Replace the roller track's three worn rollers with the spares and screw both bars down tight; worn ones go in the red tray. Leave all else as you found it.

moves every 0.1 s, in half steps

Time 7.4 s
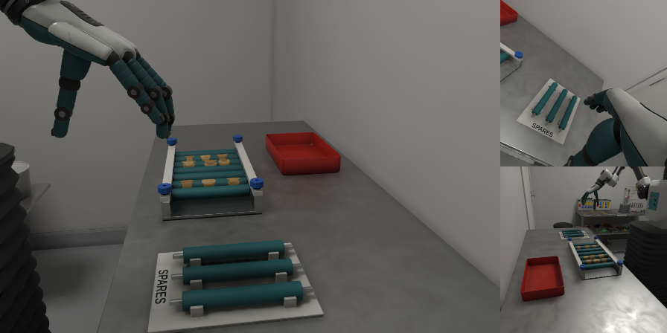C519 R464524364500600500599500510096t515488623i521606624m504606625r487607622l472604602e381434322

R500496502
hold
Ri501500500r500489501l500498501
R497498503i502500500m501500500r500458494l502476507
Ri502500500m502500500r502437467l506446496
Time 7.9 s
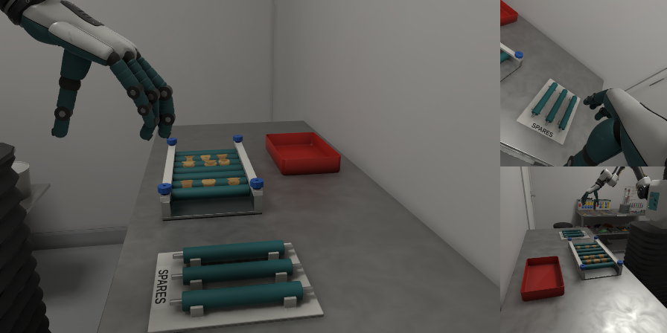C519 R464524364500600500599500510096t515488623i523605624m505606625r487575619l473587608e381434322

Rm502500500r503451448l507440468
Rl505463455
Rl501490466
hold
Rr500500498l500502495
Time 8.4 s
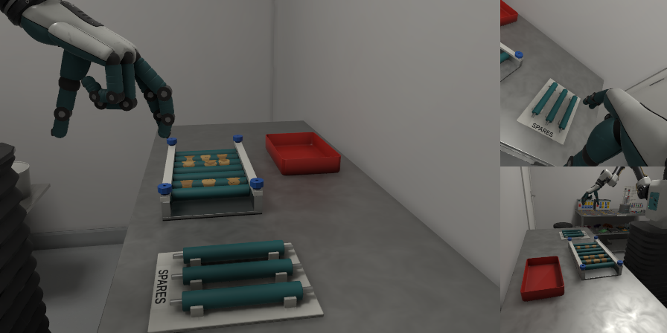C519 R464524364500600500599500510096t515488623i523606624m506606625r490539570l478538562e382434322

R498490501r500501496l501501497
R497476503r500501496e495484495
R497458503r500500498l500500499e497464497
R498444501499500498500r500500499e496450501
R497442503e492448508
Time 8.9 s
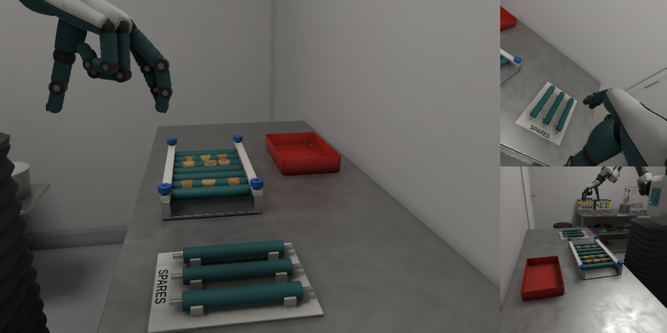C519 R464515364501600500599499510096t515488623i523606624m506606625r490540566l479539560e380426323

R497448503e494452507
R500454502e500456502
R501458502e502460499
R501460502e505460497
R500472502e514470487
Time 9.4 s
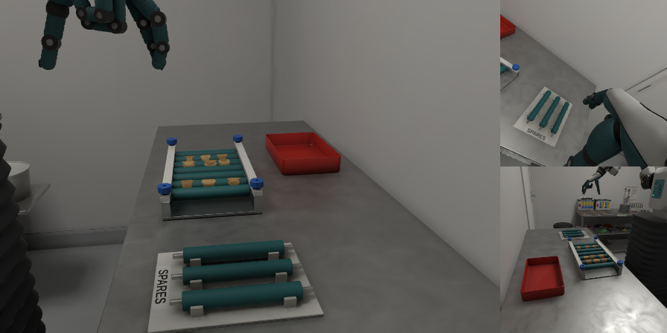C519 R464504364501600500599499510096t515488623i523606624m506606625r490540566l479539560e379414326

R500488502500500502500
hold
hold
hold
hold
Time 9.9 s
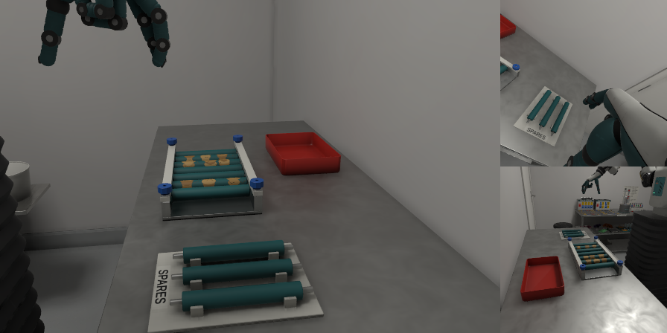C519 R464504364500600500599500510096t515488623i523606624m506606625r490540566l479539560e381411325

B500501501
B500510509
B499524523
R499496512500500500500 B498540537
B498549546
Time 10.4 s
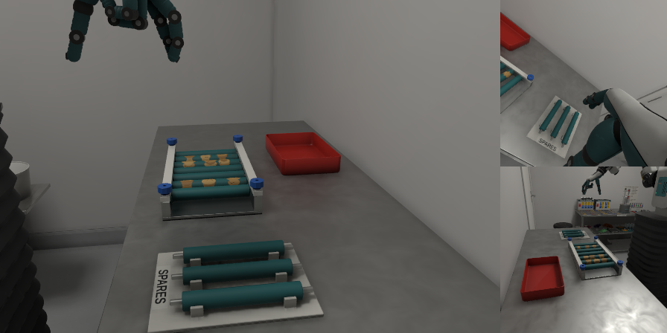C519 R466504384500600501598500518096t515488623i523606624m506606625r490540566l479539560e385410338

B497554550
B497550548
B498541539
B499526525
B499511511
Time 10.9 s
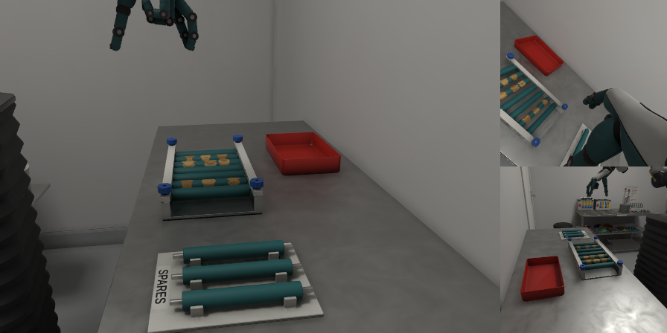C519 R464503424500600499595500531096t515488623i523606624m506606625r490540566l479539560e392412365

hold
hold
hold
hold
hold
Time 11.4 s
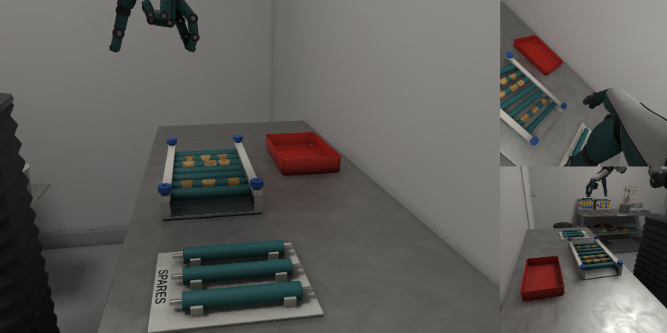C519 R465504421500600500595500531096t515488623i523606624m506606625r490540566l479539560e392411366

hold
hold
hold
hold
R500496500t500501500i500499500m500499500
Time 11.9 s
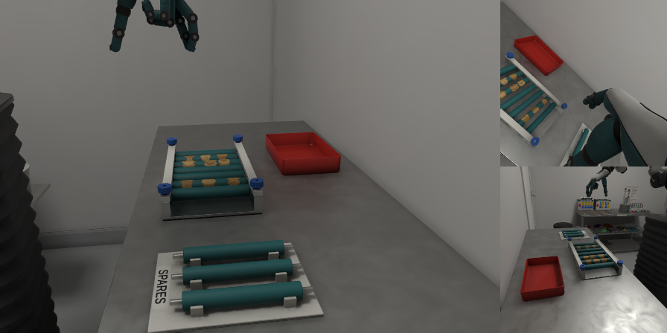C519 R465504421500600500595500531096t515488623i523605624m506606625r490540566l479539560e392411366

R506492491499498496500t500512501i500485501m500488500
R516490477500496490500
R523490464501494488500t500513501i501488500m500488500
R527492455501494486500t500511500i501489500m500488500
R530494452499494485500t500512500i500488500m500488500
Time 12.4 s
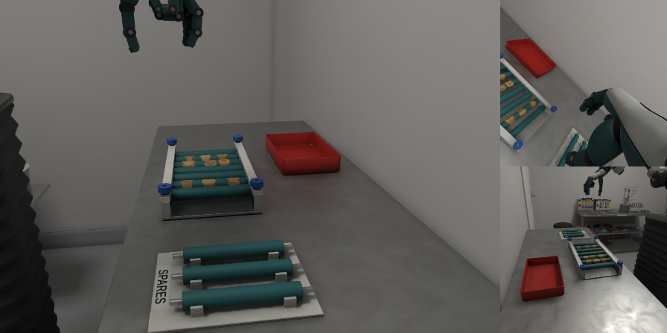C519 R470502415508600501594493535070t515504625i524587625m506590625r490540566l479539560e392423351

R529500449497494485500t500512500i500488500m500488500
R527508449497496485500t500511500i500488500m500488500
R527514449497498487500t500510500i500495500m500488500
R522522452497500489500t500509500i500495500m500495500
R520530453496500491500t500503500i500497500m500495500
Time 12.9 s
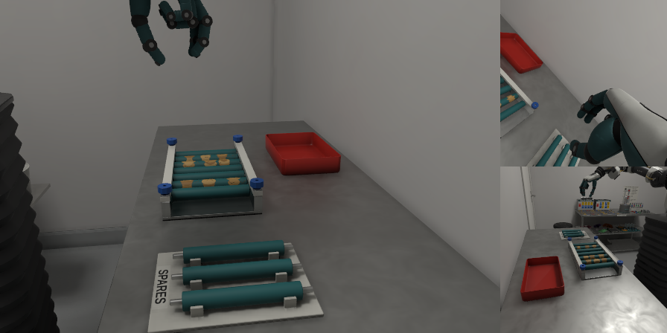C519 R478505401519598500591482538036t515521625i524572625m506572625r490540566l479539560e392451332

R516538459498500493500t500503500
R515546465497500495500t501508498i499495499m500494498r500500499l500500499
R509554473497500497500t500501500i500499500m500499500r499500500l501500500
R505560479496498499500t500499500r499500500e496648507
R503566488495498503500t499498501m500502501r500500501e494654525
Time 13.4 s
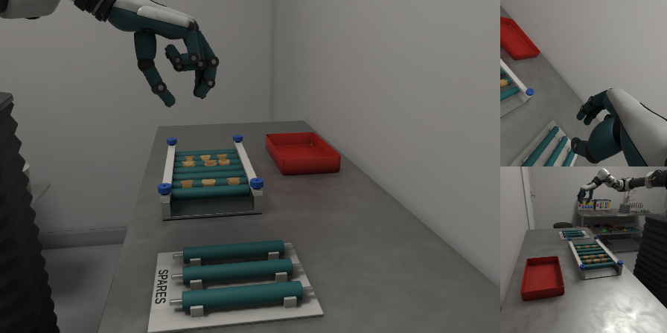C519 R481520390523597497590480539029t515524624i524568625m506569625r490540566l479539560e390490327

R498570500495498505500i500501500
R495576513498496508500
R492572523498494508500
R486574532498492510500r500500499
R479574542499490512500
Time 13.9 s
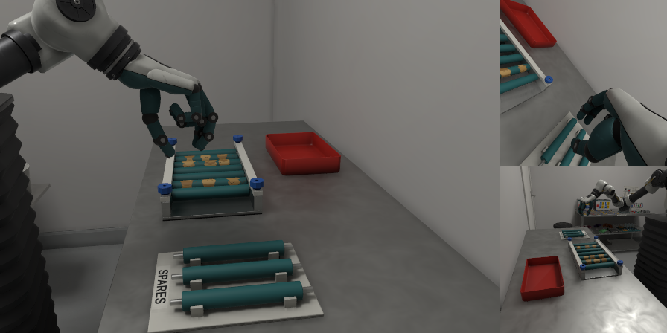C519 R479540395516599496589488544030t515525625i524569625m506569625r490540566l479539560e389526343

R476570556499486514500
R472566565501484515500
R470560571501484513500
R470552573501482513500
R471540569503482513500
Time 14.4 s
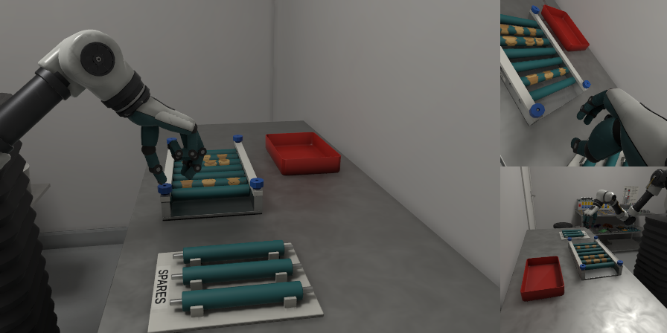C519 R471556412504600499582498557030t515525625i524569625m506569625r490540566l479539560e387549371

R472530563503484511500
R481516543502490507500
hold
hold
hold
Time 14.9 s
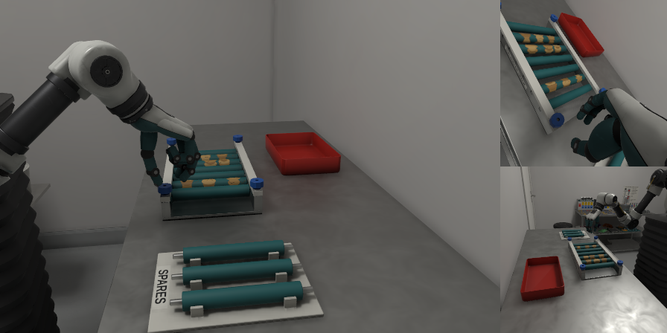C519 R468560418500600500579500562030t515525625i524569625m506569625r490540566l479539560e386553382

hold
hold
R497496503
R497494505
hold
hold
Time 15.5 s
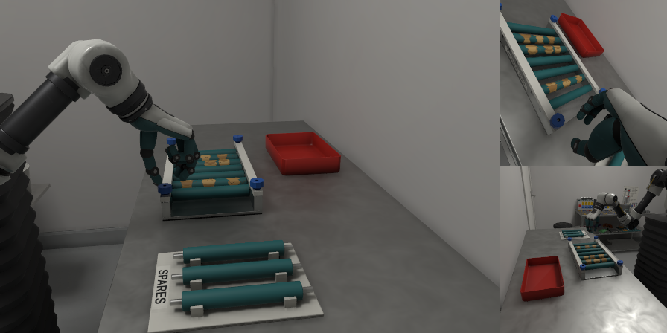C519 R468559419500600500579500561030t515525625i524569625m506569625r490540566l479539560e386553383

hold
R502516507
R505534512
R502538511
R501528506499500498500
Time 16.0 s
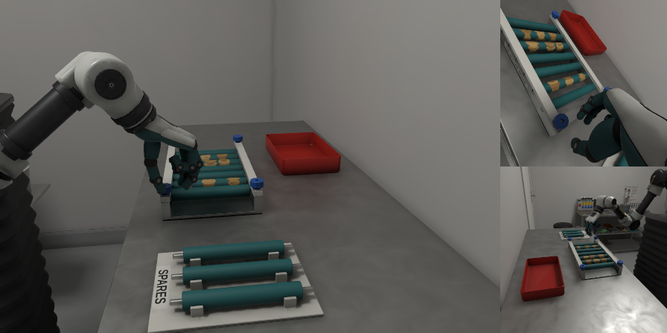C519 R469565420499600500579500562030t515525625i524569625m506569625r490540566l479539560e384555386

R498516501
R493508502
R466500514
R441498533
R447496557500500500500
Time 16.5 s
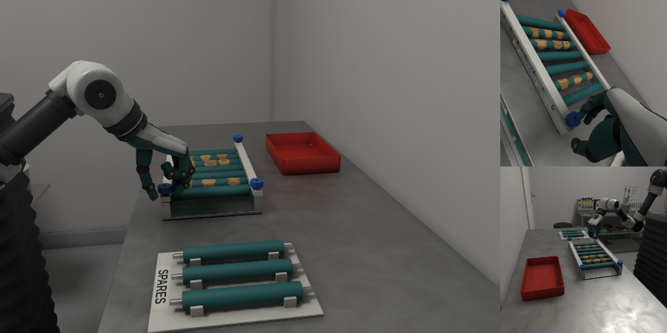C519 R463568423501600500579499561032t515525625i523574626m506569625r490540566l479539560e377558391

R470498571
R514498543i500495500m501496499
R551496494i500499500
R553496445
R526496426
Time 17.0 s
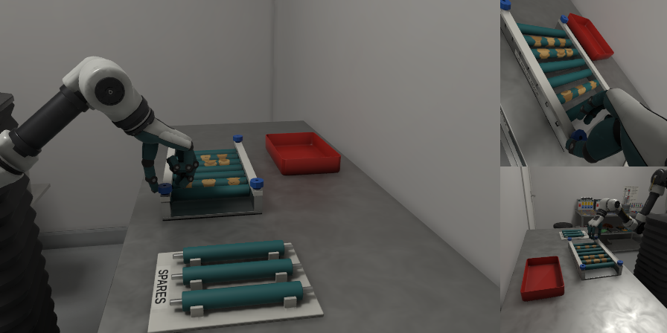C519 R465568430500600500579500562034t522520625i524569626m506569625r490540566l479539560e381557398

R483498459t492507499
R446498511
R444496560t500501500
R469496577t501500500
R514496545i500494499
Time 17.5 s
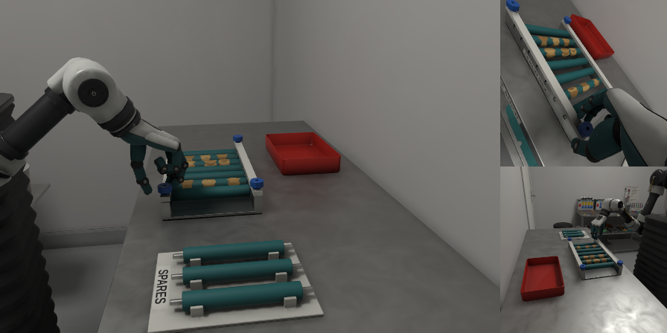C519 R460568430501600500579500561031t514525625i524570626m506571626r490540566l479539560e375559404

R551496492i500499500
R553498443
R526498428
R483498459t491507499
R444496511
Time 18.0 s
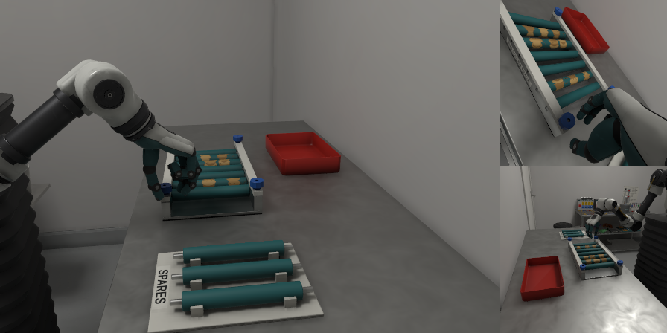C519 R467568421500600500579500561031t515524625i524569626m506569625r490540566l479539560e381556388

R442496560t500501500
R469498577t501500500
R514498545i500494499
R551496492i500499500
R553496443
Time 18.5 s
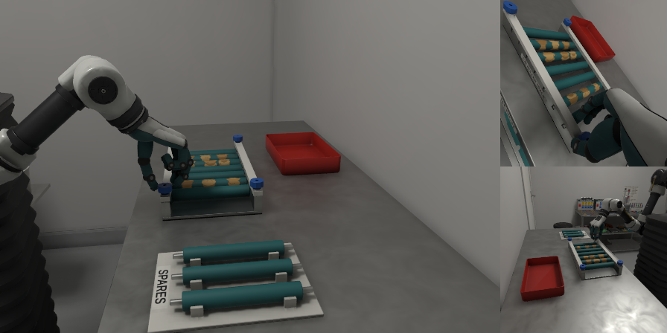C519 R463567432501600500579500561030t515524625i524569625m506569625r490540566l479539560e379558403

R526496428
R483498461t491507499
R444498511t498503500
R445496558t500501500
R469496577
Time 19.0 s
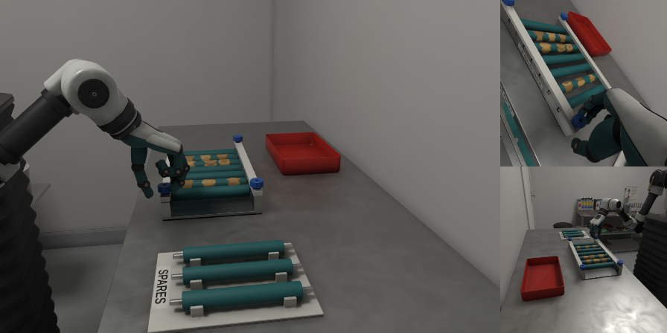C519 R461567425501600500579499561034t514525625i524574626m506573626r490540566l479539560e376559397

R513496546i500494499
R551496492
R553498443
R526498426
R483498461t491507499i500501500
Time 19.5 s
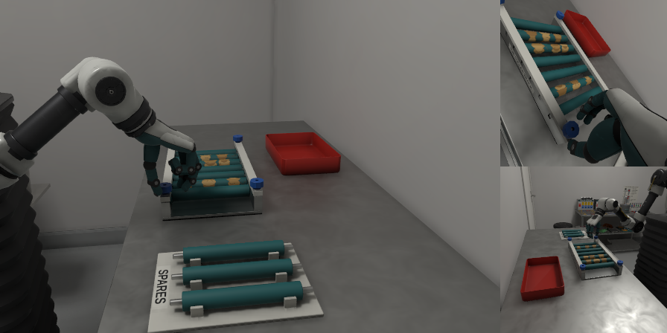C519 R468567423500600500579500561032t517522625i524569625m506569625r490540566l479539560e382556391

R444498511t498503499
R444496560t500501500
R469498577t501500500i501495499
R514496545i500494499
R551496492
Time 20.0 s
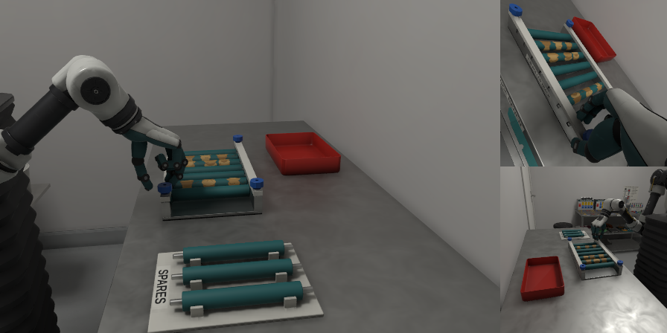C519 R461567432500600500579500561030t515525624i524569625m506570625r490540566l479539560e376559406

R553496445
R531498425i500501500
R516500444t490507499
Rt497503499
Rt500501500
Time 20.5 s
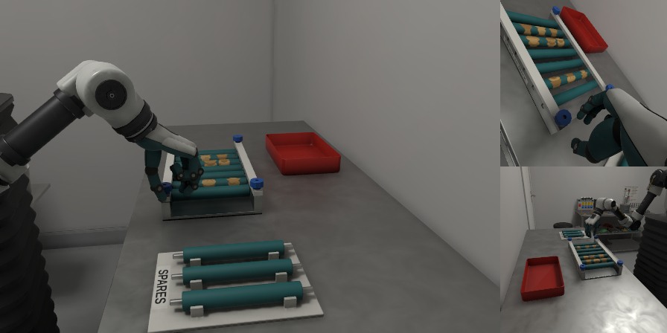C519 R469568419500600500579500561030t514524624i524570625m506569625r490540566l479539560e383555386

Rt501500500
hold
hold
R499498498
hold
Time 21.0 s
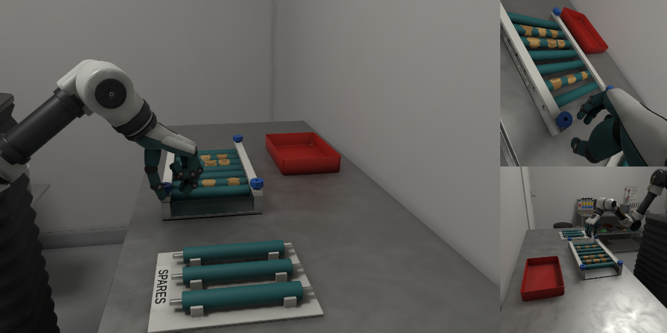C519 R469567420500600500579500562030t515525624i524570625m506569625r490540566l479539560e383555387

hold
hold
R466496514
R439498532
R443500558
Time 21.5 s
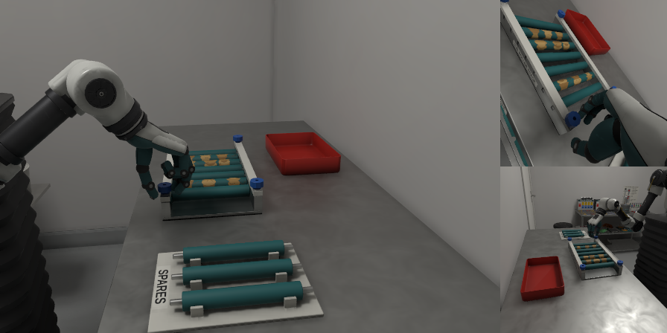C519 R463567422501600500579499561032t515525624i523574626m506569625r490540566l479539560e378557390

R470498571i500495500
R514498543i500494500
R551496494i500498500
R555496445
R526496428
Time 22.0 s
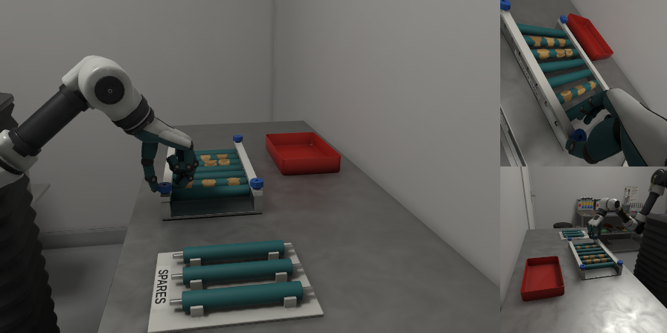C519 R466567427500600500579500561036t521518625i524569625m506569625r490540566l479539560e381557397

R483498461t492507499i500501500
R444498511t498502500
R445496558
R469498577t501500500
R514498545i500493499
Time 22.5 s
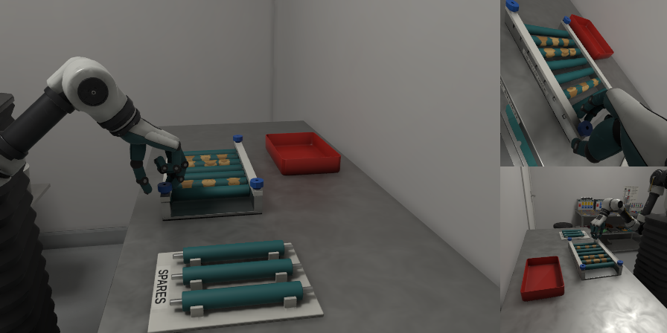C519 R460567430501600500579500561031t514524625i524571626m506571626r490540566l479539560e375559404

R551496492i500498500
R553496443
R526498428
R481498460t492507499
R444496511t498502500
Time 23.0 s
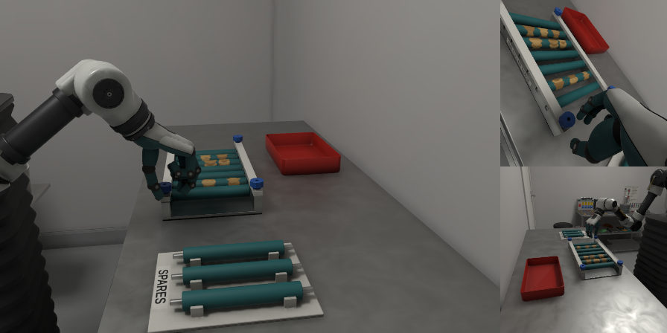C519 R468568421500600500579500561031t516523625i524569626m506569625r490540566l479539560e381556388

R445496558
R469498577t501500500
R511498548i500493498
R551496494i500499499
R553496443
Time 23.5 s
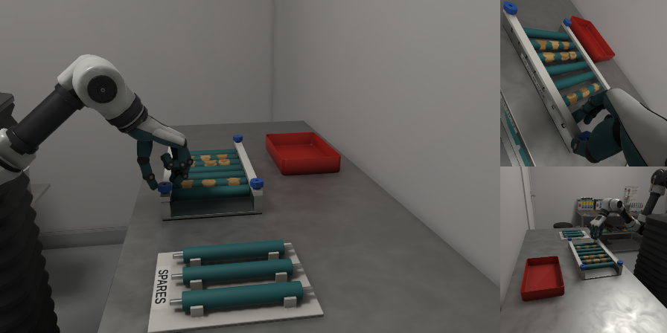C519 R464567431500600500579500562031t518523625i524568625m506569625r490540566l479539560e379558403

R528498427
R483498461t492507499
R443498513t498502500
R445496558
R469498577t501500500
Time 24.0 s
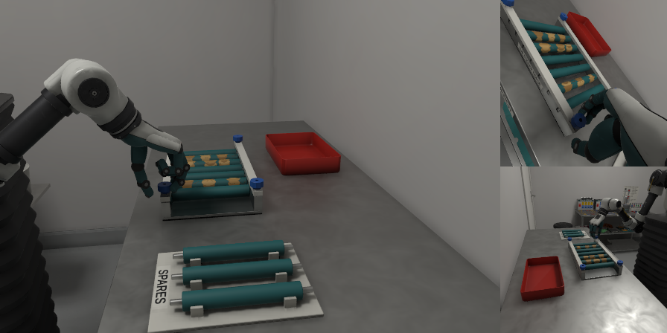C519 R461567425501600500579499561034t514524625i524575626m506572626r490540566l479539560e376559396

R514496545i500493500
R551496494i500499500
R553498443
R526498426
R481498458t492508499
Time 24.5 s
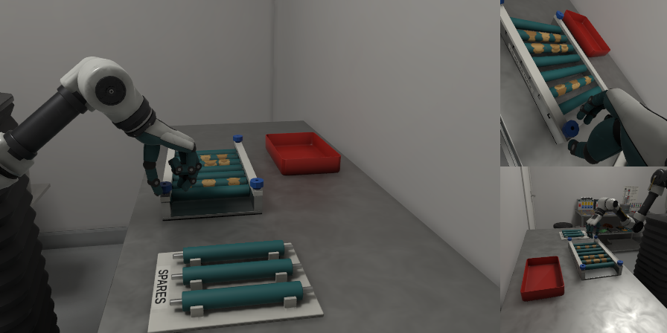C519 R468567422500600500579500561032t516522625i524569625m506569625r490540566l479539560e382556391

R443496513t498503500
R444496560t500501500
R468498579t501499500
R513496546i500493499
R551496494i500498500
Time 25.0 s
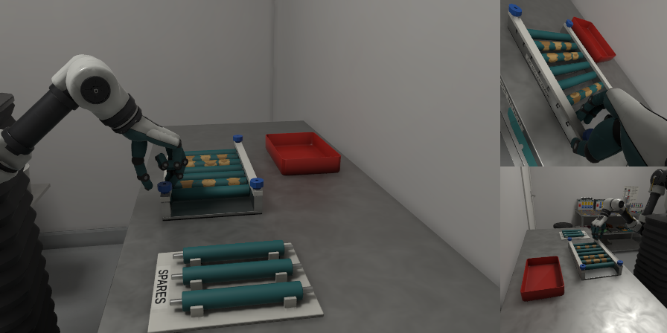C519 R461567432500600500579500561030t515524624i524569625m506570625r490540566l479539560e376559406

R551498443
R526498426i500501501
R483498459t492507499i500501500
R444498511
R442496560t500501500
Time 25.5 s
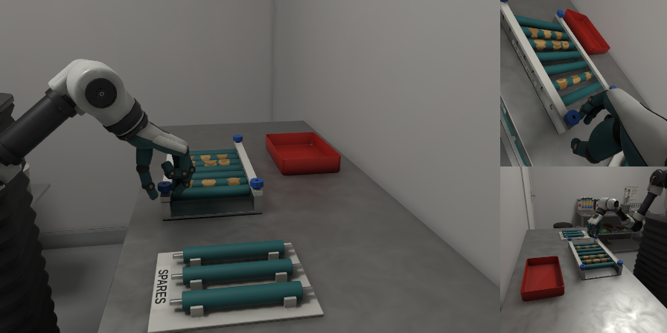C519 R464567422501600500579499561032t514524624i523573626m506569625r490540566l479539560e378557390

R468496579
R514496545i500493499
R551496494i500498500
R553498443
R533498426
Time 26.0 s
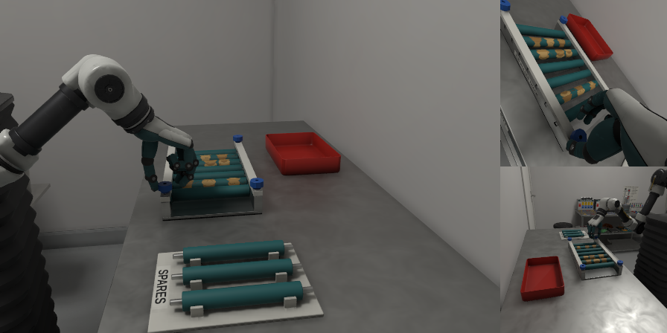C519 R467567427500600499579500561036t519518625i524569625m506569625r490540566l479539560e382557397

R513498448t495507499
R500496482t499502500
hold
hold
hold
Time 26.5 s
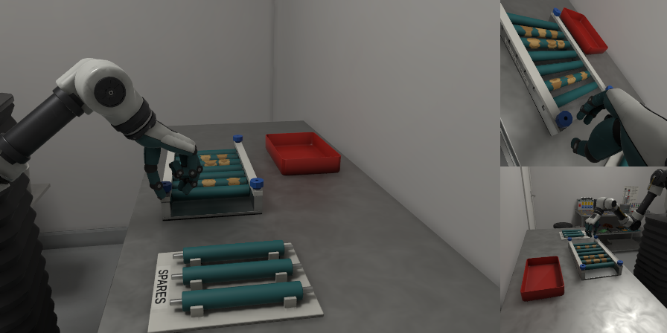C519 R469567420500600500579500562030t515524625i524569625m506569625r490540566l479539560e383555386

hold
R500500498
hold
hold
hold
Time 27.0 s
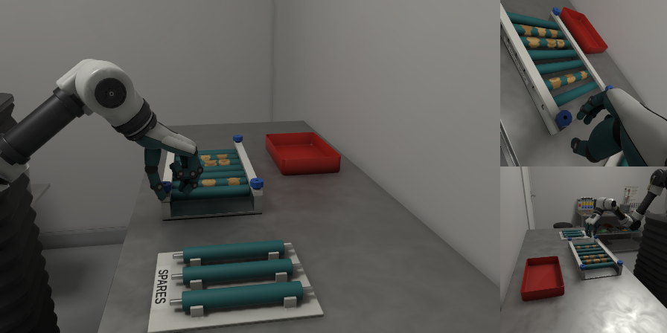C519 R469567420500600500579500562030t515524625i524569625m506569625r490540566l479539560e383555386

R465496516
R439496532
R443498558
R473500570
R515500541
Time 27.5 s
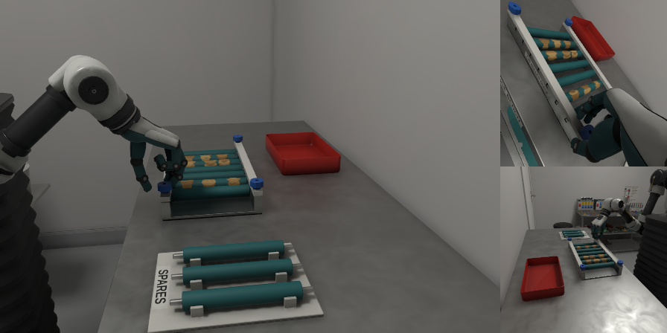C519 R460567431500600500579500561030t515524625i524569625m506570626r490540566l479539560e375559403

R548498495
R534496469
R497496470
R483498486t496507499
Rt499503499
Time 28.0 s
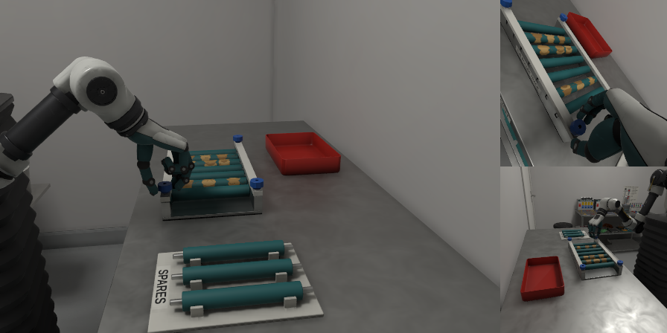C519 R464567426500600500579500562030t514524625i524569625m506569625r490540566l479539560e379558396

hold
hold
Rt500499500
hold
Rt501504500i500495500m500495500
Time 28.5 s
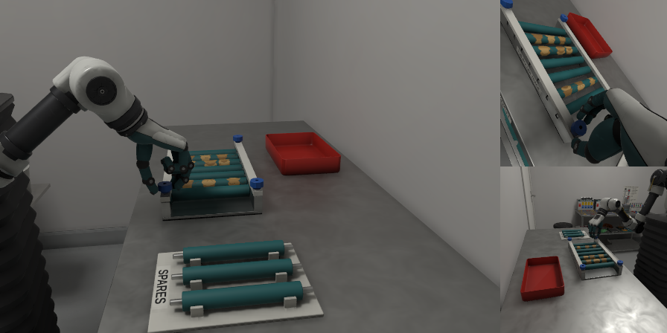C519 R464567426500600500579500562029t514524624i524569625m506569625r490540566l479539560e379558396

R498498501
Rt500504500i500495500m500495500
Rt500499500i500499500m500495500
Rm500495500
Rt501504499i499496499m500498499
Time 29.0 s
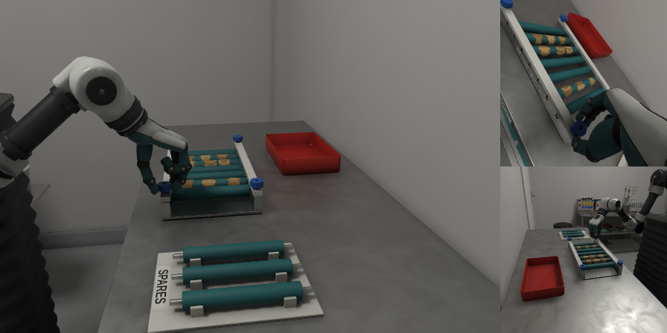C519 R464567426500600500579500562023t515526624i524565626m506562626r490540566l479539560e379558396

Rt501513497i499492498m500495497r500501498l500500498
Rt501518495i498490497m499492496r500500497l500500497
Rt501516496m499493497r500500497
Rr500500497l501500497
Rr500500497
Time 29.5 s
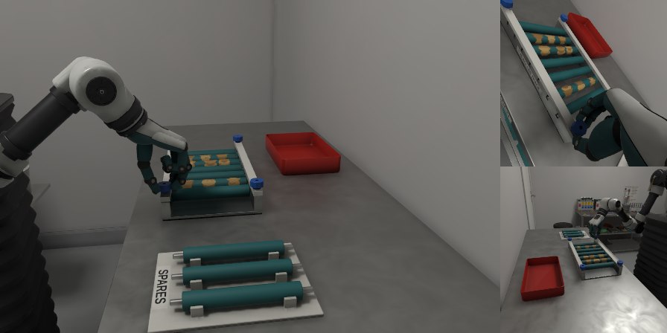C519 R464567426500600500579500562019t515529624i523564625m506561625r490540562l479539556e379558396

R498494501r500500497l501501498
R498492501r500500497l500500498
R500488502
R500486502i499490497r500501497l500500498
R498484501
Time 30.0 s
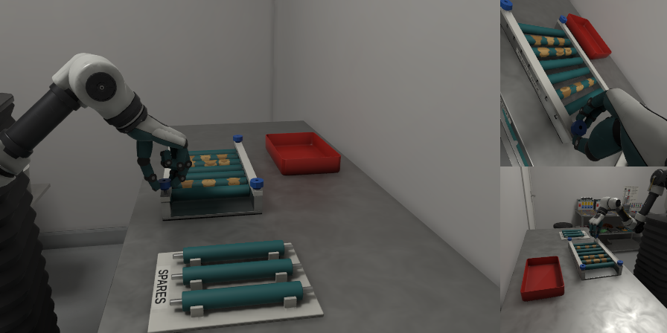C519 R464565426500600500579500562018t515529624i524564625m506561625r490540558l479540553e380558396

R498488501
Rr499501499l500501499
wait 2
Rm500495498r500502499l500501499
hold
R497496503
hold
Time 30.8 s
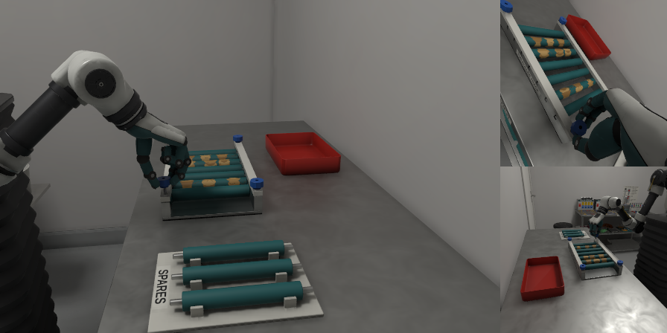C519 R463564426500600500579500562018t515529624i524564625m506561625r490543556l478542551e380558397

R499494504
hold
hold
R499484494m501496499
R500472482
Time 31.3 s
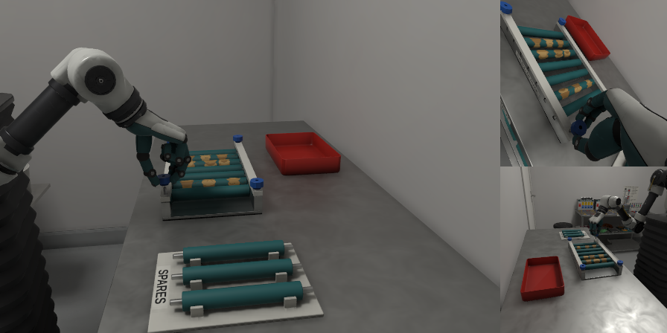C519 R464562425500600500579500562018t515529624i524564625m506561625r490543556l478542551e381557396

R507476456
R511490431
R514504411t501516495i498489497
R511520412t501515496i498490497
R509548438t501516495i498489497
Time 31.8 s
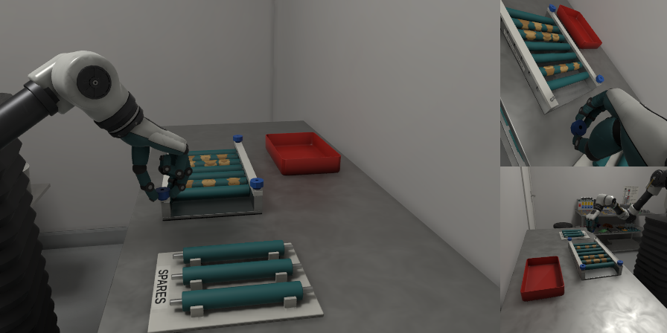C519 R467564406500600500579500562018t514530624i524564626m507561625r490543556l478542551e382546363

R503572472m499495498
R501574496
R499558504t502514496m500495498
R500538502t503514496
R498526500
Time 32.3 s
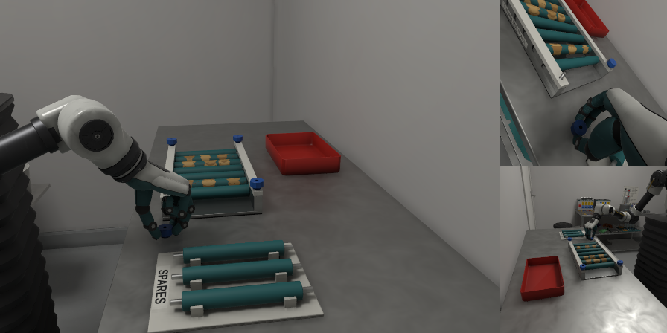C519 R467579404500600500579500562018t514530624i524564626m506561625r490543556l478542551e376548363

R500512500
hold
hold
hold
Rt501507498i499495498m500498499
R500498502t500501500i500499500m500499500
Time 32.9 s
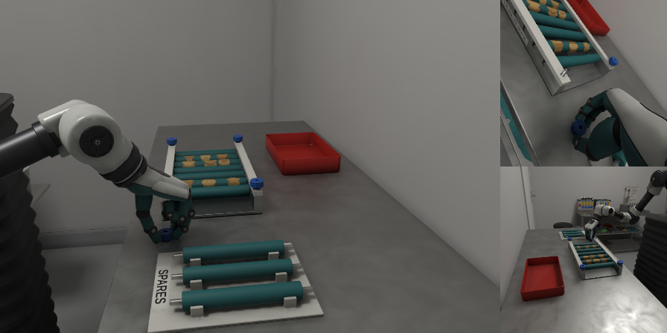C519 R467581404500600500579500562019t515529624i524564626m506561625r490543556l478542551e375549364

Rt500498500i500502500m500502500
R498496501t500496500i500504500m500504500
R498492501t500496500i500505500m500505500
R500488502
R500476502t500499500m500504500r500498504l500499504
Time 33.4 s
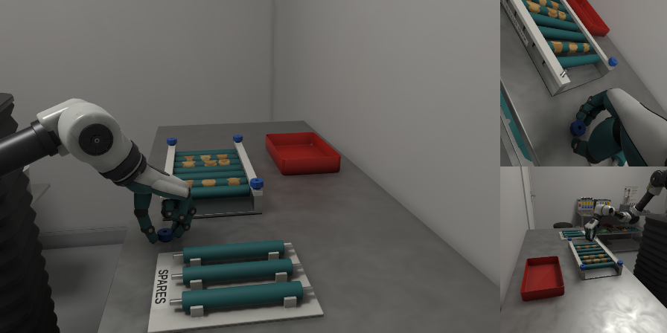C519 R467580404500600500579500562028t514525624i525569626m506566625r490543556l478542551e376549363

R500464502i499500500r500499504l500499503
R500454502r500498507l501498506
R499448504r500500504l501500503
R505432505r500501503l500500503
R518422511500504500500r500500502l500500502
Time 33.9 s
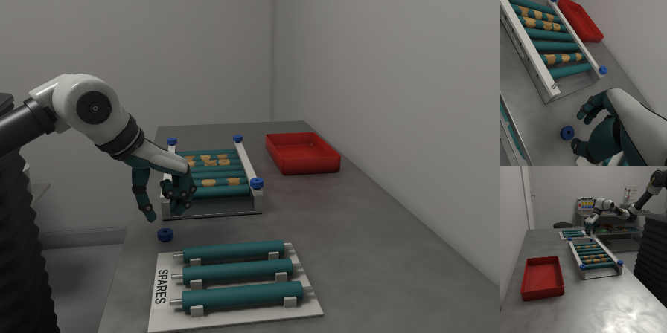C519 R468568404500600500579500561030t514524624i524570626m506569625r490542563l478540557e380545359

R550442524500510500500
R581472540500514500500
R598490553500516500500r500499501l501500501
R600496553500516500500
R599498551500518500500r500499501
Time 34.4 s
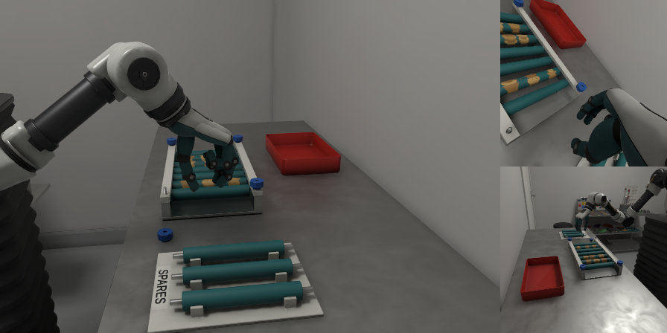C519 R487560414500600501586500552030t514524624i524570626m506569625r490540565l479540559e398548386

R597496550498518500500r500500501
R584496545498516500500
R571496538499512498500
R553498527499510498500l500499500
R535498519499508498500
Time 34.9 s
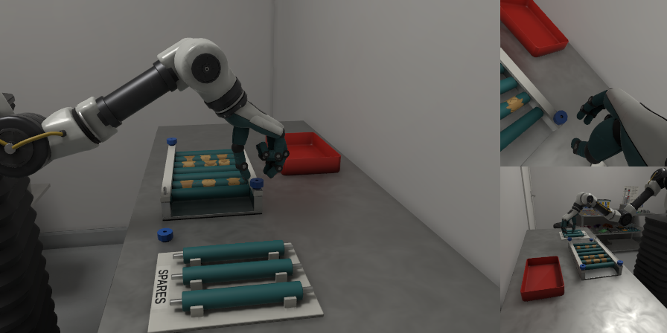C519 R508560424499600500591500541030t514524624i524570626m506569625r490540566l479539559e413540406

R515500508
R503498503
hold
hold
R495514503
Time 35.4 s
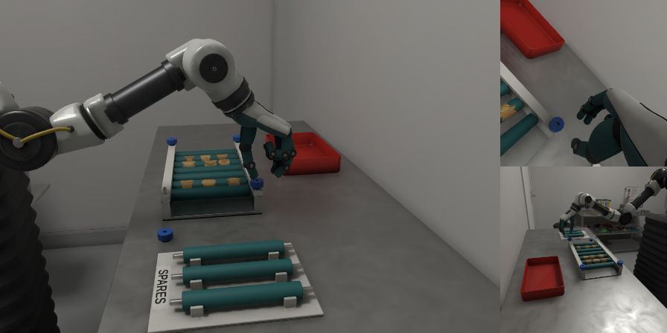C519 R511560425500600500592500539030t514524624i524570626m506569625r490540566l479539559e415538408

R495530503
R496534501
R498526500
R498516501
R493506504
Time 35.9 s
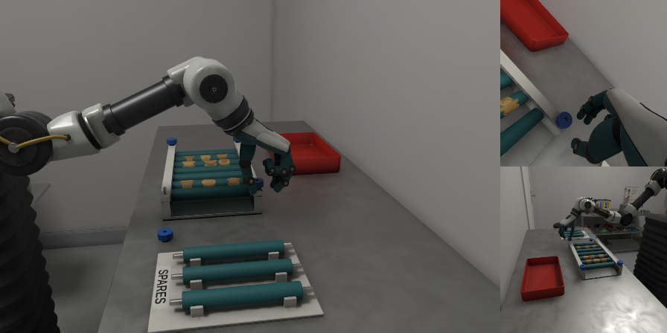C519 R510568425500600500592500539030t514524624i524570626m506569625r490540566l479539559e412540408

R470498523
R450496545
R460498571
R490498576i500495499
R524498537i500495499
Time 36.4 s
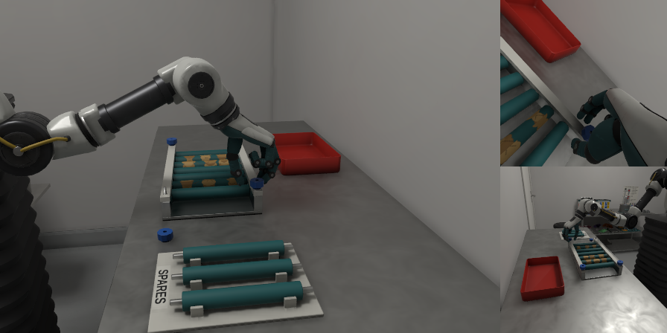C519 R505568439500600500592500539031t514524624i524570626m506570625r490540566l479539559e407543417

R548494479i500499499
R537496433
R506496423
R472496462t492508499
R447496524t498503500
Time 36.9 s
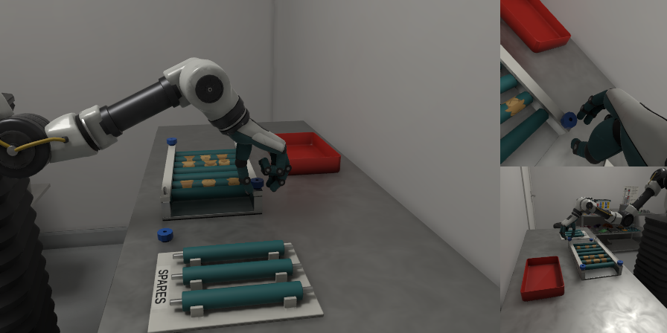C519 R507568428500600500592500539030t514524624i524569625m506569625r490540566l479539559e411541409

R458496570t500501500
R488496582i500496500
R523496539i500494500
R546496478i500499500
R537496431
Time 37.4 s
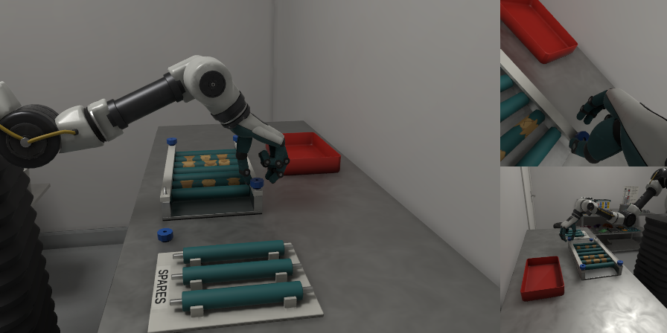C519 R510568436500600500592500539034t522520625i524569625m506569625r490540566l479539559e411540416

R506496423
R473498460t491507499
R447498522
R458496570t500501500
R488496583t501500500
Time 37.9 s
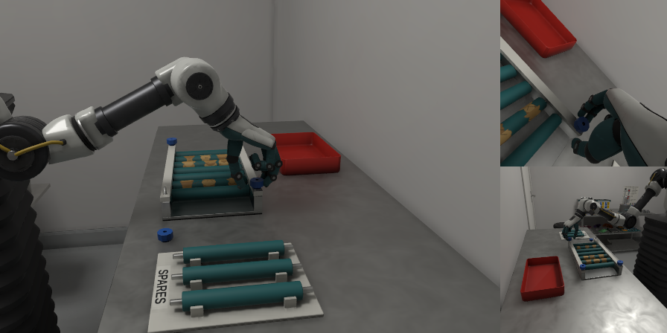C519 R504568435501600500592499539033t514525624i524571625m506573626r490540566l479539559e407544413

R523496541i500494499
R548494479i500499500
R537496431
R506496423
R471498460t490508499
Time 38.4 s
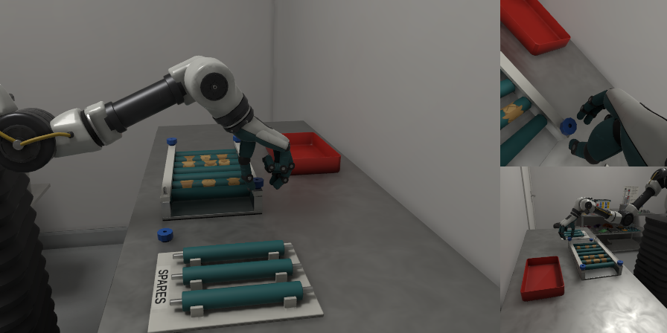C519 R510567427500600500592500539032t516523624i524569625m506569625r490540566l479539559e413540410

R447498522t497504500
R458496570t500501500
R488496583
R523496541i500494499
R548496479i500499500
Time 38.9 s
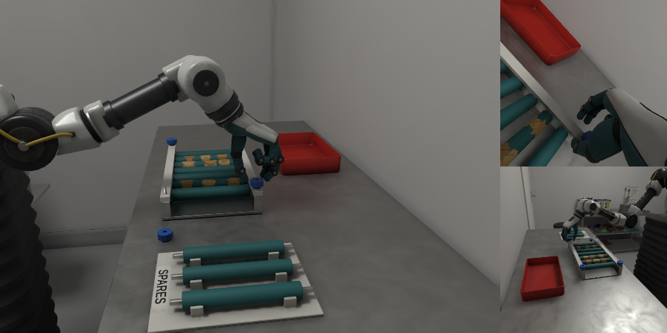C519 R508567438500600500592500539029t515525624i524569625m506570625r490540566l479539559e409542418

R537496431
R504496423
R471498460t489507499
R447498522t497503500
R460496571
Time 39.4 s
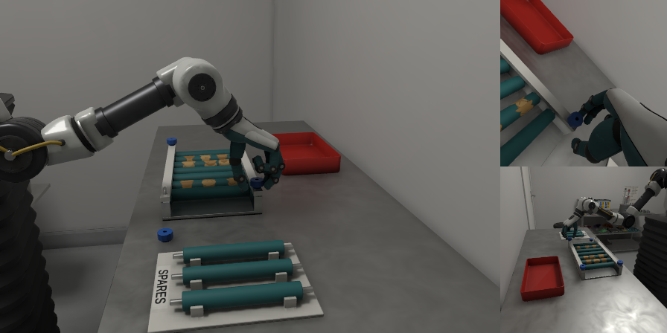C519 R505567430501600500592499538033t514524624i523576626m506570625r490540566l479539559e409543410

R488496582t501500500
R523496541i500494499
R548494479i500499500
R537496431
R510496418
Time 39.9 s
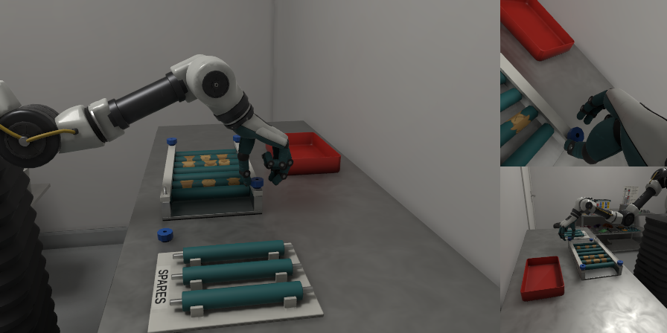C519 R510567431500600500592500539035t520519625i524569626m506569625r490540566l479539559e413539414

R500496440t490508499
R497496479t497503500
hold
Rt501500500
hold
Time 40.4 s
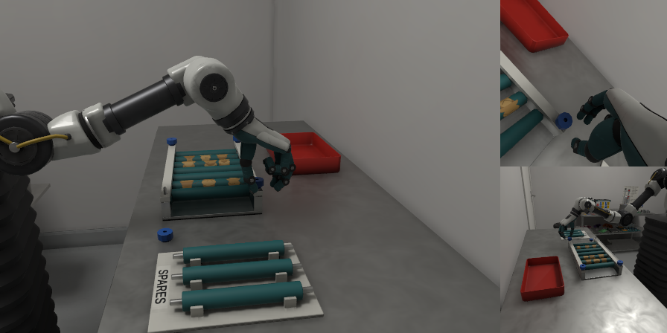C519 R511567426500600500592500539030t514525625i524569626m506569625r490540566l479539559e413540408

hold
R497498497
hold
hold
hold
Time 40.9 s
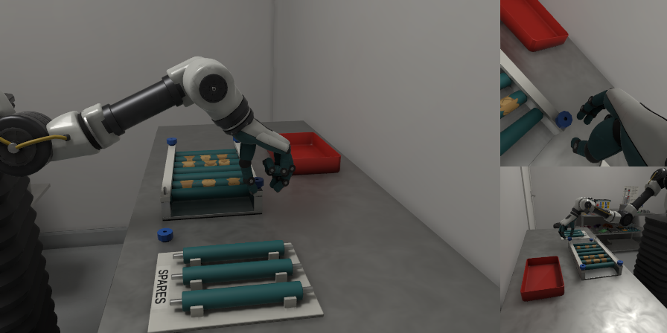C519 R510567425500600500592500539030t515525624i524569626m506569625r490540566l479539559e412540408

R470496523
R447496547
R458498570
R488498575
R524498537i500494499
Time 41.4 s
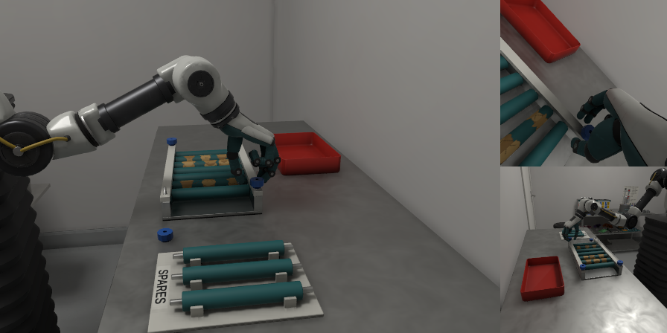C519 R505567438500600500592500539030t515525624i524570626m506570626r490540566l479539559e407543417

R548496479i500499500
R537496435
R506496423
R473498460t491507499
R447498522
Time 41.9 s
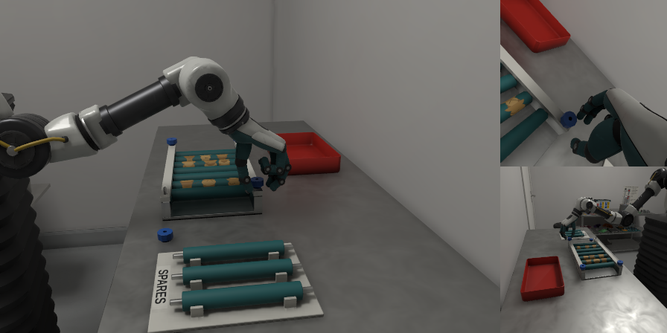C519 R507568427500600500592500539030t515524624i524569626m506569625r490540566l479539559e411541409

R458496570t500501500
R486496583t501500500
R523496541i500494499
R546494478
R537496431
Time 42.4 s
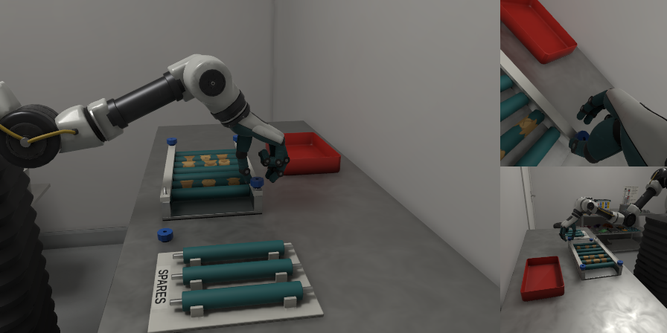C519 R510567435500600500592500539034t522520625i524569625m506569625r490540566l479539559e411540416

R506496423
R472498462t492507499i500501500
R447498522
R458496570t500501500
R486496583i501496499
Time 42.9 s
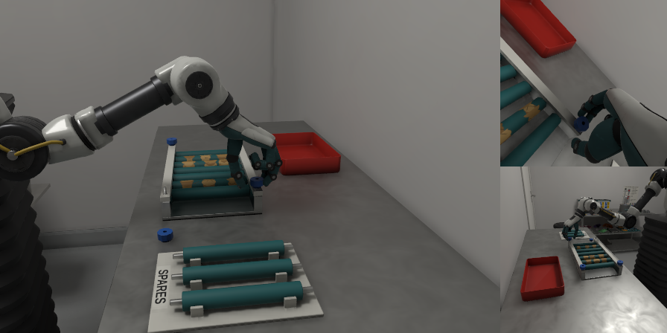C519 R504567434501600500592499539033t515525624i524572626m506573626r490540566l479539559e407544413

R523496541i500493499
R548496481i500498500
R537496431
R507496421i500501500
R472498462t491507499
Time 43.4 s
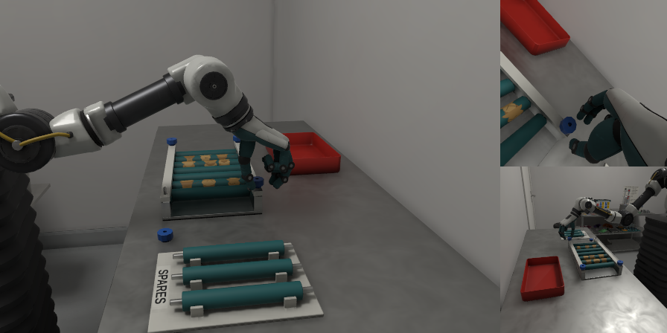C519 R510567428500600500592500539032t517522625i524569625m506569625r490540566l479539559e413540410

R447498524
R458494572t500501500
R486496581t501500500
R523496541i500494499
R546496478i500498500
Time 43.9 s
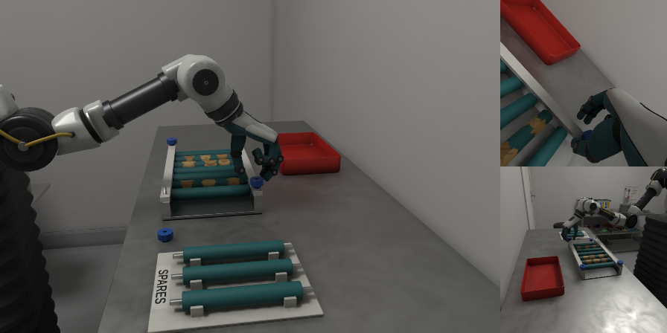C519 R507567438500600500592500539030t515525624i524569625m506570625r490540566l479539559e409542418

R537496433
R504498423
R472498462t491507499
R447496522t497503500
R458494572t500501500
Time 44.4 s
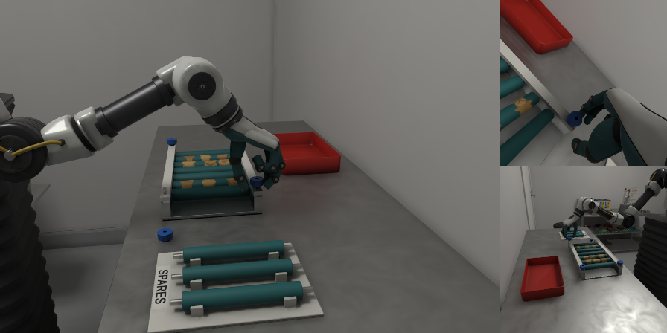C519 R505567430501600500592499538033t514525624i523576626m506569625r490540566l479539559e409543410

R488496583t501500500
R523496541i500493499
R546496478i500499500
R537496431
R507498421i500501500
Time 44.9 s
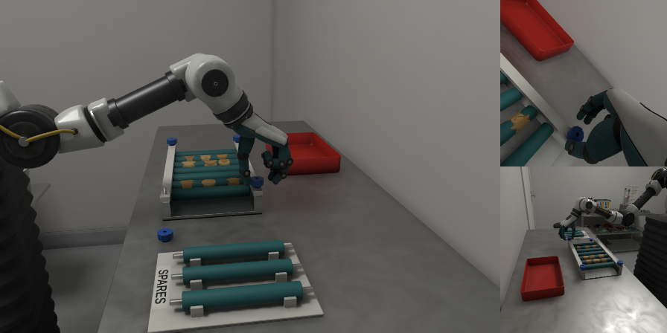C519 R510567433500600500592500539036t522518625i524569625m506569625r490540566l479539559e413539413

R472498462t491507499
R447498524t498503500
R458494572t500501500
R486496583t501500500
R523496541i500493499
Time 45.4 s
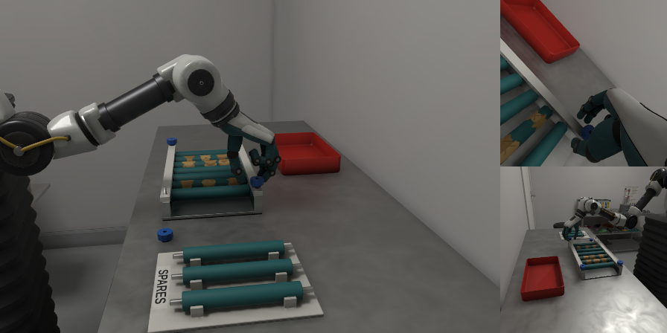C519 R504567437500600500592500539031t515525625i524570626m506571626r490540566l479539559e408543417

R546496478i500498500
R537496431
R512496418i500501500
R500498442t493507499
R495498480
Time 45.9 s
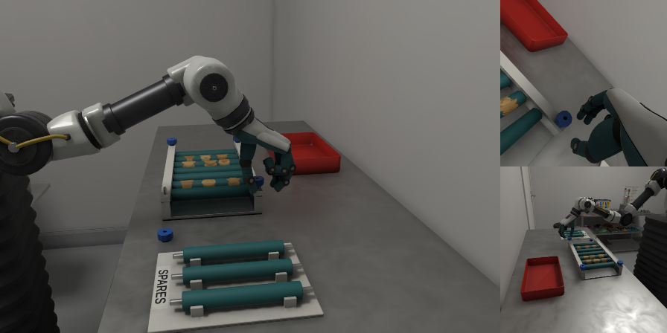C519 R510567425500600500592500539030t515524624i524569625m506569625r490540566l479539559e413540408

R495494503t500501500
Rt501500500
hold
hold
R471498520
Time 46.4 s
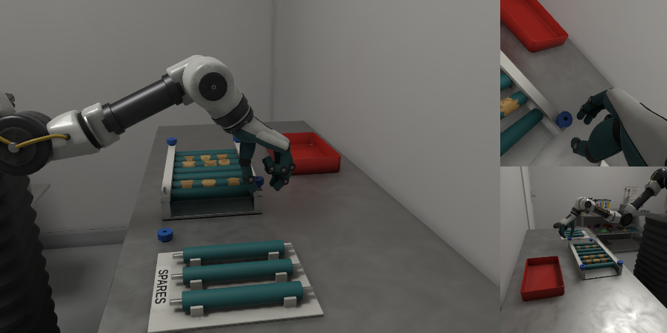C519 R510567425500600500592500539030t515525624i524569625m506569625r490540566l479539559e413540408

R447498547
R458498572
R488496575
R525498533i500496499
R546496482i500499500
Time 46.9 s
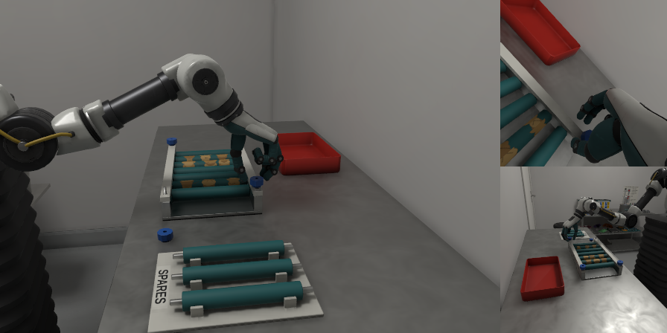C519 R507567437500600500592500539030t515525624i524569625m506570625r490540566l479539559e409542418

R524496461
R487496470
R479498487t495506499
hold
Rt500501500
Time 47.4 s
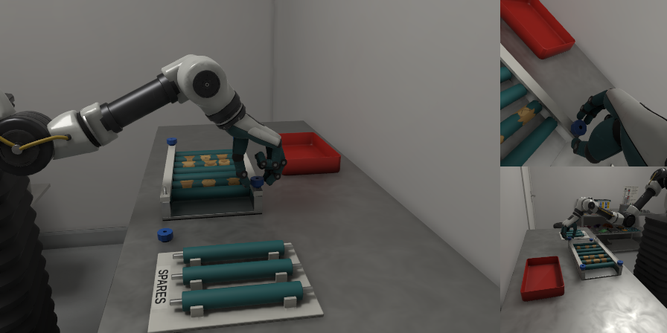C519 R507567432500600500592500539030t514525624i524569625m506569625r490540566l479539559e410542413

hold
Rt501500500
hold
Rt500505500i500495500m500495500
hold
Ri500495500m500495500
Rm500495500
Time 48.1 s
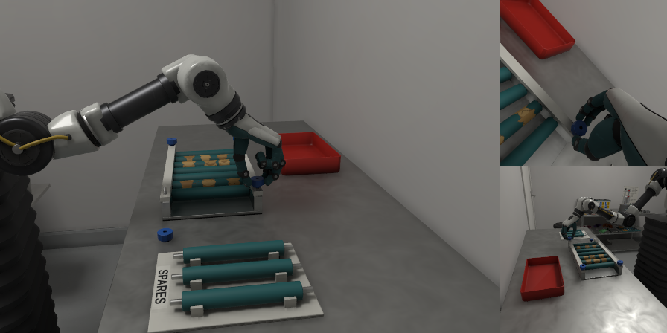C519 R507567432500600500592500539022t515528625i524565626m506564625r490540566l479539559e410542413

Rt500499500i500499500m500495500
Rt500501500i500498500m500499500
Rt501510497i499495498m500497498r500500499
Rt502519494i498491497m500493496r500500497l500500498
Rt502524492i498488496m499490495l501500497
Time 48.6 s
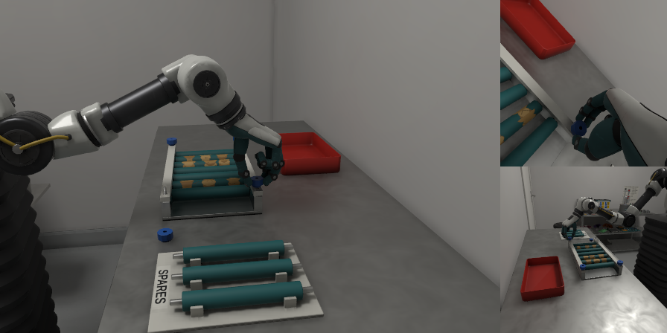C519 R507567432500600500592500539018t515530624i524564625m506562625r490540565l479539559e410542413

Rt502522493r500500497
Rr500500497l501501497
Rr500500497
Ri498487496r500500497l500500498
R498494501r500500497l500500498
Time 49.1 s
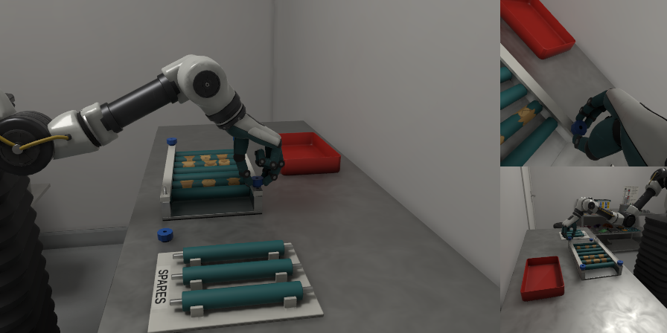C519 R507567432500600500592500539017t515531624i524564625m505561625r490540560l479539554e410542413

R498490501
R498488501
R498486501r500501498l500501499
R498484501
R498486501
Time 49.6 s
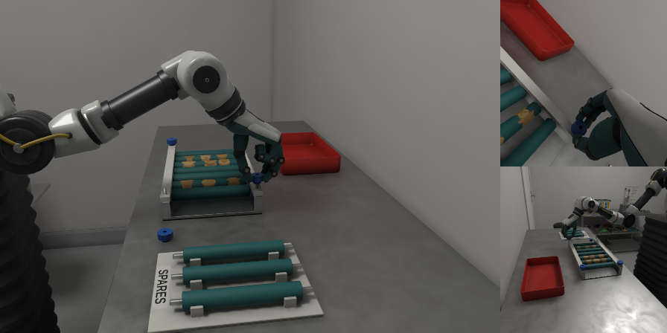C519 R507565432500600500592500539017t515531624i524564625m505561624r491541557l479540552e410541413

Rt502521493m500491497r499501499l500501499
hold
hold
Rt501521493r500502499
hold
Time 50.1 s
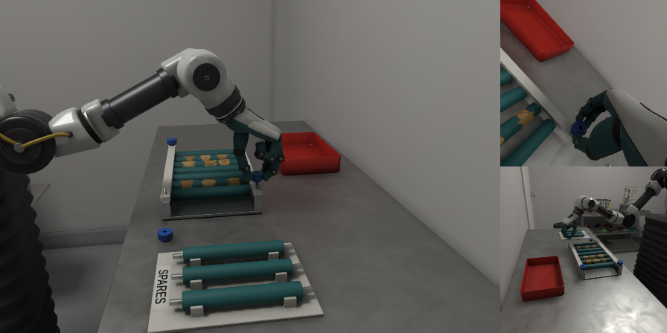C519 R507564432500600500592500539017t515531624i524564625m506561625r490542556l478541551e411541413

hold
hold
R502480492
R506468475
R519472441
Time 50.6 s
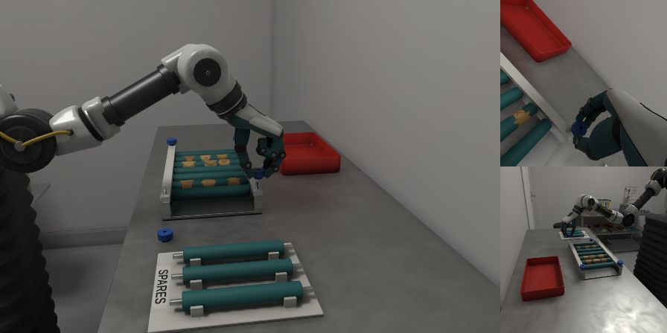C519 R508561430500600500592500539017t514531624i524564625m506561625r490543556l478541551e412540411

R529496416
R529532416
R519566439
R507580471
R502570492
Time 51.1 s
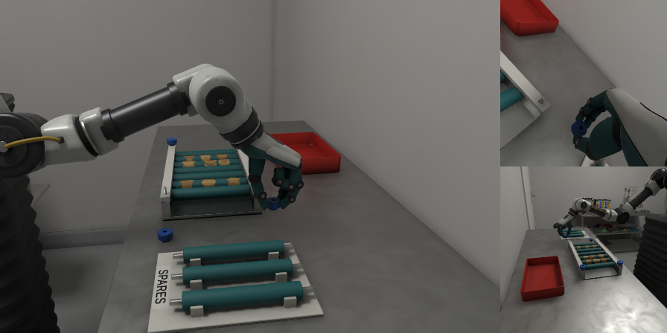C519 R514572413500600500592500539017t514531624i524564625m506561625r490543556l478541551e414539399

R497550503
R498532501
R498514501
hold
hold
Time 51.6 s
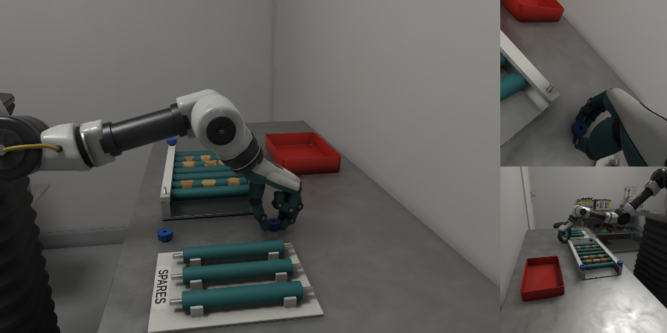C519 R514580413500600500592500539017t514531624i524564625m506561625r490543556l478541551e413540400

hold
R498498501t501511497i499494498m500495498
Rt501500500i500499500m500499500
Rt500498500i500502500m500502500
R498496501t500497500i500504500m500504500
R498492501t500496500i500506500m500508500r500499502l500499502
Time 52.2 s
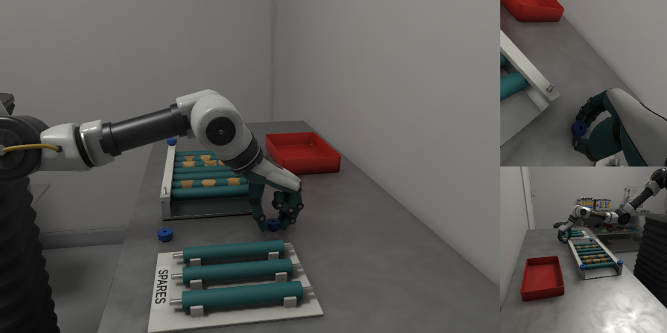C519 R514581413500600500592500539022t514528624i524566625m506563625r490543556l478541551e413540400

R498486501t500496500r500496503l501497503
R498472501t501498500i500501500r500499505l501498505
R498462500m500501500r500499503
R498450500r500501505
R498444501l500500502
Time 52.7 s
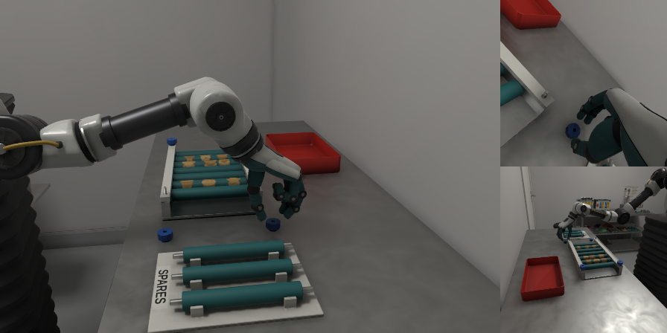C519 R514574413500600500592500539030t515524624i524569625m506570625r490541562l479539556e414539399

R498430501
R498422501r500500502l500500502
R498428501
R498452501l500500502
R498474501r500499501
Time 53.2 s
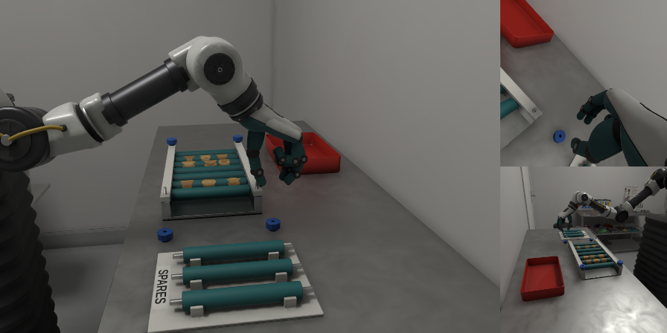C519 R514558413500600500592500539030t515524624i524569625m506570625r490541565l478539559e417536399

hold
hold
hold
B500500503
B500500511
B500500524
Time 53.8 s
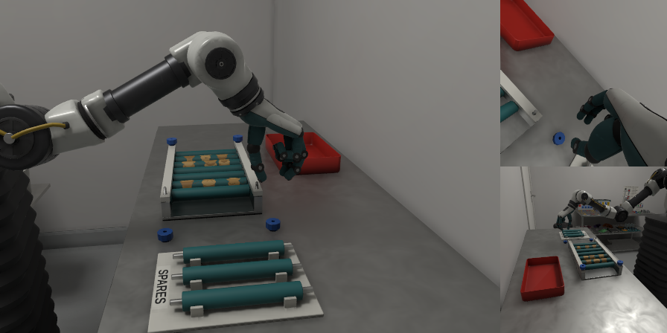C519 R514557416500600500592500540030t515524624i524569625m506570625r490540566l478539560e418535400

B501501537
B501501548
B501500558
R498496501 B501500566
B501501573
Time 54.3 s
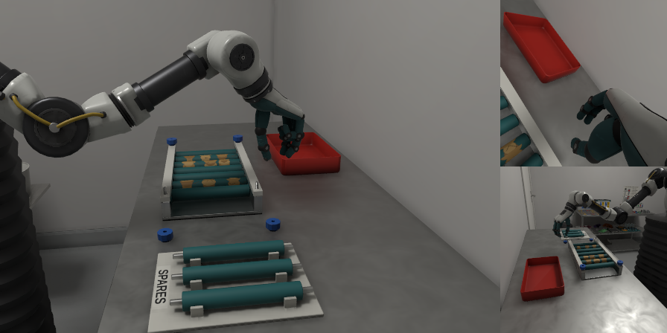C519 R517557449500600500583500556030t515524624i524569625m506570625r490540566l478539560e425535416

B501501575
B501501579
B501500578
B501500577
B502500572
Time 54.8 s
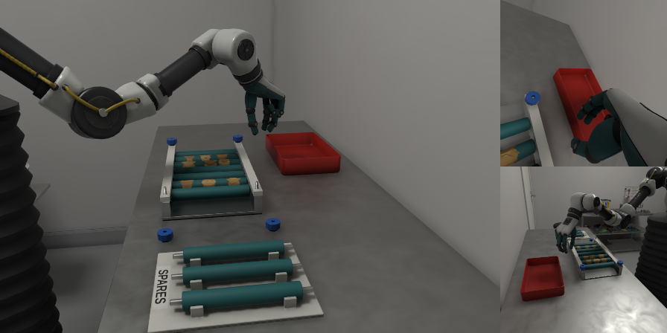C519 R509557499500600500563500577030t515524624i524569625m506570625r490540566l478539560e431535441

B502501564
B501501556
B500501545
B500500534
B500500521
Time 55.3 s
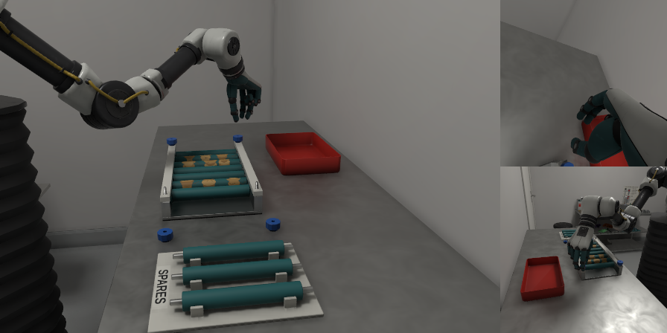C519 R496557531500600500548500588030t515524624i524569625m506570625r490540566l478539560e430536459

B500500509
hold
hold
hold
hold
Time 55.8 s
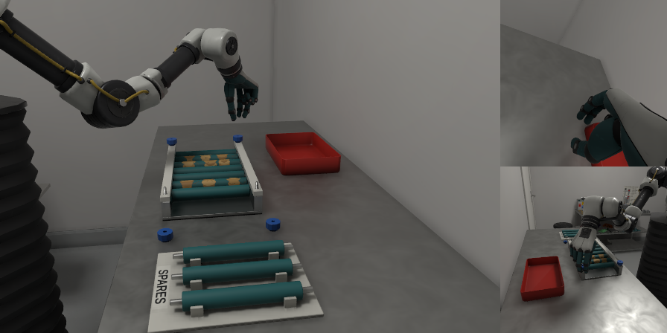C519 R495557533500600500546500589030t515524624i524569625m506570625r490540566l478539560e430535460

R504498483500498500500
R511500464500496500500
R519504441500492500500
R523506430500490500500
R524506428500490500500
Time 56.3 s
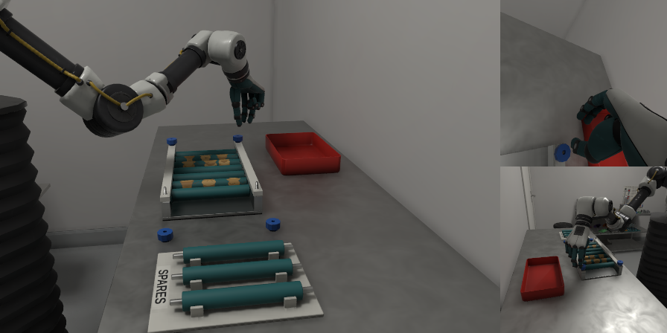C519 R500559521500600500541500591030t515524624i524569625m506570625r490540566l478539560e434537450

R522504437500492500500
R516502452500494500500
R510500467500496500500
R502498484
hold
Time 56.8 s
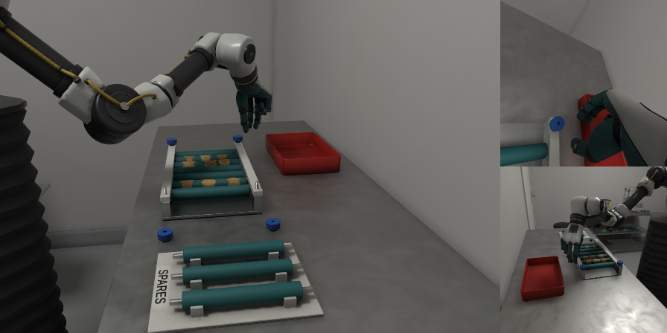C519 R503560511500600500537500593030t515524624i524569625m506570625r490540566l478539560e439536438

hold
hold
R498514500
R499530498
R499536498
R498526500
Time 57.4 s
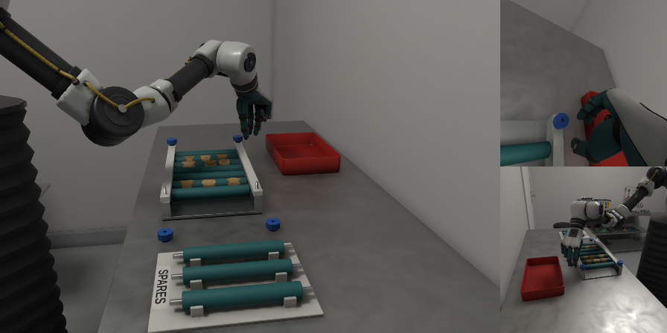C519 R503565511500600500537500593030t515524624i524569625m506570625r490540566l478539560e438537438

R496514499
R490504500
R462498495
R433498496
R425496521
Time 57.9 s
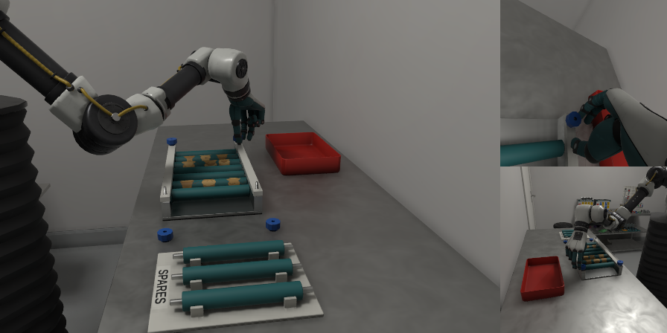C519 R497568511501600500538499593033t515524624i523575626m506570625r490540566l478539560e434541434

R439498547
R489498545i500494499m501495499
R546496522i500499500m501497499
R571496480
R557496450
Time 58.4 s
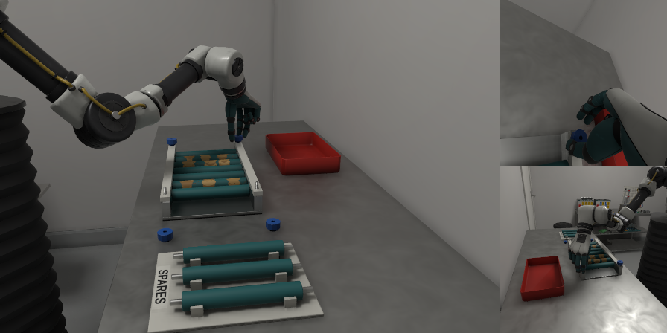C519 R497568517500600499538501593036t521518625i524569625m506569625r490540566l478539560e434540442

R506498452t492508499
R448496479t498503500
R423494520t500501500
R434494550
R487496546500498502500i500493499
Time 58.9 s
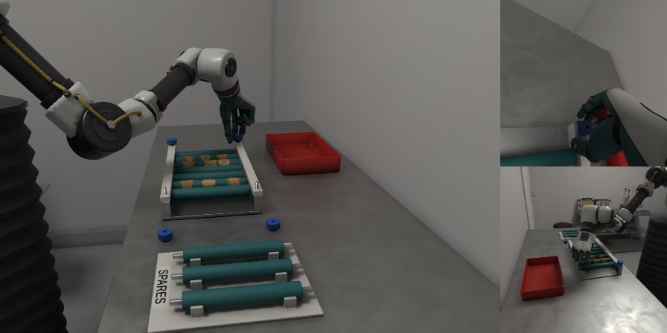C519 R491568515500600500538500593031t515525624i524570626m506572625r490540566l478539560e430544438

R546496522t500499500i500498500
R573496479
R558496448i500501500
R506498452t491507499
R445498480t498503500
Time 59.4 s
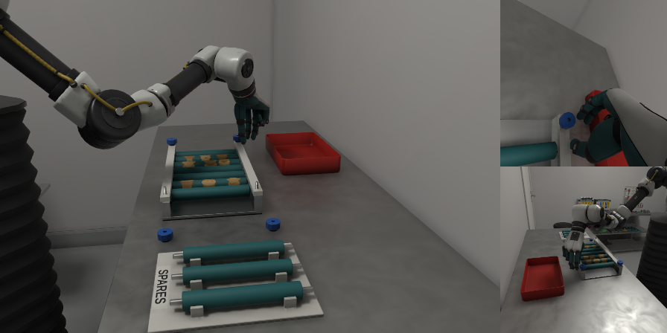C519 R501568511500600500537500593031t515523624i524569626m506569625r490540566l478539560e436539436

R423494520t500501500
R434496550t501500500
R487496546i500492499
R547496520i500498500
R573496479
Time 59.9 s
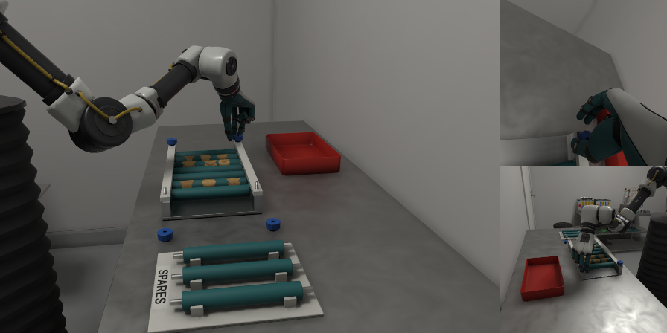C519 R494567518500600500537500593031t518523625i524568625m506569625r490540566l478539560e432541443

R560498449i500501500
R505498454t492507499
R445496480t498503500
R421494520t500501500
R435496548
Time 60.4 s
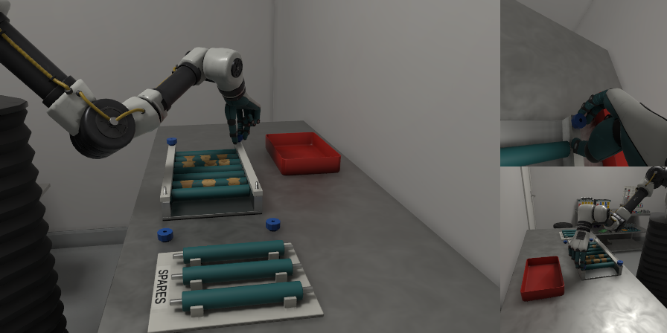C519 R494567512501600500538500593034t514525625i524575626m506573626r490540566l478539560e433542435

R487496546i500493499
R546494522i500498500
R573496479
R558498448i500501500
R506498452t492507499
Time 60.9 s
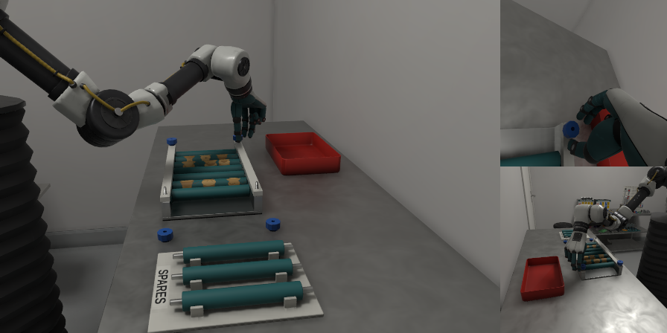C519 R499567515500600500537500593034t519520625i524569626m506569625r490540566l478539560e436538439

R445496480
R423494522t500501500
R434496550i500495499
R487496546t501500500i500493499
R547496520i500498500
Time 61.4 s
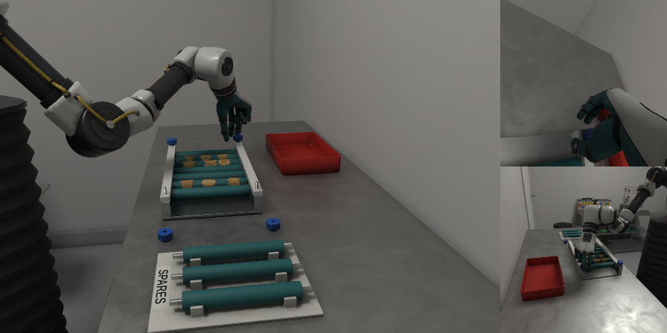C519 R491567518500600500537500593030t515525625i524569625m506570625r490540566l478539560e430543441

R573496479
R564498450
R541498457t491507499
hold
Rt499501500
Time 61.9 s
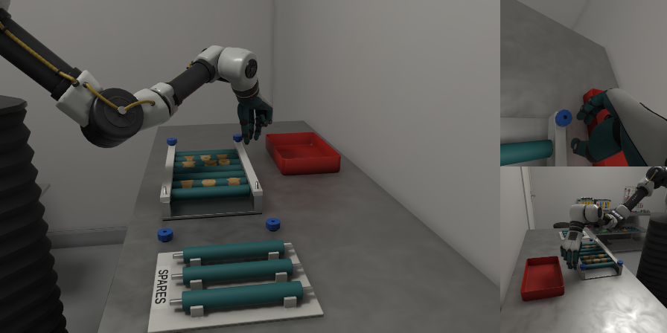C519 R504568511499600500537500593030t515524624i524569625m506569625r490540566l478539560e438538438

Rt501500500
hold
R499496498
hold
R500496498
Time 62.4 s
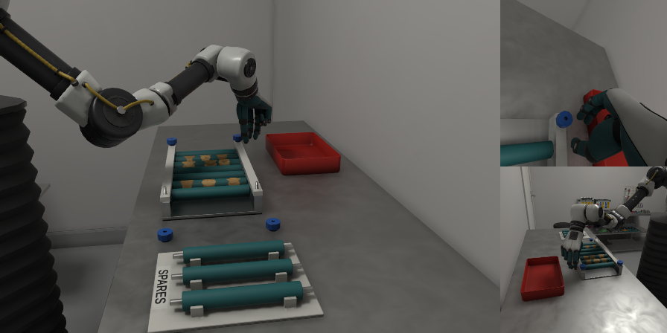C519 R503567511500600500537500593029t515525624i524569625m506569625r490540566l478539560e437538437

R499496498
hold
hold
hold
R462496495
R429496497
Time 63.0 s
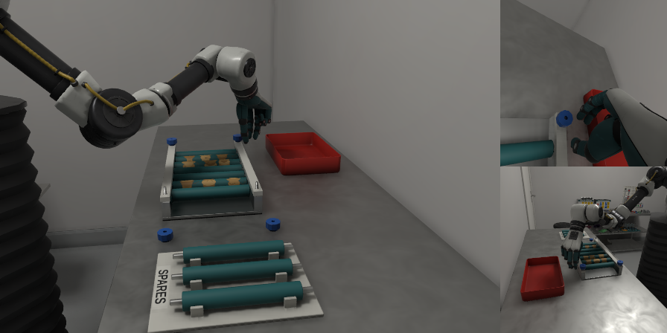C519 R501567511500600500537500593029t515525624i524569625m506569625r490540566l478539560e437539436

R419498519
R437500546
R489500545i500493499
R547496520i500499500
R571496480
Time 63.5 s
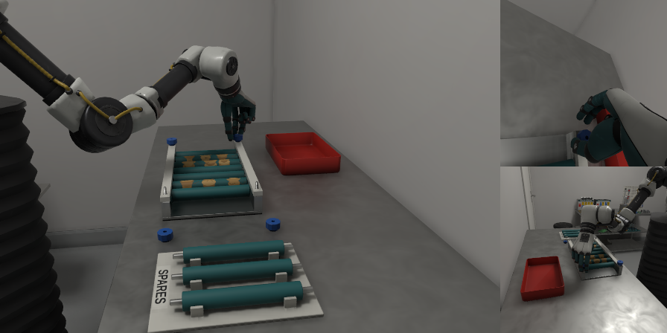C519 R494567518500600500537500593032t518522625i524569625m506569625r490540566l478539560e432541442

R557496450
R505496454t493507499
R446496478t498502500
R421496520
R434496550t501500500
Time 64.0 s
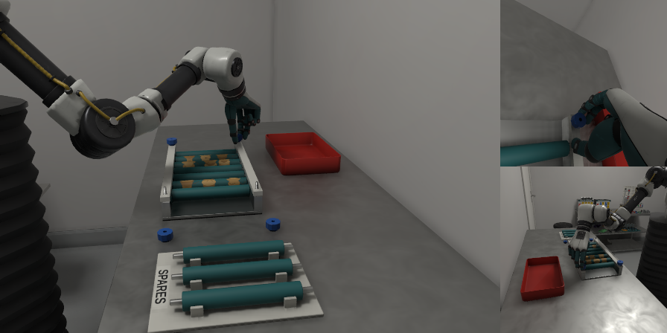C519 R495567512501600500538499593035t514524625i524576627m506573626r490540566l478539560e433542435

R487498546t501500500i500492499
R547496520i500498500
R571496478
R557496450
R505498456t493507499i500501500
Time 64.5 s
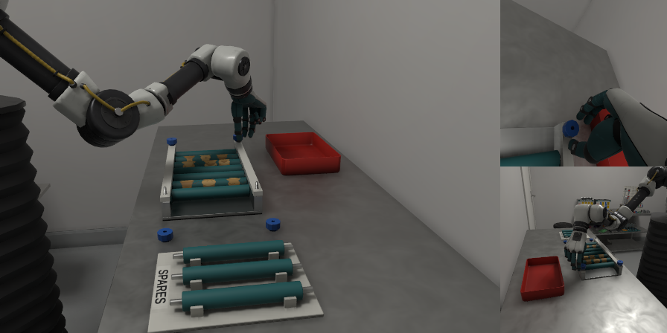C519 R501567513500600500537500593031t516523625i524569626m506569625r490540566l478539560e436538439

R445498480t498502499
R421494520
R435496548t501500500
R487496544i500492498
R547496520i500498499
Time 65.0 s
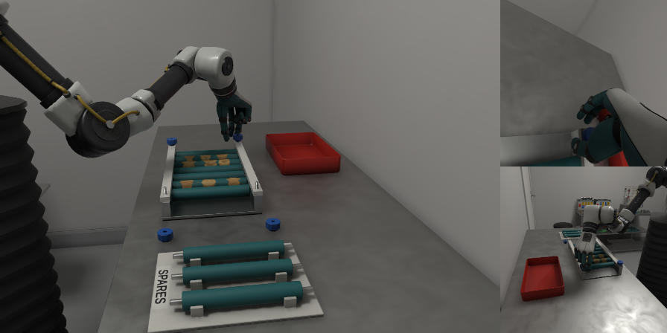C519 R491567517500600500537500593030t515525624i524569626m506570625r490540566l478539560e430543440

R573496481
R559498451
R505498454t493507499
R446496478t498502499
R421494520
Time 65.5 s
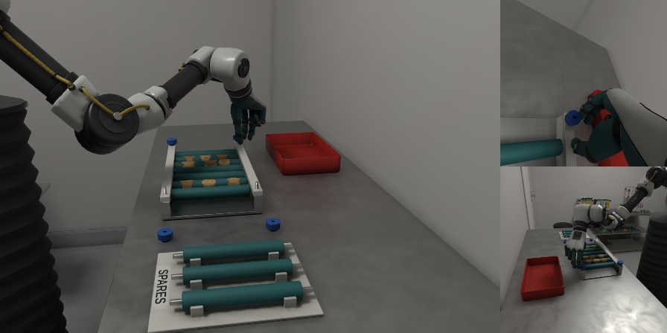C519 R498567510500600500538500593032t514525624i523574626m506569625r490540566l478539560e435541434

R432496549t501500500
R485498546i500492499
R547496520i500498500
R573496479i500500501
R559496451i500501500
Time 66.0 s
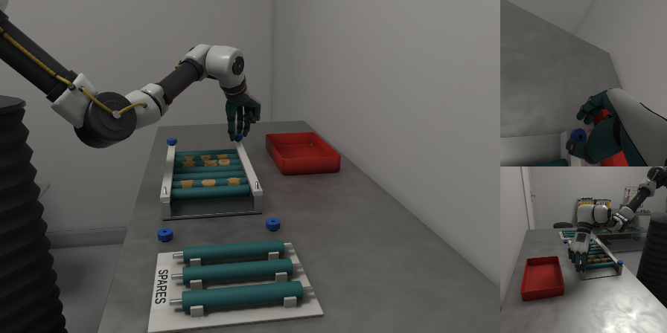C519 R498567516499600499537501593035t521519625i524569625m506569625r490540566l478539560e434539442

R505498456t493507499
R445496480t498502500
R421494520
R435496548
R487498546i500492499
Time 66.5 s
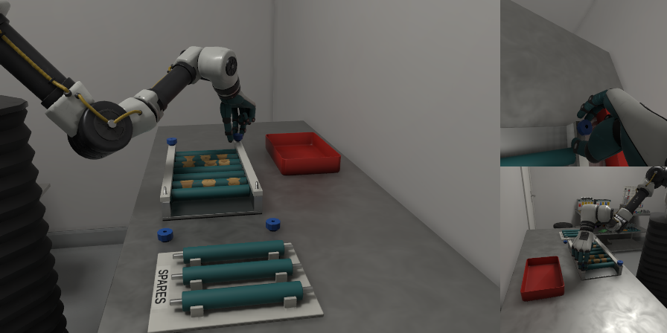C519 R491567515500600500538500593031t514525624i524571625m506572625r490540566l478539560e431543438

R546496522i500498500
R571496480
R558496448i500501500
R505496454t496507499
R445496480
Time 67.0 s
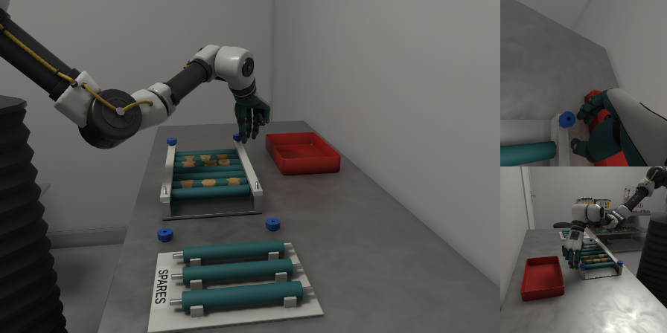C519 R501567511500600500537500593030t515524624i524569625m506569625r490540566l478539560e436539436

R421494522t501500500
R435496548
R491498543i499494499
R551496519i500499500m500498500
R573496479
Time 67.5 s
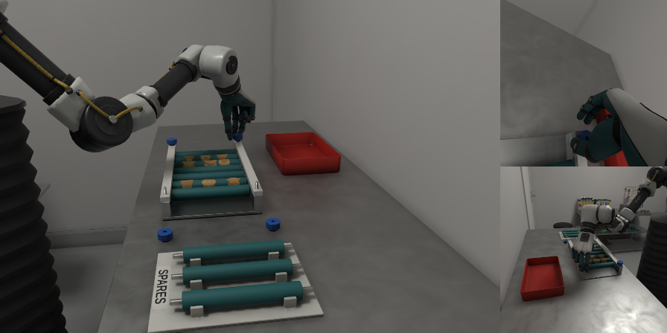C519 R495567518500600500537500593032t518522625i524569625m506569625r490540566l478539560e432541442

R561496451t497503499
R534498461t497507499
R508496483t499502500
hold
hold
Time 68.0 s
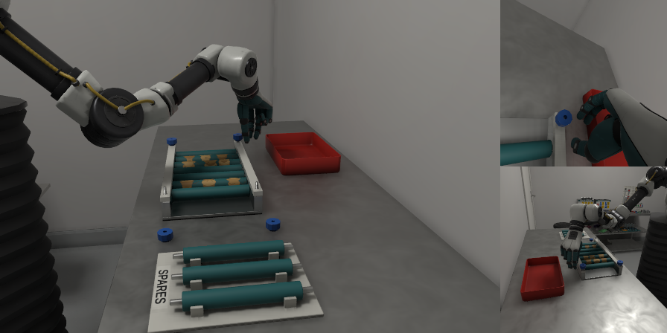C519 R503567511500600500537500593030t515525624i524569625m506569625r490540566l478539560e438537437

hold
hold
R465496493
R429496495
R419498519
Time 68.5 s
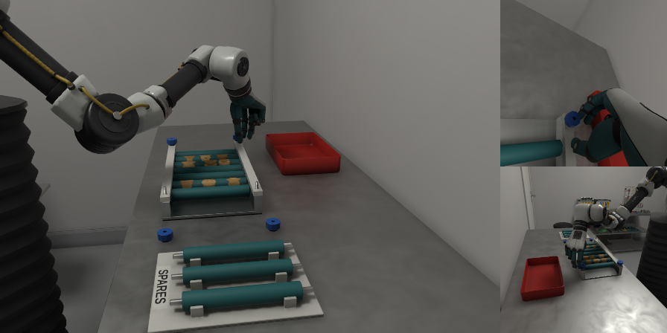C519 R497567511500600500537499593032t515525625i524575626m506569625r490540566l478539560e435541434

R440498545
R494500542i499494500
R546496522i500499500
R543496492
R509496471
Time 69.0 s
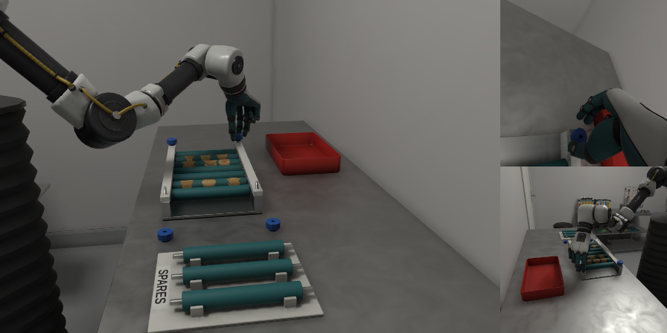C519 R496567517500600500537501593035t516519625i524569625m506569625r490540566l478539560e433540442

R491498477t498507499
Rt500503499
Rt500501500
Rt500499500
hold
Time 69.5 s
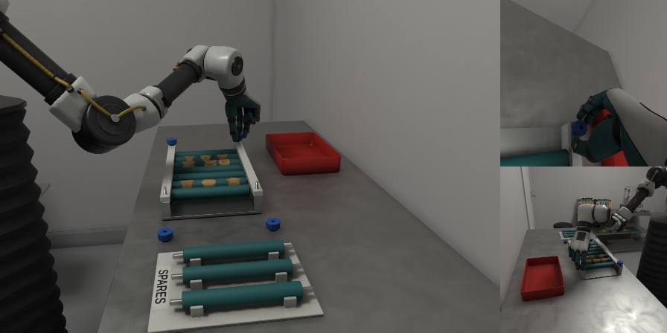C519 R496567514500600500537500593029t515525624i524569625m506569625r490540566l478539560e433541438

hold
Rt500505500i500495500m500495500
hold
Rt500505500i500495500m500495500
R496496499t500504500i500495500m500495500
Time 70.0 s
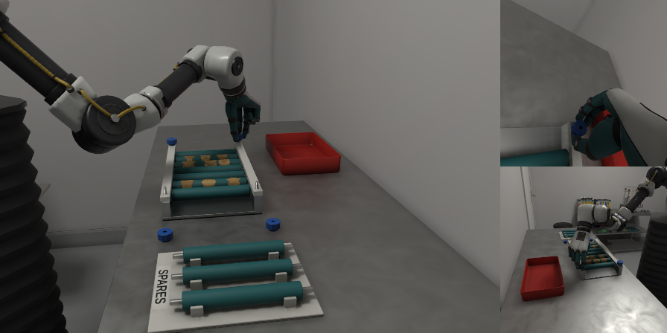C519 R496567514500600500537500593021t515529625i524565626m506564626r490540566l478539560e433541438

Rt500499500i499500500m500495500
Rt501502499i499498499m500499499
Rt501510497i499494498m500496498r500500499l501500498
Rt502519494i499490497m500493496r500500497
Rt502520494i498489497m499491496l501500497
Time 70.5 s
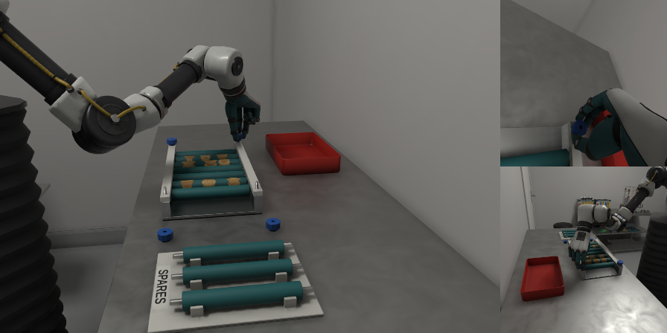C519 R496567514500600500537500593018t515531624i524564625m507562625r490540564l479539558e433541438

Ri498488497r500500497
Rr500500497l501500497
R498494500t502519494i498487496m500491496r500500497
R498490500r500500497l500500498
R499488498t502520493r500500497l500500498
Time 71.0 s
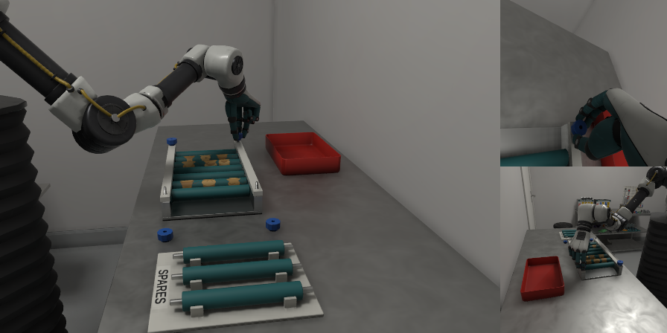C519 R496566514500600500537500593017t515531624i524564626m506562625r491540560l479539554e434541438

R499486498l500501498
R498484500t502521493r500501498l500501498
R498484500
hold
Rr499501499l500501499
hold
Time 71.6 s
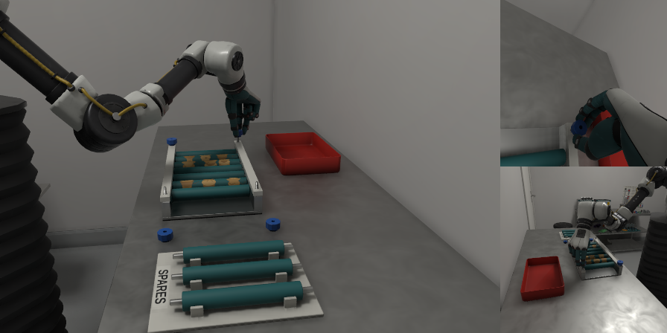C519 R496564514500600500537500593017t515531624i524564626m506562625r490541557l478541551e434540438

hold
Rt501521493r500502499l500501499
hold
R496496501
hold
R496496501
hold
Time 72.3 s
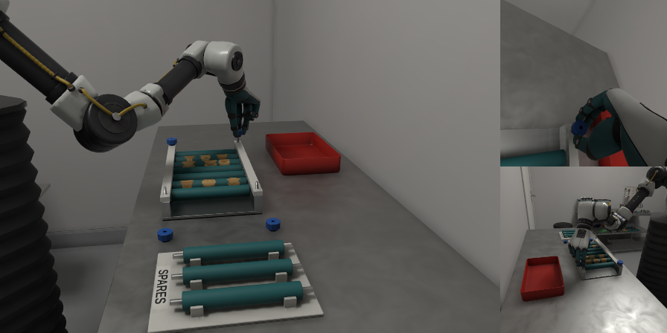C519 R496564514500600500537500593017t514531624i524564626m506562625r490543556l478542551e434540438

hold
R491480510
R482468524
R463474551
R449496572
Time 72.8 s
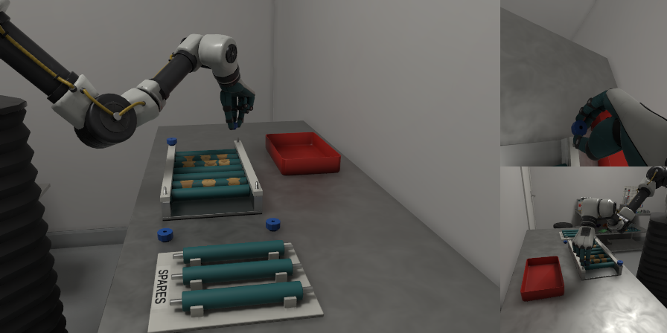C519 R491560521500600500537500593017t514531624i524564626m506562625r490543556l478542551e432541444

R452534569
R465568549
R480582522
R492572506
R498548500
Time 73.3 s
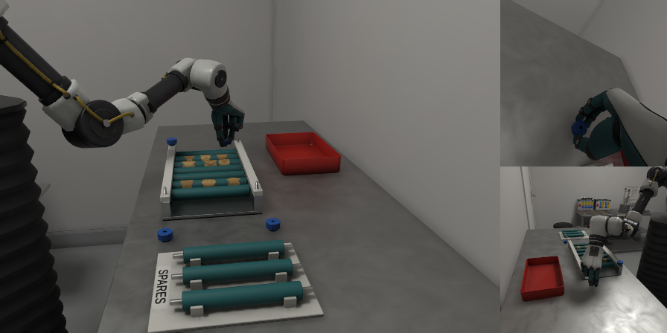C519 R485577530500600500537500593017t514531624i524564626m506562625r490543556l478542551e422544453

R497532497
R496512499
hold
R498496500
hold
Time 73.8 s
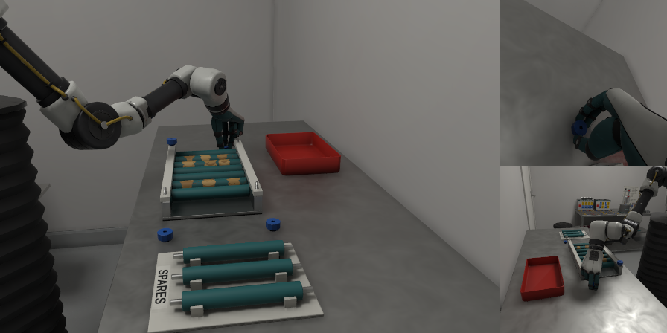C519 R485580530500600500537500593017t514531624i524564626m506562625r490543556l478542551e421545453

hold
Rt503521493i498487496m500491497
Rt502511497i499493498m500495498
R498498500t499500500i500499500m500499500
Rt500498500i500502500m500502500
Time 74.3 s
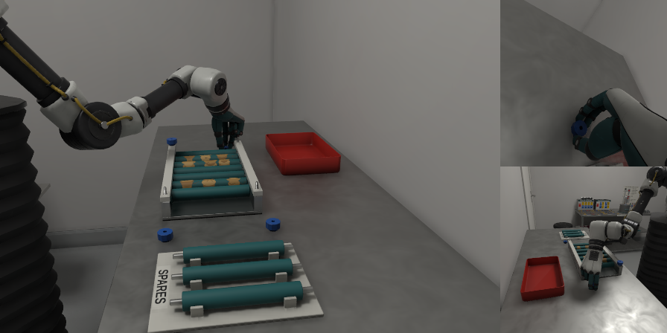C519 R485581530500600500537500593019t514529624i524564626m506562625r490543556l478542551e421545453

Rt500497500i500504500m500504500
R498494500t500496500i500506500m500506500r500499502l500499501
R498490500t501496500i500504500m500505500r500497503l501498505
R498480501i500501500r500499505l500499504
R496468499t501499500r500499503l501498504
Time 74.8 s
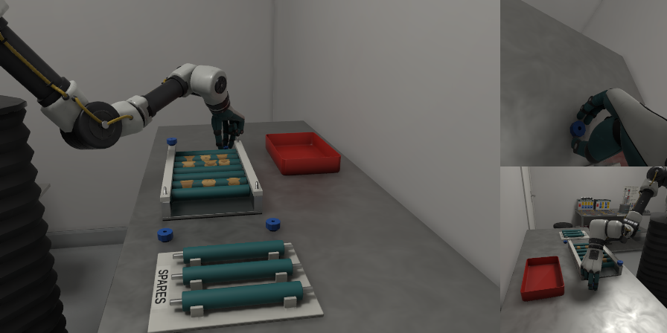C519 R485579530500600500537500593030t514524624i524570626m506569625r490541559l478540554e421545453

R498456500r500500502l501499504
R498452500r500500502l501499504
R494440499r500500502
R489424493r500500502
R471428474r500500502
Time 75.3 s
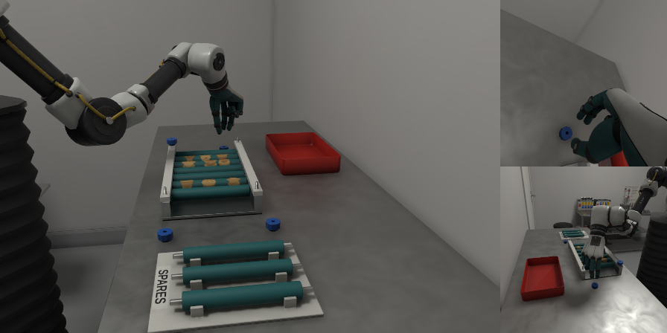C519 R484563529500600500537500593030t515524624i524569626m506569625r490541563l479539559e424543454

R445454447r500500502
R425482428r500500502
R420494423
R423498428r500499501
R431500436
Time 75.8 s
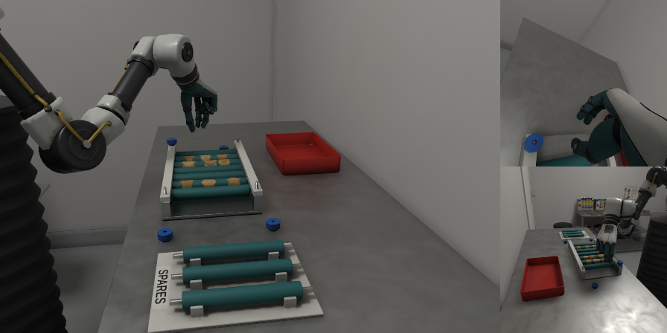C519 R466560512501600500537499593030t515524624i524569626m506569625r490540566l479539559e418551436

R446500450
R461500464
R476498480
R487498493
hold
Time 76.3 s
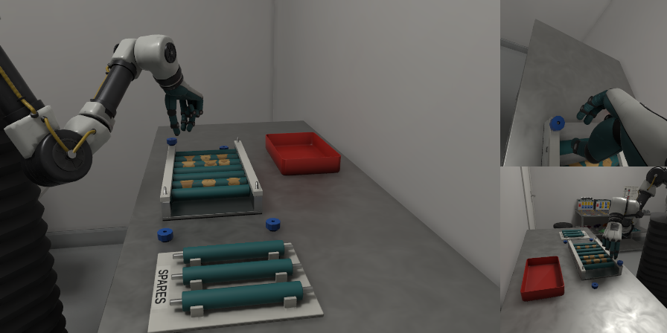C519 R459560505500600500537500593030t515524624i524569626m506569625r490540566l479539559e415554426

hold
hold
hold
R498514501
R498530501
R498534501
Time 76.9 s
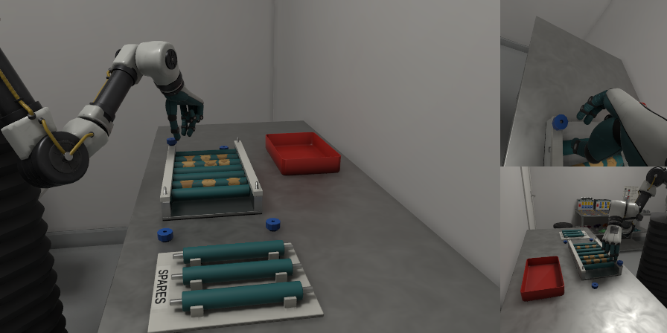C519 R459564505500600500537500593030t515524624i524569626m506569625r490540566l479539559e413554426

R498528500
R498516500
R492506500
R464500495
R433498496
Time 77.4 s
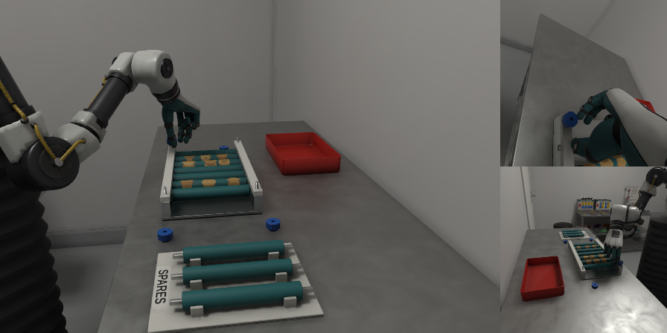C519 R455568505500600500537500593030t515524624i524570626m506569625r490540566l479539559e409556425

R425496521
R437498548
R491498545i500494499
R548496522i500499499
R575498479
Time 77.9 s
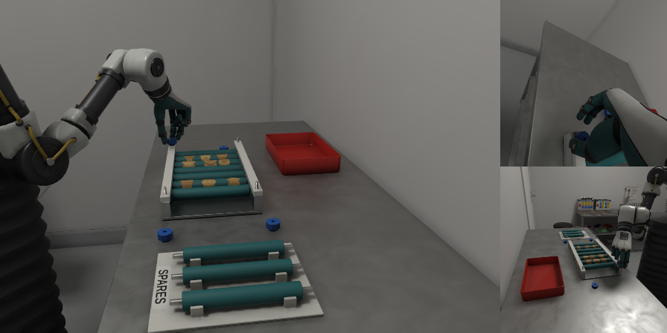C519 R452568512499600500537501593034t522520625i524569625m506569625r490540566l479539559e399558437

R560498449i500501500
R505496454t492508499
R447496481t498503499
R423496522t500501500
R434498552
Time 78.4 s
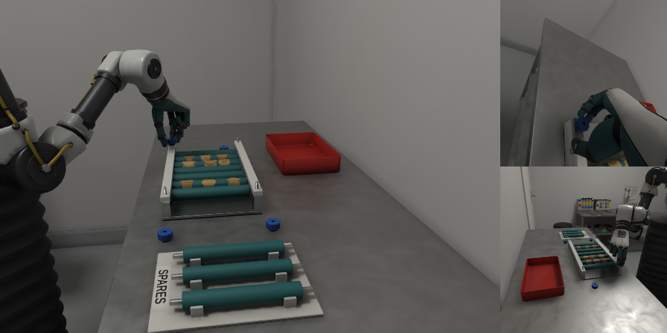C519 R449568508500600501538499593033t515525624i524572626m506573626r490540566l479539559e399559430

R487498546i500493499
R547496520i500498500
R576498477
R560498449t497501500i500501500
R505496456t491507499
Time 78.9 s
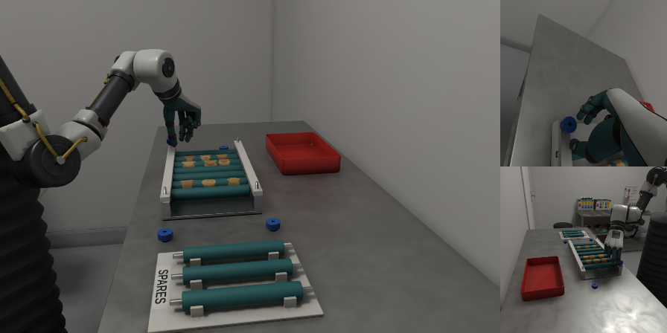C519 R458568506500600500537500593031t516523625i524569625m506569625r490540566l479539559e408556428

R445496480t498503499
R422496524t500501500
R434498552
R487498546i500493499
R547496520i500498500
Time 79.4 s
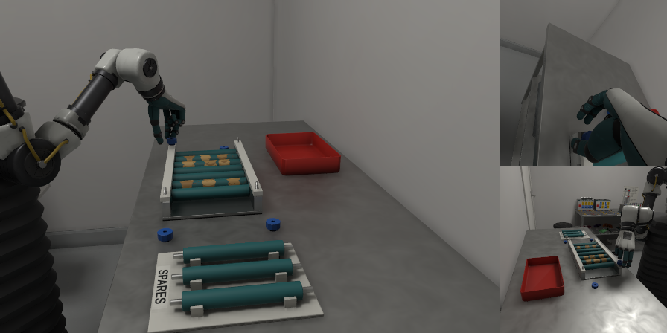C519 R448567512500600500537500593029t515525625i524569625m506569625r490540566l479539559e394559438

R576498477
R560498449i500501500
R507496456t491507499
R447496483t498502499
R423496522
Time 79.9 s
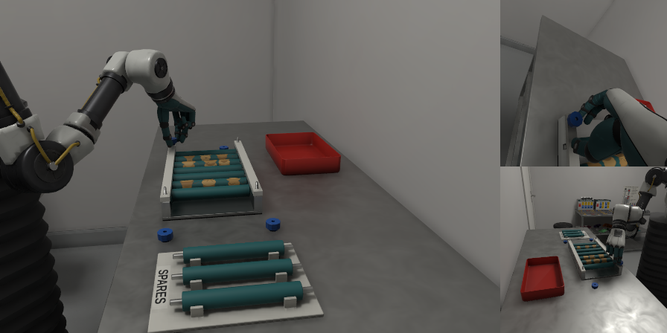C519 R452567505500600501538499593033t514525624i524576626m506570625r490540566l479539559e405557426

R434498550
R487498544i500494499
R547496520i500498500
R576498477
R559498451i500501500
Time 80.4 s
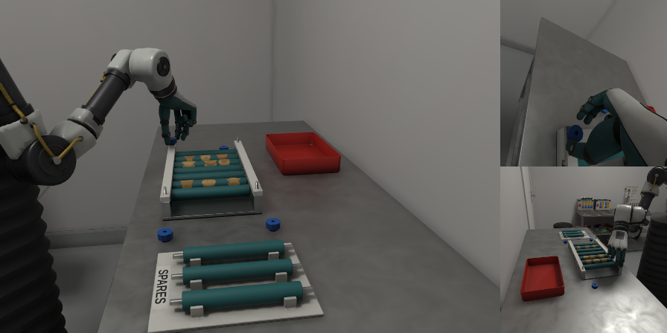C519 R456567509500600500537500593034t518520625i524569625m506569625r490540566l479539559e404557433

R504498458t493507499
R445496482
R423496522t500501500
R434496550i500495499
R489498545i500494499
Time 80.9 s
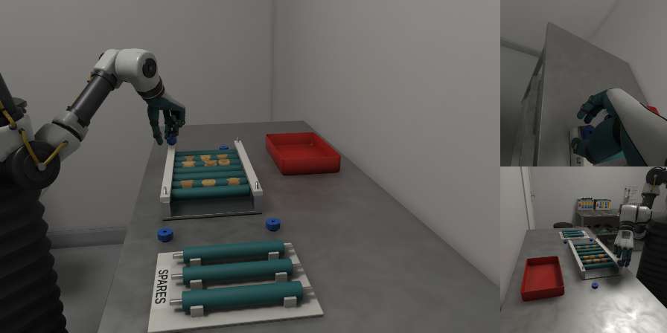C519 R446567511500600500537500593030t515525624i524570625m506570625r490540566l479539559e394559436

R549496520i500498500
R576498477
R566498450t497501500i500500501
R541498461t491507499
Rt498502500
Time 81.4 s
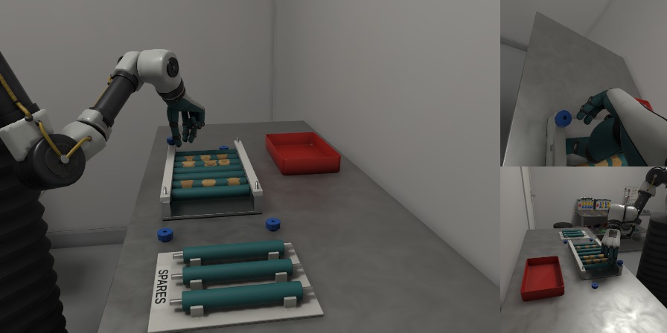C519 R460567505500600500537500593030t514524624i524569626m506569625r490540566l479539559e412555425

hold
Rt501500500
hold
hold
hold
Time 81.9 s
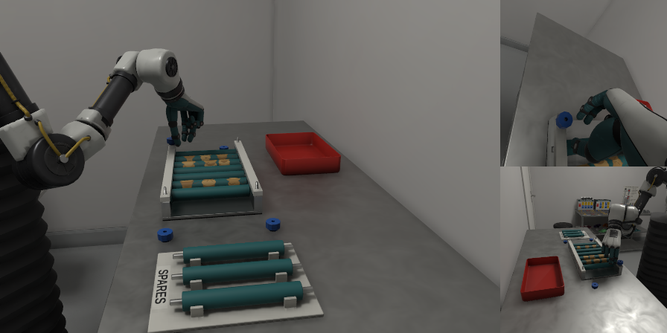C519 R459567505500600500537500593030t515524624i524569626m506569625r490540566l479539559e412555425

R500500498
hold
hold
hold
R462496495
R431496497
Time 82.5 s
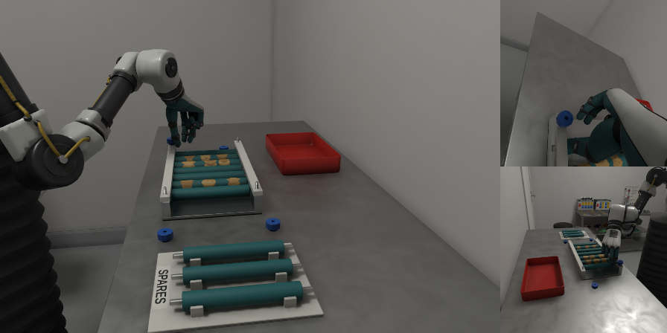C519 R458568505500600500537500593030t515524624i524569626m506569625r490540566l479539559e409556424

R423496522
R439498547
R491498543i500494498
R549496520i500499499
R573498479
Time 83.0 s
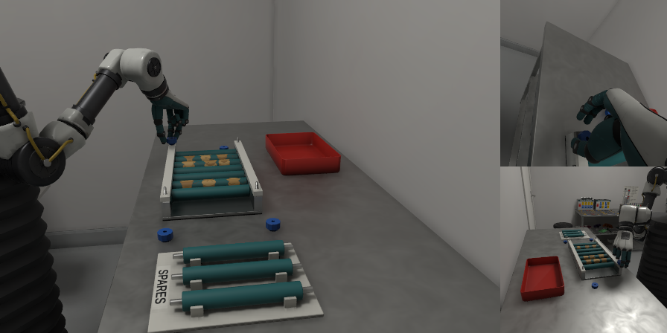C519 R451567512500600500537500593031t518522625i524568625m506569625r490540566l479539559e399558437

R559498451
R505498456t493508499
R445496480t498502500
R421496522
R432496551t501500500
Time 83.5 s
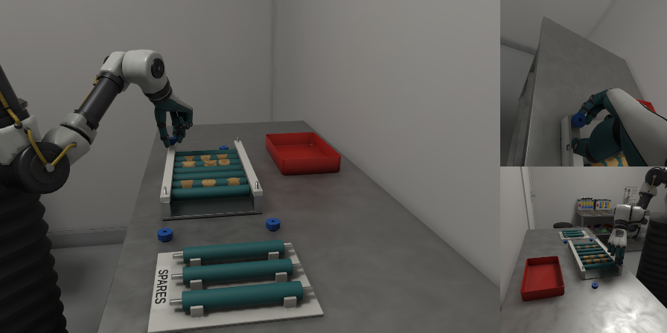C519 R453567505500600501538499593034t514525624i523577626m506569625r490540566l479539559e399559430

R489496547t501500500i500493499
R549496520i500499500
R576498477
R560498449
R505498456t492507499
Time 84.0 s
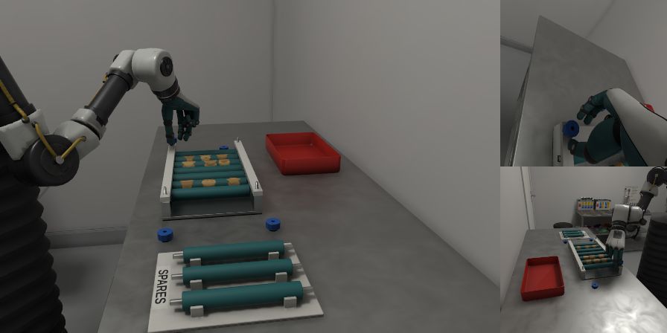C519 R458567507500600500537500593032t517522625i524569625m506569625r490540566l479539559e409556428

R445498480
R420496524t500501500
R434496552t501500500
R489498545i500493499
R549498520i500498500
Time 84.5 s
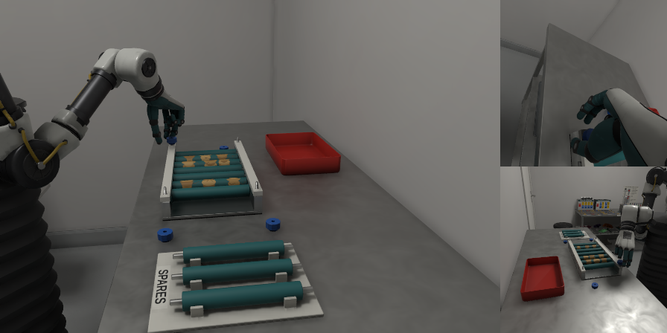C519 R447567512500600500537500593030t515525624i524569625m506570625r490540566l479539559e394559438

R576498477
R562498449i500501500
R505496456t491507499
R445496482t498502500
R420496524
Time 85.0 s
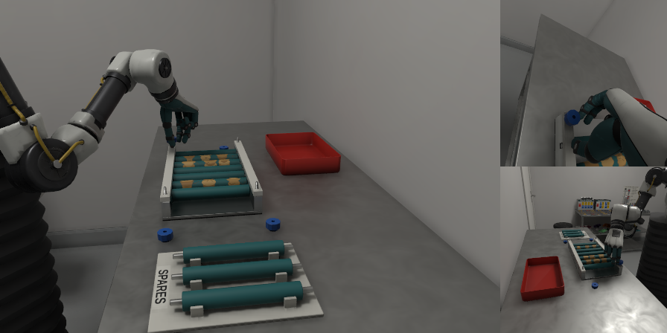C519 R454567504500600500538500593032t514524624i523574626m506569625r490540566l479539559e405557426

R434498550
R489498545i500493499
R549496518i500498500
R576498477
R562498449i500501500
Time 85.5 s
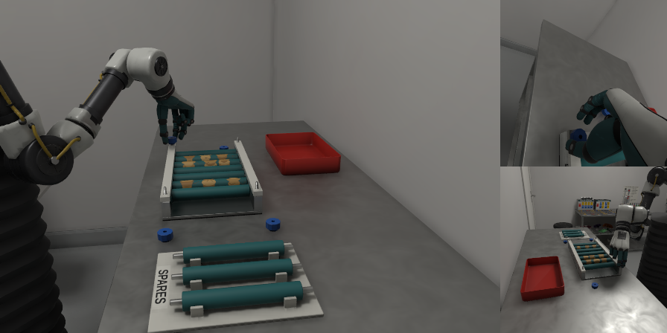C519 R454567510500600499537501593036t520518625i524569625m506569625r490540566l479539559e405557433

R504496458t493507499
R445496482t499502499
R418496523
R434498550
R489498545i500493499
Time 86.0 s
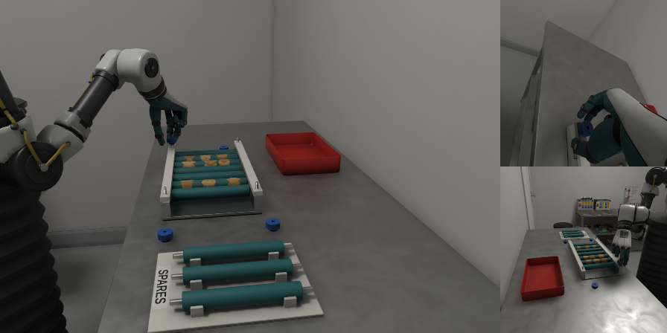C519 R447567509500600500538500593031t515525624i524571625m506571626r490540566l479539559e394559436

R549496518i500498500
R576498477
R559498451i500501500
R504498458t493507499
R445496482t498502500
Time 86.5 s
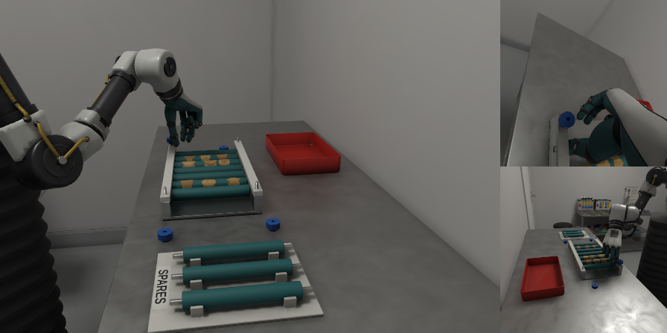C519 R458567505500600500537500593030t515524624i524569625m506569625r490540566l479539559e409556425

R423494522t500501500
R434496550
R491498545t501500500i500494499
R551498521i500498500
R576498477
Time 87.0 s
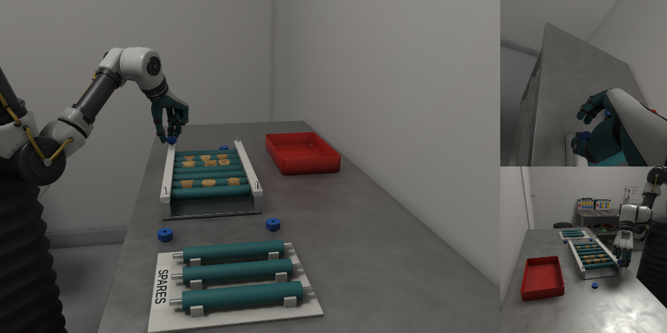C519 R451567512500600500537500593032t518522624i524569625m506569625r490540566l479539559e400558437

R566498450
R536498461t496508499
Rt499502500i500501500
hold
hold
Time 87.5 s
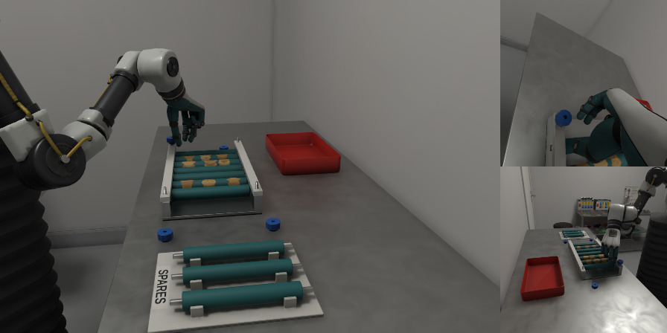C519 R460567505500600500537500593030t515525624i524569625m506569625r490540566l479539559e412555425

hold
hold
R465498493
R431498495
R419498521
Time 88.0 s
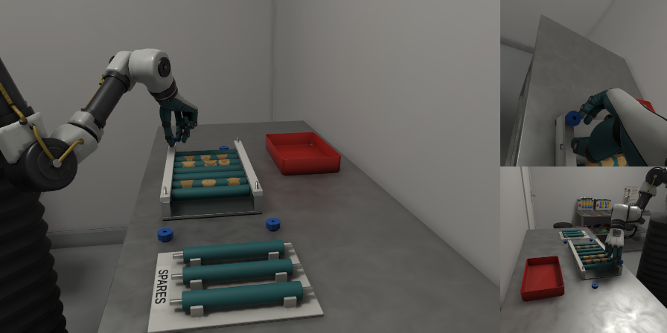C519 R456567504500600500537500593030t515525624i524570625m506569625r490540566l479539559e405557426

R439498547i500495500
R491498543i499494499
R546496524i500498500
R546498491
R511498472
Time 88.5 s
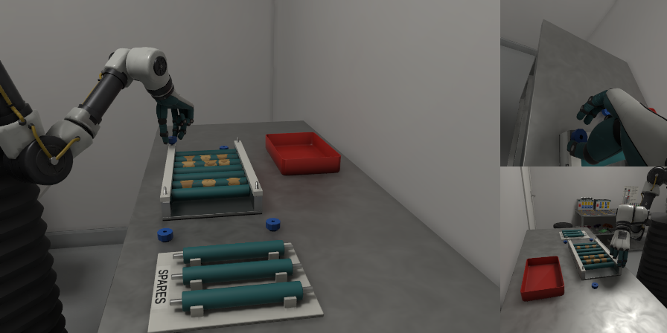C519 R453567511500600500537501593036t518518625i524569625m506569625r490540566l479539559e402558435

R493498478t496507499
Rt499503500i500501500
Rt500501500
Rt501500500
hold
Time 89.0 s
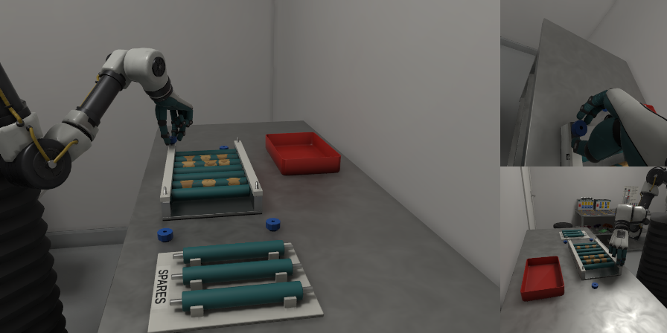C519 R452567508500600500537500593029t515525624i524570625m506569625r490540566l479539559e402558432

Rt500499500
Rt500505500i500495500m500495500
hold
Rt500505500i500495500m500495500
Rt500502500i500497500m500495500
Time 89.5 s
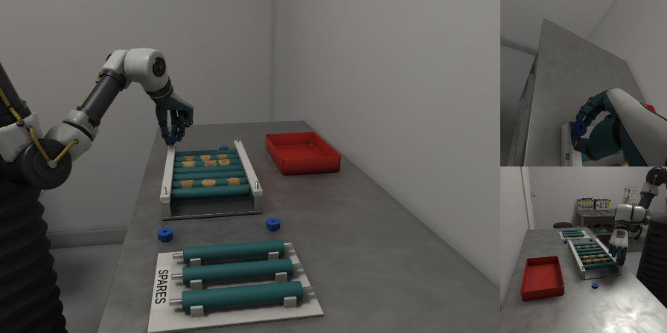C519 R452567508500600500537500593022t515529625i524566626m506564625r490540566l479539559e402558431

Rt500499500i500499500m500495500
Rt500501500i499498500m500499500
Rt501511497i499494498m500497498r500501499
Rt502520494i499490497m500494496r500500497l500500498
Rt502524491i498488496m499491495l501500497
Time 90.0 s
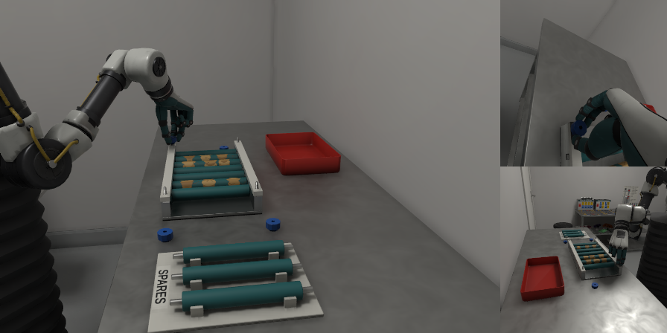C519 R452567508500600500537500593018t515530624i524564625m506562625r490540565l479539559e402558431

Rt502523492m499491496r500500497
Ri498488496r500500497l501501497
Ri498487496r500500497
Rr500500497l500500498
R498494500r500500497l500500498
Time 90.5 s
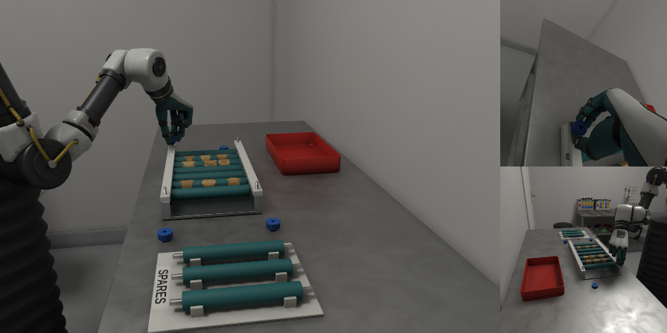C519 R452567508500600500537500593017t515531624i523564625m506561624r491540560l479540554e402558431

R498492500
R498488500
R498486501r499501498l500501499
R498486501
R498488501
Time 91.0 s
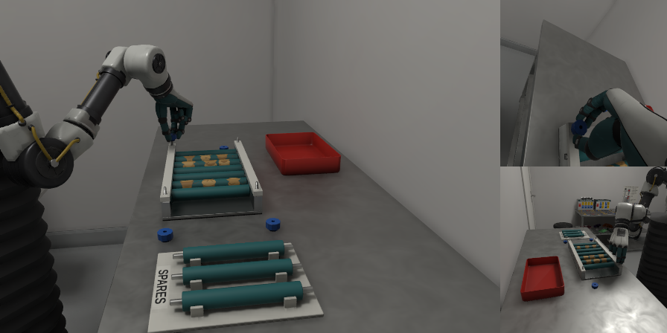C519 R452565508500600500537500593017t515531624i523564626m506561624r490541557l479540552e403558432

Rr500502499l500501499
hold
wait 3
R496496501
hold
hold
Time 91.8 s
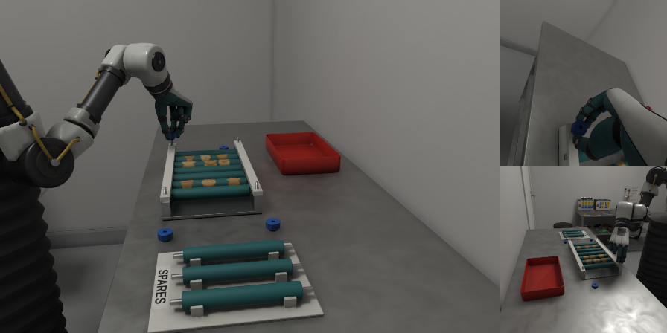C519 R452564508500600500537500593017t515531624i523564626m506561624r490542556l478541551e403558433

hold
R497482512
R495470530
R493476562
R488496590
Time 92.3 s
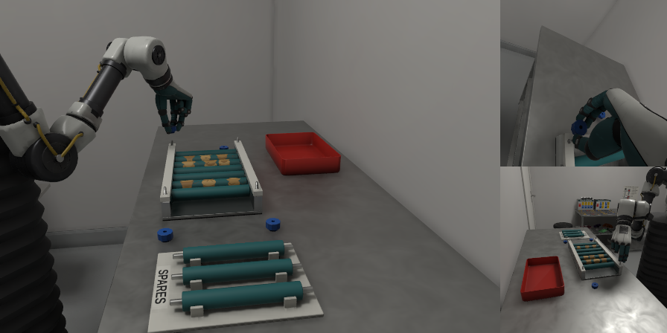C519 R452561512500600500537500593017t515531624i523564626m506561624r490542556l478541551e401557443

R487534587
R491566564
R495580530
R499574506
R499554496t501521493m500492498r500501499
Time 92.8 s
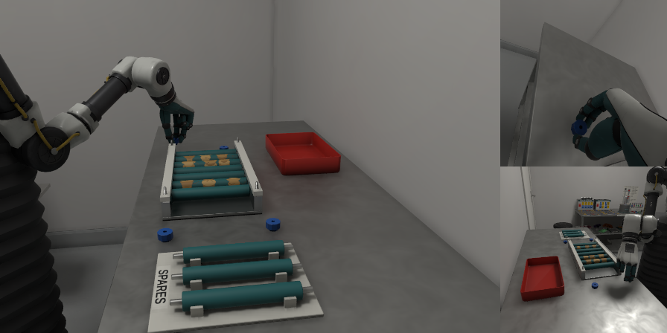C519 R450576528500600500537501593017t515531624i523564626m506561624r490542556l478541551e392556452

R499534498
R496514501
hold
hold
hold
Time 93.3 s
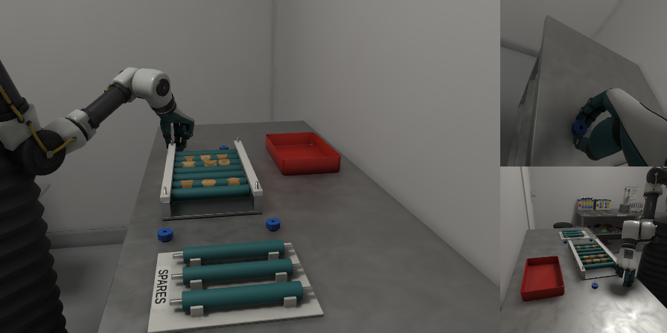C519 R450581528500600500537500593017t514531624i523564625m506562625r490543556l478541551e391556450

R499498498t502516495i499490497m500493497
Rt501506499i500497499m500498499
R498498500t500499500i500501500m500501500
Rt500497500i499503500m500503500
R498494500t500496500i499505500m500505500
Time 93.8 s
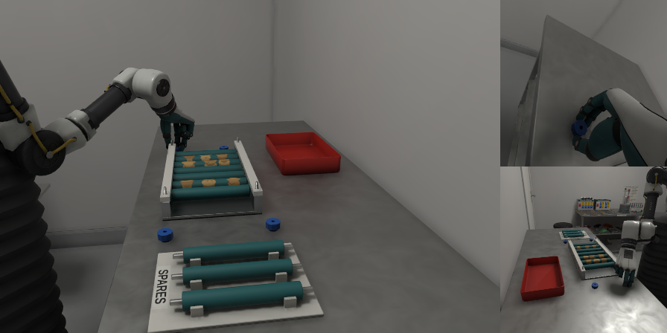C519 R450581528500600500537500593022t514528624i523567626m506564625r490543556l478541551e391556450

R498486500t501495500i500505500m500507500r500498504l500500503
R498474500t501497500i501502500m500505500l500499503
R498464501r500498507l501498506
R498452501l500499503
R498442500r500500504l500500503
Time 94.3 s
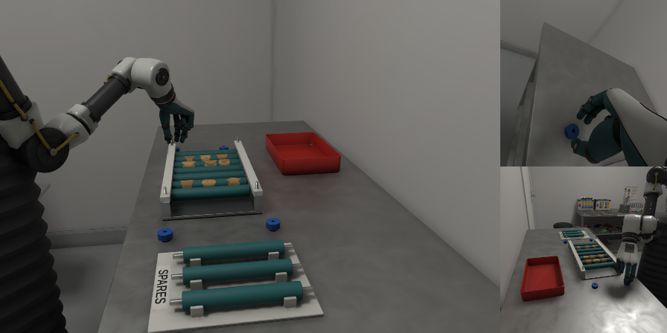C519 R450573528500600500537500593030t515524624i524570626m506570625r490540563l478540557e392556452

R498430500r500500502l500500502
R498422500r500500502
R498432500r500500502
R498452500l501500501
R498474500m501500500
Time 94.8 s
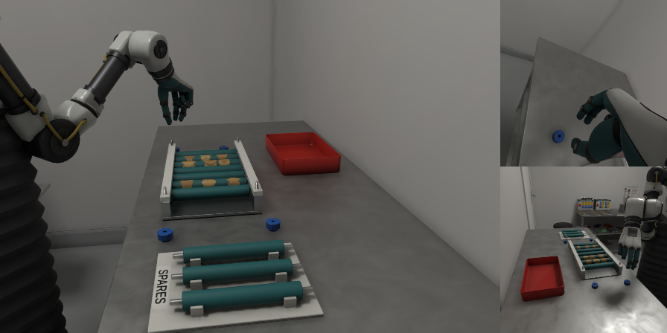C519 R450558528500600500537500593030t515524624i524570626m506570625r490540566l479540559e396553459

R496490499
Rl500499501
hold
B500500499
B502503491
B506507476
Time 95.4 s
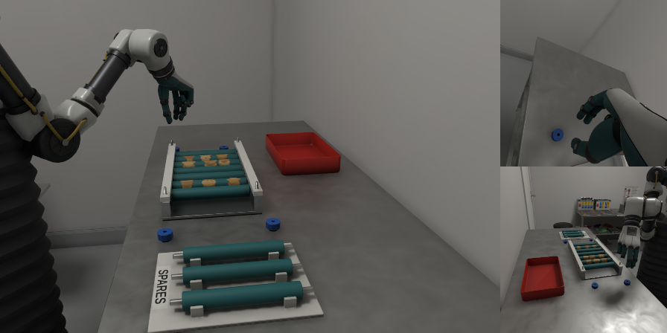C519 R451557526500600500539500592030t515524624i524570626m507570625r490540566l479539560e396552459

B511512458
B515516444
B518519436
B518520433
B517519435
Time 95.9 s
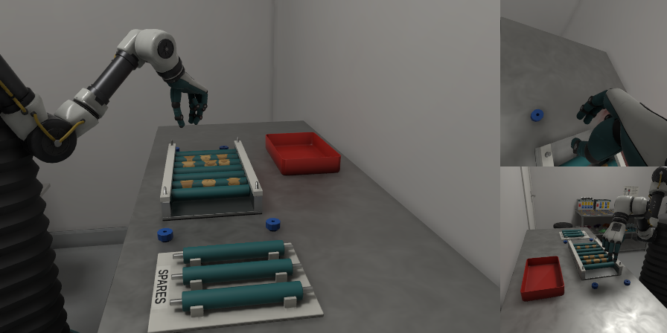C519 R463557514500600500558500582030t515524624i524570626m507570625r490540566l479539560e395552459

B515515444
B512512456
B507508472
hold
hold
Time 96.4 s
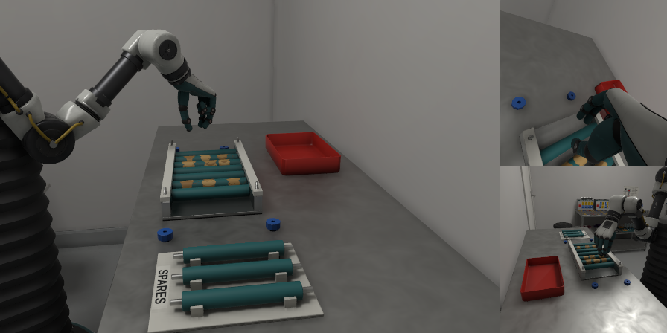C519 R469557505500600500567500575030t515524624i524570626m507570625r490540566l479539560e395552458

hold
hold
hold
R492498482500510500500t500502500i500498500m500498500
R487500454500522500500t501506499i499496499m499497499r500500499l500500499
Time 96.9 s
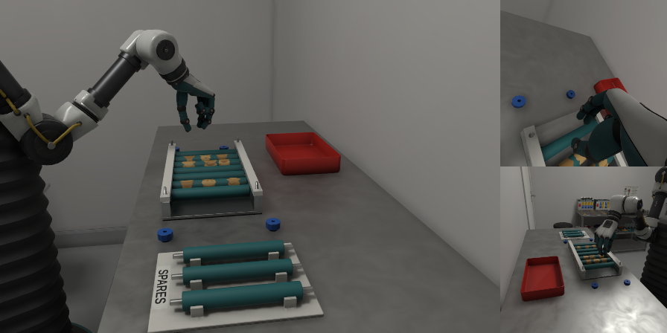C519 R468558502500600500570500572028t515526624i524568626m507569625r490540566l479539560e394553458

R480504421500536500500t500501500i500499500m500499500r499500500
R474506403500546500500t501509498i499495499m500495499r500500499l500501499
R470508388500554500500t500498500i500501500m500500501r500500501l500500501
R470506388498554500500t500497501i500501500m500501500l500500501
R472506394498552500500
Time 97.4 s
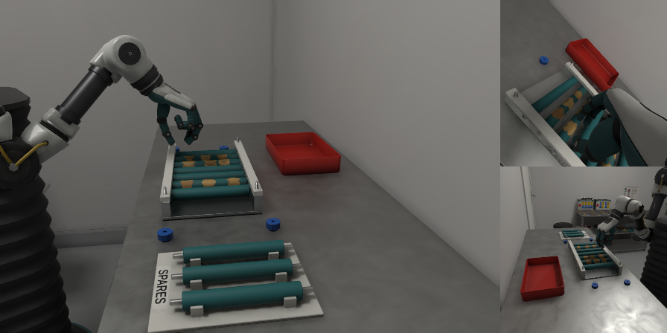C519 R462560476500600500593500536025t515527624i523567625m506567625r490540566l478539560e385559439

R477504410498544500500
R484504432498534500500
R488502456500522500500
R495500480500512500500
hold
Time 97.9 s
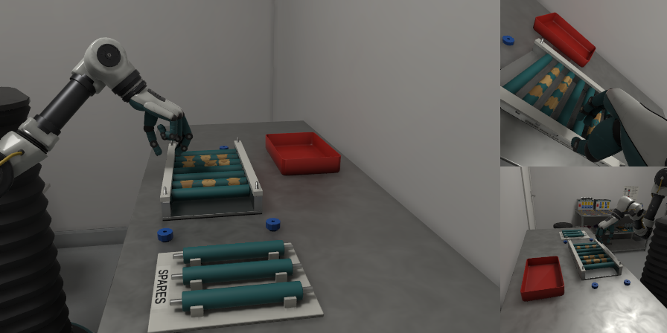C519 R459561462501600501599499514027t515526625i523567625m506568625r490540567l478539560e380560424

hold
hold
R498514501498498501500
R498530500
R498538500
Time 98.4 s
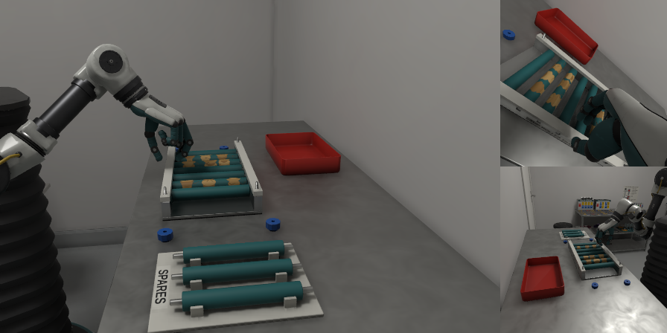C519 R459564462500600499599500514027t515526625i523567625m506568625r490540567l478539560e379560423

R498538500
R498530501
R498520501
R500508502
R500502502
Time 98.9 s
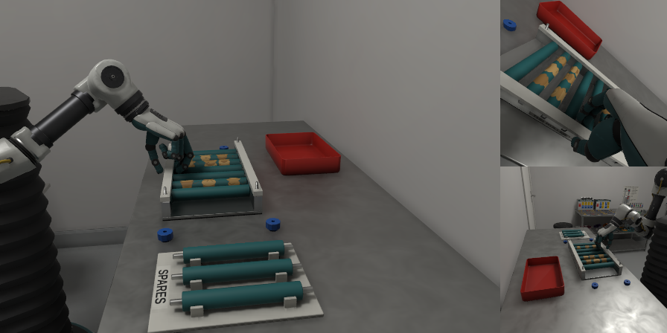C519 R459571462500600499599500514027t515526625i523567625m506568625r490540567l478539560e375560421

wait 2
Rt500506500i500496500m500496500
hold
Rt500506500i500496500m500496500
Rt500500499i500496500m500496500
Ri500496500m500496500
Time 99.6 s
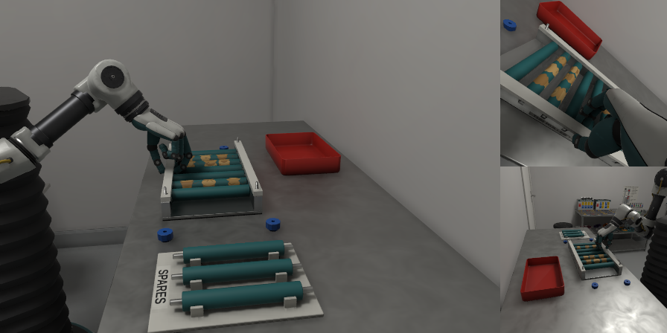C519 R459571462500600499599500514017t515531625i523562625m506563625r490540567l478539560e375560421

Ri500496500m500496500
Rt500499500i500501500m500495500
Rm500498500
Rt501511497i499495498m499496498r500500498l501500499
Rt502521494i499489497m499492496r500500497l501500497
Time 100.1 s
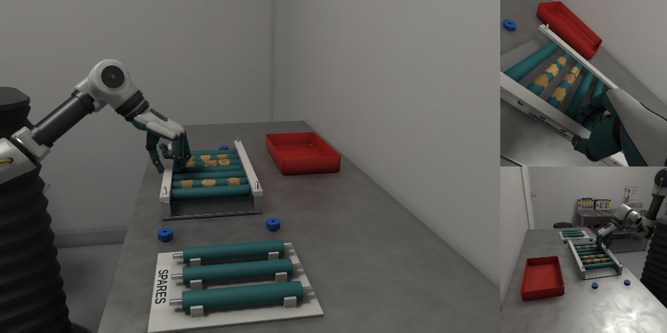C519 R459571462500600499599500514016t515529624i523560625m506559625r490540566l479539560e375560421

Rt501514496i499493498m500495497r500500497
Rt501515496i499493498m500493497r500500497l501500497
Rt502518494i498491497m499491496r500500497
Rt502520493i499490496r500500497l501501498
Rt502521492i499489496m499489495r500500497l500500498
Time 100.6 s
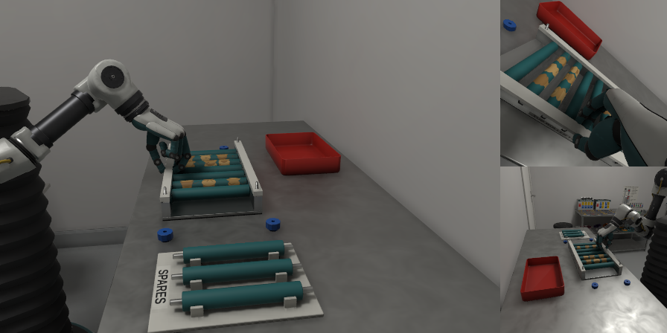C519 R459571462500600499599500515013t515531624i523559625m506559625r490540561l479539555e375560421

Rl501499499
hold
hold
hold
hold
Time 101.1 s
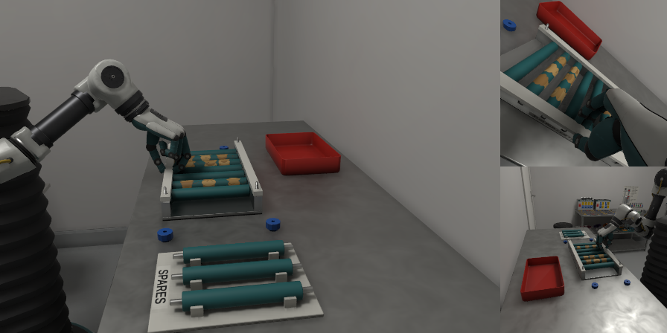C519 R459571462500600499599500514013t515531624i524559625m506559625r491540560l480538554e375560421

Rt502521493i497489496
hold
hold
hold
hold
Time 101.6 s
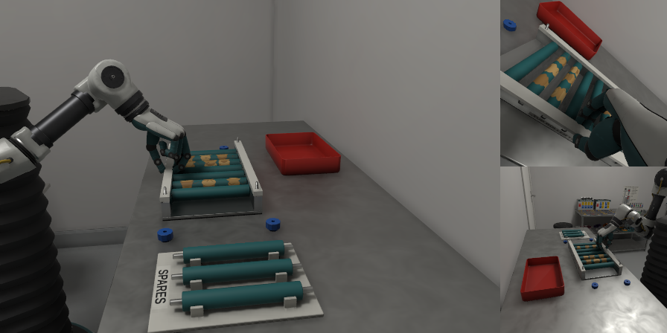C519 R459571462500600499599500515013t515531624i523559625m506559625r491540560l480538554e375560421

R500496502502500500500
R500494500508500502500
R500492500508500502500
R498488500
R497484503
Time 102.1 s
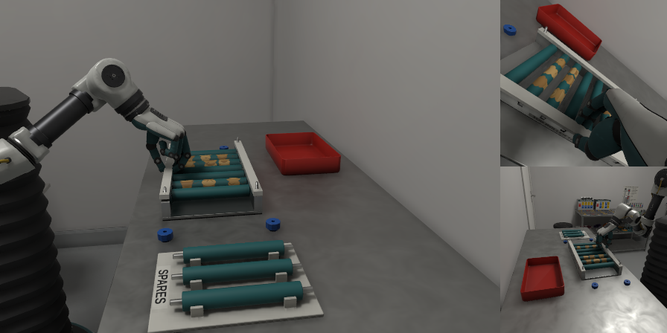C519 R459570462499600503599501515013t515531624i523559625m506559625r491540560l480538554e377559417

R499482504
R500484502
R500486502
R500486502
R500484502
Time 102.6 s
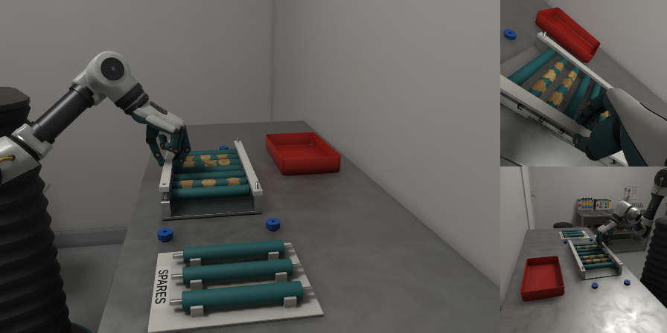C519 R459567462499600503599501515013t515531624i523559625m506559625r491540560l480538554e378559418

R498484501
R498484501
R500484502
R500484502
R500486502
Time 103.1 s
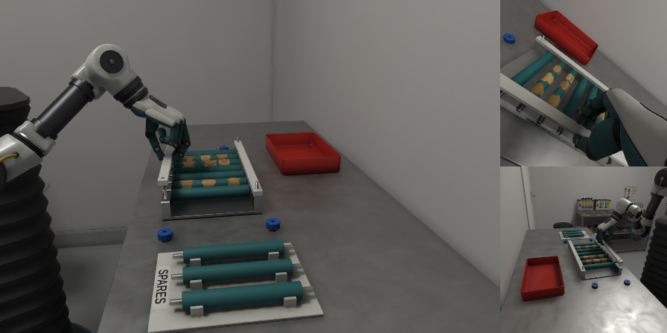C519 R459564462499600503599501515013t515531624i523559625m506559625r491540560l480538554e381559418

R498486501
R498488501
hold
R499494504
hold
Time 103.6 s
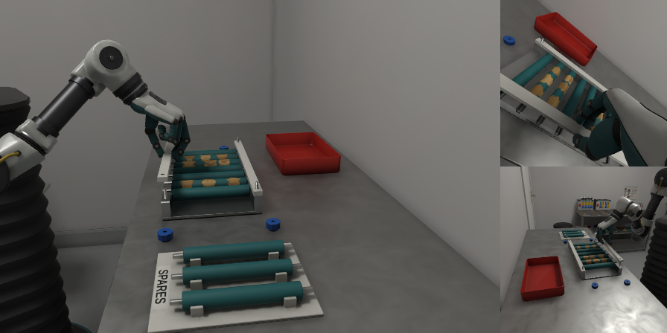C519 R459562462499600503599501515013t515531624i523559625m506559625r491540560l480538554e382559419

hold
R498498501
R500496502
R514486501
R532476504
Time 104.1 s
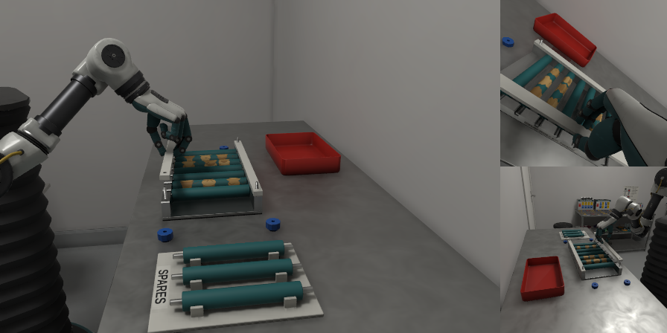C519 R461561462499600503599501515013t515531624i523559625m506559625r491540560l480538554e383558419

R561482505502500500500
R581492507
R591498506
R593498506
R593498506
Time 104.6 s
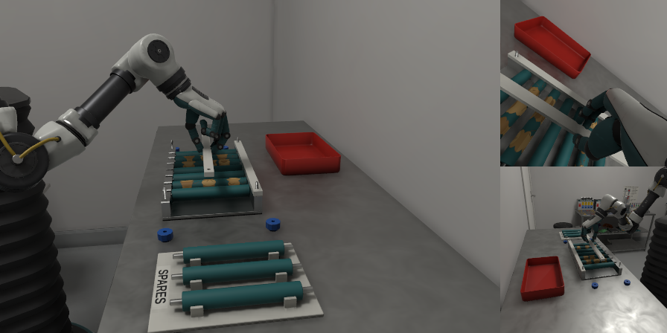C519 R483560464498600504599502515013t515531624i523559625m506559625r491540560l480538554e402552416

R593498508500498498500
R593498506
R593498506
R593496506
R589500505500500498500
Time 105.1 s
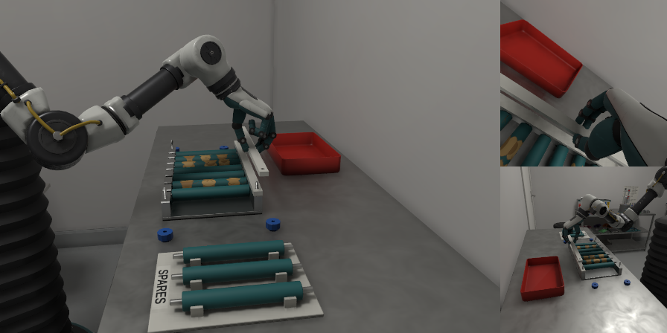C519 R508560465498600504599502515013t515531624i523559625m506559625r491540560l480538554e418545424

R571518505
R549538504
R524554504
R505560503
R496562501
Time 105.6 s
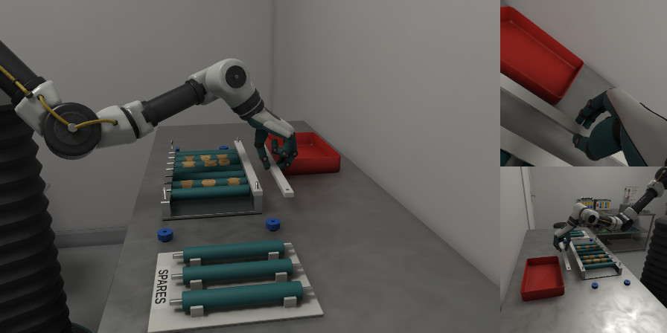C519 R517573466498600505599501516013t515531624i523559625m506559625r491540560l480538554e422542430

R496554501
R496542501
R496526501
R498510500
hold
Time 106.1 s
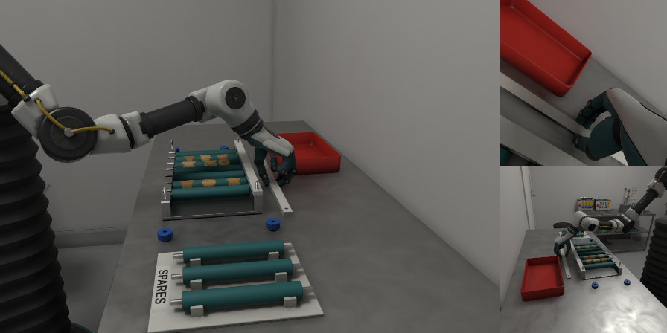C519 R517581466499600505599501516013t515531624i523559625m506558624r491540560l480538554e419544431

hold
Rt501516495i499492497m500492497l500499500
R498500501t500506499i500497499m500497499l499500500
R496498501t500499500i500501500m500501500l500501500
R496496501t500497500i500503500m500503500l501500500
R498494500t500496500i500505500m500505500l501500500
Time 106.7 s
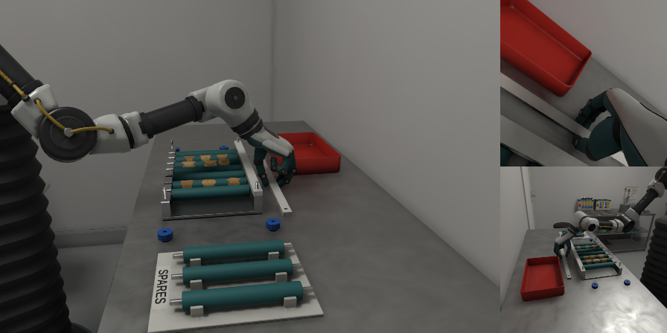C519 R517581466499600504599501516016t515529624i523561625m506560624r490540559l479539554e419544431

R498488500t500496500i500506500m500508500r500500502l500500502
R498474500r500500504l500500503
R496462499t500499500r500500504
R498450500t500501500i501501500r499501503l500500502
R496442501m500500501r500500502
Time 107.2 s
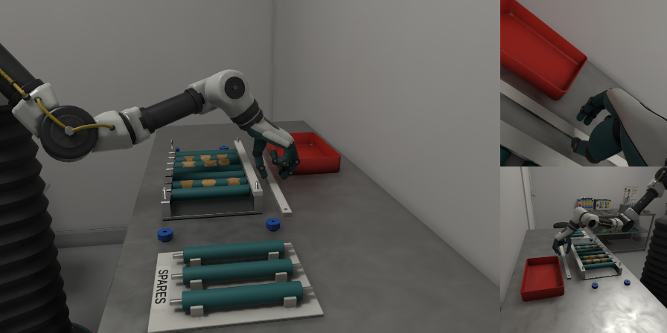C519 R517575465499600505599501515027t515525624i523567625m506568625r490540564l479538557e420543430

R486426505r500500502l500500501
R473418510498500500500l500500501
R450440519496502499500
R430476526494502499500r500500501l500501501
R434498525494502501500
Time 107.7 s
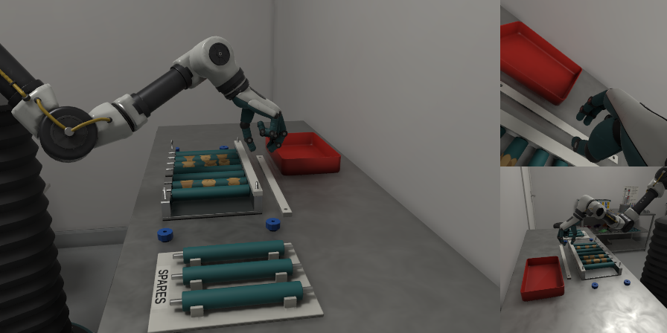C519 R508561469500600502599500515026t515526624i524567625m506568625r490540566l478538559e418545431

R454500518496500501500
R477498509
R491498502498500500500
hold
hold
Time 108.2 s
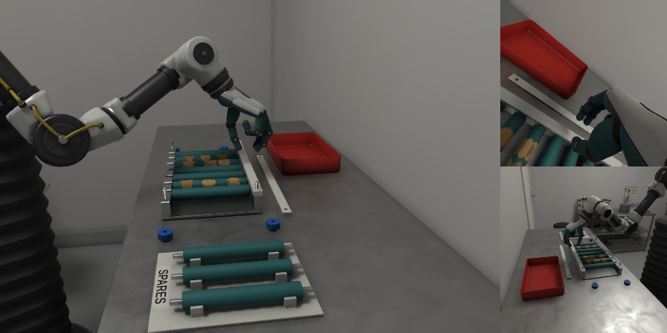C519 R502561471500600500599500514026t515526624i524567625m506568625r490540566l478539559e414547433

hold
hold
hold
R496494501
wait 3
R498512500
R498530500
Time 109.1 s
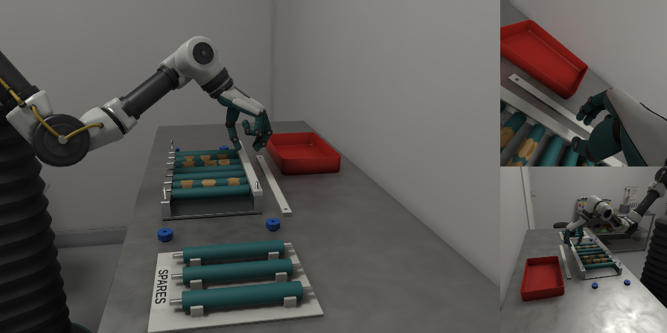C519 R502562471500600500599500514026t515526624i524567625m506568625r490540566l478539559e414548433

R498540500
R498538500
R498528501
R496518501
R496508501
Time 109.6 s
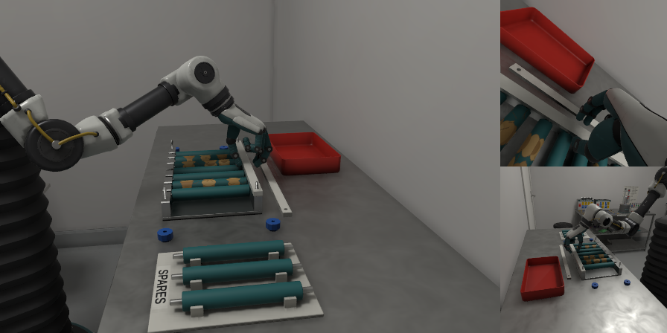C519 R502571471500600500599500514026t515526624i524567625m506568625r490540566l478539559e411550432

hold
hold
Rt500504500i500496500m500495500
hold
Rt501504500i500496500m500494499
Rt501504500i500496500m500494499
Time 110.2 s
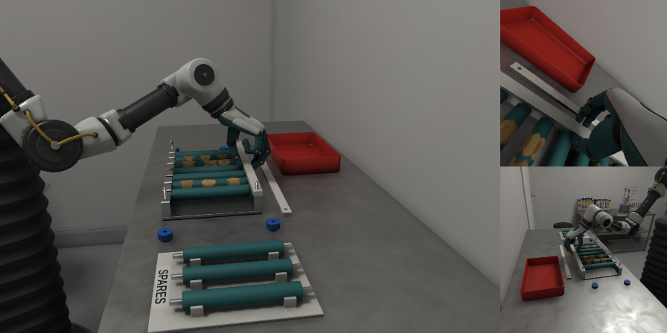C519 R502572471500600500599500514018t515529624i524563625m506562625r490540566l478539559e411550432

Rt500499500i500496500m500495500
Ri500496500m500501500
Rt501506499i499499500m500498499
Rt502519495i498495498m500493497r500500498l501500498
Rt503529489i498488495m499487494r500500497
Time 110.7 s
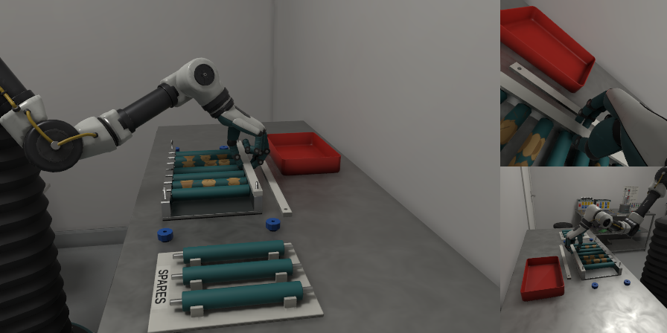C519 R502572471500600500599500514014t515531624i523560625m506560625r490540566l479539559e411550432

Rt503529488i498485494m499485493l501500497
Rt503529488i498484494m499484493r500500497
Rr500500497l500500498
Ri497485494r500500497l500500498
Rr500500497l500501498
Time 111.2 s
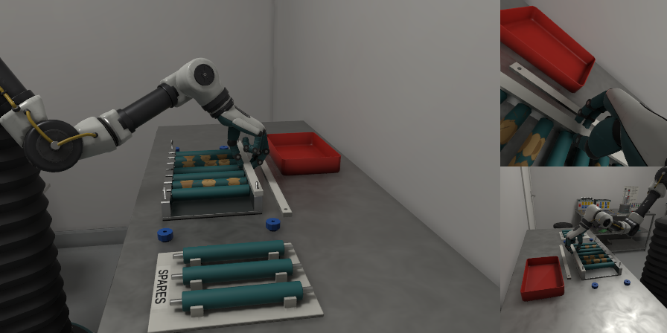C519 R502572471500600500599500514012t515532624i525559625m506559625r491540561l479539555e411550432

hold
Rr500500498l501499500
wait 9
R498494500502500500500
hold
R498490500502500500500
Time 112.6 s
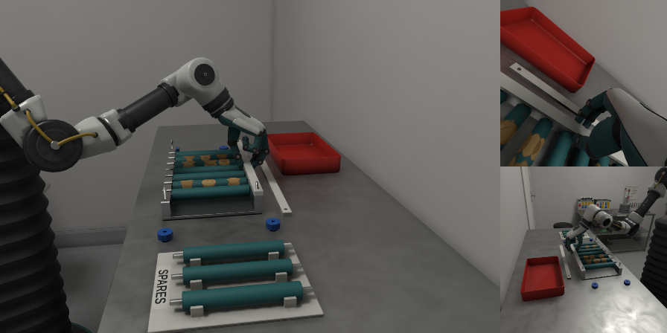C519 R502571471499600501599501514012t515532624i524559625m506559625r491540559l479539554e411550432

R498486500
R498482500
R498484501
R498484501
R498482501
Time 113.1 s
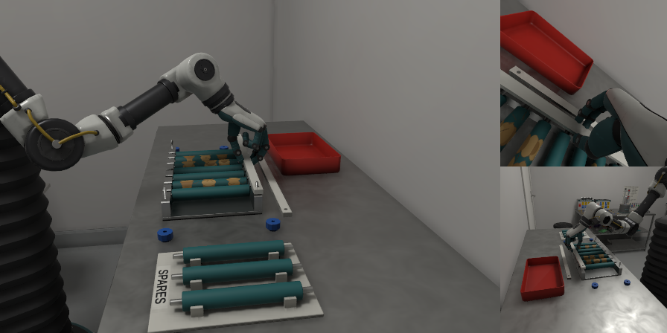C519 R502569471499600501599501514012t515532624i524559625m506559625r491540559l479539554e412549432

R498482500
R498484500
R496484499
R496484501
R498482501
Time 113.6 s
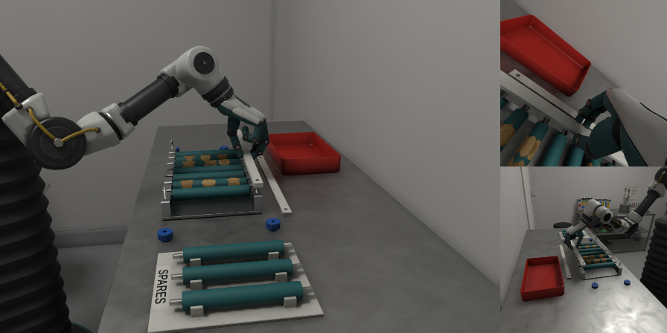C519 R502565471499600501599501514012t515532624i524559625m506559625r491540559l479539554e413548432

R498484501
R498484500
R498484500
R498484501
hold
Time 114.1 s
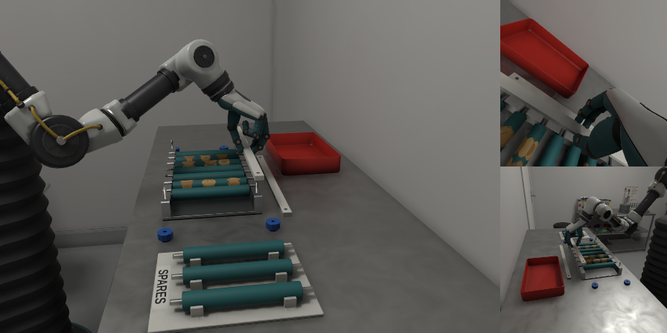C519 R502562471499600501599501514012t515532624i524559625m506559625r491540559l479539554e414548432

hold
hold
R505486487
R517476473
R535478451
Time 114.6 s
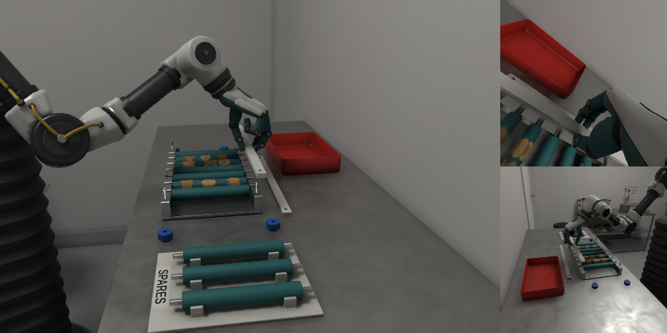C519 R504560468499600501599501514012t515532624i524559625m506559625r491540559l479539554e416546430

R547490435
R553496425
R553498425
R553496425499502498500
R553496426
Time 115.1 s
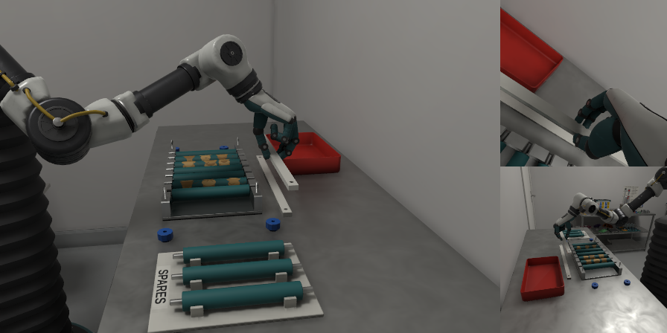C519 R518560450499600501599501514012t515532624i524559625m506559625r491540559l479539554e424537415

R553496426
R553496425498500500500
R554496423
R551500428
R539518444
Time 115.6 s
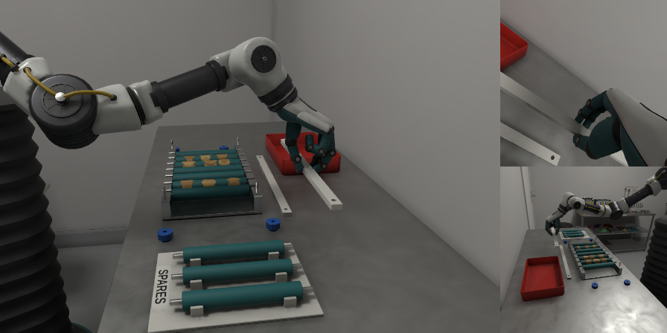C519 R532561430499600500599501514012t515532624i524559625m506559625r491540559l479539554e431528410

R526538461499502498500
R511554482
R501560496
R496558501
R496554501
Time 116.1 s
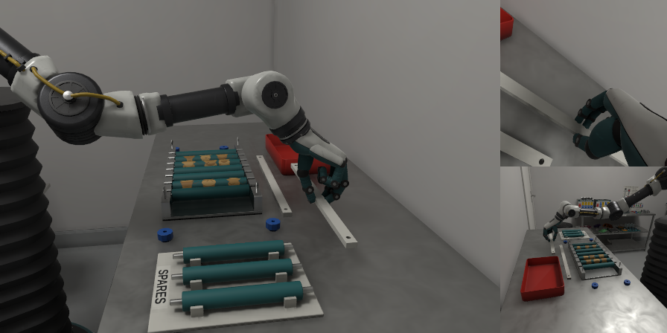C519 R536573425500600499599500513012t515532624i524559625m506559625r491540559l479539554e432528413

R498536500
R498524501
R496508501
hold
hold
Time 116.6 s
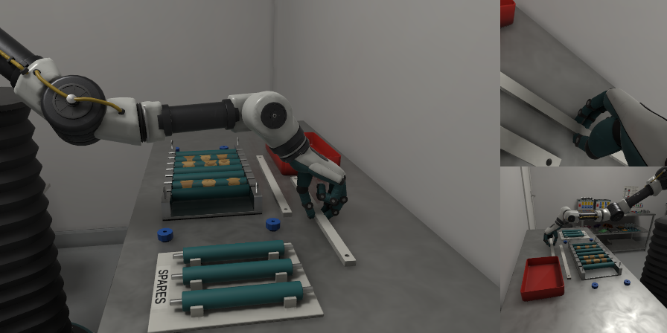C519 R536581425500600499599500513012t515532624i524559625m506559625r491540559l479539554e432529416

hold
R498498500t502523492i498489496m499488495l500499500
Rt501508498i499496499m500496499l500499500
Rt500499500i500501500m500501500l500501500
R496496501t500497500i500503500m500503500l500501500
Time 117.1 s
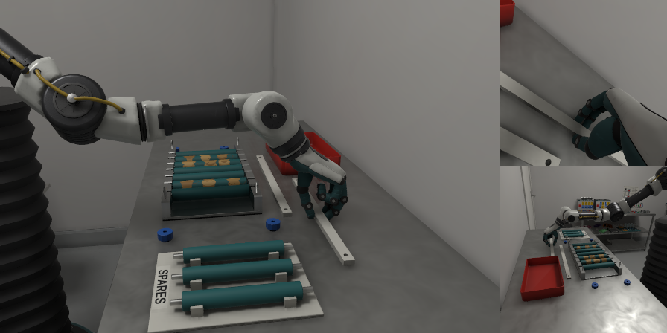C519 R537581425500600499599500513015t515530624i525561625m506560626r491540558l479539554e432529416

R496494501t500495500i500505500m500505500
R496488501t500494500i500507500m500508500r500500502l500500502
R496474501t500496500i499505500m500506500r499501504
R496460501t500499500m500503500r499501504
R496448501t500501500r500500504l500500502
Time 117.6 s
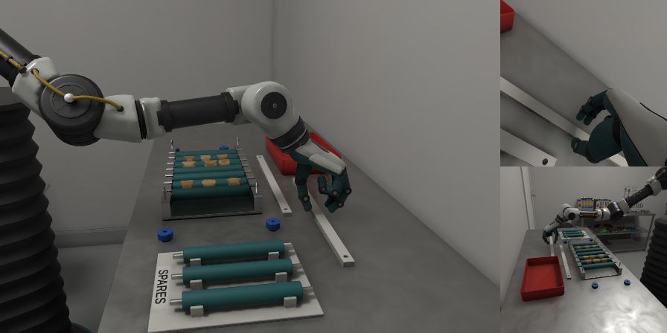C519 R536576425500600499599500513028t515525624i524567625m506568626r490541562l478539556e432529414

R496440501500498500500m500499500r500499503
R486424505500490500500r500500502l501500502
R473418510502478499500r500500502l501500502
R448440520503458497500
R425472529505440497500l500500501
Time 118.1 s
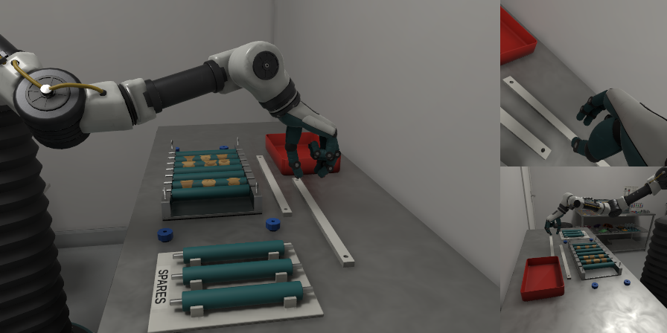C519 R529560428502600500594498534027t515526624i524567625m506567626r490540566l479539559e430526402

R413494534507430498500
R411496536507428498500
R411498536507426498500
R412498538507426498500
R413496536507426498500
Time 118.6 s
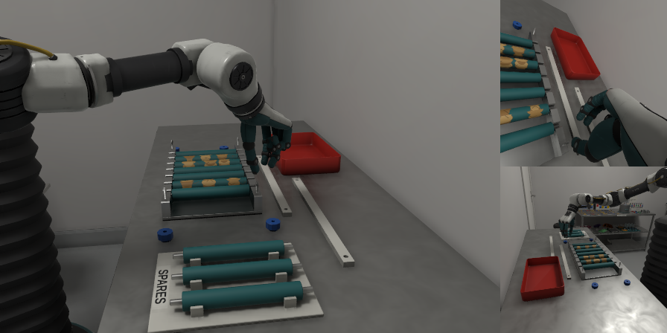C519 R507560437502600506555493583027t515526624i524567625m506567626r490540566l479539559e422513379

R415496537507428498500
R415496535507428498500
R417500535507430498500
R424506533507436498500
R435516529506446499500
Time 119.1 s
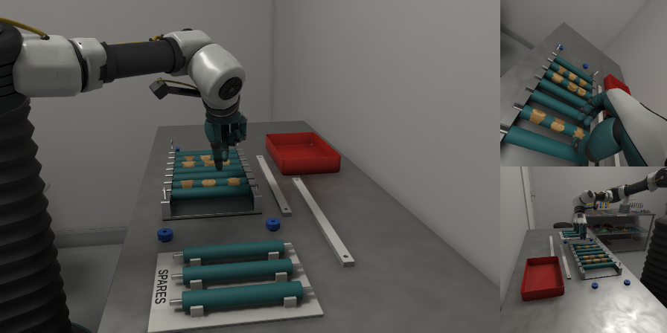C519 R488561445500599511503489599027t515526624i524567625m506567626r490540566l479539559e422507375

R458526521504464499500
R478530513502482500500
R492520506
hold
hold
hold
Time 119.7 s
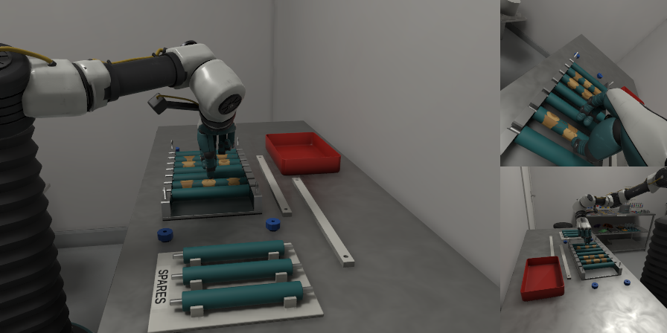C519 R483567448498599513486487598027t515526624i524567625m506567626r490540566l479539559e421515379

R499510504
R499524506
R499532506
R499528506
R497522503
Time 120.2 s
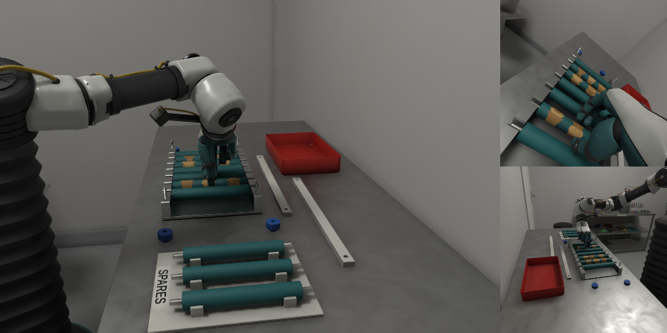C519 R483573449498599513486487598027t515526624i524567625m506567626r490540566l479539559e420521383

R497514503
R498508501
hold
R498500500
Rt501498500m501501500
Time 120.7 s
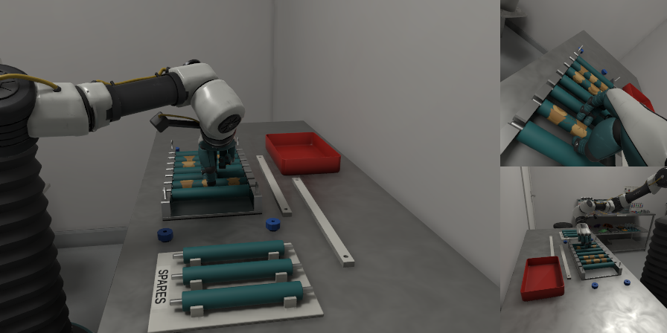C519 R483575450498599513486487598024t515528624i524567625m506566625r490540566l479539559e420522384

Rt501504500i500495500m501495500
Rt500504500m500495500
Rt500499500i500495500m499500500
Rt500504499i500499500m499498499
Rt501513496i499495498m500494497r500500498l500501498
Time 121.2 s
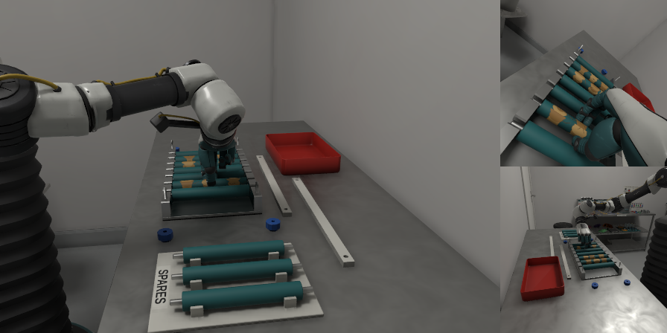C519 R483575450498599513486487598022t515528624i524564626m506565626r490540566l479539559e420522384

Rt502521494i499492497m500490496r500500497l501500497
Rt502521494i499490497m500490496r500500497l501501497
Rm499489496r500500497l501501498
Ri498490497r500500497l500500498
Rr500500497l500500498
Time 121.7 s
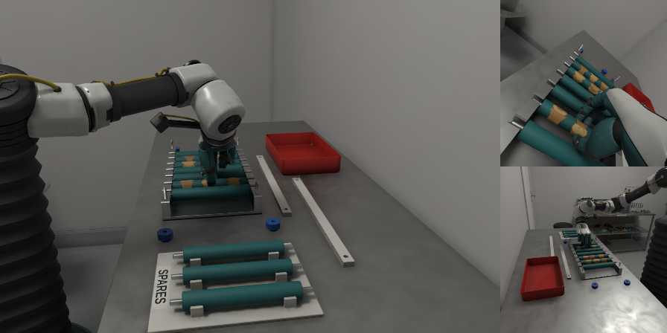C519 R483575449498599513486487598019t515530624i524564625m506564625r490540561l479540555e420522384

Rt502520493r500500497l500500498
R498496501
R498494501r500501497l500501498
R498488501
R500480502
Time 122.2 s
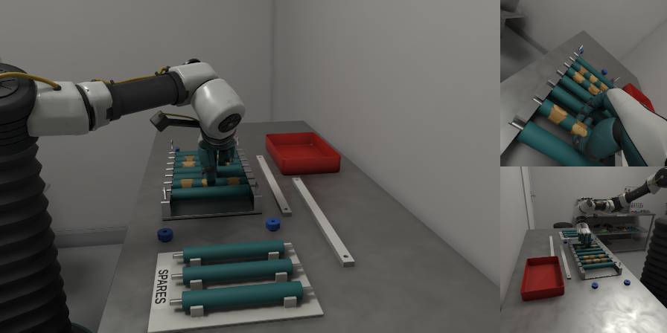C519 R483574449498599513486487598019t515531624i523564625m506564625r490541557l478541552e420522383

R500466502r499501499l500501499
R498456501
R498452500
R498456500r500502499
R498454501
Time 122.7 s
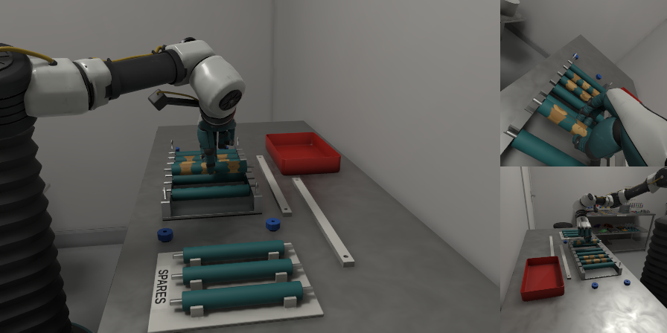C519 R483564449498599513486487598019t515531624i523564625m506564625r490543556l478542551e422515380

R498452501
R498458501
R498470501
R498482501
hold
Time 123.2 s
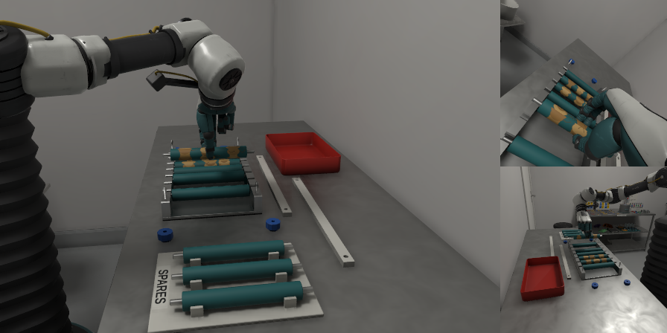C519 R483557449498599513486487598019t515531624i523564625m506564625r490543556l478542551e423508377

hold
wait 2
B501499500
B507496500
B518490501
B528484502
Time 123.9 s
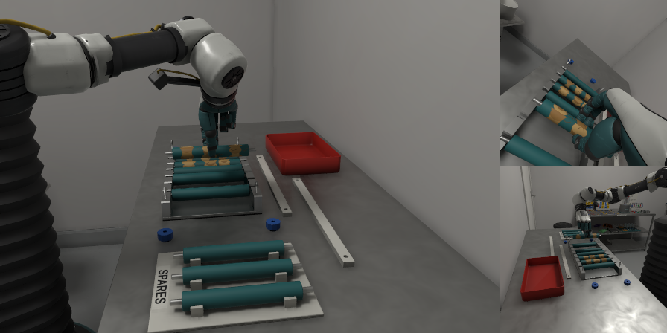C519 R485556450499599513486487598019t515531624i523564625m506564625r490543556l478542551e427508377

B532481502
B530482502
B520488501
hold
hold
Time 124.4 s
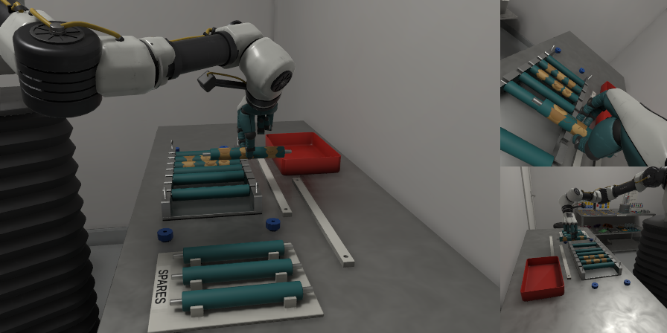C519 R502558453497599513485487598019t515531624i523564625m506564625r490543556l478542551e442507379

hold
hold
hold
hold
hold
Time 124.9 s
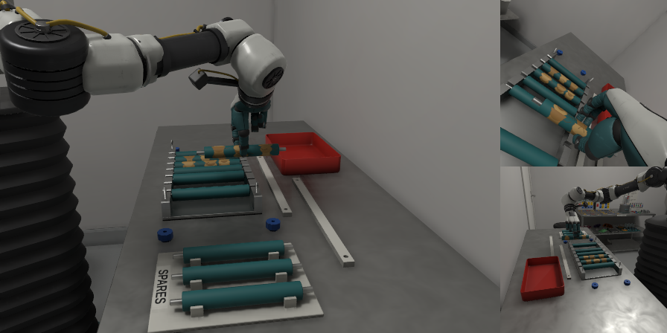C519 R500557452498599513486487598019t515531624i523564625m506564625r490543556l478542551e441508380

hold
hold
hold
R510496517500512498500
R526498537503528497500
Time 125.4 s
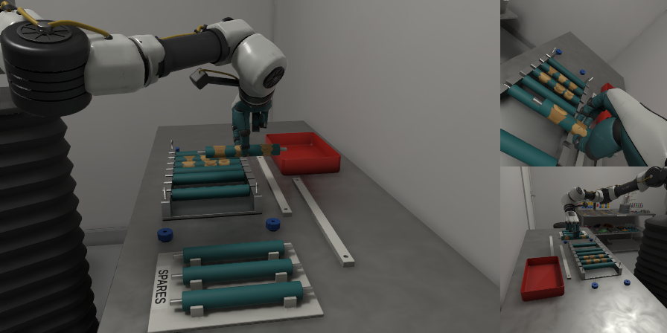C519 R501557453499599513488487598019t515531624i523564625m506564625r490543556l478542551e441509380

R541500561505544495500t501519494
R550502574507554496500
R557500586508562494500
R559500587508564492500
R561498589508566492500
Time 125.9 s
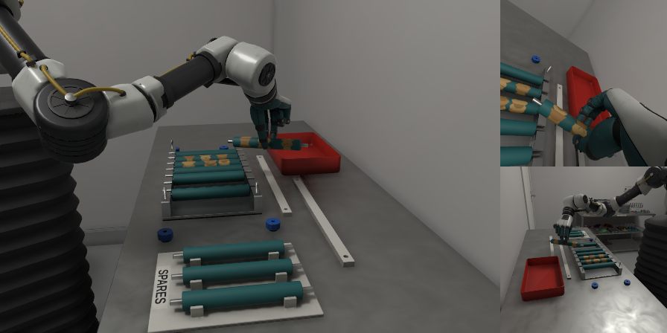C519 R513558470508598517529482594019t515530624i523564625m506564625r490543556l478542551e438532398

R559500587508564492500
R561500589508566492500
R561500589508568492500
R562500591508570492500
R560500593506568493500
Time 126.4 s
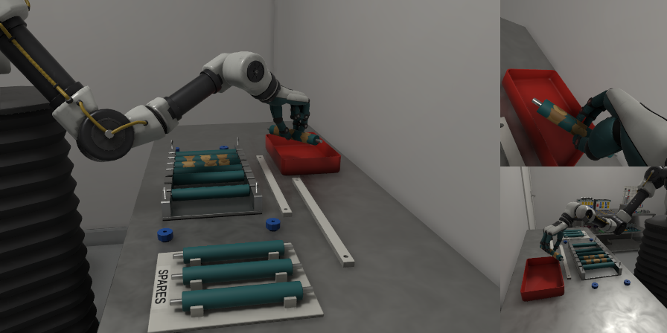C519 R532560495524596514578472556019t514530624i523564625m506564625r490543556l478542551e434546440

R556500590506564493500
R550500580506558491500
R542504566504548493500
R525514541501530494500
R510518519501514496500
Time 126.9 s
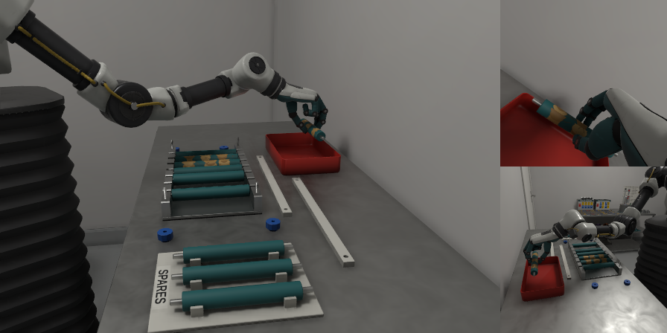C519 R544562513533594506593467515019t514530624i523564625m506564625r490543556l478542551e436535469

R501512504
hold
hold
hold
R496512499
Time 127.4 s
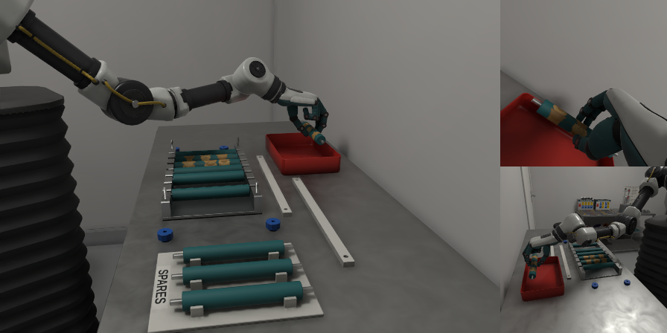C519 R545564514534594505593466513019t514530624i523564625m506564625r490543556l478542551e436535469

R496528499
R496542499
R498540501
R498538500498500500500
R498532500
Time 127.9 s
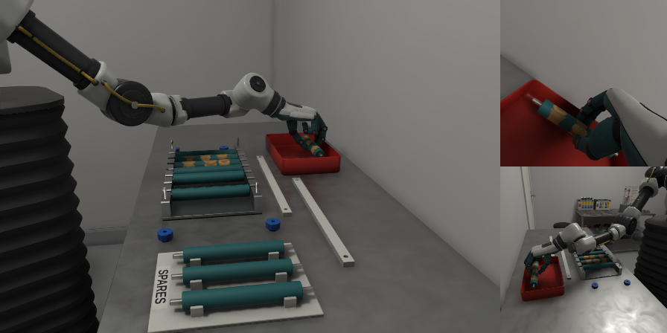C519 R545574514534594505593466514019t514530624i523564625m506564625r490543556l478542551e435535469

R498522500
R496514499
R496504499
hold
hold
R498496501t500515495i499492498m500492497
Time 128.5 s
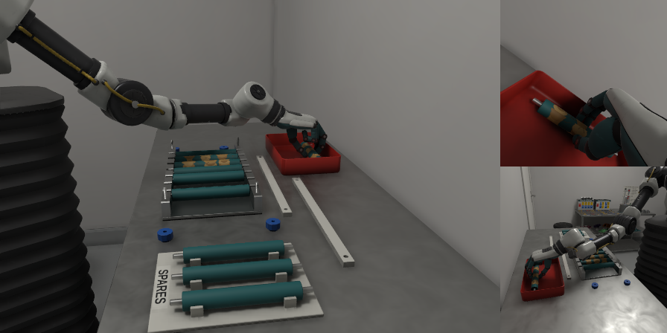C519 R544578514534594504593466514019t514530624i523564625m506564625r490543556l478542551e436535469

R498498501t500505499i500497499m500497499
Rt500499500i500501500m500501500
R496496499t500497500i500503500m500503500
R496492499
R496486499
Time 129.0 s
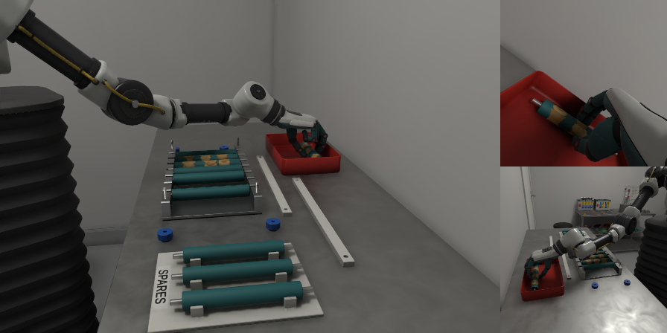C519 R545578514534594504593466514024t514527624i523567625m506567626r490543556l478542551e436535469

R498474500r500499502l500499501
R498462501r500496504l501497503
R498448501t501499500r500499505l501498505
R496440501r500499503l500499503
R494440499500498500500r500500502l500500502
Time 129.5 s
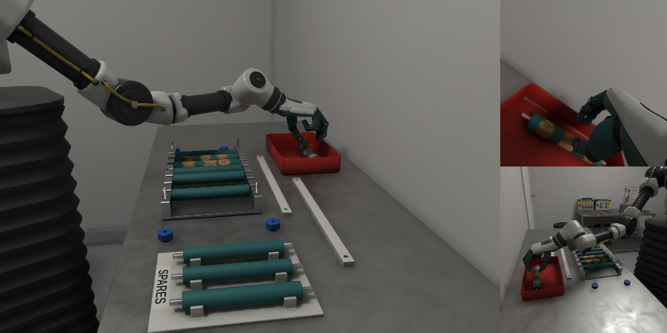C519 R545569514534594504593466514026t515526624i523567625m506567626r490541561l478539555e435535469

R487446495500492502500r500500502l500500502
R467462482497478503500r500500502
R446474470495464503500r500500502l501500502
R426486457493452504500r500500502l501500502
R413490452493442504500r500500502
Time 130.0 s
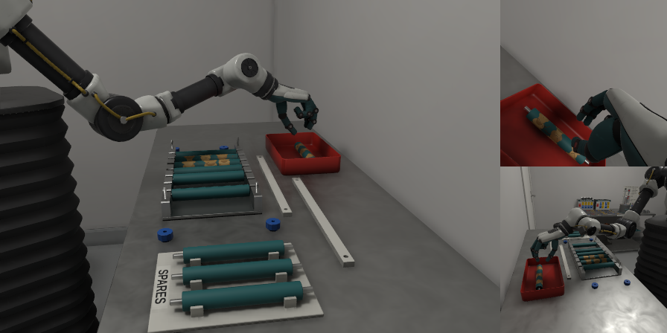C519 R535560508530595509588469536026t515526624i523567625m506567626r490541564l479539558e430544460

R405496450492436506500r500500502l500500502
R401496449492432508500l500500501
R401496449492432508500
R401496449492432508500
R401498449492434508500
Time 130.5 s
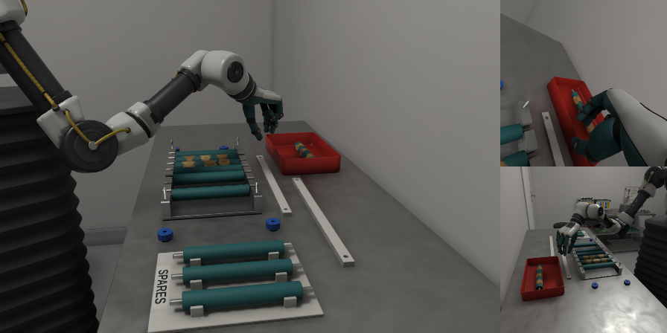C519 R510560495518597516554477581026t515526624i523567625m506567626r490541566l479539560e427550429

R401496449492432508500
R403496450492434508500
R405496450491434510500
R414506456493440511500
R429516464494450509500
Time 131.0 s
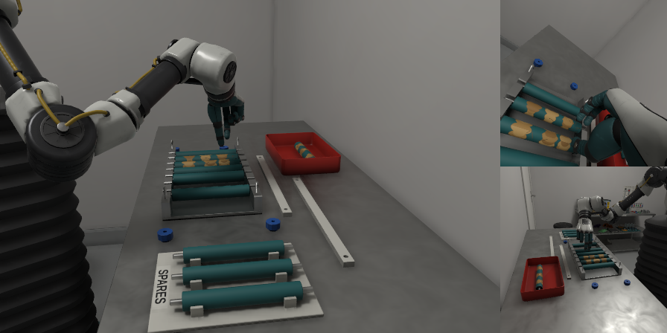C519 R485560482503599514501486599026t515526624i523567625m506567626r490541566l479539560e431538398

R450526477497466505500
R475528492497484503500
R494522501
R500510502
hold
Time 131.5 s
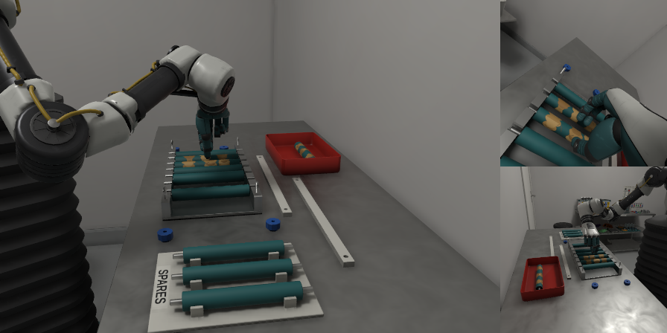C519 R478566480498599512486488598026t515526624i523567625m506567626r490541566l479539560e430537396

hold
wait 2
R500498502
R501498502
hold
hold
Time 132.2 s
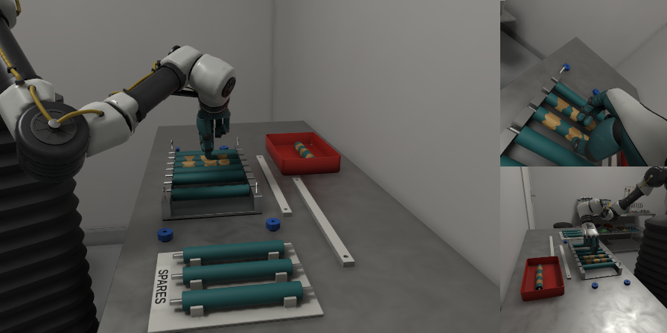C519 R478567479498599512486488598026t515526624i523567625m506567626r490541566l479539560e430537396

R498500501
R497512503
R497526505
R498530508
R499528506
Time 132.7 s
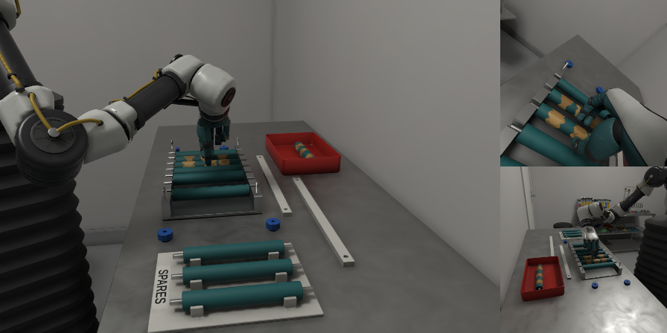C519 R478572480498599512486488598026t515526624i523567625m506567626r490541566l479539560e427540399

R499522504
R497516503502500500500
R498508501
hold
Rm501501500
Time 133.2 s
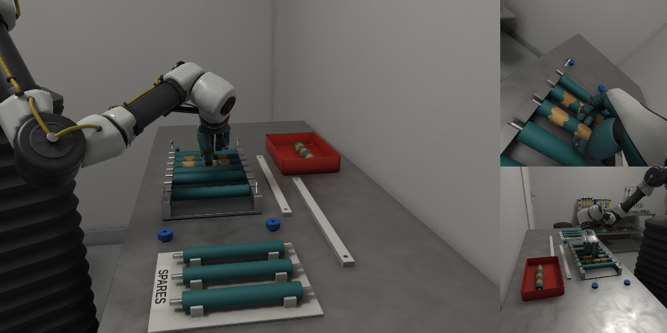C519 R478575481498599513486486598024t515528624i523567625m506567625r490541566l479539560e426542400

Rt500498501
hold
Rt500497501
Rt500499500i500495500m500495500
hold
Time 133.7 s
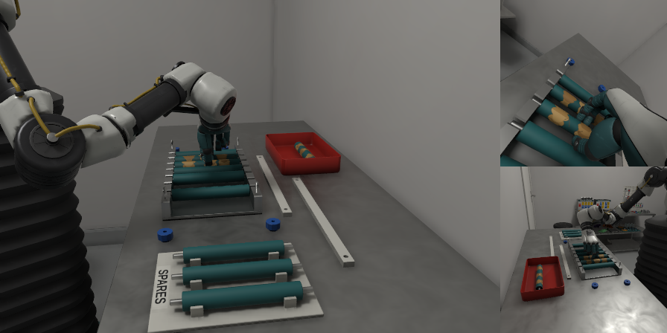C519 R478575481498599513486486598022t515528624i523565626m507565625r490541566l479539560e426542400

R498500501i500497500m499500500
Rt500507499i500498499m500498499l500500499
Rt501516496i499495498m500495498r500500497l501500498
Rt502522493i499491497m500491496l501500497
Ri499490497r500500497
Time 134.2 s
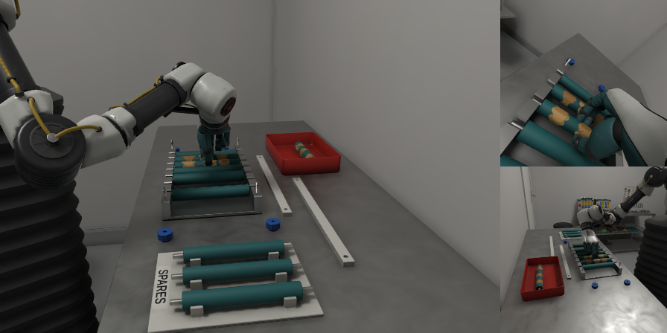C519 R478575481498599513486487598019t515531624i523565625m507565625r490541563l479539558e426542400

Ri499489497m499490496r500500497l501500497
Rr500500497
Rr500500497l500500498
Rr500500497l500500498
R498496501
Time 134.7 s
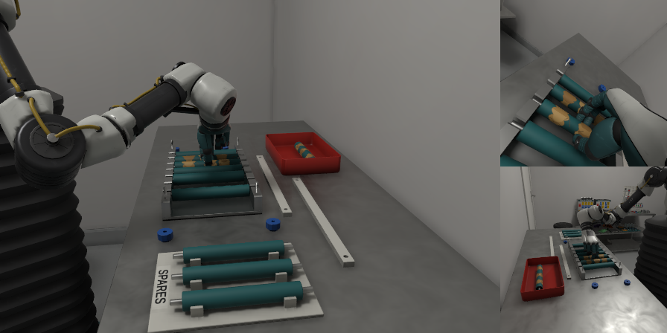C519 R478575481498599513486487598019t515531624i524564625m506564625r490540559l479539553e426542400

R498492501r500501498l500501498
R498486501
R498476501
R500462502r499501499l500501499
R500452502
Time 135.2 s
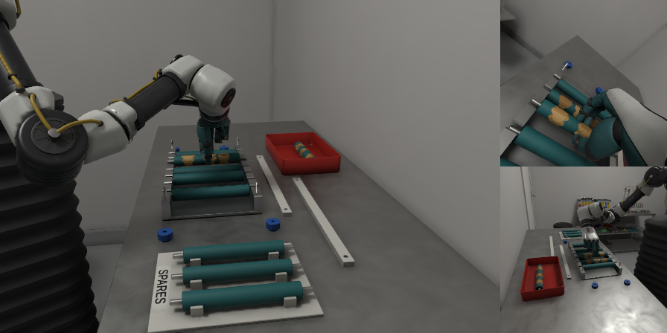C519 R478570481498599513486487598019t515531624i524564625m506564625r490542557l478540552e427541399

R500448502
R508450508498510500500r500501499l500501499
R532456522495528503500
R553468536493546504500
R568484543490558506500
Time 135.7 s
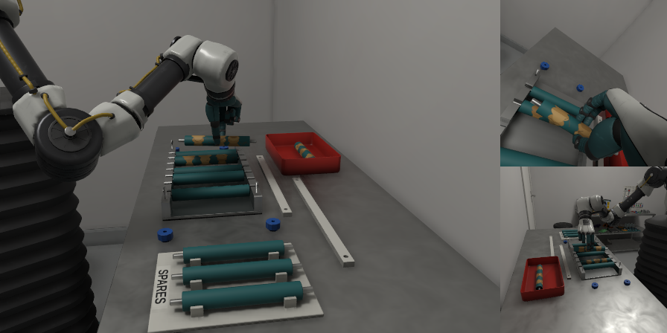C519 R484561484498599510504490599019t515531624i524564625m506564625r490543556l478542551e431541405

R573494547490564508500
R575496547490566508500
R575496547490566506500
R575496547488566505500
R575496547488566505500
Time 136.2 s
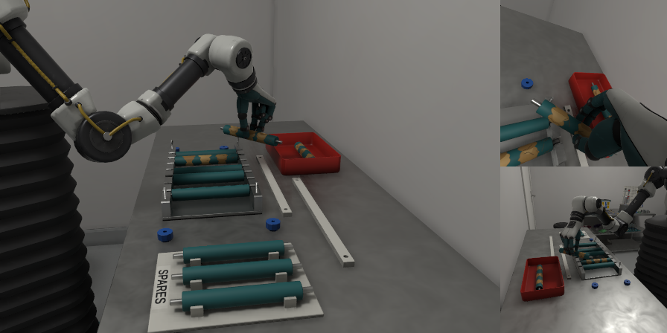C519 R506560497494600503563501578019t515531624i524564625m506564625r490543556l478542551e432547438

R573496545488566505500
R573498545488566505500
R575496545488564505500
R570496544488562505500
R563498538491556504500
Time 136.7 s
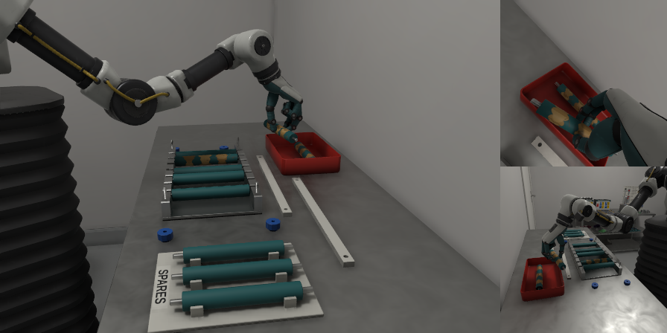C519 R525560509487599499594513531019t515531624i524564625m506564625r490543556l478542551e439534465

R548504530491544502500
R529512517494526501500
R512516509498512500500
R502510500
hold
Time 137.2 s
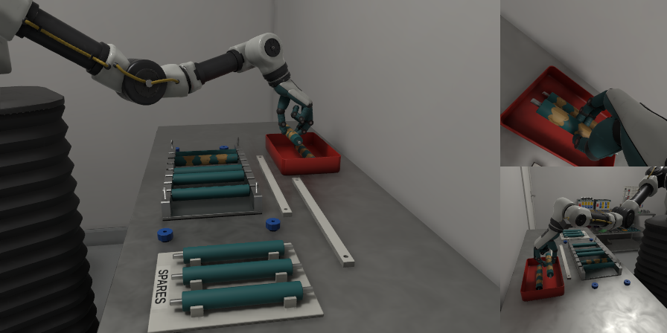C519 R531564512486599498598514515019t515531624i524564625m506564625r490543556l478542551e443525473

hold
hold
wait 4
R494510499
R494526499498502500500
R494540499
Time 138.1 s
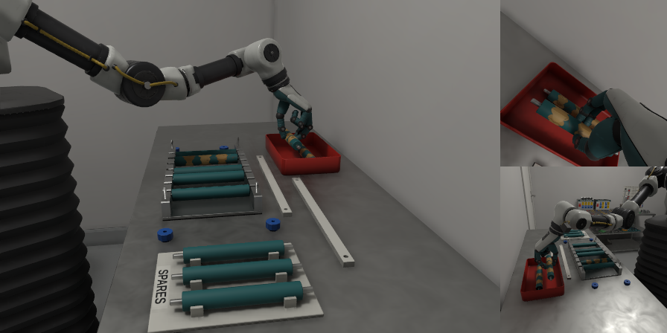C519 R530568512486599498598514514019t515531624i524564625m506564625r490543556l478542551e442526473

R496542501
R496540499500500498500
R496532499
R496522499
R498512501
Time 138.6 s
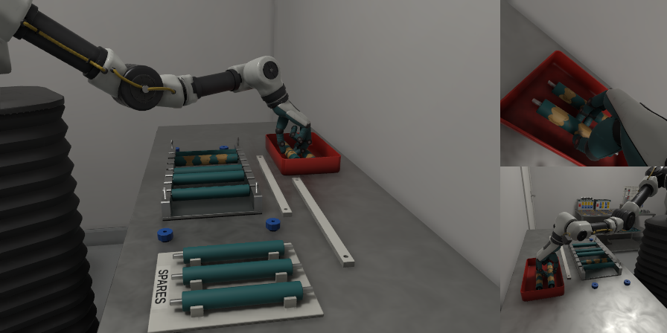C519 R530577512487599498598513514019t515531624i524564625m506564625r490543556l478542551e441528472

R496506501
hold
R498496500
hold
R498496500t502515495i499491497m500493497
Rt501505499i499497499m500498499
R498498500t500499500i500501500m500501500
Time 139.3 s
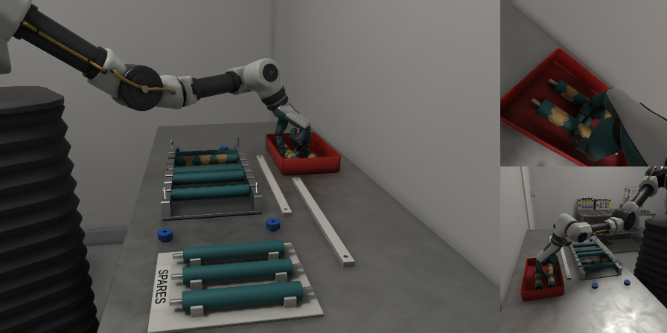C519 R530578512487599498598513514020t515530624i524564625m506564625r490543556l478542551e441528473

R498496500t500498500i500503500m500503500
hold
R498492500
R498486501
R496474501
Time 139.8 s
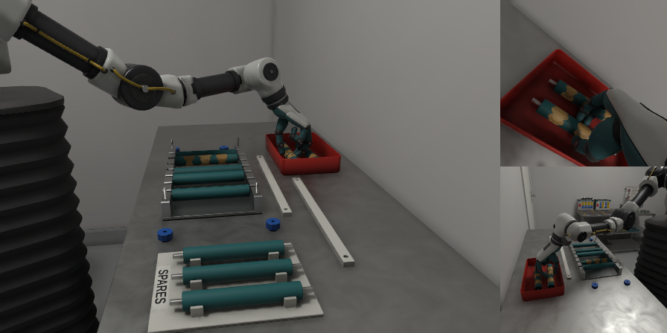C519 R530577512487599498598513514024t515528624i524567625m506567625r490543556l478542551e441528473

R496462501
R496450499t500499500r500498503l500499501
R496440499r500498506l501498505
R494440499500498500500r500499505l500499504
R486448497502492500500l501499506
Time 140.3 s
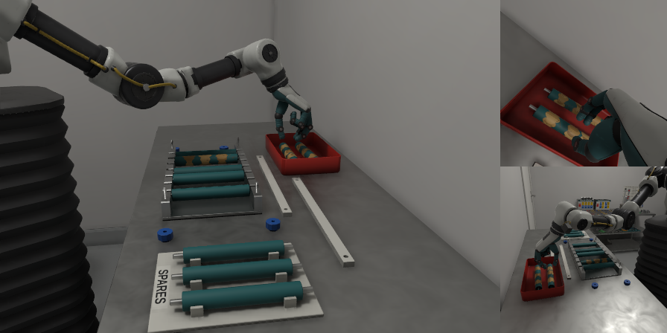C519 R530565511487599498598513515025t515527624i524567625m506567625r490541561l478540554e441527473

R466462488504474499500r500500502
R446476478505456495500r500500502l501499504
R429488470508444494500t500499500r500500502l500500502
R421492468510438492500r500500502
R417496467510434492500r500500502
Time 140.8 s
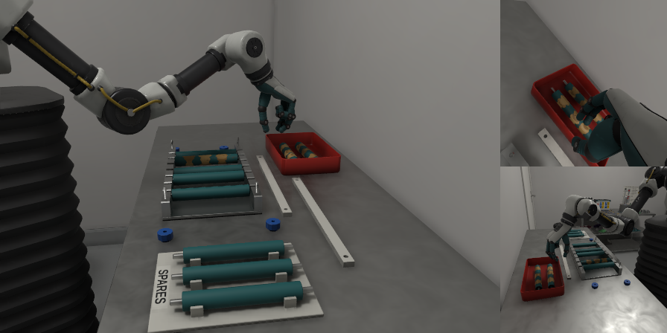C519 R519560507491600499589508545026t515527624i524567625m506567625r490541564l479539559e434540460

R419498468510434494500
R421498468510436494500r500499501
R421498468510434494500
R417500467510434494500
R419498468510434494500
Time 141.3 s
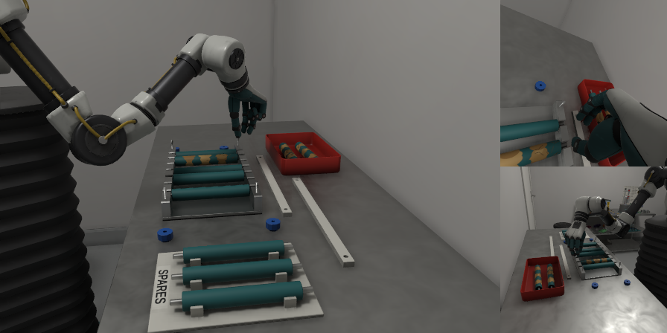C519 R497560498498600505544497590026t515526624i524567625m506567625r490540566l478539559e429549436

R419498468510434494500
R423500469509436496500
R430510473509442496500
R441520479509452498500
R461528490506470499500
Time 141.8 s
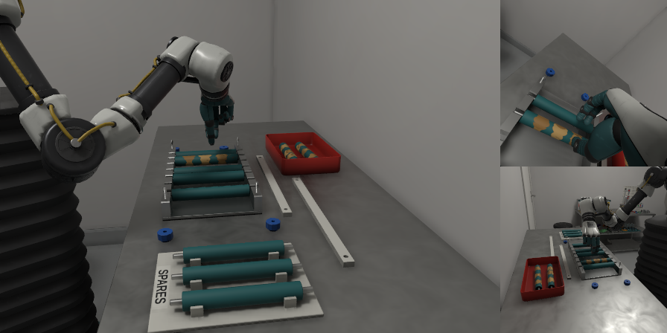C519 R479562490499599511492489599026t515526624i524567625m506567625r490540566l479539559e428546413

R482528500504486501500
R495518503
R500506502500500500500
hold
hold
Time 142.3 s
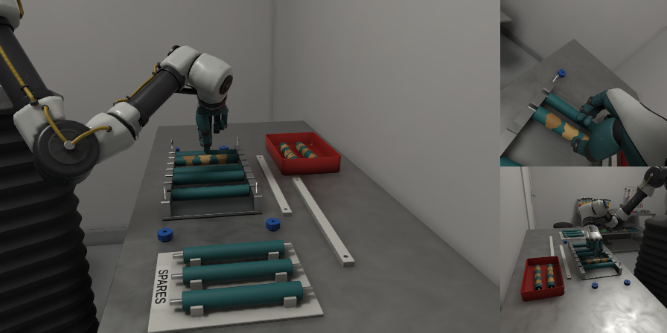C519 R477567490498599513486487598026t515526624i524567625m506567625r490540566l479539559e426547412

R498512501
R497526503
R497532505
R499528506
R499522506
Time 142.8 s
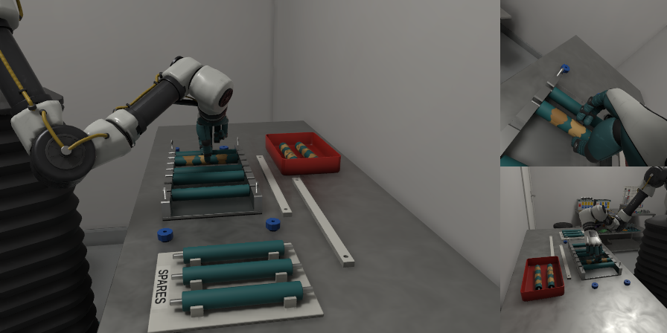C519 R477574491498599513486487598026t515526624i524567625m506567625r490540566l479539559e424549414

R497516503
R498508501
hold
Rm500501501
hold
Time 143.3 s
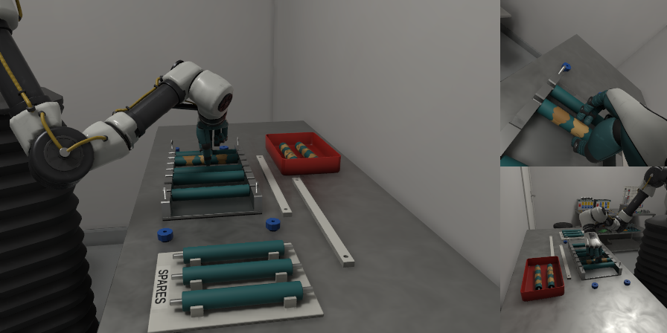C519 R477575491499599514486486598026t515526624i524567625m506567625r490540566l479539559e423550415

Rt500504500i500495500m500496501
hold
Rt500504500i500495500m500498500
Ri500498499m500498499
Rt501511497i499494498m500494497r500501498l500500498
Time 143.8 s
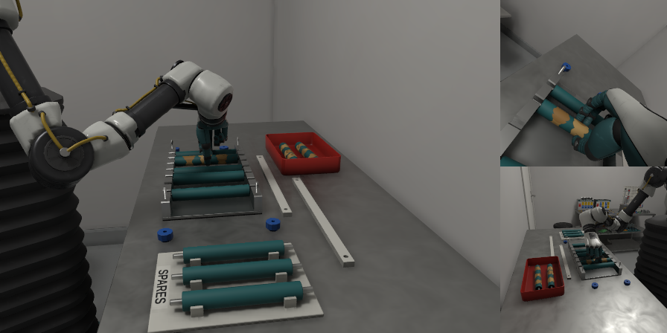C519 R477575491499599514486486598021t515528624i524564626m507564625r490540566l478539559e423550415

Rt502519494i498491497m499490496r500500497l501500497
Rt502520493i498489497m499490496r500500497
Rt502520494m499489496r500500497l501501497
Rr500500497
Rr500500497l500500498
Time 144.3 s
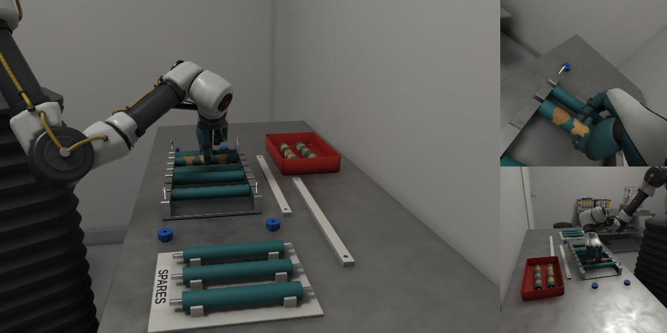C519 R476575491498599513486487598019t515530624i523564625m506564625r490540561l479540555e422550415

Rr500500497l500500498
R500496500
R500494500r500501498l500501498
R500488502
R498480501
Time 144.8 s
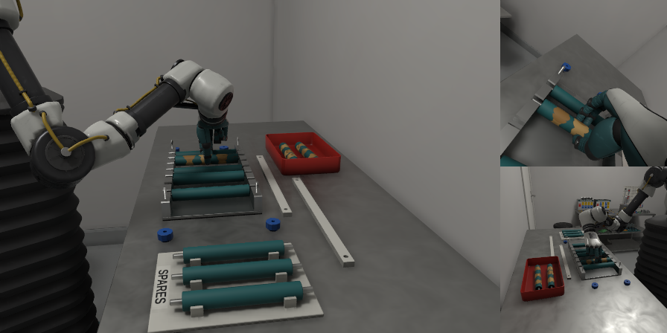C519 R477574491498599513486487598019t515530624i523564626m506564625r490541558l479541552e423550415

R498466501i499489496r500501499l500501499
R498456500
R500448502
R503448503500506500500t502520493r499501499
R526454512500522500500
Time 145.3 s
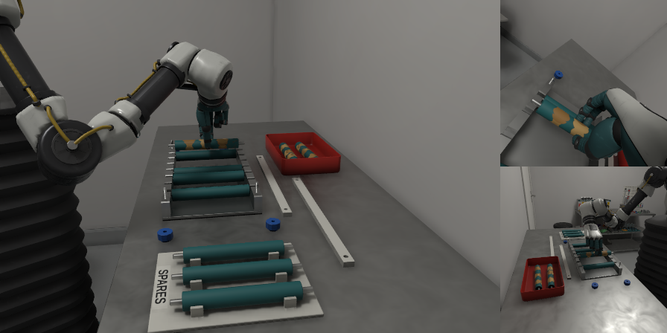C519 R478563491499599513490487599019t515530624i524563625m506563625r490542556l478542551e427547413

R552464521500542500500
R571480528500554500500
R579490530500562498500
R583496533500566498500
R585496533500566498500
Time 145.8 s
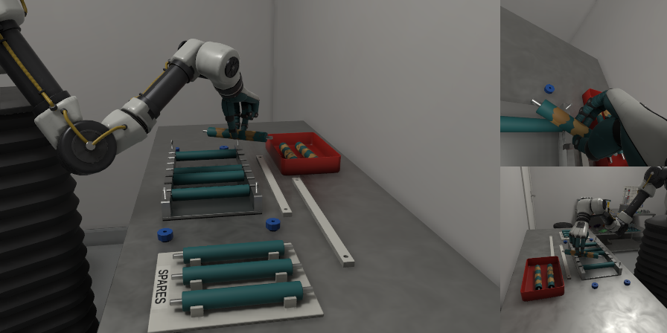C519 R498560499505599512539487591019t515530624i524563625m506563625r490542556l478542551e428550429

R585496533500566498500
R585496533501568496500
R583496533501568496500
R585496531501566496500
R585496531499566498500
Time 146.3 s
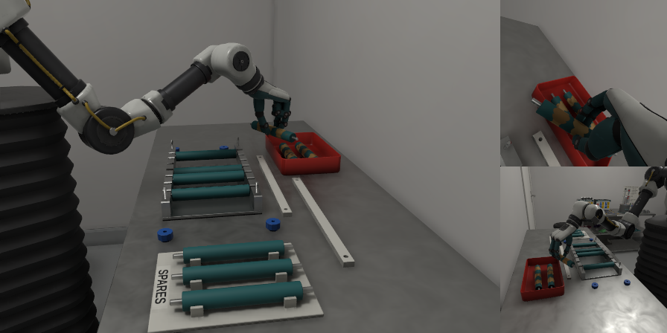C519 R521560507512599508583485554019t515530624i524563625m506563625r490542556l478542551e429547453

R583496531499564498500
R573496530499558496500
R560500525499548496500
R537510517500534498500
R518516509500518498500
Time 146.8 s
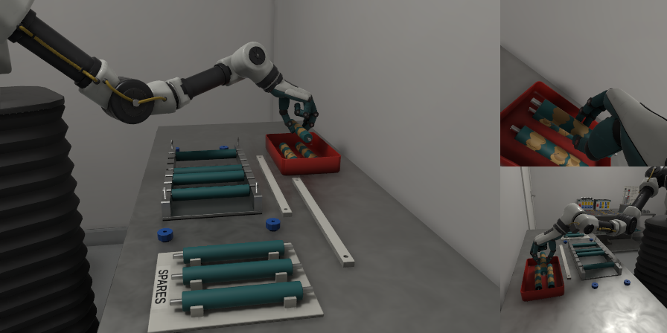C519 R536562513515599503598485515019t515530624i524563625m506563625r490542556l478542551e436535470

R503514503
hold
R496496499
hold
R498498500
R498512500
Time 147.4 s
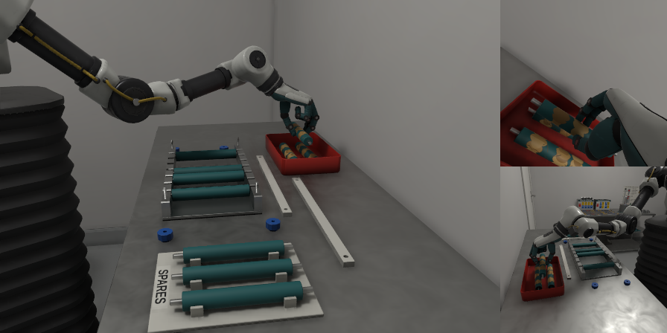C519 R537564513515599502598484514019t515530624i524563625m506563625r490542556l478542551e436534470

R498526500
R498538500
R498542500
R496538501
R496530501
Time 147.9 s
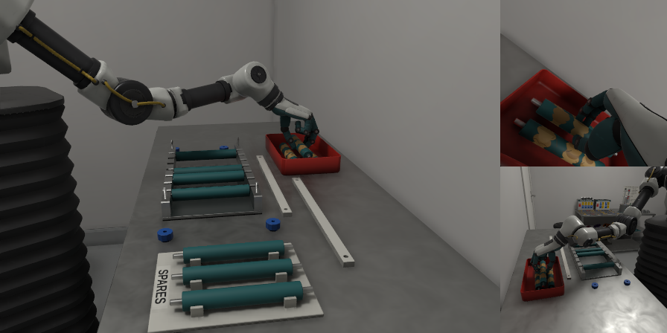C519 R537574512515599502598485514019t515530624i524563625m506563625r490542556l478542551e435535470

R496522501
R496518499
R496520499
hold
Rt502521493i499492498m500491496r500501499
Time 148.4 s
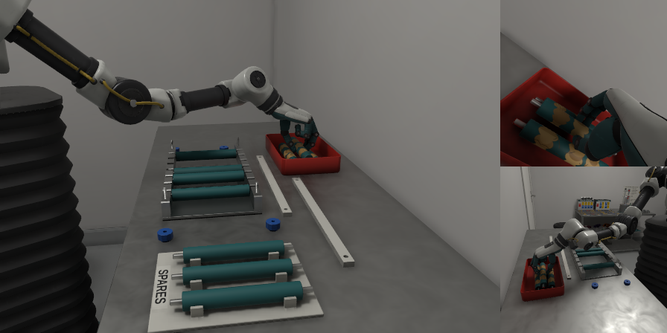C519 R537575513517598503597482514018t515529624i524562624m506563625r490542556l478542551e435535470

hold
R494518499
R494510499
R494502499
R494496499
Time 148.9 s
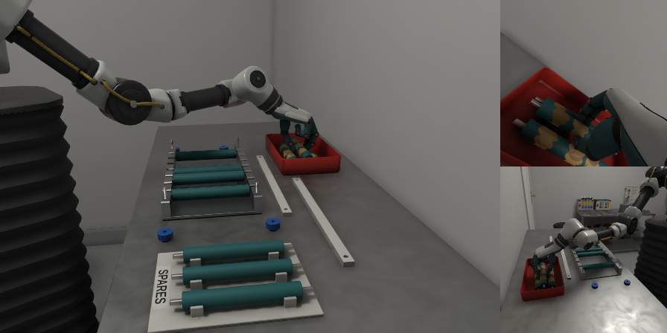C519 R537575513517599503598483514019t514529624i524563625m507563625r490543556l478542551e435535470

R494492501
R490492500
R488492499
R490496500
R494504499
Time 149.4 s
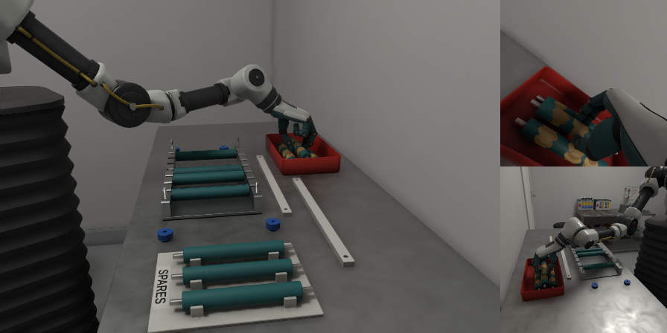C519 R536575513516599502598484514019t515530624i524563625m507564625r490543556l478542551e434536469

R496508499
R498508500
hold
hold
hold
R494502499t503521493i498490497
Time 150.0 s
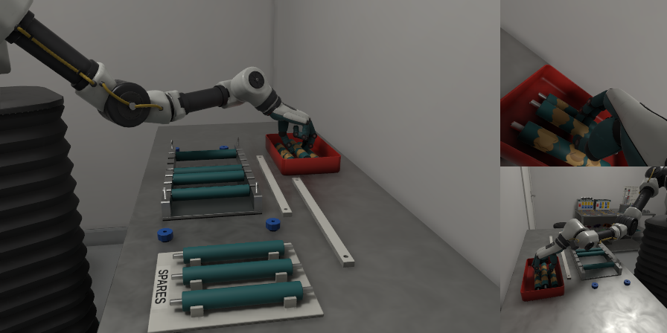C519 R536576512516599502598484514019t514530624i524563625m507564625r490543556l478542551e434536469

R492502498
R490504500
R492500500
R494502501
R496500499
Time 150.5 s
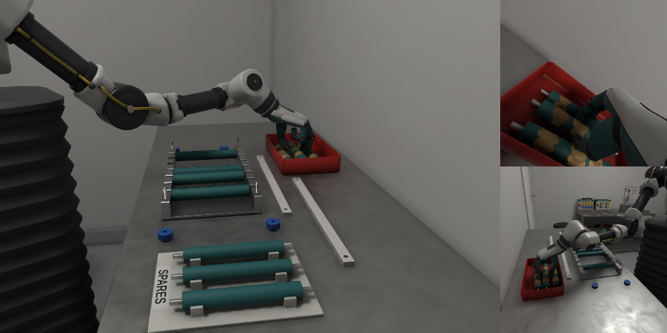C519 R535577512516599502598484514019t515530624i524563625m507564625r490543556l478542551e433537469

R498500500
R498500500
hold
hold
R498500501t501511497i499495499m500495498
R498502501t499500500i500499500m500500501
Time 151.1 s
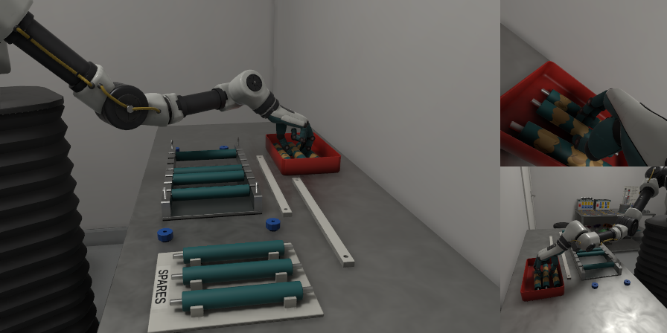C519 R535578512516599502598484514019t515530624i524564625m507564625r490543556l478542551e433537469

R498500501t500498500i500502500m500502500
R498496500t500498500i500502500m500503500
R498492500i500502500
R498486500
R498474500t500499500m500501500
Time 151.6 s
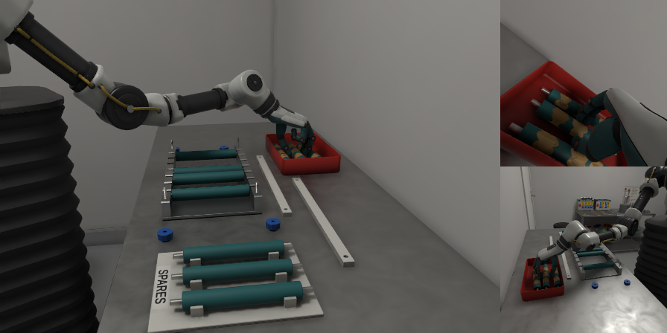C519 R535578512515599502598484514024t515527624i524566625m507567625r490543556l478542551e433537469

R496460501
R496448501r500499502l500499501
R498440501r500497503l500500503
R498438500i500501500r500498506l500499504
R498440500r500499504
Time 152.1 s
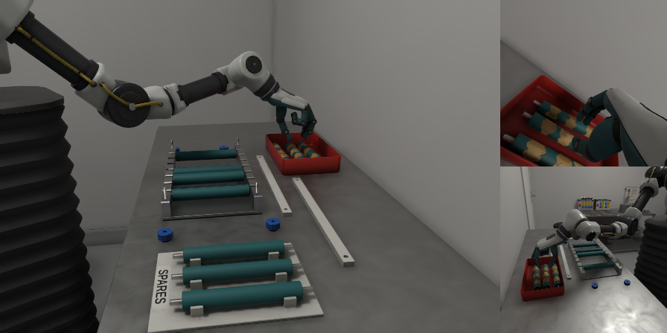C519 R535565512516599502598484514025t515527624i524567626m507567625r490540559l478541554e434536470

R496450499l501498504
R498456501r500500502
R498474501r500500502l501499503
Rr500500502
Rr500500502l500500502
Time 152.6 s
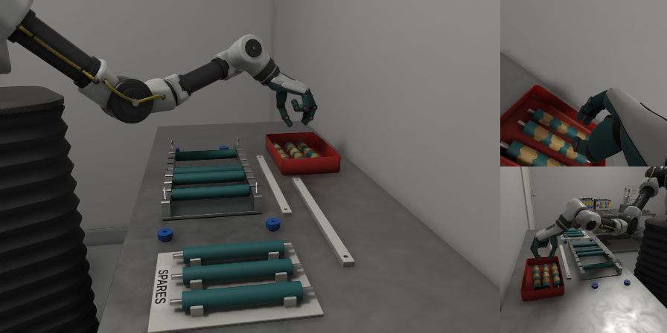C519 R535557512516599502598484514025t515527624i524567626m507567625r490540564l479539559e435534471

Rr500500502
Rr500500502
B498497500
B493492500
B487487500
B482482500
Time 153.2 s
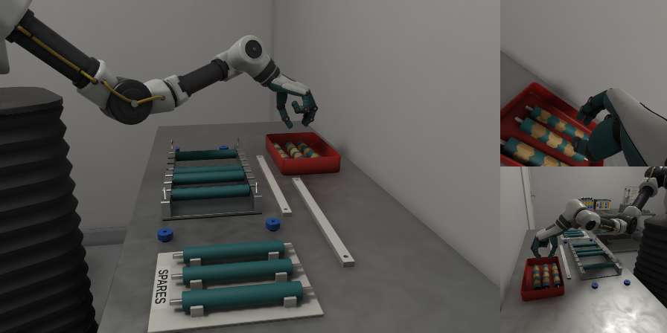C519 R534558509515599502598484514025t515527624i524567626m507567625r490540566l478539560e435535467

B477477500
R497494497 B473473500
B470469500
B467467500
B466466500
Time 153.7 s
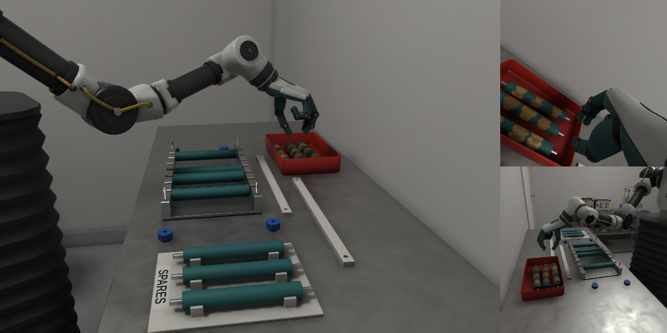C519 R532557488515599502598484514025t515527624i524567626m507567625r490540566l478539560e432535446

B464464499
B464464499
B465464500
B467465500
B469468500
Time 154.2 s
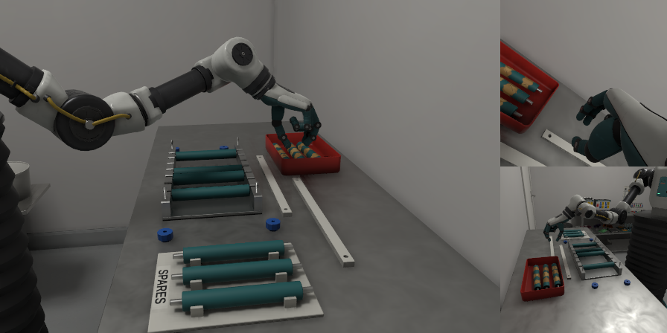C519 R529557461516599502598484514025t515527624i524567626m507567625r490540566l478539560e430534420

B471471500
B475475500
B479479500
B484484500
B489489500
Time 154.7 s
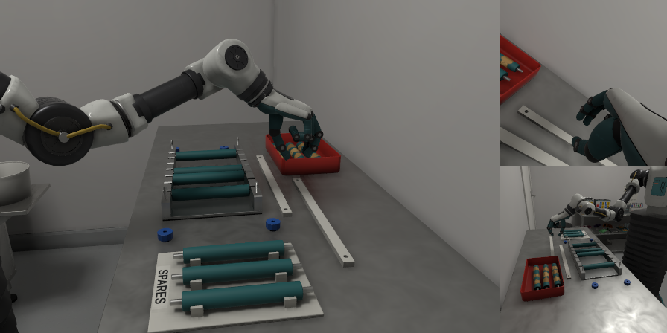C519 R527557443516599502598484514025t515527624i524567626m507567625r490540566l478539560e427534403

B494494499
hold
hold
hold
hold
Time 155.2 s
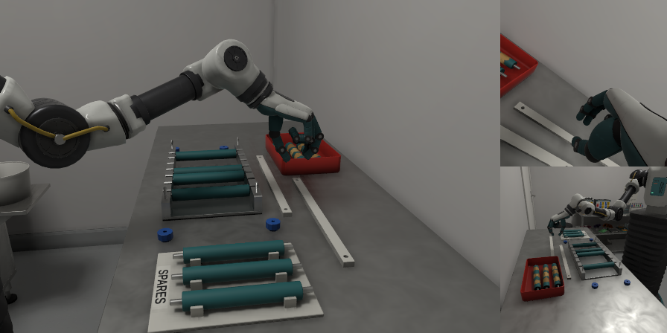C519 R527557442515599502598484514025t515527624i524567626m507567625r490540566l478539560e427534400

hold
hold
hold
hold
R497496497500498500500t500498500i500501500m500502500
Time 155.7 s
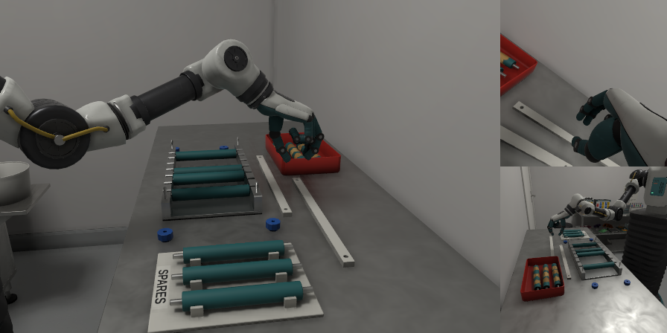C519 R527557441515599502598484514025t515527624i524567626m507567625r490540566l478539560e427534400

R491496479500488500500t500497500i500503500m500503500
R485498453500476500500t500497500
R477500424500462500500
R472500405500452500500
R466500393500444500500
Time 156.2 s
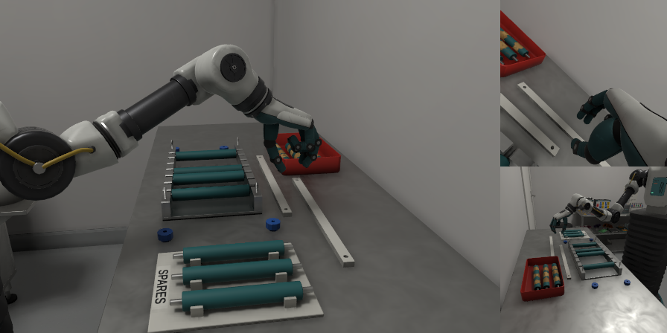C519 R523558427515599506591484537032t515523624i524570626m507570625r490540566l478539560e427543382

R465498392500440502500
R463498392498438501500
R464498394498440501500
R466500395500442502500
R467500397501444502500
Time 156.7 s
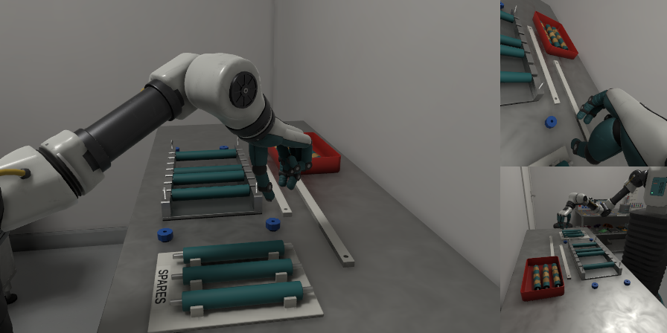C519 R514559400510599510560486579032t515523624i524570626m507570625r490540566l478539560e430536336

R467500397501444502500
R469498398500446502500
R470498396500446502500
R469498390500442502500
R469502390500440502500
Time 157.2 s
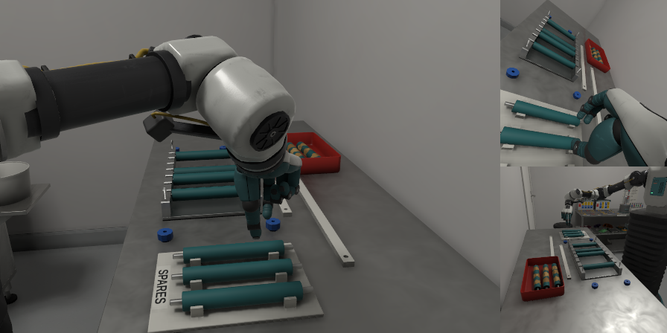C519 R506560373503599512514487598032t515523624i524570626m507570625r490540566l478539560e433506308

R475518409500450502500
R479534433500462502500
R485540468500480502500
R492534490500492502500
R496518501
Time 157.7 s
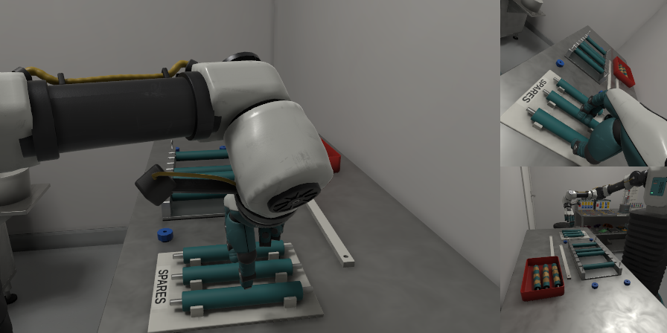C519 R502568359498599513486487598032t515523624i524570626m507570625r490540566l478539560e433509310

hold
hold
R498498501
R500510502
R499522504500500498500
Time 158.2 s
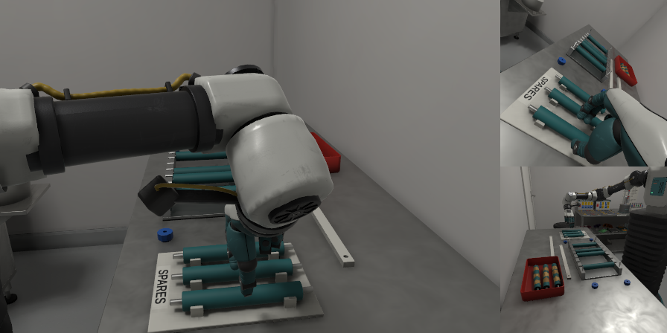C519 R502571359498599513486487598032t515523624i524570626m507570625r490540566l478539560e433511311

R499530506
R499530506
R497524505
R497516503
R498508501
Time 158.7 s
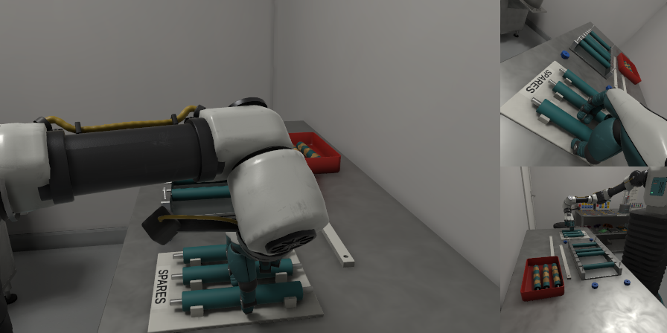C519 R502578360499599513486487598032t515523624i524570626m507570625r490540566l478539560e433516314

hold
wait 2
Rt500505500i500494500m500495500
hold
Rt500505500i500494500m500495500
Rt500504500i500499500m499500500
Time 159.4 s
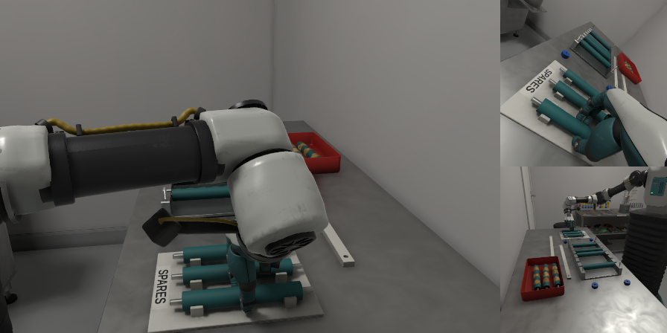C519 R502578360499599513486487598023t515528624i524566626m507566626r490540566l478539560e433517315

Rt500504500
Rt501503499i499496499m500497499
Rt501510497i499491497m500492497r500500498l501500498
Rt502517494i498487496m500488496r500500497
Rt502519494i498487496r500500497l501500497
Rr500500497
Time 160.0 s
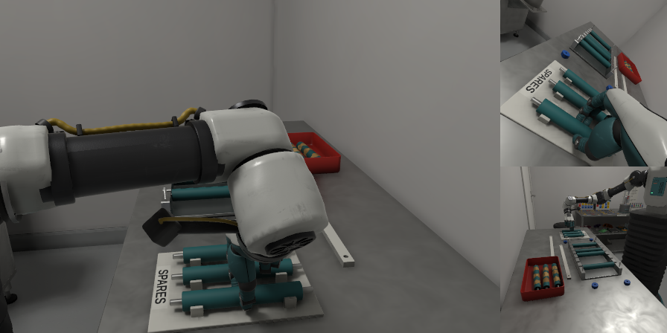C519 R502578360499599513486487598019t515530624i523564625m507564625r490540563l479539557e433517315

Rm499490496r500500497l501500497
Rr500500497
R498494500r500500497l500500498
Rr500501497l500500498
R498488500
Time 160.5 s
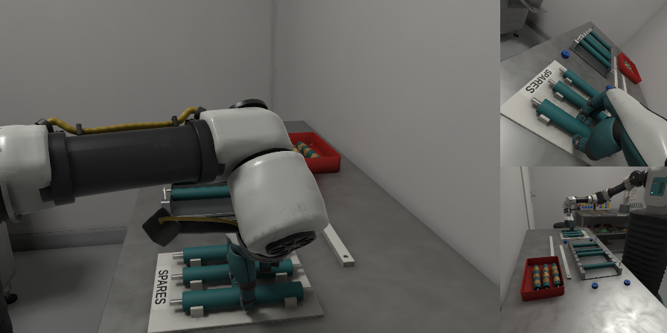C519 R502578360499599513486487598019t515530624i523564625m506564625r490540559l479539554e433517315

R496482501r500501498l500501498
R496472501
R498462501
R498450501i499489497r499501499l500501499
R496444501
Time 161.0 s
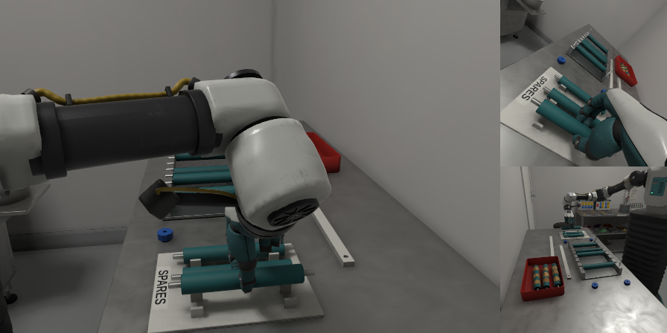C519 R502570360499599513486487598019t515530624i524564625m506564625r490542557l478541552e433512311

R494440517
R488444549t501520493r500502499l500501499
R480458582
R475478603
R474492615
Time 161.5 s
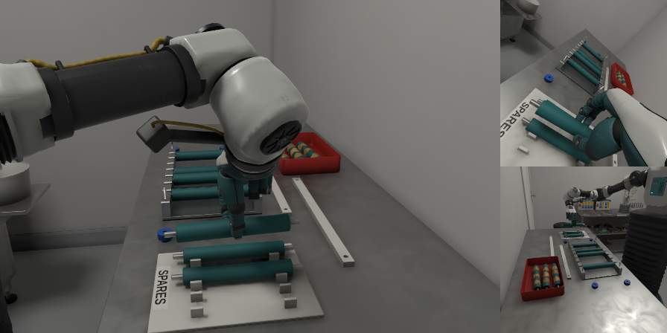C519 R498560377499599513486487598019t514530624i524563625m506564625r490543556l478542551e434510311

R475496619
R475496619
R473496619
R473496619
R472496621
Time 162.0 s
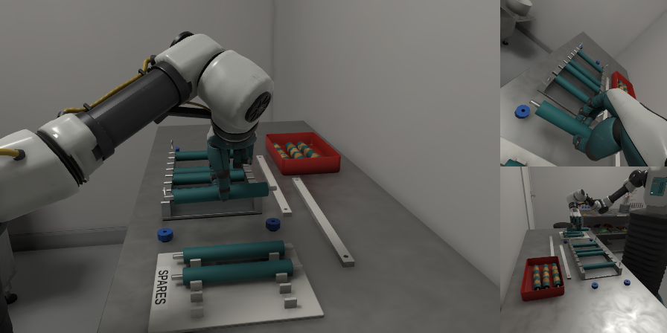C519 R492560408498599513486487598019t514530624i524563625m506564625r490543556l478542551e433533335

R473496619
R473496617
R473496619
R473496619
R473504609
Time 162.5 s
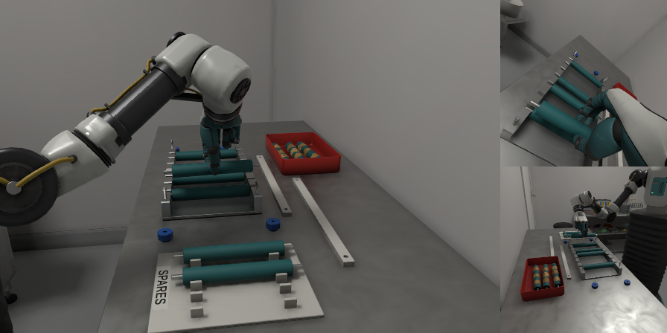C519 R485561439498599513486487598019t514530624i524563625m506564625r490543556l478542551e429544369

R478518589
R485530560
R493532529
R496526507
hold
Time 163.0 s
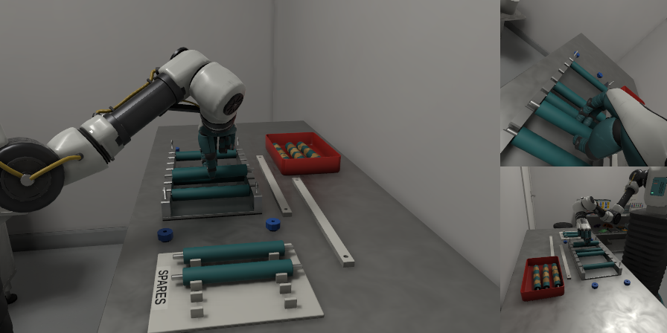C519 R483568449498599513486487598019t514530624i524563625m506564625r490543556l478542551e423545383

hold
hold
hold
R497502503500504500500t503520493
R497510503500506502500
R495514503500506502500
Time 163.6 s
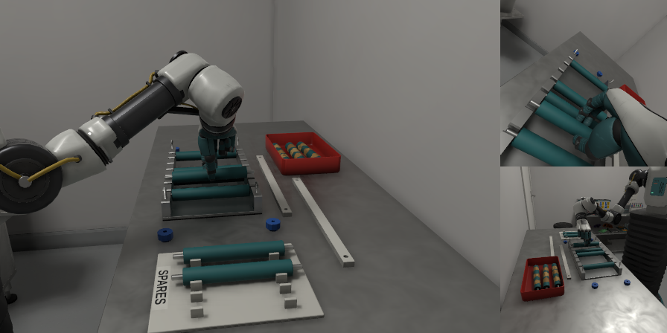C519 R483570450498599513488487598019t514530624i524563625m506564625r490543556l478542551e423545383

R498512501
R498510500
R498510500
R496510499
R496508499
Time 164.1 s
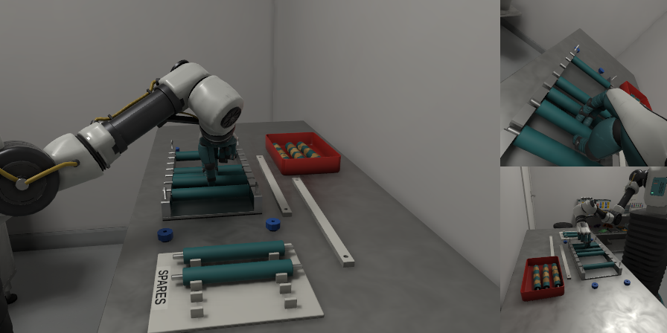C519 R483573450498599513490487599019t514530624i524563625m506564625r490543556l478542551e421546383

R498506501
hold
hold
R498496500
hold
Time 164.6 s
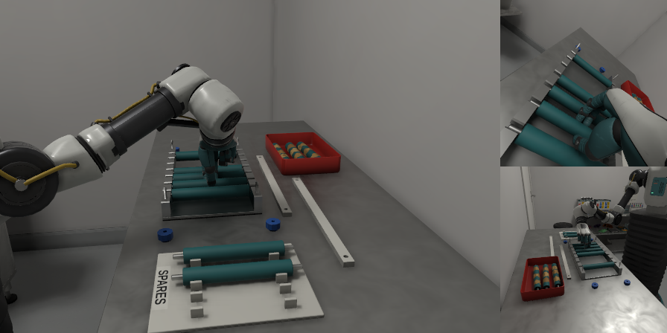C519 R483575450498599513490487599019t514530624i524563625m506564625r490543556l478542551e421546383

hold
R498498501t502515496i499492498m500493498
Rt501505498i500497499m500498499
Rt500499500i500501500m500501500
Rt500498500i500503500m500503500
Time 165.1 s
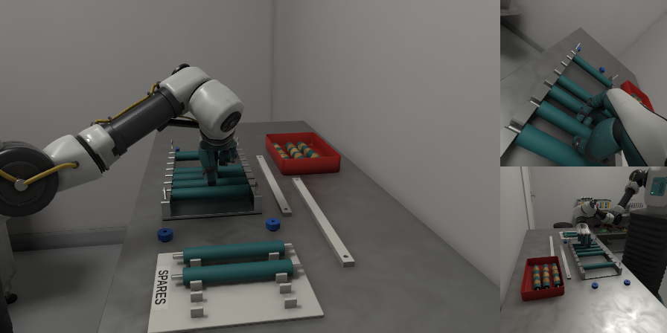C519 R483575450498599513490487599022t514528624i524564626m507565625r490543556l478542551e421546383

R496494499m500502500
R496488499
R499476498
R499462496i500501500r500499502l500499501
R499452496r500496504l501497503
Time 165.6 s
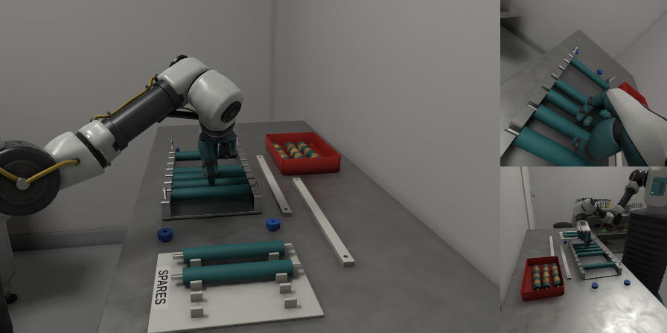C519 R483570449498599513490487599024t514527624i524567626m507566625r490543557l478541551e422546383

R498446493t501500500r500499505l500499504
R504448466r500499503l501499503
R512456433r500501504l501499505
R520474402500498500500
R521490388r500500503l500500504
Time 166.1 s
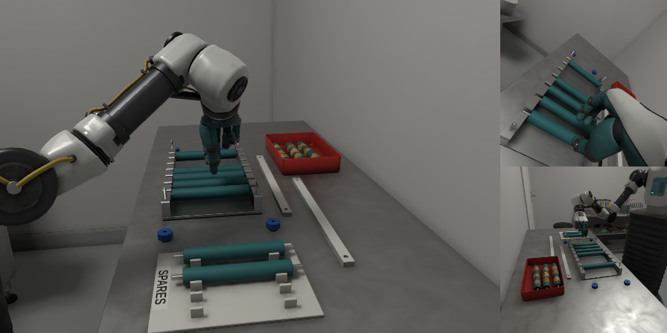C519 R486560434498599513489487599024t515527624i524567626m507566625r490541563l479539558e428544371

R523496382500498500500r500500502
R523496382500498500500
R522496384r500499501
R522496384500498500500r500499501
R522496384
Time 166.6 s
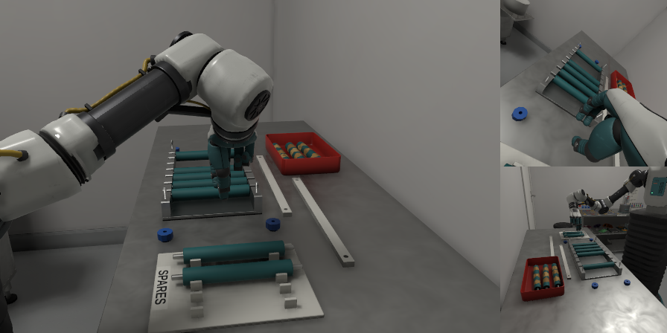C519 R493560403498599513487487598024t515527624i524567626m507566625r490540566l478539560e433533336

R522496384
R523496382500498500500
R522500386
R518516408
R513534431
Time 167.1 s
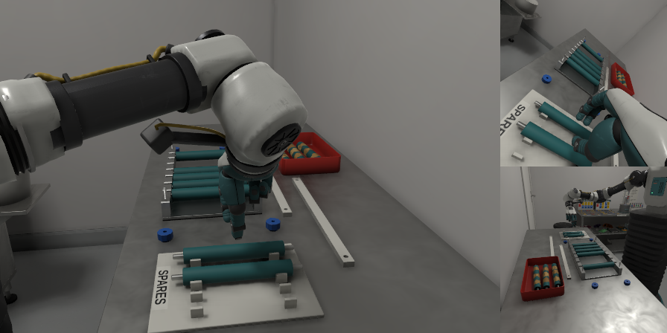C519 R499563375498599513486487598024t515527624i524567626m507566625r490540566l478539560e434514314

R507540465
R500536490
R497520503
hold
hold
hold
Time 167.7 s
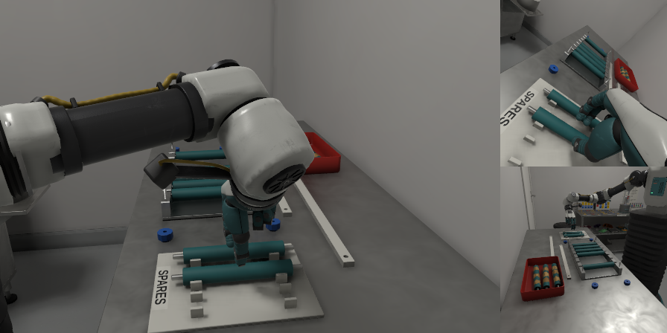C519 R500569372498599513486487598024t515527624i524567626m507566625r490540566l478539560e433517315

R497508503t500496500i500503500m500504500
R499522504
R499530504
R497530505
R497524505
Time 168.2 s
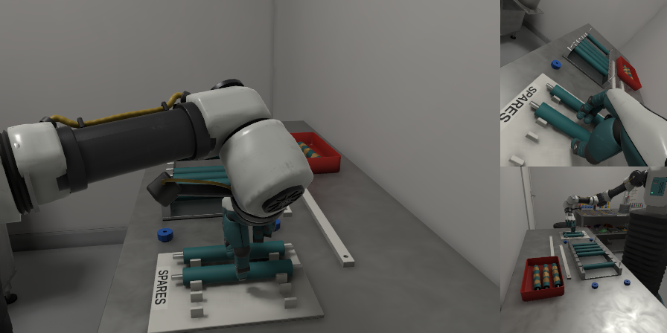C519 R500575373498599513486487598032t515524624i524570626m507570625r490540566l478539560e432521318

R497516503
R498506501
hold
hold
Rt500505500i499494500m500495500
hold
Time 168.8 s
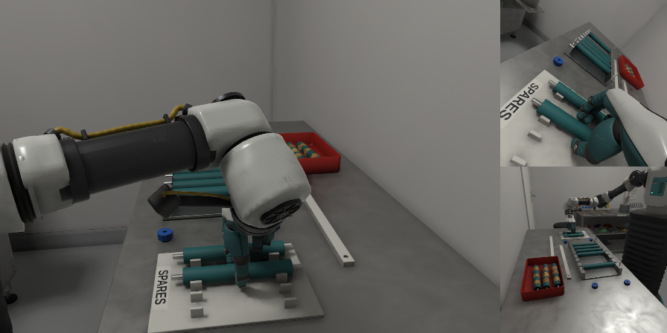C519 R500578374498599513486487598030t515524624i524569626m507569625r490540566l478539560e432523319

Ri500494500m500495500
Rt500504500i500494499m500495500
Rt500499500i500499499m500495500
Rt500503499i500497499m500499499
Rt501511497i499493498m499496498r500500498l501500498
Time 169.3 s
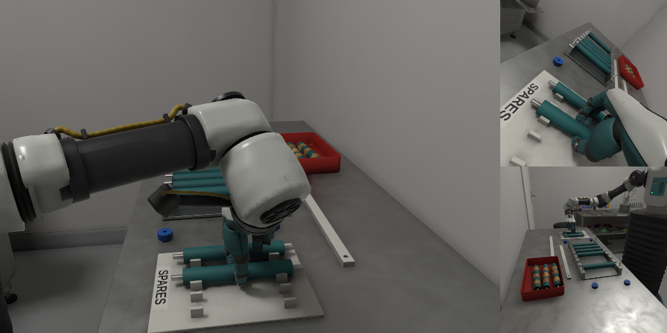C519 R500578374498599513486487598021t515528624i524564625m507564625r490540566l478539560e432523319

Rt502519494i498490497m499492496r500500497
Rt502520494i498489497m499491496r500500497l501500497
Ri498488497m500491496r500500497
Rr500500497l501500497
Rr500500497
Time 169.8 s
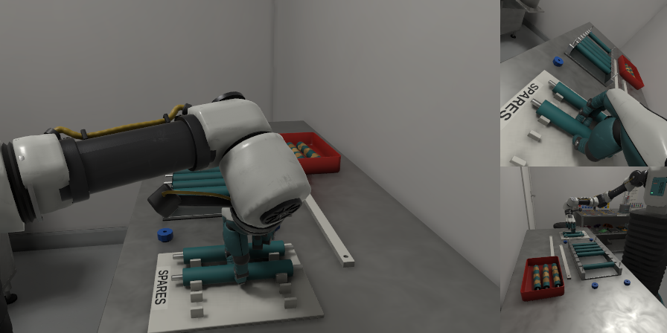C519 R500578374498599513486487598019t515530624i523563626m507563625r490540561l479539555e432523319

Rt502519494r500500497l500500498
R498496500r500501497l500500498
R498492500
R498486500l500501498
R498480501r499501499
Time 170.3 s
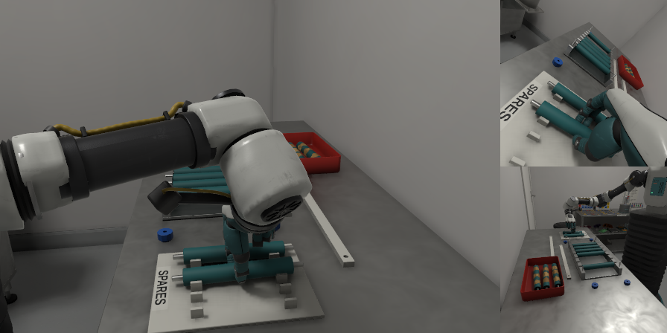C519 R500577373498599513487487598018t515529624i523563626m507563625r490541558l479540553e432522319

R498468501
R498454501
R498444501r500501499l500501499
R497444505
R491444527
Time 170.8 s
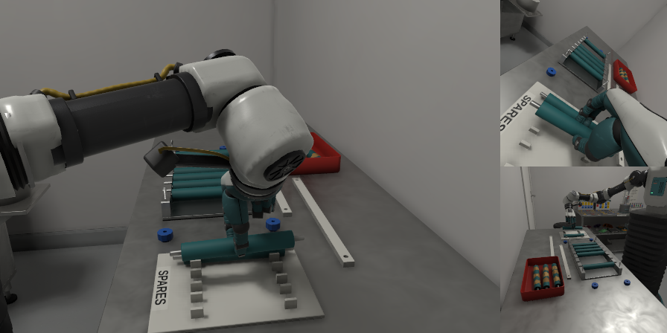C519 R500565374498599512486487598018t514529624i523562626m507563625r490542556l478541551e433516315

R487448554
R482464584
R476484605
R476496616
R476496614
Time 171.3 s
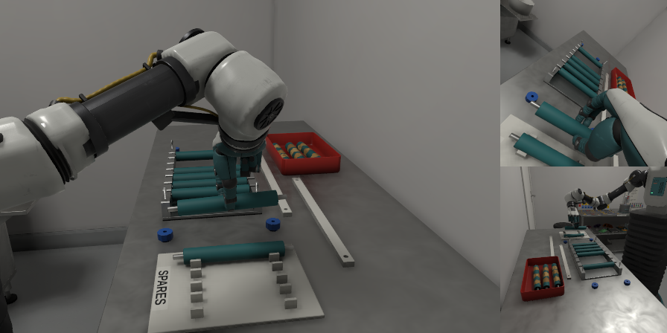C519 R495560398498599513486487598018t514529624i523562626m507563625r490542556l478541551e434526326

R476496614
R476496614
R475496611
R474496613
R474496613
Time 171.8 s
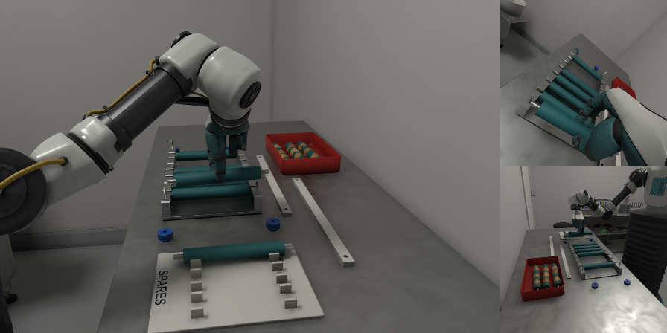C519 R489560425498599513486487598018t514529624i523562626m507563625r490542556l478541551e432541358

R475496611
R474496613
R474494613
R477494612
R477494612
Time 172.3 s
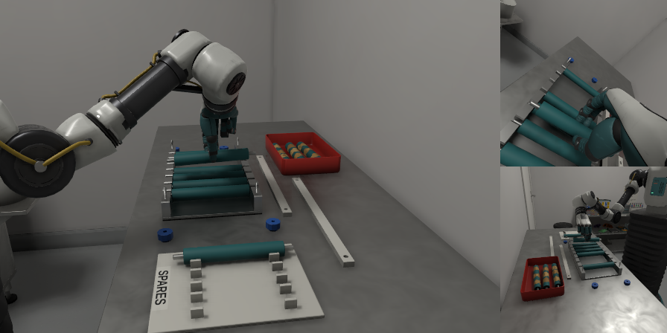C519 R483560457498599512486487598018t514529624i523562626m507563625r490542556l478541551e426541389

R475496611
R476498607
R480512592
R483528568
R489534536
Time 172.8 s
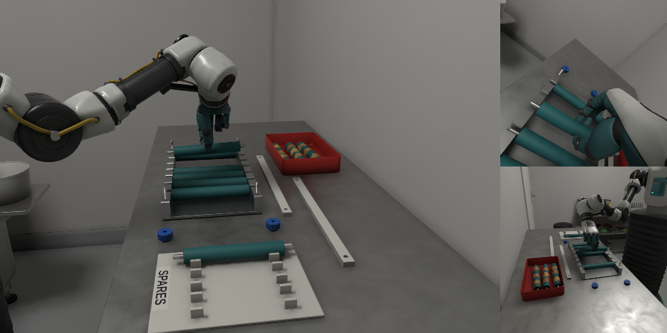C519 R478565480498599512486488598018t514529624i523562626m507563625r490542556l478541551e421534408

R494530515
R498516501
hold
hold
hold
R498502501499500504500
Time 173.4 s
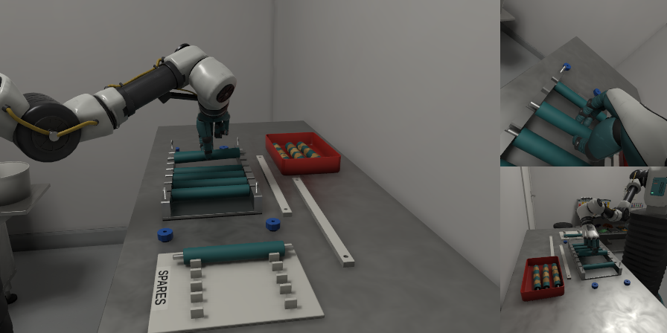C519 R478568481498599513486487598018t514529624i523562626m507563625r490542556l478541551e420534408

R500508502498502508500
R500512502
R500512500
R498512500
R498510500
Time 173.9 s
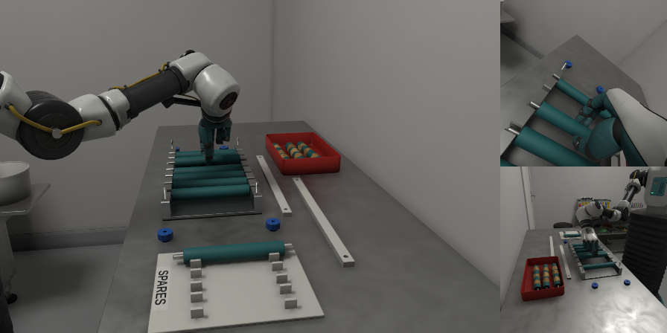C519 R478572481495599512488488598018t514529624i523562626m507563625r490542556l478541551e421533408

R496508501
R498506501
R498504501
R498502500
hold
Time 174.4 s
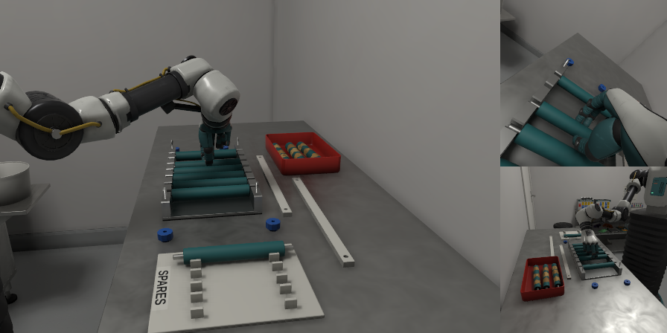C519 R478575481495599512488488598018t514529624i523562626m507563625r490542556l478541551e421534408

hold
R496498499t502515496i499491497m499494498
R496500499t501505499i500497499m500498499
R498498501t500499500i500501500m500501500
Rt500497500i500503500m500503500
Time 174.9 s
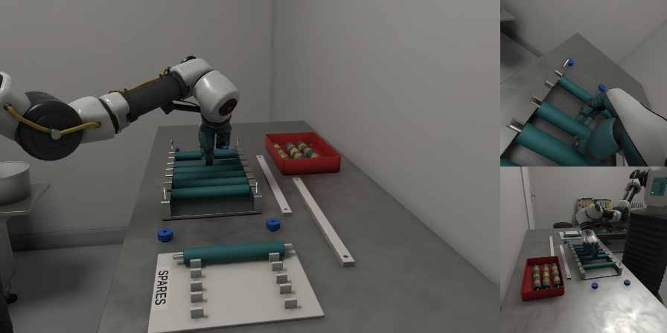C519 R478575481495599512488488598022t514528624i524564626m507564625r490542556l478541551e421534408

R498494500t500498500
R498488500
R499474498
R499462496t500501500i500502500r500500503l500500502
R497452495r500499504l500499503
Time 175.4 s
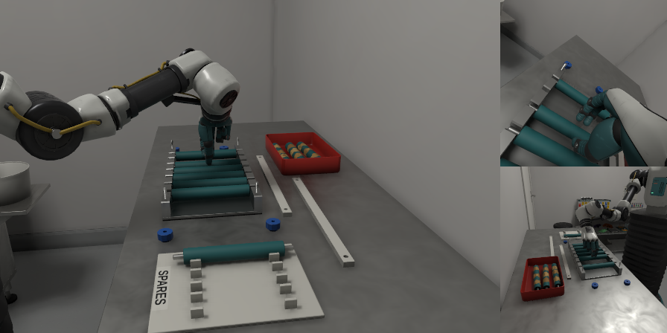C519 R478570480495599512488488598025t514527624i524567626m506566625r490542558l478541552e421533408

R499450494r500497504l501498506
R503450472t501500500r500499505
R508456440r500499504l500500503
R514472411r500501503l500500502
R520488394r500500502l500500502
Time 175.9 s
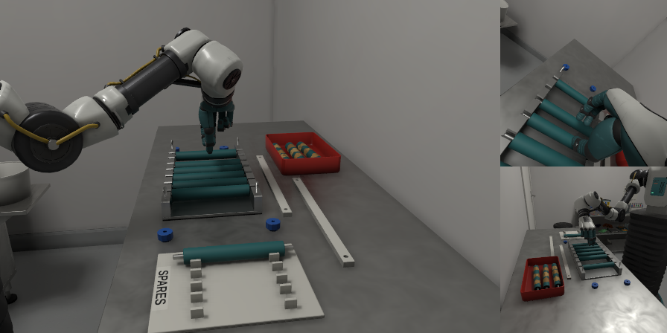C519 R481560467495599512488487598025t515527624i524567626m506566625r490540564l478539558e423537402

R521496388500500500500r500500502
R521496388500498498500
R519498389
R519498389
R519498389500500500500
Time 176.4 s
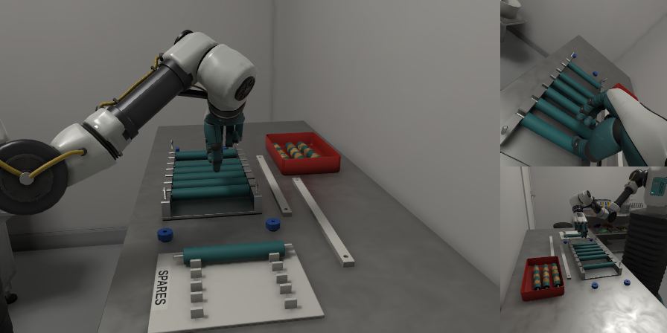C519 R487560437496599512487487598025t515527624i524567626m506566625r490540566l478539559e429542375

R519496389
R519496387500500498500
R521496390
R521496390
R521496390
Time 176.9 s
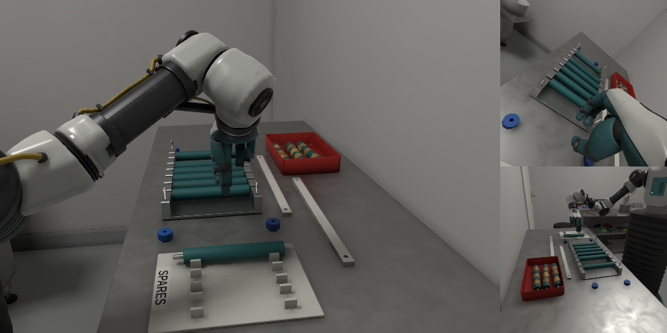C519 R493560408497599513487487598025t515527624i524567626m506566625r490540566l478539559e434536343

R519498387500498498500
R518502393
R515518413
R510536441
R505540472
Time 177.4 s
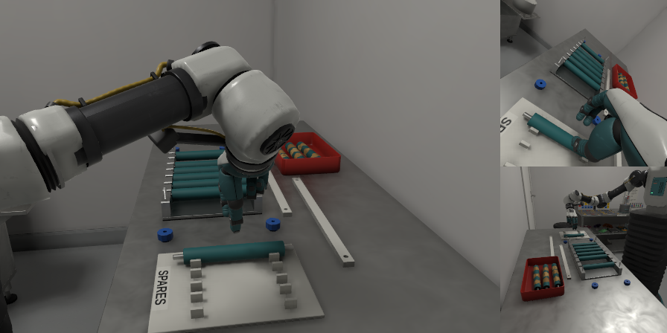C519 R498565386498599513486487598025t515527624i524567626m506566625r490540566l478539559e434523322

R499532496
R497518503
hold
hold
hold
R498510501t500496500i500503499m500504500
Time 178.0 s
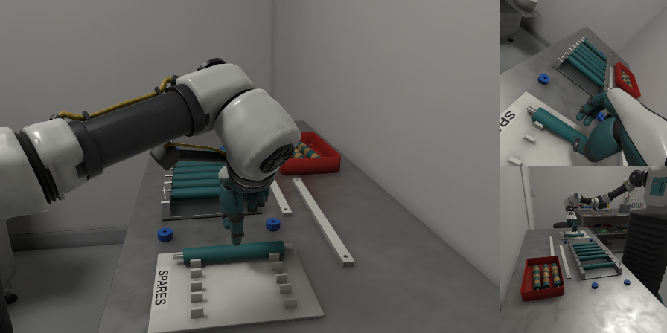C519 R498569386498599513486487598025t515527624i524568626m506566625r490540566l478539559e433525323

R500522502
R499530504i500502500
R497530503
R497526503
R497516503
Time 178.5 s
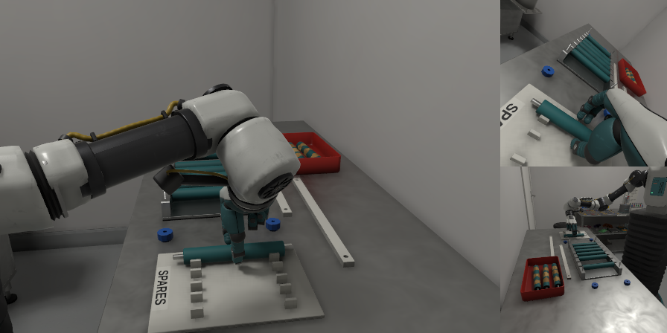C519 R498577387498599513486487598032t515523624i524570625m506570625r490540566l478539559e432529327

R497506503
hold
hold
R498496500
Rt500505500i500495500m500496500
hold
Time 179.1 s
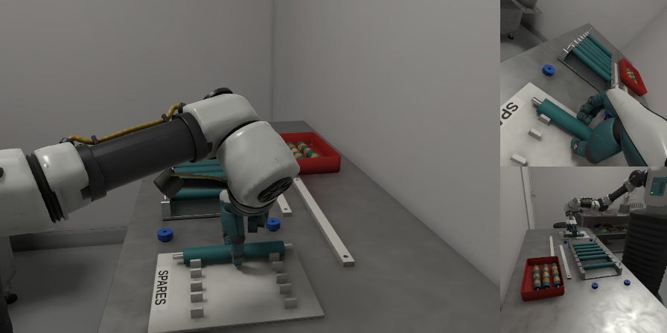C519 R498578387498599513486487598027t515525624i524567626m506568625r490540566l478539559e432530327

Ri500495500m500496500
Rt500504500i500494500m500496500
Ri500500499m500496500
Rt500499500i500498499m500501500
Rt500507498i499494498m500497498r500500499
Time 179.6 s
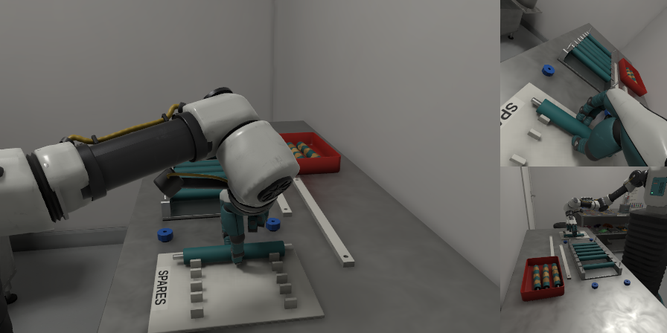C519 R498578387498599513486487598022t515528624i524565625m506566625r490540566l478539559e432530327

Rt501515496i499490498m500493497r500500497l501500497
Rt502520494i498488497m499490497
Rr500500497
Rt502520494i498488497m499491497r500500497l501501498
Rt502520493l501501498
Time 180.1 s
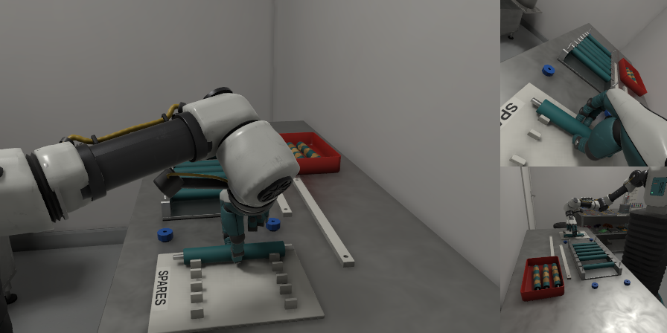C519 R498578387498599513486487598019t515530624i524564626m506564625r490540561l479540555e432530327

Rr500500497l500500498
R498496501l500500498
R498492501r500501497l500500498
R498486501
R498480501l500501498
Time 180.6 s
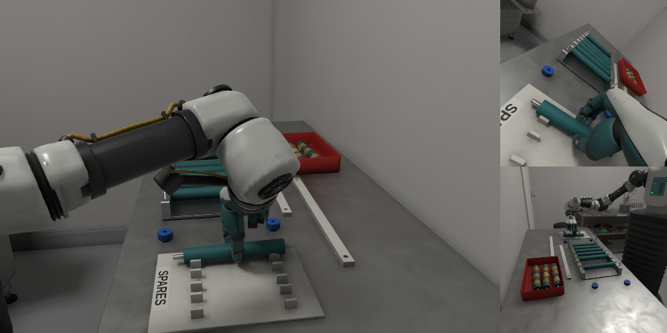C519 R498577387498599513486487598018t515530624i524564626m506564625r490541558l479540553e432529327

R498468501
R496456499r499501499
R496448499
R498448501
R498444501r500501499l500501499
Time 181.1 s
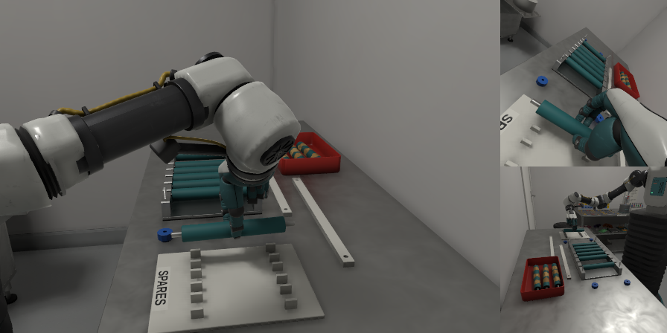C519 R498566387498599513486487598018t515530624i524564626m506564625r490542557l478541551e434525323

R498440501
R498448501
R498462501
hold
R498490500
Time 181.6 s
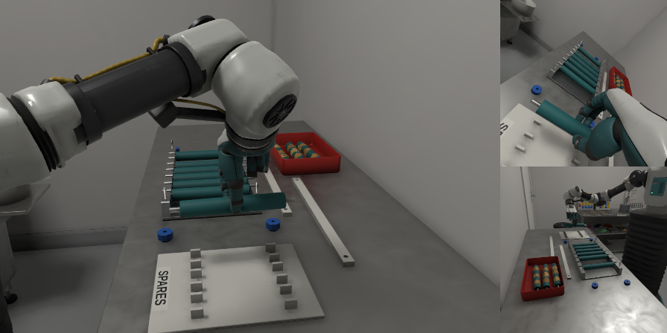C519 R498557387498599513486487598018t515530624i524564626m506564625r490542556l478542550e435519320

hold
hold
B501501500
B504506503
B511515508
B519526514
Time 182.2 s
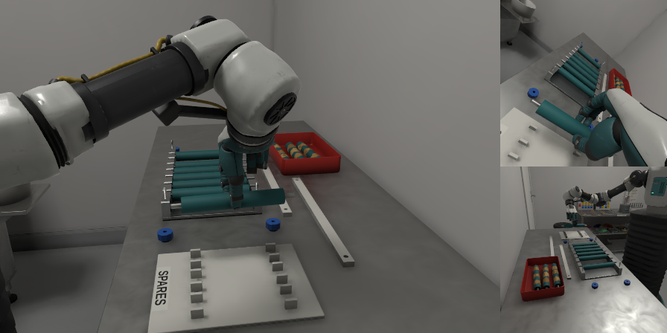C519 R498557393498599514484486598018t515530624i524563626m506564625r490542556l478542550e436519324

B527536519
B532544523
B536550526
B537553527
B537552527
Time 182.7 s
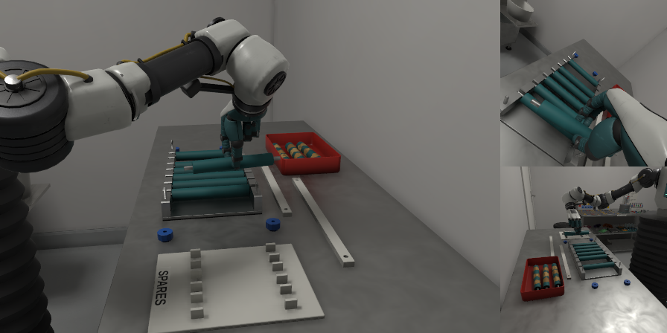C519 R495557439497599512476487596018t515530624i524563626m506564625r490542556l478542550e440519361

B534548526
B531543523
B525534518
B518525513
B510514508
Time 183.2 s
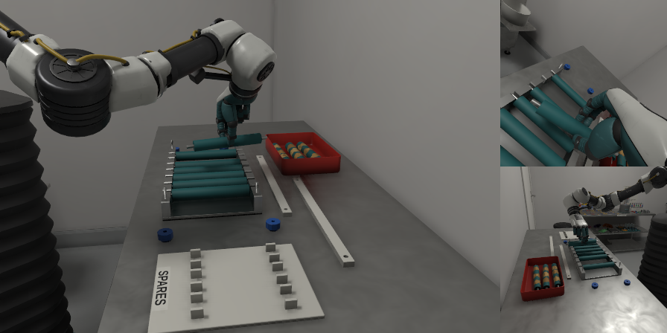C519 R491557472496599512469487594018t515530624i524563626m506564625r490542556l478542550e441519393

hold
hold
hold
hold
hold
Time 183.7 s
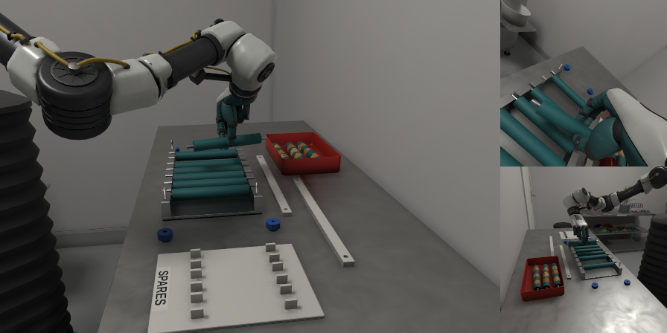C519 R491557471496599513469487594018t515530624i524563626m506564625r490542556l478542550e441519395

hold
hold
hold
hold
hold
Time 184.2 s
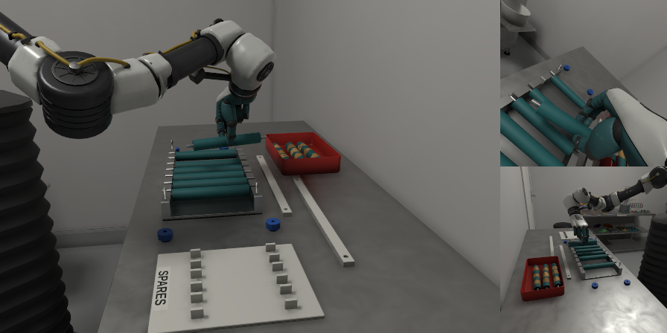C519 R491557472496599512469487594018t515530624i524563626m506564625r490542556l478542550e441519396

R483498519500504500500
R468502538500510500500
R452506560500516500500
R443510573500520500500
R443522573500520498500
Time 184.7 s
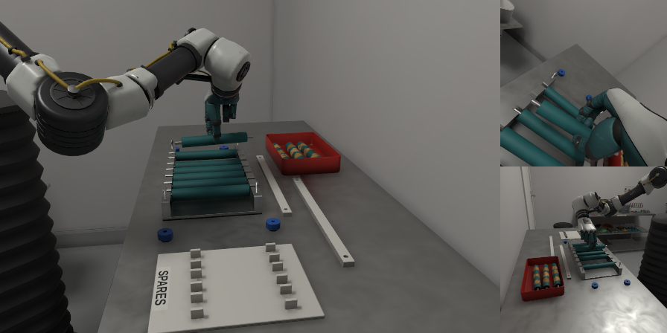C519 R481560485497599513480487597018t515530624i524563626m506564625r490542556l478542550e437527398

R453536558500516498500
R473538533500510500500
R486532513
R496518501
hold
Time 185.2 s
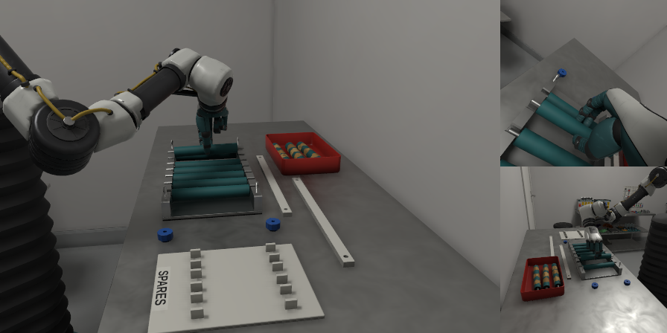C519 R477568491498599513486487598018t515530624i524563626m506564625r490542556l478542550e429538405

hold
hold
R499502504500498502500
R499510504499498504500
R499514504
R500512502
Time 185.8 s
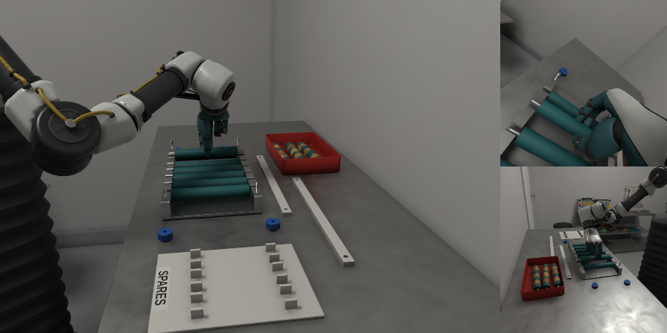C519 R477570491496599512486487598018t515530624i524563626m506564625r490542556l478542550e429539407

R498510500
R498510500
R498510500
R498508501
R498504500
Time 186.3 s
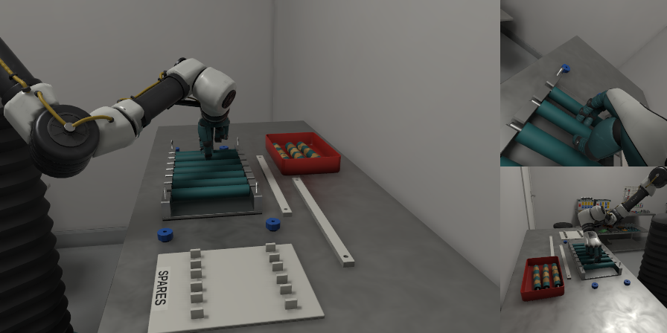C519 R477574491496599512486487598018t515530624i524563626m506564625r490542556l478542550e428541408

R498502500
hold
hold
hold
R496498501t501510497i499494498m500496498
Rt500499500i500499500m500499500
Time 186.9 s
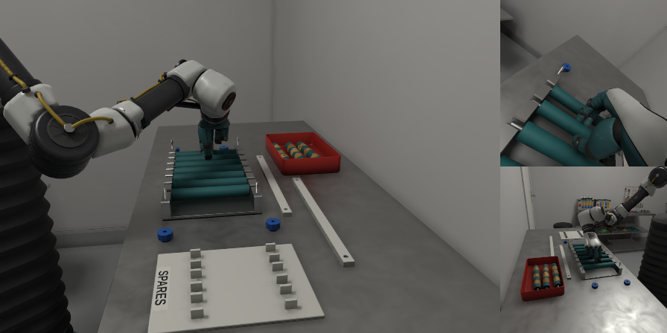C519 R477575491496599512486487598019t515530624i524563626m506564625r490542556l478542550e428541408

Rt500498500i500502500m500502500
R498496500t500498500i500503500m500503500
R498494500
R498488500
R499476498
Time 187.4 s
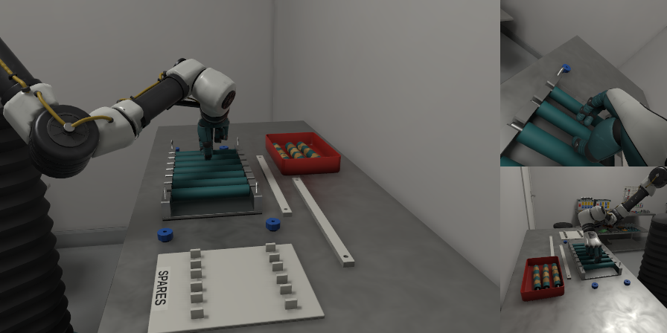C519 R477574491496599512486487598025t515527624i524566626m506567625r490542556l478542550e428540408

R501464496i500502500r500500503l500498503
R500452498i500501499r500499504l500499503
R503446497500504500500r500498507l501498506
R520448476500518502500l501499503
R543456451497536503500r500500504
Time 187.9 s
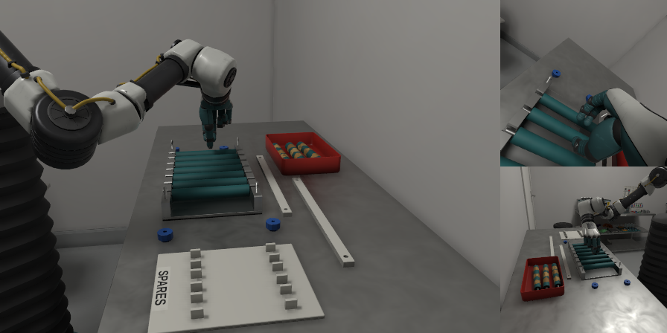C519 R480562487497599512494488599025t515527624i524567625m506567625r490540563l478540556e432534402

R563474427495552503500i500499500r500500502l500500502
R574488417495560503500r500500502
R578496416496562501500
R578496416496562501500r500500501l500500502
R578498416495564503500
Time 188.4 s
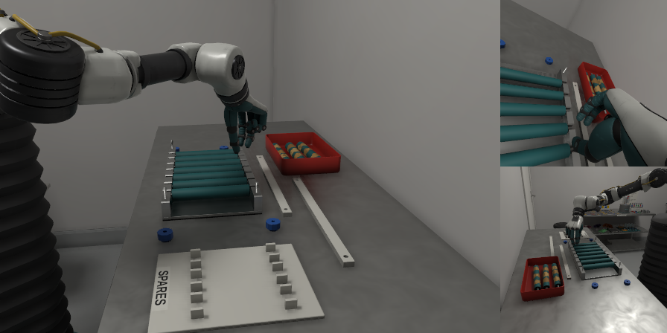C519 R500560466500600509546492588025t515527624i524566625m506567625r490541565l478540559e437510381

R580496417495564503500l501500501
R580496417496564501500
R580496417494564501500l501499500
R579498414493564502500
R581498413495564503500
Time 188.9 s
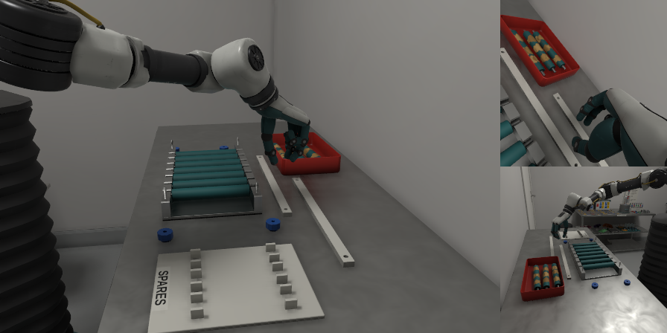C519 R522560443501600504587497549025t515527624i524566625m506567625r490540566l479539559e439500377

R579502414495562503500
R573510421495560503500
R550536446496544501500
R525558473496526501500
R506558491
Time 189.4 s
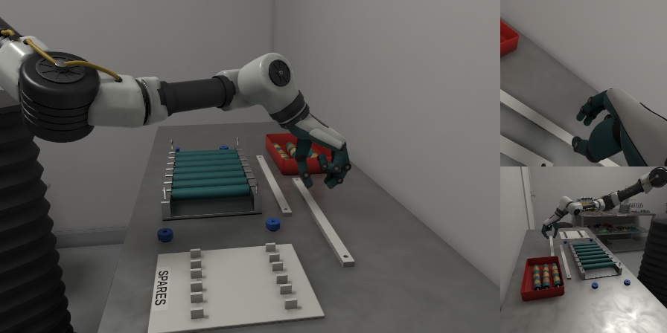C519 R537568428500600501599500513025t515527624i524566625m506567625r490540566l479539559e438519389

R498542501
R495520503
hold
R498498501
hold
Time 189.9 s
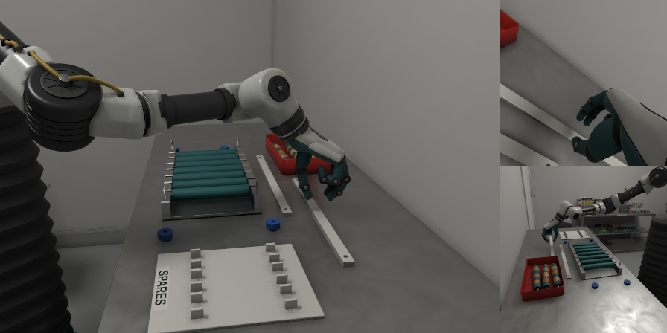C519 R537573428500600500599500513025t515527624i524566625m506567625r490540566l479539559e437523393

hold
R496508501500502500500t500499500i500501500m500501500
R496522501
R496530499
R498528500
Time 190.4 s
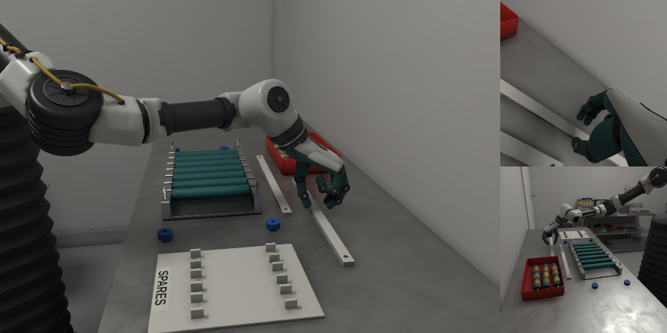C519 R536578428500600500599500512027t514526624i524567625m506568625r490540566l479539559e436526395

R498522500
R498514500
R498504501
hold
Rt501500500
hold
Rt500504500i500496500m500496500
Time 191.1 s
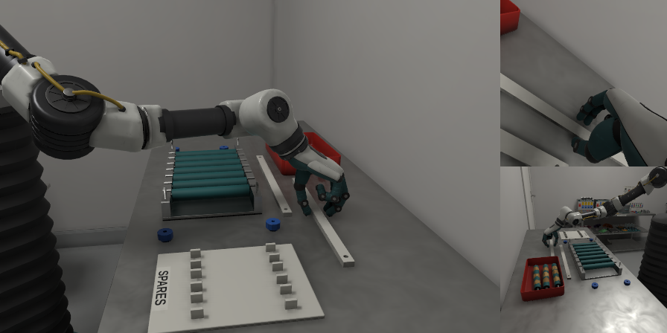C519 R536581428500600500599500512027t515526624i524567625m506568625r490540566l479539559e436528397

hold
Rt500504500m500496500
Rt500504500i500496500m500496500
Rm500496500
Rt500504500i500496500m500496500
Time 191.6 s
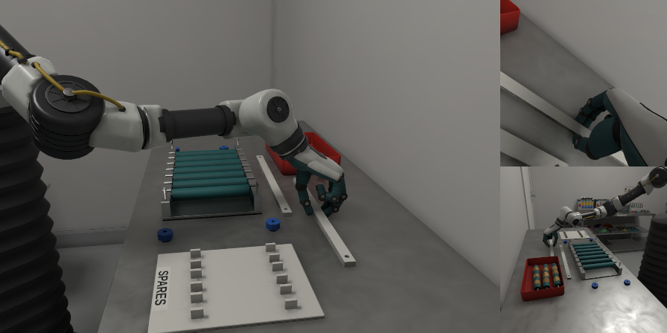C519 R536581428500600500599500512016t515531624i524562625m506562625r490540566l479539559e436528397

Rt500504499i500499500m500498499
Rt502516495i499494498m500494497r500500498l500501498
Rt503527489i498488495m500489494r500500497l500500497
Rt503529487i498486494m499486493r500500497l501500497
Rt503529488i498485495r500500497l501500498
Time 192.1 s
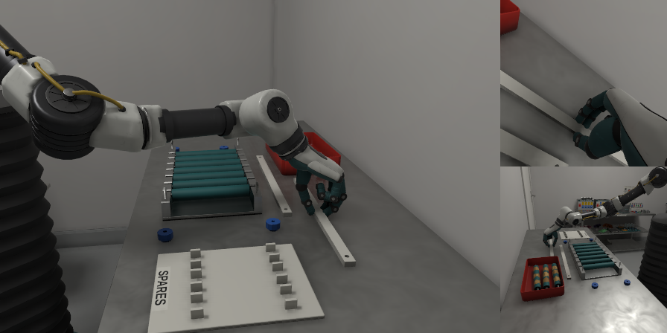C519 R536581428500600500599500512012t515534624i524561625m506561625r490540563l479539556e436528397

Rt503528488m499485493r500500497l501501498
Rr500500497l500500498
Rr500500497l500500498
hold
Ri497486494r500501498l501499500
hold
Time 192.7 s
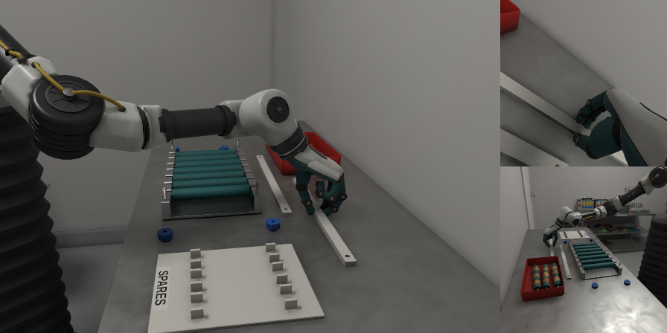C519 R536581428500600500599500512012t515533624i524560625m506560625r490540558l479539553e436528397

hold
Rm500486494
hold
hold
hold
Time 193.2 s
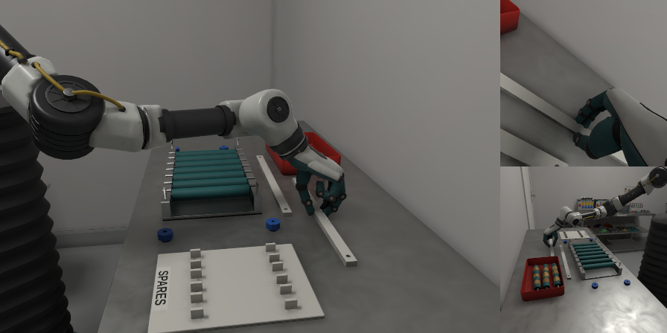C519 R536581428500600500599500512012t515533624i524560625m507560625r490541558l479539554e436528397

hold
hold
hold
R496484501
R496472501
R498452500
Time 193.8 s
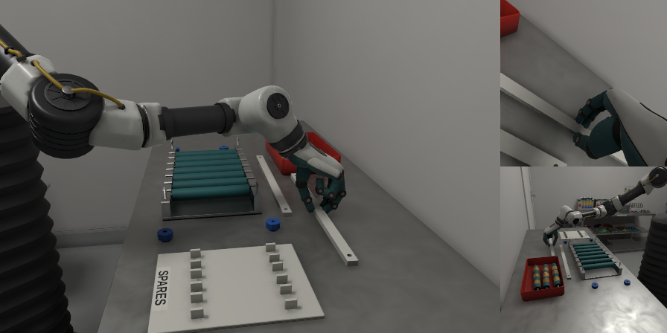C519 R536579428500600500599500512012t515533624i524560625m507560625r490541558l479539554e436527396

R498438500
R498426500
R493428502
R484436517
R471450534
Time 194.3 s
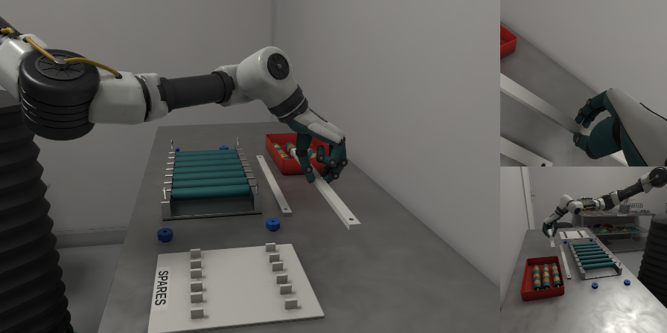C519 R535563429500600500599500512012t515533624i524560625m507560625r490541558l479539554e438517388

R459470552
R449486566
R446496571
R443496573
R443496573500498500500
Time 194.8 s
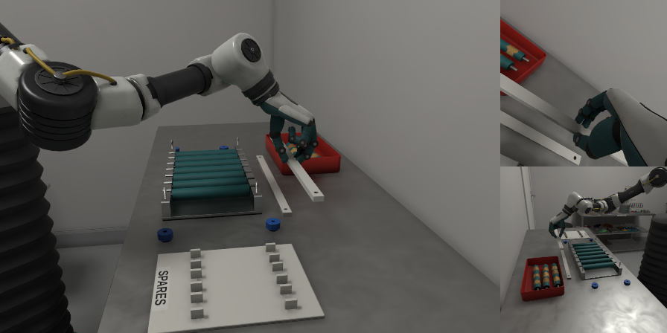C519 R523560445500600500599500512012t515533624i524560625m508560625r490541558l479539554e436524391

R446496571
R445496573
R445496573
R443496573
R446498567500498502500
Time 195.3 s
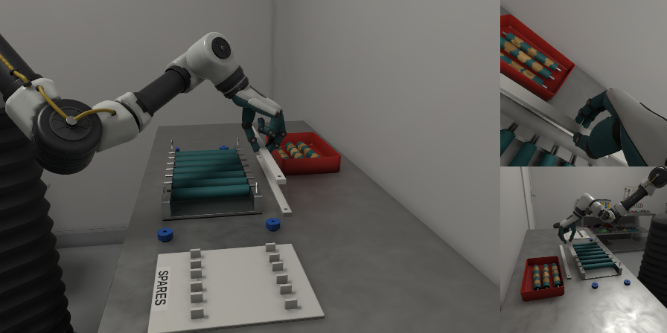C519 R509559464501600500599499513012t515533624i524560625m508560625r490541558l479539554e429539408

R452500560
R464506547500498500500
R477512527
R489516510
hold
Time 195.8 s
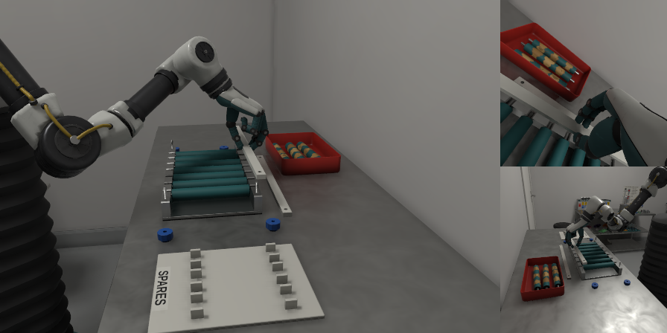C519 R501562474500600500599500514012t515533624i524560625m508560625r490541558l479539554e423547421

R498502500
hold
hold
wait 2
R498496500498502500500
R496496499496506499500
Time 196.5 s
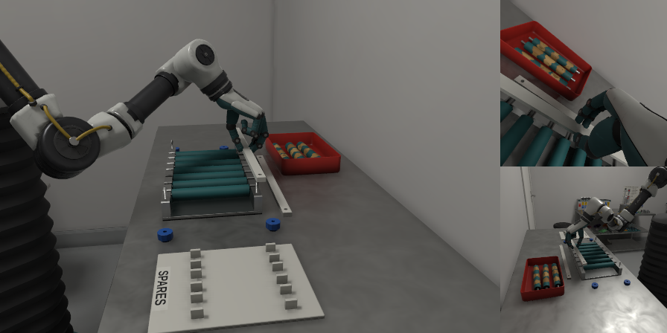C519 R502563474500600500599500514012t515533624i524560625m508560625r490541558l479539554e422547421

R496498501496506499500
R496500501
R498502500
R498504500
R498506500
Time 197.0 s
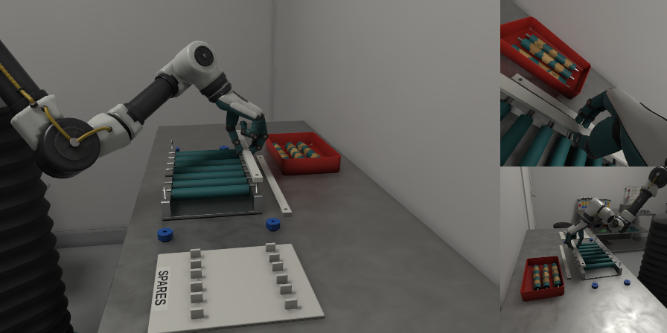C519 R501564474500600498599500511012t515533624i524560625m508560625r490541558l479539554e421548423

R496506501
R498506501
R498506501
R498508500
R496508499
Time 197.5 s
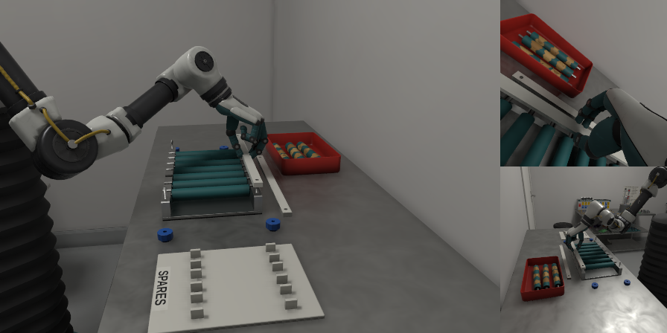C519 R501567474501600498599500511012t515533624i524560625m508560625r490541558l479539554e420549423

R496508499
R498508501
R498508501
R498506501
R498504500
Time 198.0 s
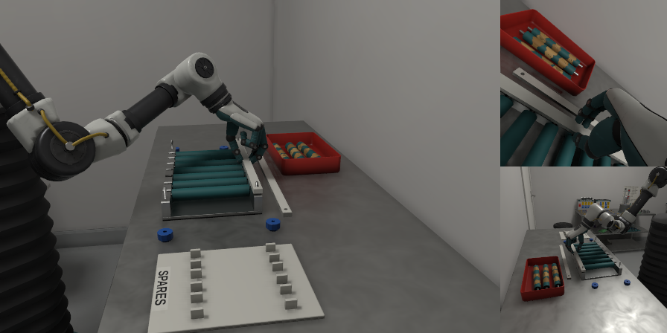C519 R501570474500600498599500511012t515533624i524560625m508560625r490541558l479539554e419549423

R498502500
R498500500
hold
hold
R498500500t501515495i499493497m499493497
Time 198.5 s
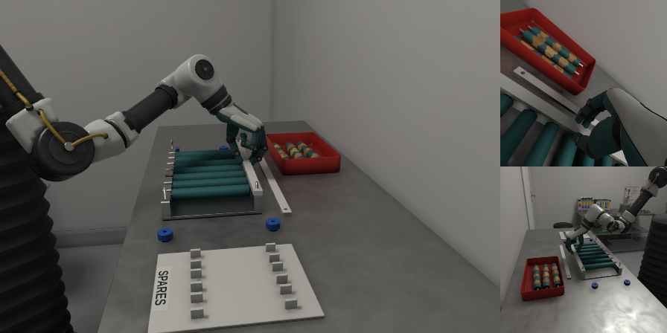C519 R501571474500600498599500511012t515533624i524560625m508561625r490541558l479539554e419550423

Rt500499500i500499500m500499500
Rt500498500i500502500m500502500
R498498500t500496500i500504500m500504500
R496494499t500493500i500507500m500507499r500500502l500500501
R498490501t500492500i499506500m499506499r500498503l500500502
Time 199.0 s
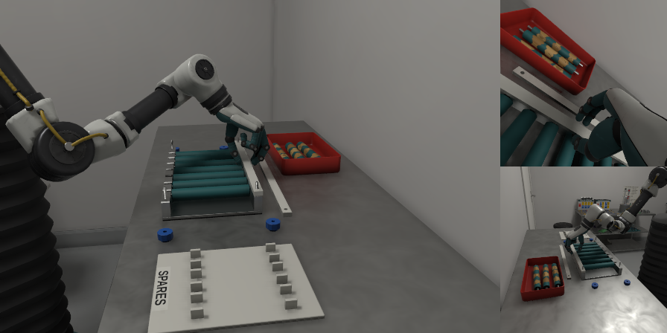C519 R501571474500600498599500511025t515527624i525567625m508567625r491541559l479538554e419549423

R498476501t500495500i499503500m499503500r500499506l500501504
R498462501t500499500
R504454499l500500503
R517454496r500500502
R547468491502498500500
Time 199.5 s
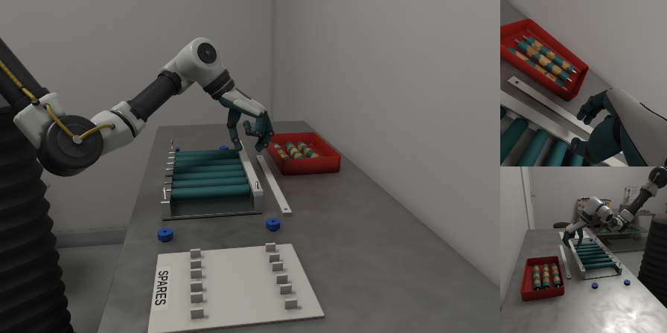C519 R504562473501600498599500511029t515525624i524568625m507569625r491540565l479539559e423547423

R572492485504496501500l500500501
R565526485
R539550491
R513554499
R500538500
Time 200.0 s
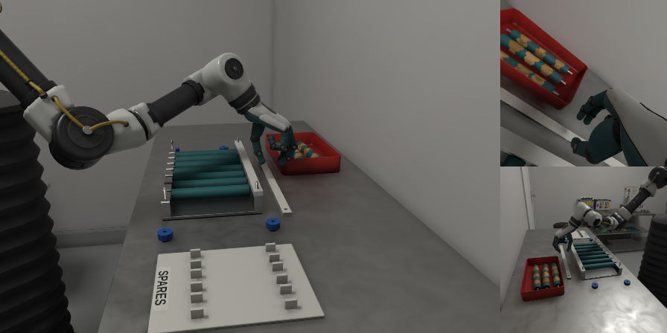C519 R516571471500600500599500513029t515525624i524568625m507569625r491540566l479539560e428543423

R496520499
hold
hold
hold
R500508502t500502500i500499500m500498500
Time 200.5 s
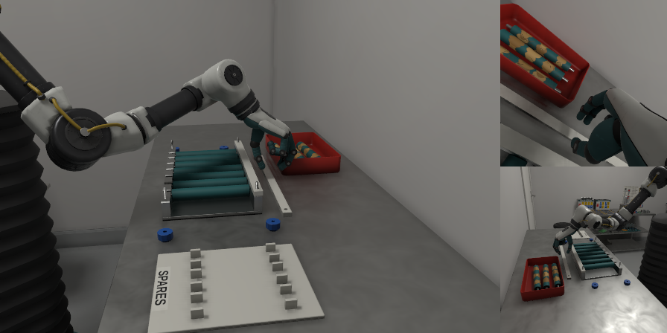C519 R516573471500600500599500513029t515525624i524568625m507569625r491540566l479539560e427544423

R500522502t500510498i499496499m500495498r499501498l500501498
R498528501t500504500i500498500m500498499r499501500l500501500
R498528500t500498501i500501501m500502501r500500501l500500501
R498522500m500503501
R498514500i500501500
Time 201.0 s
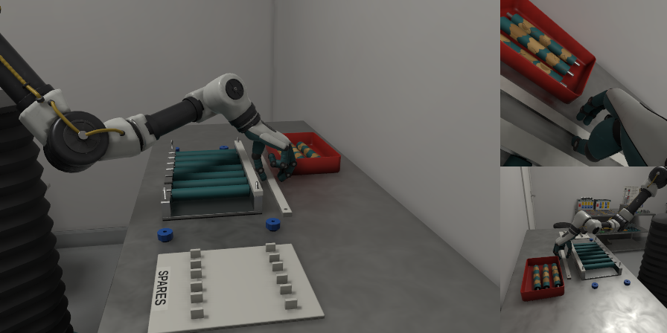C519 R516580471500600500599500513026t515527624i523568626m507568625r490540566l478539560e425545424

R498506500
hold
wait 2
Rt500505500i500496500m500495500
hold
Rt500505500i500495500m500495500
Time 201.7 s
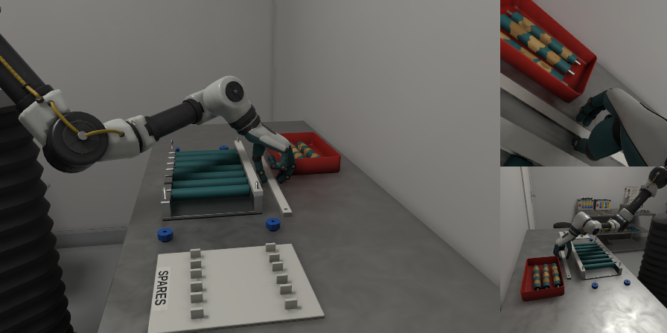C519 R516581471500600500599500513020t515529625i523564625m507564625r490540566l478539560e425546424

Rt500505500i500495500m500495500
Rt500505500i500495500m500495500
Rt500501500i500499500m500499500
Rt501513496i499495498m499496498r500500499l501500498
Rt502524491i498490496m499490495r500500497l501500497
Rt503531486i498486494m499486493
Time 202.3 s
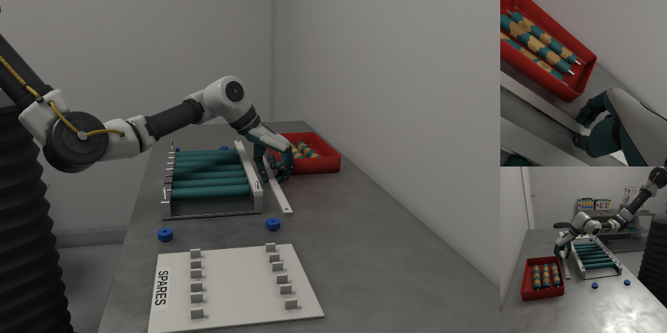C519 R516581471500600500599500513013t515533624i523561625m506561625r490540565l479539558e425546424

Rt503529487r500500497l501500497
Rt503529487i498484494m499485493r500500497
Rr500500497l500500498
Rr500500497l500500498
hold
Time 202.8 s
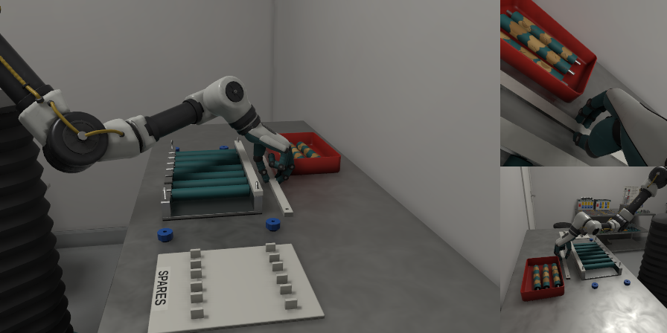C519 R516581471500600500599500513012t515534624i524561625m506561625r491540560l479539554e425546424

Rr500501497l500501498
Rl501499500
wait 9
R496484501
R496470501
R498452500
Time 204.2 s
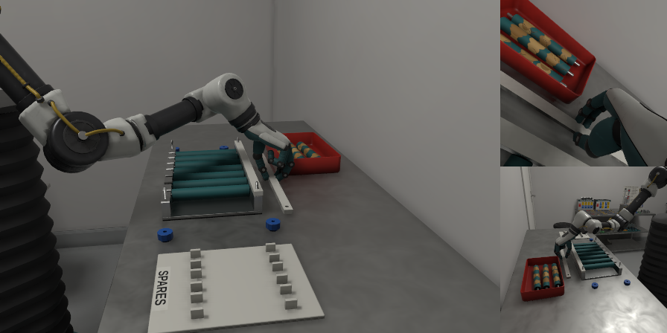C519 R516579471500600500599500513012t515534624i524561625m506561625r491540558l479538554e425545424

R498436500
R498426500
R494426501
R476436498
R453450499
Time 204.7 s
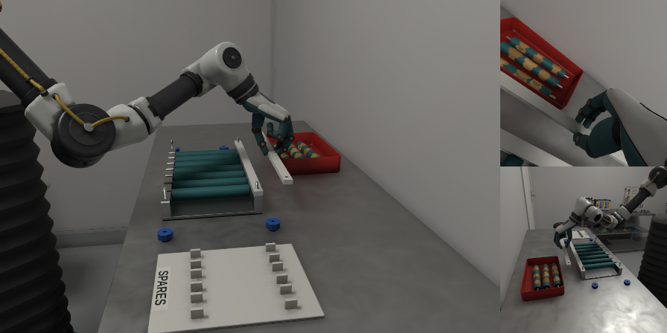C519 R515563471500600500599500513012t515534624i524561625m506561625r491540558l479538554e430542422

R429470497
R415488496
R407496494
R408498496
R408498496
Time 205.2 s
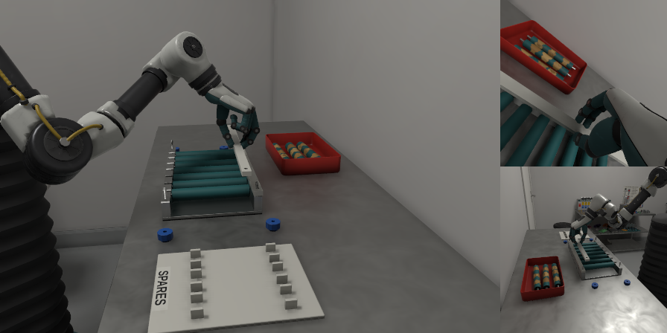C519 R494559469501600500599499513012t515534624i524561625m506561625r491540558l479538554e420547413

R408498496501498502500
R406498496
R408498496
R410498499
R410498499
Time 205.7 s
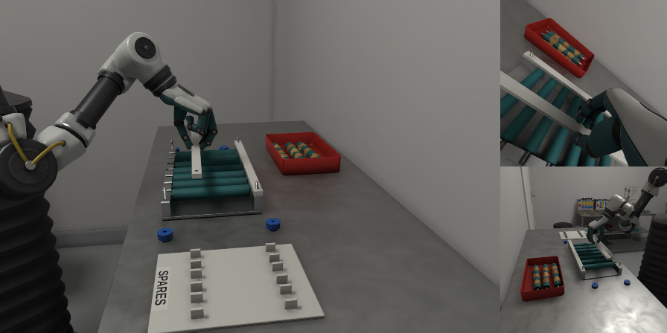C519 R473559468500600501599500514012t515534624i524561625m506561625r491540558l479538554e403555413

R422502499
R438508499
R465514500
R485516501
R498510500
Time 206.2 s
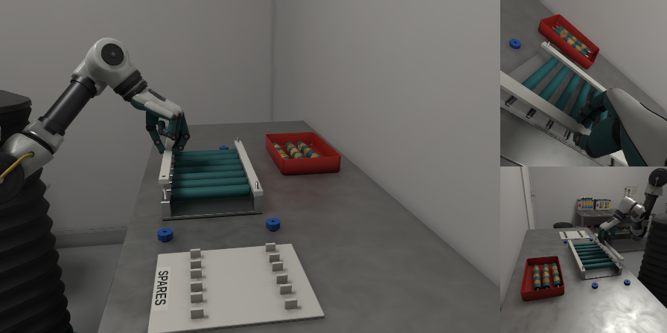C519 R458562467500600501599500514012t515534624i524561625m506561625r491540558l479538554e386560419

hold
R500498502
hold
hold
hold
R499498504
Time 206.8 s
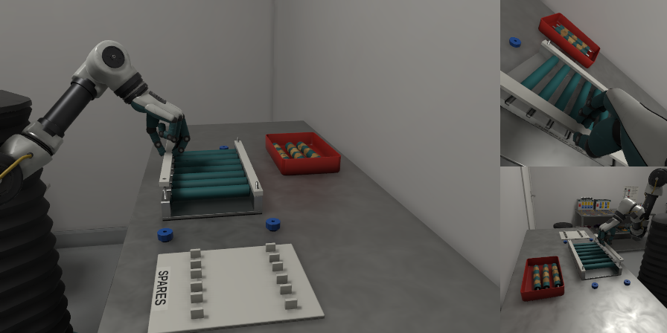C519 R458563467500600501599500514012t515534624i524561625m506561625r491540558l479538554e386560418

hold
R499496504
R499496504
hold
hold
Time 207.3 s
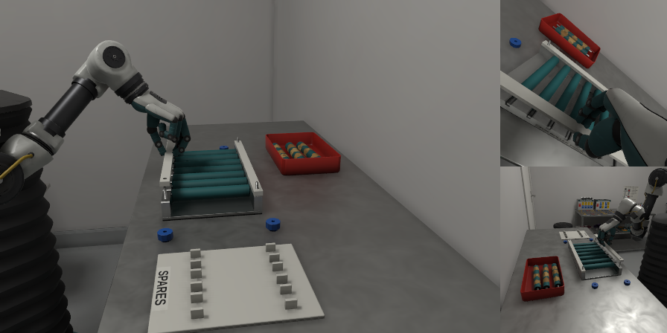C519 R458563468500600501599500514012t515534624i524561625m506561625r491540558l479538554e386560419

R498498501
R496498501498498500500
R494500501
R496502501
R498504501
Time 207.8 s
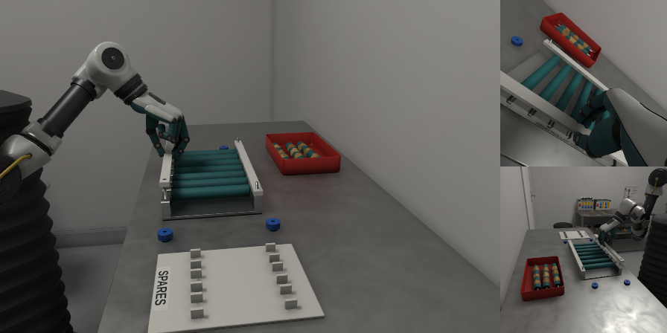C519 R457564468500600500599500515012t515534624i524561625m506561625r491540558l479538554e385560419

R500506502
R498506501
R498506500
R498508501
R500508502
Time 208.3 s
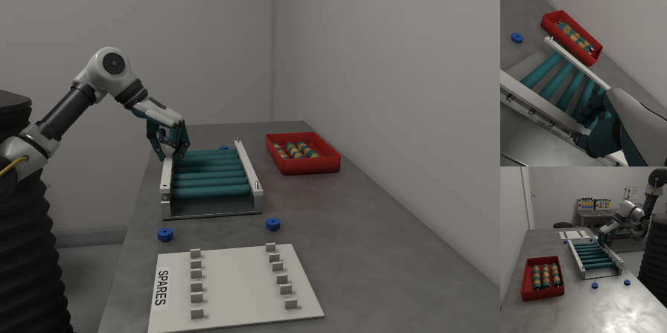C519 R458566467500600500599500515012t515534624i524561625m506561625r491540558l479538554e384560418

R500508502
R498508501
R498510501
R498510501
R500508502
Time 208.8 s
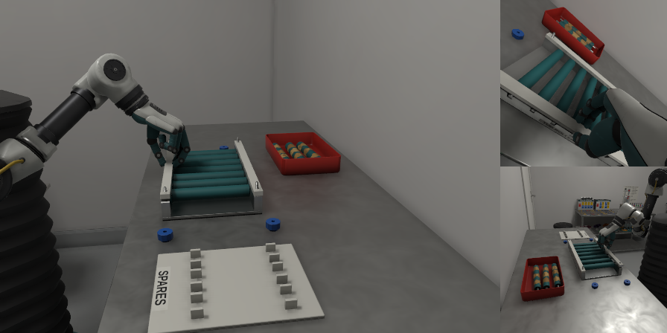C519 R457570467500600500599500515012t515534624i524561625m506561625r491540558l479538554e382560417

R500506502
R498506501
R498504501
hold
hold
R500502502t501515495i499492498m500492497
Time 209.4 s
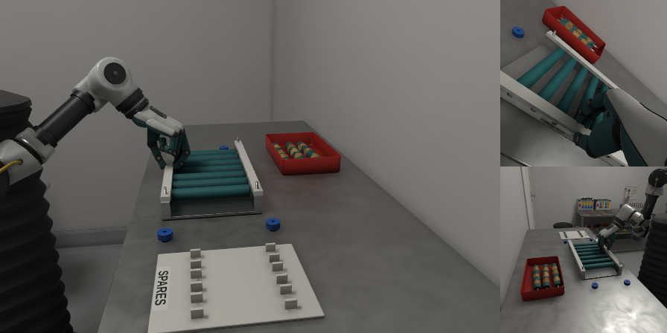C519 R457571467500600500599500515012t515534624i524561625m506561625r491540558l479538554e381560416

Rt499500500i500499500m500499500
R498500501498500500500t500498500i500503500m500502500
Rt500497500i500505500m500505500
R500496502t500494499i500508500m500508500r500500502l500500501
R500490502i500509500m500508500r500500504l500500502
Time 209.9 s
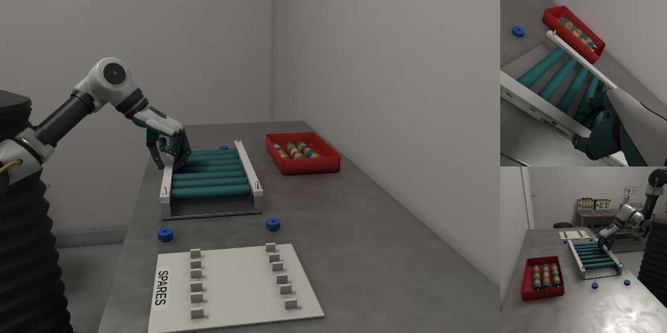C519 R457571467500600499599500515021t515529624i524565625m506565625r491540558l479538554e381560417

R500476502t500496500i499506500l500501504
R498464501i499500500m500501500r499501504
R498454501i500498500m500499500r499500504l500500503
R498450501t500501500r500500502
R500450502t500501500r500500502l500500501
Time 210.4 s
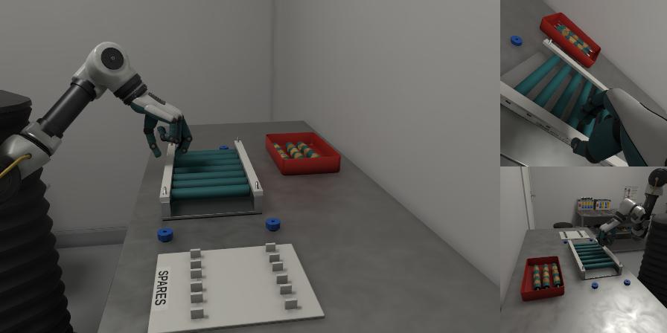C519 R457562467500600499599500515029t515525624i524569625m506569625r490540564l479538559e385560420

R500460502r500500502
R498476501
hold
hold
hold
B500500505
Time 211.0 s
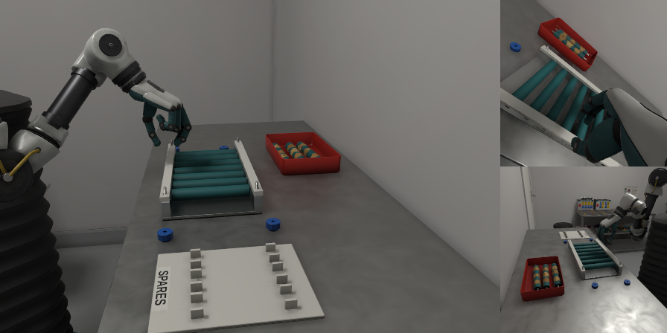C519 R457557467500600499599500515028t515525624i524569625m506569625r490540566l479539559e388560423

B499501519
B499501537
B499501549
R499496504 B499501551
B498501541
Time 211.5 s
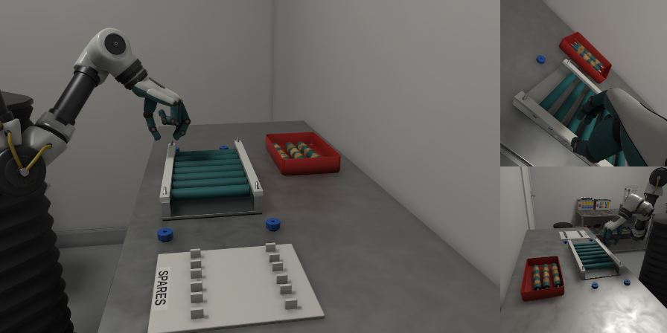C519 R454557482500600499596500527028t515525624i524569625m506569625r490540566l479539559e392560429

B499501522
hold
hold
hold
hold
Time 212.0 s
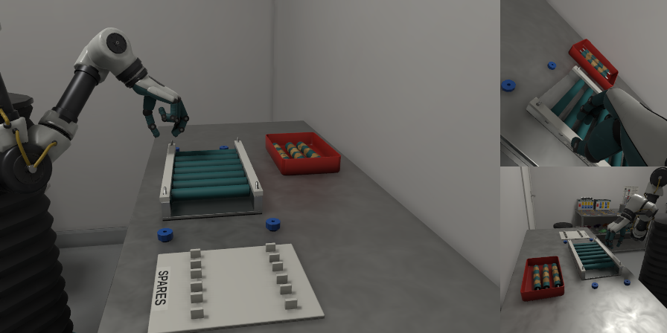C519 R453557487500600499595500531028t515525624i524569625m506569625r490540566l479539559e392560431

R498498501
hold
hold
R496498517500488500500t500499500i500501500
R496500534500474500500
R495502554500458500500
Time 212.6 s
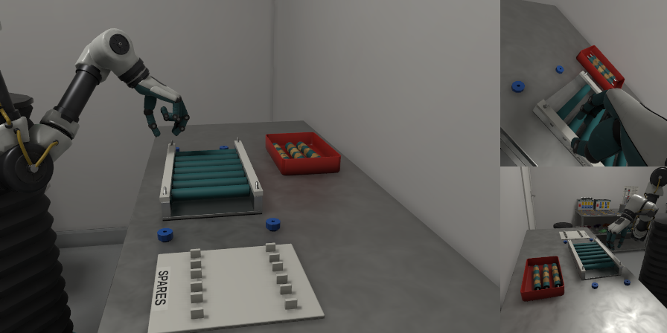C519 R452558491500600499591500542029t515525624i524569625m506569625r490540566l479539559e392560433

R494502568500448500500
R493502581500438500500
R493502587502434500500
R493504587502432500500
R493504587502432500500
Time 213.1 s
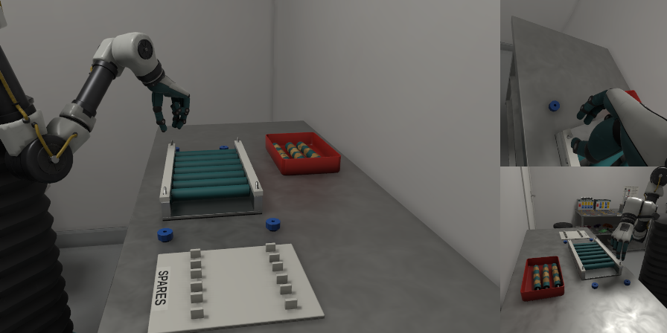C519 R451559512500600499553500585030t515525624i524569625m506569625r490540566l479539559e398559442

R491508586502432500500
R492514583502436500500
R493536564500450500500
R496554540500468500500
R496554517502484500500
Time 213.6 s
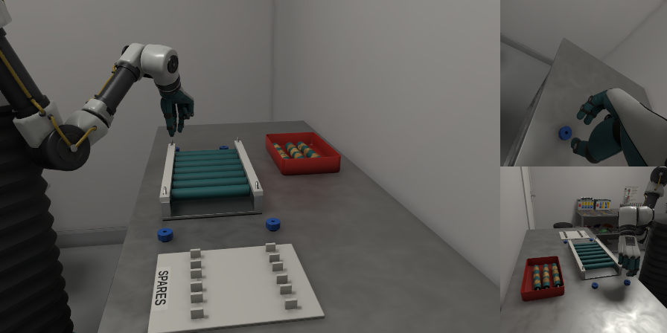C519 R450567528500600499514501599030t515525624i524569625m506569625r490540566l479539559e404556451

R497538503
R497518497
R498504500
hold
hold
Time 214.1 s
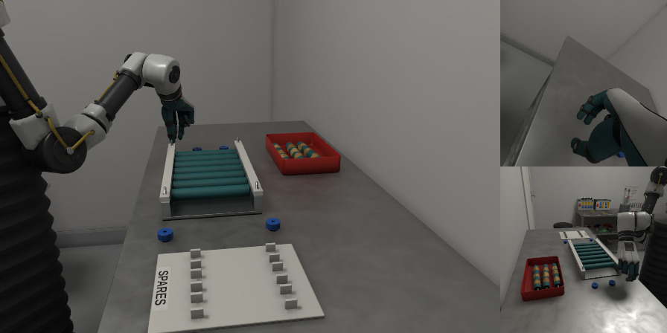C519 R450572528500600500512500599030t515525624i524569625m506569625r490540566l479539559e403556449

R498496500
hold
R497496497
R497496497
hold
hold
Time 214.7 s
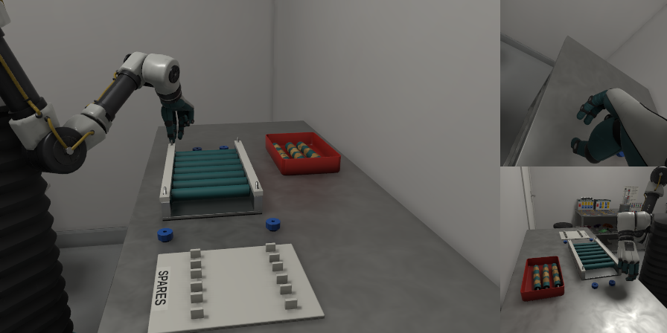C519 R450572528500600500512500599030t515525624i524569625m506569625r490540566l479539559e403556449

R504480499
R515466499
R540466497
R563480497
R571498497
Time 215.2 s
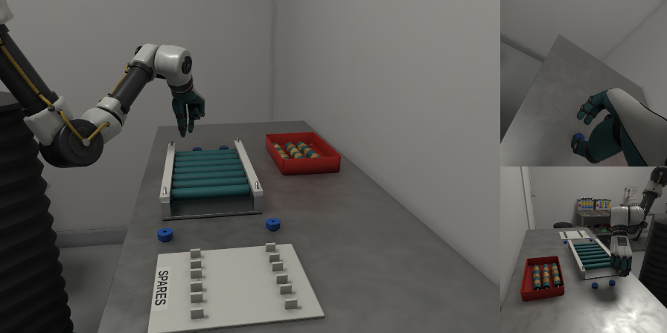C519 R460567528500600500512500599030t515525624i524569625m506569625r490540566l479539559e413553448

R561514496
R535522498
R513522499
R500514500
hold
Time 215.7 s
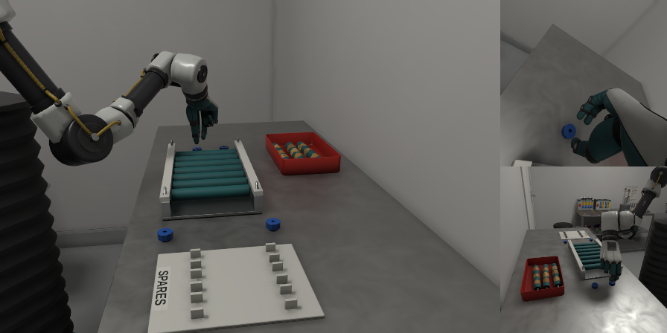C519 R467572527500600500512500599030t515525624i524569625m506569625r490540566l479539559e418551446

R498498500498500500500
hold
hold
R496498499t500498500i500501500m500502500
R496500499
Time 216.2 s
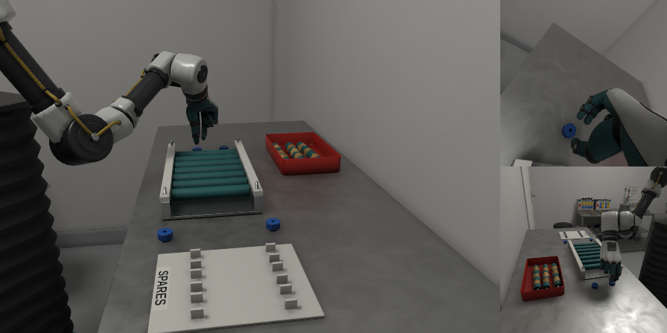C519 R467572527500600499512501599031t515524624i524570625m506570625r490540566l479539559e418551446

R496506499
R496508499
R496510501
R496508501
R496508499
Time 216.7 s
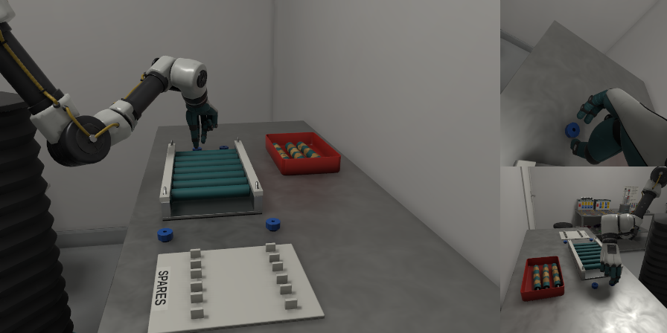C519 R466575527500600499512501599033t515523624i524570625m506571625r490540566l479539559e417551446

R496508499
R496508499
R496508499
R496508499
R496508501
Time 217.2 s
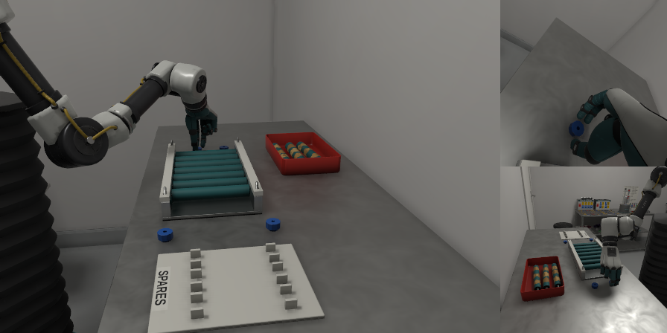C519 R466578527500600499512501599033t515523624i524570625m506571625r490540566l479539559e416552446

R498508501
R498508500
R496506499
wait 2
R498496500
Rt500504500i500497500m500497500
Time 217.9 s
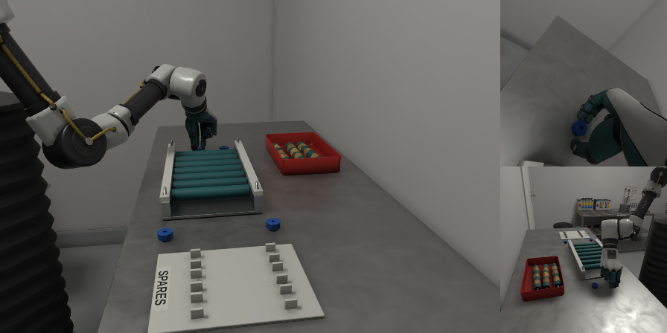C519 R466580527500600499512501599033t515523624i524570625m506571625r490540566l479539559e415552446

Rt500505500i500496500m500496500
Rt500505500i500496500m500496500
Rt500504500i500496500m500496500
Rt500504500i500496500m500496500
Rt500501500i500498500m500496500
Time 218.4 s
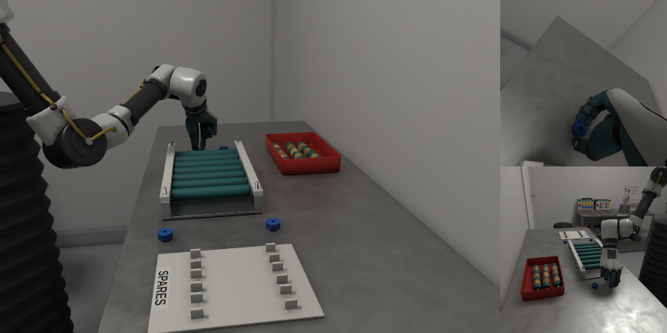C519 R466580527500600499512501599022t515528624i524565625m506565625r490540566l479539559e415552446

Rt500499500i500501500m500496500
Rm500496500
Rt501504499i499498500m500500499
Rt501511498i499494499m500498499r500500498l500501499
Rt501513497r500500497l501500497
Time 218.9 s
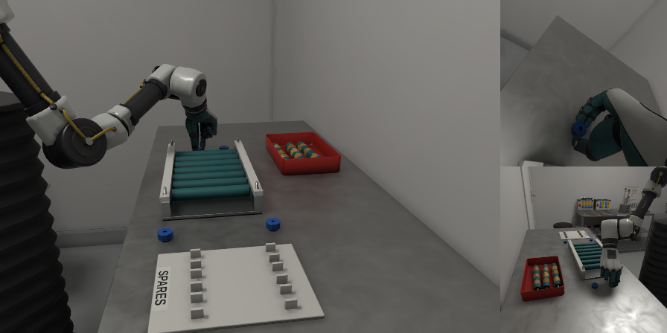C519 R466580527500600499512501599020t515529624i524565626m506563625r490540566l479539559e415552446

Rt501513497i499494498m500495498r500500497l501500497
Rt501514496i499492498m500493497r500500497l501501497
R498490500t502515495i499491497r500500497l501500498
R498478500t502516495i499490497m500492497r500500497l500500498
R498458500r500500497l500500498
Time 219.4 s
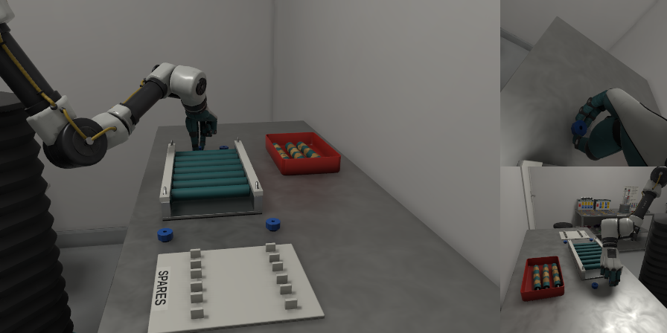C519 R466579527500600499512501599018t515531624i524564625m507562625r490540561l479539555e416552446

R496440499t502517495l500500498
R493420494500496498500i498490497m499492497r500501497l500501498
R485408484500488498500
R469430459500468500500t502518494l500501499
R450466434500448502500t503520493i498489496m500491496r499501499l500501499
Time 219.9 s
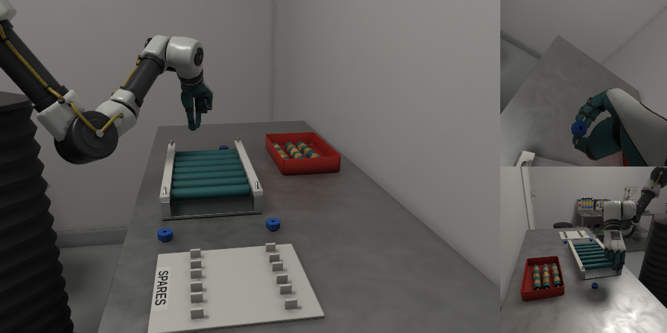C519 R463561524501600500502500600017t515531624i524564625m506562625r490541557l479541552e423549442

R443492422500442502500t503522492i498488496m500490496
R445498429500446502500r500501499
R459506451500460502500r500501499
R474512471500476502500
R488512489500488502500
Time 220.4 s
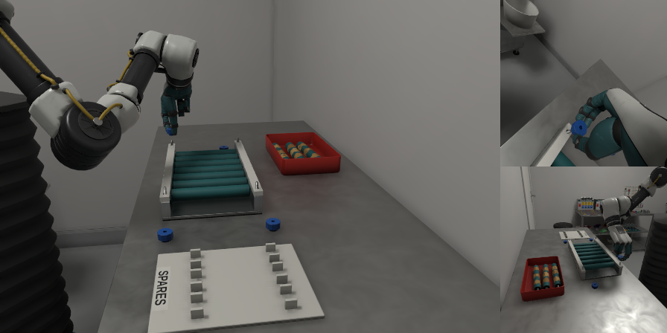C519 R452562508501600500463501593017t515531624i524564625m507562625r490542556l478541551e432541420

hold
hold
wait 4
R498498501
hold
R498498501
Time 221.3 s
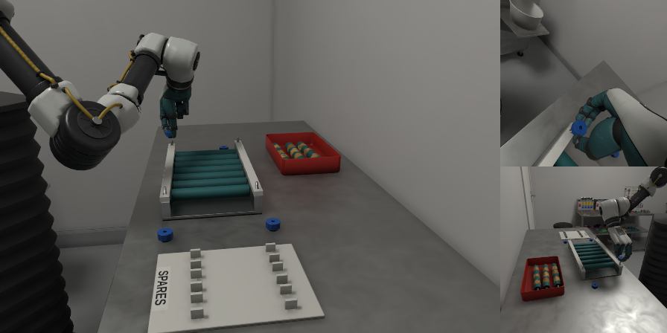C519 R452563508500600500461500592017t515531624i524564625m507562625r490543556l478541551e432541420

R498498501
hold
R498498501
R500500502
R499504504
R500506502
R498508501
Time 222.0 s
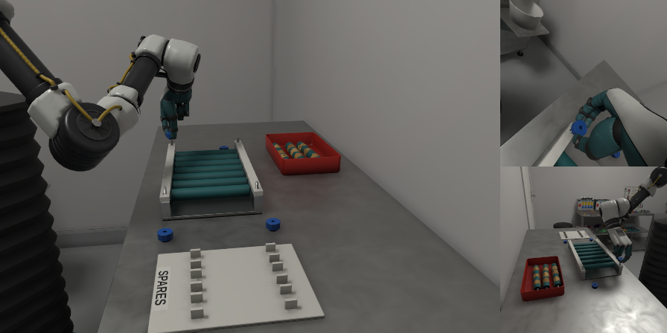C519 R452564508500600500461500592017t515531624i524564625m507562625r490543556l478541551e431542421

R498508500
R498506501
R498504501
R498504501
R498506500
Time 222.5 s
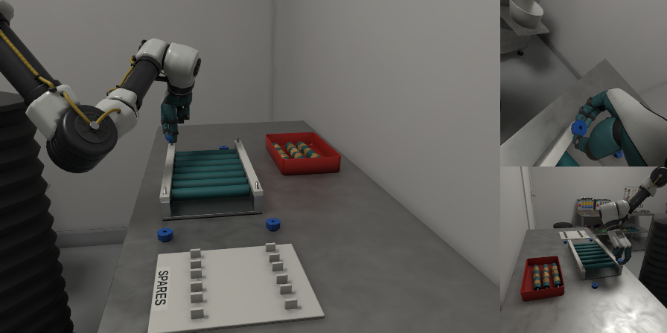C519 R452566509500600500461500592017t515531624i524564625m507562625r490543556l478541551e430543421

R498504500
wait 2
R498500501t502513496i499493498m499494497
Rt500502500i500499500m500499500
Rt500498500i500502500m500502500
R501498502t500497500i500504500m501504500
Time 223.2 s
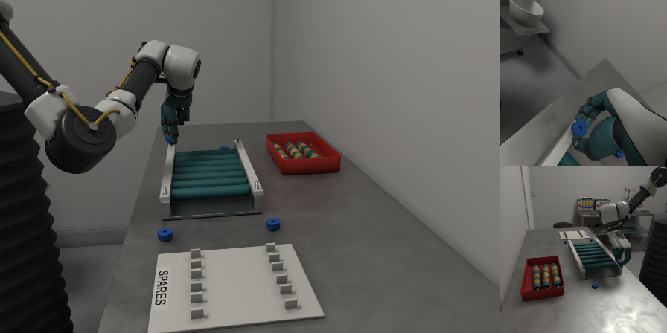C519 R452567509500600500461500592021t514528624i524566625m506563625r490543556l478541551e429544421

R526498512t500496500i500505500m500505500
R542496523
R503494521i500501500m500504500r500498503l501498502
R448496510i499500500r500498506l500498505
R427498478r500498506l500498505
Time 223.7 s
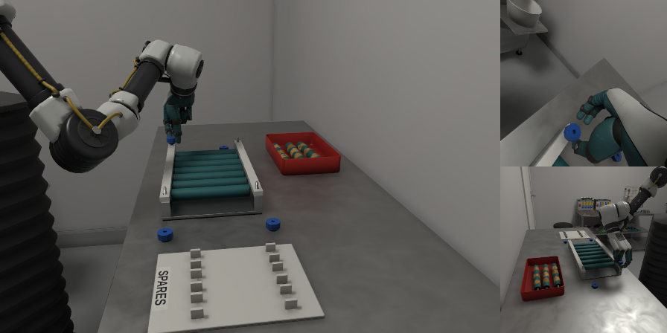C519 R452567512501600500461501592033t509521624i524569625m507569625r490540560l478539555e428546427

R440496452t502500500m500501501r500500503
R492496455502500500500t509506500r500500502l501500502
R548496479t503503500r500500502l501500502
R573498520r500500502
R560500550t499500500m498493498r500500502l500500502
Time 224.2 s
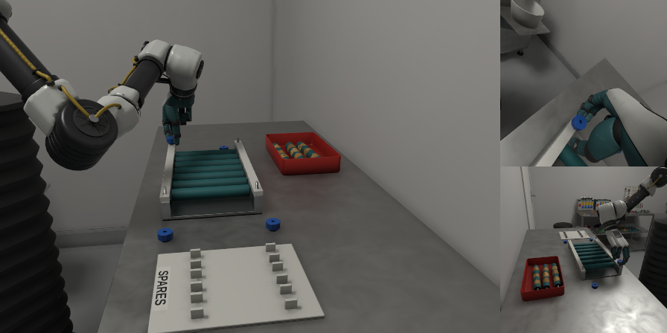C519 R456567508500600501461499592033t516525625i525574626m507571626r490540564l479539558e432540417

R505502547i499494499m499494498
R447498522m500499500r500500501
R425496480r500500501
R440494450
R491496454t508506500
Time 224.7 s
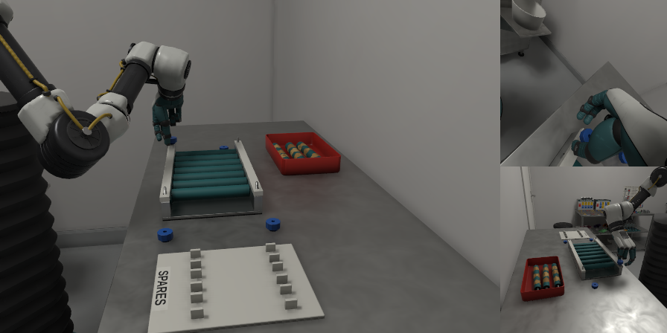C519 R446567506501600500461500592031t514523625i524569625m506569626r490540566l479539559e426545419

R548498481
R573500522t501501500
R562500550m499494498
R506500545m499495499
R447496522m500499500
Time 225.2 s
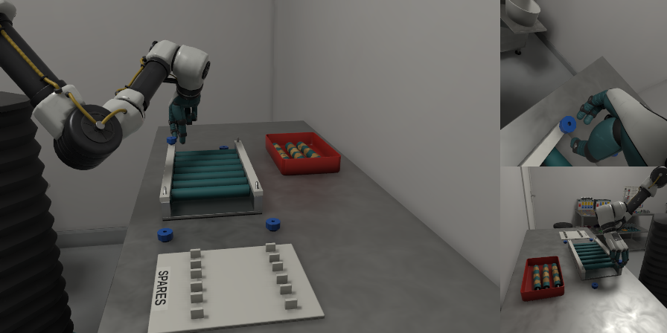C519 R455567512500600500461500592030t515525625i524569625m506569625r490540566l479539559e430544426

R425496480
R440496450
R491496454
R548496481
R573498522
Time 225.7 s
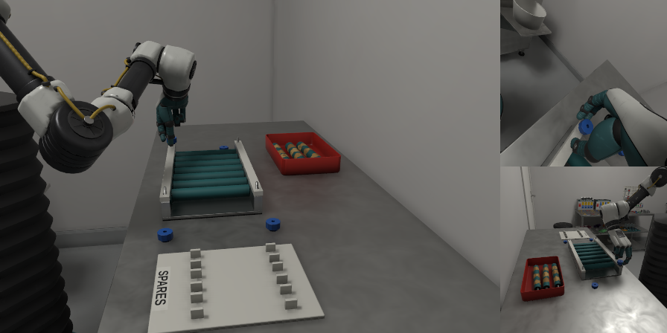C519 R452567505500600501461499592035t515524625i524571625m508577627r490540566l479539559e431540414

R560500550
R507500547m499494498
R447498522m499499500
R425496480
R438496450m500501500
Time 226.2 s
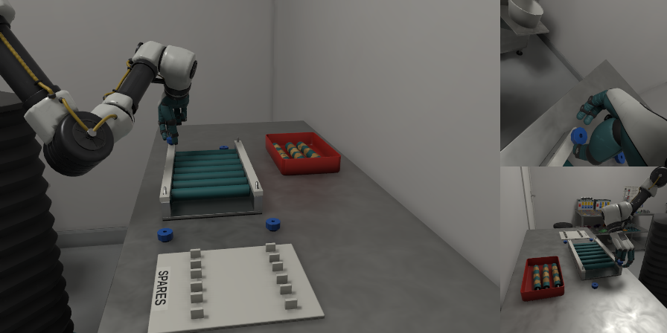C519 R448567509500600500461500592034t511520625i524569625m506569626r490540566l479539559e426546424

R491496454
R548498479
R575498522
R562500550m499493499
R507500547
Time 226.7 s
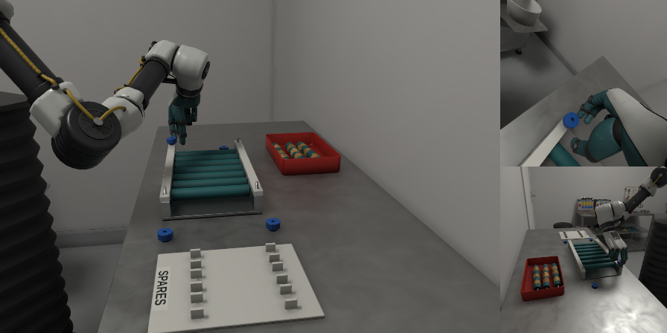C519 R458567511500600500461500592030t515525625i524570625m506569625r490540566l479539559e431542423

R445498522m500499500
R425496480
R440496450
R492496455t508506500
R548498481t502503500
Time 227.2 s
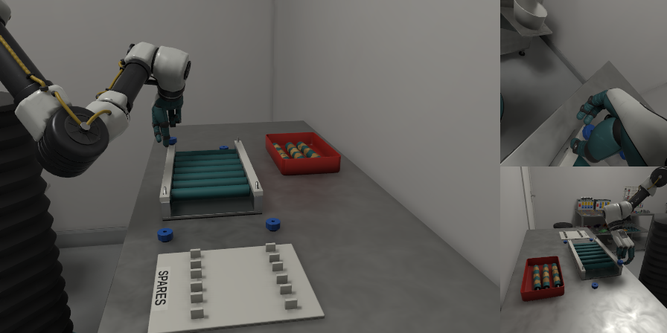C519 R449567505500600500461500592031t516524625i524569625m507572626r490540566l479539559e428543415

R572498524t500501500
R566500549
R539500541m499495499
R512498517m500499500
hold
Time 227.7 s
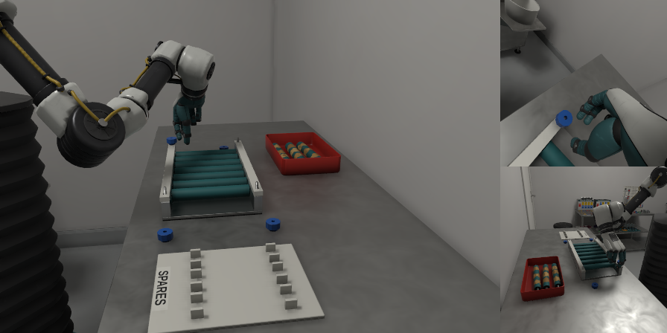C519 R460568512500600500461500592029t515525625i524569625m506569626r490540566l479539559e431543426

R496494499
R489496502
R462496505
R433498504
R427498478
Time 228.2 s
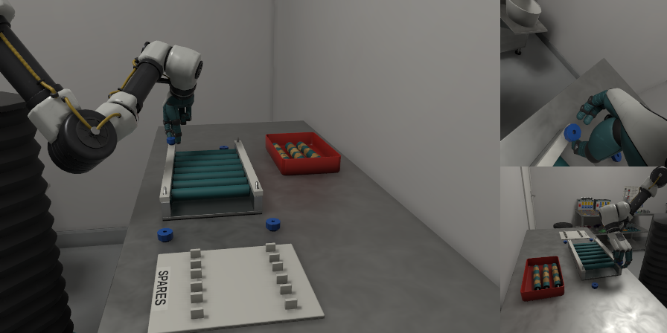C519 R452567512501600500461500592034t509520625i524569625m506569626r490540566l479539559e427546426

R442498453
R492498455t508506499
R548496479t502503499
R573498522t500501500
R560500550t499500500m499493498
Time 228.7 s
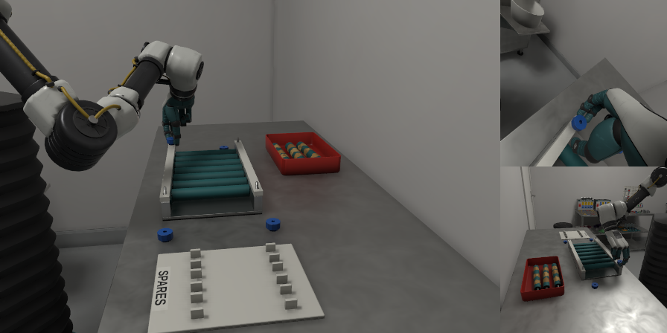C519 R456567508500600501461499592032t515525624i525573626m507571626r490540566l479539559e432541418

R506500545m499495498
R448498520
R425496480m500501500
R440496450
R491496454t508506500
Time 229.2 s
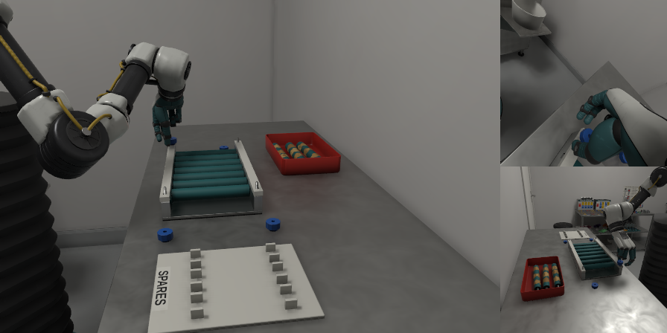C519 R447568506501600500461500592031t514523624i524569625m506570625r490540566l479539559e426545419

R548496481
R572498524t501500500
R562500550m499493499
R505500547
R447498522
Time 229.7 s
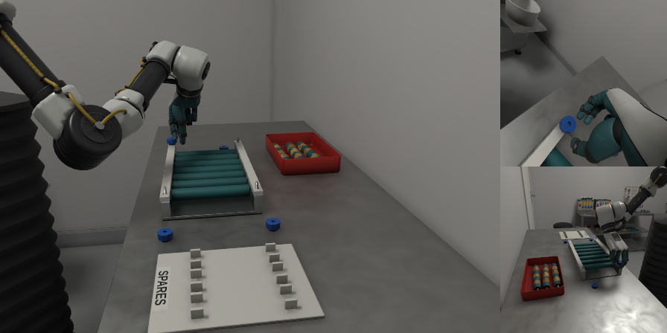C519 R455568512500600500461500592030t515524624i524569625m506569625r490540566l479539559e430544426

R425496480
R441496448m500501500
R491496454t507507500
R548498481t502503500
R572498524t500501500
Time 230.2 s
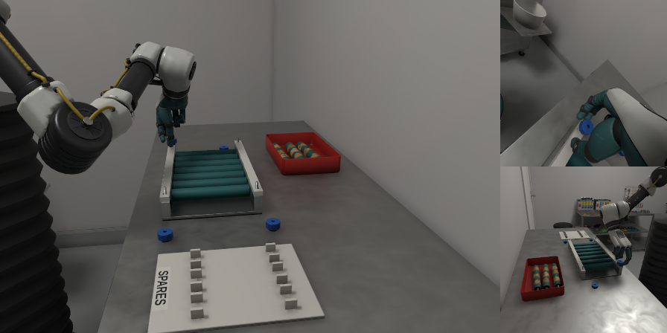C519 R452567505500600501461499592034t515525624i524571625m507577627r490540566l479539559e430541414

R562500550m499494499
R506500545m500494499
R448498520m500498500
R425496480
R440496450m500501500
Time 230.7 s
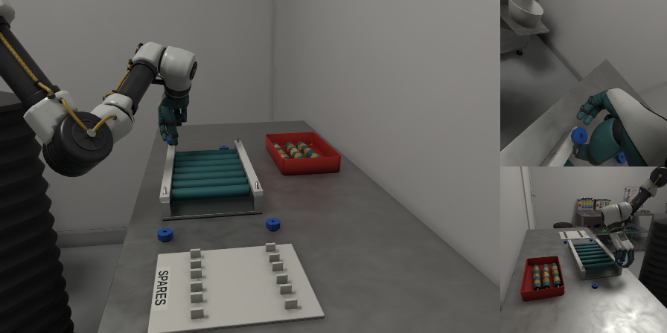C519 R448568509500600500461500592034t511520625i524569625m506569625r490540566l479539559e426546424

R492496455t507506500
R550496481
R572498524
R560500550m499493498
R506500545m499495499
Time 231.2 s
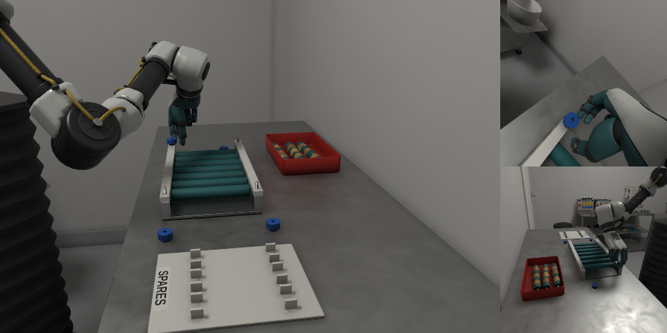C519 R458568511500600500461500592030t515525624i524570625m507570625r490540566l479539559e431542423

R448498520t500499500m500499500
R425496480
R440494450
R491496454t507506500
R548498481t502503500
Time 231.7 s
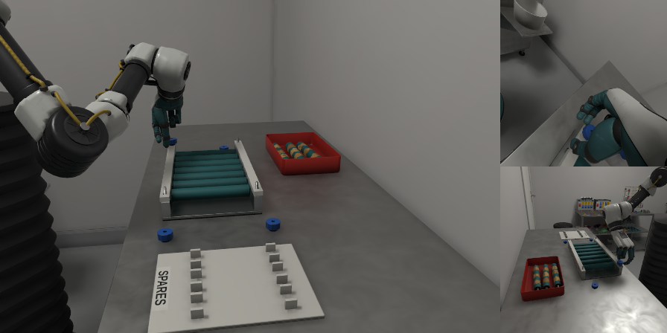C519 R449568504500600500461500592032t516524625i524569625m507572626r490540566l479539559e428543415

R572500524t500501500
R562500550
R507500547m499494499
R447498522m500499500
R425496480
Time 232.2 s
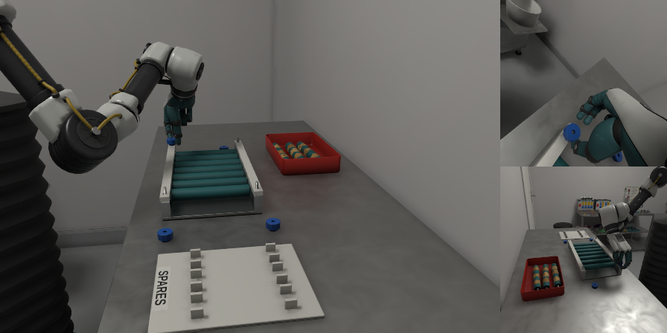C519 R452568512500600500461500592033t509521625i524569625m506569625r490540566l479539559e427546427

R440494450m500501500
R491496454t508506500
R548498481
R573498522t500501500
R566500549m499494498
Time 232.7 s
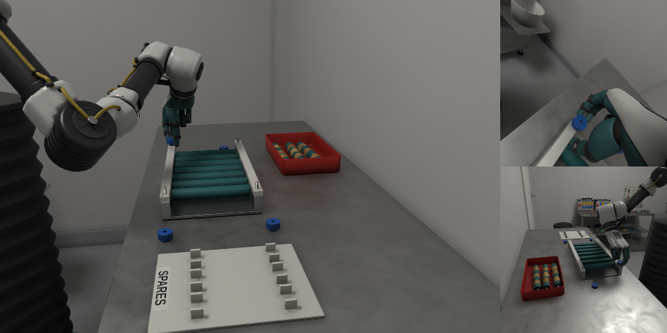C519 R456568508500600501461500592033t516524625i525574626m507571626r490540566l479539559e431541418

R541500541m499494499
Rm500499500
R498496501
hold
R489496502
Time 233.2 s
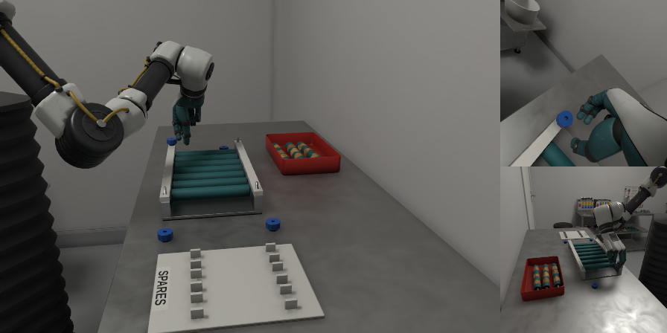C519 R459568511500600500461500592030t515524625i524569625m506569625r490540566l479539559e431543426

R464496506
R433498504
R425498478
R442498453
R492496455t509507499
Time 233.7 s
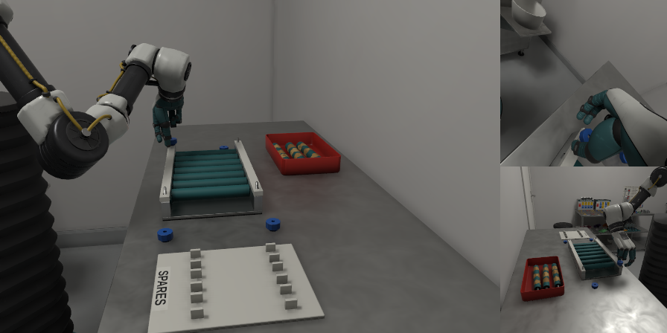C519 R447568506501600500461500592031t514523625i524569625m506569625r490540566l479539559e426545419

R543496477t503503499
R543498509
R516500527t499499500
R501500523m498491497
Rm499497499
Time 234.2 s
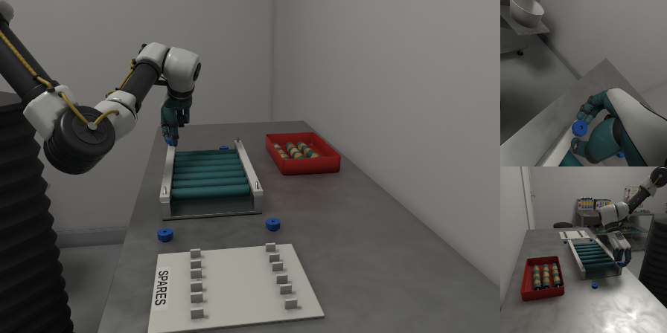C519 R452568508500600500461500592029t515524624i524569625m506569625r490540566l479539559e429543420

R496496501
Rm500501500
Rt500504500i500496500m501496500
hold
Rt500504500i500496500
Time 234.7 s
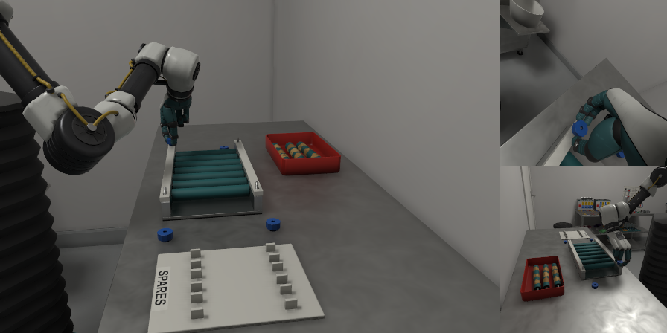C519 R452568508500600500461500592023t515528624i524566625m507565625r490540566l479539559e429544420

Rt500503500i500496500m500496500
Rt500503500i499500500m500496500
Rt500499500i499500500m499500500
Rt501512497i499494498m499496498r500500499l500500499
Rt502524492i499487496m499490495r500500497l501500497
hold
Rt503522492i498487496m500490496r500500497l501501497
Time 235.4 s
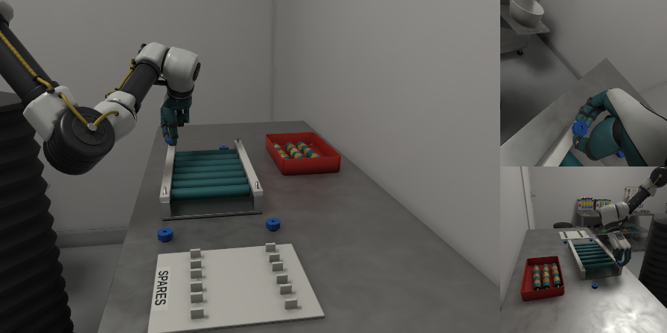C519 R452568508500600500461500592018t515531624i524564625m506563624r490540563l479539557e429544420

R498496501500502500500t503523492m500490496r500500497
R498496501500516500500i498486496r500500497l500500498
R498496501500530500500t503524491m500489496r500500497l500500498
R498498500500538500500t503525491l500501498
R498498500500540500500t505526490m499488495r500501497l500501498
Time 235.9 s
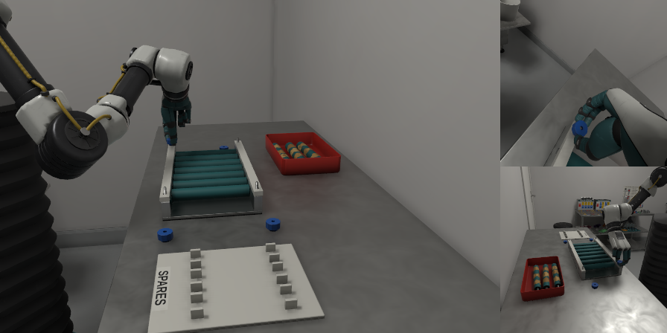C519 R452568508500600500481500598017t512531624i525563625m507563625r490540559l479540553e426545418

R498498501500542500500t507529488i497486495m498486494l500501498
R500498502500542500500t508531487i496484494m499485493
R500498502500540500500m499485493r499501499l500501499
R500498502499540498500t509531487
R500498502499542498500r500501499
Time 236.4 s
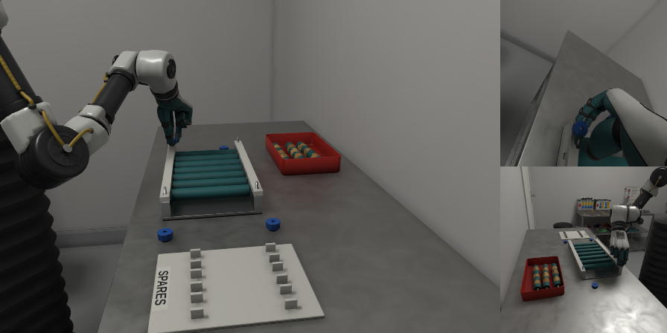C519 R452568508500600500518500598017t511531624i524563625m506562625r490542557l478542551e416551420

R500498502500542500500
R500498502500540500500
R500498502498538500500
R500498500498530500500t512531486r499501499
R500498500499522498500
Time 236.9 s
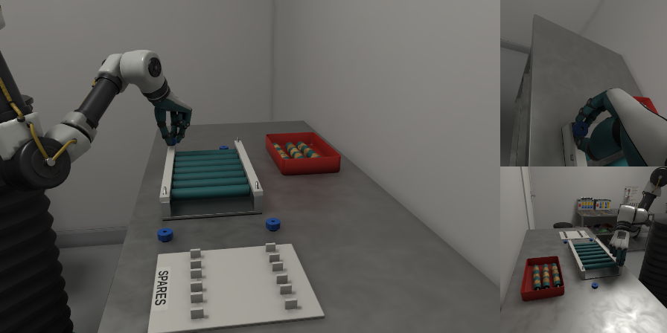C519 R452568508499600500547500588016t510531623i524562625m506563625r490543556l478542551e403557428

R500498500499516498500
R500496500500514500500
R502496500500514500500t514531486
R500496500498516500500
R500496502498516500500
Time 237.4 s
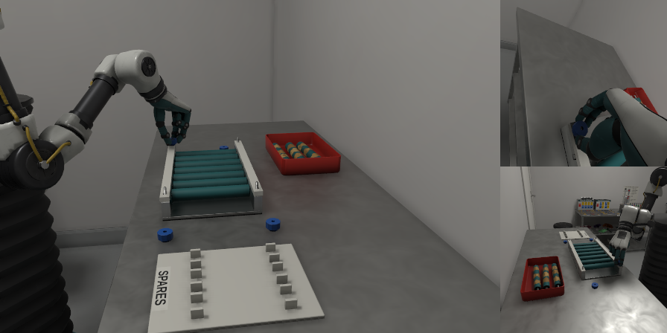C519 R452568508500600500558500582016t510531623i524562625m505563625r490543556l478542551e398559432

R500496502500516500500t515531486
R500496502500514500500
R498496501500514500500
R497496503500514500500t516531486i497483493m500488494
R497496503500516498500
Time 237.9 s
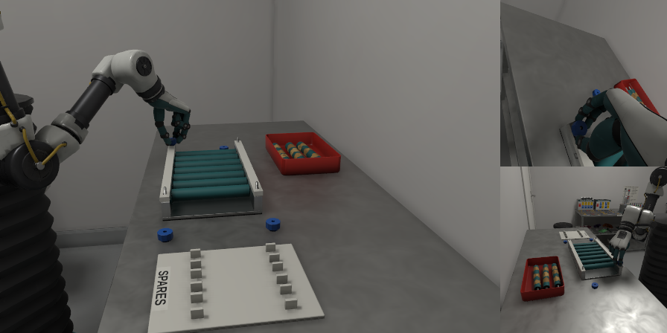C519 R452568508500600500567500574015t510532623i525562625m505560624r490543556l478542551e394560436

R497496503499516498500
R497496503500514500500
R497496503500514500500t517531486i495482493
R499496504500514500500
R499496504500516500500
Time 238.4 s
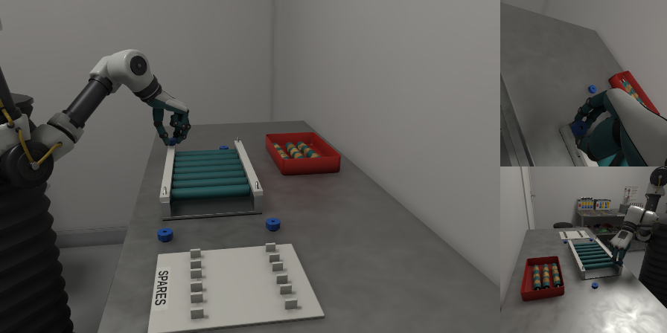C519 R452568508500600500575500566015t510531623i526562625m505560624r490543556l478542551e389560441

R499496504500514500500t518532486
R499496504500510500500
hold
Rt510532486i495483493
hold
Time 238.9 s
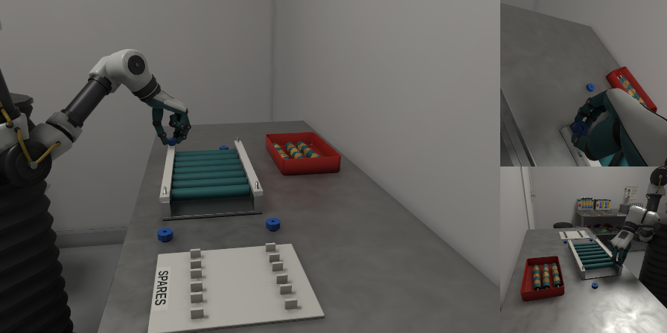C519 R452568508500600500578500562015t517531624i525561625m505561624r490543556l478542551e387560443

Rt507525490i496487495m501491496
R500498502t503509498i499495499m500497499
Rt500499500i501501500m500501500
Rt501497500i501503500m500503500
R500498502t501496500i500505500m500505500
R500494502t500494500i499507500m501508501r500498504l501498502
R498488501t499495500i498505500m501505501r500499504l501497503
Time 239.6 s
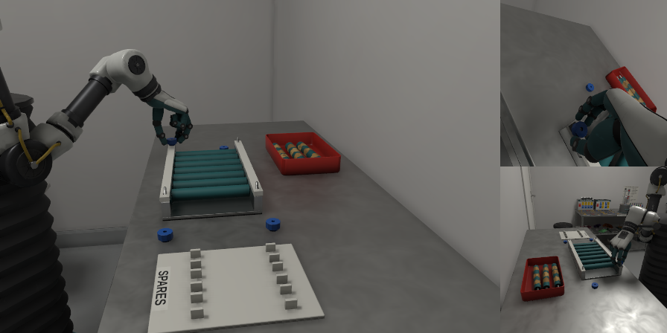C519 R452568508500600500579500562027t517525624i526567625m505567624r490542557l478541552e387560443

R498476500t498498500r500498507l500498505
R500466500m501500500
R510464509500494500500t499501500r500500504
R522470518498488500500r500500502l501500502
R547480534498478500500r500500502
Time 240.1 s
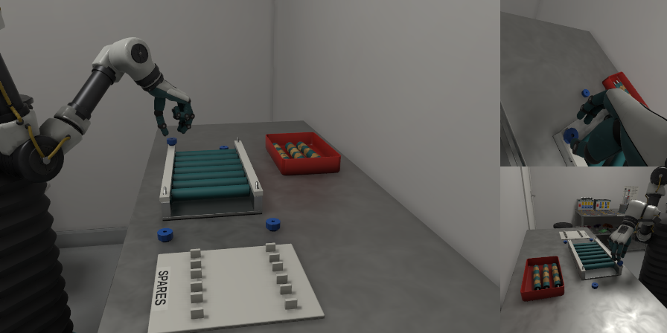C519 R454561510500600500576500565031t515523624i524570625m506570625r490540564l478539557e393559446

R569492548500468500500r500500502l501500502
R585496558500460500500
R592498562502458500500l500500501
R592500564502458499500l500500501
R584508560502460499500
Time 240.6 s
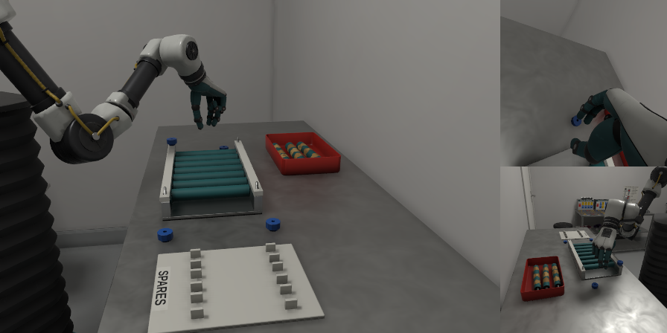C519 R476561524500600499551501586031t515523624i524570625m506570625r490540566l478539559e420549449

R561530544502470499500
R535550525502484499500
R512552509500494498500
R500536502
R496518501
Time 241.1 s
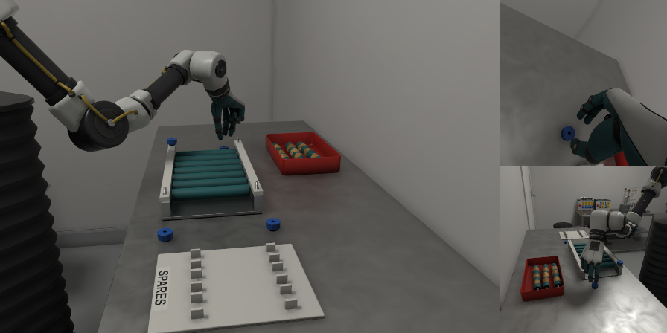C519 R485571531500600500538500593031t515523624i524570625m506570625r490540566l478539560e424546453

hold
R498498500
hold
hold
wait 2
R496494499
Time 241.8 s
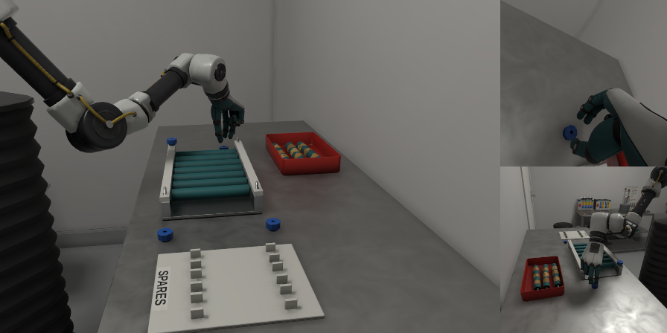C519 R485572531500600500538500593031t515523624i524570625m506570625r490540566l478539560e424546453

hold
hold
hold
R498514500t500499500i500501500m500501500
R497532497
R495540497
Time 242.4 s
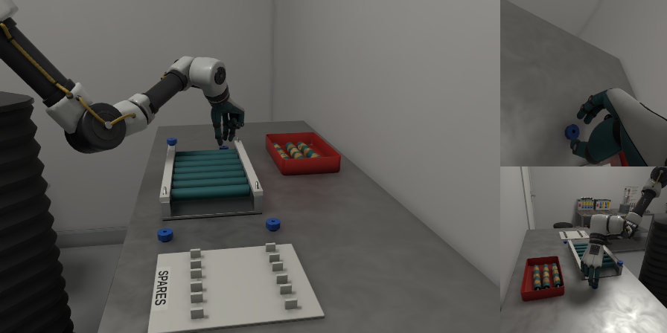C519 R485574531500600500538500593032t515523624i524570625m506570625r490540566l478539560e423547453

R496532499
R498516500500498500500
hold
hold
hold
Rt500505500i500496500m500496500
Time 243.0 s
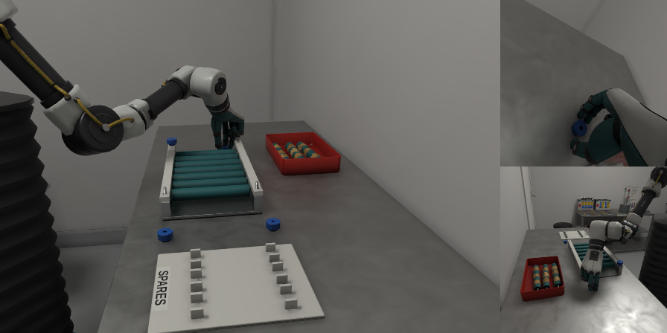C519 R485580530500600500537500593033t515523624i524571625m506570625r490540566l478539560e422547452

hold
Ri500496500m500496500
Rt500504500i500496500m500496500
Ri500496500m500496500
Rt500504500i500496500m500495500
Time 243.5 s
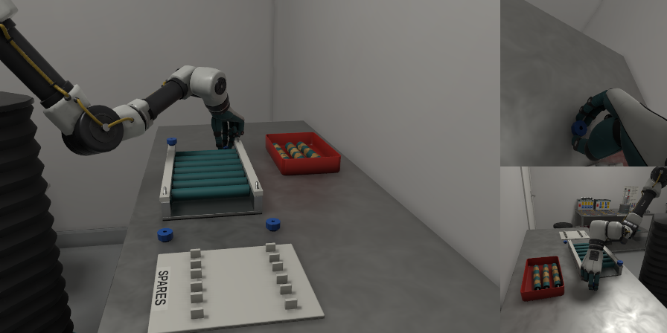C519 R485580530500600500537500593022t515528624i524565625m506565625r490540566l478539560e422547452

Rt500499500i500501500m500495500
Rt500505498i499498499m500499499
Rt501514496i499494498m500496497r500500497l501501498
Rt501518495i499492498m500495497
Rt501515496r500500497l501500497
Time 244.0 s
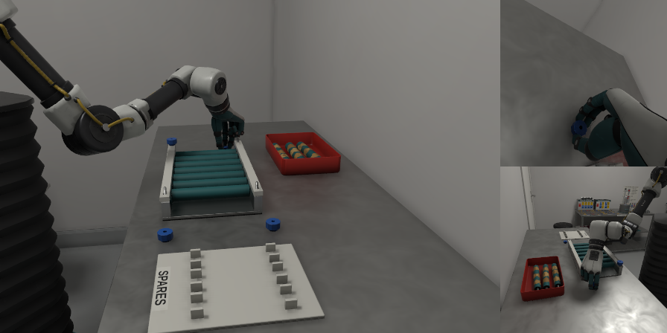C519 R485580530500600500537500593018t515530624i524564625m507562625r490540564l479540558e422547452

Ri498491498m499494498r500500497l501500498
R496492499t501515496m499493498l500500498
R496482499r500500497l500500498
R498466500t502516495i499491497m500493497l500500498
R498448500r500501497l500501498
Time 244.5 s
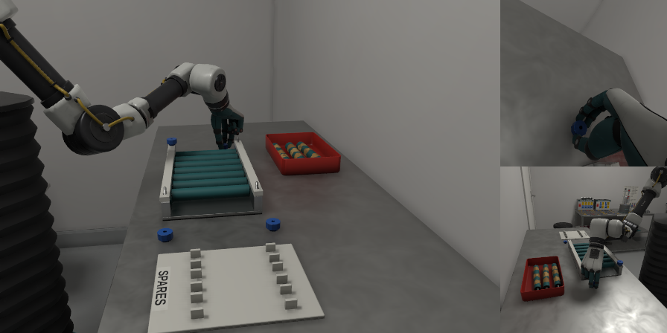C519 R485577530500600500537500593018t515530624i524564625m506562625r490540560l479540554e423547452

R501428496500498500500t502517495i499490497l500501498
R505410489500490500500r500501497l500501498
R515420473500474500500t502518494r500501498l500501498
R533454450500454500500t502519494i498490497m500492497
R540486436500444500500t502521492i498489496r500501499l500501499
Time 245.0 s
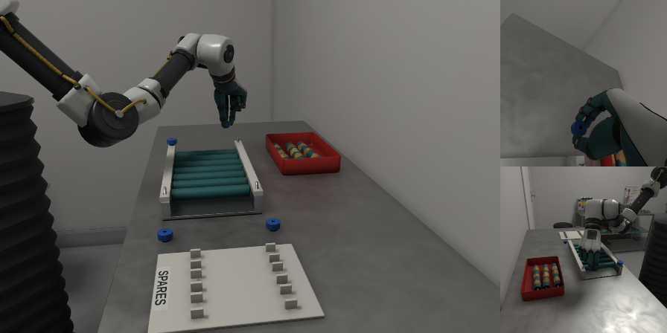C519 R488561525500600500520500598017t515530624i524564625m506562625r490542557l478541551e434540447

R540496438502444500500m499492496r500501499
R528500453501456502500t502521493
R515508473500472502500t502520493m499491496
R505510487500486500500
R501504494
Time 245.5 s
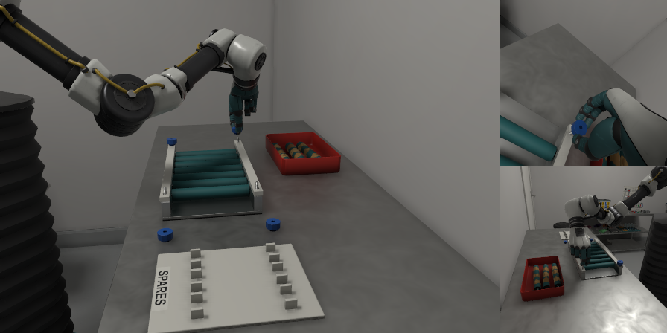C519 R495562515500600500486500599017t515531624i524564625m506562624r490543556l478542551e443532440

hold
hold
hold
R496498499
R498502501
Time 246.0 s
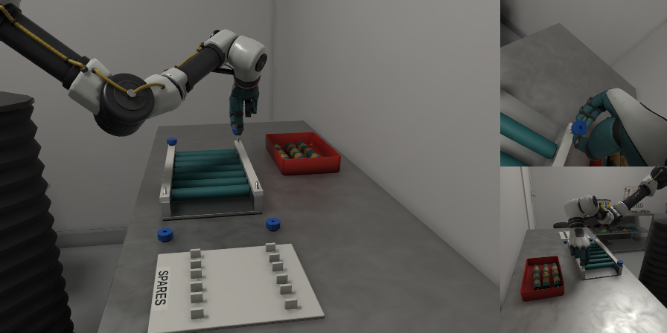C519 R496563514500600500486500599017t515531624i524564625m505562624r490543556l478542551e443532440

R498504501
R498506501
R498506500
R496506499
R496506499
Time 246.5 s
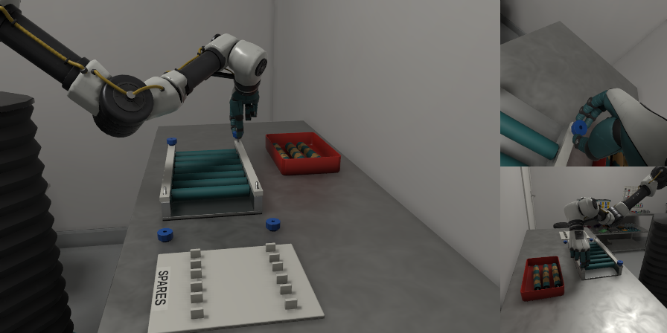C519 R496565514500600500486500599017t515531624i524564625m505562624r490543556l478542551e443532440

R498504500
R498504500
R498502500
R496502499
hold
R496498499
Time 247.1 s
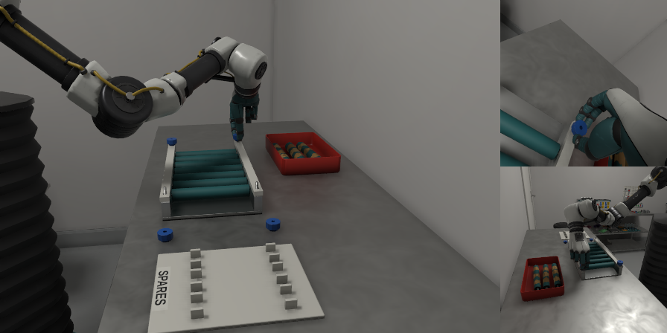C519 R496567514500600500486500599018t515530624i524564625m505562624r490543556l478542551e442533440

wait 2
Rt501510497i499494498m500496498
R496500499t501500500i500500501m500499500
Rt500498500i500502500m500502500
R502498500t500497500i500504500m500504500
R528496503t500497500m500504500
R545492509i500503500
R505492520t500498500i500500499m500503500r500499502l500499501
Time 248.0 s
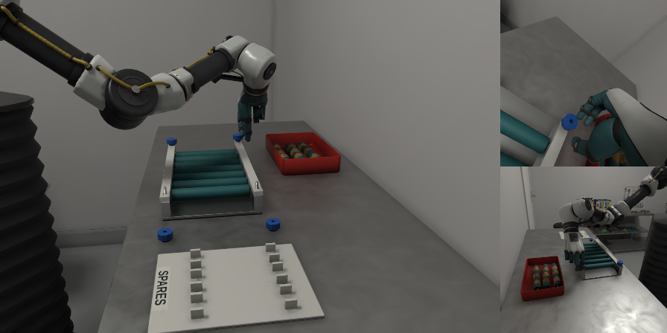C519 R501567515500600500486500599026t515526624i524569625m505566625r490543556l478542551e444530445

R451494523i500500501r500499504l501498503
R423496496i500500501l501498506
R430496466r500499506
R479496458500500500500t508506500l500499504
R543494469t503502500m501501500r500499503l500500502
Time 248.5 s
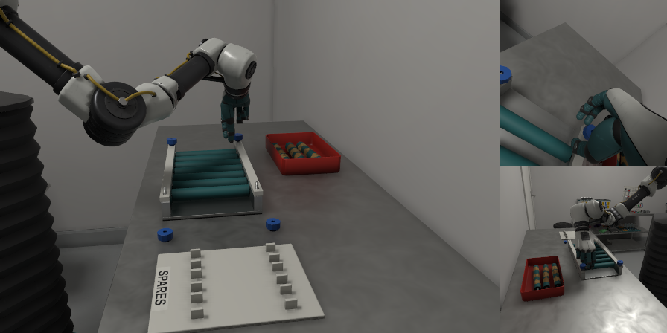C519 R491567512500600500486500599030t515525624i524569626m506571625r490540563l478539558e441535435

R576496502t500500501m501501501r500500502l500500502
R571500530t499500500
R515500539m500495499
R451496531i499498499m500499500r500500501
R420494497
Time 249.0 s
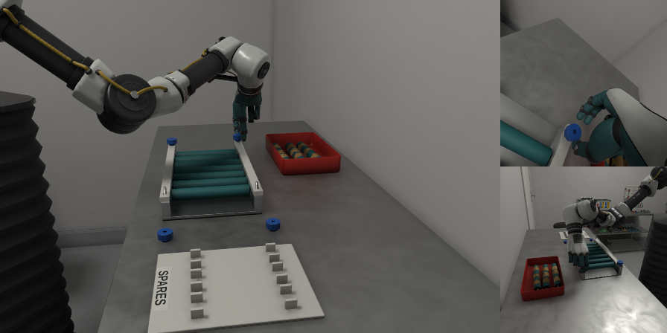C519 R496567518500600499486501599033t509521624i524569625m507569625r490540565l478539559e442532445

R430494466
R479496458t507505500
R543496467
R576496502t501500500
R571500530
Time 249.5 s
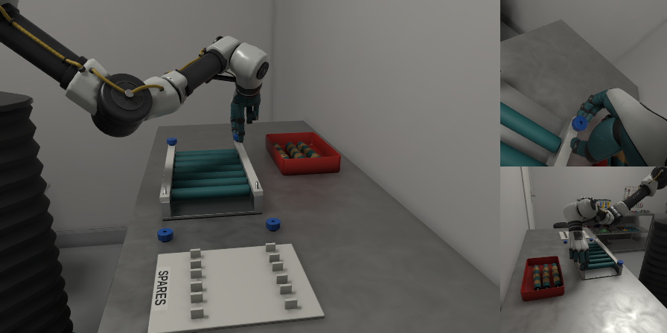C519 R499567513500600500486500599033t516524624i524573626m507571626r490540566l478539559e443532439

R517500539t499500500m499495498
R451496531m500499499
R422494497
R430494466
R481494458t506506499
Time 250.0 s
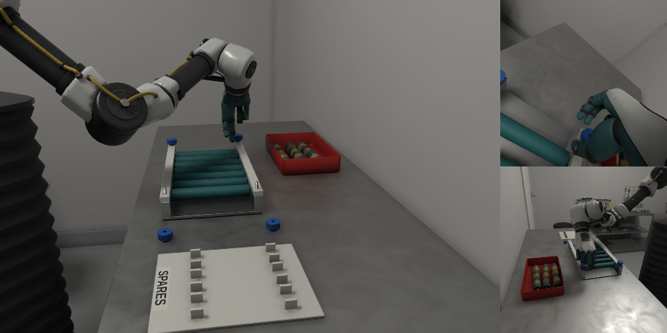C519 R489567513501600500486500599031t514523624i523569625m507569625r490540566l478539559e440536437

R543496469t502502500
R575498504
R571500530
R515500539m499495499
R454496530m499499500
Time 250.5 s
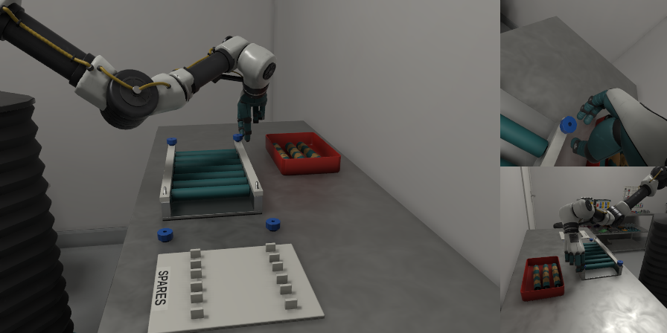C519 R499568517499600500486500599030t515524624i523569625m506569625r490540566l478539559e444530446

R422496497
R430494466
R479494458
R543496469
R575498504
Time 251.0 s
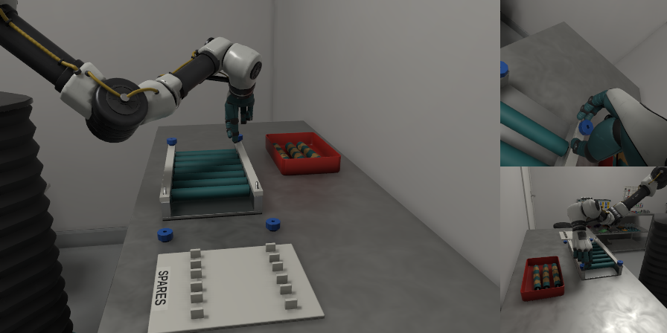C519 R495567512500600501485499599034t515524625i524571625m507576626r490540566l478539559e442534435

R571500530
R515500539
R453496532
R422494497
R428494466
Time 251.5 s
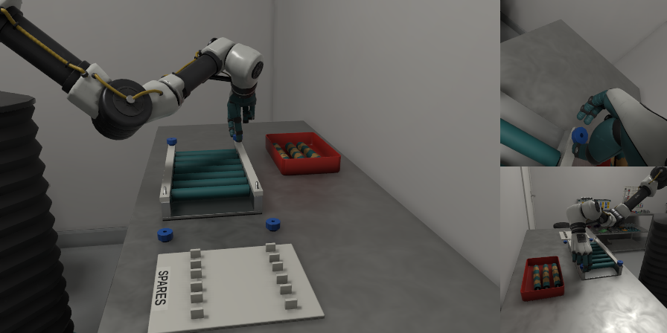C519 R492567516500600500486500599033t512521625i523569625m506569625r490540566l478539559e441534442

R479496458t506506499
R543496467
R578498503t500501500
R578500527t499499500
R549500526m500495499
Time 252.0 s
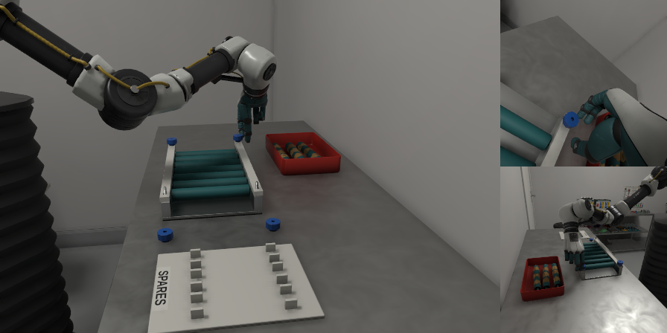C519 R501567514500600500486500599031t515525624i524571625m506570625r490540566l478539559e444530444

Rm500499500
hold
R494492499
R491494502
R466496514
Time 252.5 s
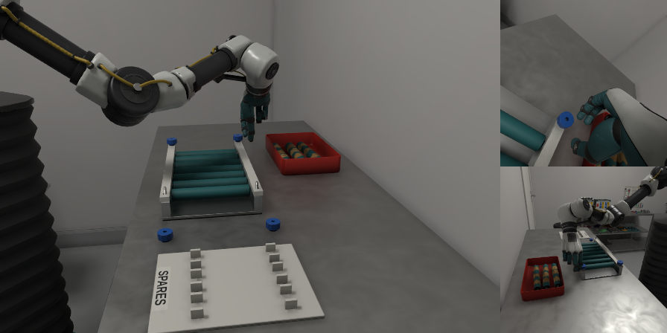C519 R502567516500600500486500599030t515524624i523569625m506569625r490540566l478539559e444529447

R436498519
R422498497
R431496469
R481496458t506506500
R543496467
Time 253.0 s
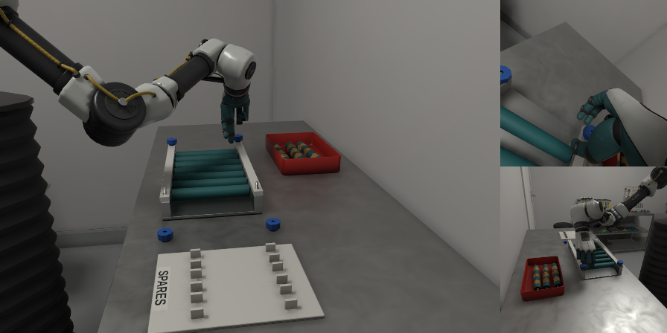C519 R491567512501600500486500599031t515524624i523569625m506571626r490540566l478539559e440535435

R576498500t501501500
R571500530
R515498539m500496499
R451496531m500499500
R423494496
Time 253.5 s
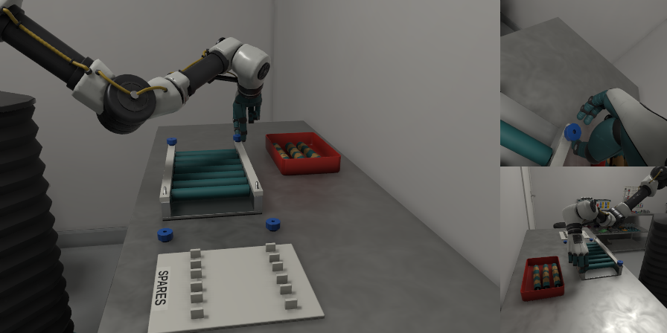C519 R496568518500600500486501599034t510520624i523569625m506569625r490540566l478539559e442533445

R430494466
R481496460
R543498469
R576498502
R571500528
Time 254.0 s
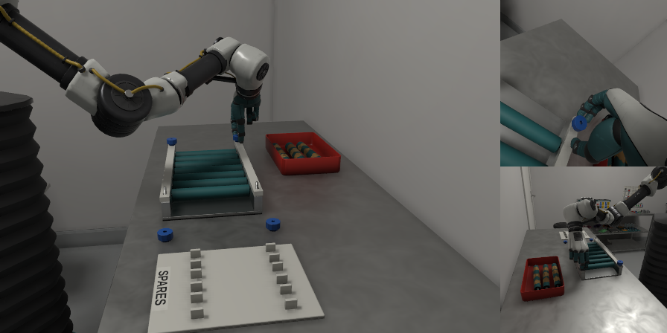C519 R499567513500600500486500599033t515524624i524573626m506571626r490540566l478539559e443532439

R515498539
R453496532
R422494497
R428494466t501501500
R481496458t505506500
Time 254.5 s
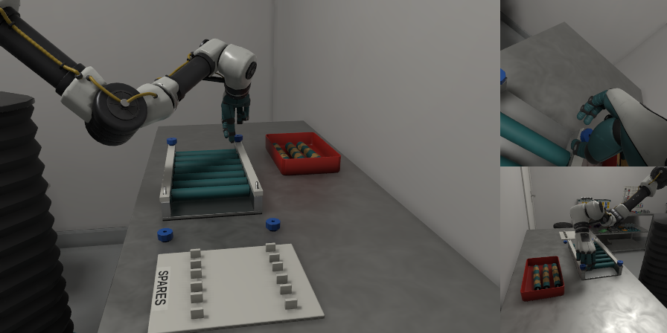C519 R489567513501600500486500599031t514523624i523569625m506569625r490540566l478539559e440536437

R543498467t501502500
R577498504
R573500530
R517498539
R453496532
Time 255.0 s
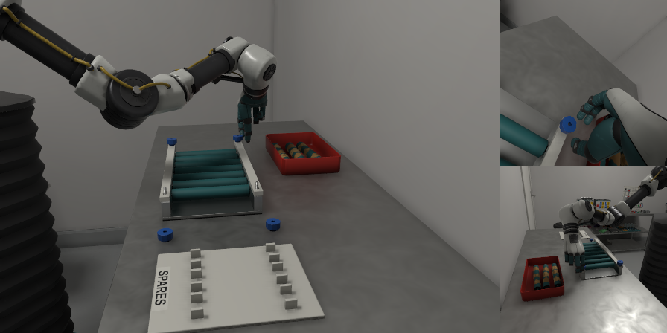C519 R500568517500600500486500599029t515525624i523569625m506569625r490540566l478539559e444530446

R420494497
R428494466
R479496458t507506500
R544496470t502502500
R577498504
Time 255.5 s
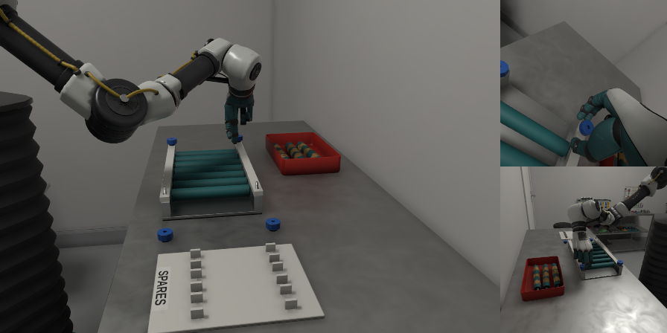C519 R495567512500600501485499599033t516525624i524570625m507576627r490540566l478539559e442534435

R573500530
R515498539
R452496529
R423494496
R430494466
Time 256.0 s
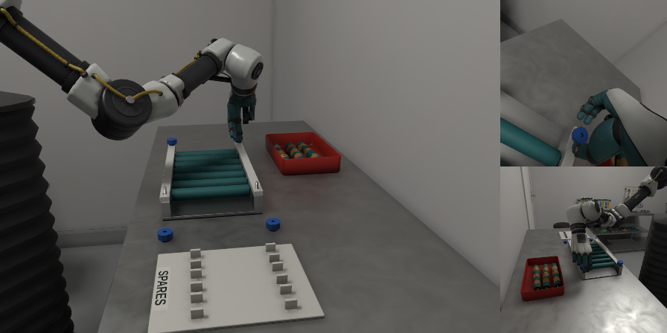C519 R492568516500600500486500599033t513521625i523569625m506569625r490540566l478539559e441534442

R481496460
R543498469
R576498502
R571500530
R517498539
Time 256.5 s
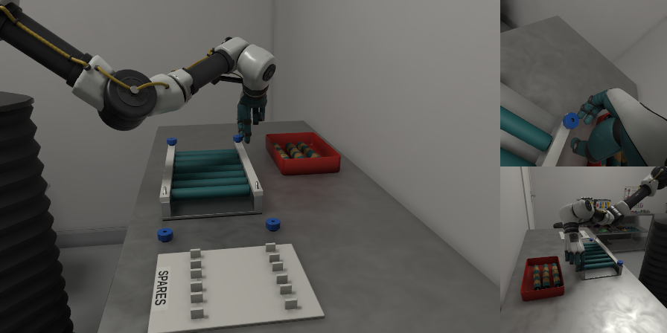C519 R502568515500600500486500599030t515524625i524570625m506569625r490540566l478539559e444530444

R451496531
R421494495
R428494466
R481496460
R544498470
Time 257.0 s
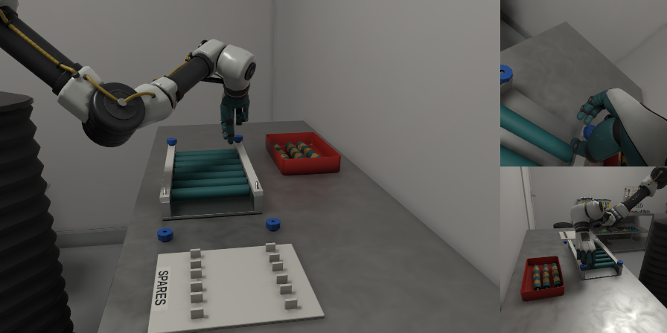C519 R491568512501600500486500599031t515524625i523569625m506571626r490540566l478539559e440535435

R578498503
R578500527
R549498526m500495499
R516496512m500499500
hold
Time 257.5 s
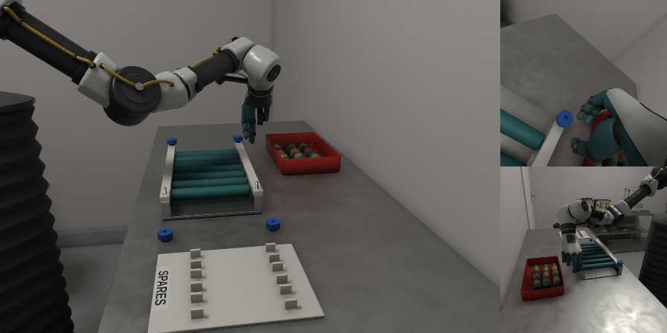C519 R504568516500600500486500599029t515524624i523569625m506569625r490540566l478539559e445529447

Rm500501500
hold
hold
hold
R498496501
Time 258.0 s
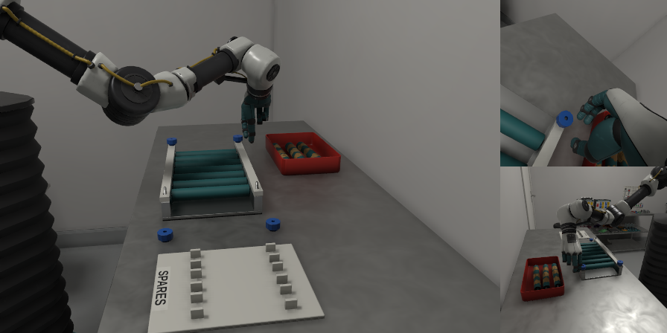C519 R504568516500600500486500599030t515525624i523569625m506570625r490540566l478539559e445529448

hold
hold
hold
R464496512
R431498520
R418498498
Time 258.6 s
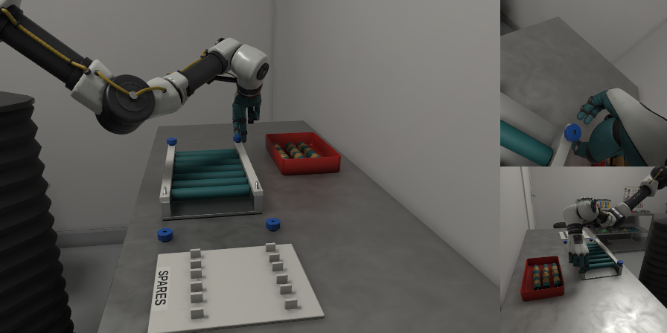C519 R496568518501600500486501599035t509520625i523569625m506570625r490540566l478539559e442533446

R431496469
R481496458t507507500
R537496466
R542496496t500501500
R520498519t499500500m499495499
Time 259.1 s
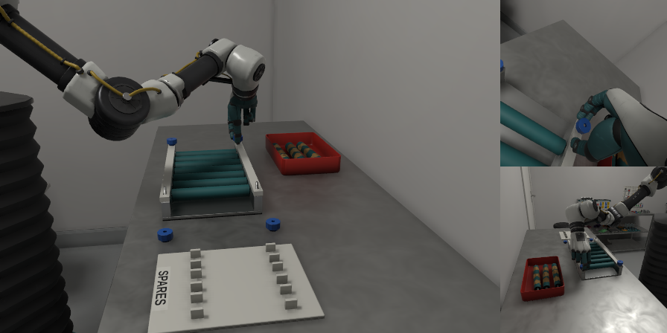C519 R495568513500600500485500599032t515525625i524570625m507573626r490540566l478539559e442533437

R503498519m499492498
R498496510m500497499
Rm500499500
Rm500501500
hold
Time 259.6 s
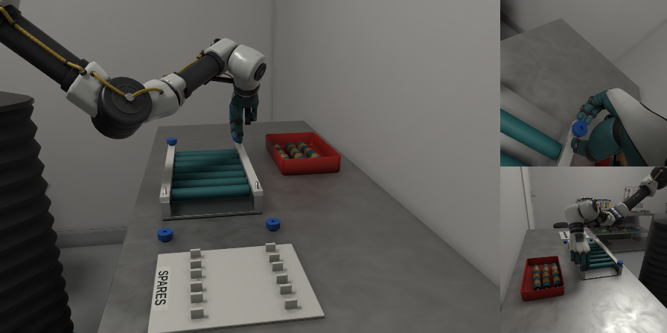C519 R496568514500600500486500599029t515525625i523569625m506569625r490540566l478539559e442533440

Rm500501500
Rt500506499i500496500m500496500
hold
Rt500505500i500496500m500495500
Rt500499500i500496500m500495500
Ri501500500m500495500
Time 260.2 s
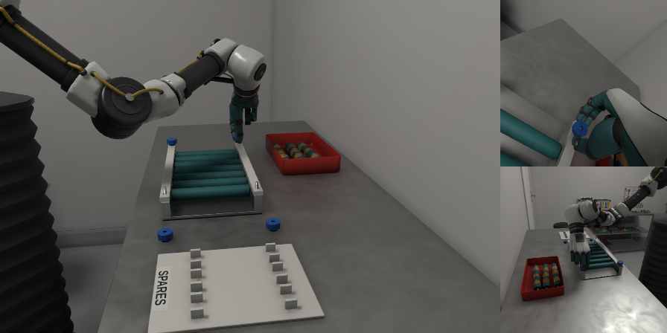C519 R496568514500600500486500599022t515528625i524565625m506564625r490540566l478539559e442533440

Rt501506498i500498499m500498499
Rt502521494i499492498m500494497r500500498l501500498
Rt503526491i498489496m500491495r500500497
Rt503524492l501500497
Ri498488496m499489495r500500497
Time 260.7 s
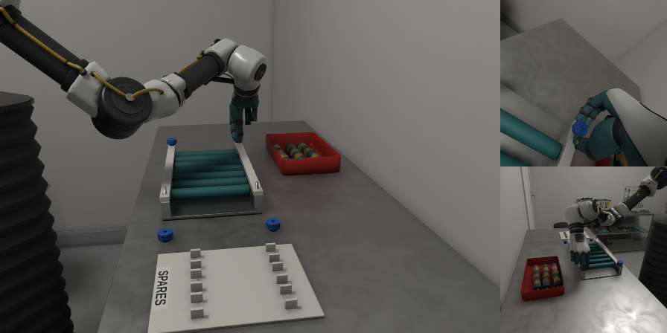C519 R496568514500600500486500599018t514531624i524564625m507563625r490540563l479539557e442533440

R496496501500508500500t503524492r500500497l500500498
R496496499500524500500l500500498
R498496500500538500500t504526491r500500497l500501498
R498496500500542500500t506528489i498487496m500487495l500501498
R498496500500542498500t507531487i498485495m500485494r500501497l500501498
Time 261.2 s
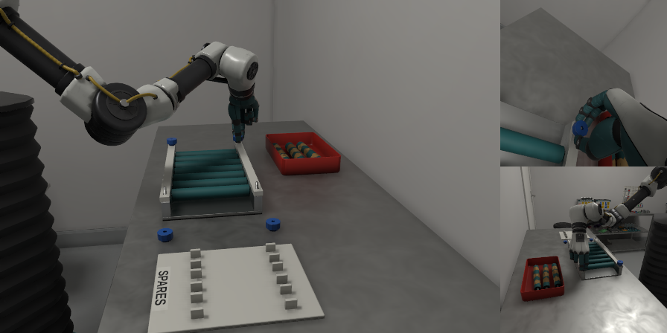C519 R495568514500600500505500600017t512531624i524563625m506563625r491540559l479540554e439536437

R498496501500542498500m499485493l500501498
R498496501500542500500t508531487r499501498
R498496501500542500500r499501499l500501499
R498496500500542498500t510532487
R498496500500542498500
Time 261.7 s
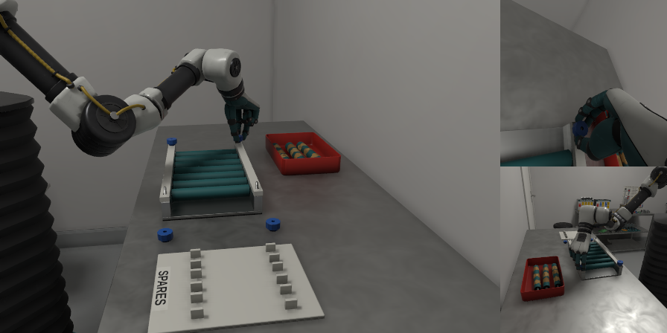C519 R495568514500600500544500590016t510531624i525562625m505563625r490542556l478542551e434541436

R498496501500542500500t512532486m500484493r500502499
R498496501500542500500
R498496501500536500500t514531486i496485494
R498496501500526500500
R497496503500518500500
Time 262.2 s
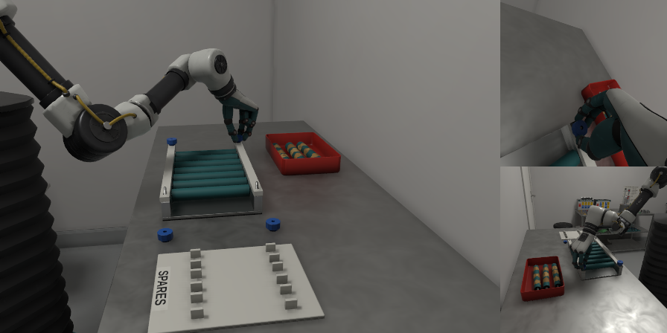C519 R495568514500600500569500573015t509532623i526562625m506562625r490543556l478542551e428546440

R497496503500514500500
R497496503500514500500t516531486
R498496501498514500500
R498496501498514500500
R497496503500514500500t518532486i495484494
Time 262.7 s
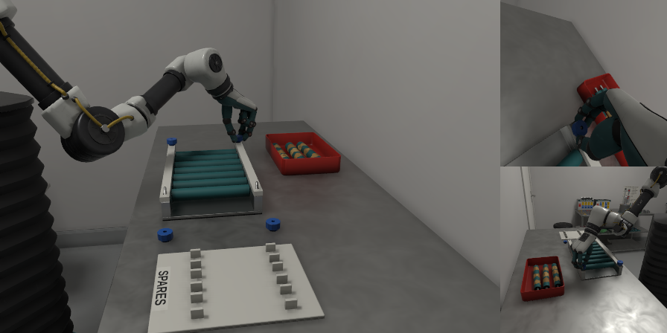C519 R495568514500600500578500563015t509532623i526562625m506562625r490543556l478542551e426547443

R498496501500514500500
R500496502500516500500
R500496502500516500500
R500496500500514500500
R500496500500520500500
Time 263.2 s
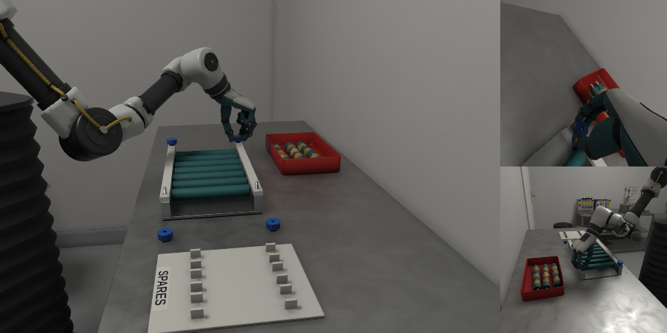C519 R495568515500600500585500553016t517531624i525561625m506563625r490543556l478542551e424548446

R500496500500532500500
R500496500500534500500t509532485i496485494m499484492
R500496500498526500500
R500496500498520500500
R500496498500516500500
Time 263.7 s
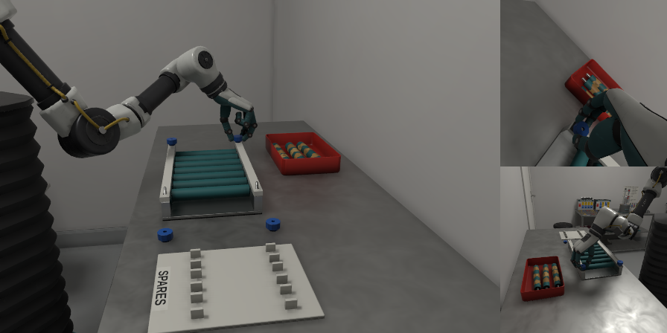C519 R495568515500600500594500533016t515531624i524561624m504563625r490543556l478542551e421549452

R499496498500494500500
hold
hold
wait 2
R499498498t506519493i498492497m501491496
R499498498500502500500t501502500i500499500m500499500
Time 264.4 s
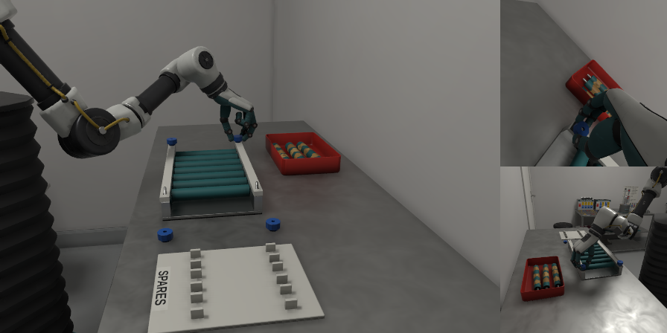C519 R495568515500600500593500536016t515531624i524561625m504563625r490543556l478542551e421549451

Rt500498500i500502500m500502500
R499496498t501496500i500504500m499503500
R498492500t501493500i499507500m500507500r500499502l500499501
R498486500i499508500m501506500r500498504l500498503
R496474499t500497500i500505500m502503500r500497505l501498506
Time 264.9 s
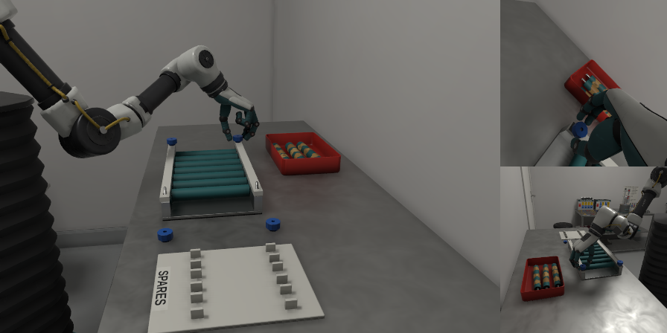C519 R495567515500600500594500535031t515523624i523569625m504570625r490542558l478541552e421548451

R496464499i500501500r500499506l500500504
R498460501t500501500l500500503
R498464500r500501503l500500502
R498466500r500500502
R496472499r500500502
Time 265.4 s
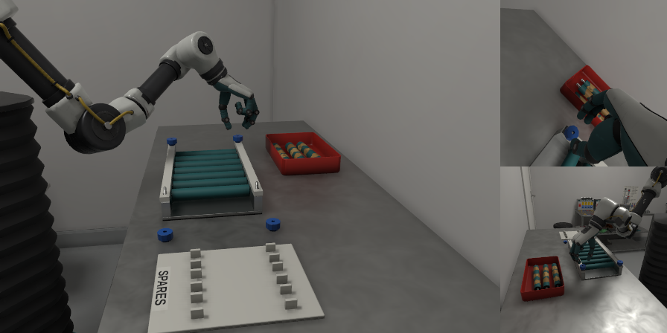C519 R495559515500600500594500535032t515523624i523570625m506570625r490541564l478540558e424546453

R496482499l501500501
Rr500499501
hold
Rl500499501
hold
B500500494
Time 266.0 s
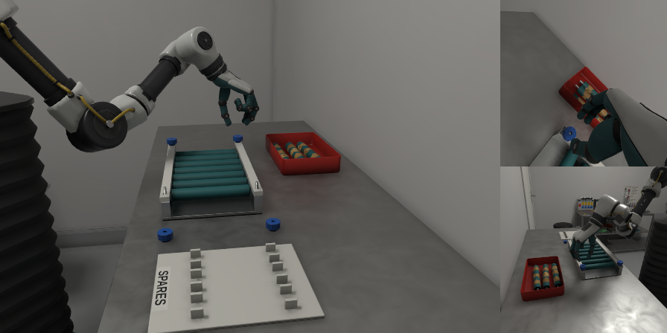C519 R495557515500600500594500535032t515523624i523570625m506570625r490540566l479539560e424546453

B500500482
B500500469
B500500458
B499501447
B499501437
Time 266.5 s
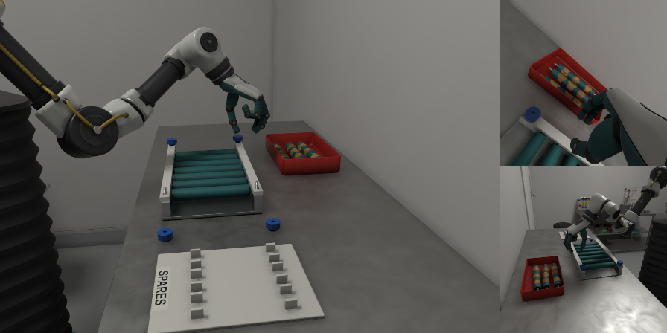C519 R502557491500600500598500521032t515523624i523570625m506570625r490540566l478539560e423546443

B499501430
B500500425
B500500423
B500501422
B499501422
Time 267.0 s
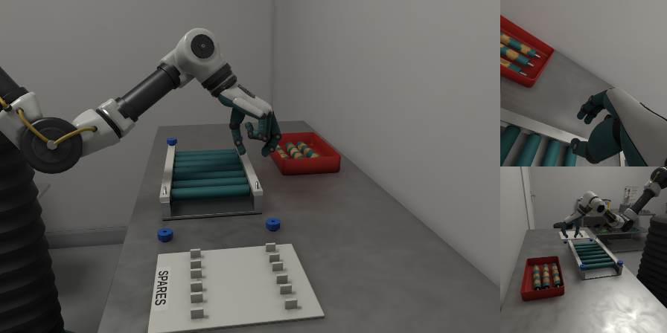C519 R505557445500600500600500493032t515523624i523570625m506570625r490540566l478539560e416546421

B499501426
B499500434
B500500442
B500500451
B500501463
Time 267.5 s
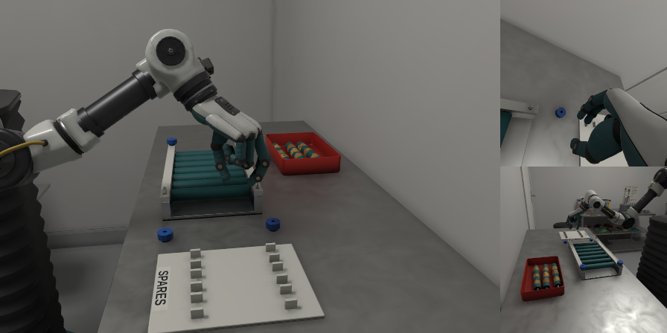C519 R498557409500600501596500472032t515523624i523570625m506570625r490540566l478539560e406546404

B500500474
B500500487
hold
hold
hold
hold
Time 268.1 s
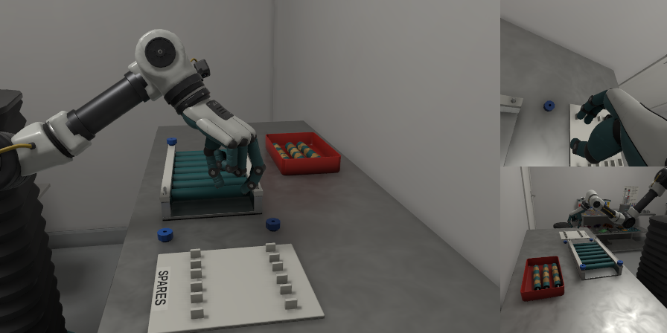C519 R497557404500600500595500468032t515523624i523570625m506570625r490540566l478539560e403546401

R489496502500486500500t500502500i500501501
R479498503500472500500t500508498i500498500m500497499r500500499l500500499
R467500500500456500500t500504499i500499500m500498500r500501500
R459500500500444500500t500498500m501500500r500500501l501500500
R452500501500434500500r500500501
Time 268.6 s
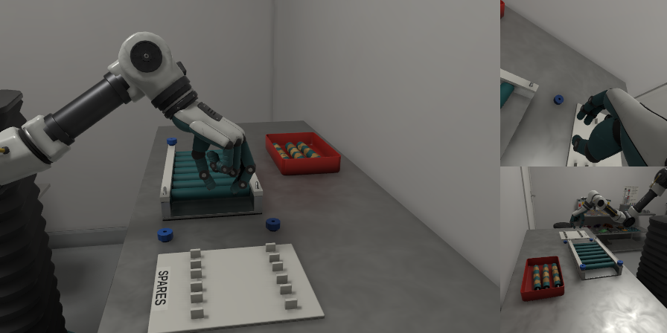C519 R491558404500600500600500496026t515528623i523569625m506568625r490540566l479539559e397546389

R450502504500428500500l500500501
R450502504500428500500
R450502504502428500500
R450500504502428500500
R450502504502428500500
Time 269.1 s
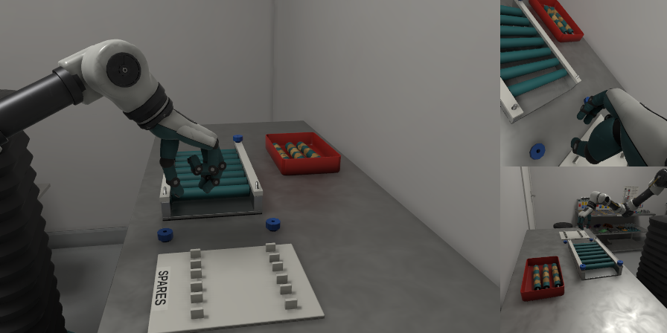C519 R479559404500600499582500557030t515525624i523569625m507569625r490540566l478539560e388533360

R452506503502428500500
R454514503502430500500
R462534503500442500500
R471552501500456500500
R483552502502476500500
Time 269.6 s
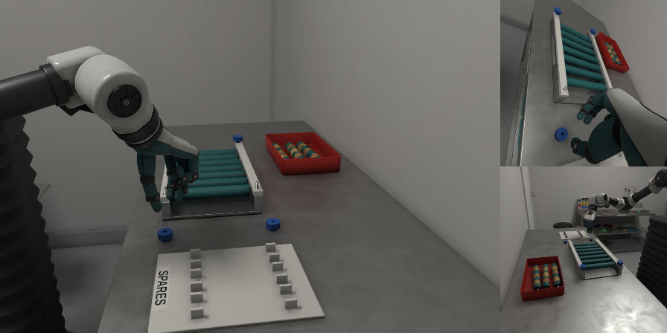C519 R468566404501600500541500591030t515525624i523569625m507569625r490540566l478539560e387524352

R493538502
R498520501
hold
hold
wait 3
R500496500
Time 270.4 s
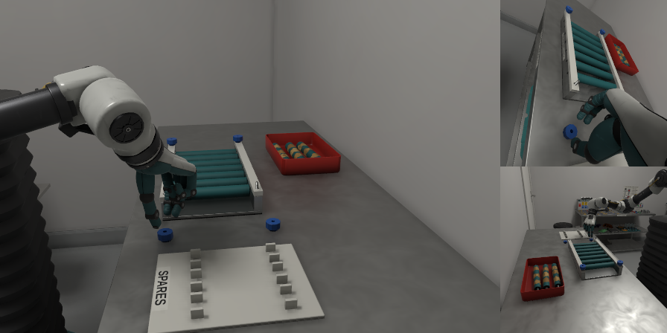C519 R467572404500600501537499593030t515525624i523569625m507569625r490540566l478539560e386528354

hold
hold
hold
R497516503498500501500t500498500i500502500m500501500
R497532503
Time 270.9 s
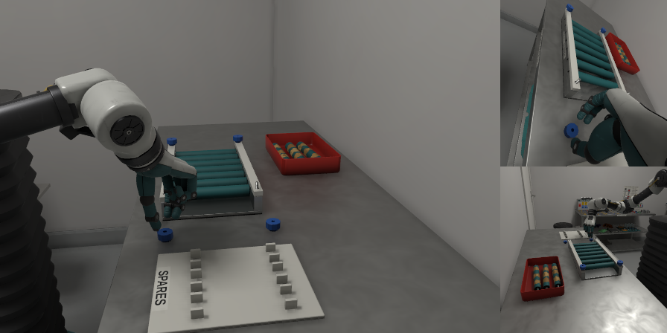C519 R467573404500600500537500593031t515524624i523570625m507570625r490540566l478539560e386529355

R497540505i500501500
R499532504
R498518501
hold
R500498502
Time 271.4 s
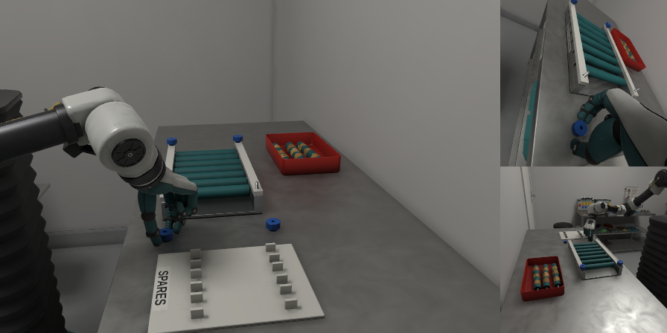C519 R467580404500600500537500593033t515523624i523571625m507570625r490540566l478539560e384534359

hold
hold
Rt500504500i500496500m500496500
hold
Ri500496500m500496500
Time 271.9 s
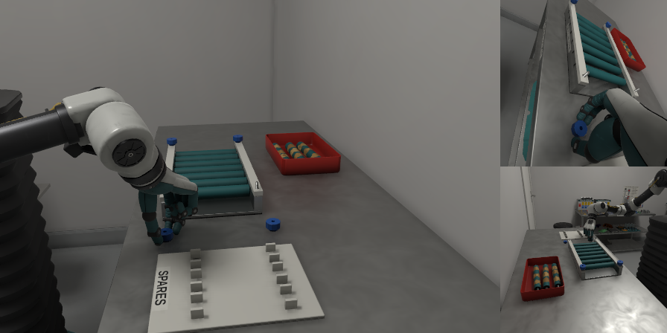C519 R467580405500600500537500593026t515526624i523567625m507567625r490540566l478539560e385534359

Rt500503500i500496500m500496500
Ri500496500m500496500
Rt500503500i500496500m500496500
Rt500498500i500501500m500496500
Ri500501500m500495500
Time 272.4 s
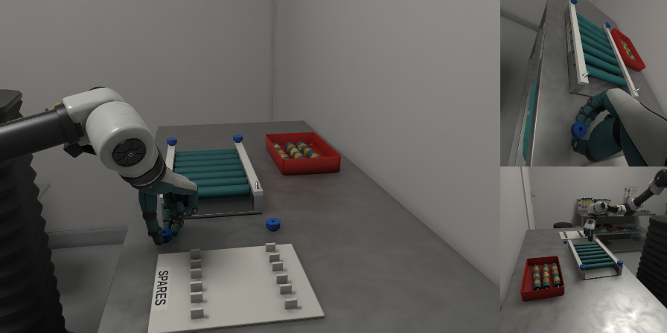C519 R467580405500600500537500593022t515526624i524565625m507562625r490540566l478539560e385534359

Rt500505499i500497499m499499499r500500499l501500499
Rt501516496i499492498m499497498r500500497l501500497
hold
Rt501510498i499494499r500500497l501500497
R498496501t501511497i499492498m500495498r500500497l501500497
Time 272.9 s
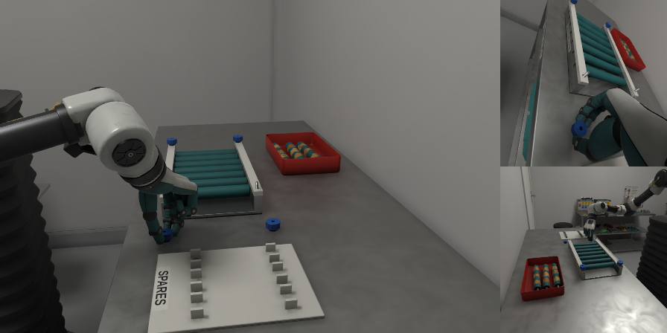C519 R467580405500600500537500593019t515529624i524564625m506561625r490540563l479539556e385534359

R498488501t502514496i499491497m500494497r500500497
R498478501r500500497l500500498
R500460502t502516496i498491498m500493498r500500497l500500498
R500444502i498491498l500501498
R499422506t502517495i498490497r500501498l500501498
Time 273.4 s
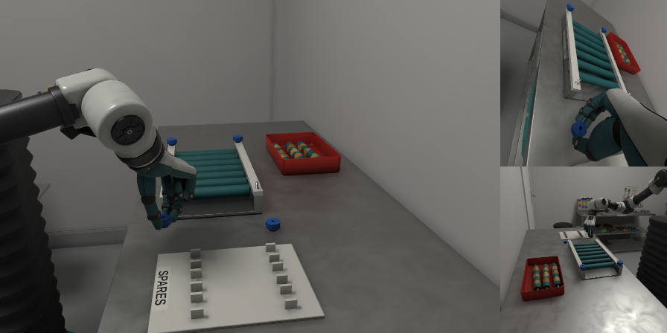C519 R467572405500600500537501593018t515529624i523563626m506561625r491540559l479540553e386529355

R496412516500496500500m500493497
R492434551500484500500t502517495r499501498l500501499
R485468585500472500500i499489496m499492496r499501499
R485490595500468500500t503519494l500501499
R488496582500472500500i498489496r500502499
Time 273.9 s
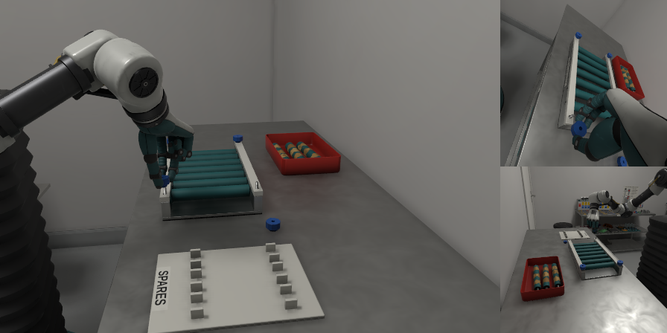C519 R465561421500600500519500598017t515529624i524563625m506560624r490541557l478541551e392535365

R491506555500482502500t503520494
R493512529500490502500t503521493i498488496m500492497
R495508511
R497502503500498500500
hold
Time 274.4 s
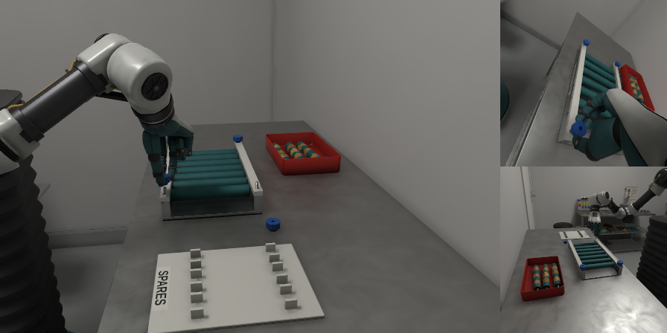C519 R464563426499600499512501599017t515530624i524563625m506560625r490543556l478541551e394542377

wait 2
R499498504500500498500
R501500504
R500504502
R500506502
R498508501
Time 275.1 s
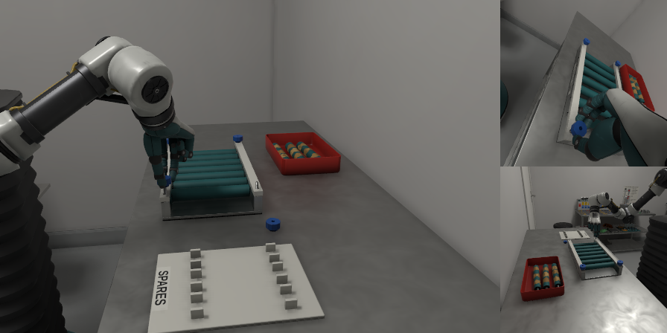C519 R464564427500600500512500599017t515530624i524563625m506560625r490543556l478541551e394543378

R498508501
R498506501
R498504501
R498504501
R498504501
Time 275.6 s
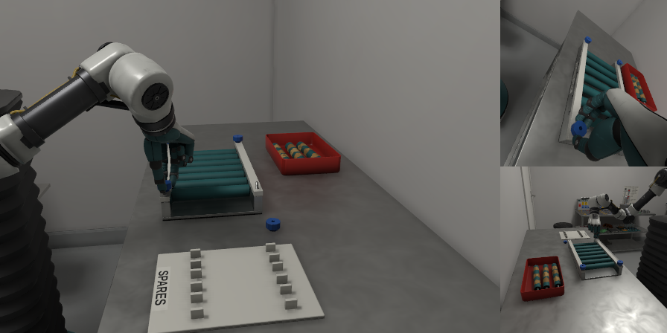C519 R464566427500600500512500599017t515530624i524563625m506560625r490543556l478541551e393544378

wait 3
Ri497487496
hold
R498498500
hold
hold
R498500500t502511497i499493498m500496498
Rt500499500i500499500m500499500
Rt500498500i500502500m500502500
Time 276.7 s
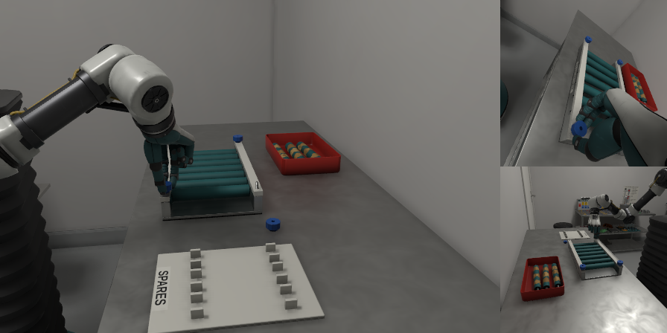C519 R464567427500600500512500599020t515528624i523564626m506561625r490543556l478541551e393544378

R502498500t500496500i500504500m500504500
R528498496t500495500i500505500m500508500r500499502l500499501
R546496499t500497500i500504499m500507500r500497503l500498505
R514494518m500504500r500498506
R462496536i501500500
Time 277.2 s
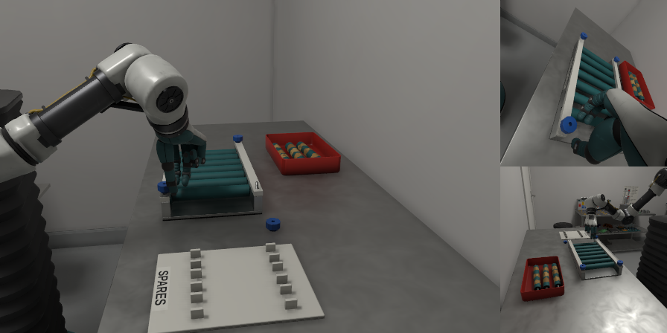C519 R468567428500600500512500599031t514524624i523570625m506570625r490540561l478539555e397544383

R426498517r500500503l501500502
R423496487i500499500r500500502l501500502
R471496466t507506500r500500502
R535496459r500500502l500500502
R574498483t501501500r500500502
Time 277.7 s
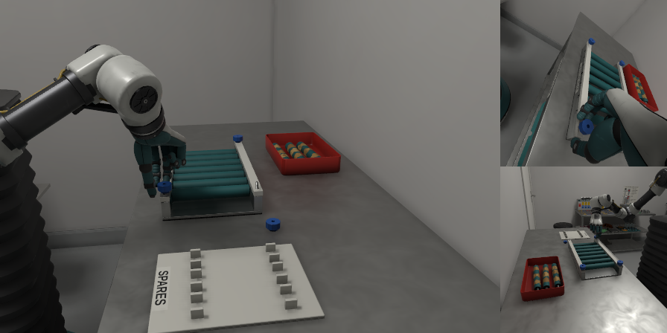C519 R462567424500600500511500599035t516525624i524571625m507577627r490540564l479539558e390542373

R575500512m499493499r500500502l500500502
R526500537m500494499
R465498543m500499500
R425496519
R423494487
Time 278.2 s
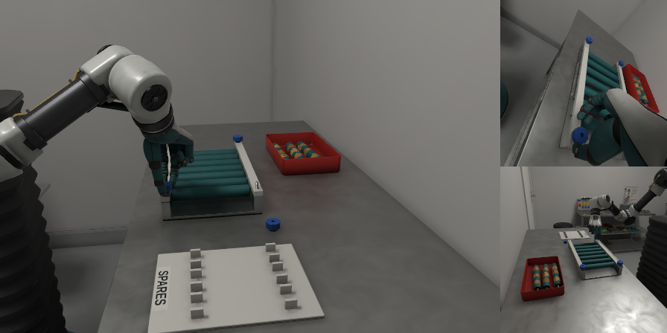C519 R461567429500600499512500599033t512521624i524569625m506569625r490540566l478539560e392546381

R469496466
R533496459
R574498483
R579500513
R528500536m500493498
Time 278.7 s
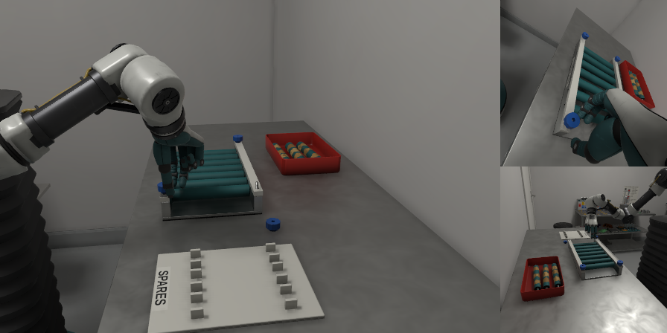C519 R470567426500600500512500599031t515524624i524570625m506570625r490540566l478539560e396543380

R464498545m500498499
R423496518
R423494487m500501500
R473496467m500501501
R536498461
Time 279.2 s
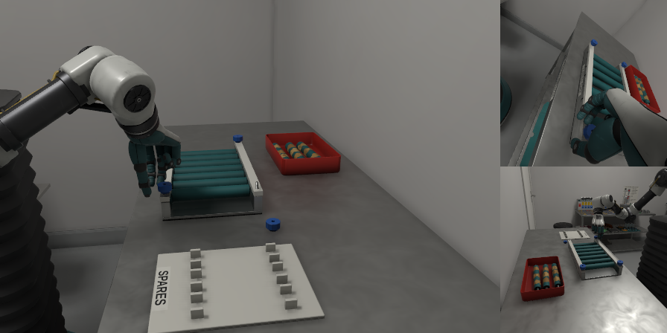C519 R458567426501600499512501599030t515524624i524569625m506569625r490540566l478539560e388543373

R574498485
R578500511
R528500536m499494498
R464498545m500499499
R423496518
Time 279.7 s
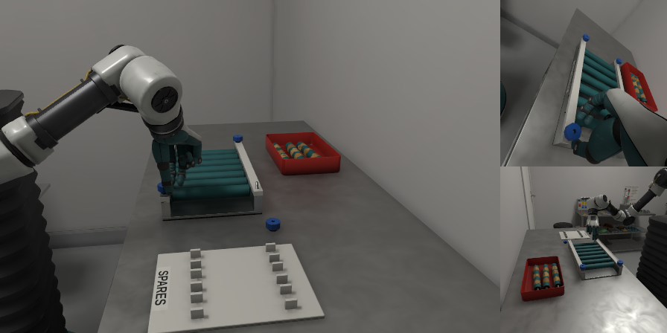C519 R465567430500600499512501599034t510520624i524569625m506569625r490540566l478539560e395545383

R423494487
R471496466t506506500
R534498461t501502500
R574498483
R577500513
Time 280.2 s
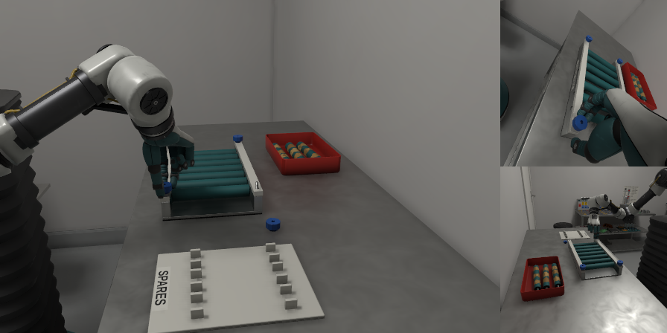C519 R466567424500600500512500599033t515525624i525574626m507572625r490540566l478539560e393542375

R528500536m499494499
R465498543m500499500
R425496519
R423494487
R471496466t506505500
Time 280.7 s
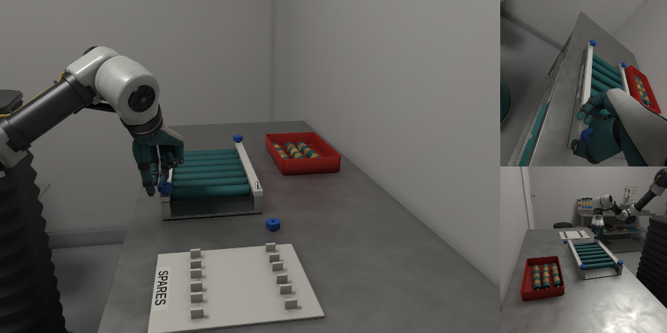C519 R457567427500600499512501599031t514524624i524569625m506569625r490540566l478539560e389545376

R535496459t502502500
R576498484
R582500510
R556500516m499494499
Rm500498500
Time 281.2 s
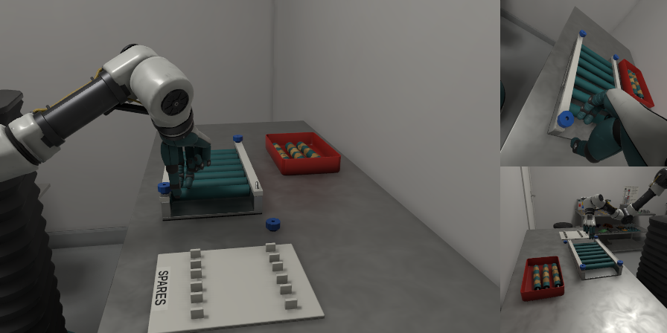C519 R472568425499600500512500599030t515525624i524569625m506569625r490540566l478539560e398543382

Rm500499500
R496494501m500501500
hold
R494498507
R470498523
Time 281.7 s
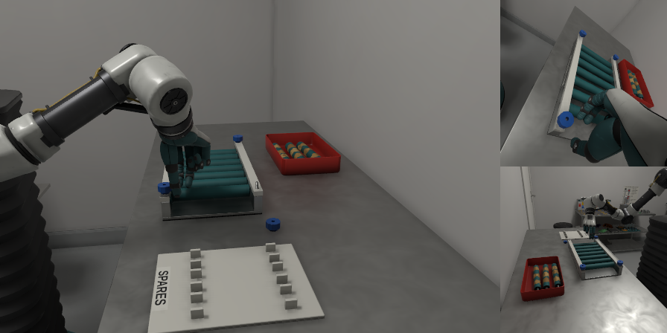C519 R471567426500600500512500599030t515525624i524569625m506570625r490540566l478539560e398543383

R444496536
R423496518
R427496488t502501500
R471496466t505506499
R535496459t501502500
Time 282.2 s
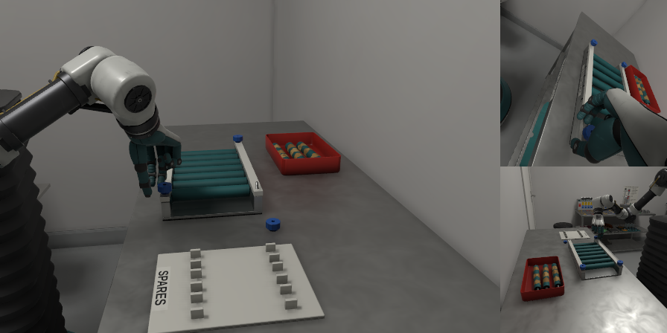C519 R459567425500600500512500599031t515524624i524569625m507572626r490540566l478539560e388543373

R574498483
R575500512m499493499
R526500535m499494499
R465498543m500499500
R425496519
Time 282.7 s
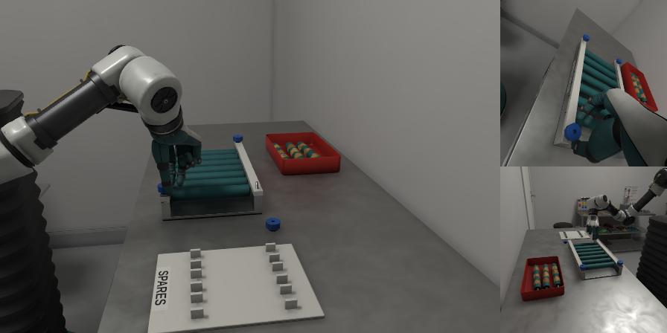C519 R465568430500600499512501599034t510520625i524569625m506569625r490540566l478539560e395545383

R423494487
R471496466t506506499
R535498459
R576498484t500501500
R577500513t499499500
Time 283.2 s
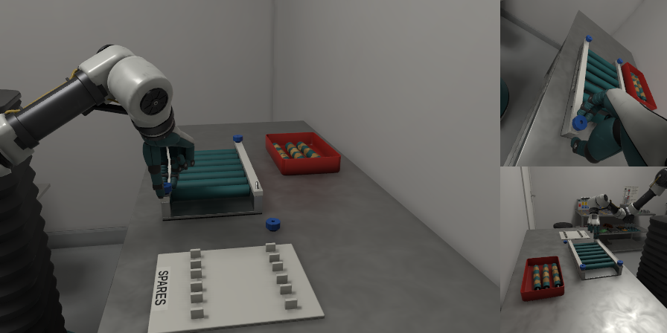C519 R466567424500600500512500599033t515525624i525574626m507572626r490540566l478539560e393542375

R528500536m499493498
R465498543m500498499
R423496518
R422494489m500501500
R471496466t506506500
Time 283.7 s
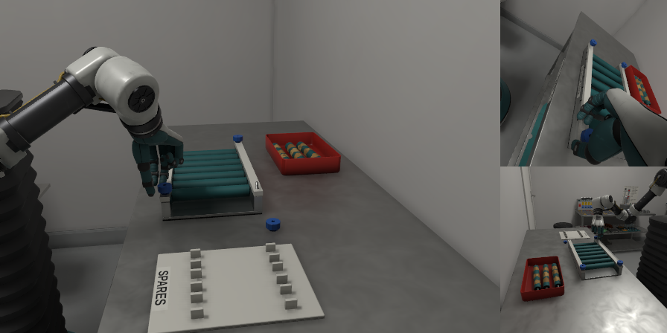C519 R457567427500600499512501599031t514523624i524569625m506569625r490540566l478539560e389545376

R535496459t502502500
R574498483
R577500513
R528500536m499493499
R465498543m500499500
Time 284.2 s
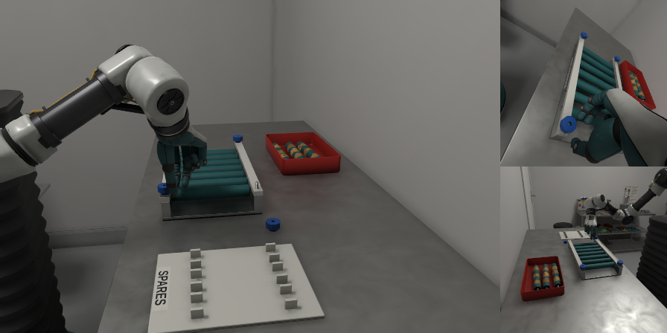C519 R468568428499600500512500599030t515524624i524569625m506569625r490540566l478539560e397544383

R425496519
R423494487
R471496466t506506500
R534498461t501502500
R576498486
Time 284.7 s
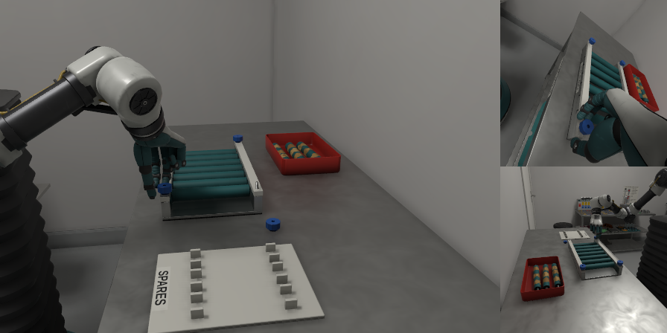C519 R462567424500600500511500599034t515525624i524571625m508577627r490540566l478539560e390542373

R577500513
R528500536m499494499
R465498543m500499500
R423496518
R423494487
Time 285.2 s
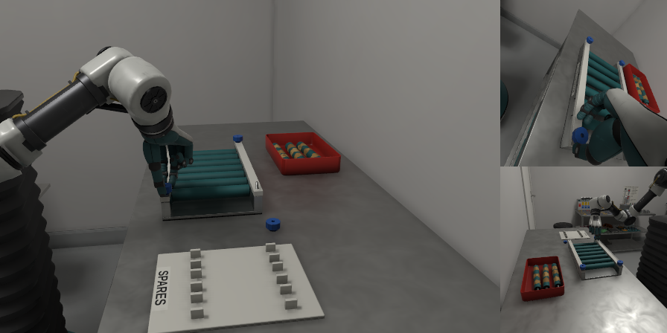C519 R460568429500600499512501599033t512521625i524569625m506569625r490540566l478539560e392546381

R471496466t506506499
R535496459t502502500
R576498484
R577500513
R528500536m499494499
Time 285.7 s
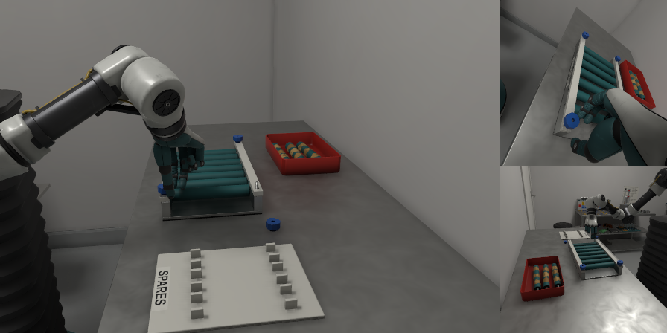C519 R470568426500600500512500599031t515524625i524570625m507570625r490540566l478539560e396543380

R465498543m500499500
R425496519
R423494487t501501500
R471496466t506506500
R533498459t501502500
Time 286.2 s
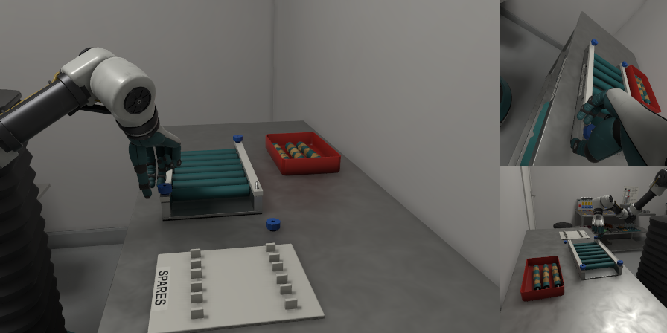C519 R459568425500600500512500599031t515524625i524569625m507572626r490540566l478539560e388543373

R574498485
R582500510m498493498
R558500516m499493498
Rm500499500
hold
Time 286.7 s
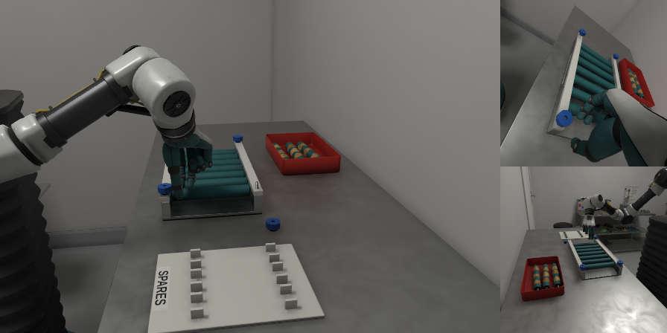C519 R472568425500600500512500599030t515525625i524569625m506569625r490540566l478539560e399543383

hold
hold
R500496502
R501496502
hold
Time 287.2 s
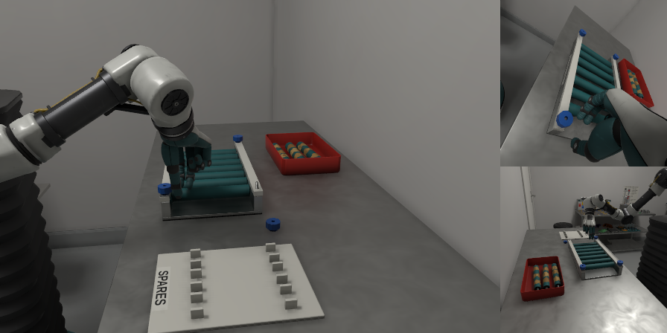C519 R472568426500600500512500599030t515525625i524569625m507569626r490540566l478539560e399543383

hold
hold
R470496523
R441496539
R421498522
R425496488
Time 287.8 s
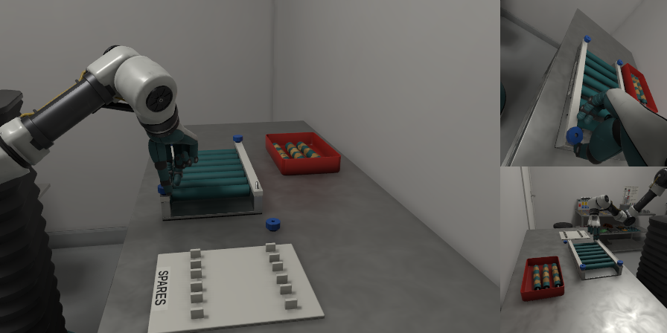C519 R463568430500600499512501599036t508519625i524569625m507569626r490540566l478539560e392546382

R472496464t509507499
R533496459t503503499
R572498483
R575500512t499499500
R530498536m499494498
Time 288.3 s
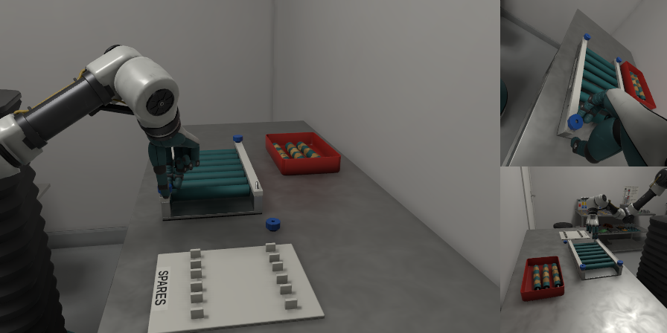C519 R468568425500600500512500599031t516525624i524571625m507570626r490540566l478539560e396543380

R467498543m499499499
R425496519
R423496487
R469496466t510506500
R533496459
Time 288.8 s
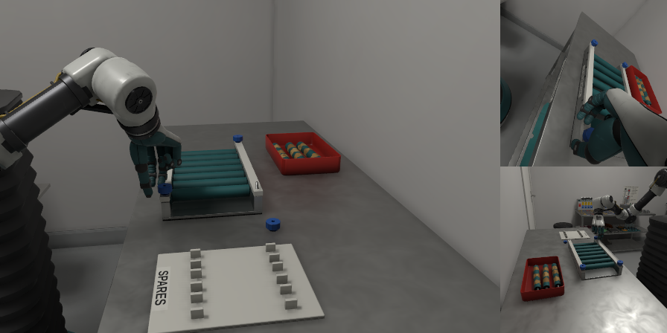C519 R458568426501600499512501599031t515524624i524569625m506569625r490540566l478539560e388543374

R574498483t501501500
R580500511
R530500536m500494499
R466498545t499500500
R425496521m500500501
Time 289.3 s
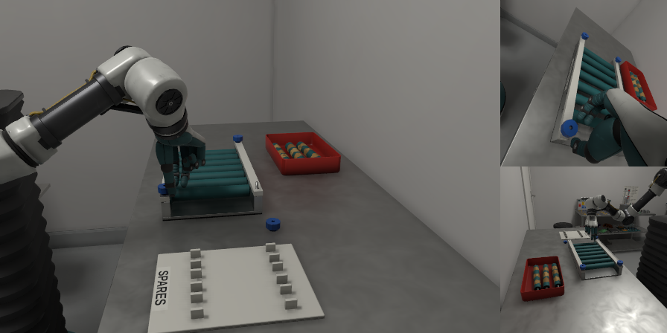C519 R468568428499600500512500599030t516525624i524569625m506569625r490540566l478539560e395545384

R423494487
R469496466t509506500
R528496460
R544498488t501501500m500500499
R529498515m499494498
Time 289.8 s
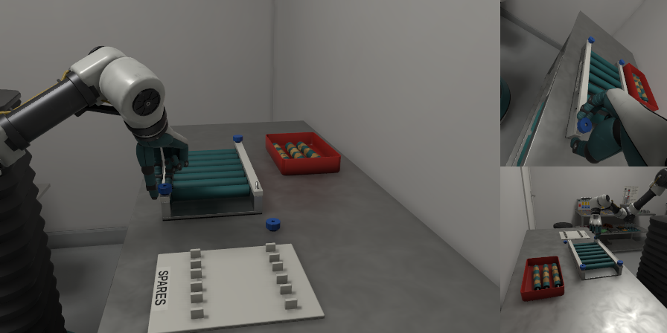C519 R462568424500600500511500599034t516525624i524571625m507576627r490540566l478539560e392542374

R510500519t499500500m499492497
R500498508i500499500m500497499
Rm500500501
Rm500501501
hold
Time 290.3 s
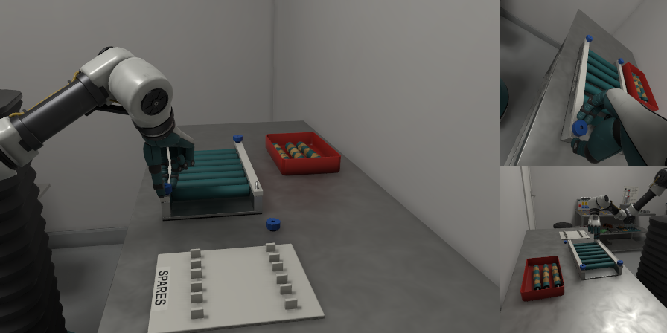C519 R464568426500600500512500599029t515525624i524569625m506569625r490540566l478539560e393544378

hold
Rt500504500i500496500m500495500
hold
Rt500504500i500496500m500495500
Rt500504500i500501500m500499500
Rt500504500i500501500
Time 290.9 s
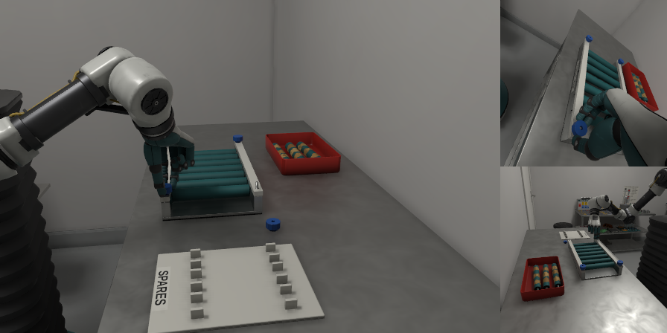C519 R464568426500600500512500599022t515529625i524567625m506566626r490540566l478539560e393544378

Rt501510497i499494498m500493497r500500499l500500499
Rt502522492i498487496m500487494r500500497l501500497
Rt503531487i498483495m499482492
Rt503530487r500500497l501501497
Rt503530487i497484495r500500497
R500496502500508500500r500500497l500500498
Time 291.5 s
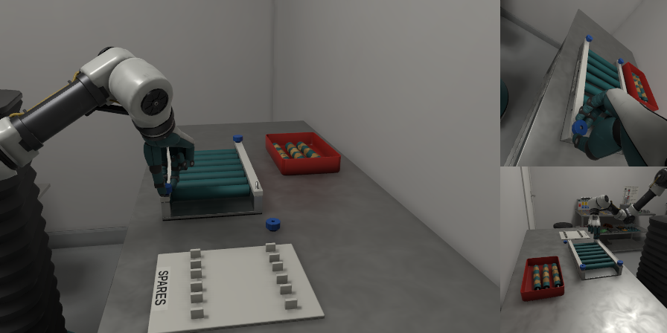C519 R464568426500600500512500599016t516532624i524564625m505562625r490540562l479540556e392544378

R499496504500524500500r500500497l500500498
R500496502500538498500
R500496502500542498500m501486494r500501497l500501498
R500496502500542500500
R501496502500542500500
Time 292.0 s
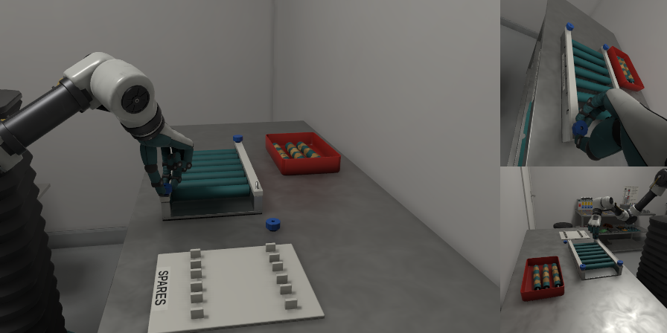C519 R463568426500600500540500592017t511532624i524564625m507563625r490541558l479541553e387546376

R501496502498544500500t508530487m499484493r499501499l500501498
R500496502498542500500
R497496503500542498500t510530487r500501499
R500496502500542498500
R500496502498536500500t514530487r500501499
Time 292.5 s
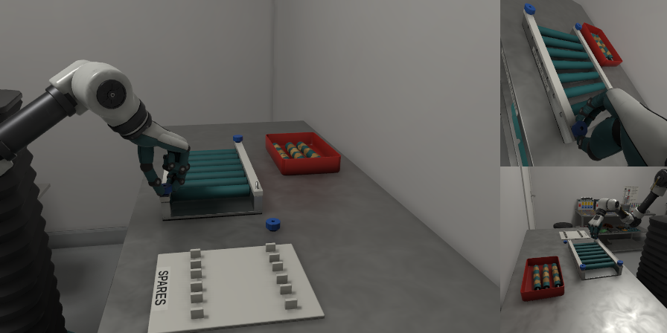C519 R463568426500600501571499570015t508532623i524562625m507562625r490542556l478542551e380551382

R500496502498526500500
R500496502500518500500
R500496502500514500500t516531486
R500496502498514500500
R500496502498514500500
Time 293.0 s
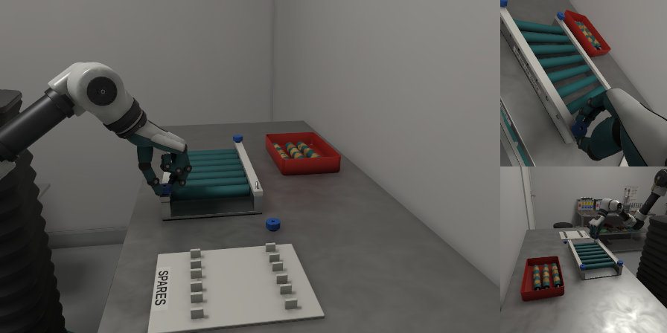C519 R464568426500600500582500558015t508532623i524562625m507562625r490543556l478542551e377554388

R500496502500514500500t517531486m498484492
R500496502500516500500
R498496501500516500500t518531486i497485495
R497496505500514500500i497484494m500489495
R497496505500514500500
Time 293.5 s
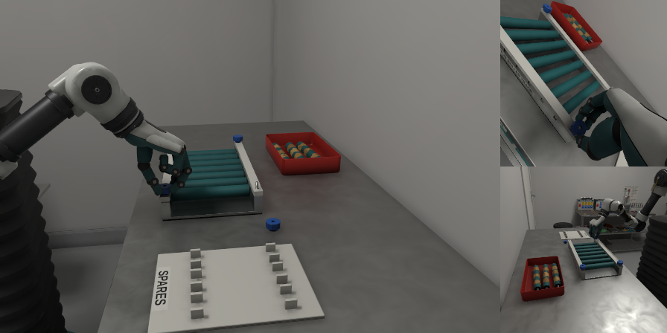C519 R464568426501600500588499547013t510533623i524564625m505558624r490543556l478542551e375556392

R499496506500516502500t518530485i497482493m501491495
R498496508500516502500
R496496507500514500500
R496496507500514500500t519530485m499490495
R498496508500516500500
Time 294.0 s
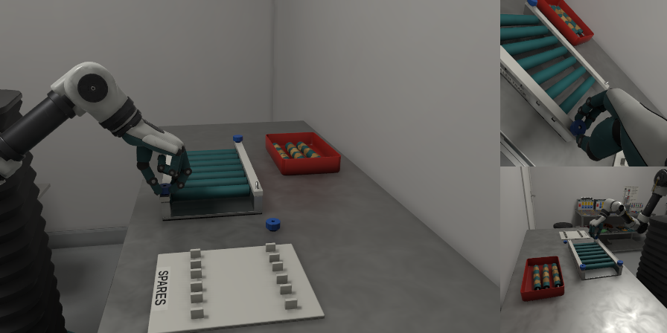C519 R464568426500600500593500536012t510534623i526563625m506559624r490543556l478542551e374558398

R498496508500516500500
R498496508500514500500t520530485i494481492m500491496
R498496508500514500500
R498496508500516500500
R498496508500516500500
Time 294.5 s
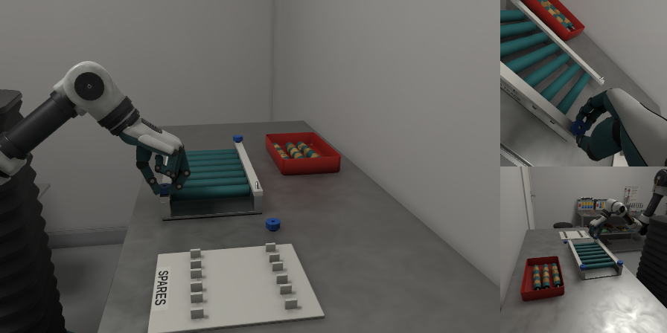C519 R463568426501600500597499524013t510534623i523565625m505558623r490543556l478542551e373559404

R498496510500516502500
R497496514502514500500m500496499
R499494514502514500500
R499494514502520500500
R499496514502532500500
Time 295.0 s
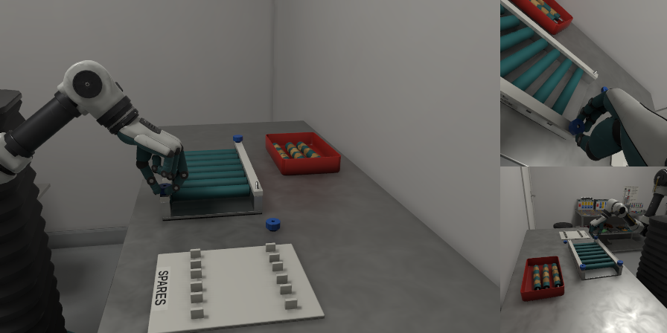C519 R463568425500600499599500510010t512535622i522564625m505555623r490543556l478542551e372559411

R499496514502530500500t507527488i500484494m500493495
hold
R501494515
Rm501496498
hold
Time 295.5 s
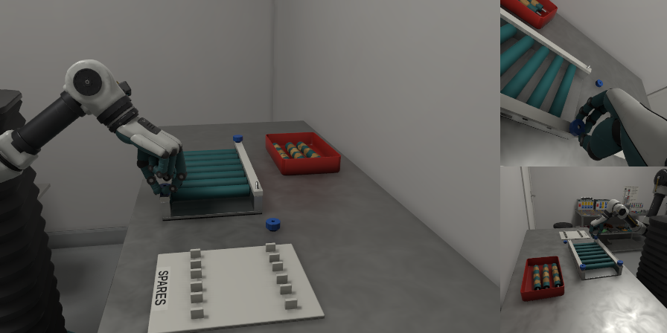C519 R463568425500600499600500497006t508537621i524564625m505552621r490543556l478542551e371560417

Rt506513496i498492498m500498499
R501496515t500499500i499500500m499500500
Rt500497500i500502500m500502500
Rt501496500i501504500m500504500
R499494512502490500500t503490501i501508500m500512501r500499502l500499501
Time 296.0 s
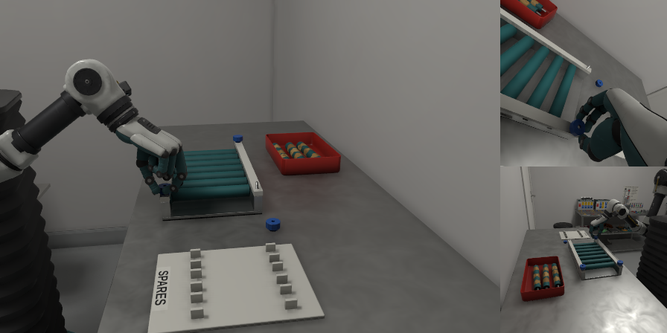C519 R463568425500600499600500496011t507534621i524567625m505554621r490543556l478542551e371560417

R501494513502474500500t506488502i500508500m501517503r500497503l501497503
R503494511500462498500t506491502i499502500m501519504r500498506l501498505
R501498504500458500500t505497502i499498501m502511503r500499504
R498500500500458500500i500497500m501501501r500500503l500500502
R499498498500458500500r500500502l500500502
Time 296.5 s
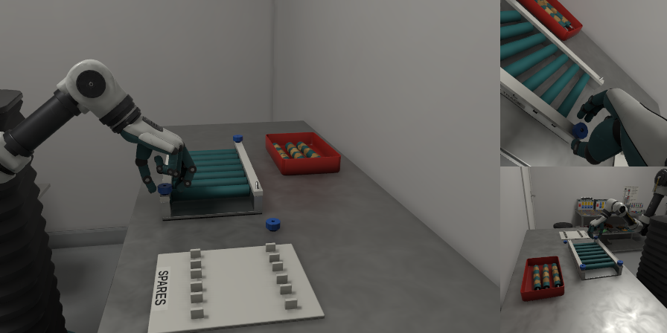C519 R464568427500600499597500526034t514523624i524571626m506574625r490540562l479539556e373559405

R498498500500458500500m500497500r500500502
R498496501502460500500r500500502l500500502
R500496502502458500500r500500502
R500498502500458500500r500500502l500500502
R500498502500460500500
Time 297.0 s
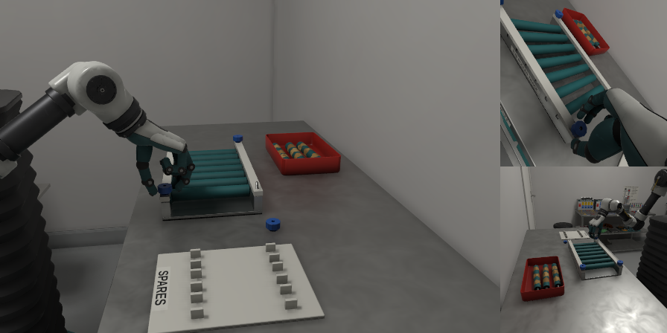C519 R464568426500600500580500560032t515523625i524570625m506571625r490540565l478539558e378554387

R498498501500460500500
R500496502500460500500
R500496502500460500500l501500500
R500496502500460500500
R500498502500458500500
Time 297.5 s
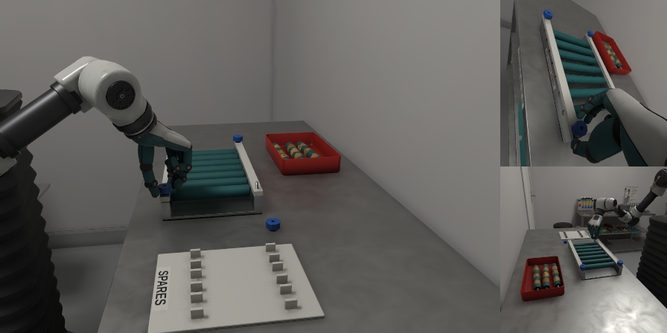C519 R463568426500600499553501585032t515523625i524570625m506571625r490540566l479539559e384548378

R500496502502460500500
R500496502502460500500
R500496502500460500500
R500498500500460500500
R500496502500468500500
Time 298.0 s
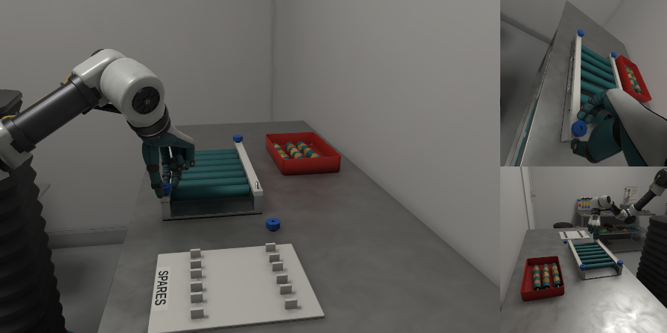C519 R464568426500600500519500598032t515523625i524570625m506571625r490540566l479539559e391544377

hold
R498498501500496500500
hold
hold
R529496499t501504499m500499499
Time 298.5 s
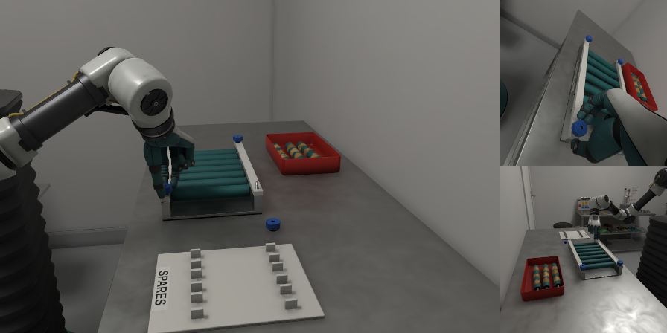C519 R464568426500600500512500599032t515523625i524570625m506571625r490540566l479539559e392544378

R549496500t501510498i499497500m500496499r500500498l500500499
R518496519t501504499i500499500m500498500r500501500l500500501
R460498536t501508498i499496499m500496499r500501498l500500499
R426496517498500500500t500495501i500501500m500501501r500500501l500500501
R422494489t503496501i500501501
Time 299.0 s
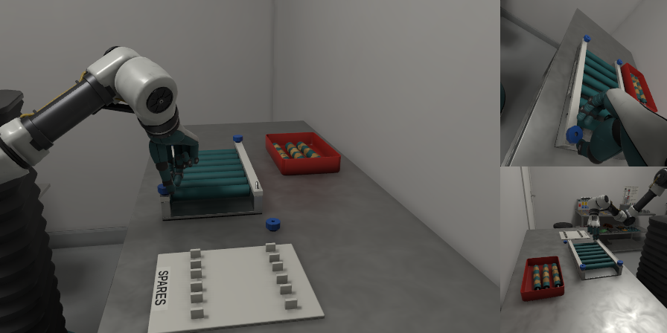C519 R464568429501600499512500599027t502525623i523567625m506567624r490541565l479539559e392546381

R465496467t515498502
R528496460t508501500
R572498483t501501500
R577500513m499493498
R531498534i498495499m499493498
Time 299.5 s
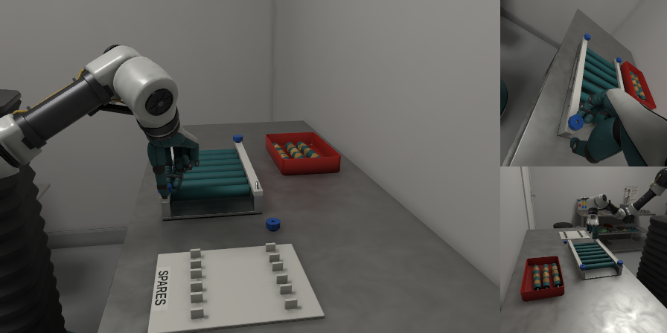C519 R468568425500600500512500599031t516524624i524571626m506570626r490540566l479539560e396543380

R469498544m500498499
R425496519m500501500
R423494487
R467496465t510505500m500501500
R526496461t503503500
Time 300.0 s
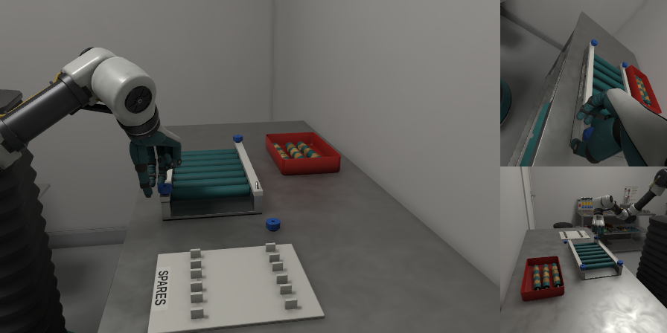C519 R458568426501600499512501599030t515524624i524569625m506569625r490540566l479539560e388543373

R544498488t500501500
R527500515m499493499
R512500519m499490498
hold
Rm500499500
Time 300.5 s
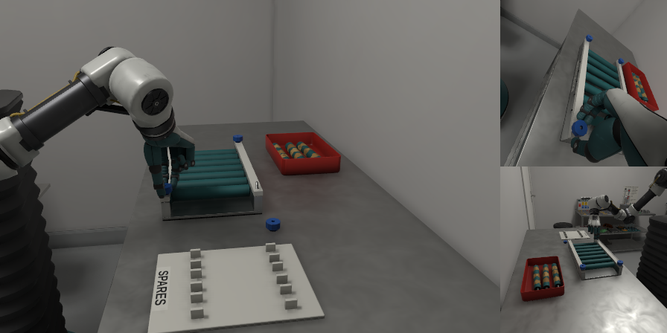C519 R464568426500600500512500599028t515525624i524569626m506567625r490540566l479539560e392544378

Rm500501501
hold
Rm500501500
R515496499
R544496496
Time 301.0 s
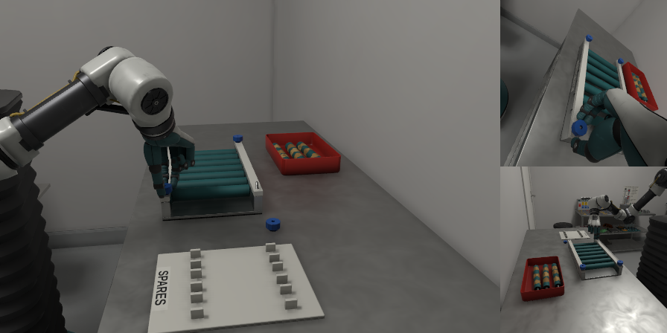C519 R465568426500600499512501599029t515525624i524569626m506569625r490540566l479539560e393544379

R537496509
R486498532
R440498528
R418496500
R443496474t508502500
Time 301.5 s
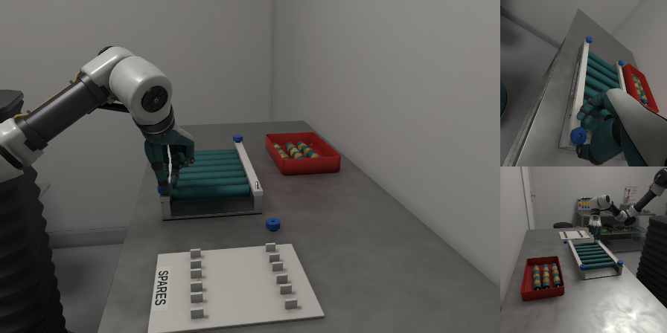C519 R461568429500600499512501599033t508521624i524569626m506569625r490540566l479539560e390546379

R502496459t509505500
R557498471t502501500
R583498498
R558498524t499500500m499490498
R498500543i498494499m500497499
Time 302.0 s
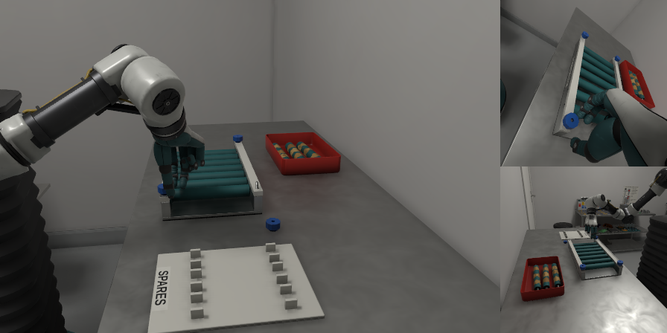C519 R469568426500600500512500599030t516525624i524570626m506569625r490540566l479539560e397543382

R441498533i499499500
R417494502m500501500
R440494475
R500496459t507505500
R557498469t501501500
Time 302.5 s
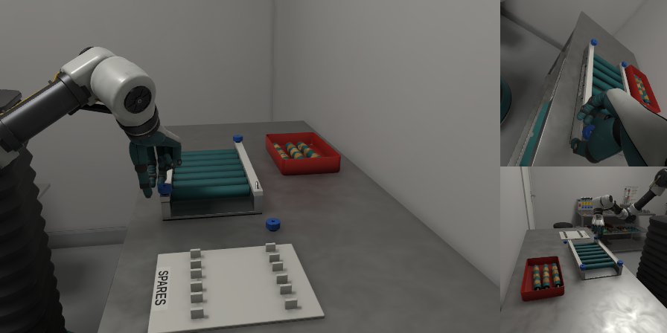C519 R459567425500600500512500599031t515524625i523569626m507572626r490540566l479539560e389542373

R585500498i501500500
R559500527m498490498
R497500545i498494499
R442498533m500499500
R417494502
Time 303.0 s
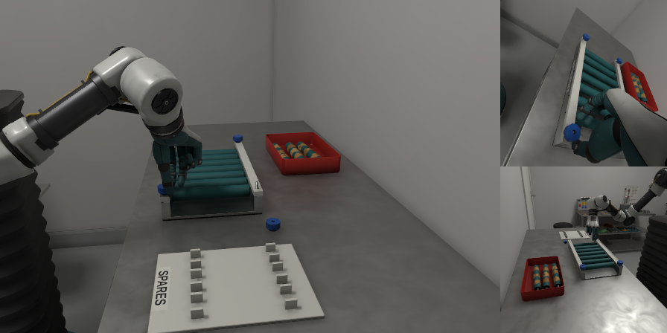C519 R465568430500600499512501599031t508522624i523569626m506568625r490540566l479539560e393546383

R441494473
R500496459t508505500
R540498471t502502500
R538500503t500501500
R520500519m498491498
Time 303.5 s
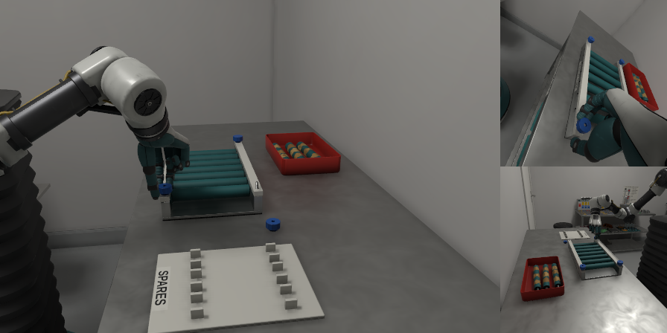C519 R462568425500600500512500599032t516525625i524569626m507574627r490540566l479539560e392543375

R509498515t499500500m499492498
Rm500498500
Rm500501500
hold
Rm500501500
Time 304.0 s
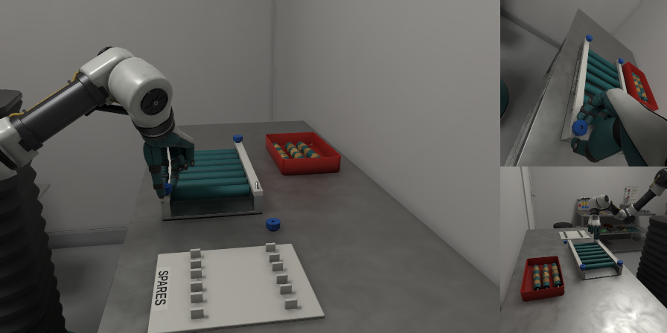C519 R464568426500600500512500599028t515525625i523569625m506568625r490540566l479539560e392544378

R503496503
R529496499
R548496499
R514496520
R462498536
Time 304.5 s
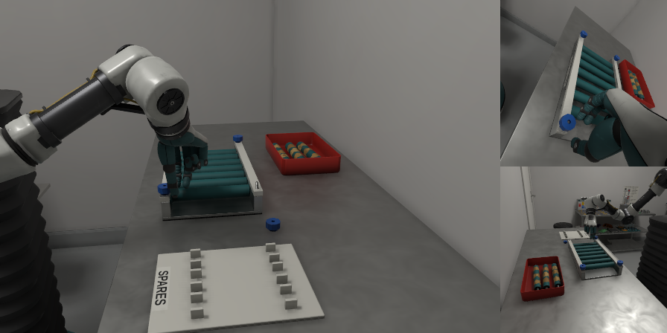C519 R469568427500600500512500599029t515525625i523569625m506569625r490540566l479539560e397544383

R426498517
R423496485
R466496463t513504500
R531496458
R574498485t501501500
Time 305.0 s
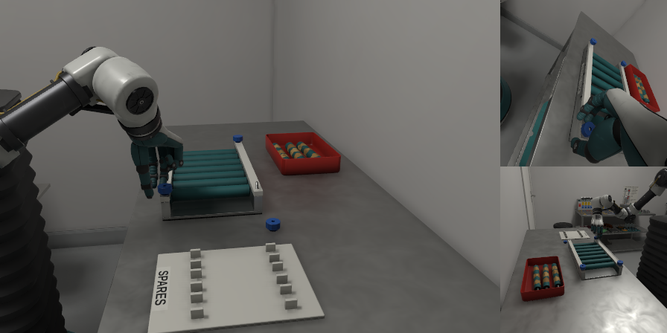C519 R459567425500600500512500599031t515525624i523569625m507572626r490540566l479539560e390542373

R577500513m499492498
R533498535t499500500m499492498
R467498543m500499500
R425496519
R423494487
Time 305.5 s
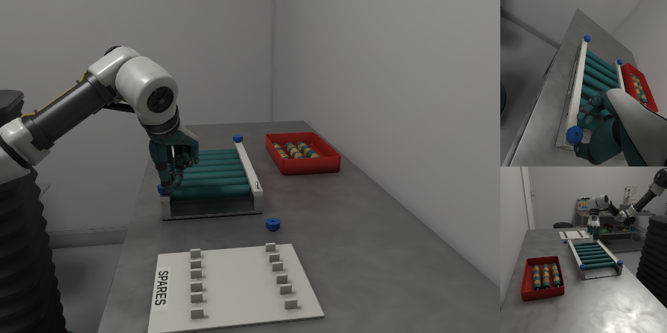C519 R464568429501600499512501599033t506521624i523569625m506568625r490540566l479539560e392546381

R467496465t511505501
R532496461t504503500
R574498485t501501500
R577500513t499500500m499493498
R535500535m499492498
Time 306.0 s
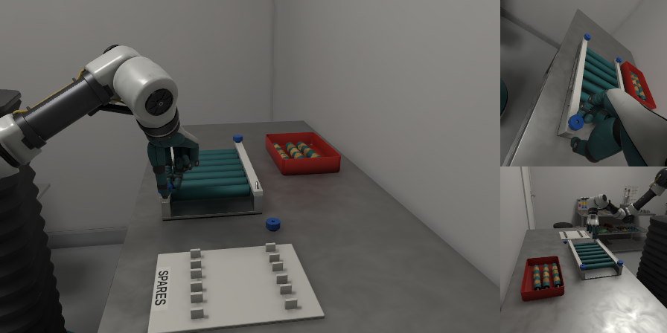C519 R466567424500600500512500599032t516525624i525574626m507572626r490540566l479539560e396543380

R469498544m500498500
R425496519
R421494487m500501500
R467496465t512504500
R526496461
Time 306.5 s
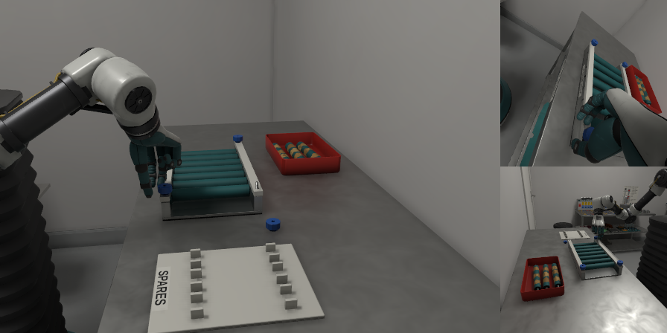C519 R458568426501600499512501599029t515524624i523569625m506569625r490540566l479539560e388543373

R542498488t501501500
R527500515t499500500
R512500517m499490498
R504498509
Rm500499500
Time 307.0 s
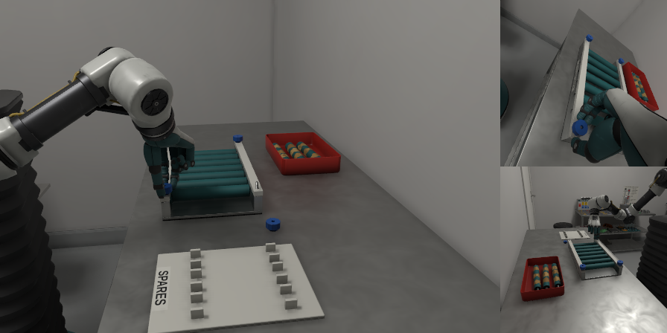C519 R464568426500600500512500599028t515525624i523569625m506567625r490540566l479539560e392544378

Rm500501500
Rm500502500
hold
R516496500
R544496496
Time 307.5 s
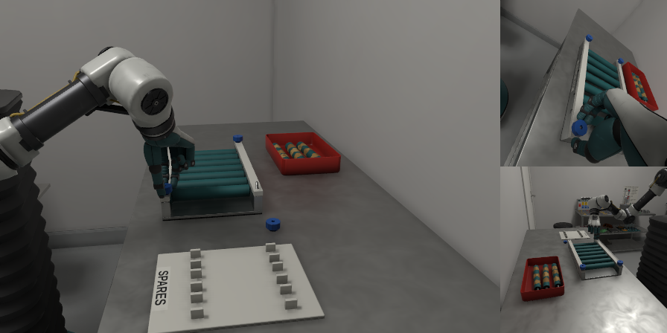C519 R465568426500600499512501599029t515525624i523569625m506569625r490540566l479539560e393544379

R535496509
R486496532
R441496529
R419496501
R443498474t508503500
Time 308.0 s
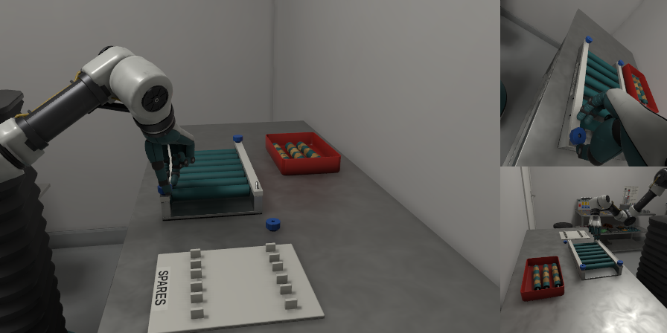C519 R463568429501600499512501599033t504521624i523569625m506569625r490540566l479539560e390546379

R498496458t510506500
R555496468t502501500
R583498498
R557500526m499490498
R497500545
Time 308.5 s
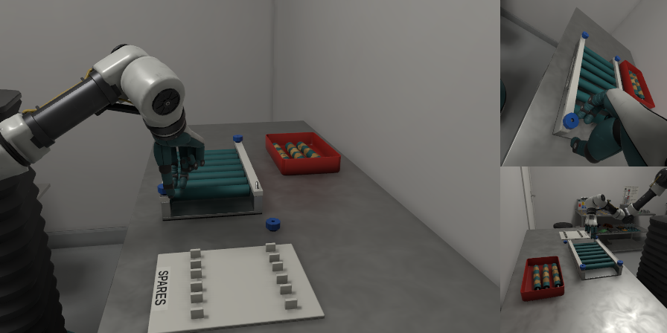C519 R469568426500600500512500599030t516525624i524570626m506569625r490540566l479539560e397543382

R442498533t499500500m500499500
R417494502
R441496473t507503500
R500496459t508505500m500501500
R557498469t502501500
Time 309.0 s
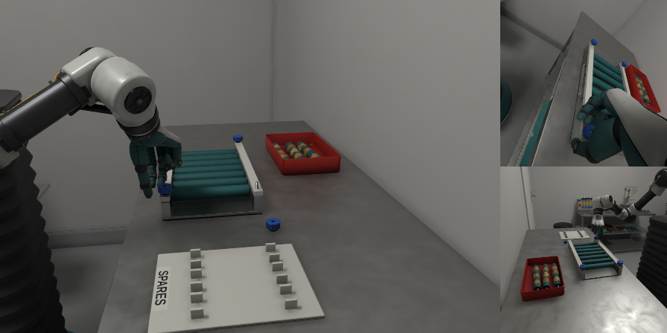C519 R459568425500600500512500599030t515525624i523569625m507572626r490540566l479539560e389543373

R585498498
R559500527t499500500m498490498
R498500543
R442498533m500499500
R417494502
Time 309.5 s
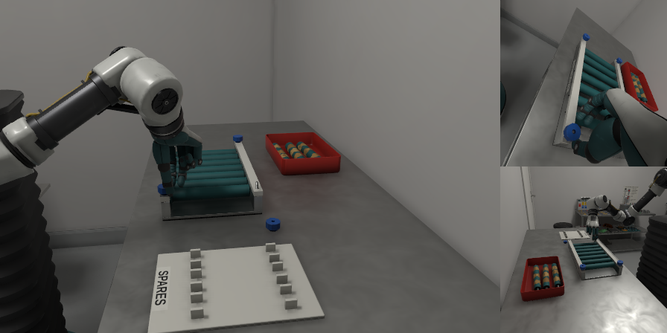C519 R465568429500600499512501599031t508523624i523569625m506568625r490540566l479539560e393546383

R440494475t507502500
R502496459t508505500m500501500
R542498471t502501500
R538500503
R518500521t499500500m499490498
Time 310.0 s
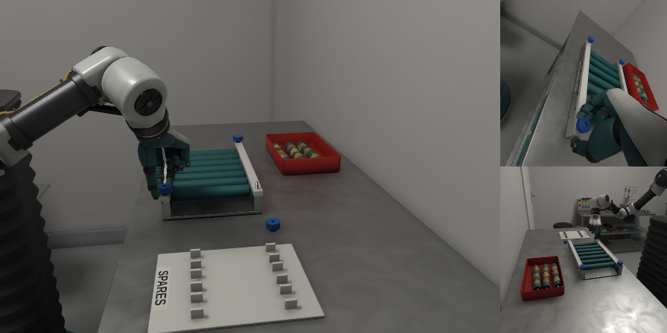C519 R462568425500600500512500599032t516525624i524569626m507574626r490540566l479539560e392543375

Rm499492498
Rm500498500
Rm500501500
hold
hold
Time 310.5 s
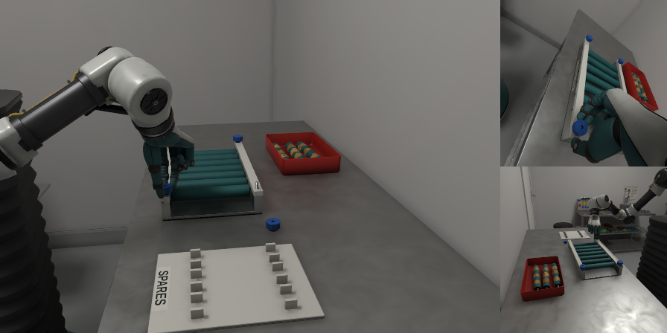C519 R464568426500600499512500599029t515525624i523569625m506569625r490540566l479539560e392544378

Rt500505500i500495500m500496500
hold
Rt500505500i500495500m500496500
Rt500504500i500500499m500496500
Rt500499500m500496500
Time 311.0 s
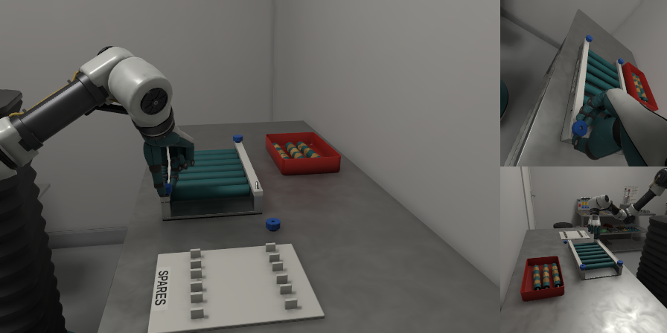C519 R464568426500600500512500599021t515529625i524566625m506564625r490540566l479539560e392544378

Rt500506498i500494499m500498499l500500499
Rt502518494i499488497m500493496r500500498l500500497
Rt502524491i498485496m499490495r500500497l501500497
hold
Rt503522492r500500497l501501497
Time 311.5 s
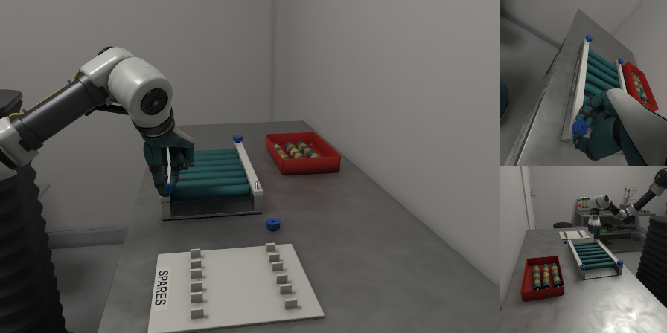C519 R464568426500600500512500599017t515532624i524565625m505563624r490540563l479539557e392544378

R498496501500502500500t503522492m500490496r500500497
R500496502500516500500t503523492i498485495r500500497l500500498
R498496501500532500500t503524491r500500497l500500498
R498496501500540500500t504525491m500490496l500500498
R498496501500542500500t506528489i497484495m500488495r500501497l500501498
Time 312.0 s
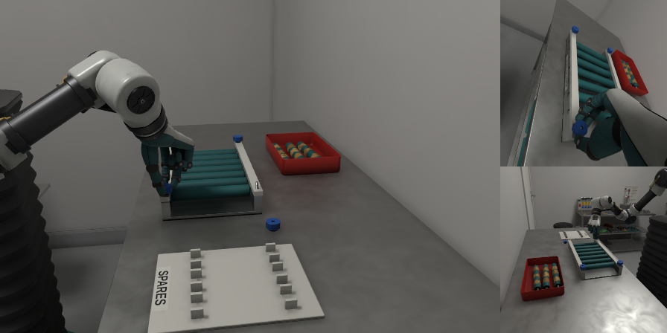C519 R463568426499600500534500594017t512532624i525563625m506564625r491540559l479540553e389545376

R500496502500542500500t508530487i496483494m499485493
R500498502499542498500t510531487l500501499
R500496502499542498500t512531487r499501499l500501499
R500496500498540500500t514531487
R500496500500532500500
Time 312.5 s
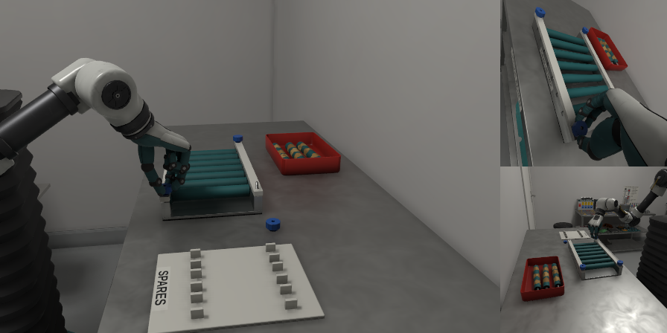C519 R463568426500600500564500577014t507533623i525562625m505562624r490542556l478542551e382549379

R500496502500520500500t517530487i496483494r500502499
R500496502498516500500
R500496500498516500500t519530486i496483493
R500498502500498500500
Rt520530486i496482493
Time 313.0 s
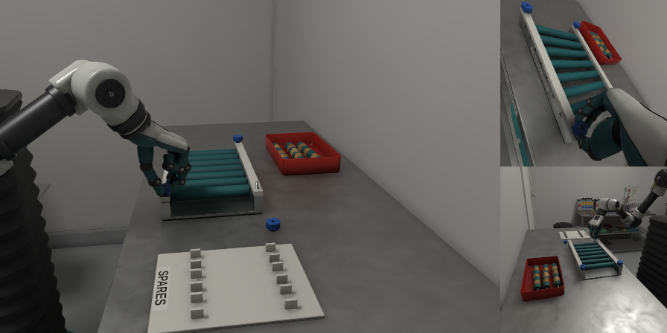C519 R463568426500600500569500573014t507533623i525563625m505562624r490543556l478542551e380551381

hold
Rt521531486i496481493
hold
Rt518525490i496484495m500490496
Rt507510497i498494498m500496498
Rt499499500i500501500m500501500
Rt500497500i500503500m500503500
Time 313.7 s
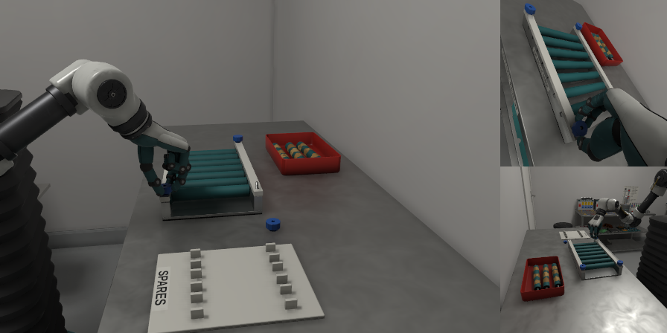C519 R463568426500600500568500573017t506531623i526564626m505563624r490543556l478542551e380550381

Rt501496500i500505500m500505500
R498494501t505492501i499507500m501509501r500499502l501498502
R498488501t507492501i499504500m501506501r500498506l500498505
R498476501t506496501m501502501r500499504l500499504
R501466502i499499500r500497504l500499503
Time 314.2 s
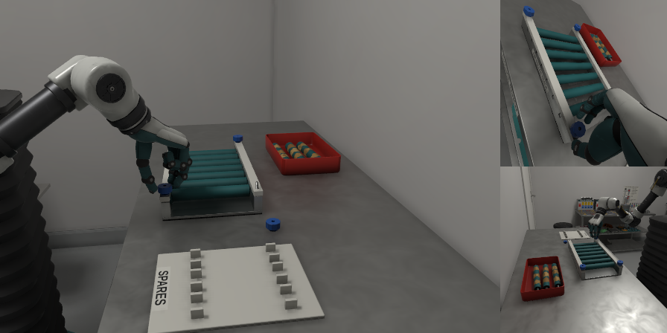C519 R463565426500600500569500573033t514522624i525570626m506570625r490541561l478540555e381550380

R513464499500502500500t501501500r500498504l500500502
R526468494500506500500t501501500
R553480486500514500500l501500502
R581490481500520500500r500500502
R598496477500524500500l500500502
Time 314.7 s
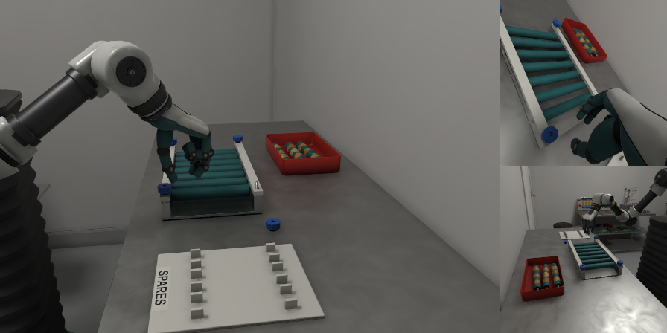C519 R477560423499600501576500565031t515523624i524569626m506570625r490539565l479539558e390547382

R609496473498526500500r500501501l500500502
R609498473499526498500
R609498473499528498500
R608500473499528498500
R603506474499526498500
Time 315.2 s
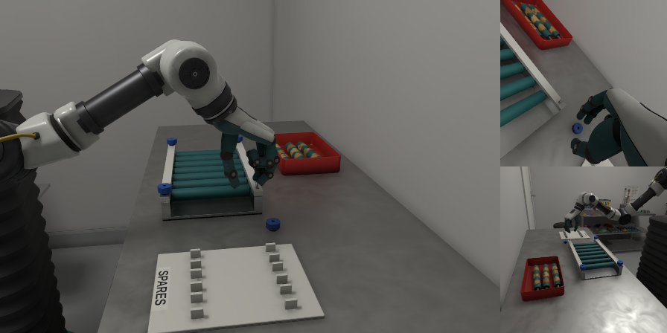C519 R505561416499600501589501545031t515524624i524569626m506570625r490540566l479539560e409541396

R575528479499518498500
R544550488499512498500
R518552494
R502538499
R498520501
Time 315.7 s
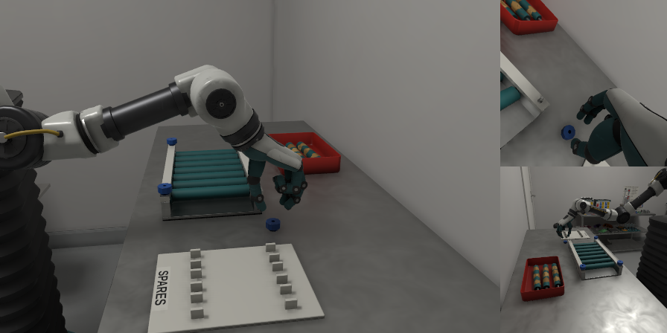C519 R514571413500600500592500538031t515524624i524569626m506570625r490540566l479539560e414537402

hold
R498498501
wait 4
R496496501
hold
hold
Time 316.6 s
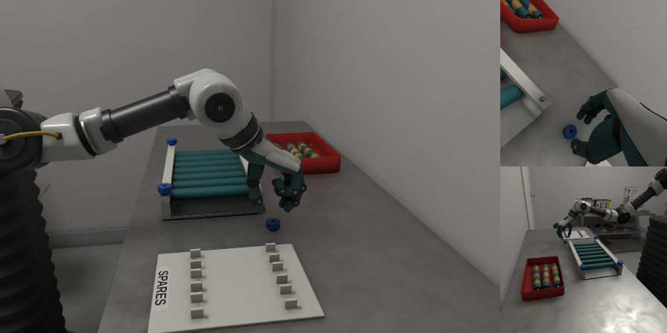C519 R514572413500600500592500538031t515524624i524569626m506570625r490540566l479539560e414538402

hold
R498514501t500499500i500501500m500501500
R498530501
R497538503500498500500
R497530503
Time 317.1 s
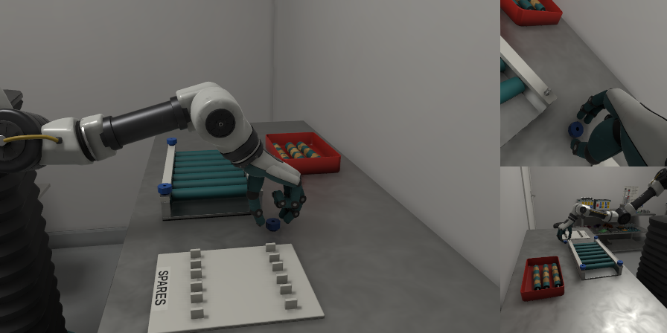C519 R514579413500600500592500539033t515523624i524570626m506571625r490540566l479539560e413538402

R497516503
hold
R498496501
hold
Rt500505500i500494500m500495500
hold
Ri500494500m500495500
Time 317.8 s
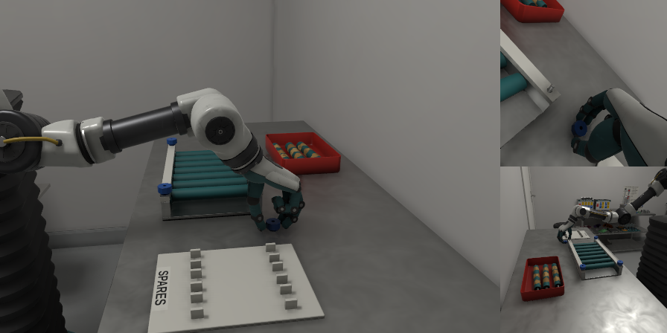C519 R514580414500600500592500539025t515526624i524566626m506567625r490540566l479539560e413539403

Rt500504500i500494500m500495500
Rt500504500i500494500m500495500
Rt500499500i500499499m500495500
Rm500494500
Rt501507499i499494499m500498499l500500499
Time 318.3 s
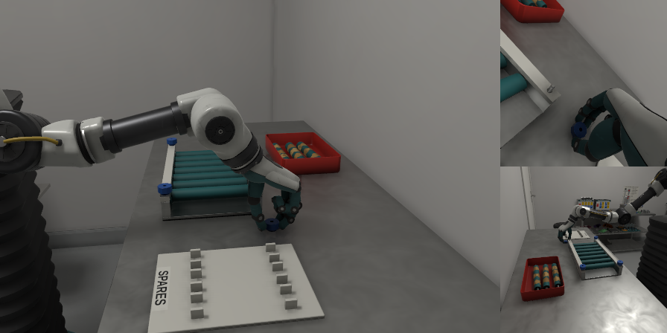C519 R514580414500600500592500539021t515525625i524563625m506560626r490540566l479539560e413539403

Rt502518496i498490498m500496497r500500497l500500497
Rt502520495i498489498m500496497l501500497
Ri498489497m500495498r500500497
Ri498488496m500493497r500500497l501501498
R498496501t502518494l501500498
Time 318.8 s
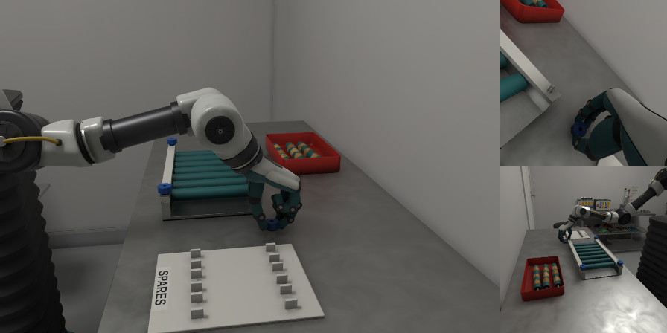C519 R514580414500600500592500539018t514528624i524562626m506561625r490540563l479539557e413539403

R498488501t502519494i498487496r500500497l500500498
R498476501t503520494r500500497l500500498
R498454500l500500498
R498436501i497487495r500501498l500501498
R496416509500494500500t503521494m499493497l500501498
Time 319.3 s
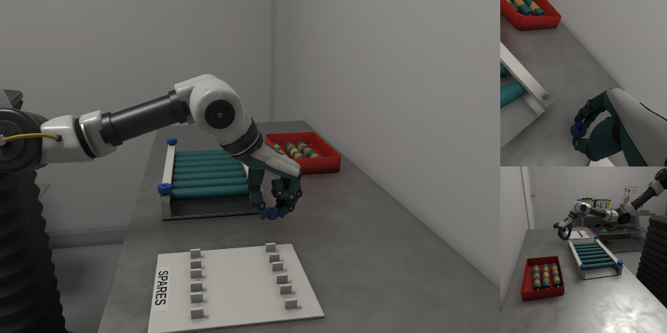C519 R514572414500600500592500539017t514528624i524561626m507560625r491540558l479540553e414538402

R490412522500484500500t504521493r499501498
R482436549500464500500t504523493i498486495m499492497r499501499l500501499
R473470570500446500500
R471494575500442500500i497485495r500502499
R476498564500450500500t504524492m500491496
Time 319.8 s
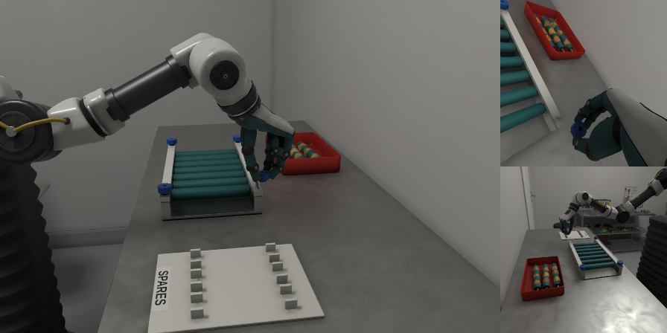C519 R509560426500600500574500567017t514529624i525561626m505560625r490542556l478541551e417535405

R483504545500464500500i497484494
R488510526500478500500
R493508511
hold
hold
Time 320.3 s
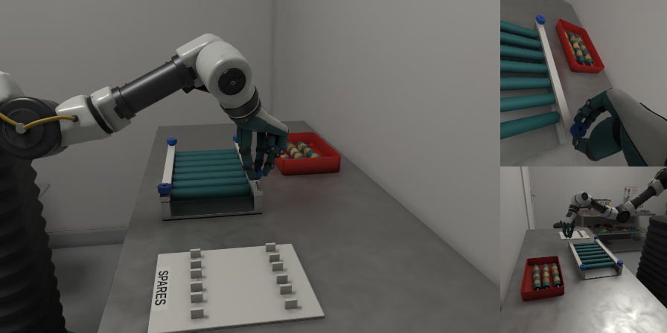C519 R507563432500600500560500580017t514529624i526561626m506560625r490543556l478542551e418534408

hold
R498498501
R500502502500500502500
R499504504
R499504504
R500506502
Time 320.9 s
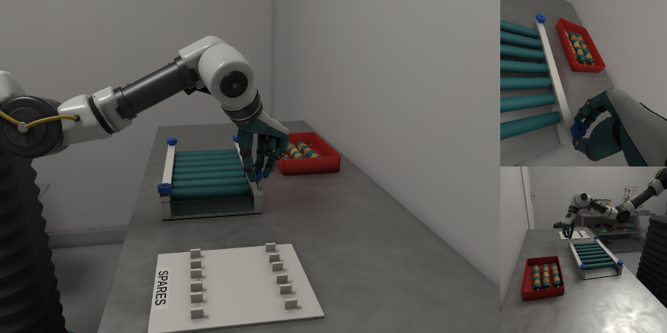C519 R507564433499600500560501580017t514529624i526561626m506560625r490543556l478542551e418534408

R498506500t505524492i495484494m500492497
R498506500
R498504501
R498504501
R496504501
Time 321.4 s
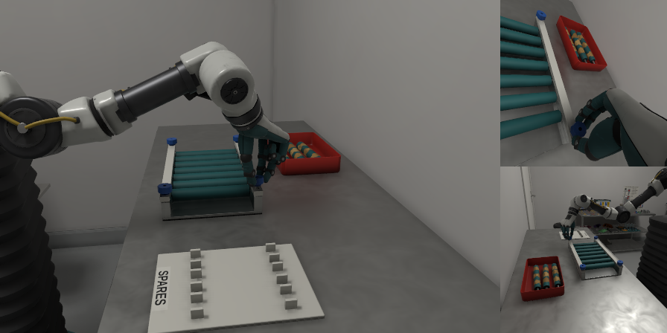C519 R508566433499600500560501580017t515528625i523561626m506559625r490543556l478542551e418534409

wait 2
R496500501t503518495i498487496m500495498
Rt501506499i500496499m500498500
Rt500499500i500501500m500501500
R500498498t500497500i500503500m500503500
R519498482t500495500i499505500m500505500
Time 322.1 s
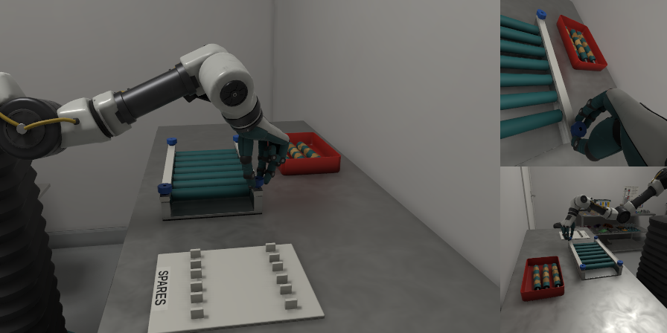C519 R508567433499600500560500580021t515526625i524564626m506561626r490543556l478542551e418535409

R536496472t500494500i499508499m500510500r500498503l500499501
R519494505t500499500m500507500r500498506l500498505
R482496549i501503499r500498506l500499504
R442496554i501499500r500500502l500499502
R426494525r500500502l500500502
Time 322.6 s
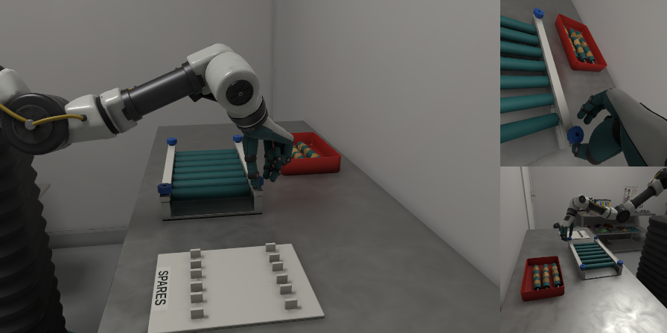C519 R508567435500600499560501580036t510519625i524571625m506570626r490541562l478540555e418535411

R456496485t506506499r500500502
R507496446l501500502
R554498447t500501500r500500502l501500502
R569498470m499494498r500500502
R537498515i499496499l500500502
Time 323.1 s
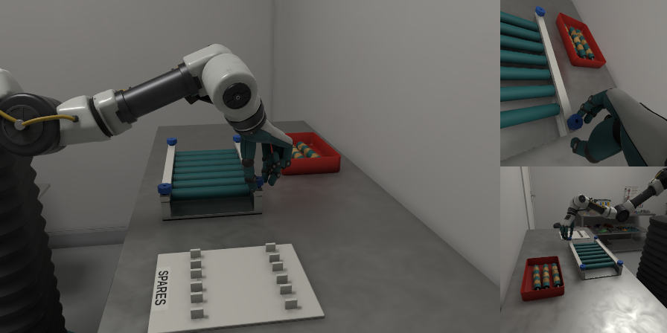C519 R511567429499600500560501580031t515524624i524571626m506570625r490541565l479540558e420531407

R489494555m500499500r500500501
R441494556
R425492527
R456496485t506506499
R509498447t502502499
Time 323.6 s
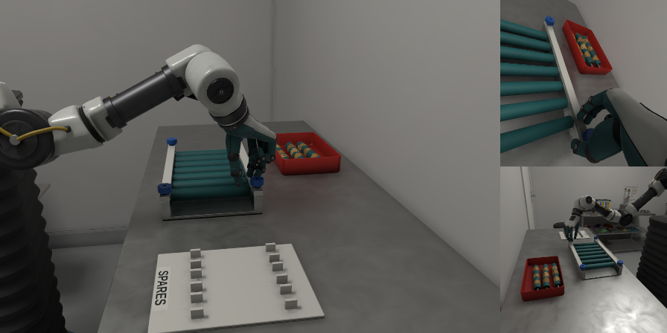C519 R502567435500600499560500580030t515524625i524569625m506569625r490541566l478540560e413539408

R555498445
R569500470t500499500
R537498515
R486496556
R443494556
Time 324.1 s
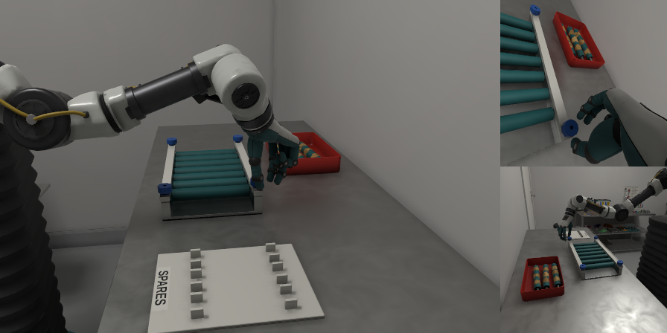C519 R512567432499600500560501580030t515524624i524570625m506569626r490541566l478540560e420532411

R425494527
R459496484t506506500
R507498444t502503500
R556498446t500501500
R571500470
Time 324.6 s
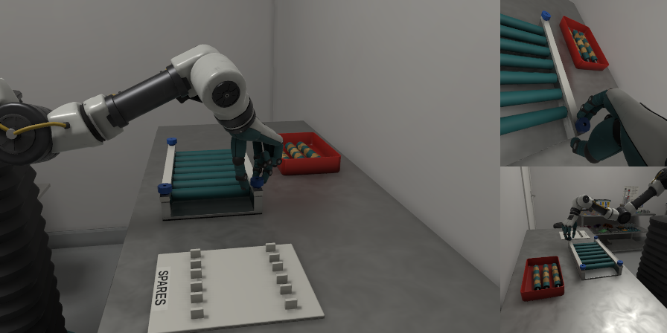C519 R507567430500600500560500580033t516525624i525573626m507573626r490541566l478540560e417535406

R537498515
R487494554
R441494556
R425494527
R459496484t506505500
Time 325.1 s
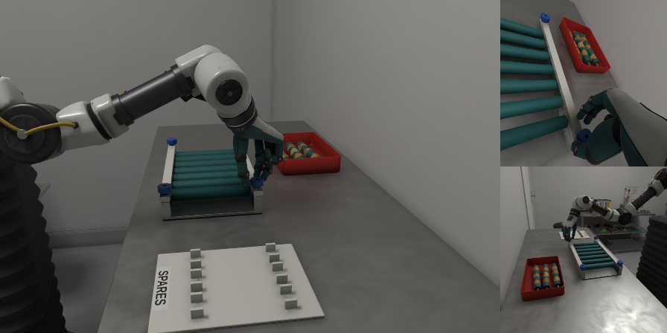C519 R503567437500600500560500580032t514523624i524569625m506569626r490541566l478540560e414538410

R509496445t502502500
R556498448
R571500470t499500500
R537498515m500496499
R487494554
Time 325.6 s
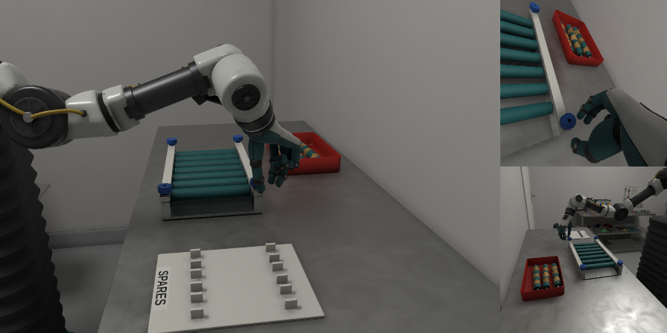C519 R512567430499600500560501580030t515524624i524570625m506569625r490541566l478540560e422530409

R441494556
R425494527t502501500
R459496484t506506500
R509498445t502502500
R556498446
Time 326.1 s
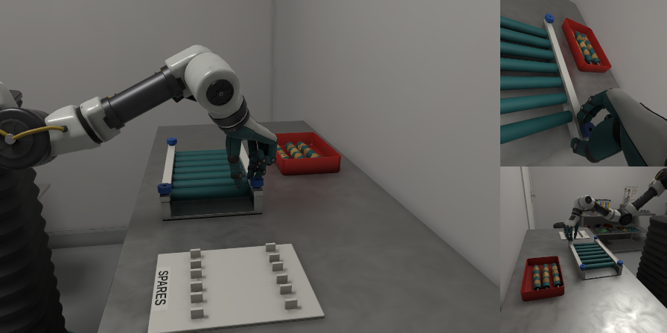C519 R503567433500600500560500580032t515525625i524569625m508574626r490541566l478540560e414538406

R573500464
R551498484m499496499
hold
hold
R496494501m500501500
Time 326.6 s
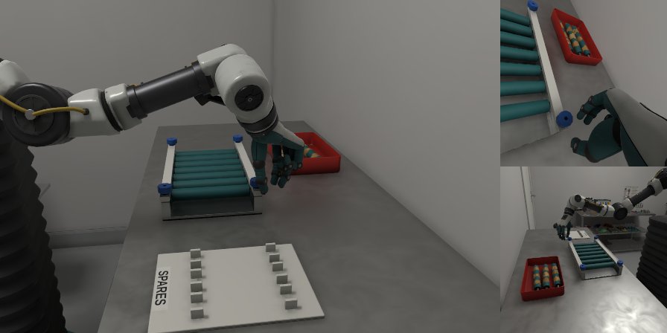C519 R513567428499600500560501580029t515525625i524569625m506569625r490541566l478540560e422529408

hold
R497498505
R484498533
R467496560
R441496556
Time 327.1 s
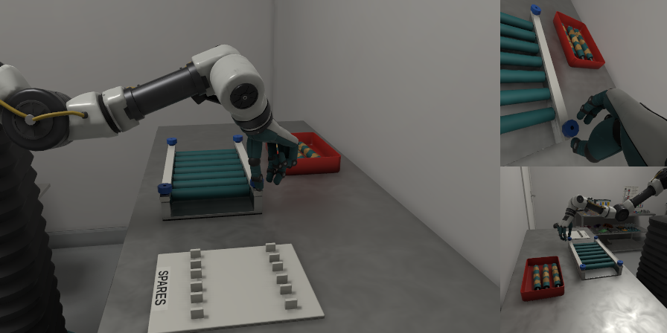C519 R511568433500600499560501580031t513523625i524569625m506570625r490541566l478540560e420532411

R427494528
R457496483t506506499
R507496444t501502499
R555498445
R571500472m499494499
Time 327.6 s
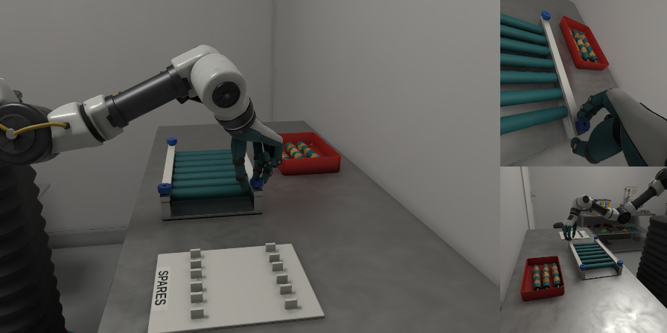C519 R506567430500600500560500580034t515525624i525573626m507573626r490541566l478540560e417535406

R537498515
R487494554m500499500
R441494556t500500501
R425494527
R457496483t506506500
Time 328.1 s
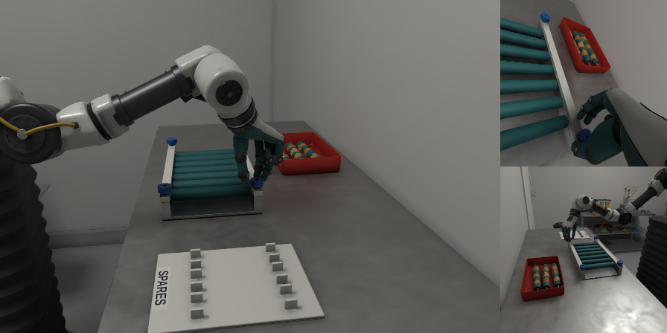C519 R503567437500600500560500580032t514522625i524569625m506569625r490541566l478540560e414538410

R509496445t502502500
R556498448
R571500470
R537498515m499496499
R489496555
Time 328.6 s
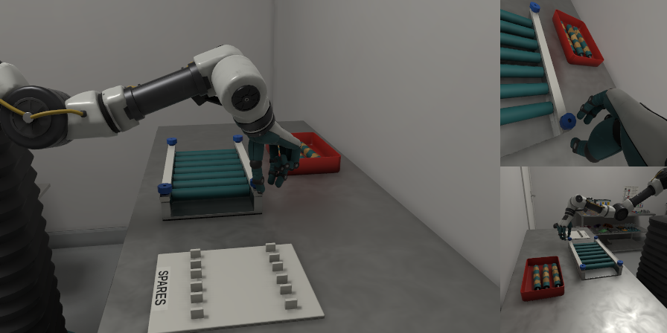C519 R512568430499600500560501580030t515524625i524570625m506569625r490541566l478540560e422530409

R441494556
R425494527t501501500
R457496483t506506499
R509498445t501502499
R556498446
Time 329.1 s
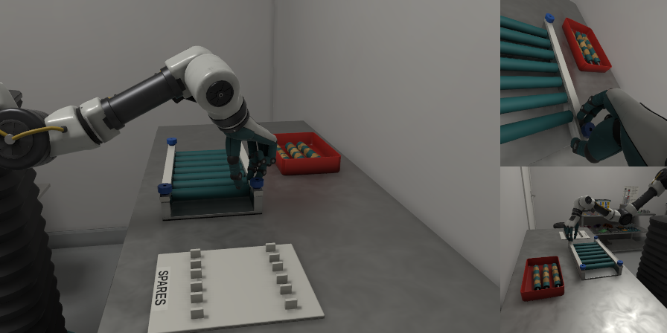C519 R502567434500600500560500580031t515525624i524569625m506571626r490541566l478540560e414538406

R571500470
R537498515m500496499
R486494556m500499500
R441494556
R425494527m500501500
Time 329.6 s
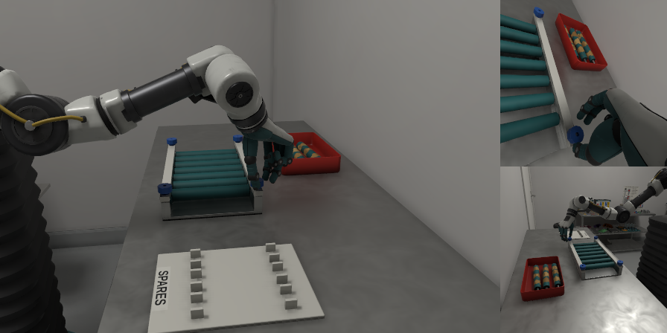C519 R508568435500600499560501580035t510519624i524569625m506569625r490541566l478540560e417535411

R457496483t506506500
R509496445t502502500
R556498446
R571500470m499494499
R537498515
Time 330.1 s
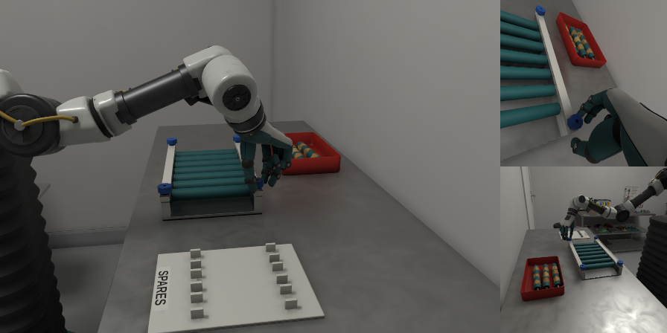C519 R511568429499600500560501580031t515525624i524571625m506570625r490541566l478540560e420532407

R489496555m500499500
R443494556
R425494527t502501500
R456496485t506506500
R509498445
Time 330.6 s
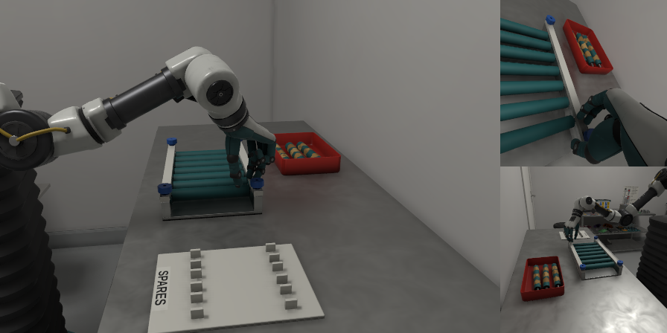C519 R502568435500600499560500580030t515524624i524569625m506569625r490541566l478540560e413539408

R556498446t500501500
R569500470
R537498515m500496499
R487494554
R444494554t500499500
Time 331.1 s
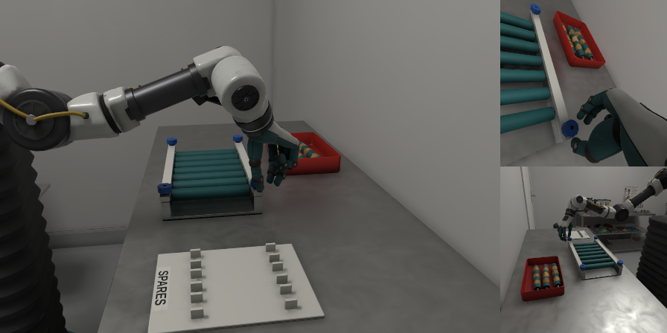C519 R511568433499600500560501580031t513524624i524569625m506569625r490541566l478540560e420532411

R425494527
R456496485t506505500m500501500
R507498446
R556498448t500501500
R575500463m499495499
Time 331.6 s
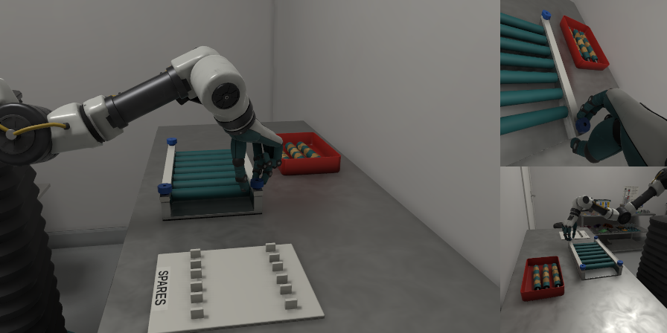C519 R506568431500600500560500580034t515524625i525573626m507573626r490541566l478540560e417535406

R552498482m499495499
Rm500499500
R498494501
hold
hold
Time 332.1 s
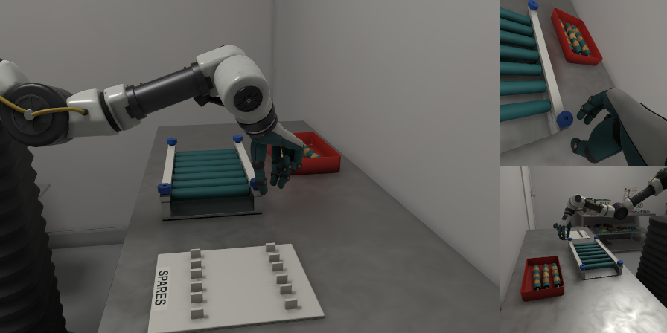C519 R513568428500600500560501580030t515524624i524569625m506569625r490541566l478540560e422529408

hold
hold
hold
R498496501
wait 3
R484496533
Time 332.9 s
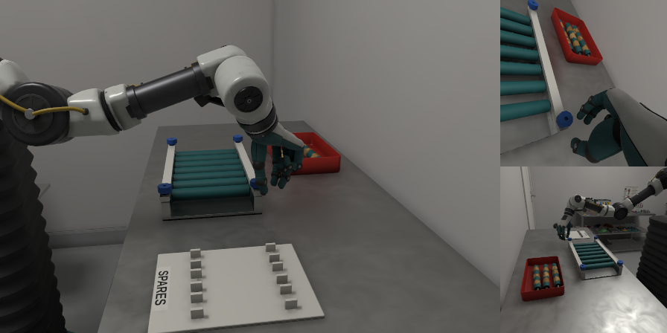C519 R514568428499600500560501580030t515524624i524569625m506569625r490541566l478540560e423529408

R466496562
R440498559
R429496528
R457496483t507507500
R503496447t502503500
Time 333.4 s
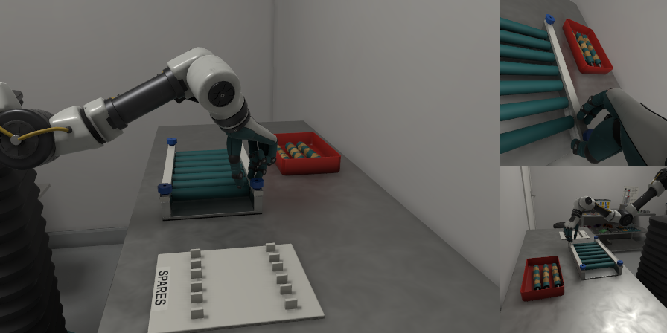C519 R502568436500600499560501580031t515524625i524569625m506569625r490541566l478540560e413539409

R527498463t500501500
R527500498
R516498512m499493498
hold
Rt500499500m500499500
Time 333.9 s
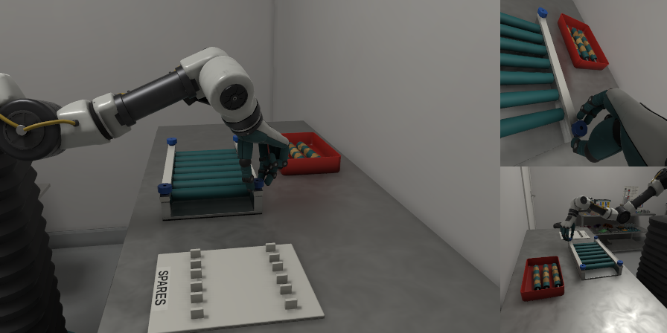C519 R507568433499600500560501580029t515525625i524569625m506569625r490541566l478540560e417535408

Rm500501500
hold
hold
Rt500506500i500495500m500496500
hold
Rt500506500i500495500m500496500
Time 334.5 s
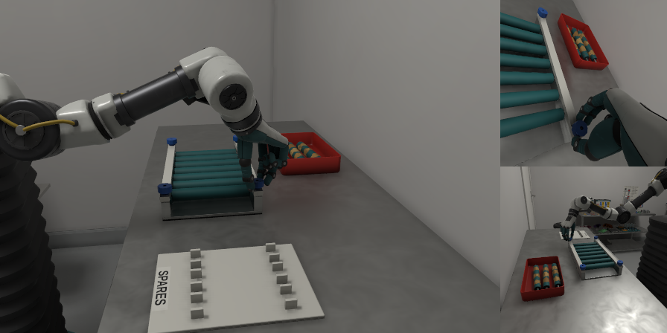C519 R507568433499600500560501580025t515527625i524567625m506567625r490541566l478540560e417535408

Rt500501500i500495500m500496500
Ri499500500m500496500
Rt500500499m500496500
Rt501508498i499495499m500498499
Rt502520494i499489497m500494497r500500498l501500498
Rt503527491i499486496m499490495r500500497
Rt503525491r500500497l501500497
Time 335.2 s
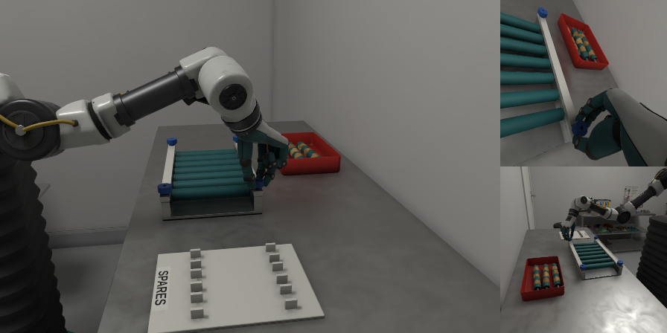C519 R507568433499600500560501580017t515531624i524564626m506562624r490541564l479540558e417535408

Rr500500497
Rm500491496r500500497l500500498
R498496501500508500500r500500497l500500498
R498496501500524500500
R498496501500536500500r500501497l500501498
R498496501500542500500
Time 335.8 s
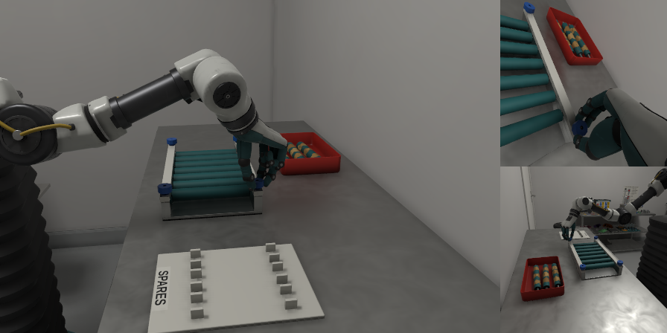C519 R507568432499600500571501570017t513531624i525563626m506562625r490541559l479540554e415538409

R498496501499542498500t506525491i497486495m500489496r500501497l500501498
R498496501499542498500t507528489i497485494m500487494l500501498
R498496501500540500500t508531487i496483494m499486494r499501498
R500496502500542500500t509533486m499485493l500501499
R500496502498542500500t510533486i497483494r499502499
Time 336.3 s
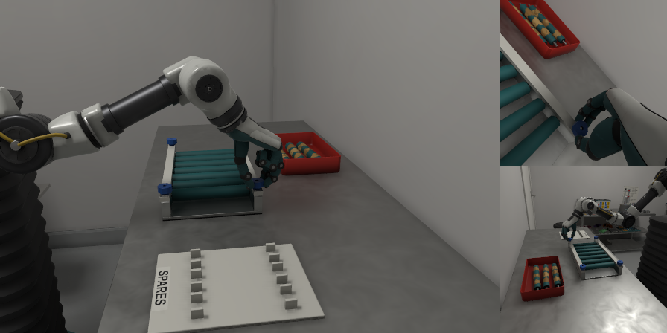C519 R507568433500600500592500540016t511531624i524562625m506562625r490542556l478542551e410542414

R498496501498542500500
R498496501500536500500t512533485r500501500
R498496501500526500500
R498496501500516500500t514533486m498484493
R498494501498514500500
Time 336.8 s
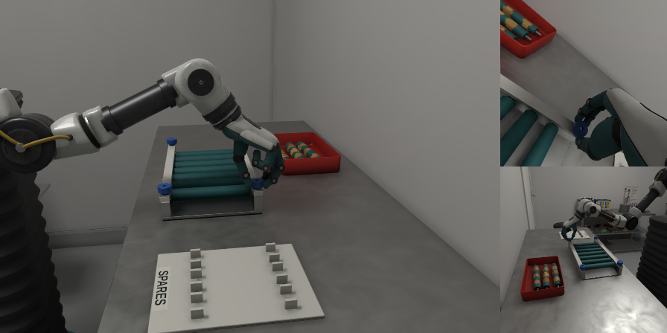C519 R507568433500600500599500514016t510531624i525561625m507563625r490543556l478542551e408544420

R498496501498514500500t515533485i495484493
R500496502500516500500
R500496502500516500500t516534485
R498494500500514500500
R498496500500514500500t517534485
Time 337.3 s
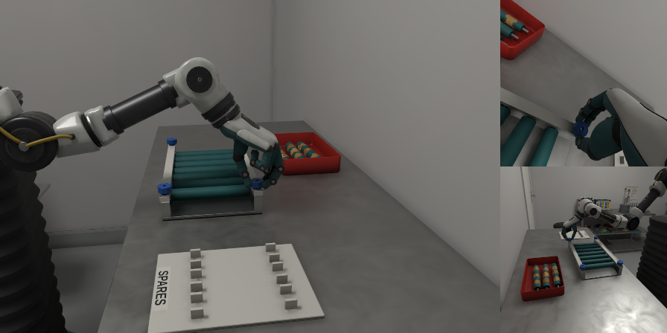C519 R507568433500600500600500502016t510531624i523562625m506563625r490543556l478542551e407544422

R498496500500516500500
R498496501498516500500
R500496502498516500500t518534484
R500496502500516500500
R498496501500516500500
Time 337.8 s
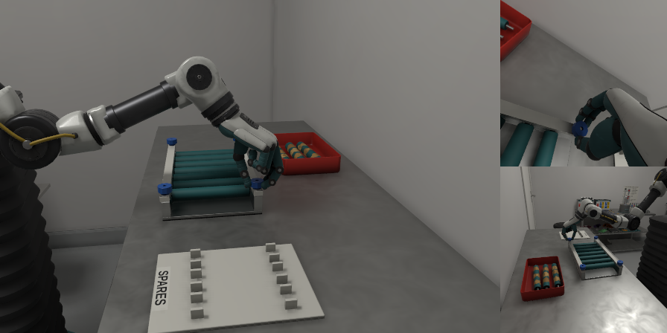C519 R507568433500600500599500489017t511530624i523562625m506562625r490543556l478542551e407543425

R498496501500516500500
R500496502500516500500
R498496501500498500500t519535484i497482493
hold
hold
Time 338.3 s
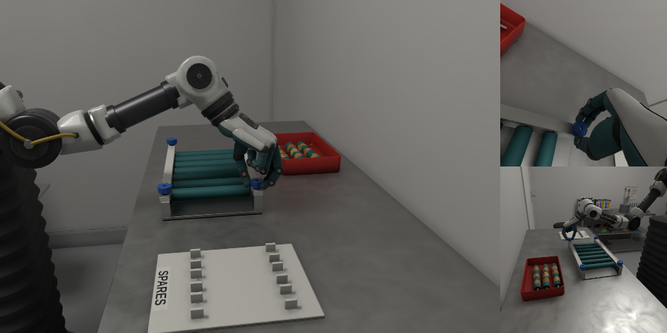C519 R507568433499600500599501486017t512530624i523562625m506562625r490543556l478542551e407543425

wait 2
Rt515529488i498485494m499488494
R497498503t506511497i499494498m500495498
Rt500499500i500501500m500501500
R497496503t500497500i499503500m500503500
R498492501t501495500i499505500m500505500
R498486501t503485500i500516500m500516500r500500503l500500502
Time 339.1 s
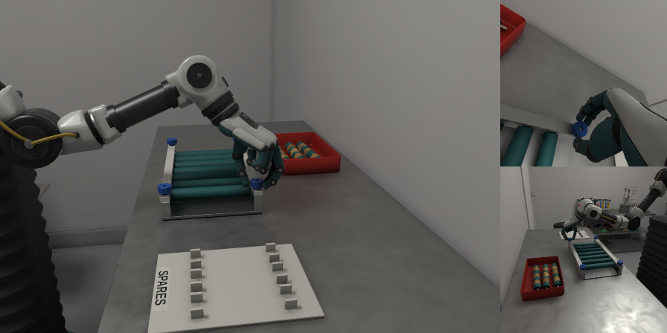C519 R507568433499600500599501486024t511527624i524566625m506565625r490543556l478542551e407543426

R498474501t503477500i500523500m500524500r500498506l501498505
R498464501t502483500i500517500m500517500r500499504l500498503
R498456501t501492500r500498505l501498505
R498452501i500501500r500499504l501498503
R498440500r500498503l501499503
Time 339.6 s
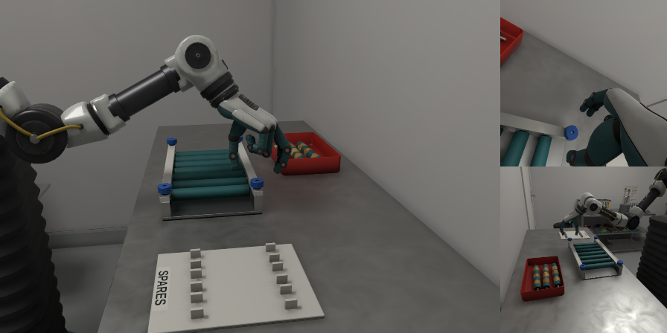C519 R507558433499600500599501485066t514506625i524587626m506587625r490541564l479539558e410541426

R498428500r500500502l500500502
R498426501r500500502
R498432501
R498448501
R498464501
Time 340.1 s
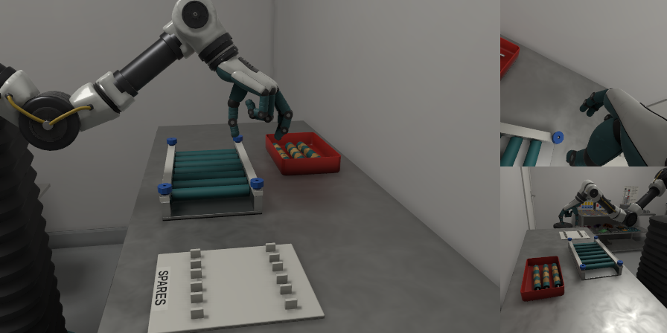C519 R507543433499600500599501485066t514506625i524587626m506587625r490540566l478539560e415536428

R496482501
hold
R498496501
hold
hold
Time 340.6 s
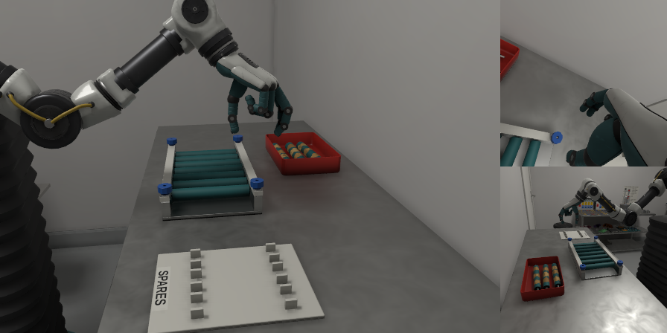C519 R507542433499600500599501485066t514506625i524587626m506587625r490540566l478539560e416535428

hold
hold
hold
hold
hold
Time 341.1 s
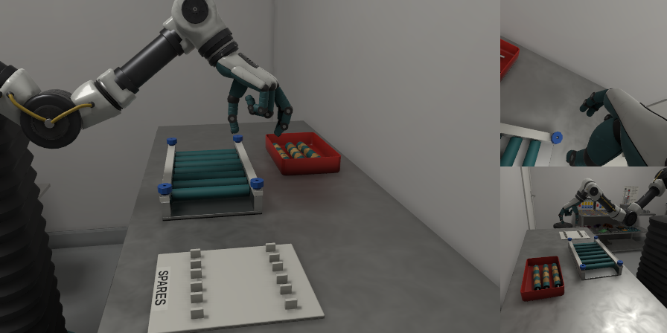C519 R507542433499600500599501485066t514506625i524587626m506587625r490540566l478539560e416535428

done
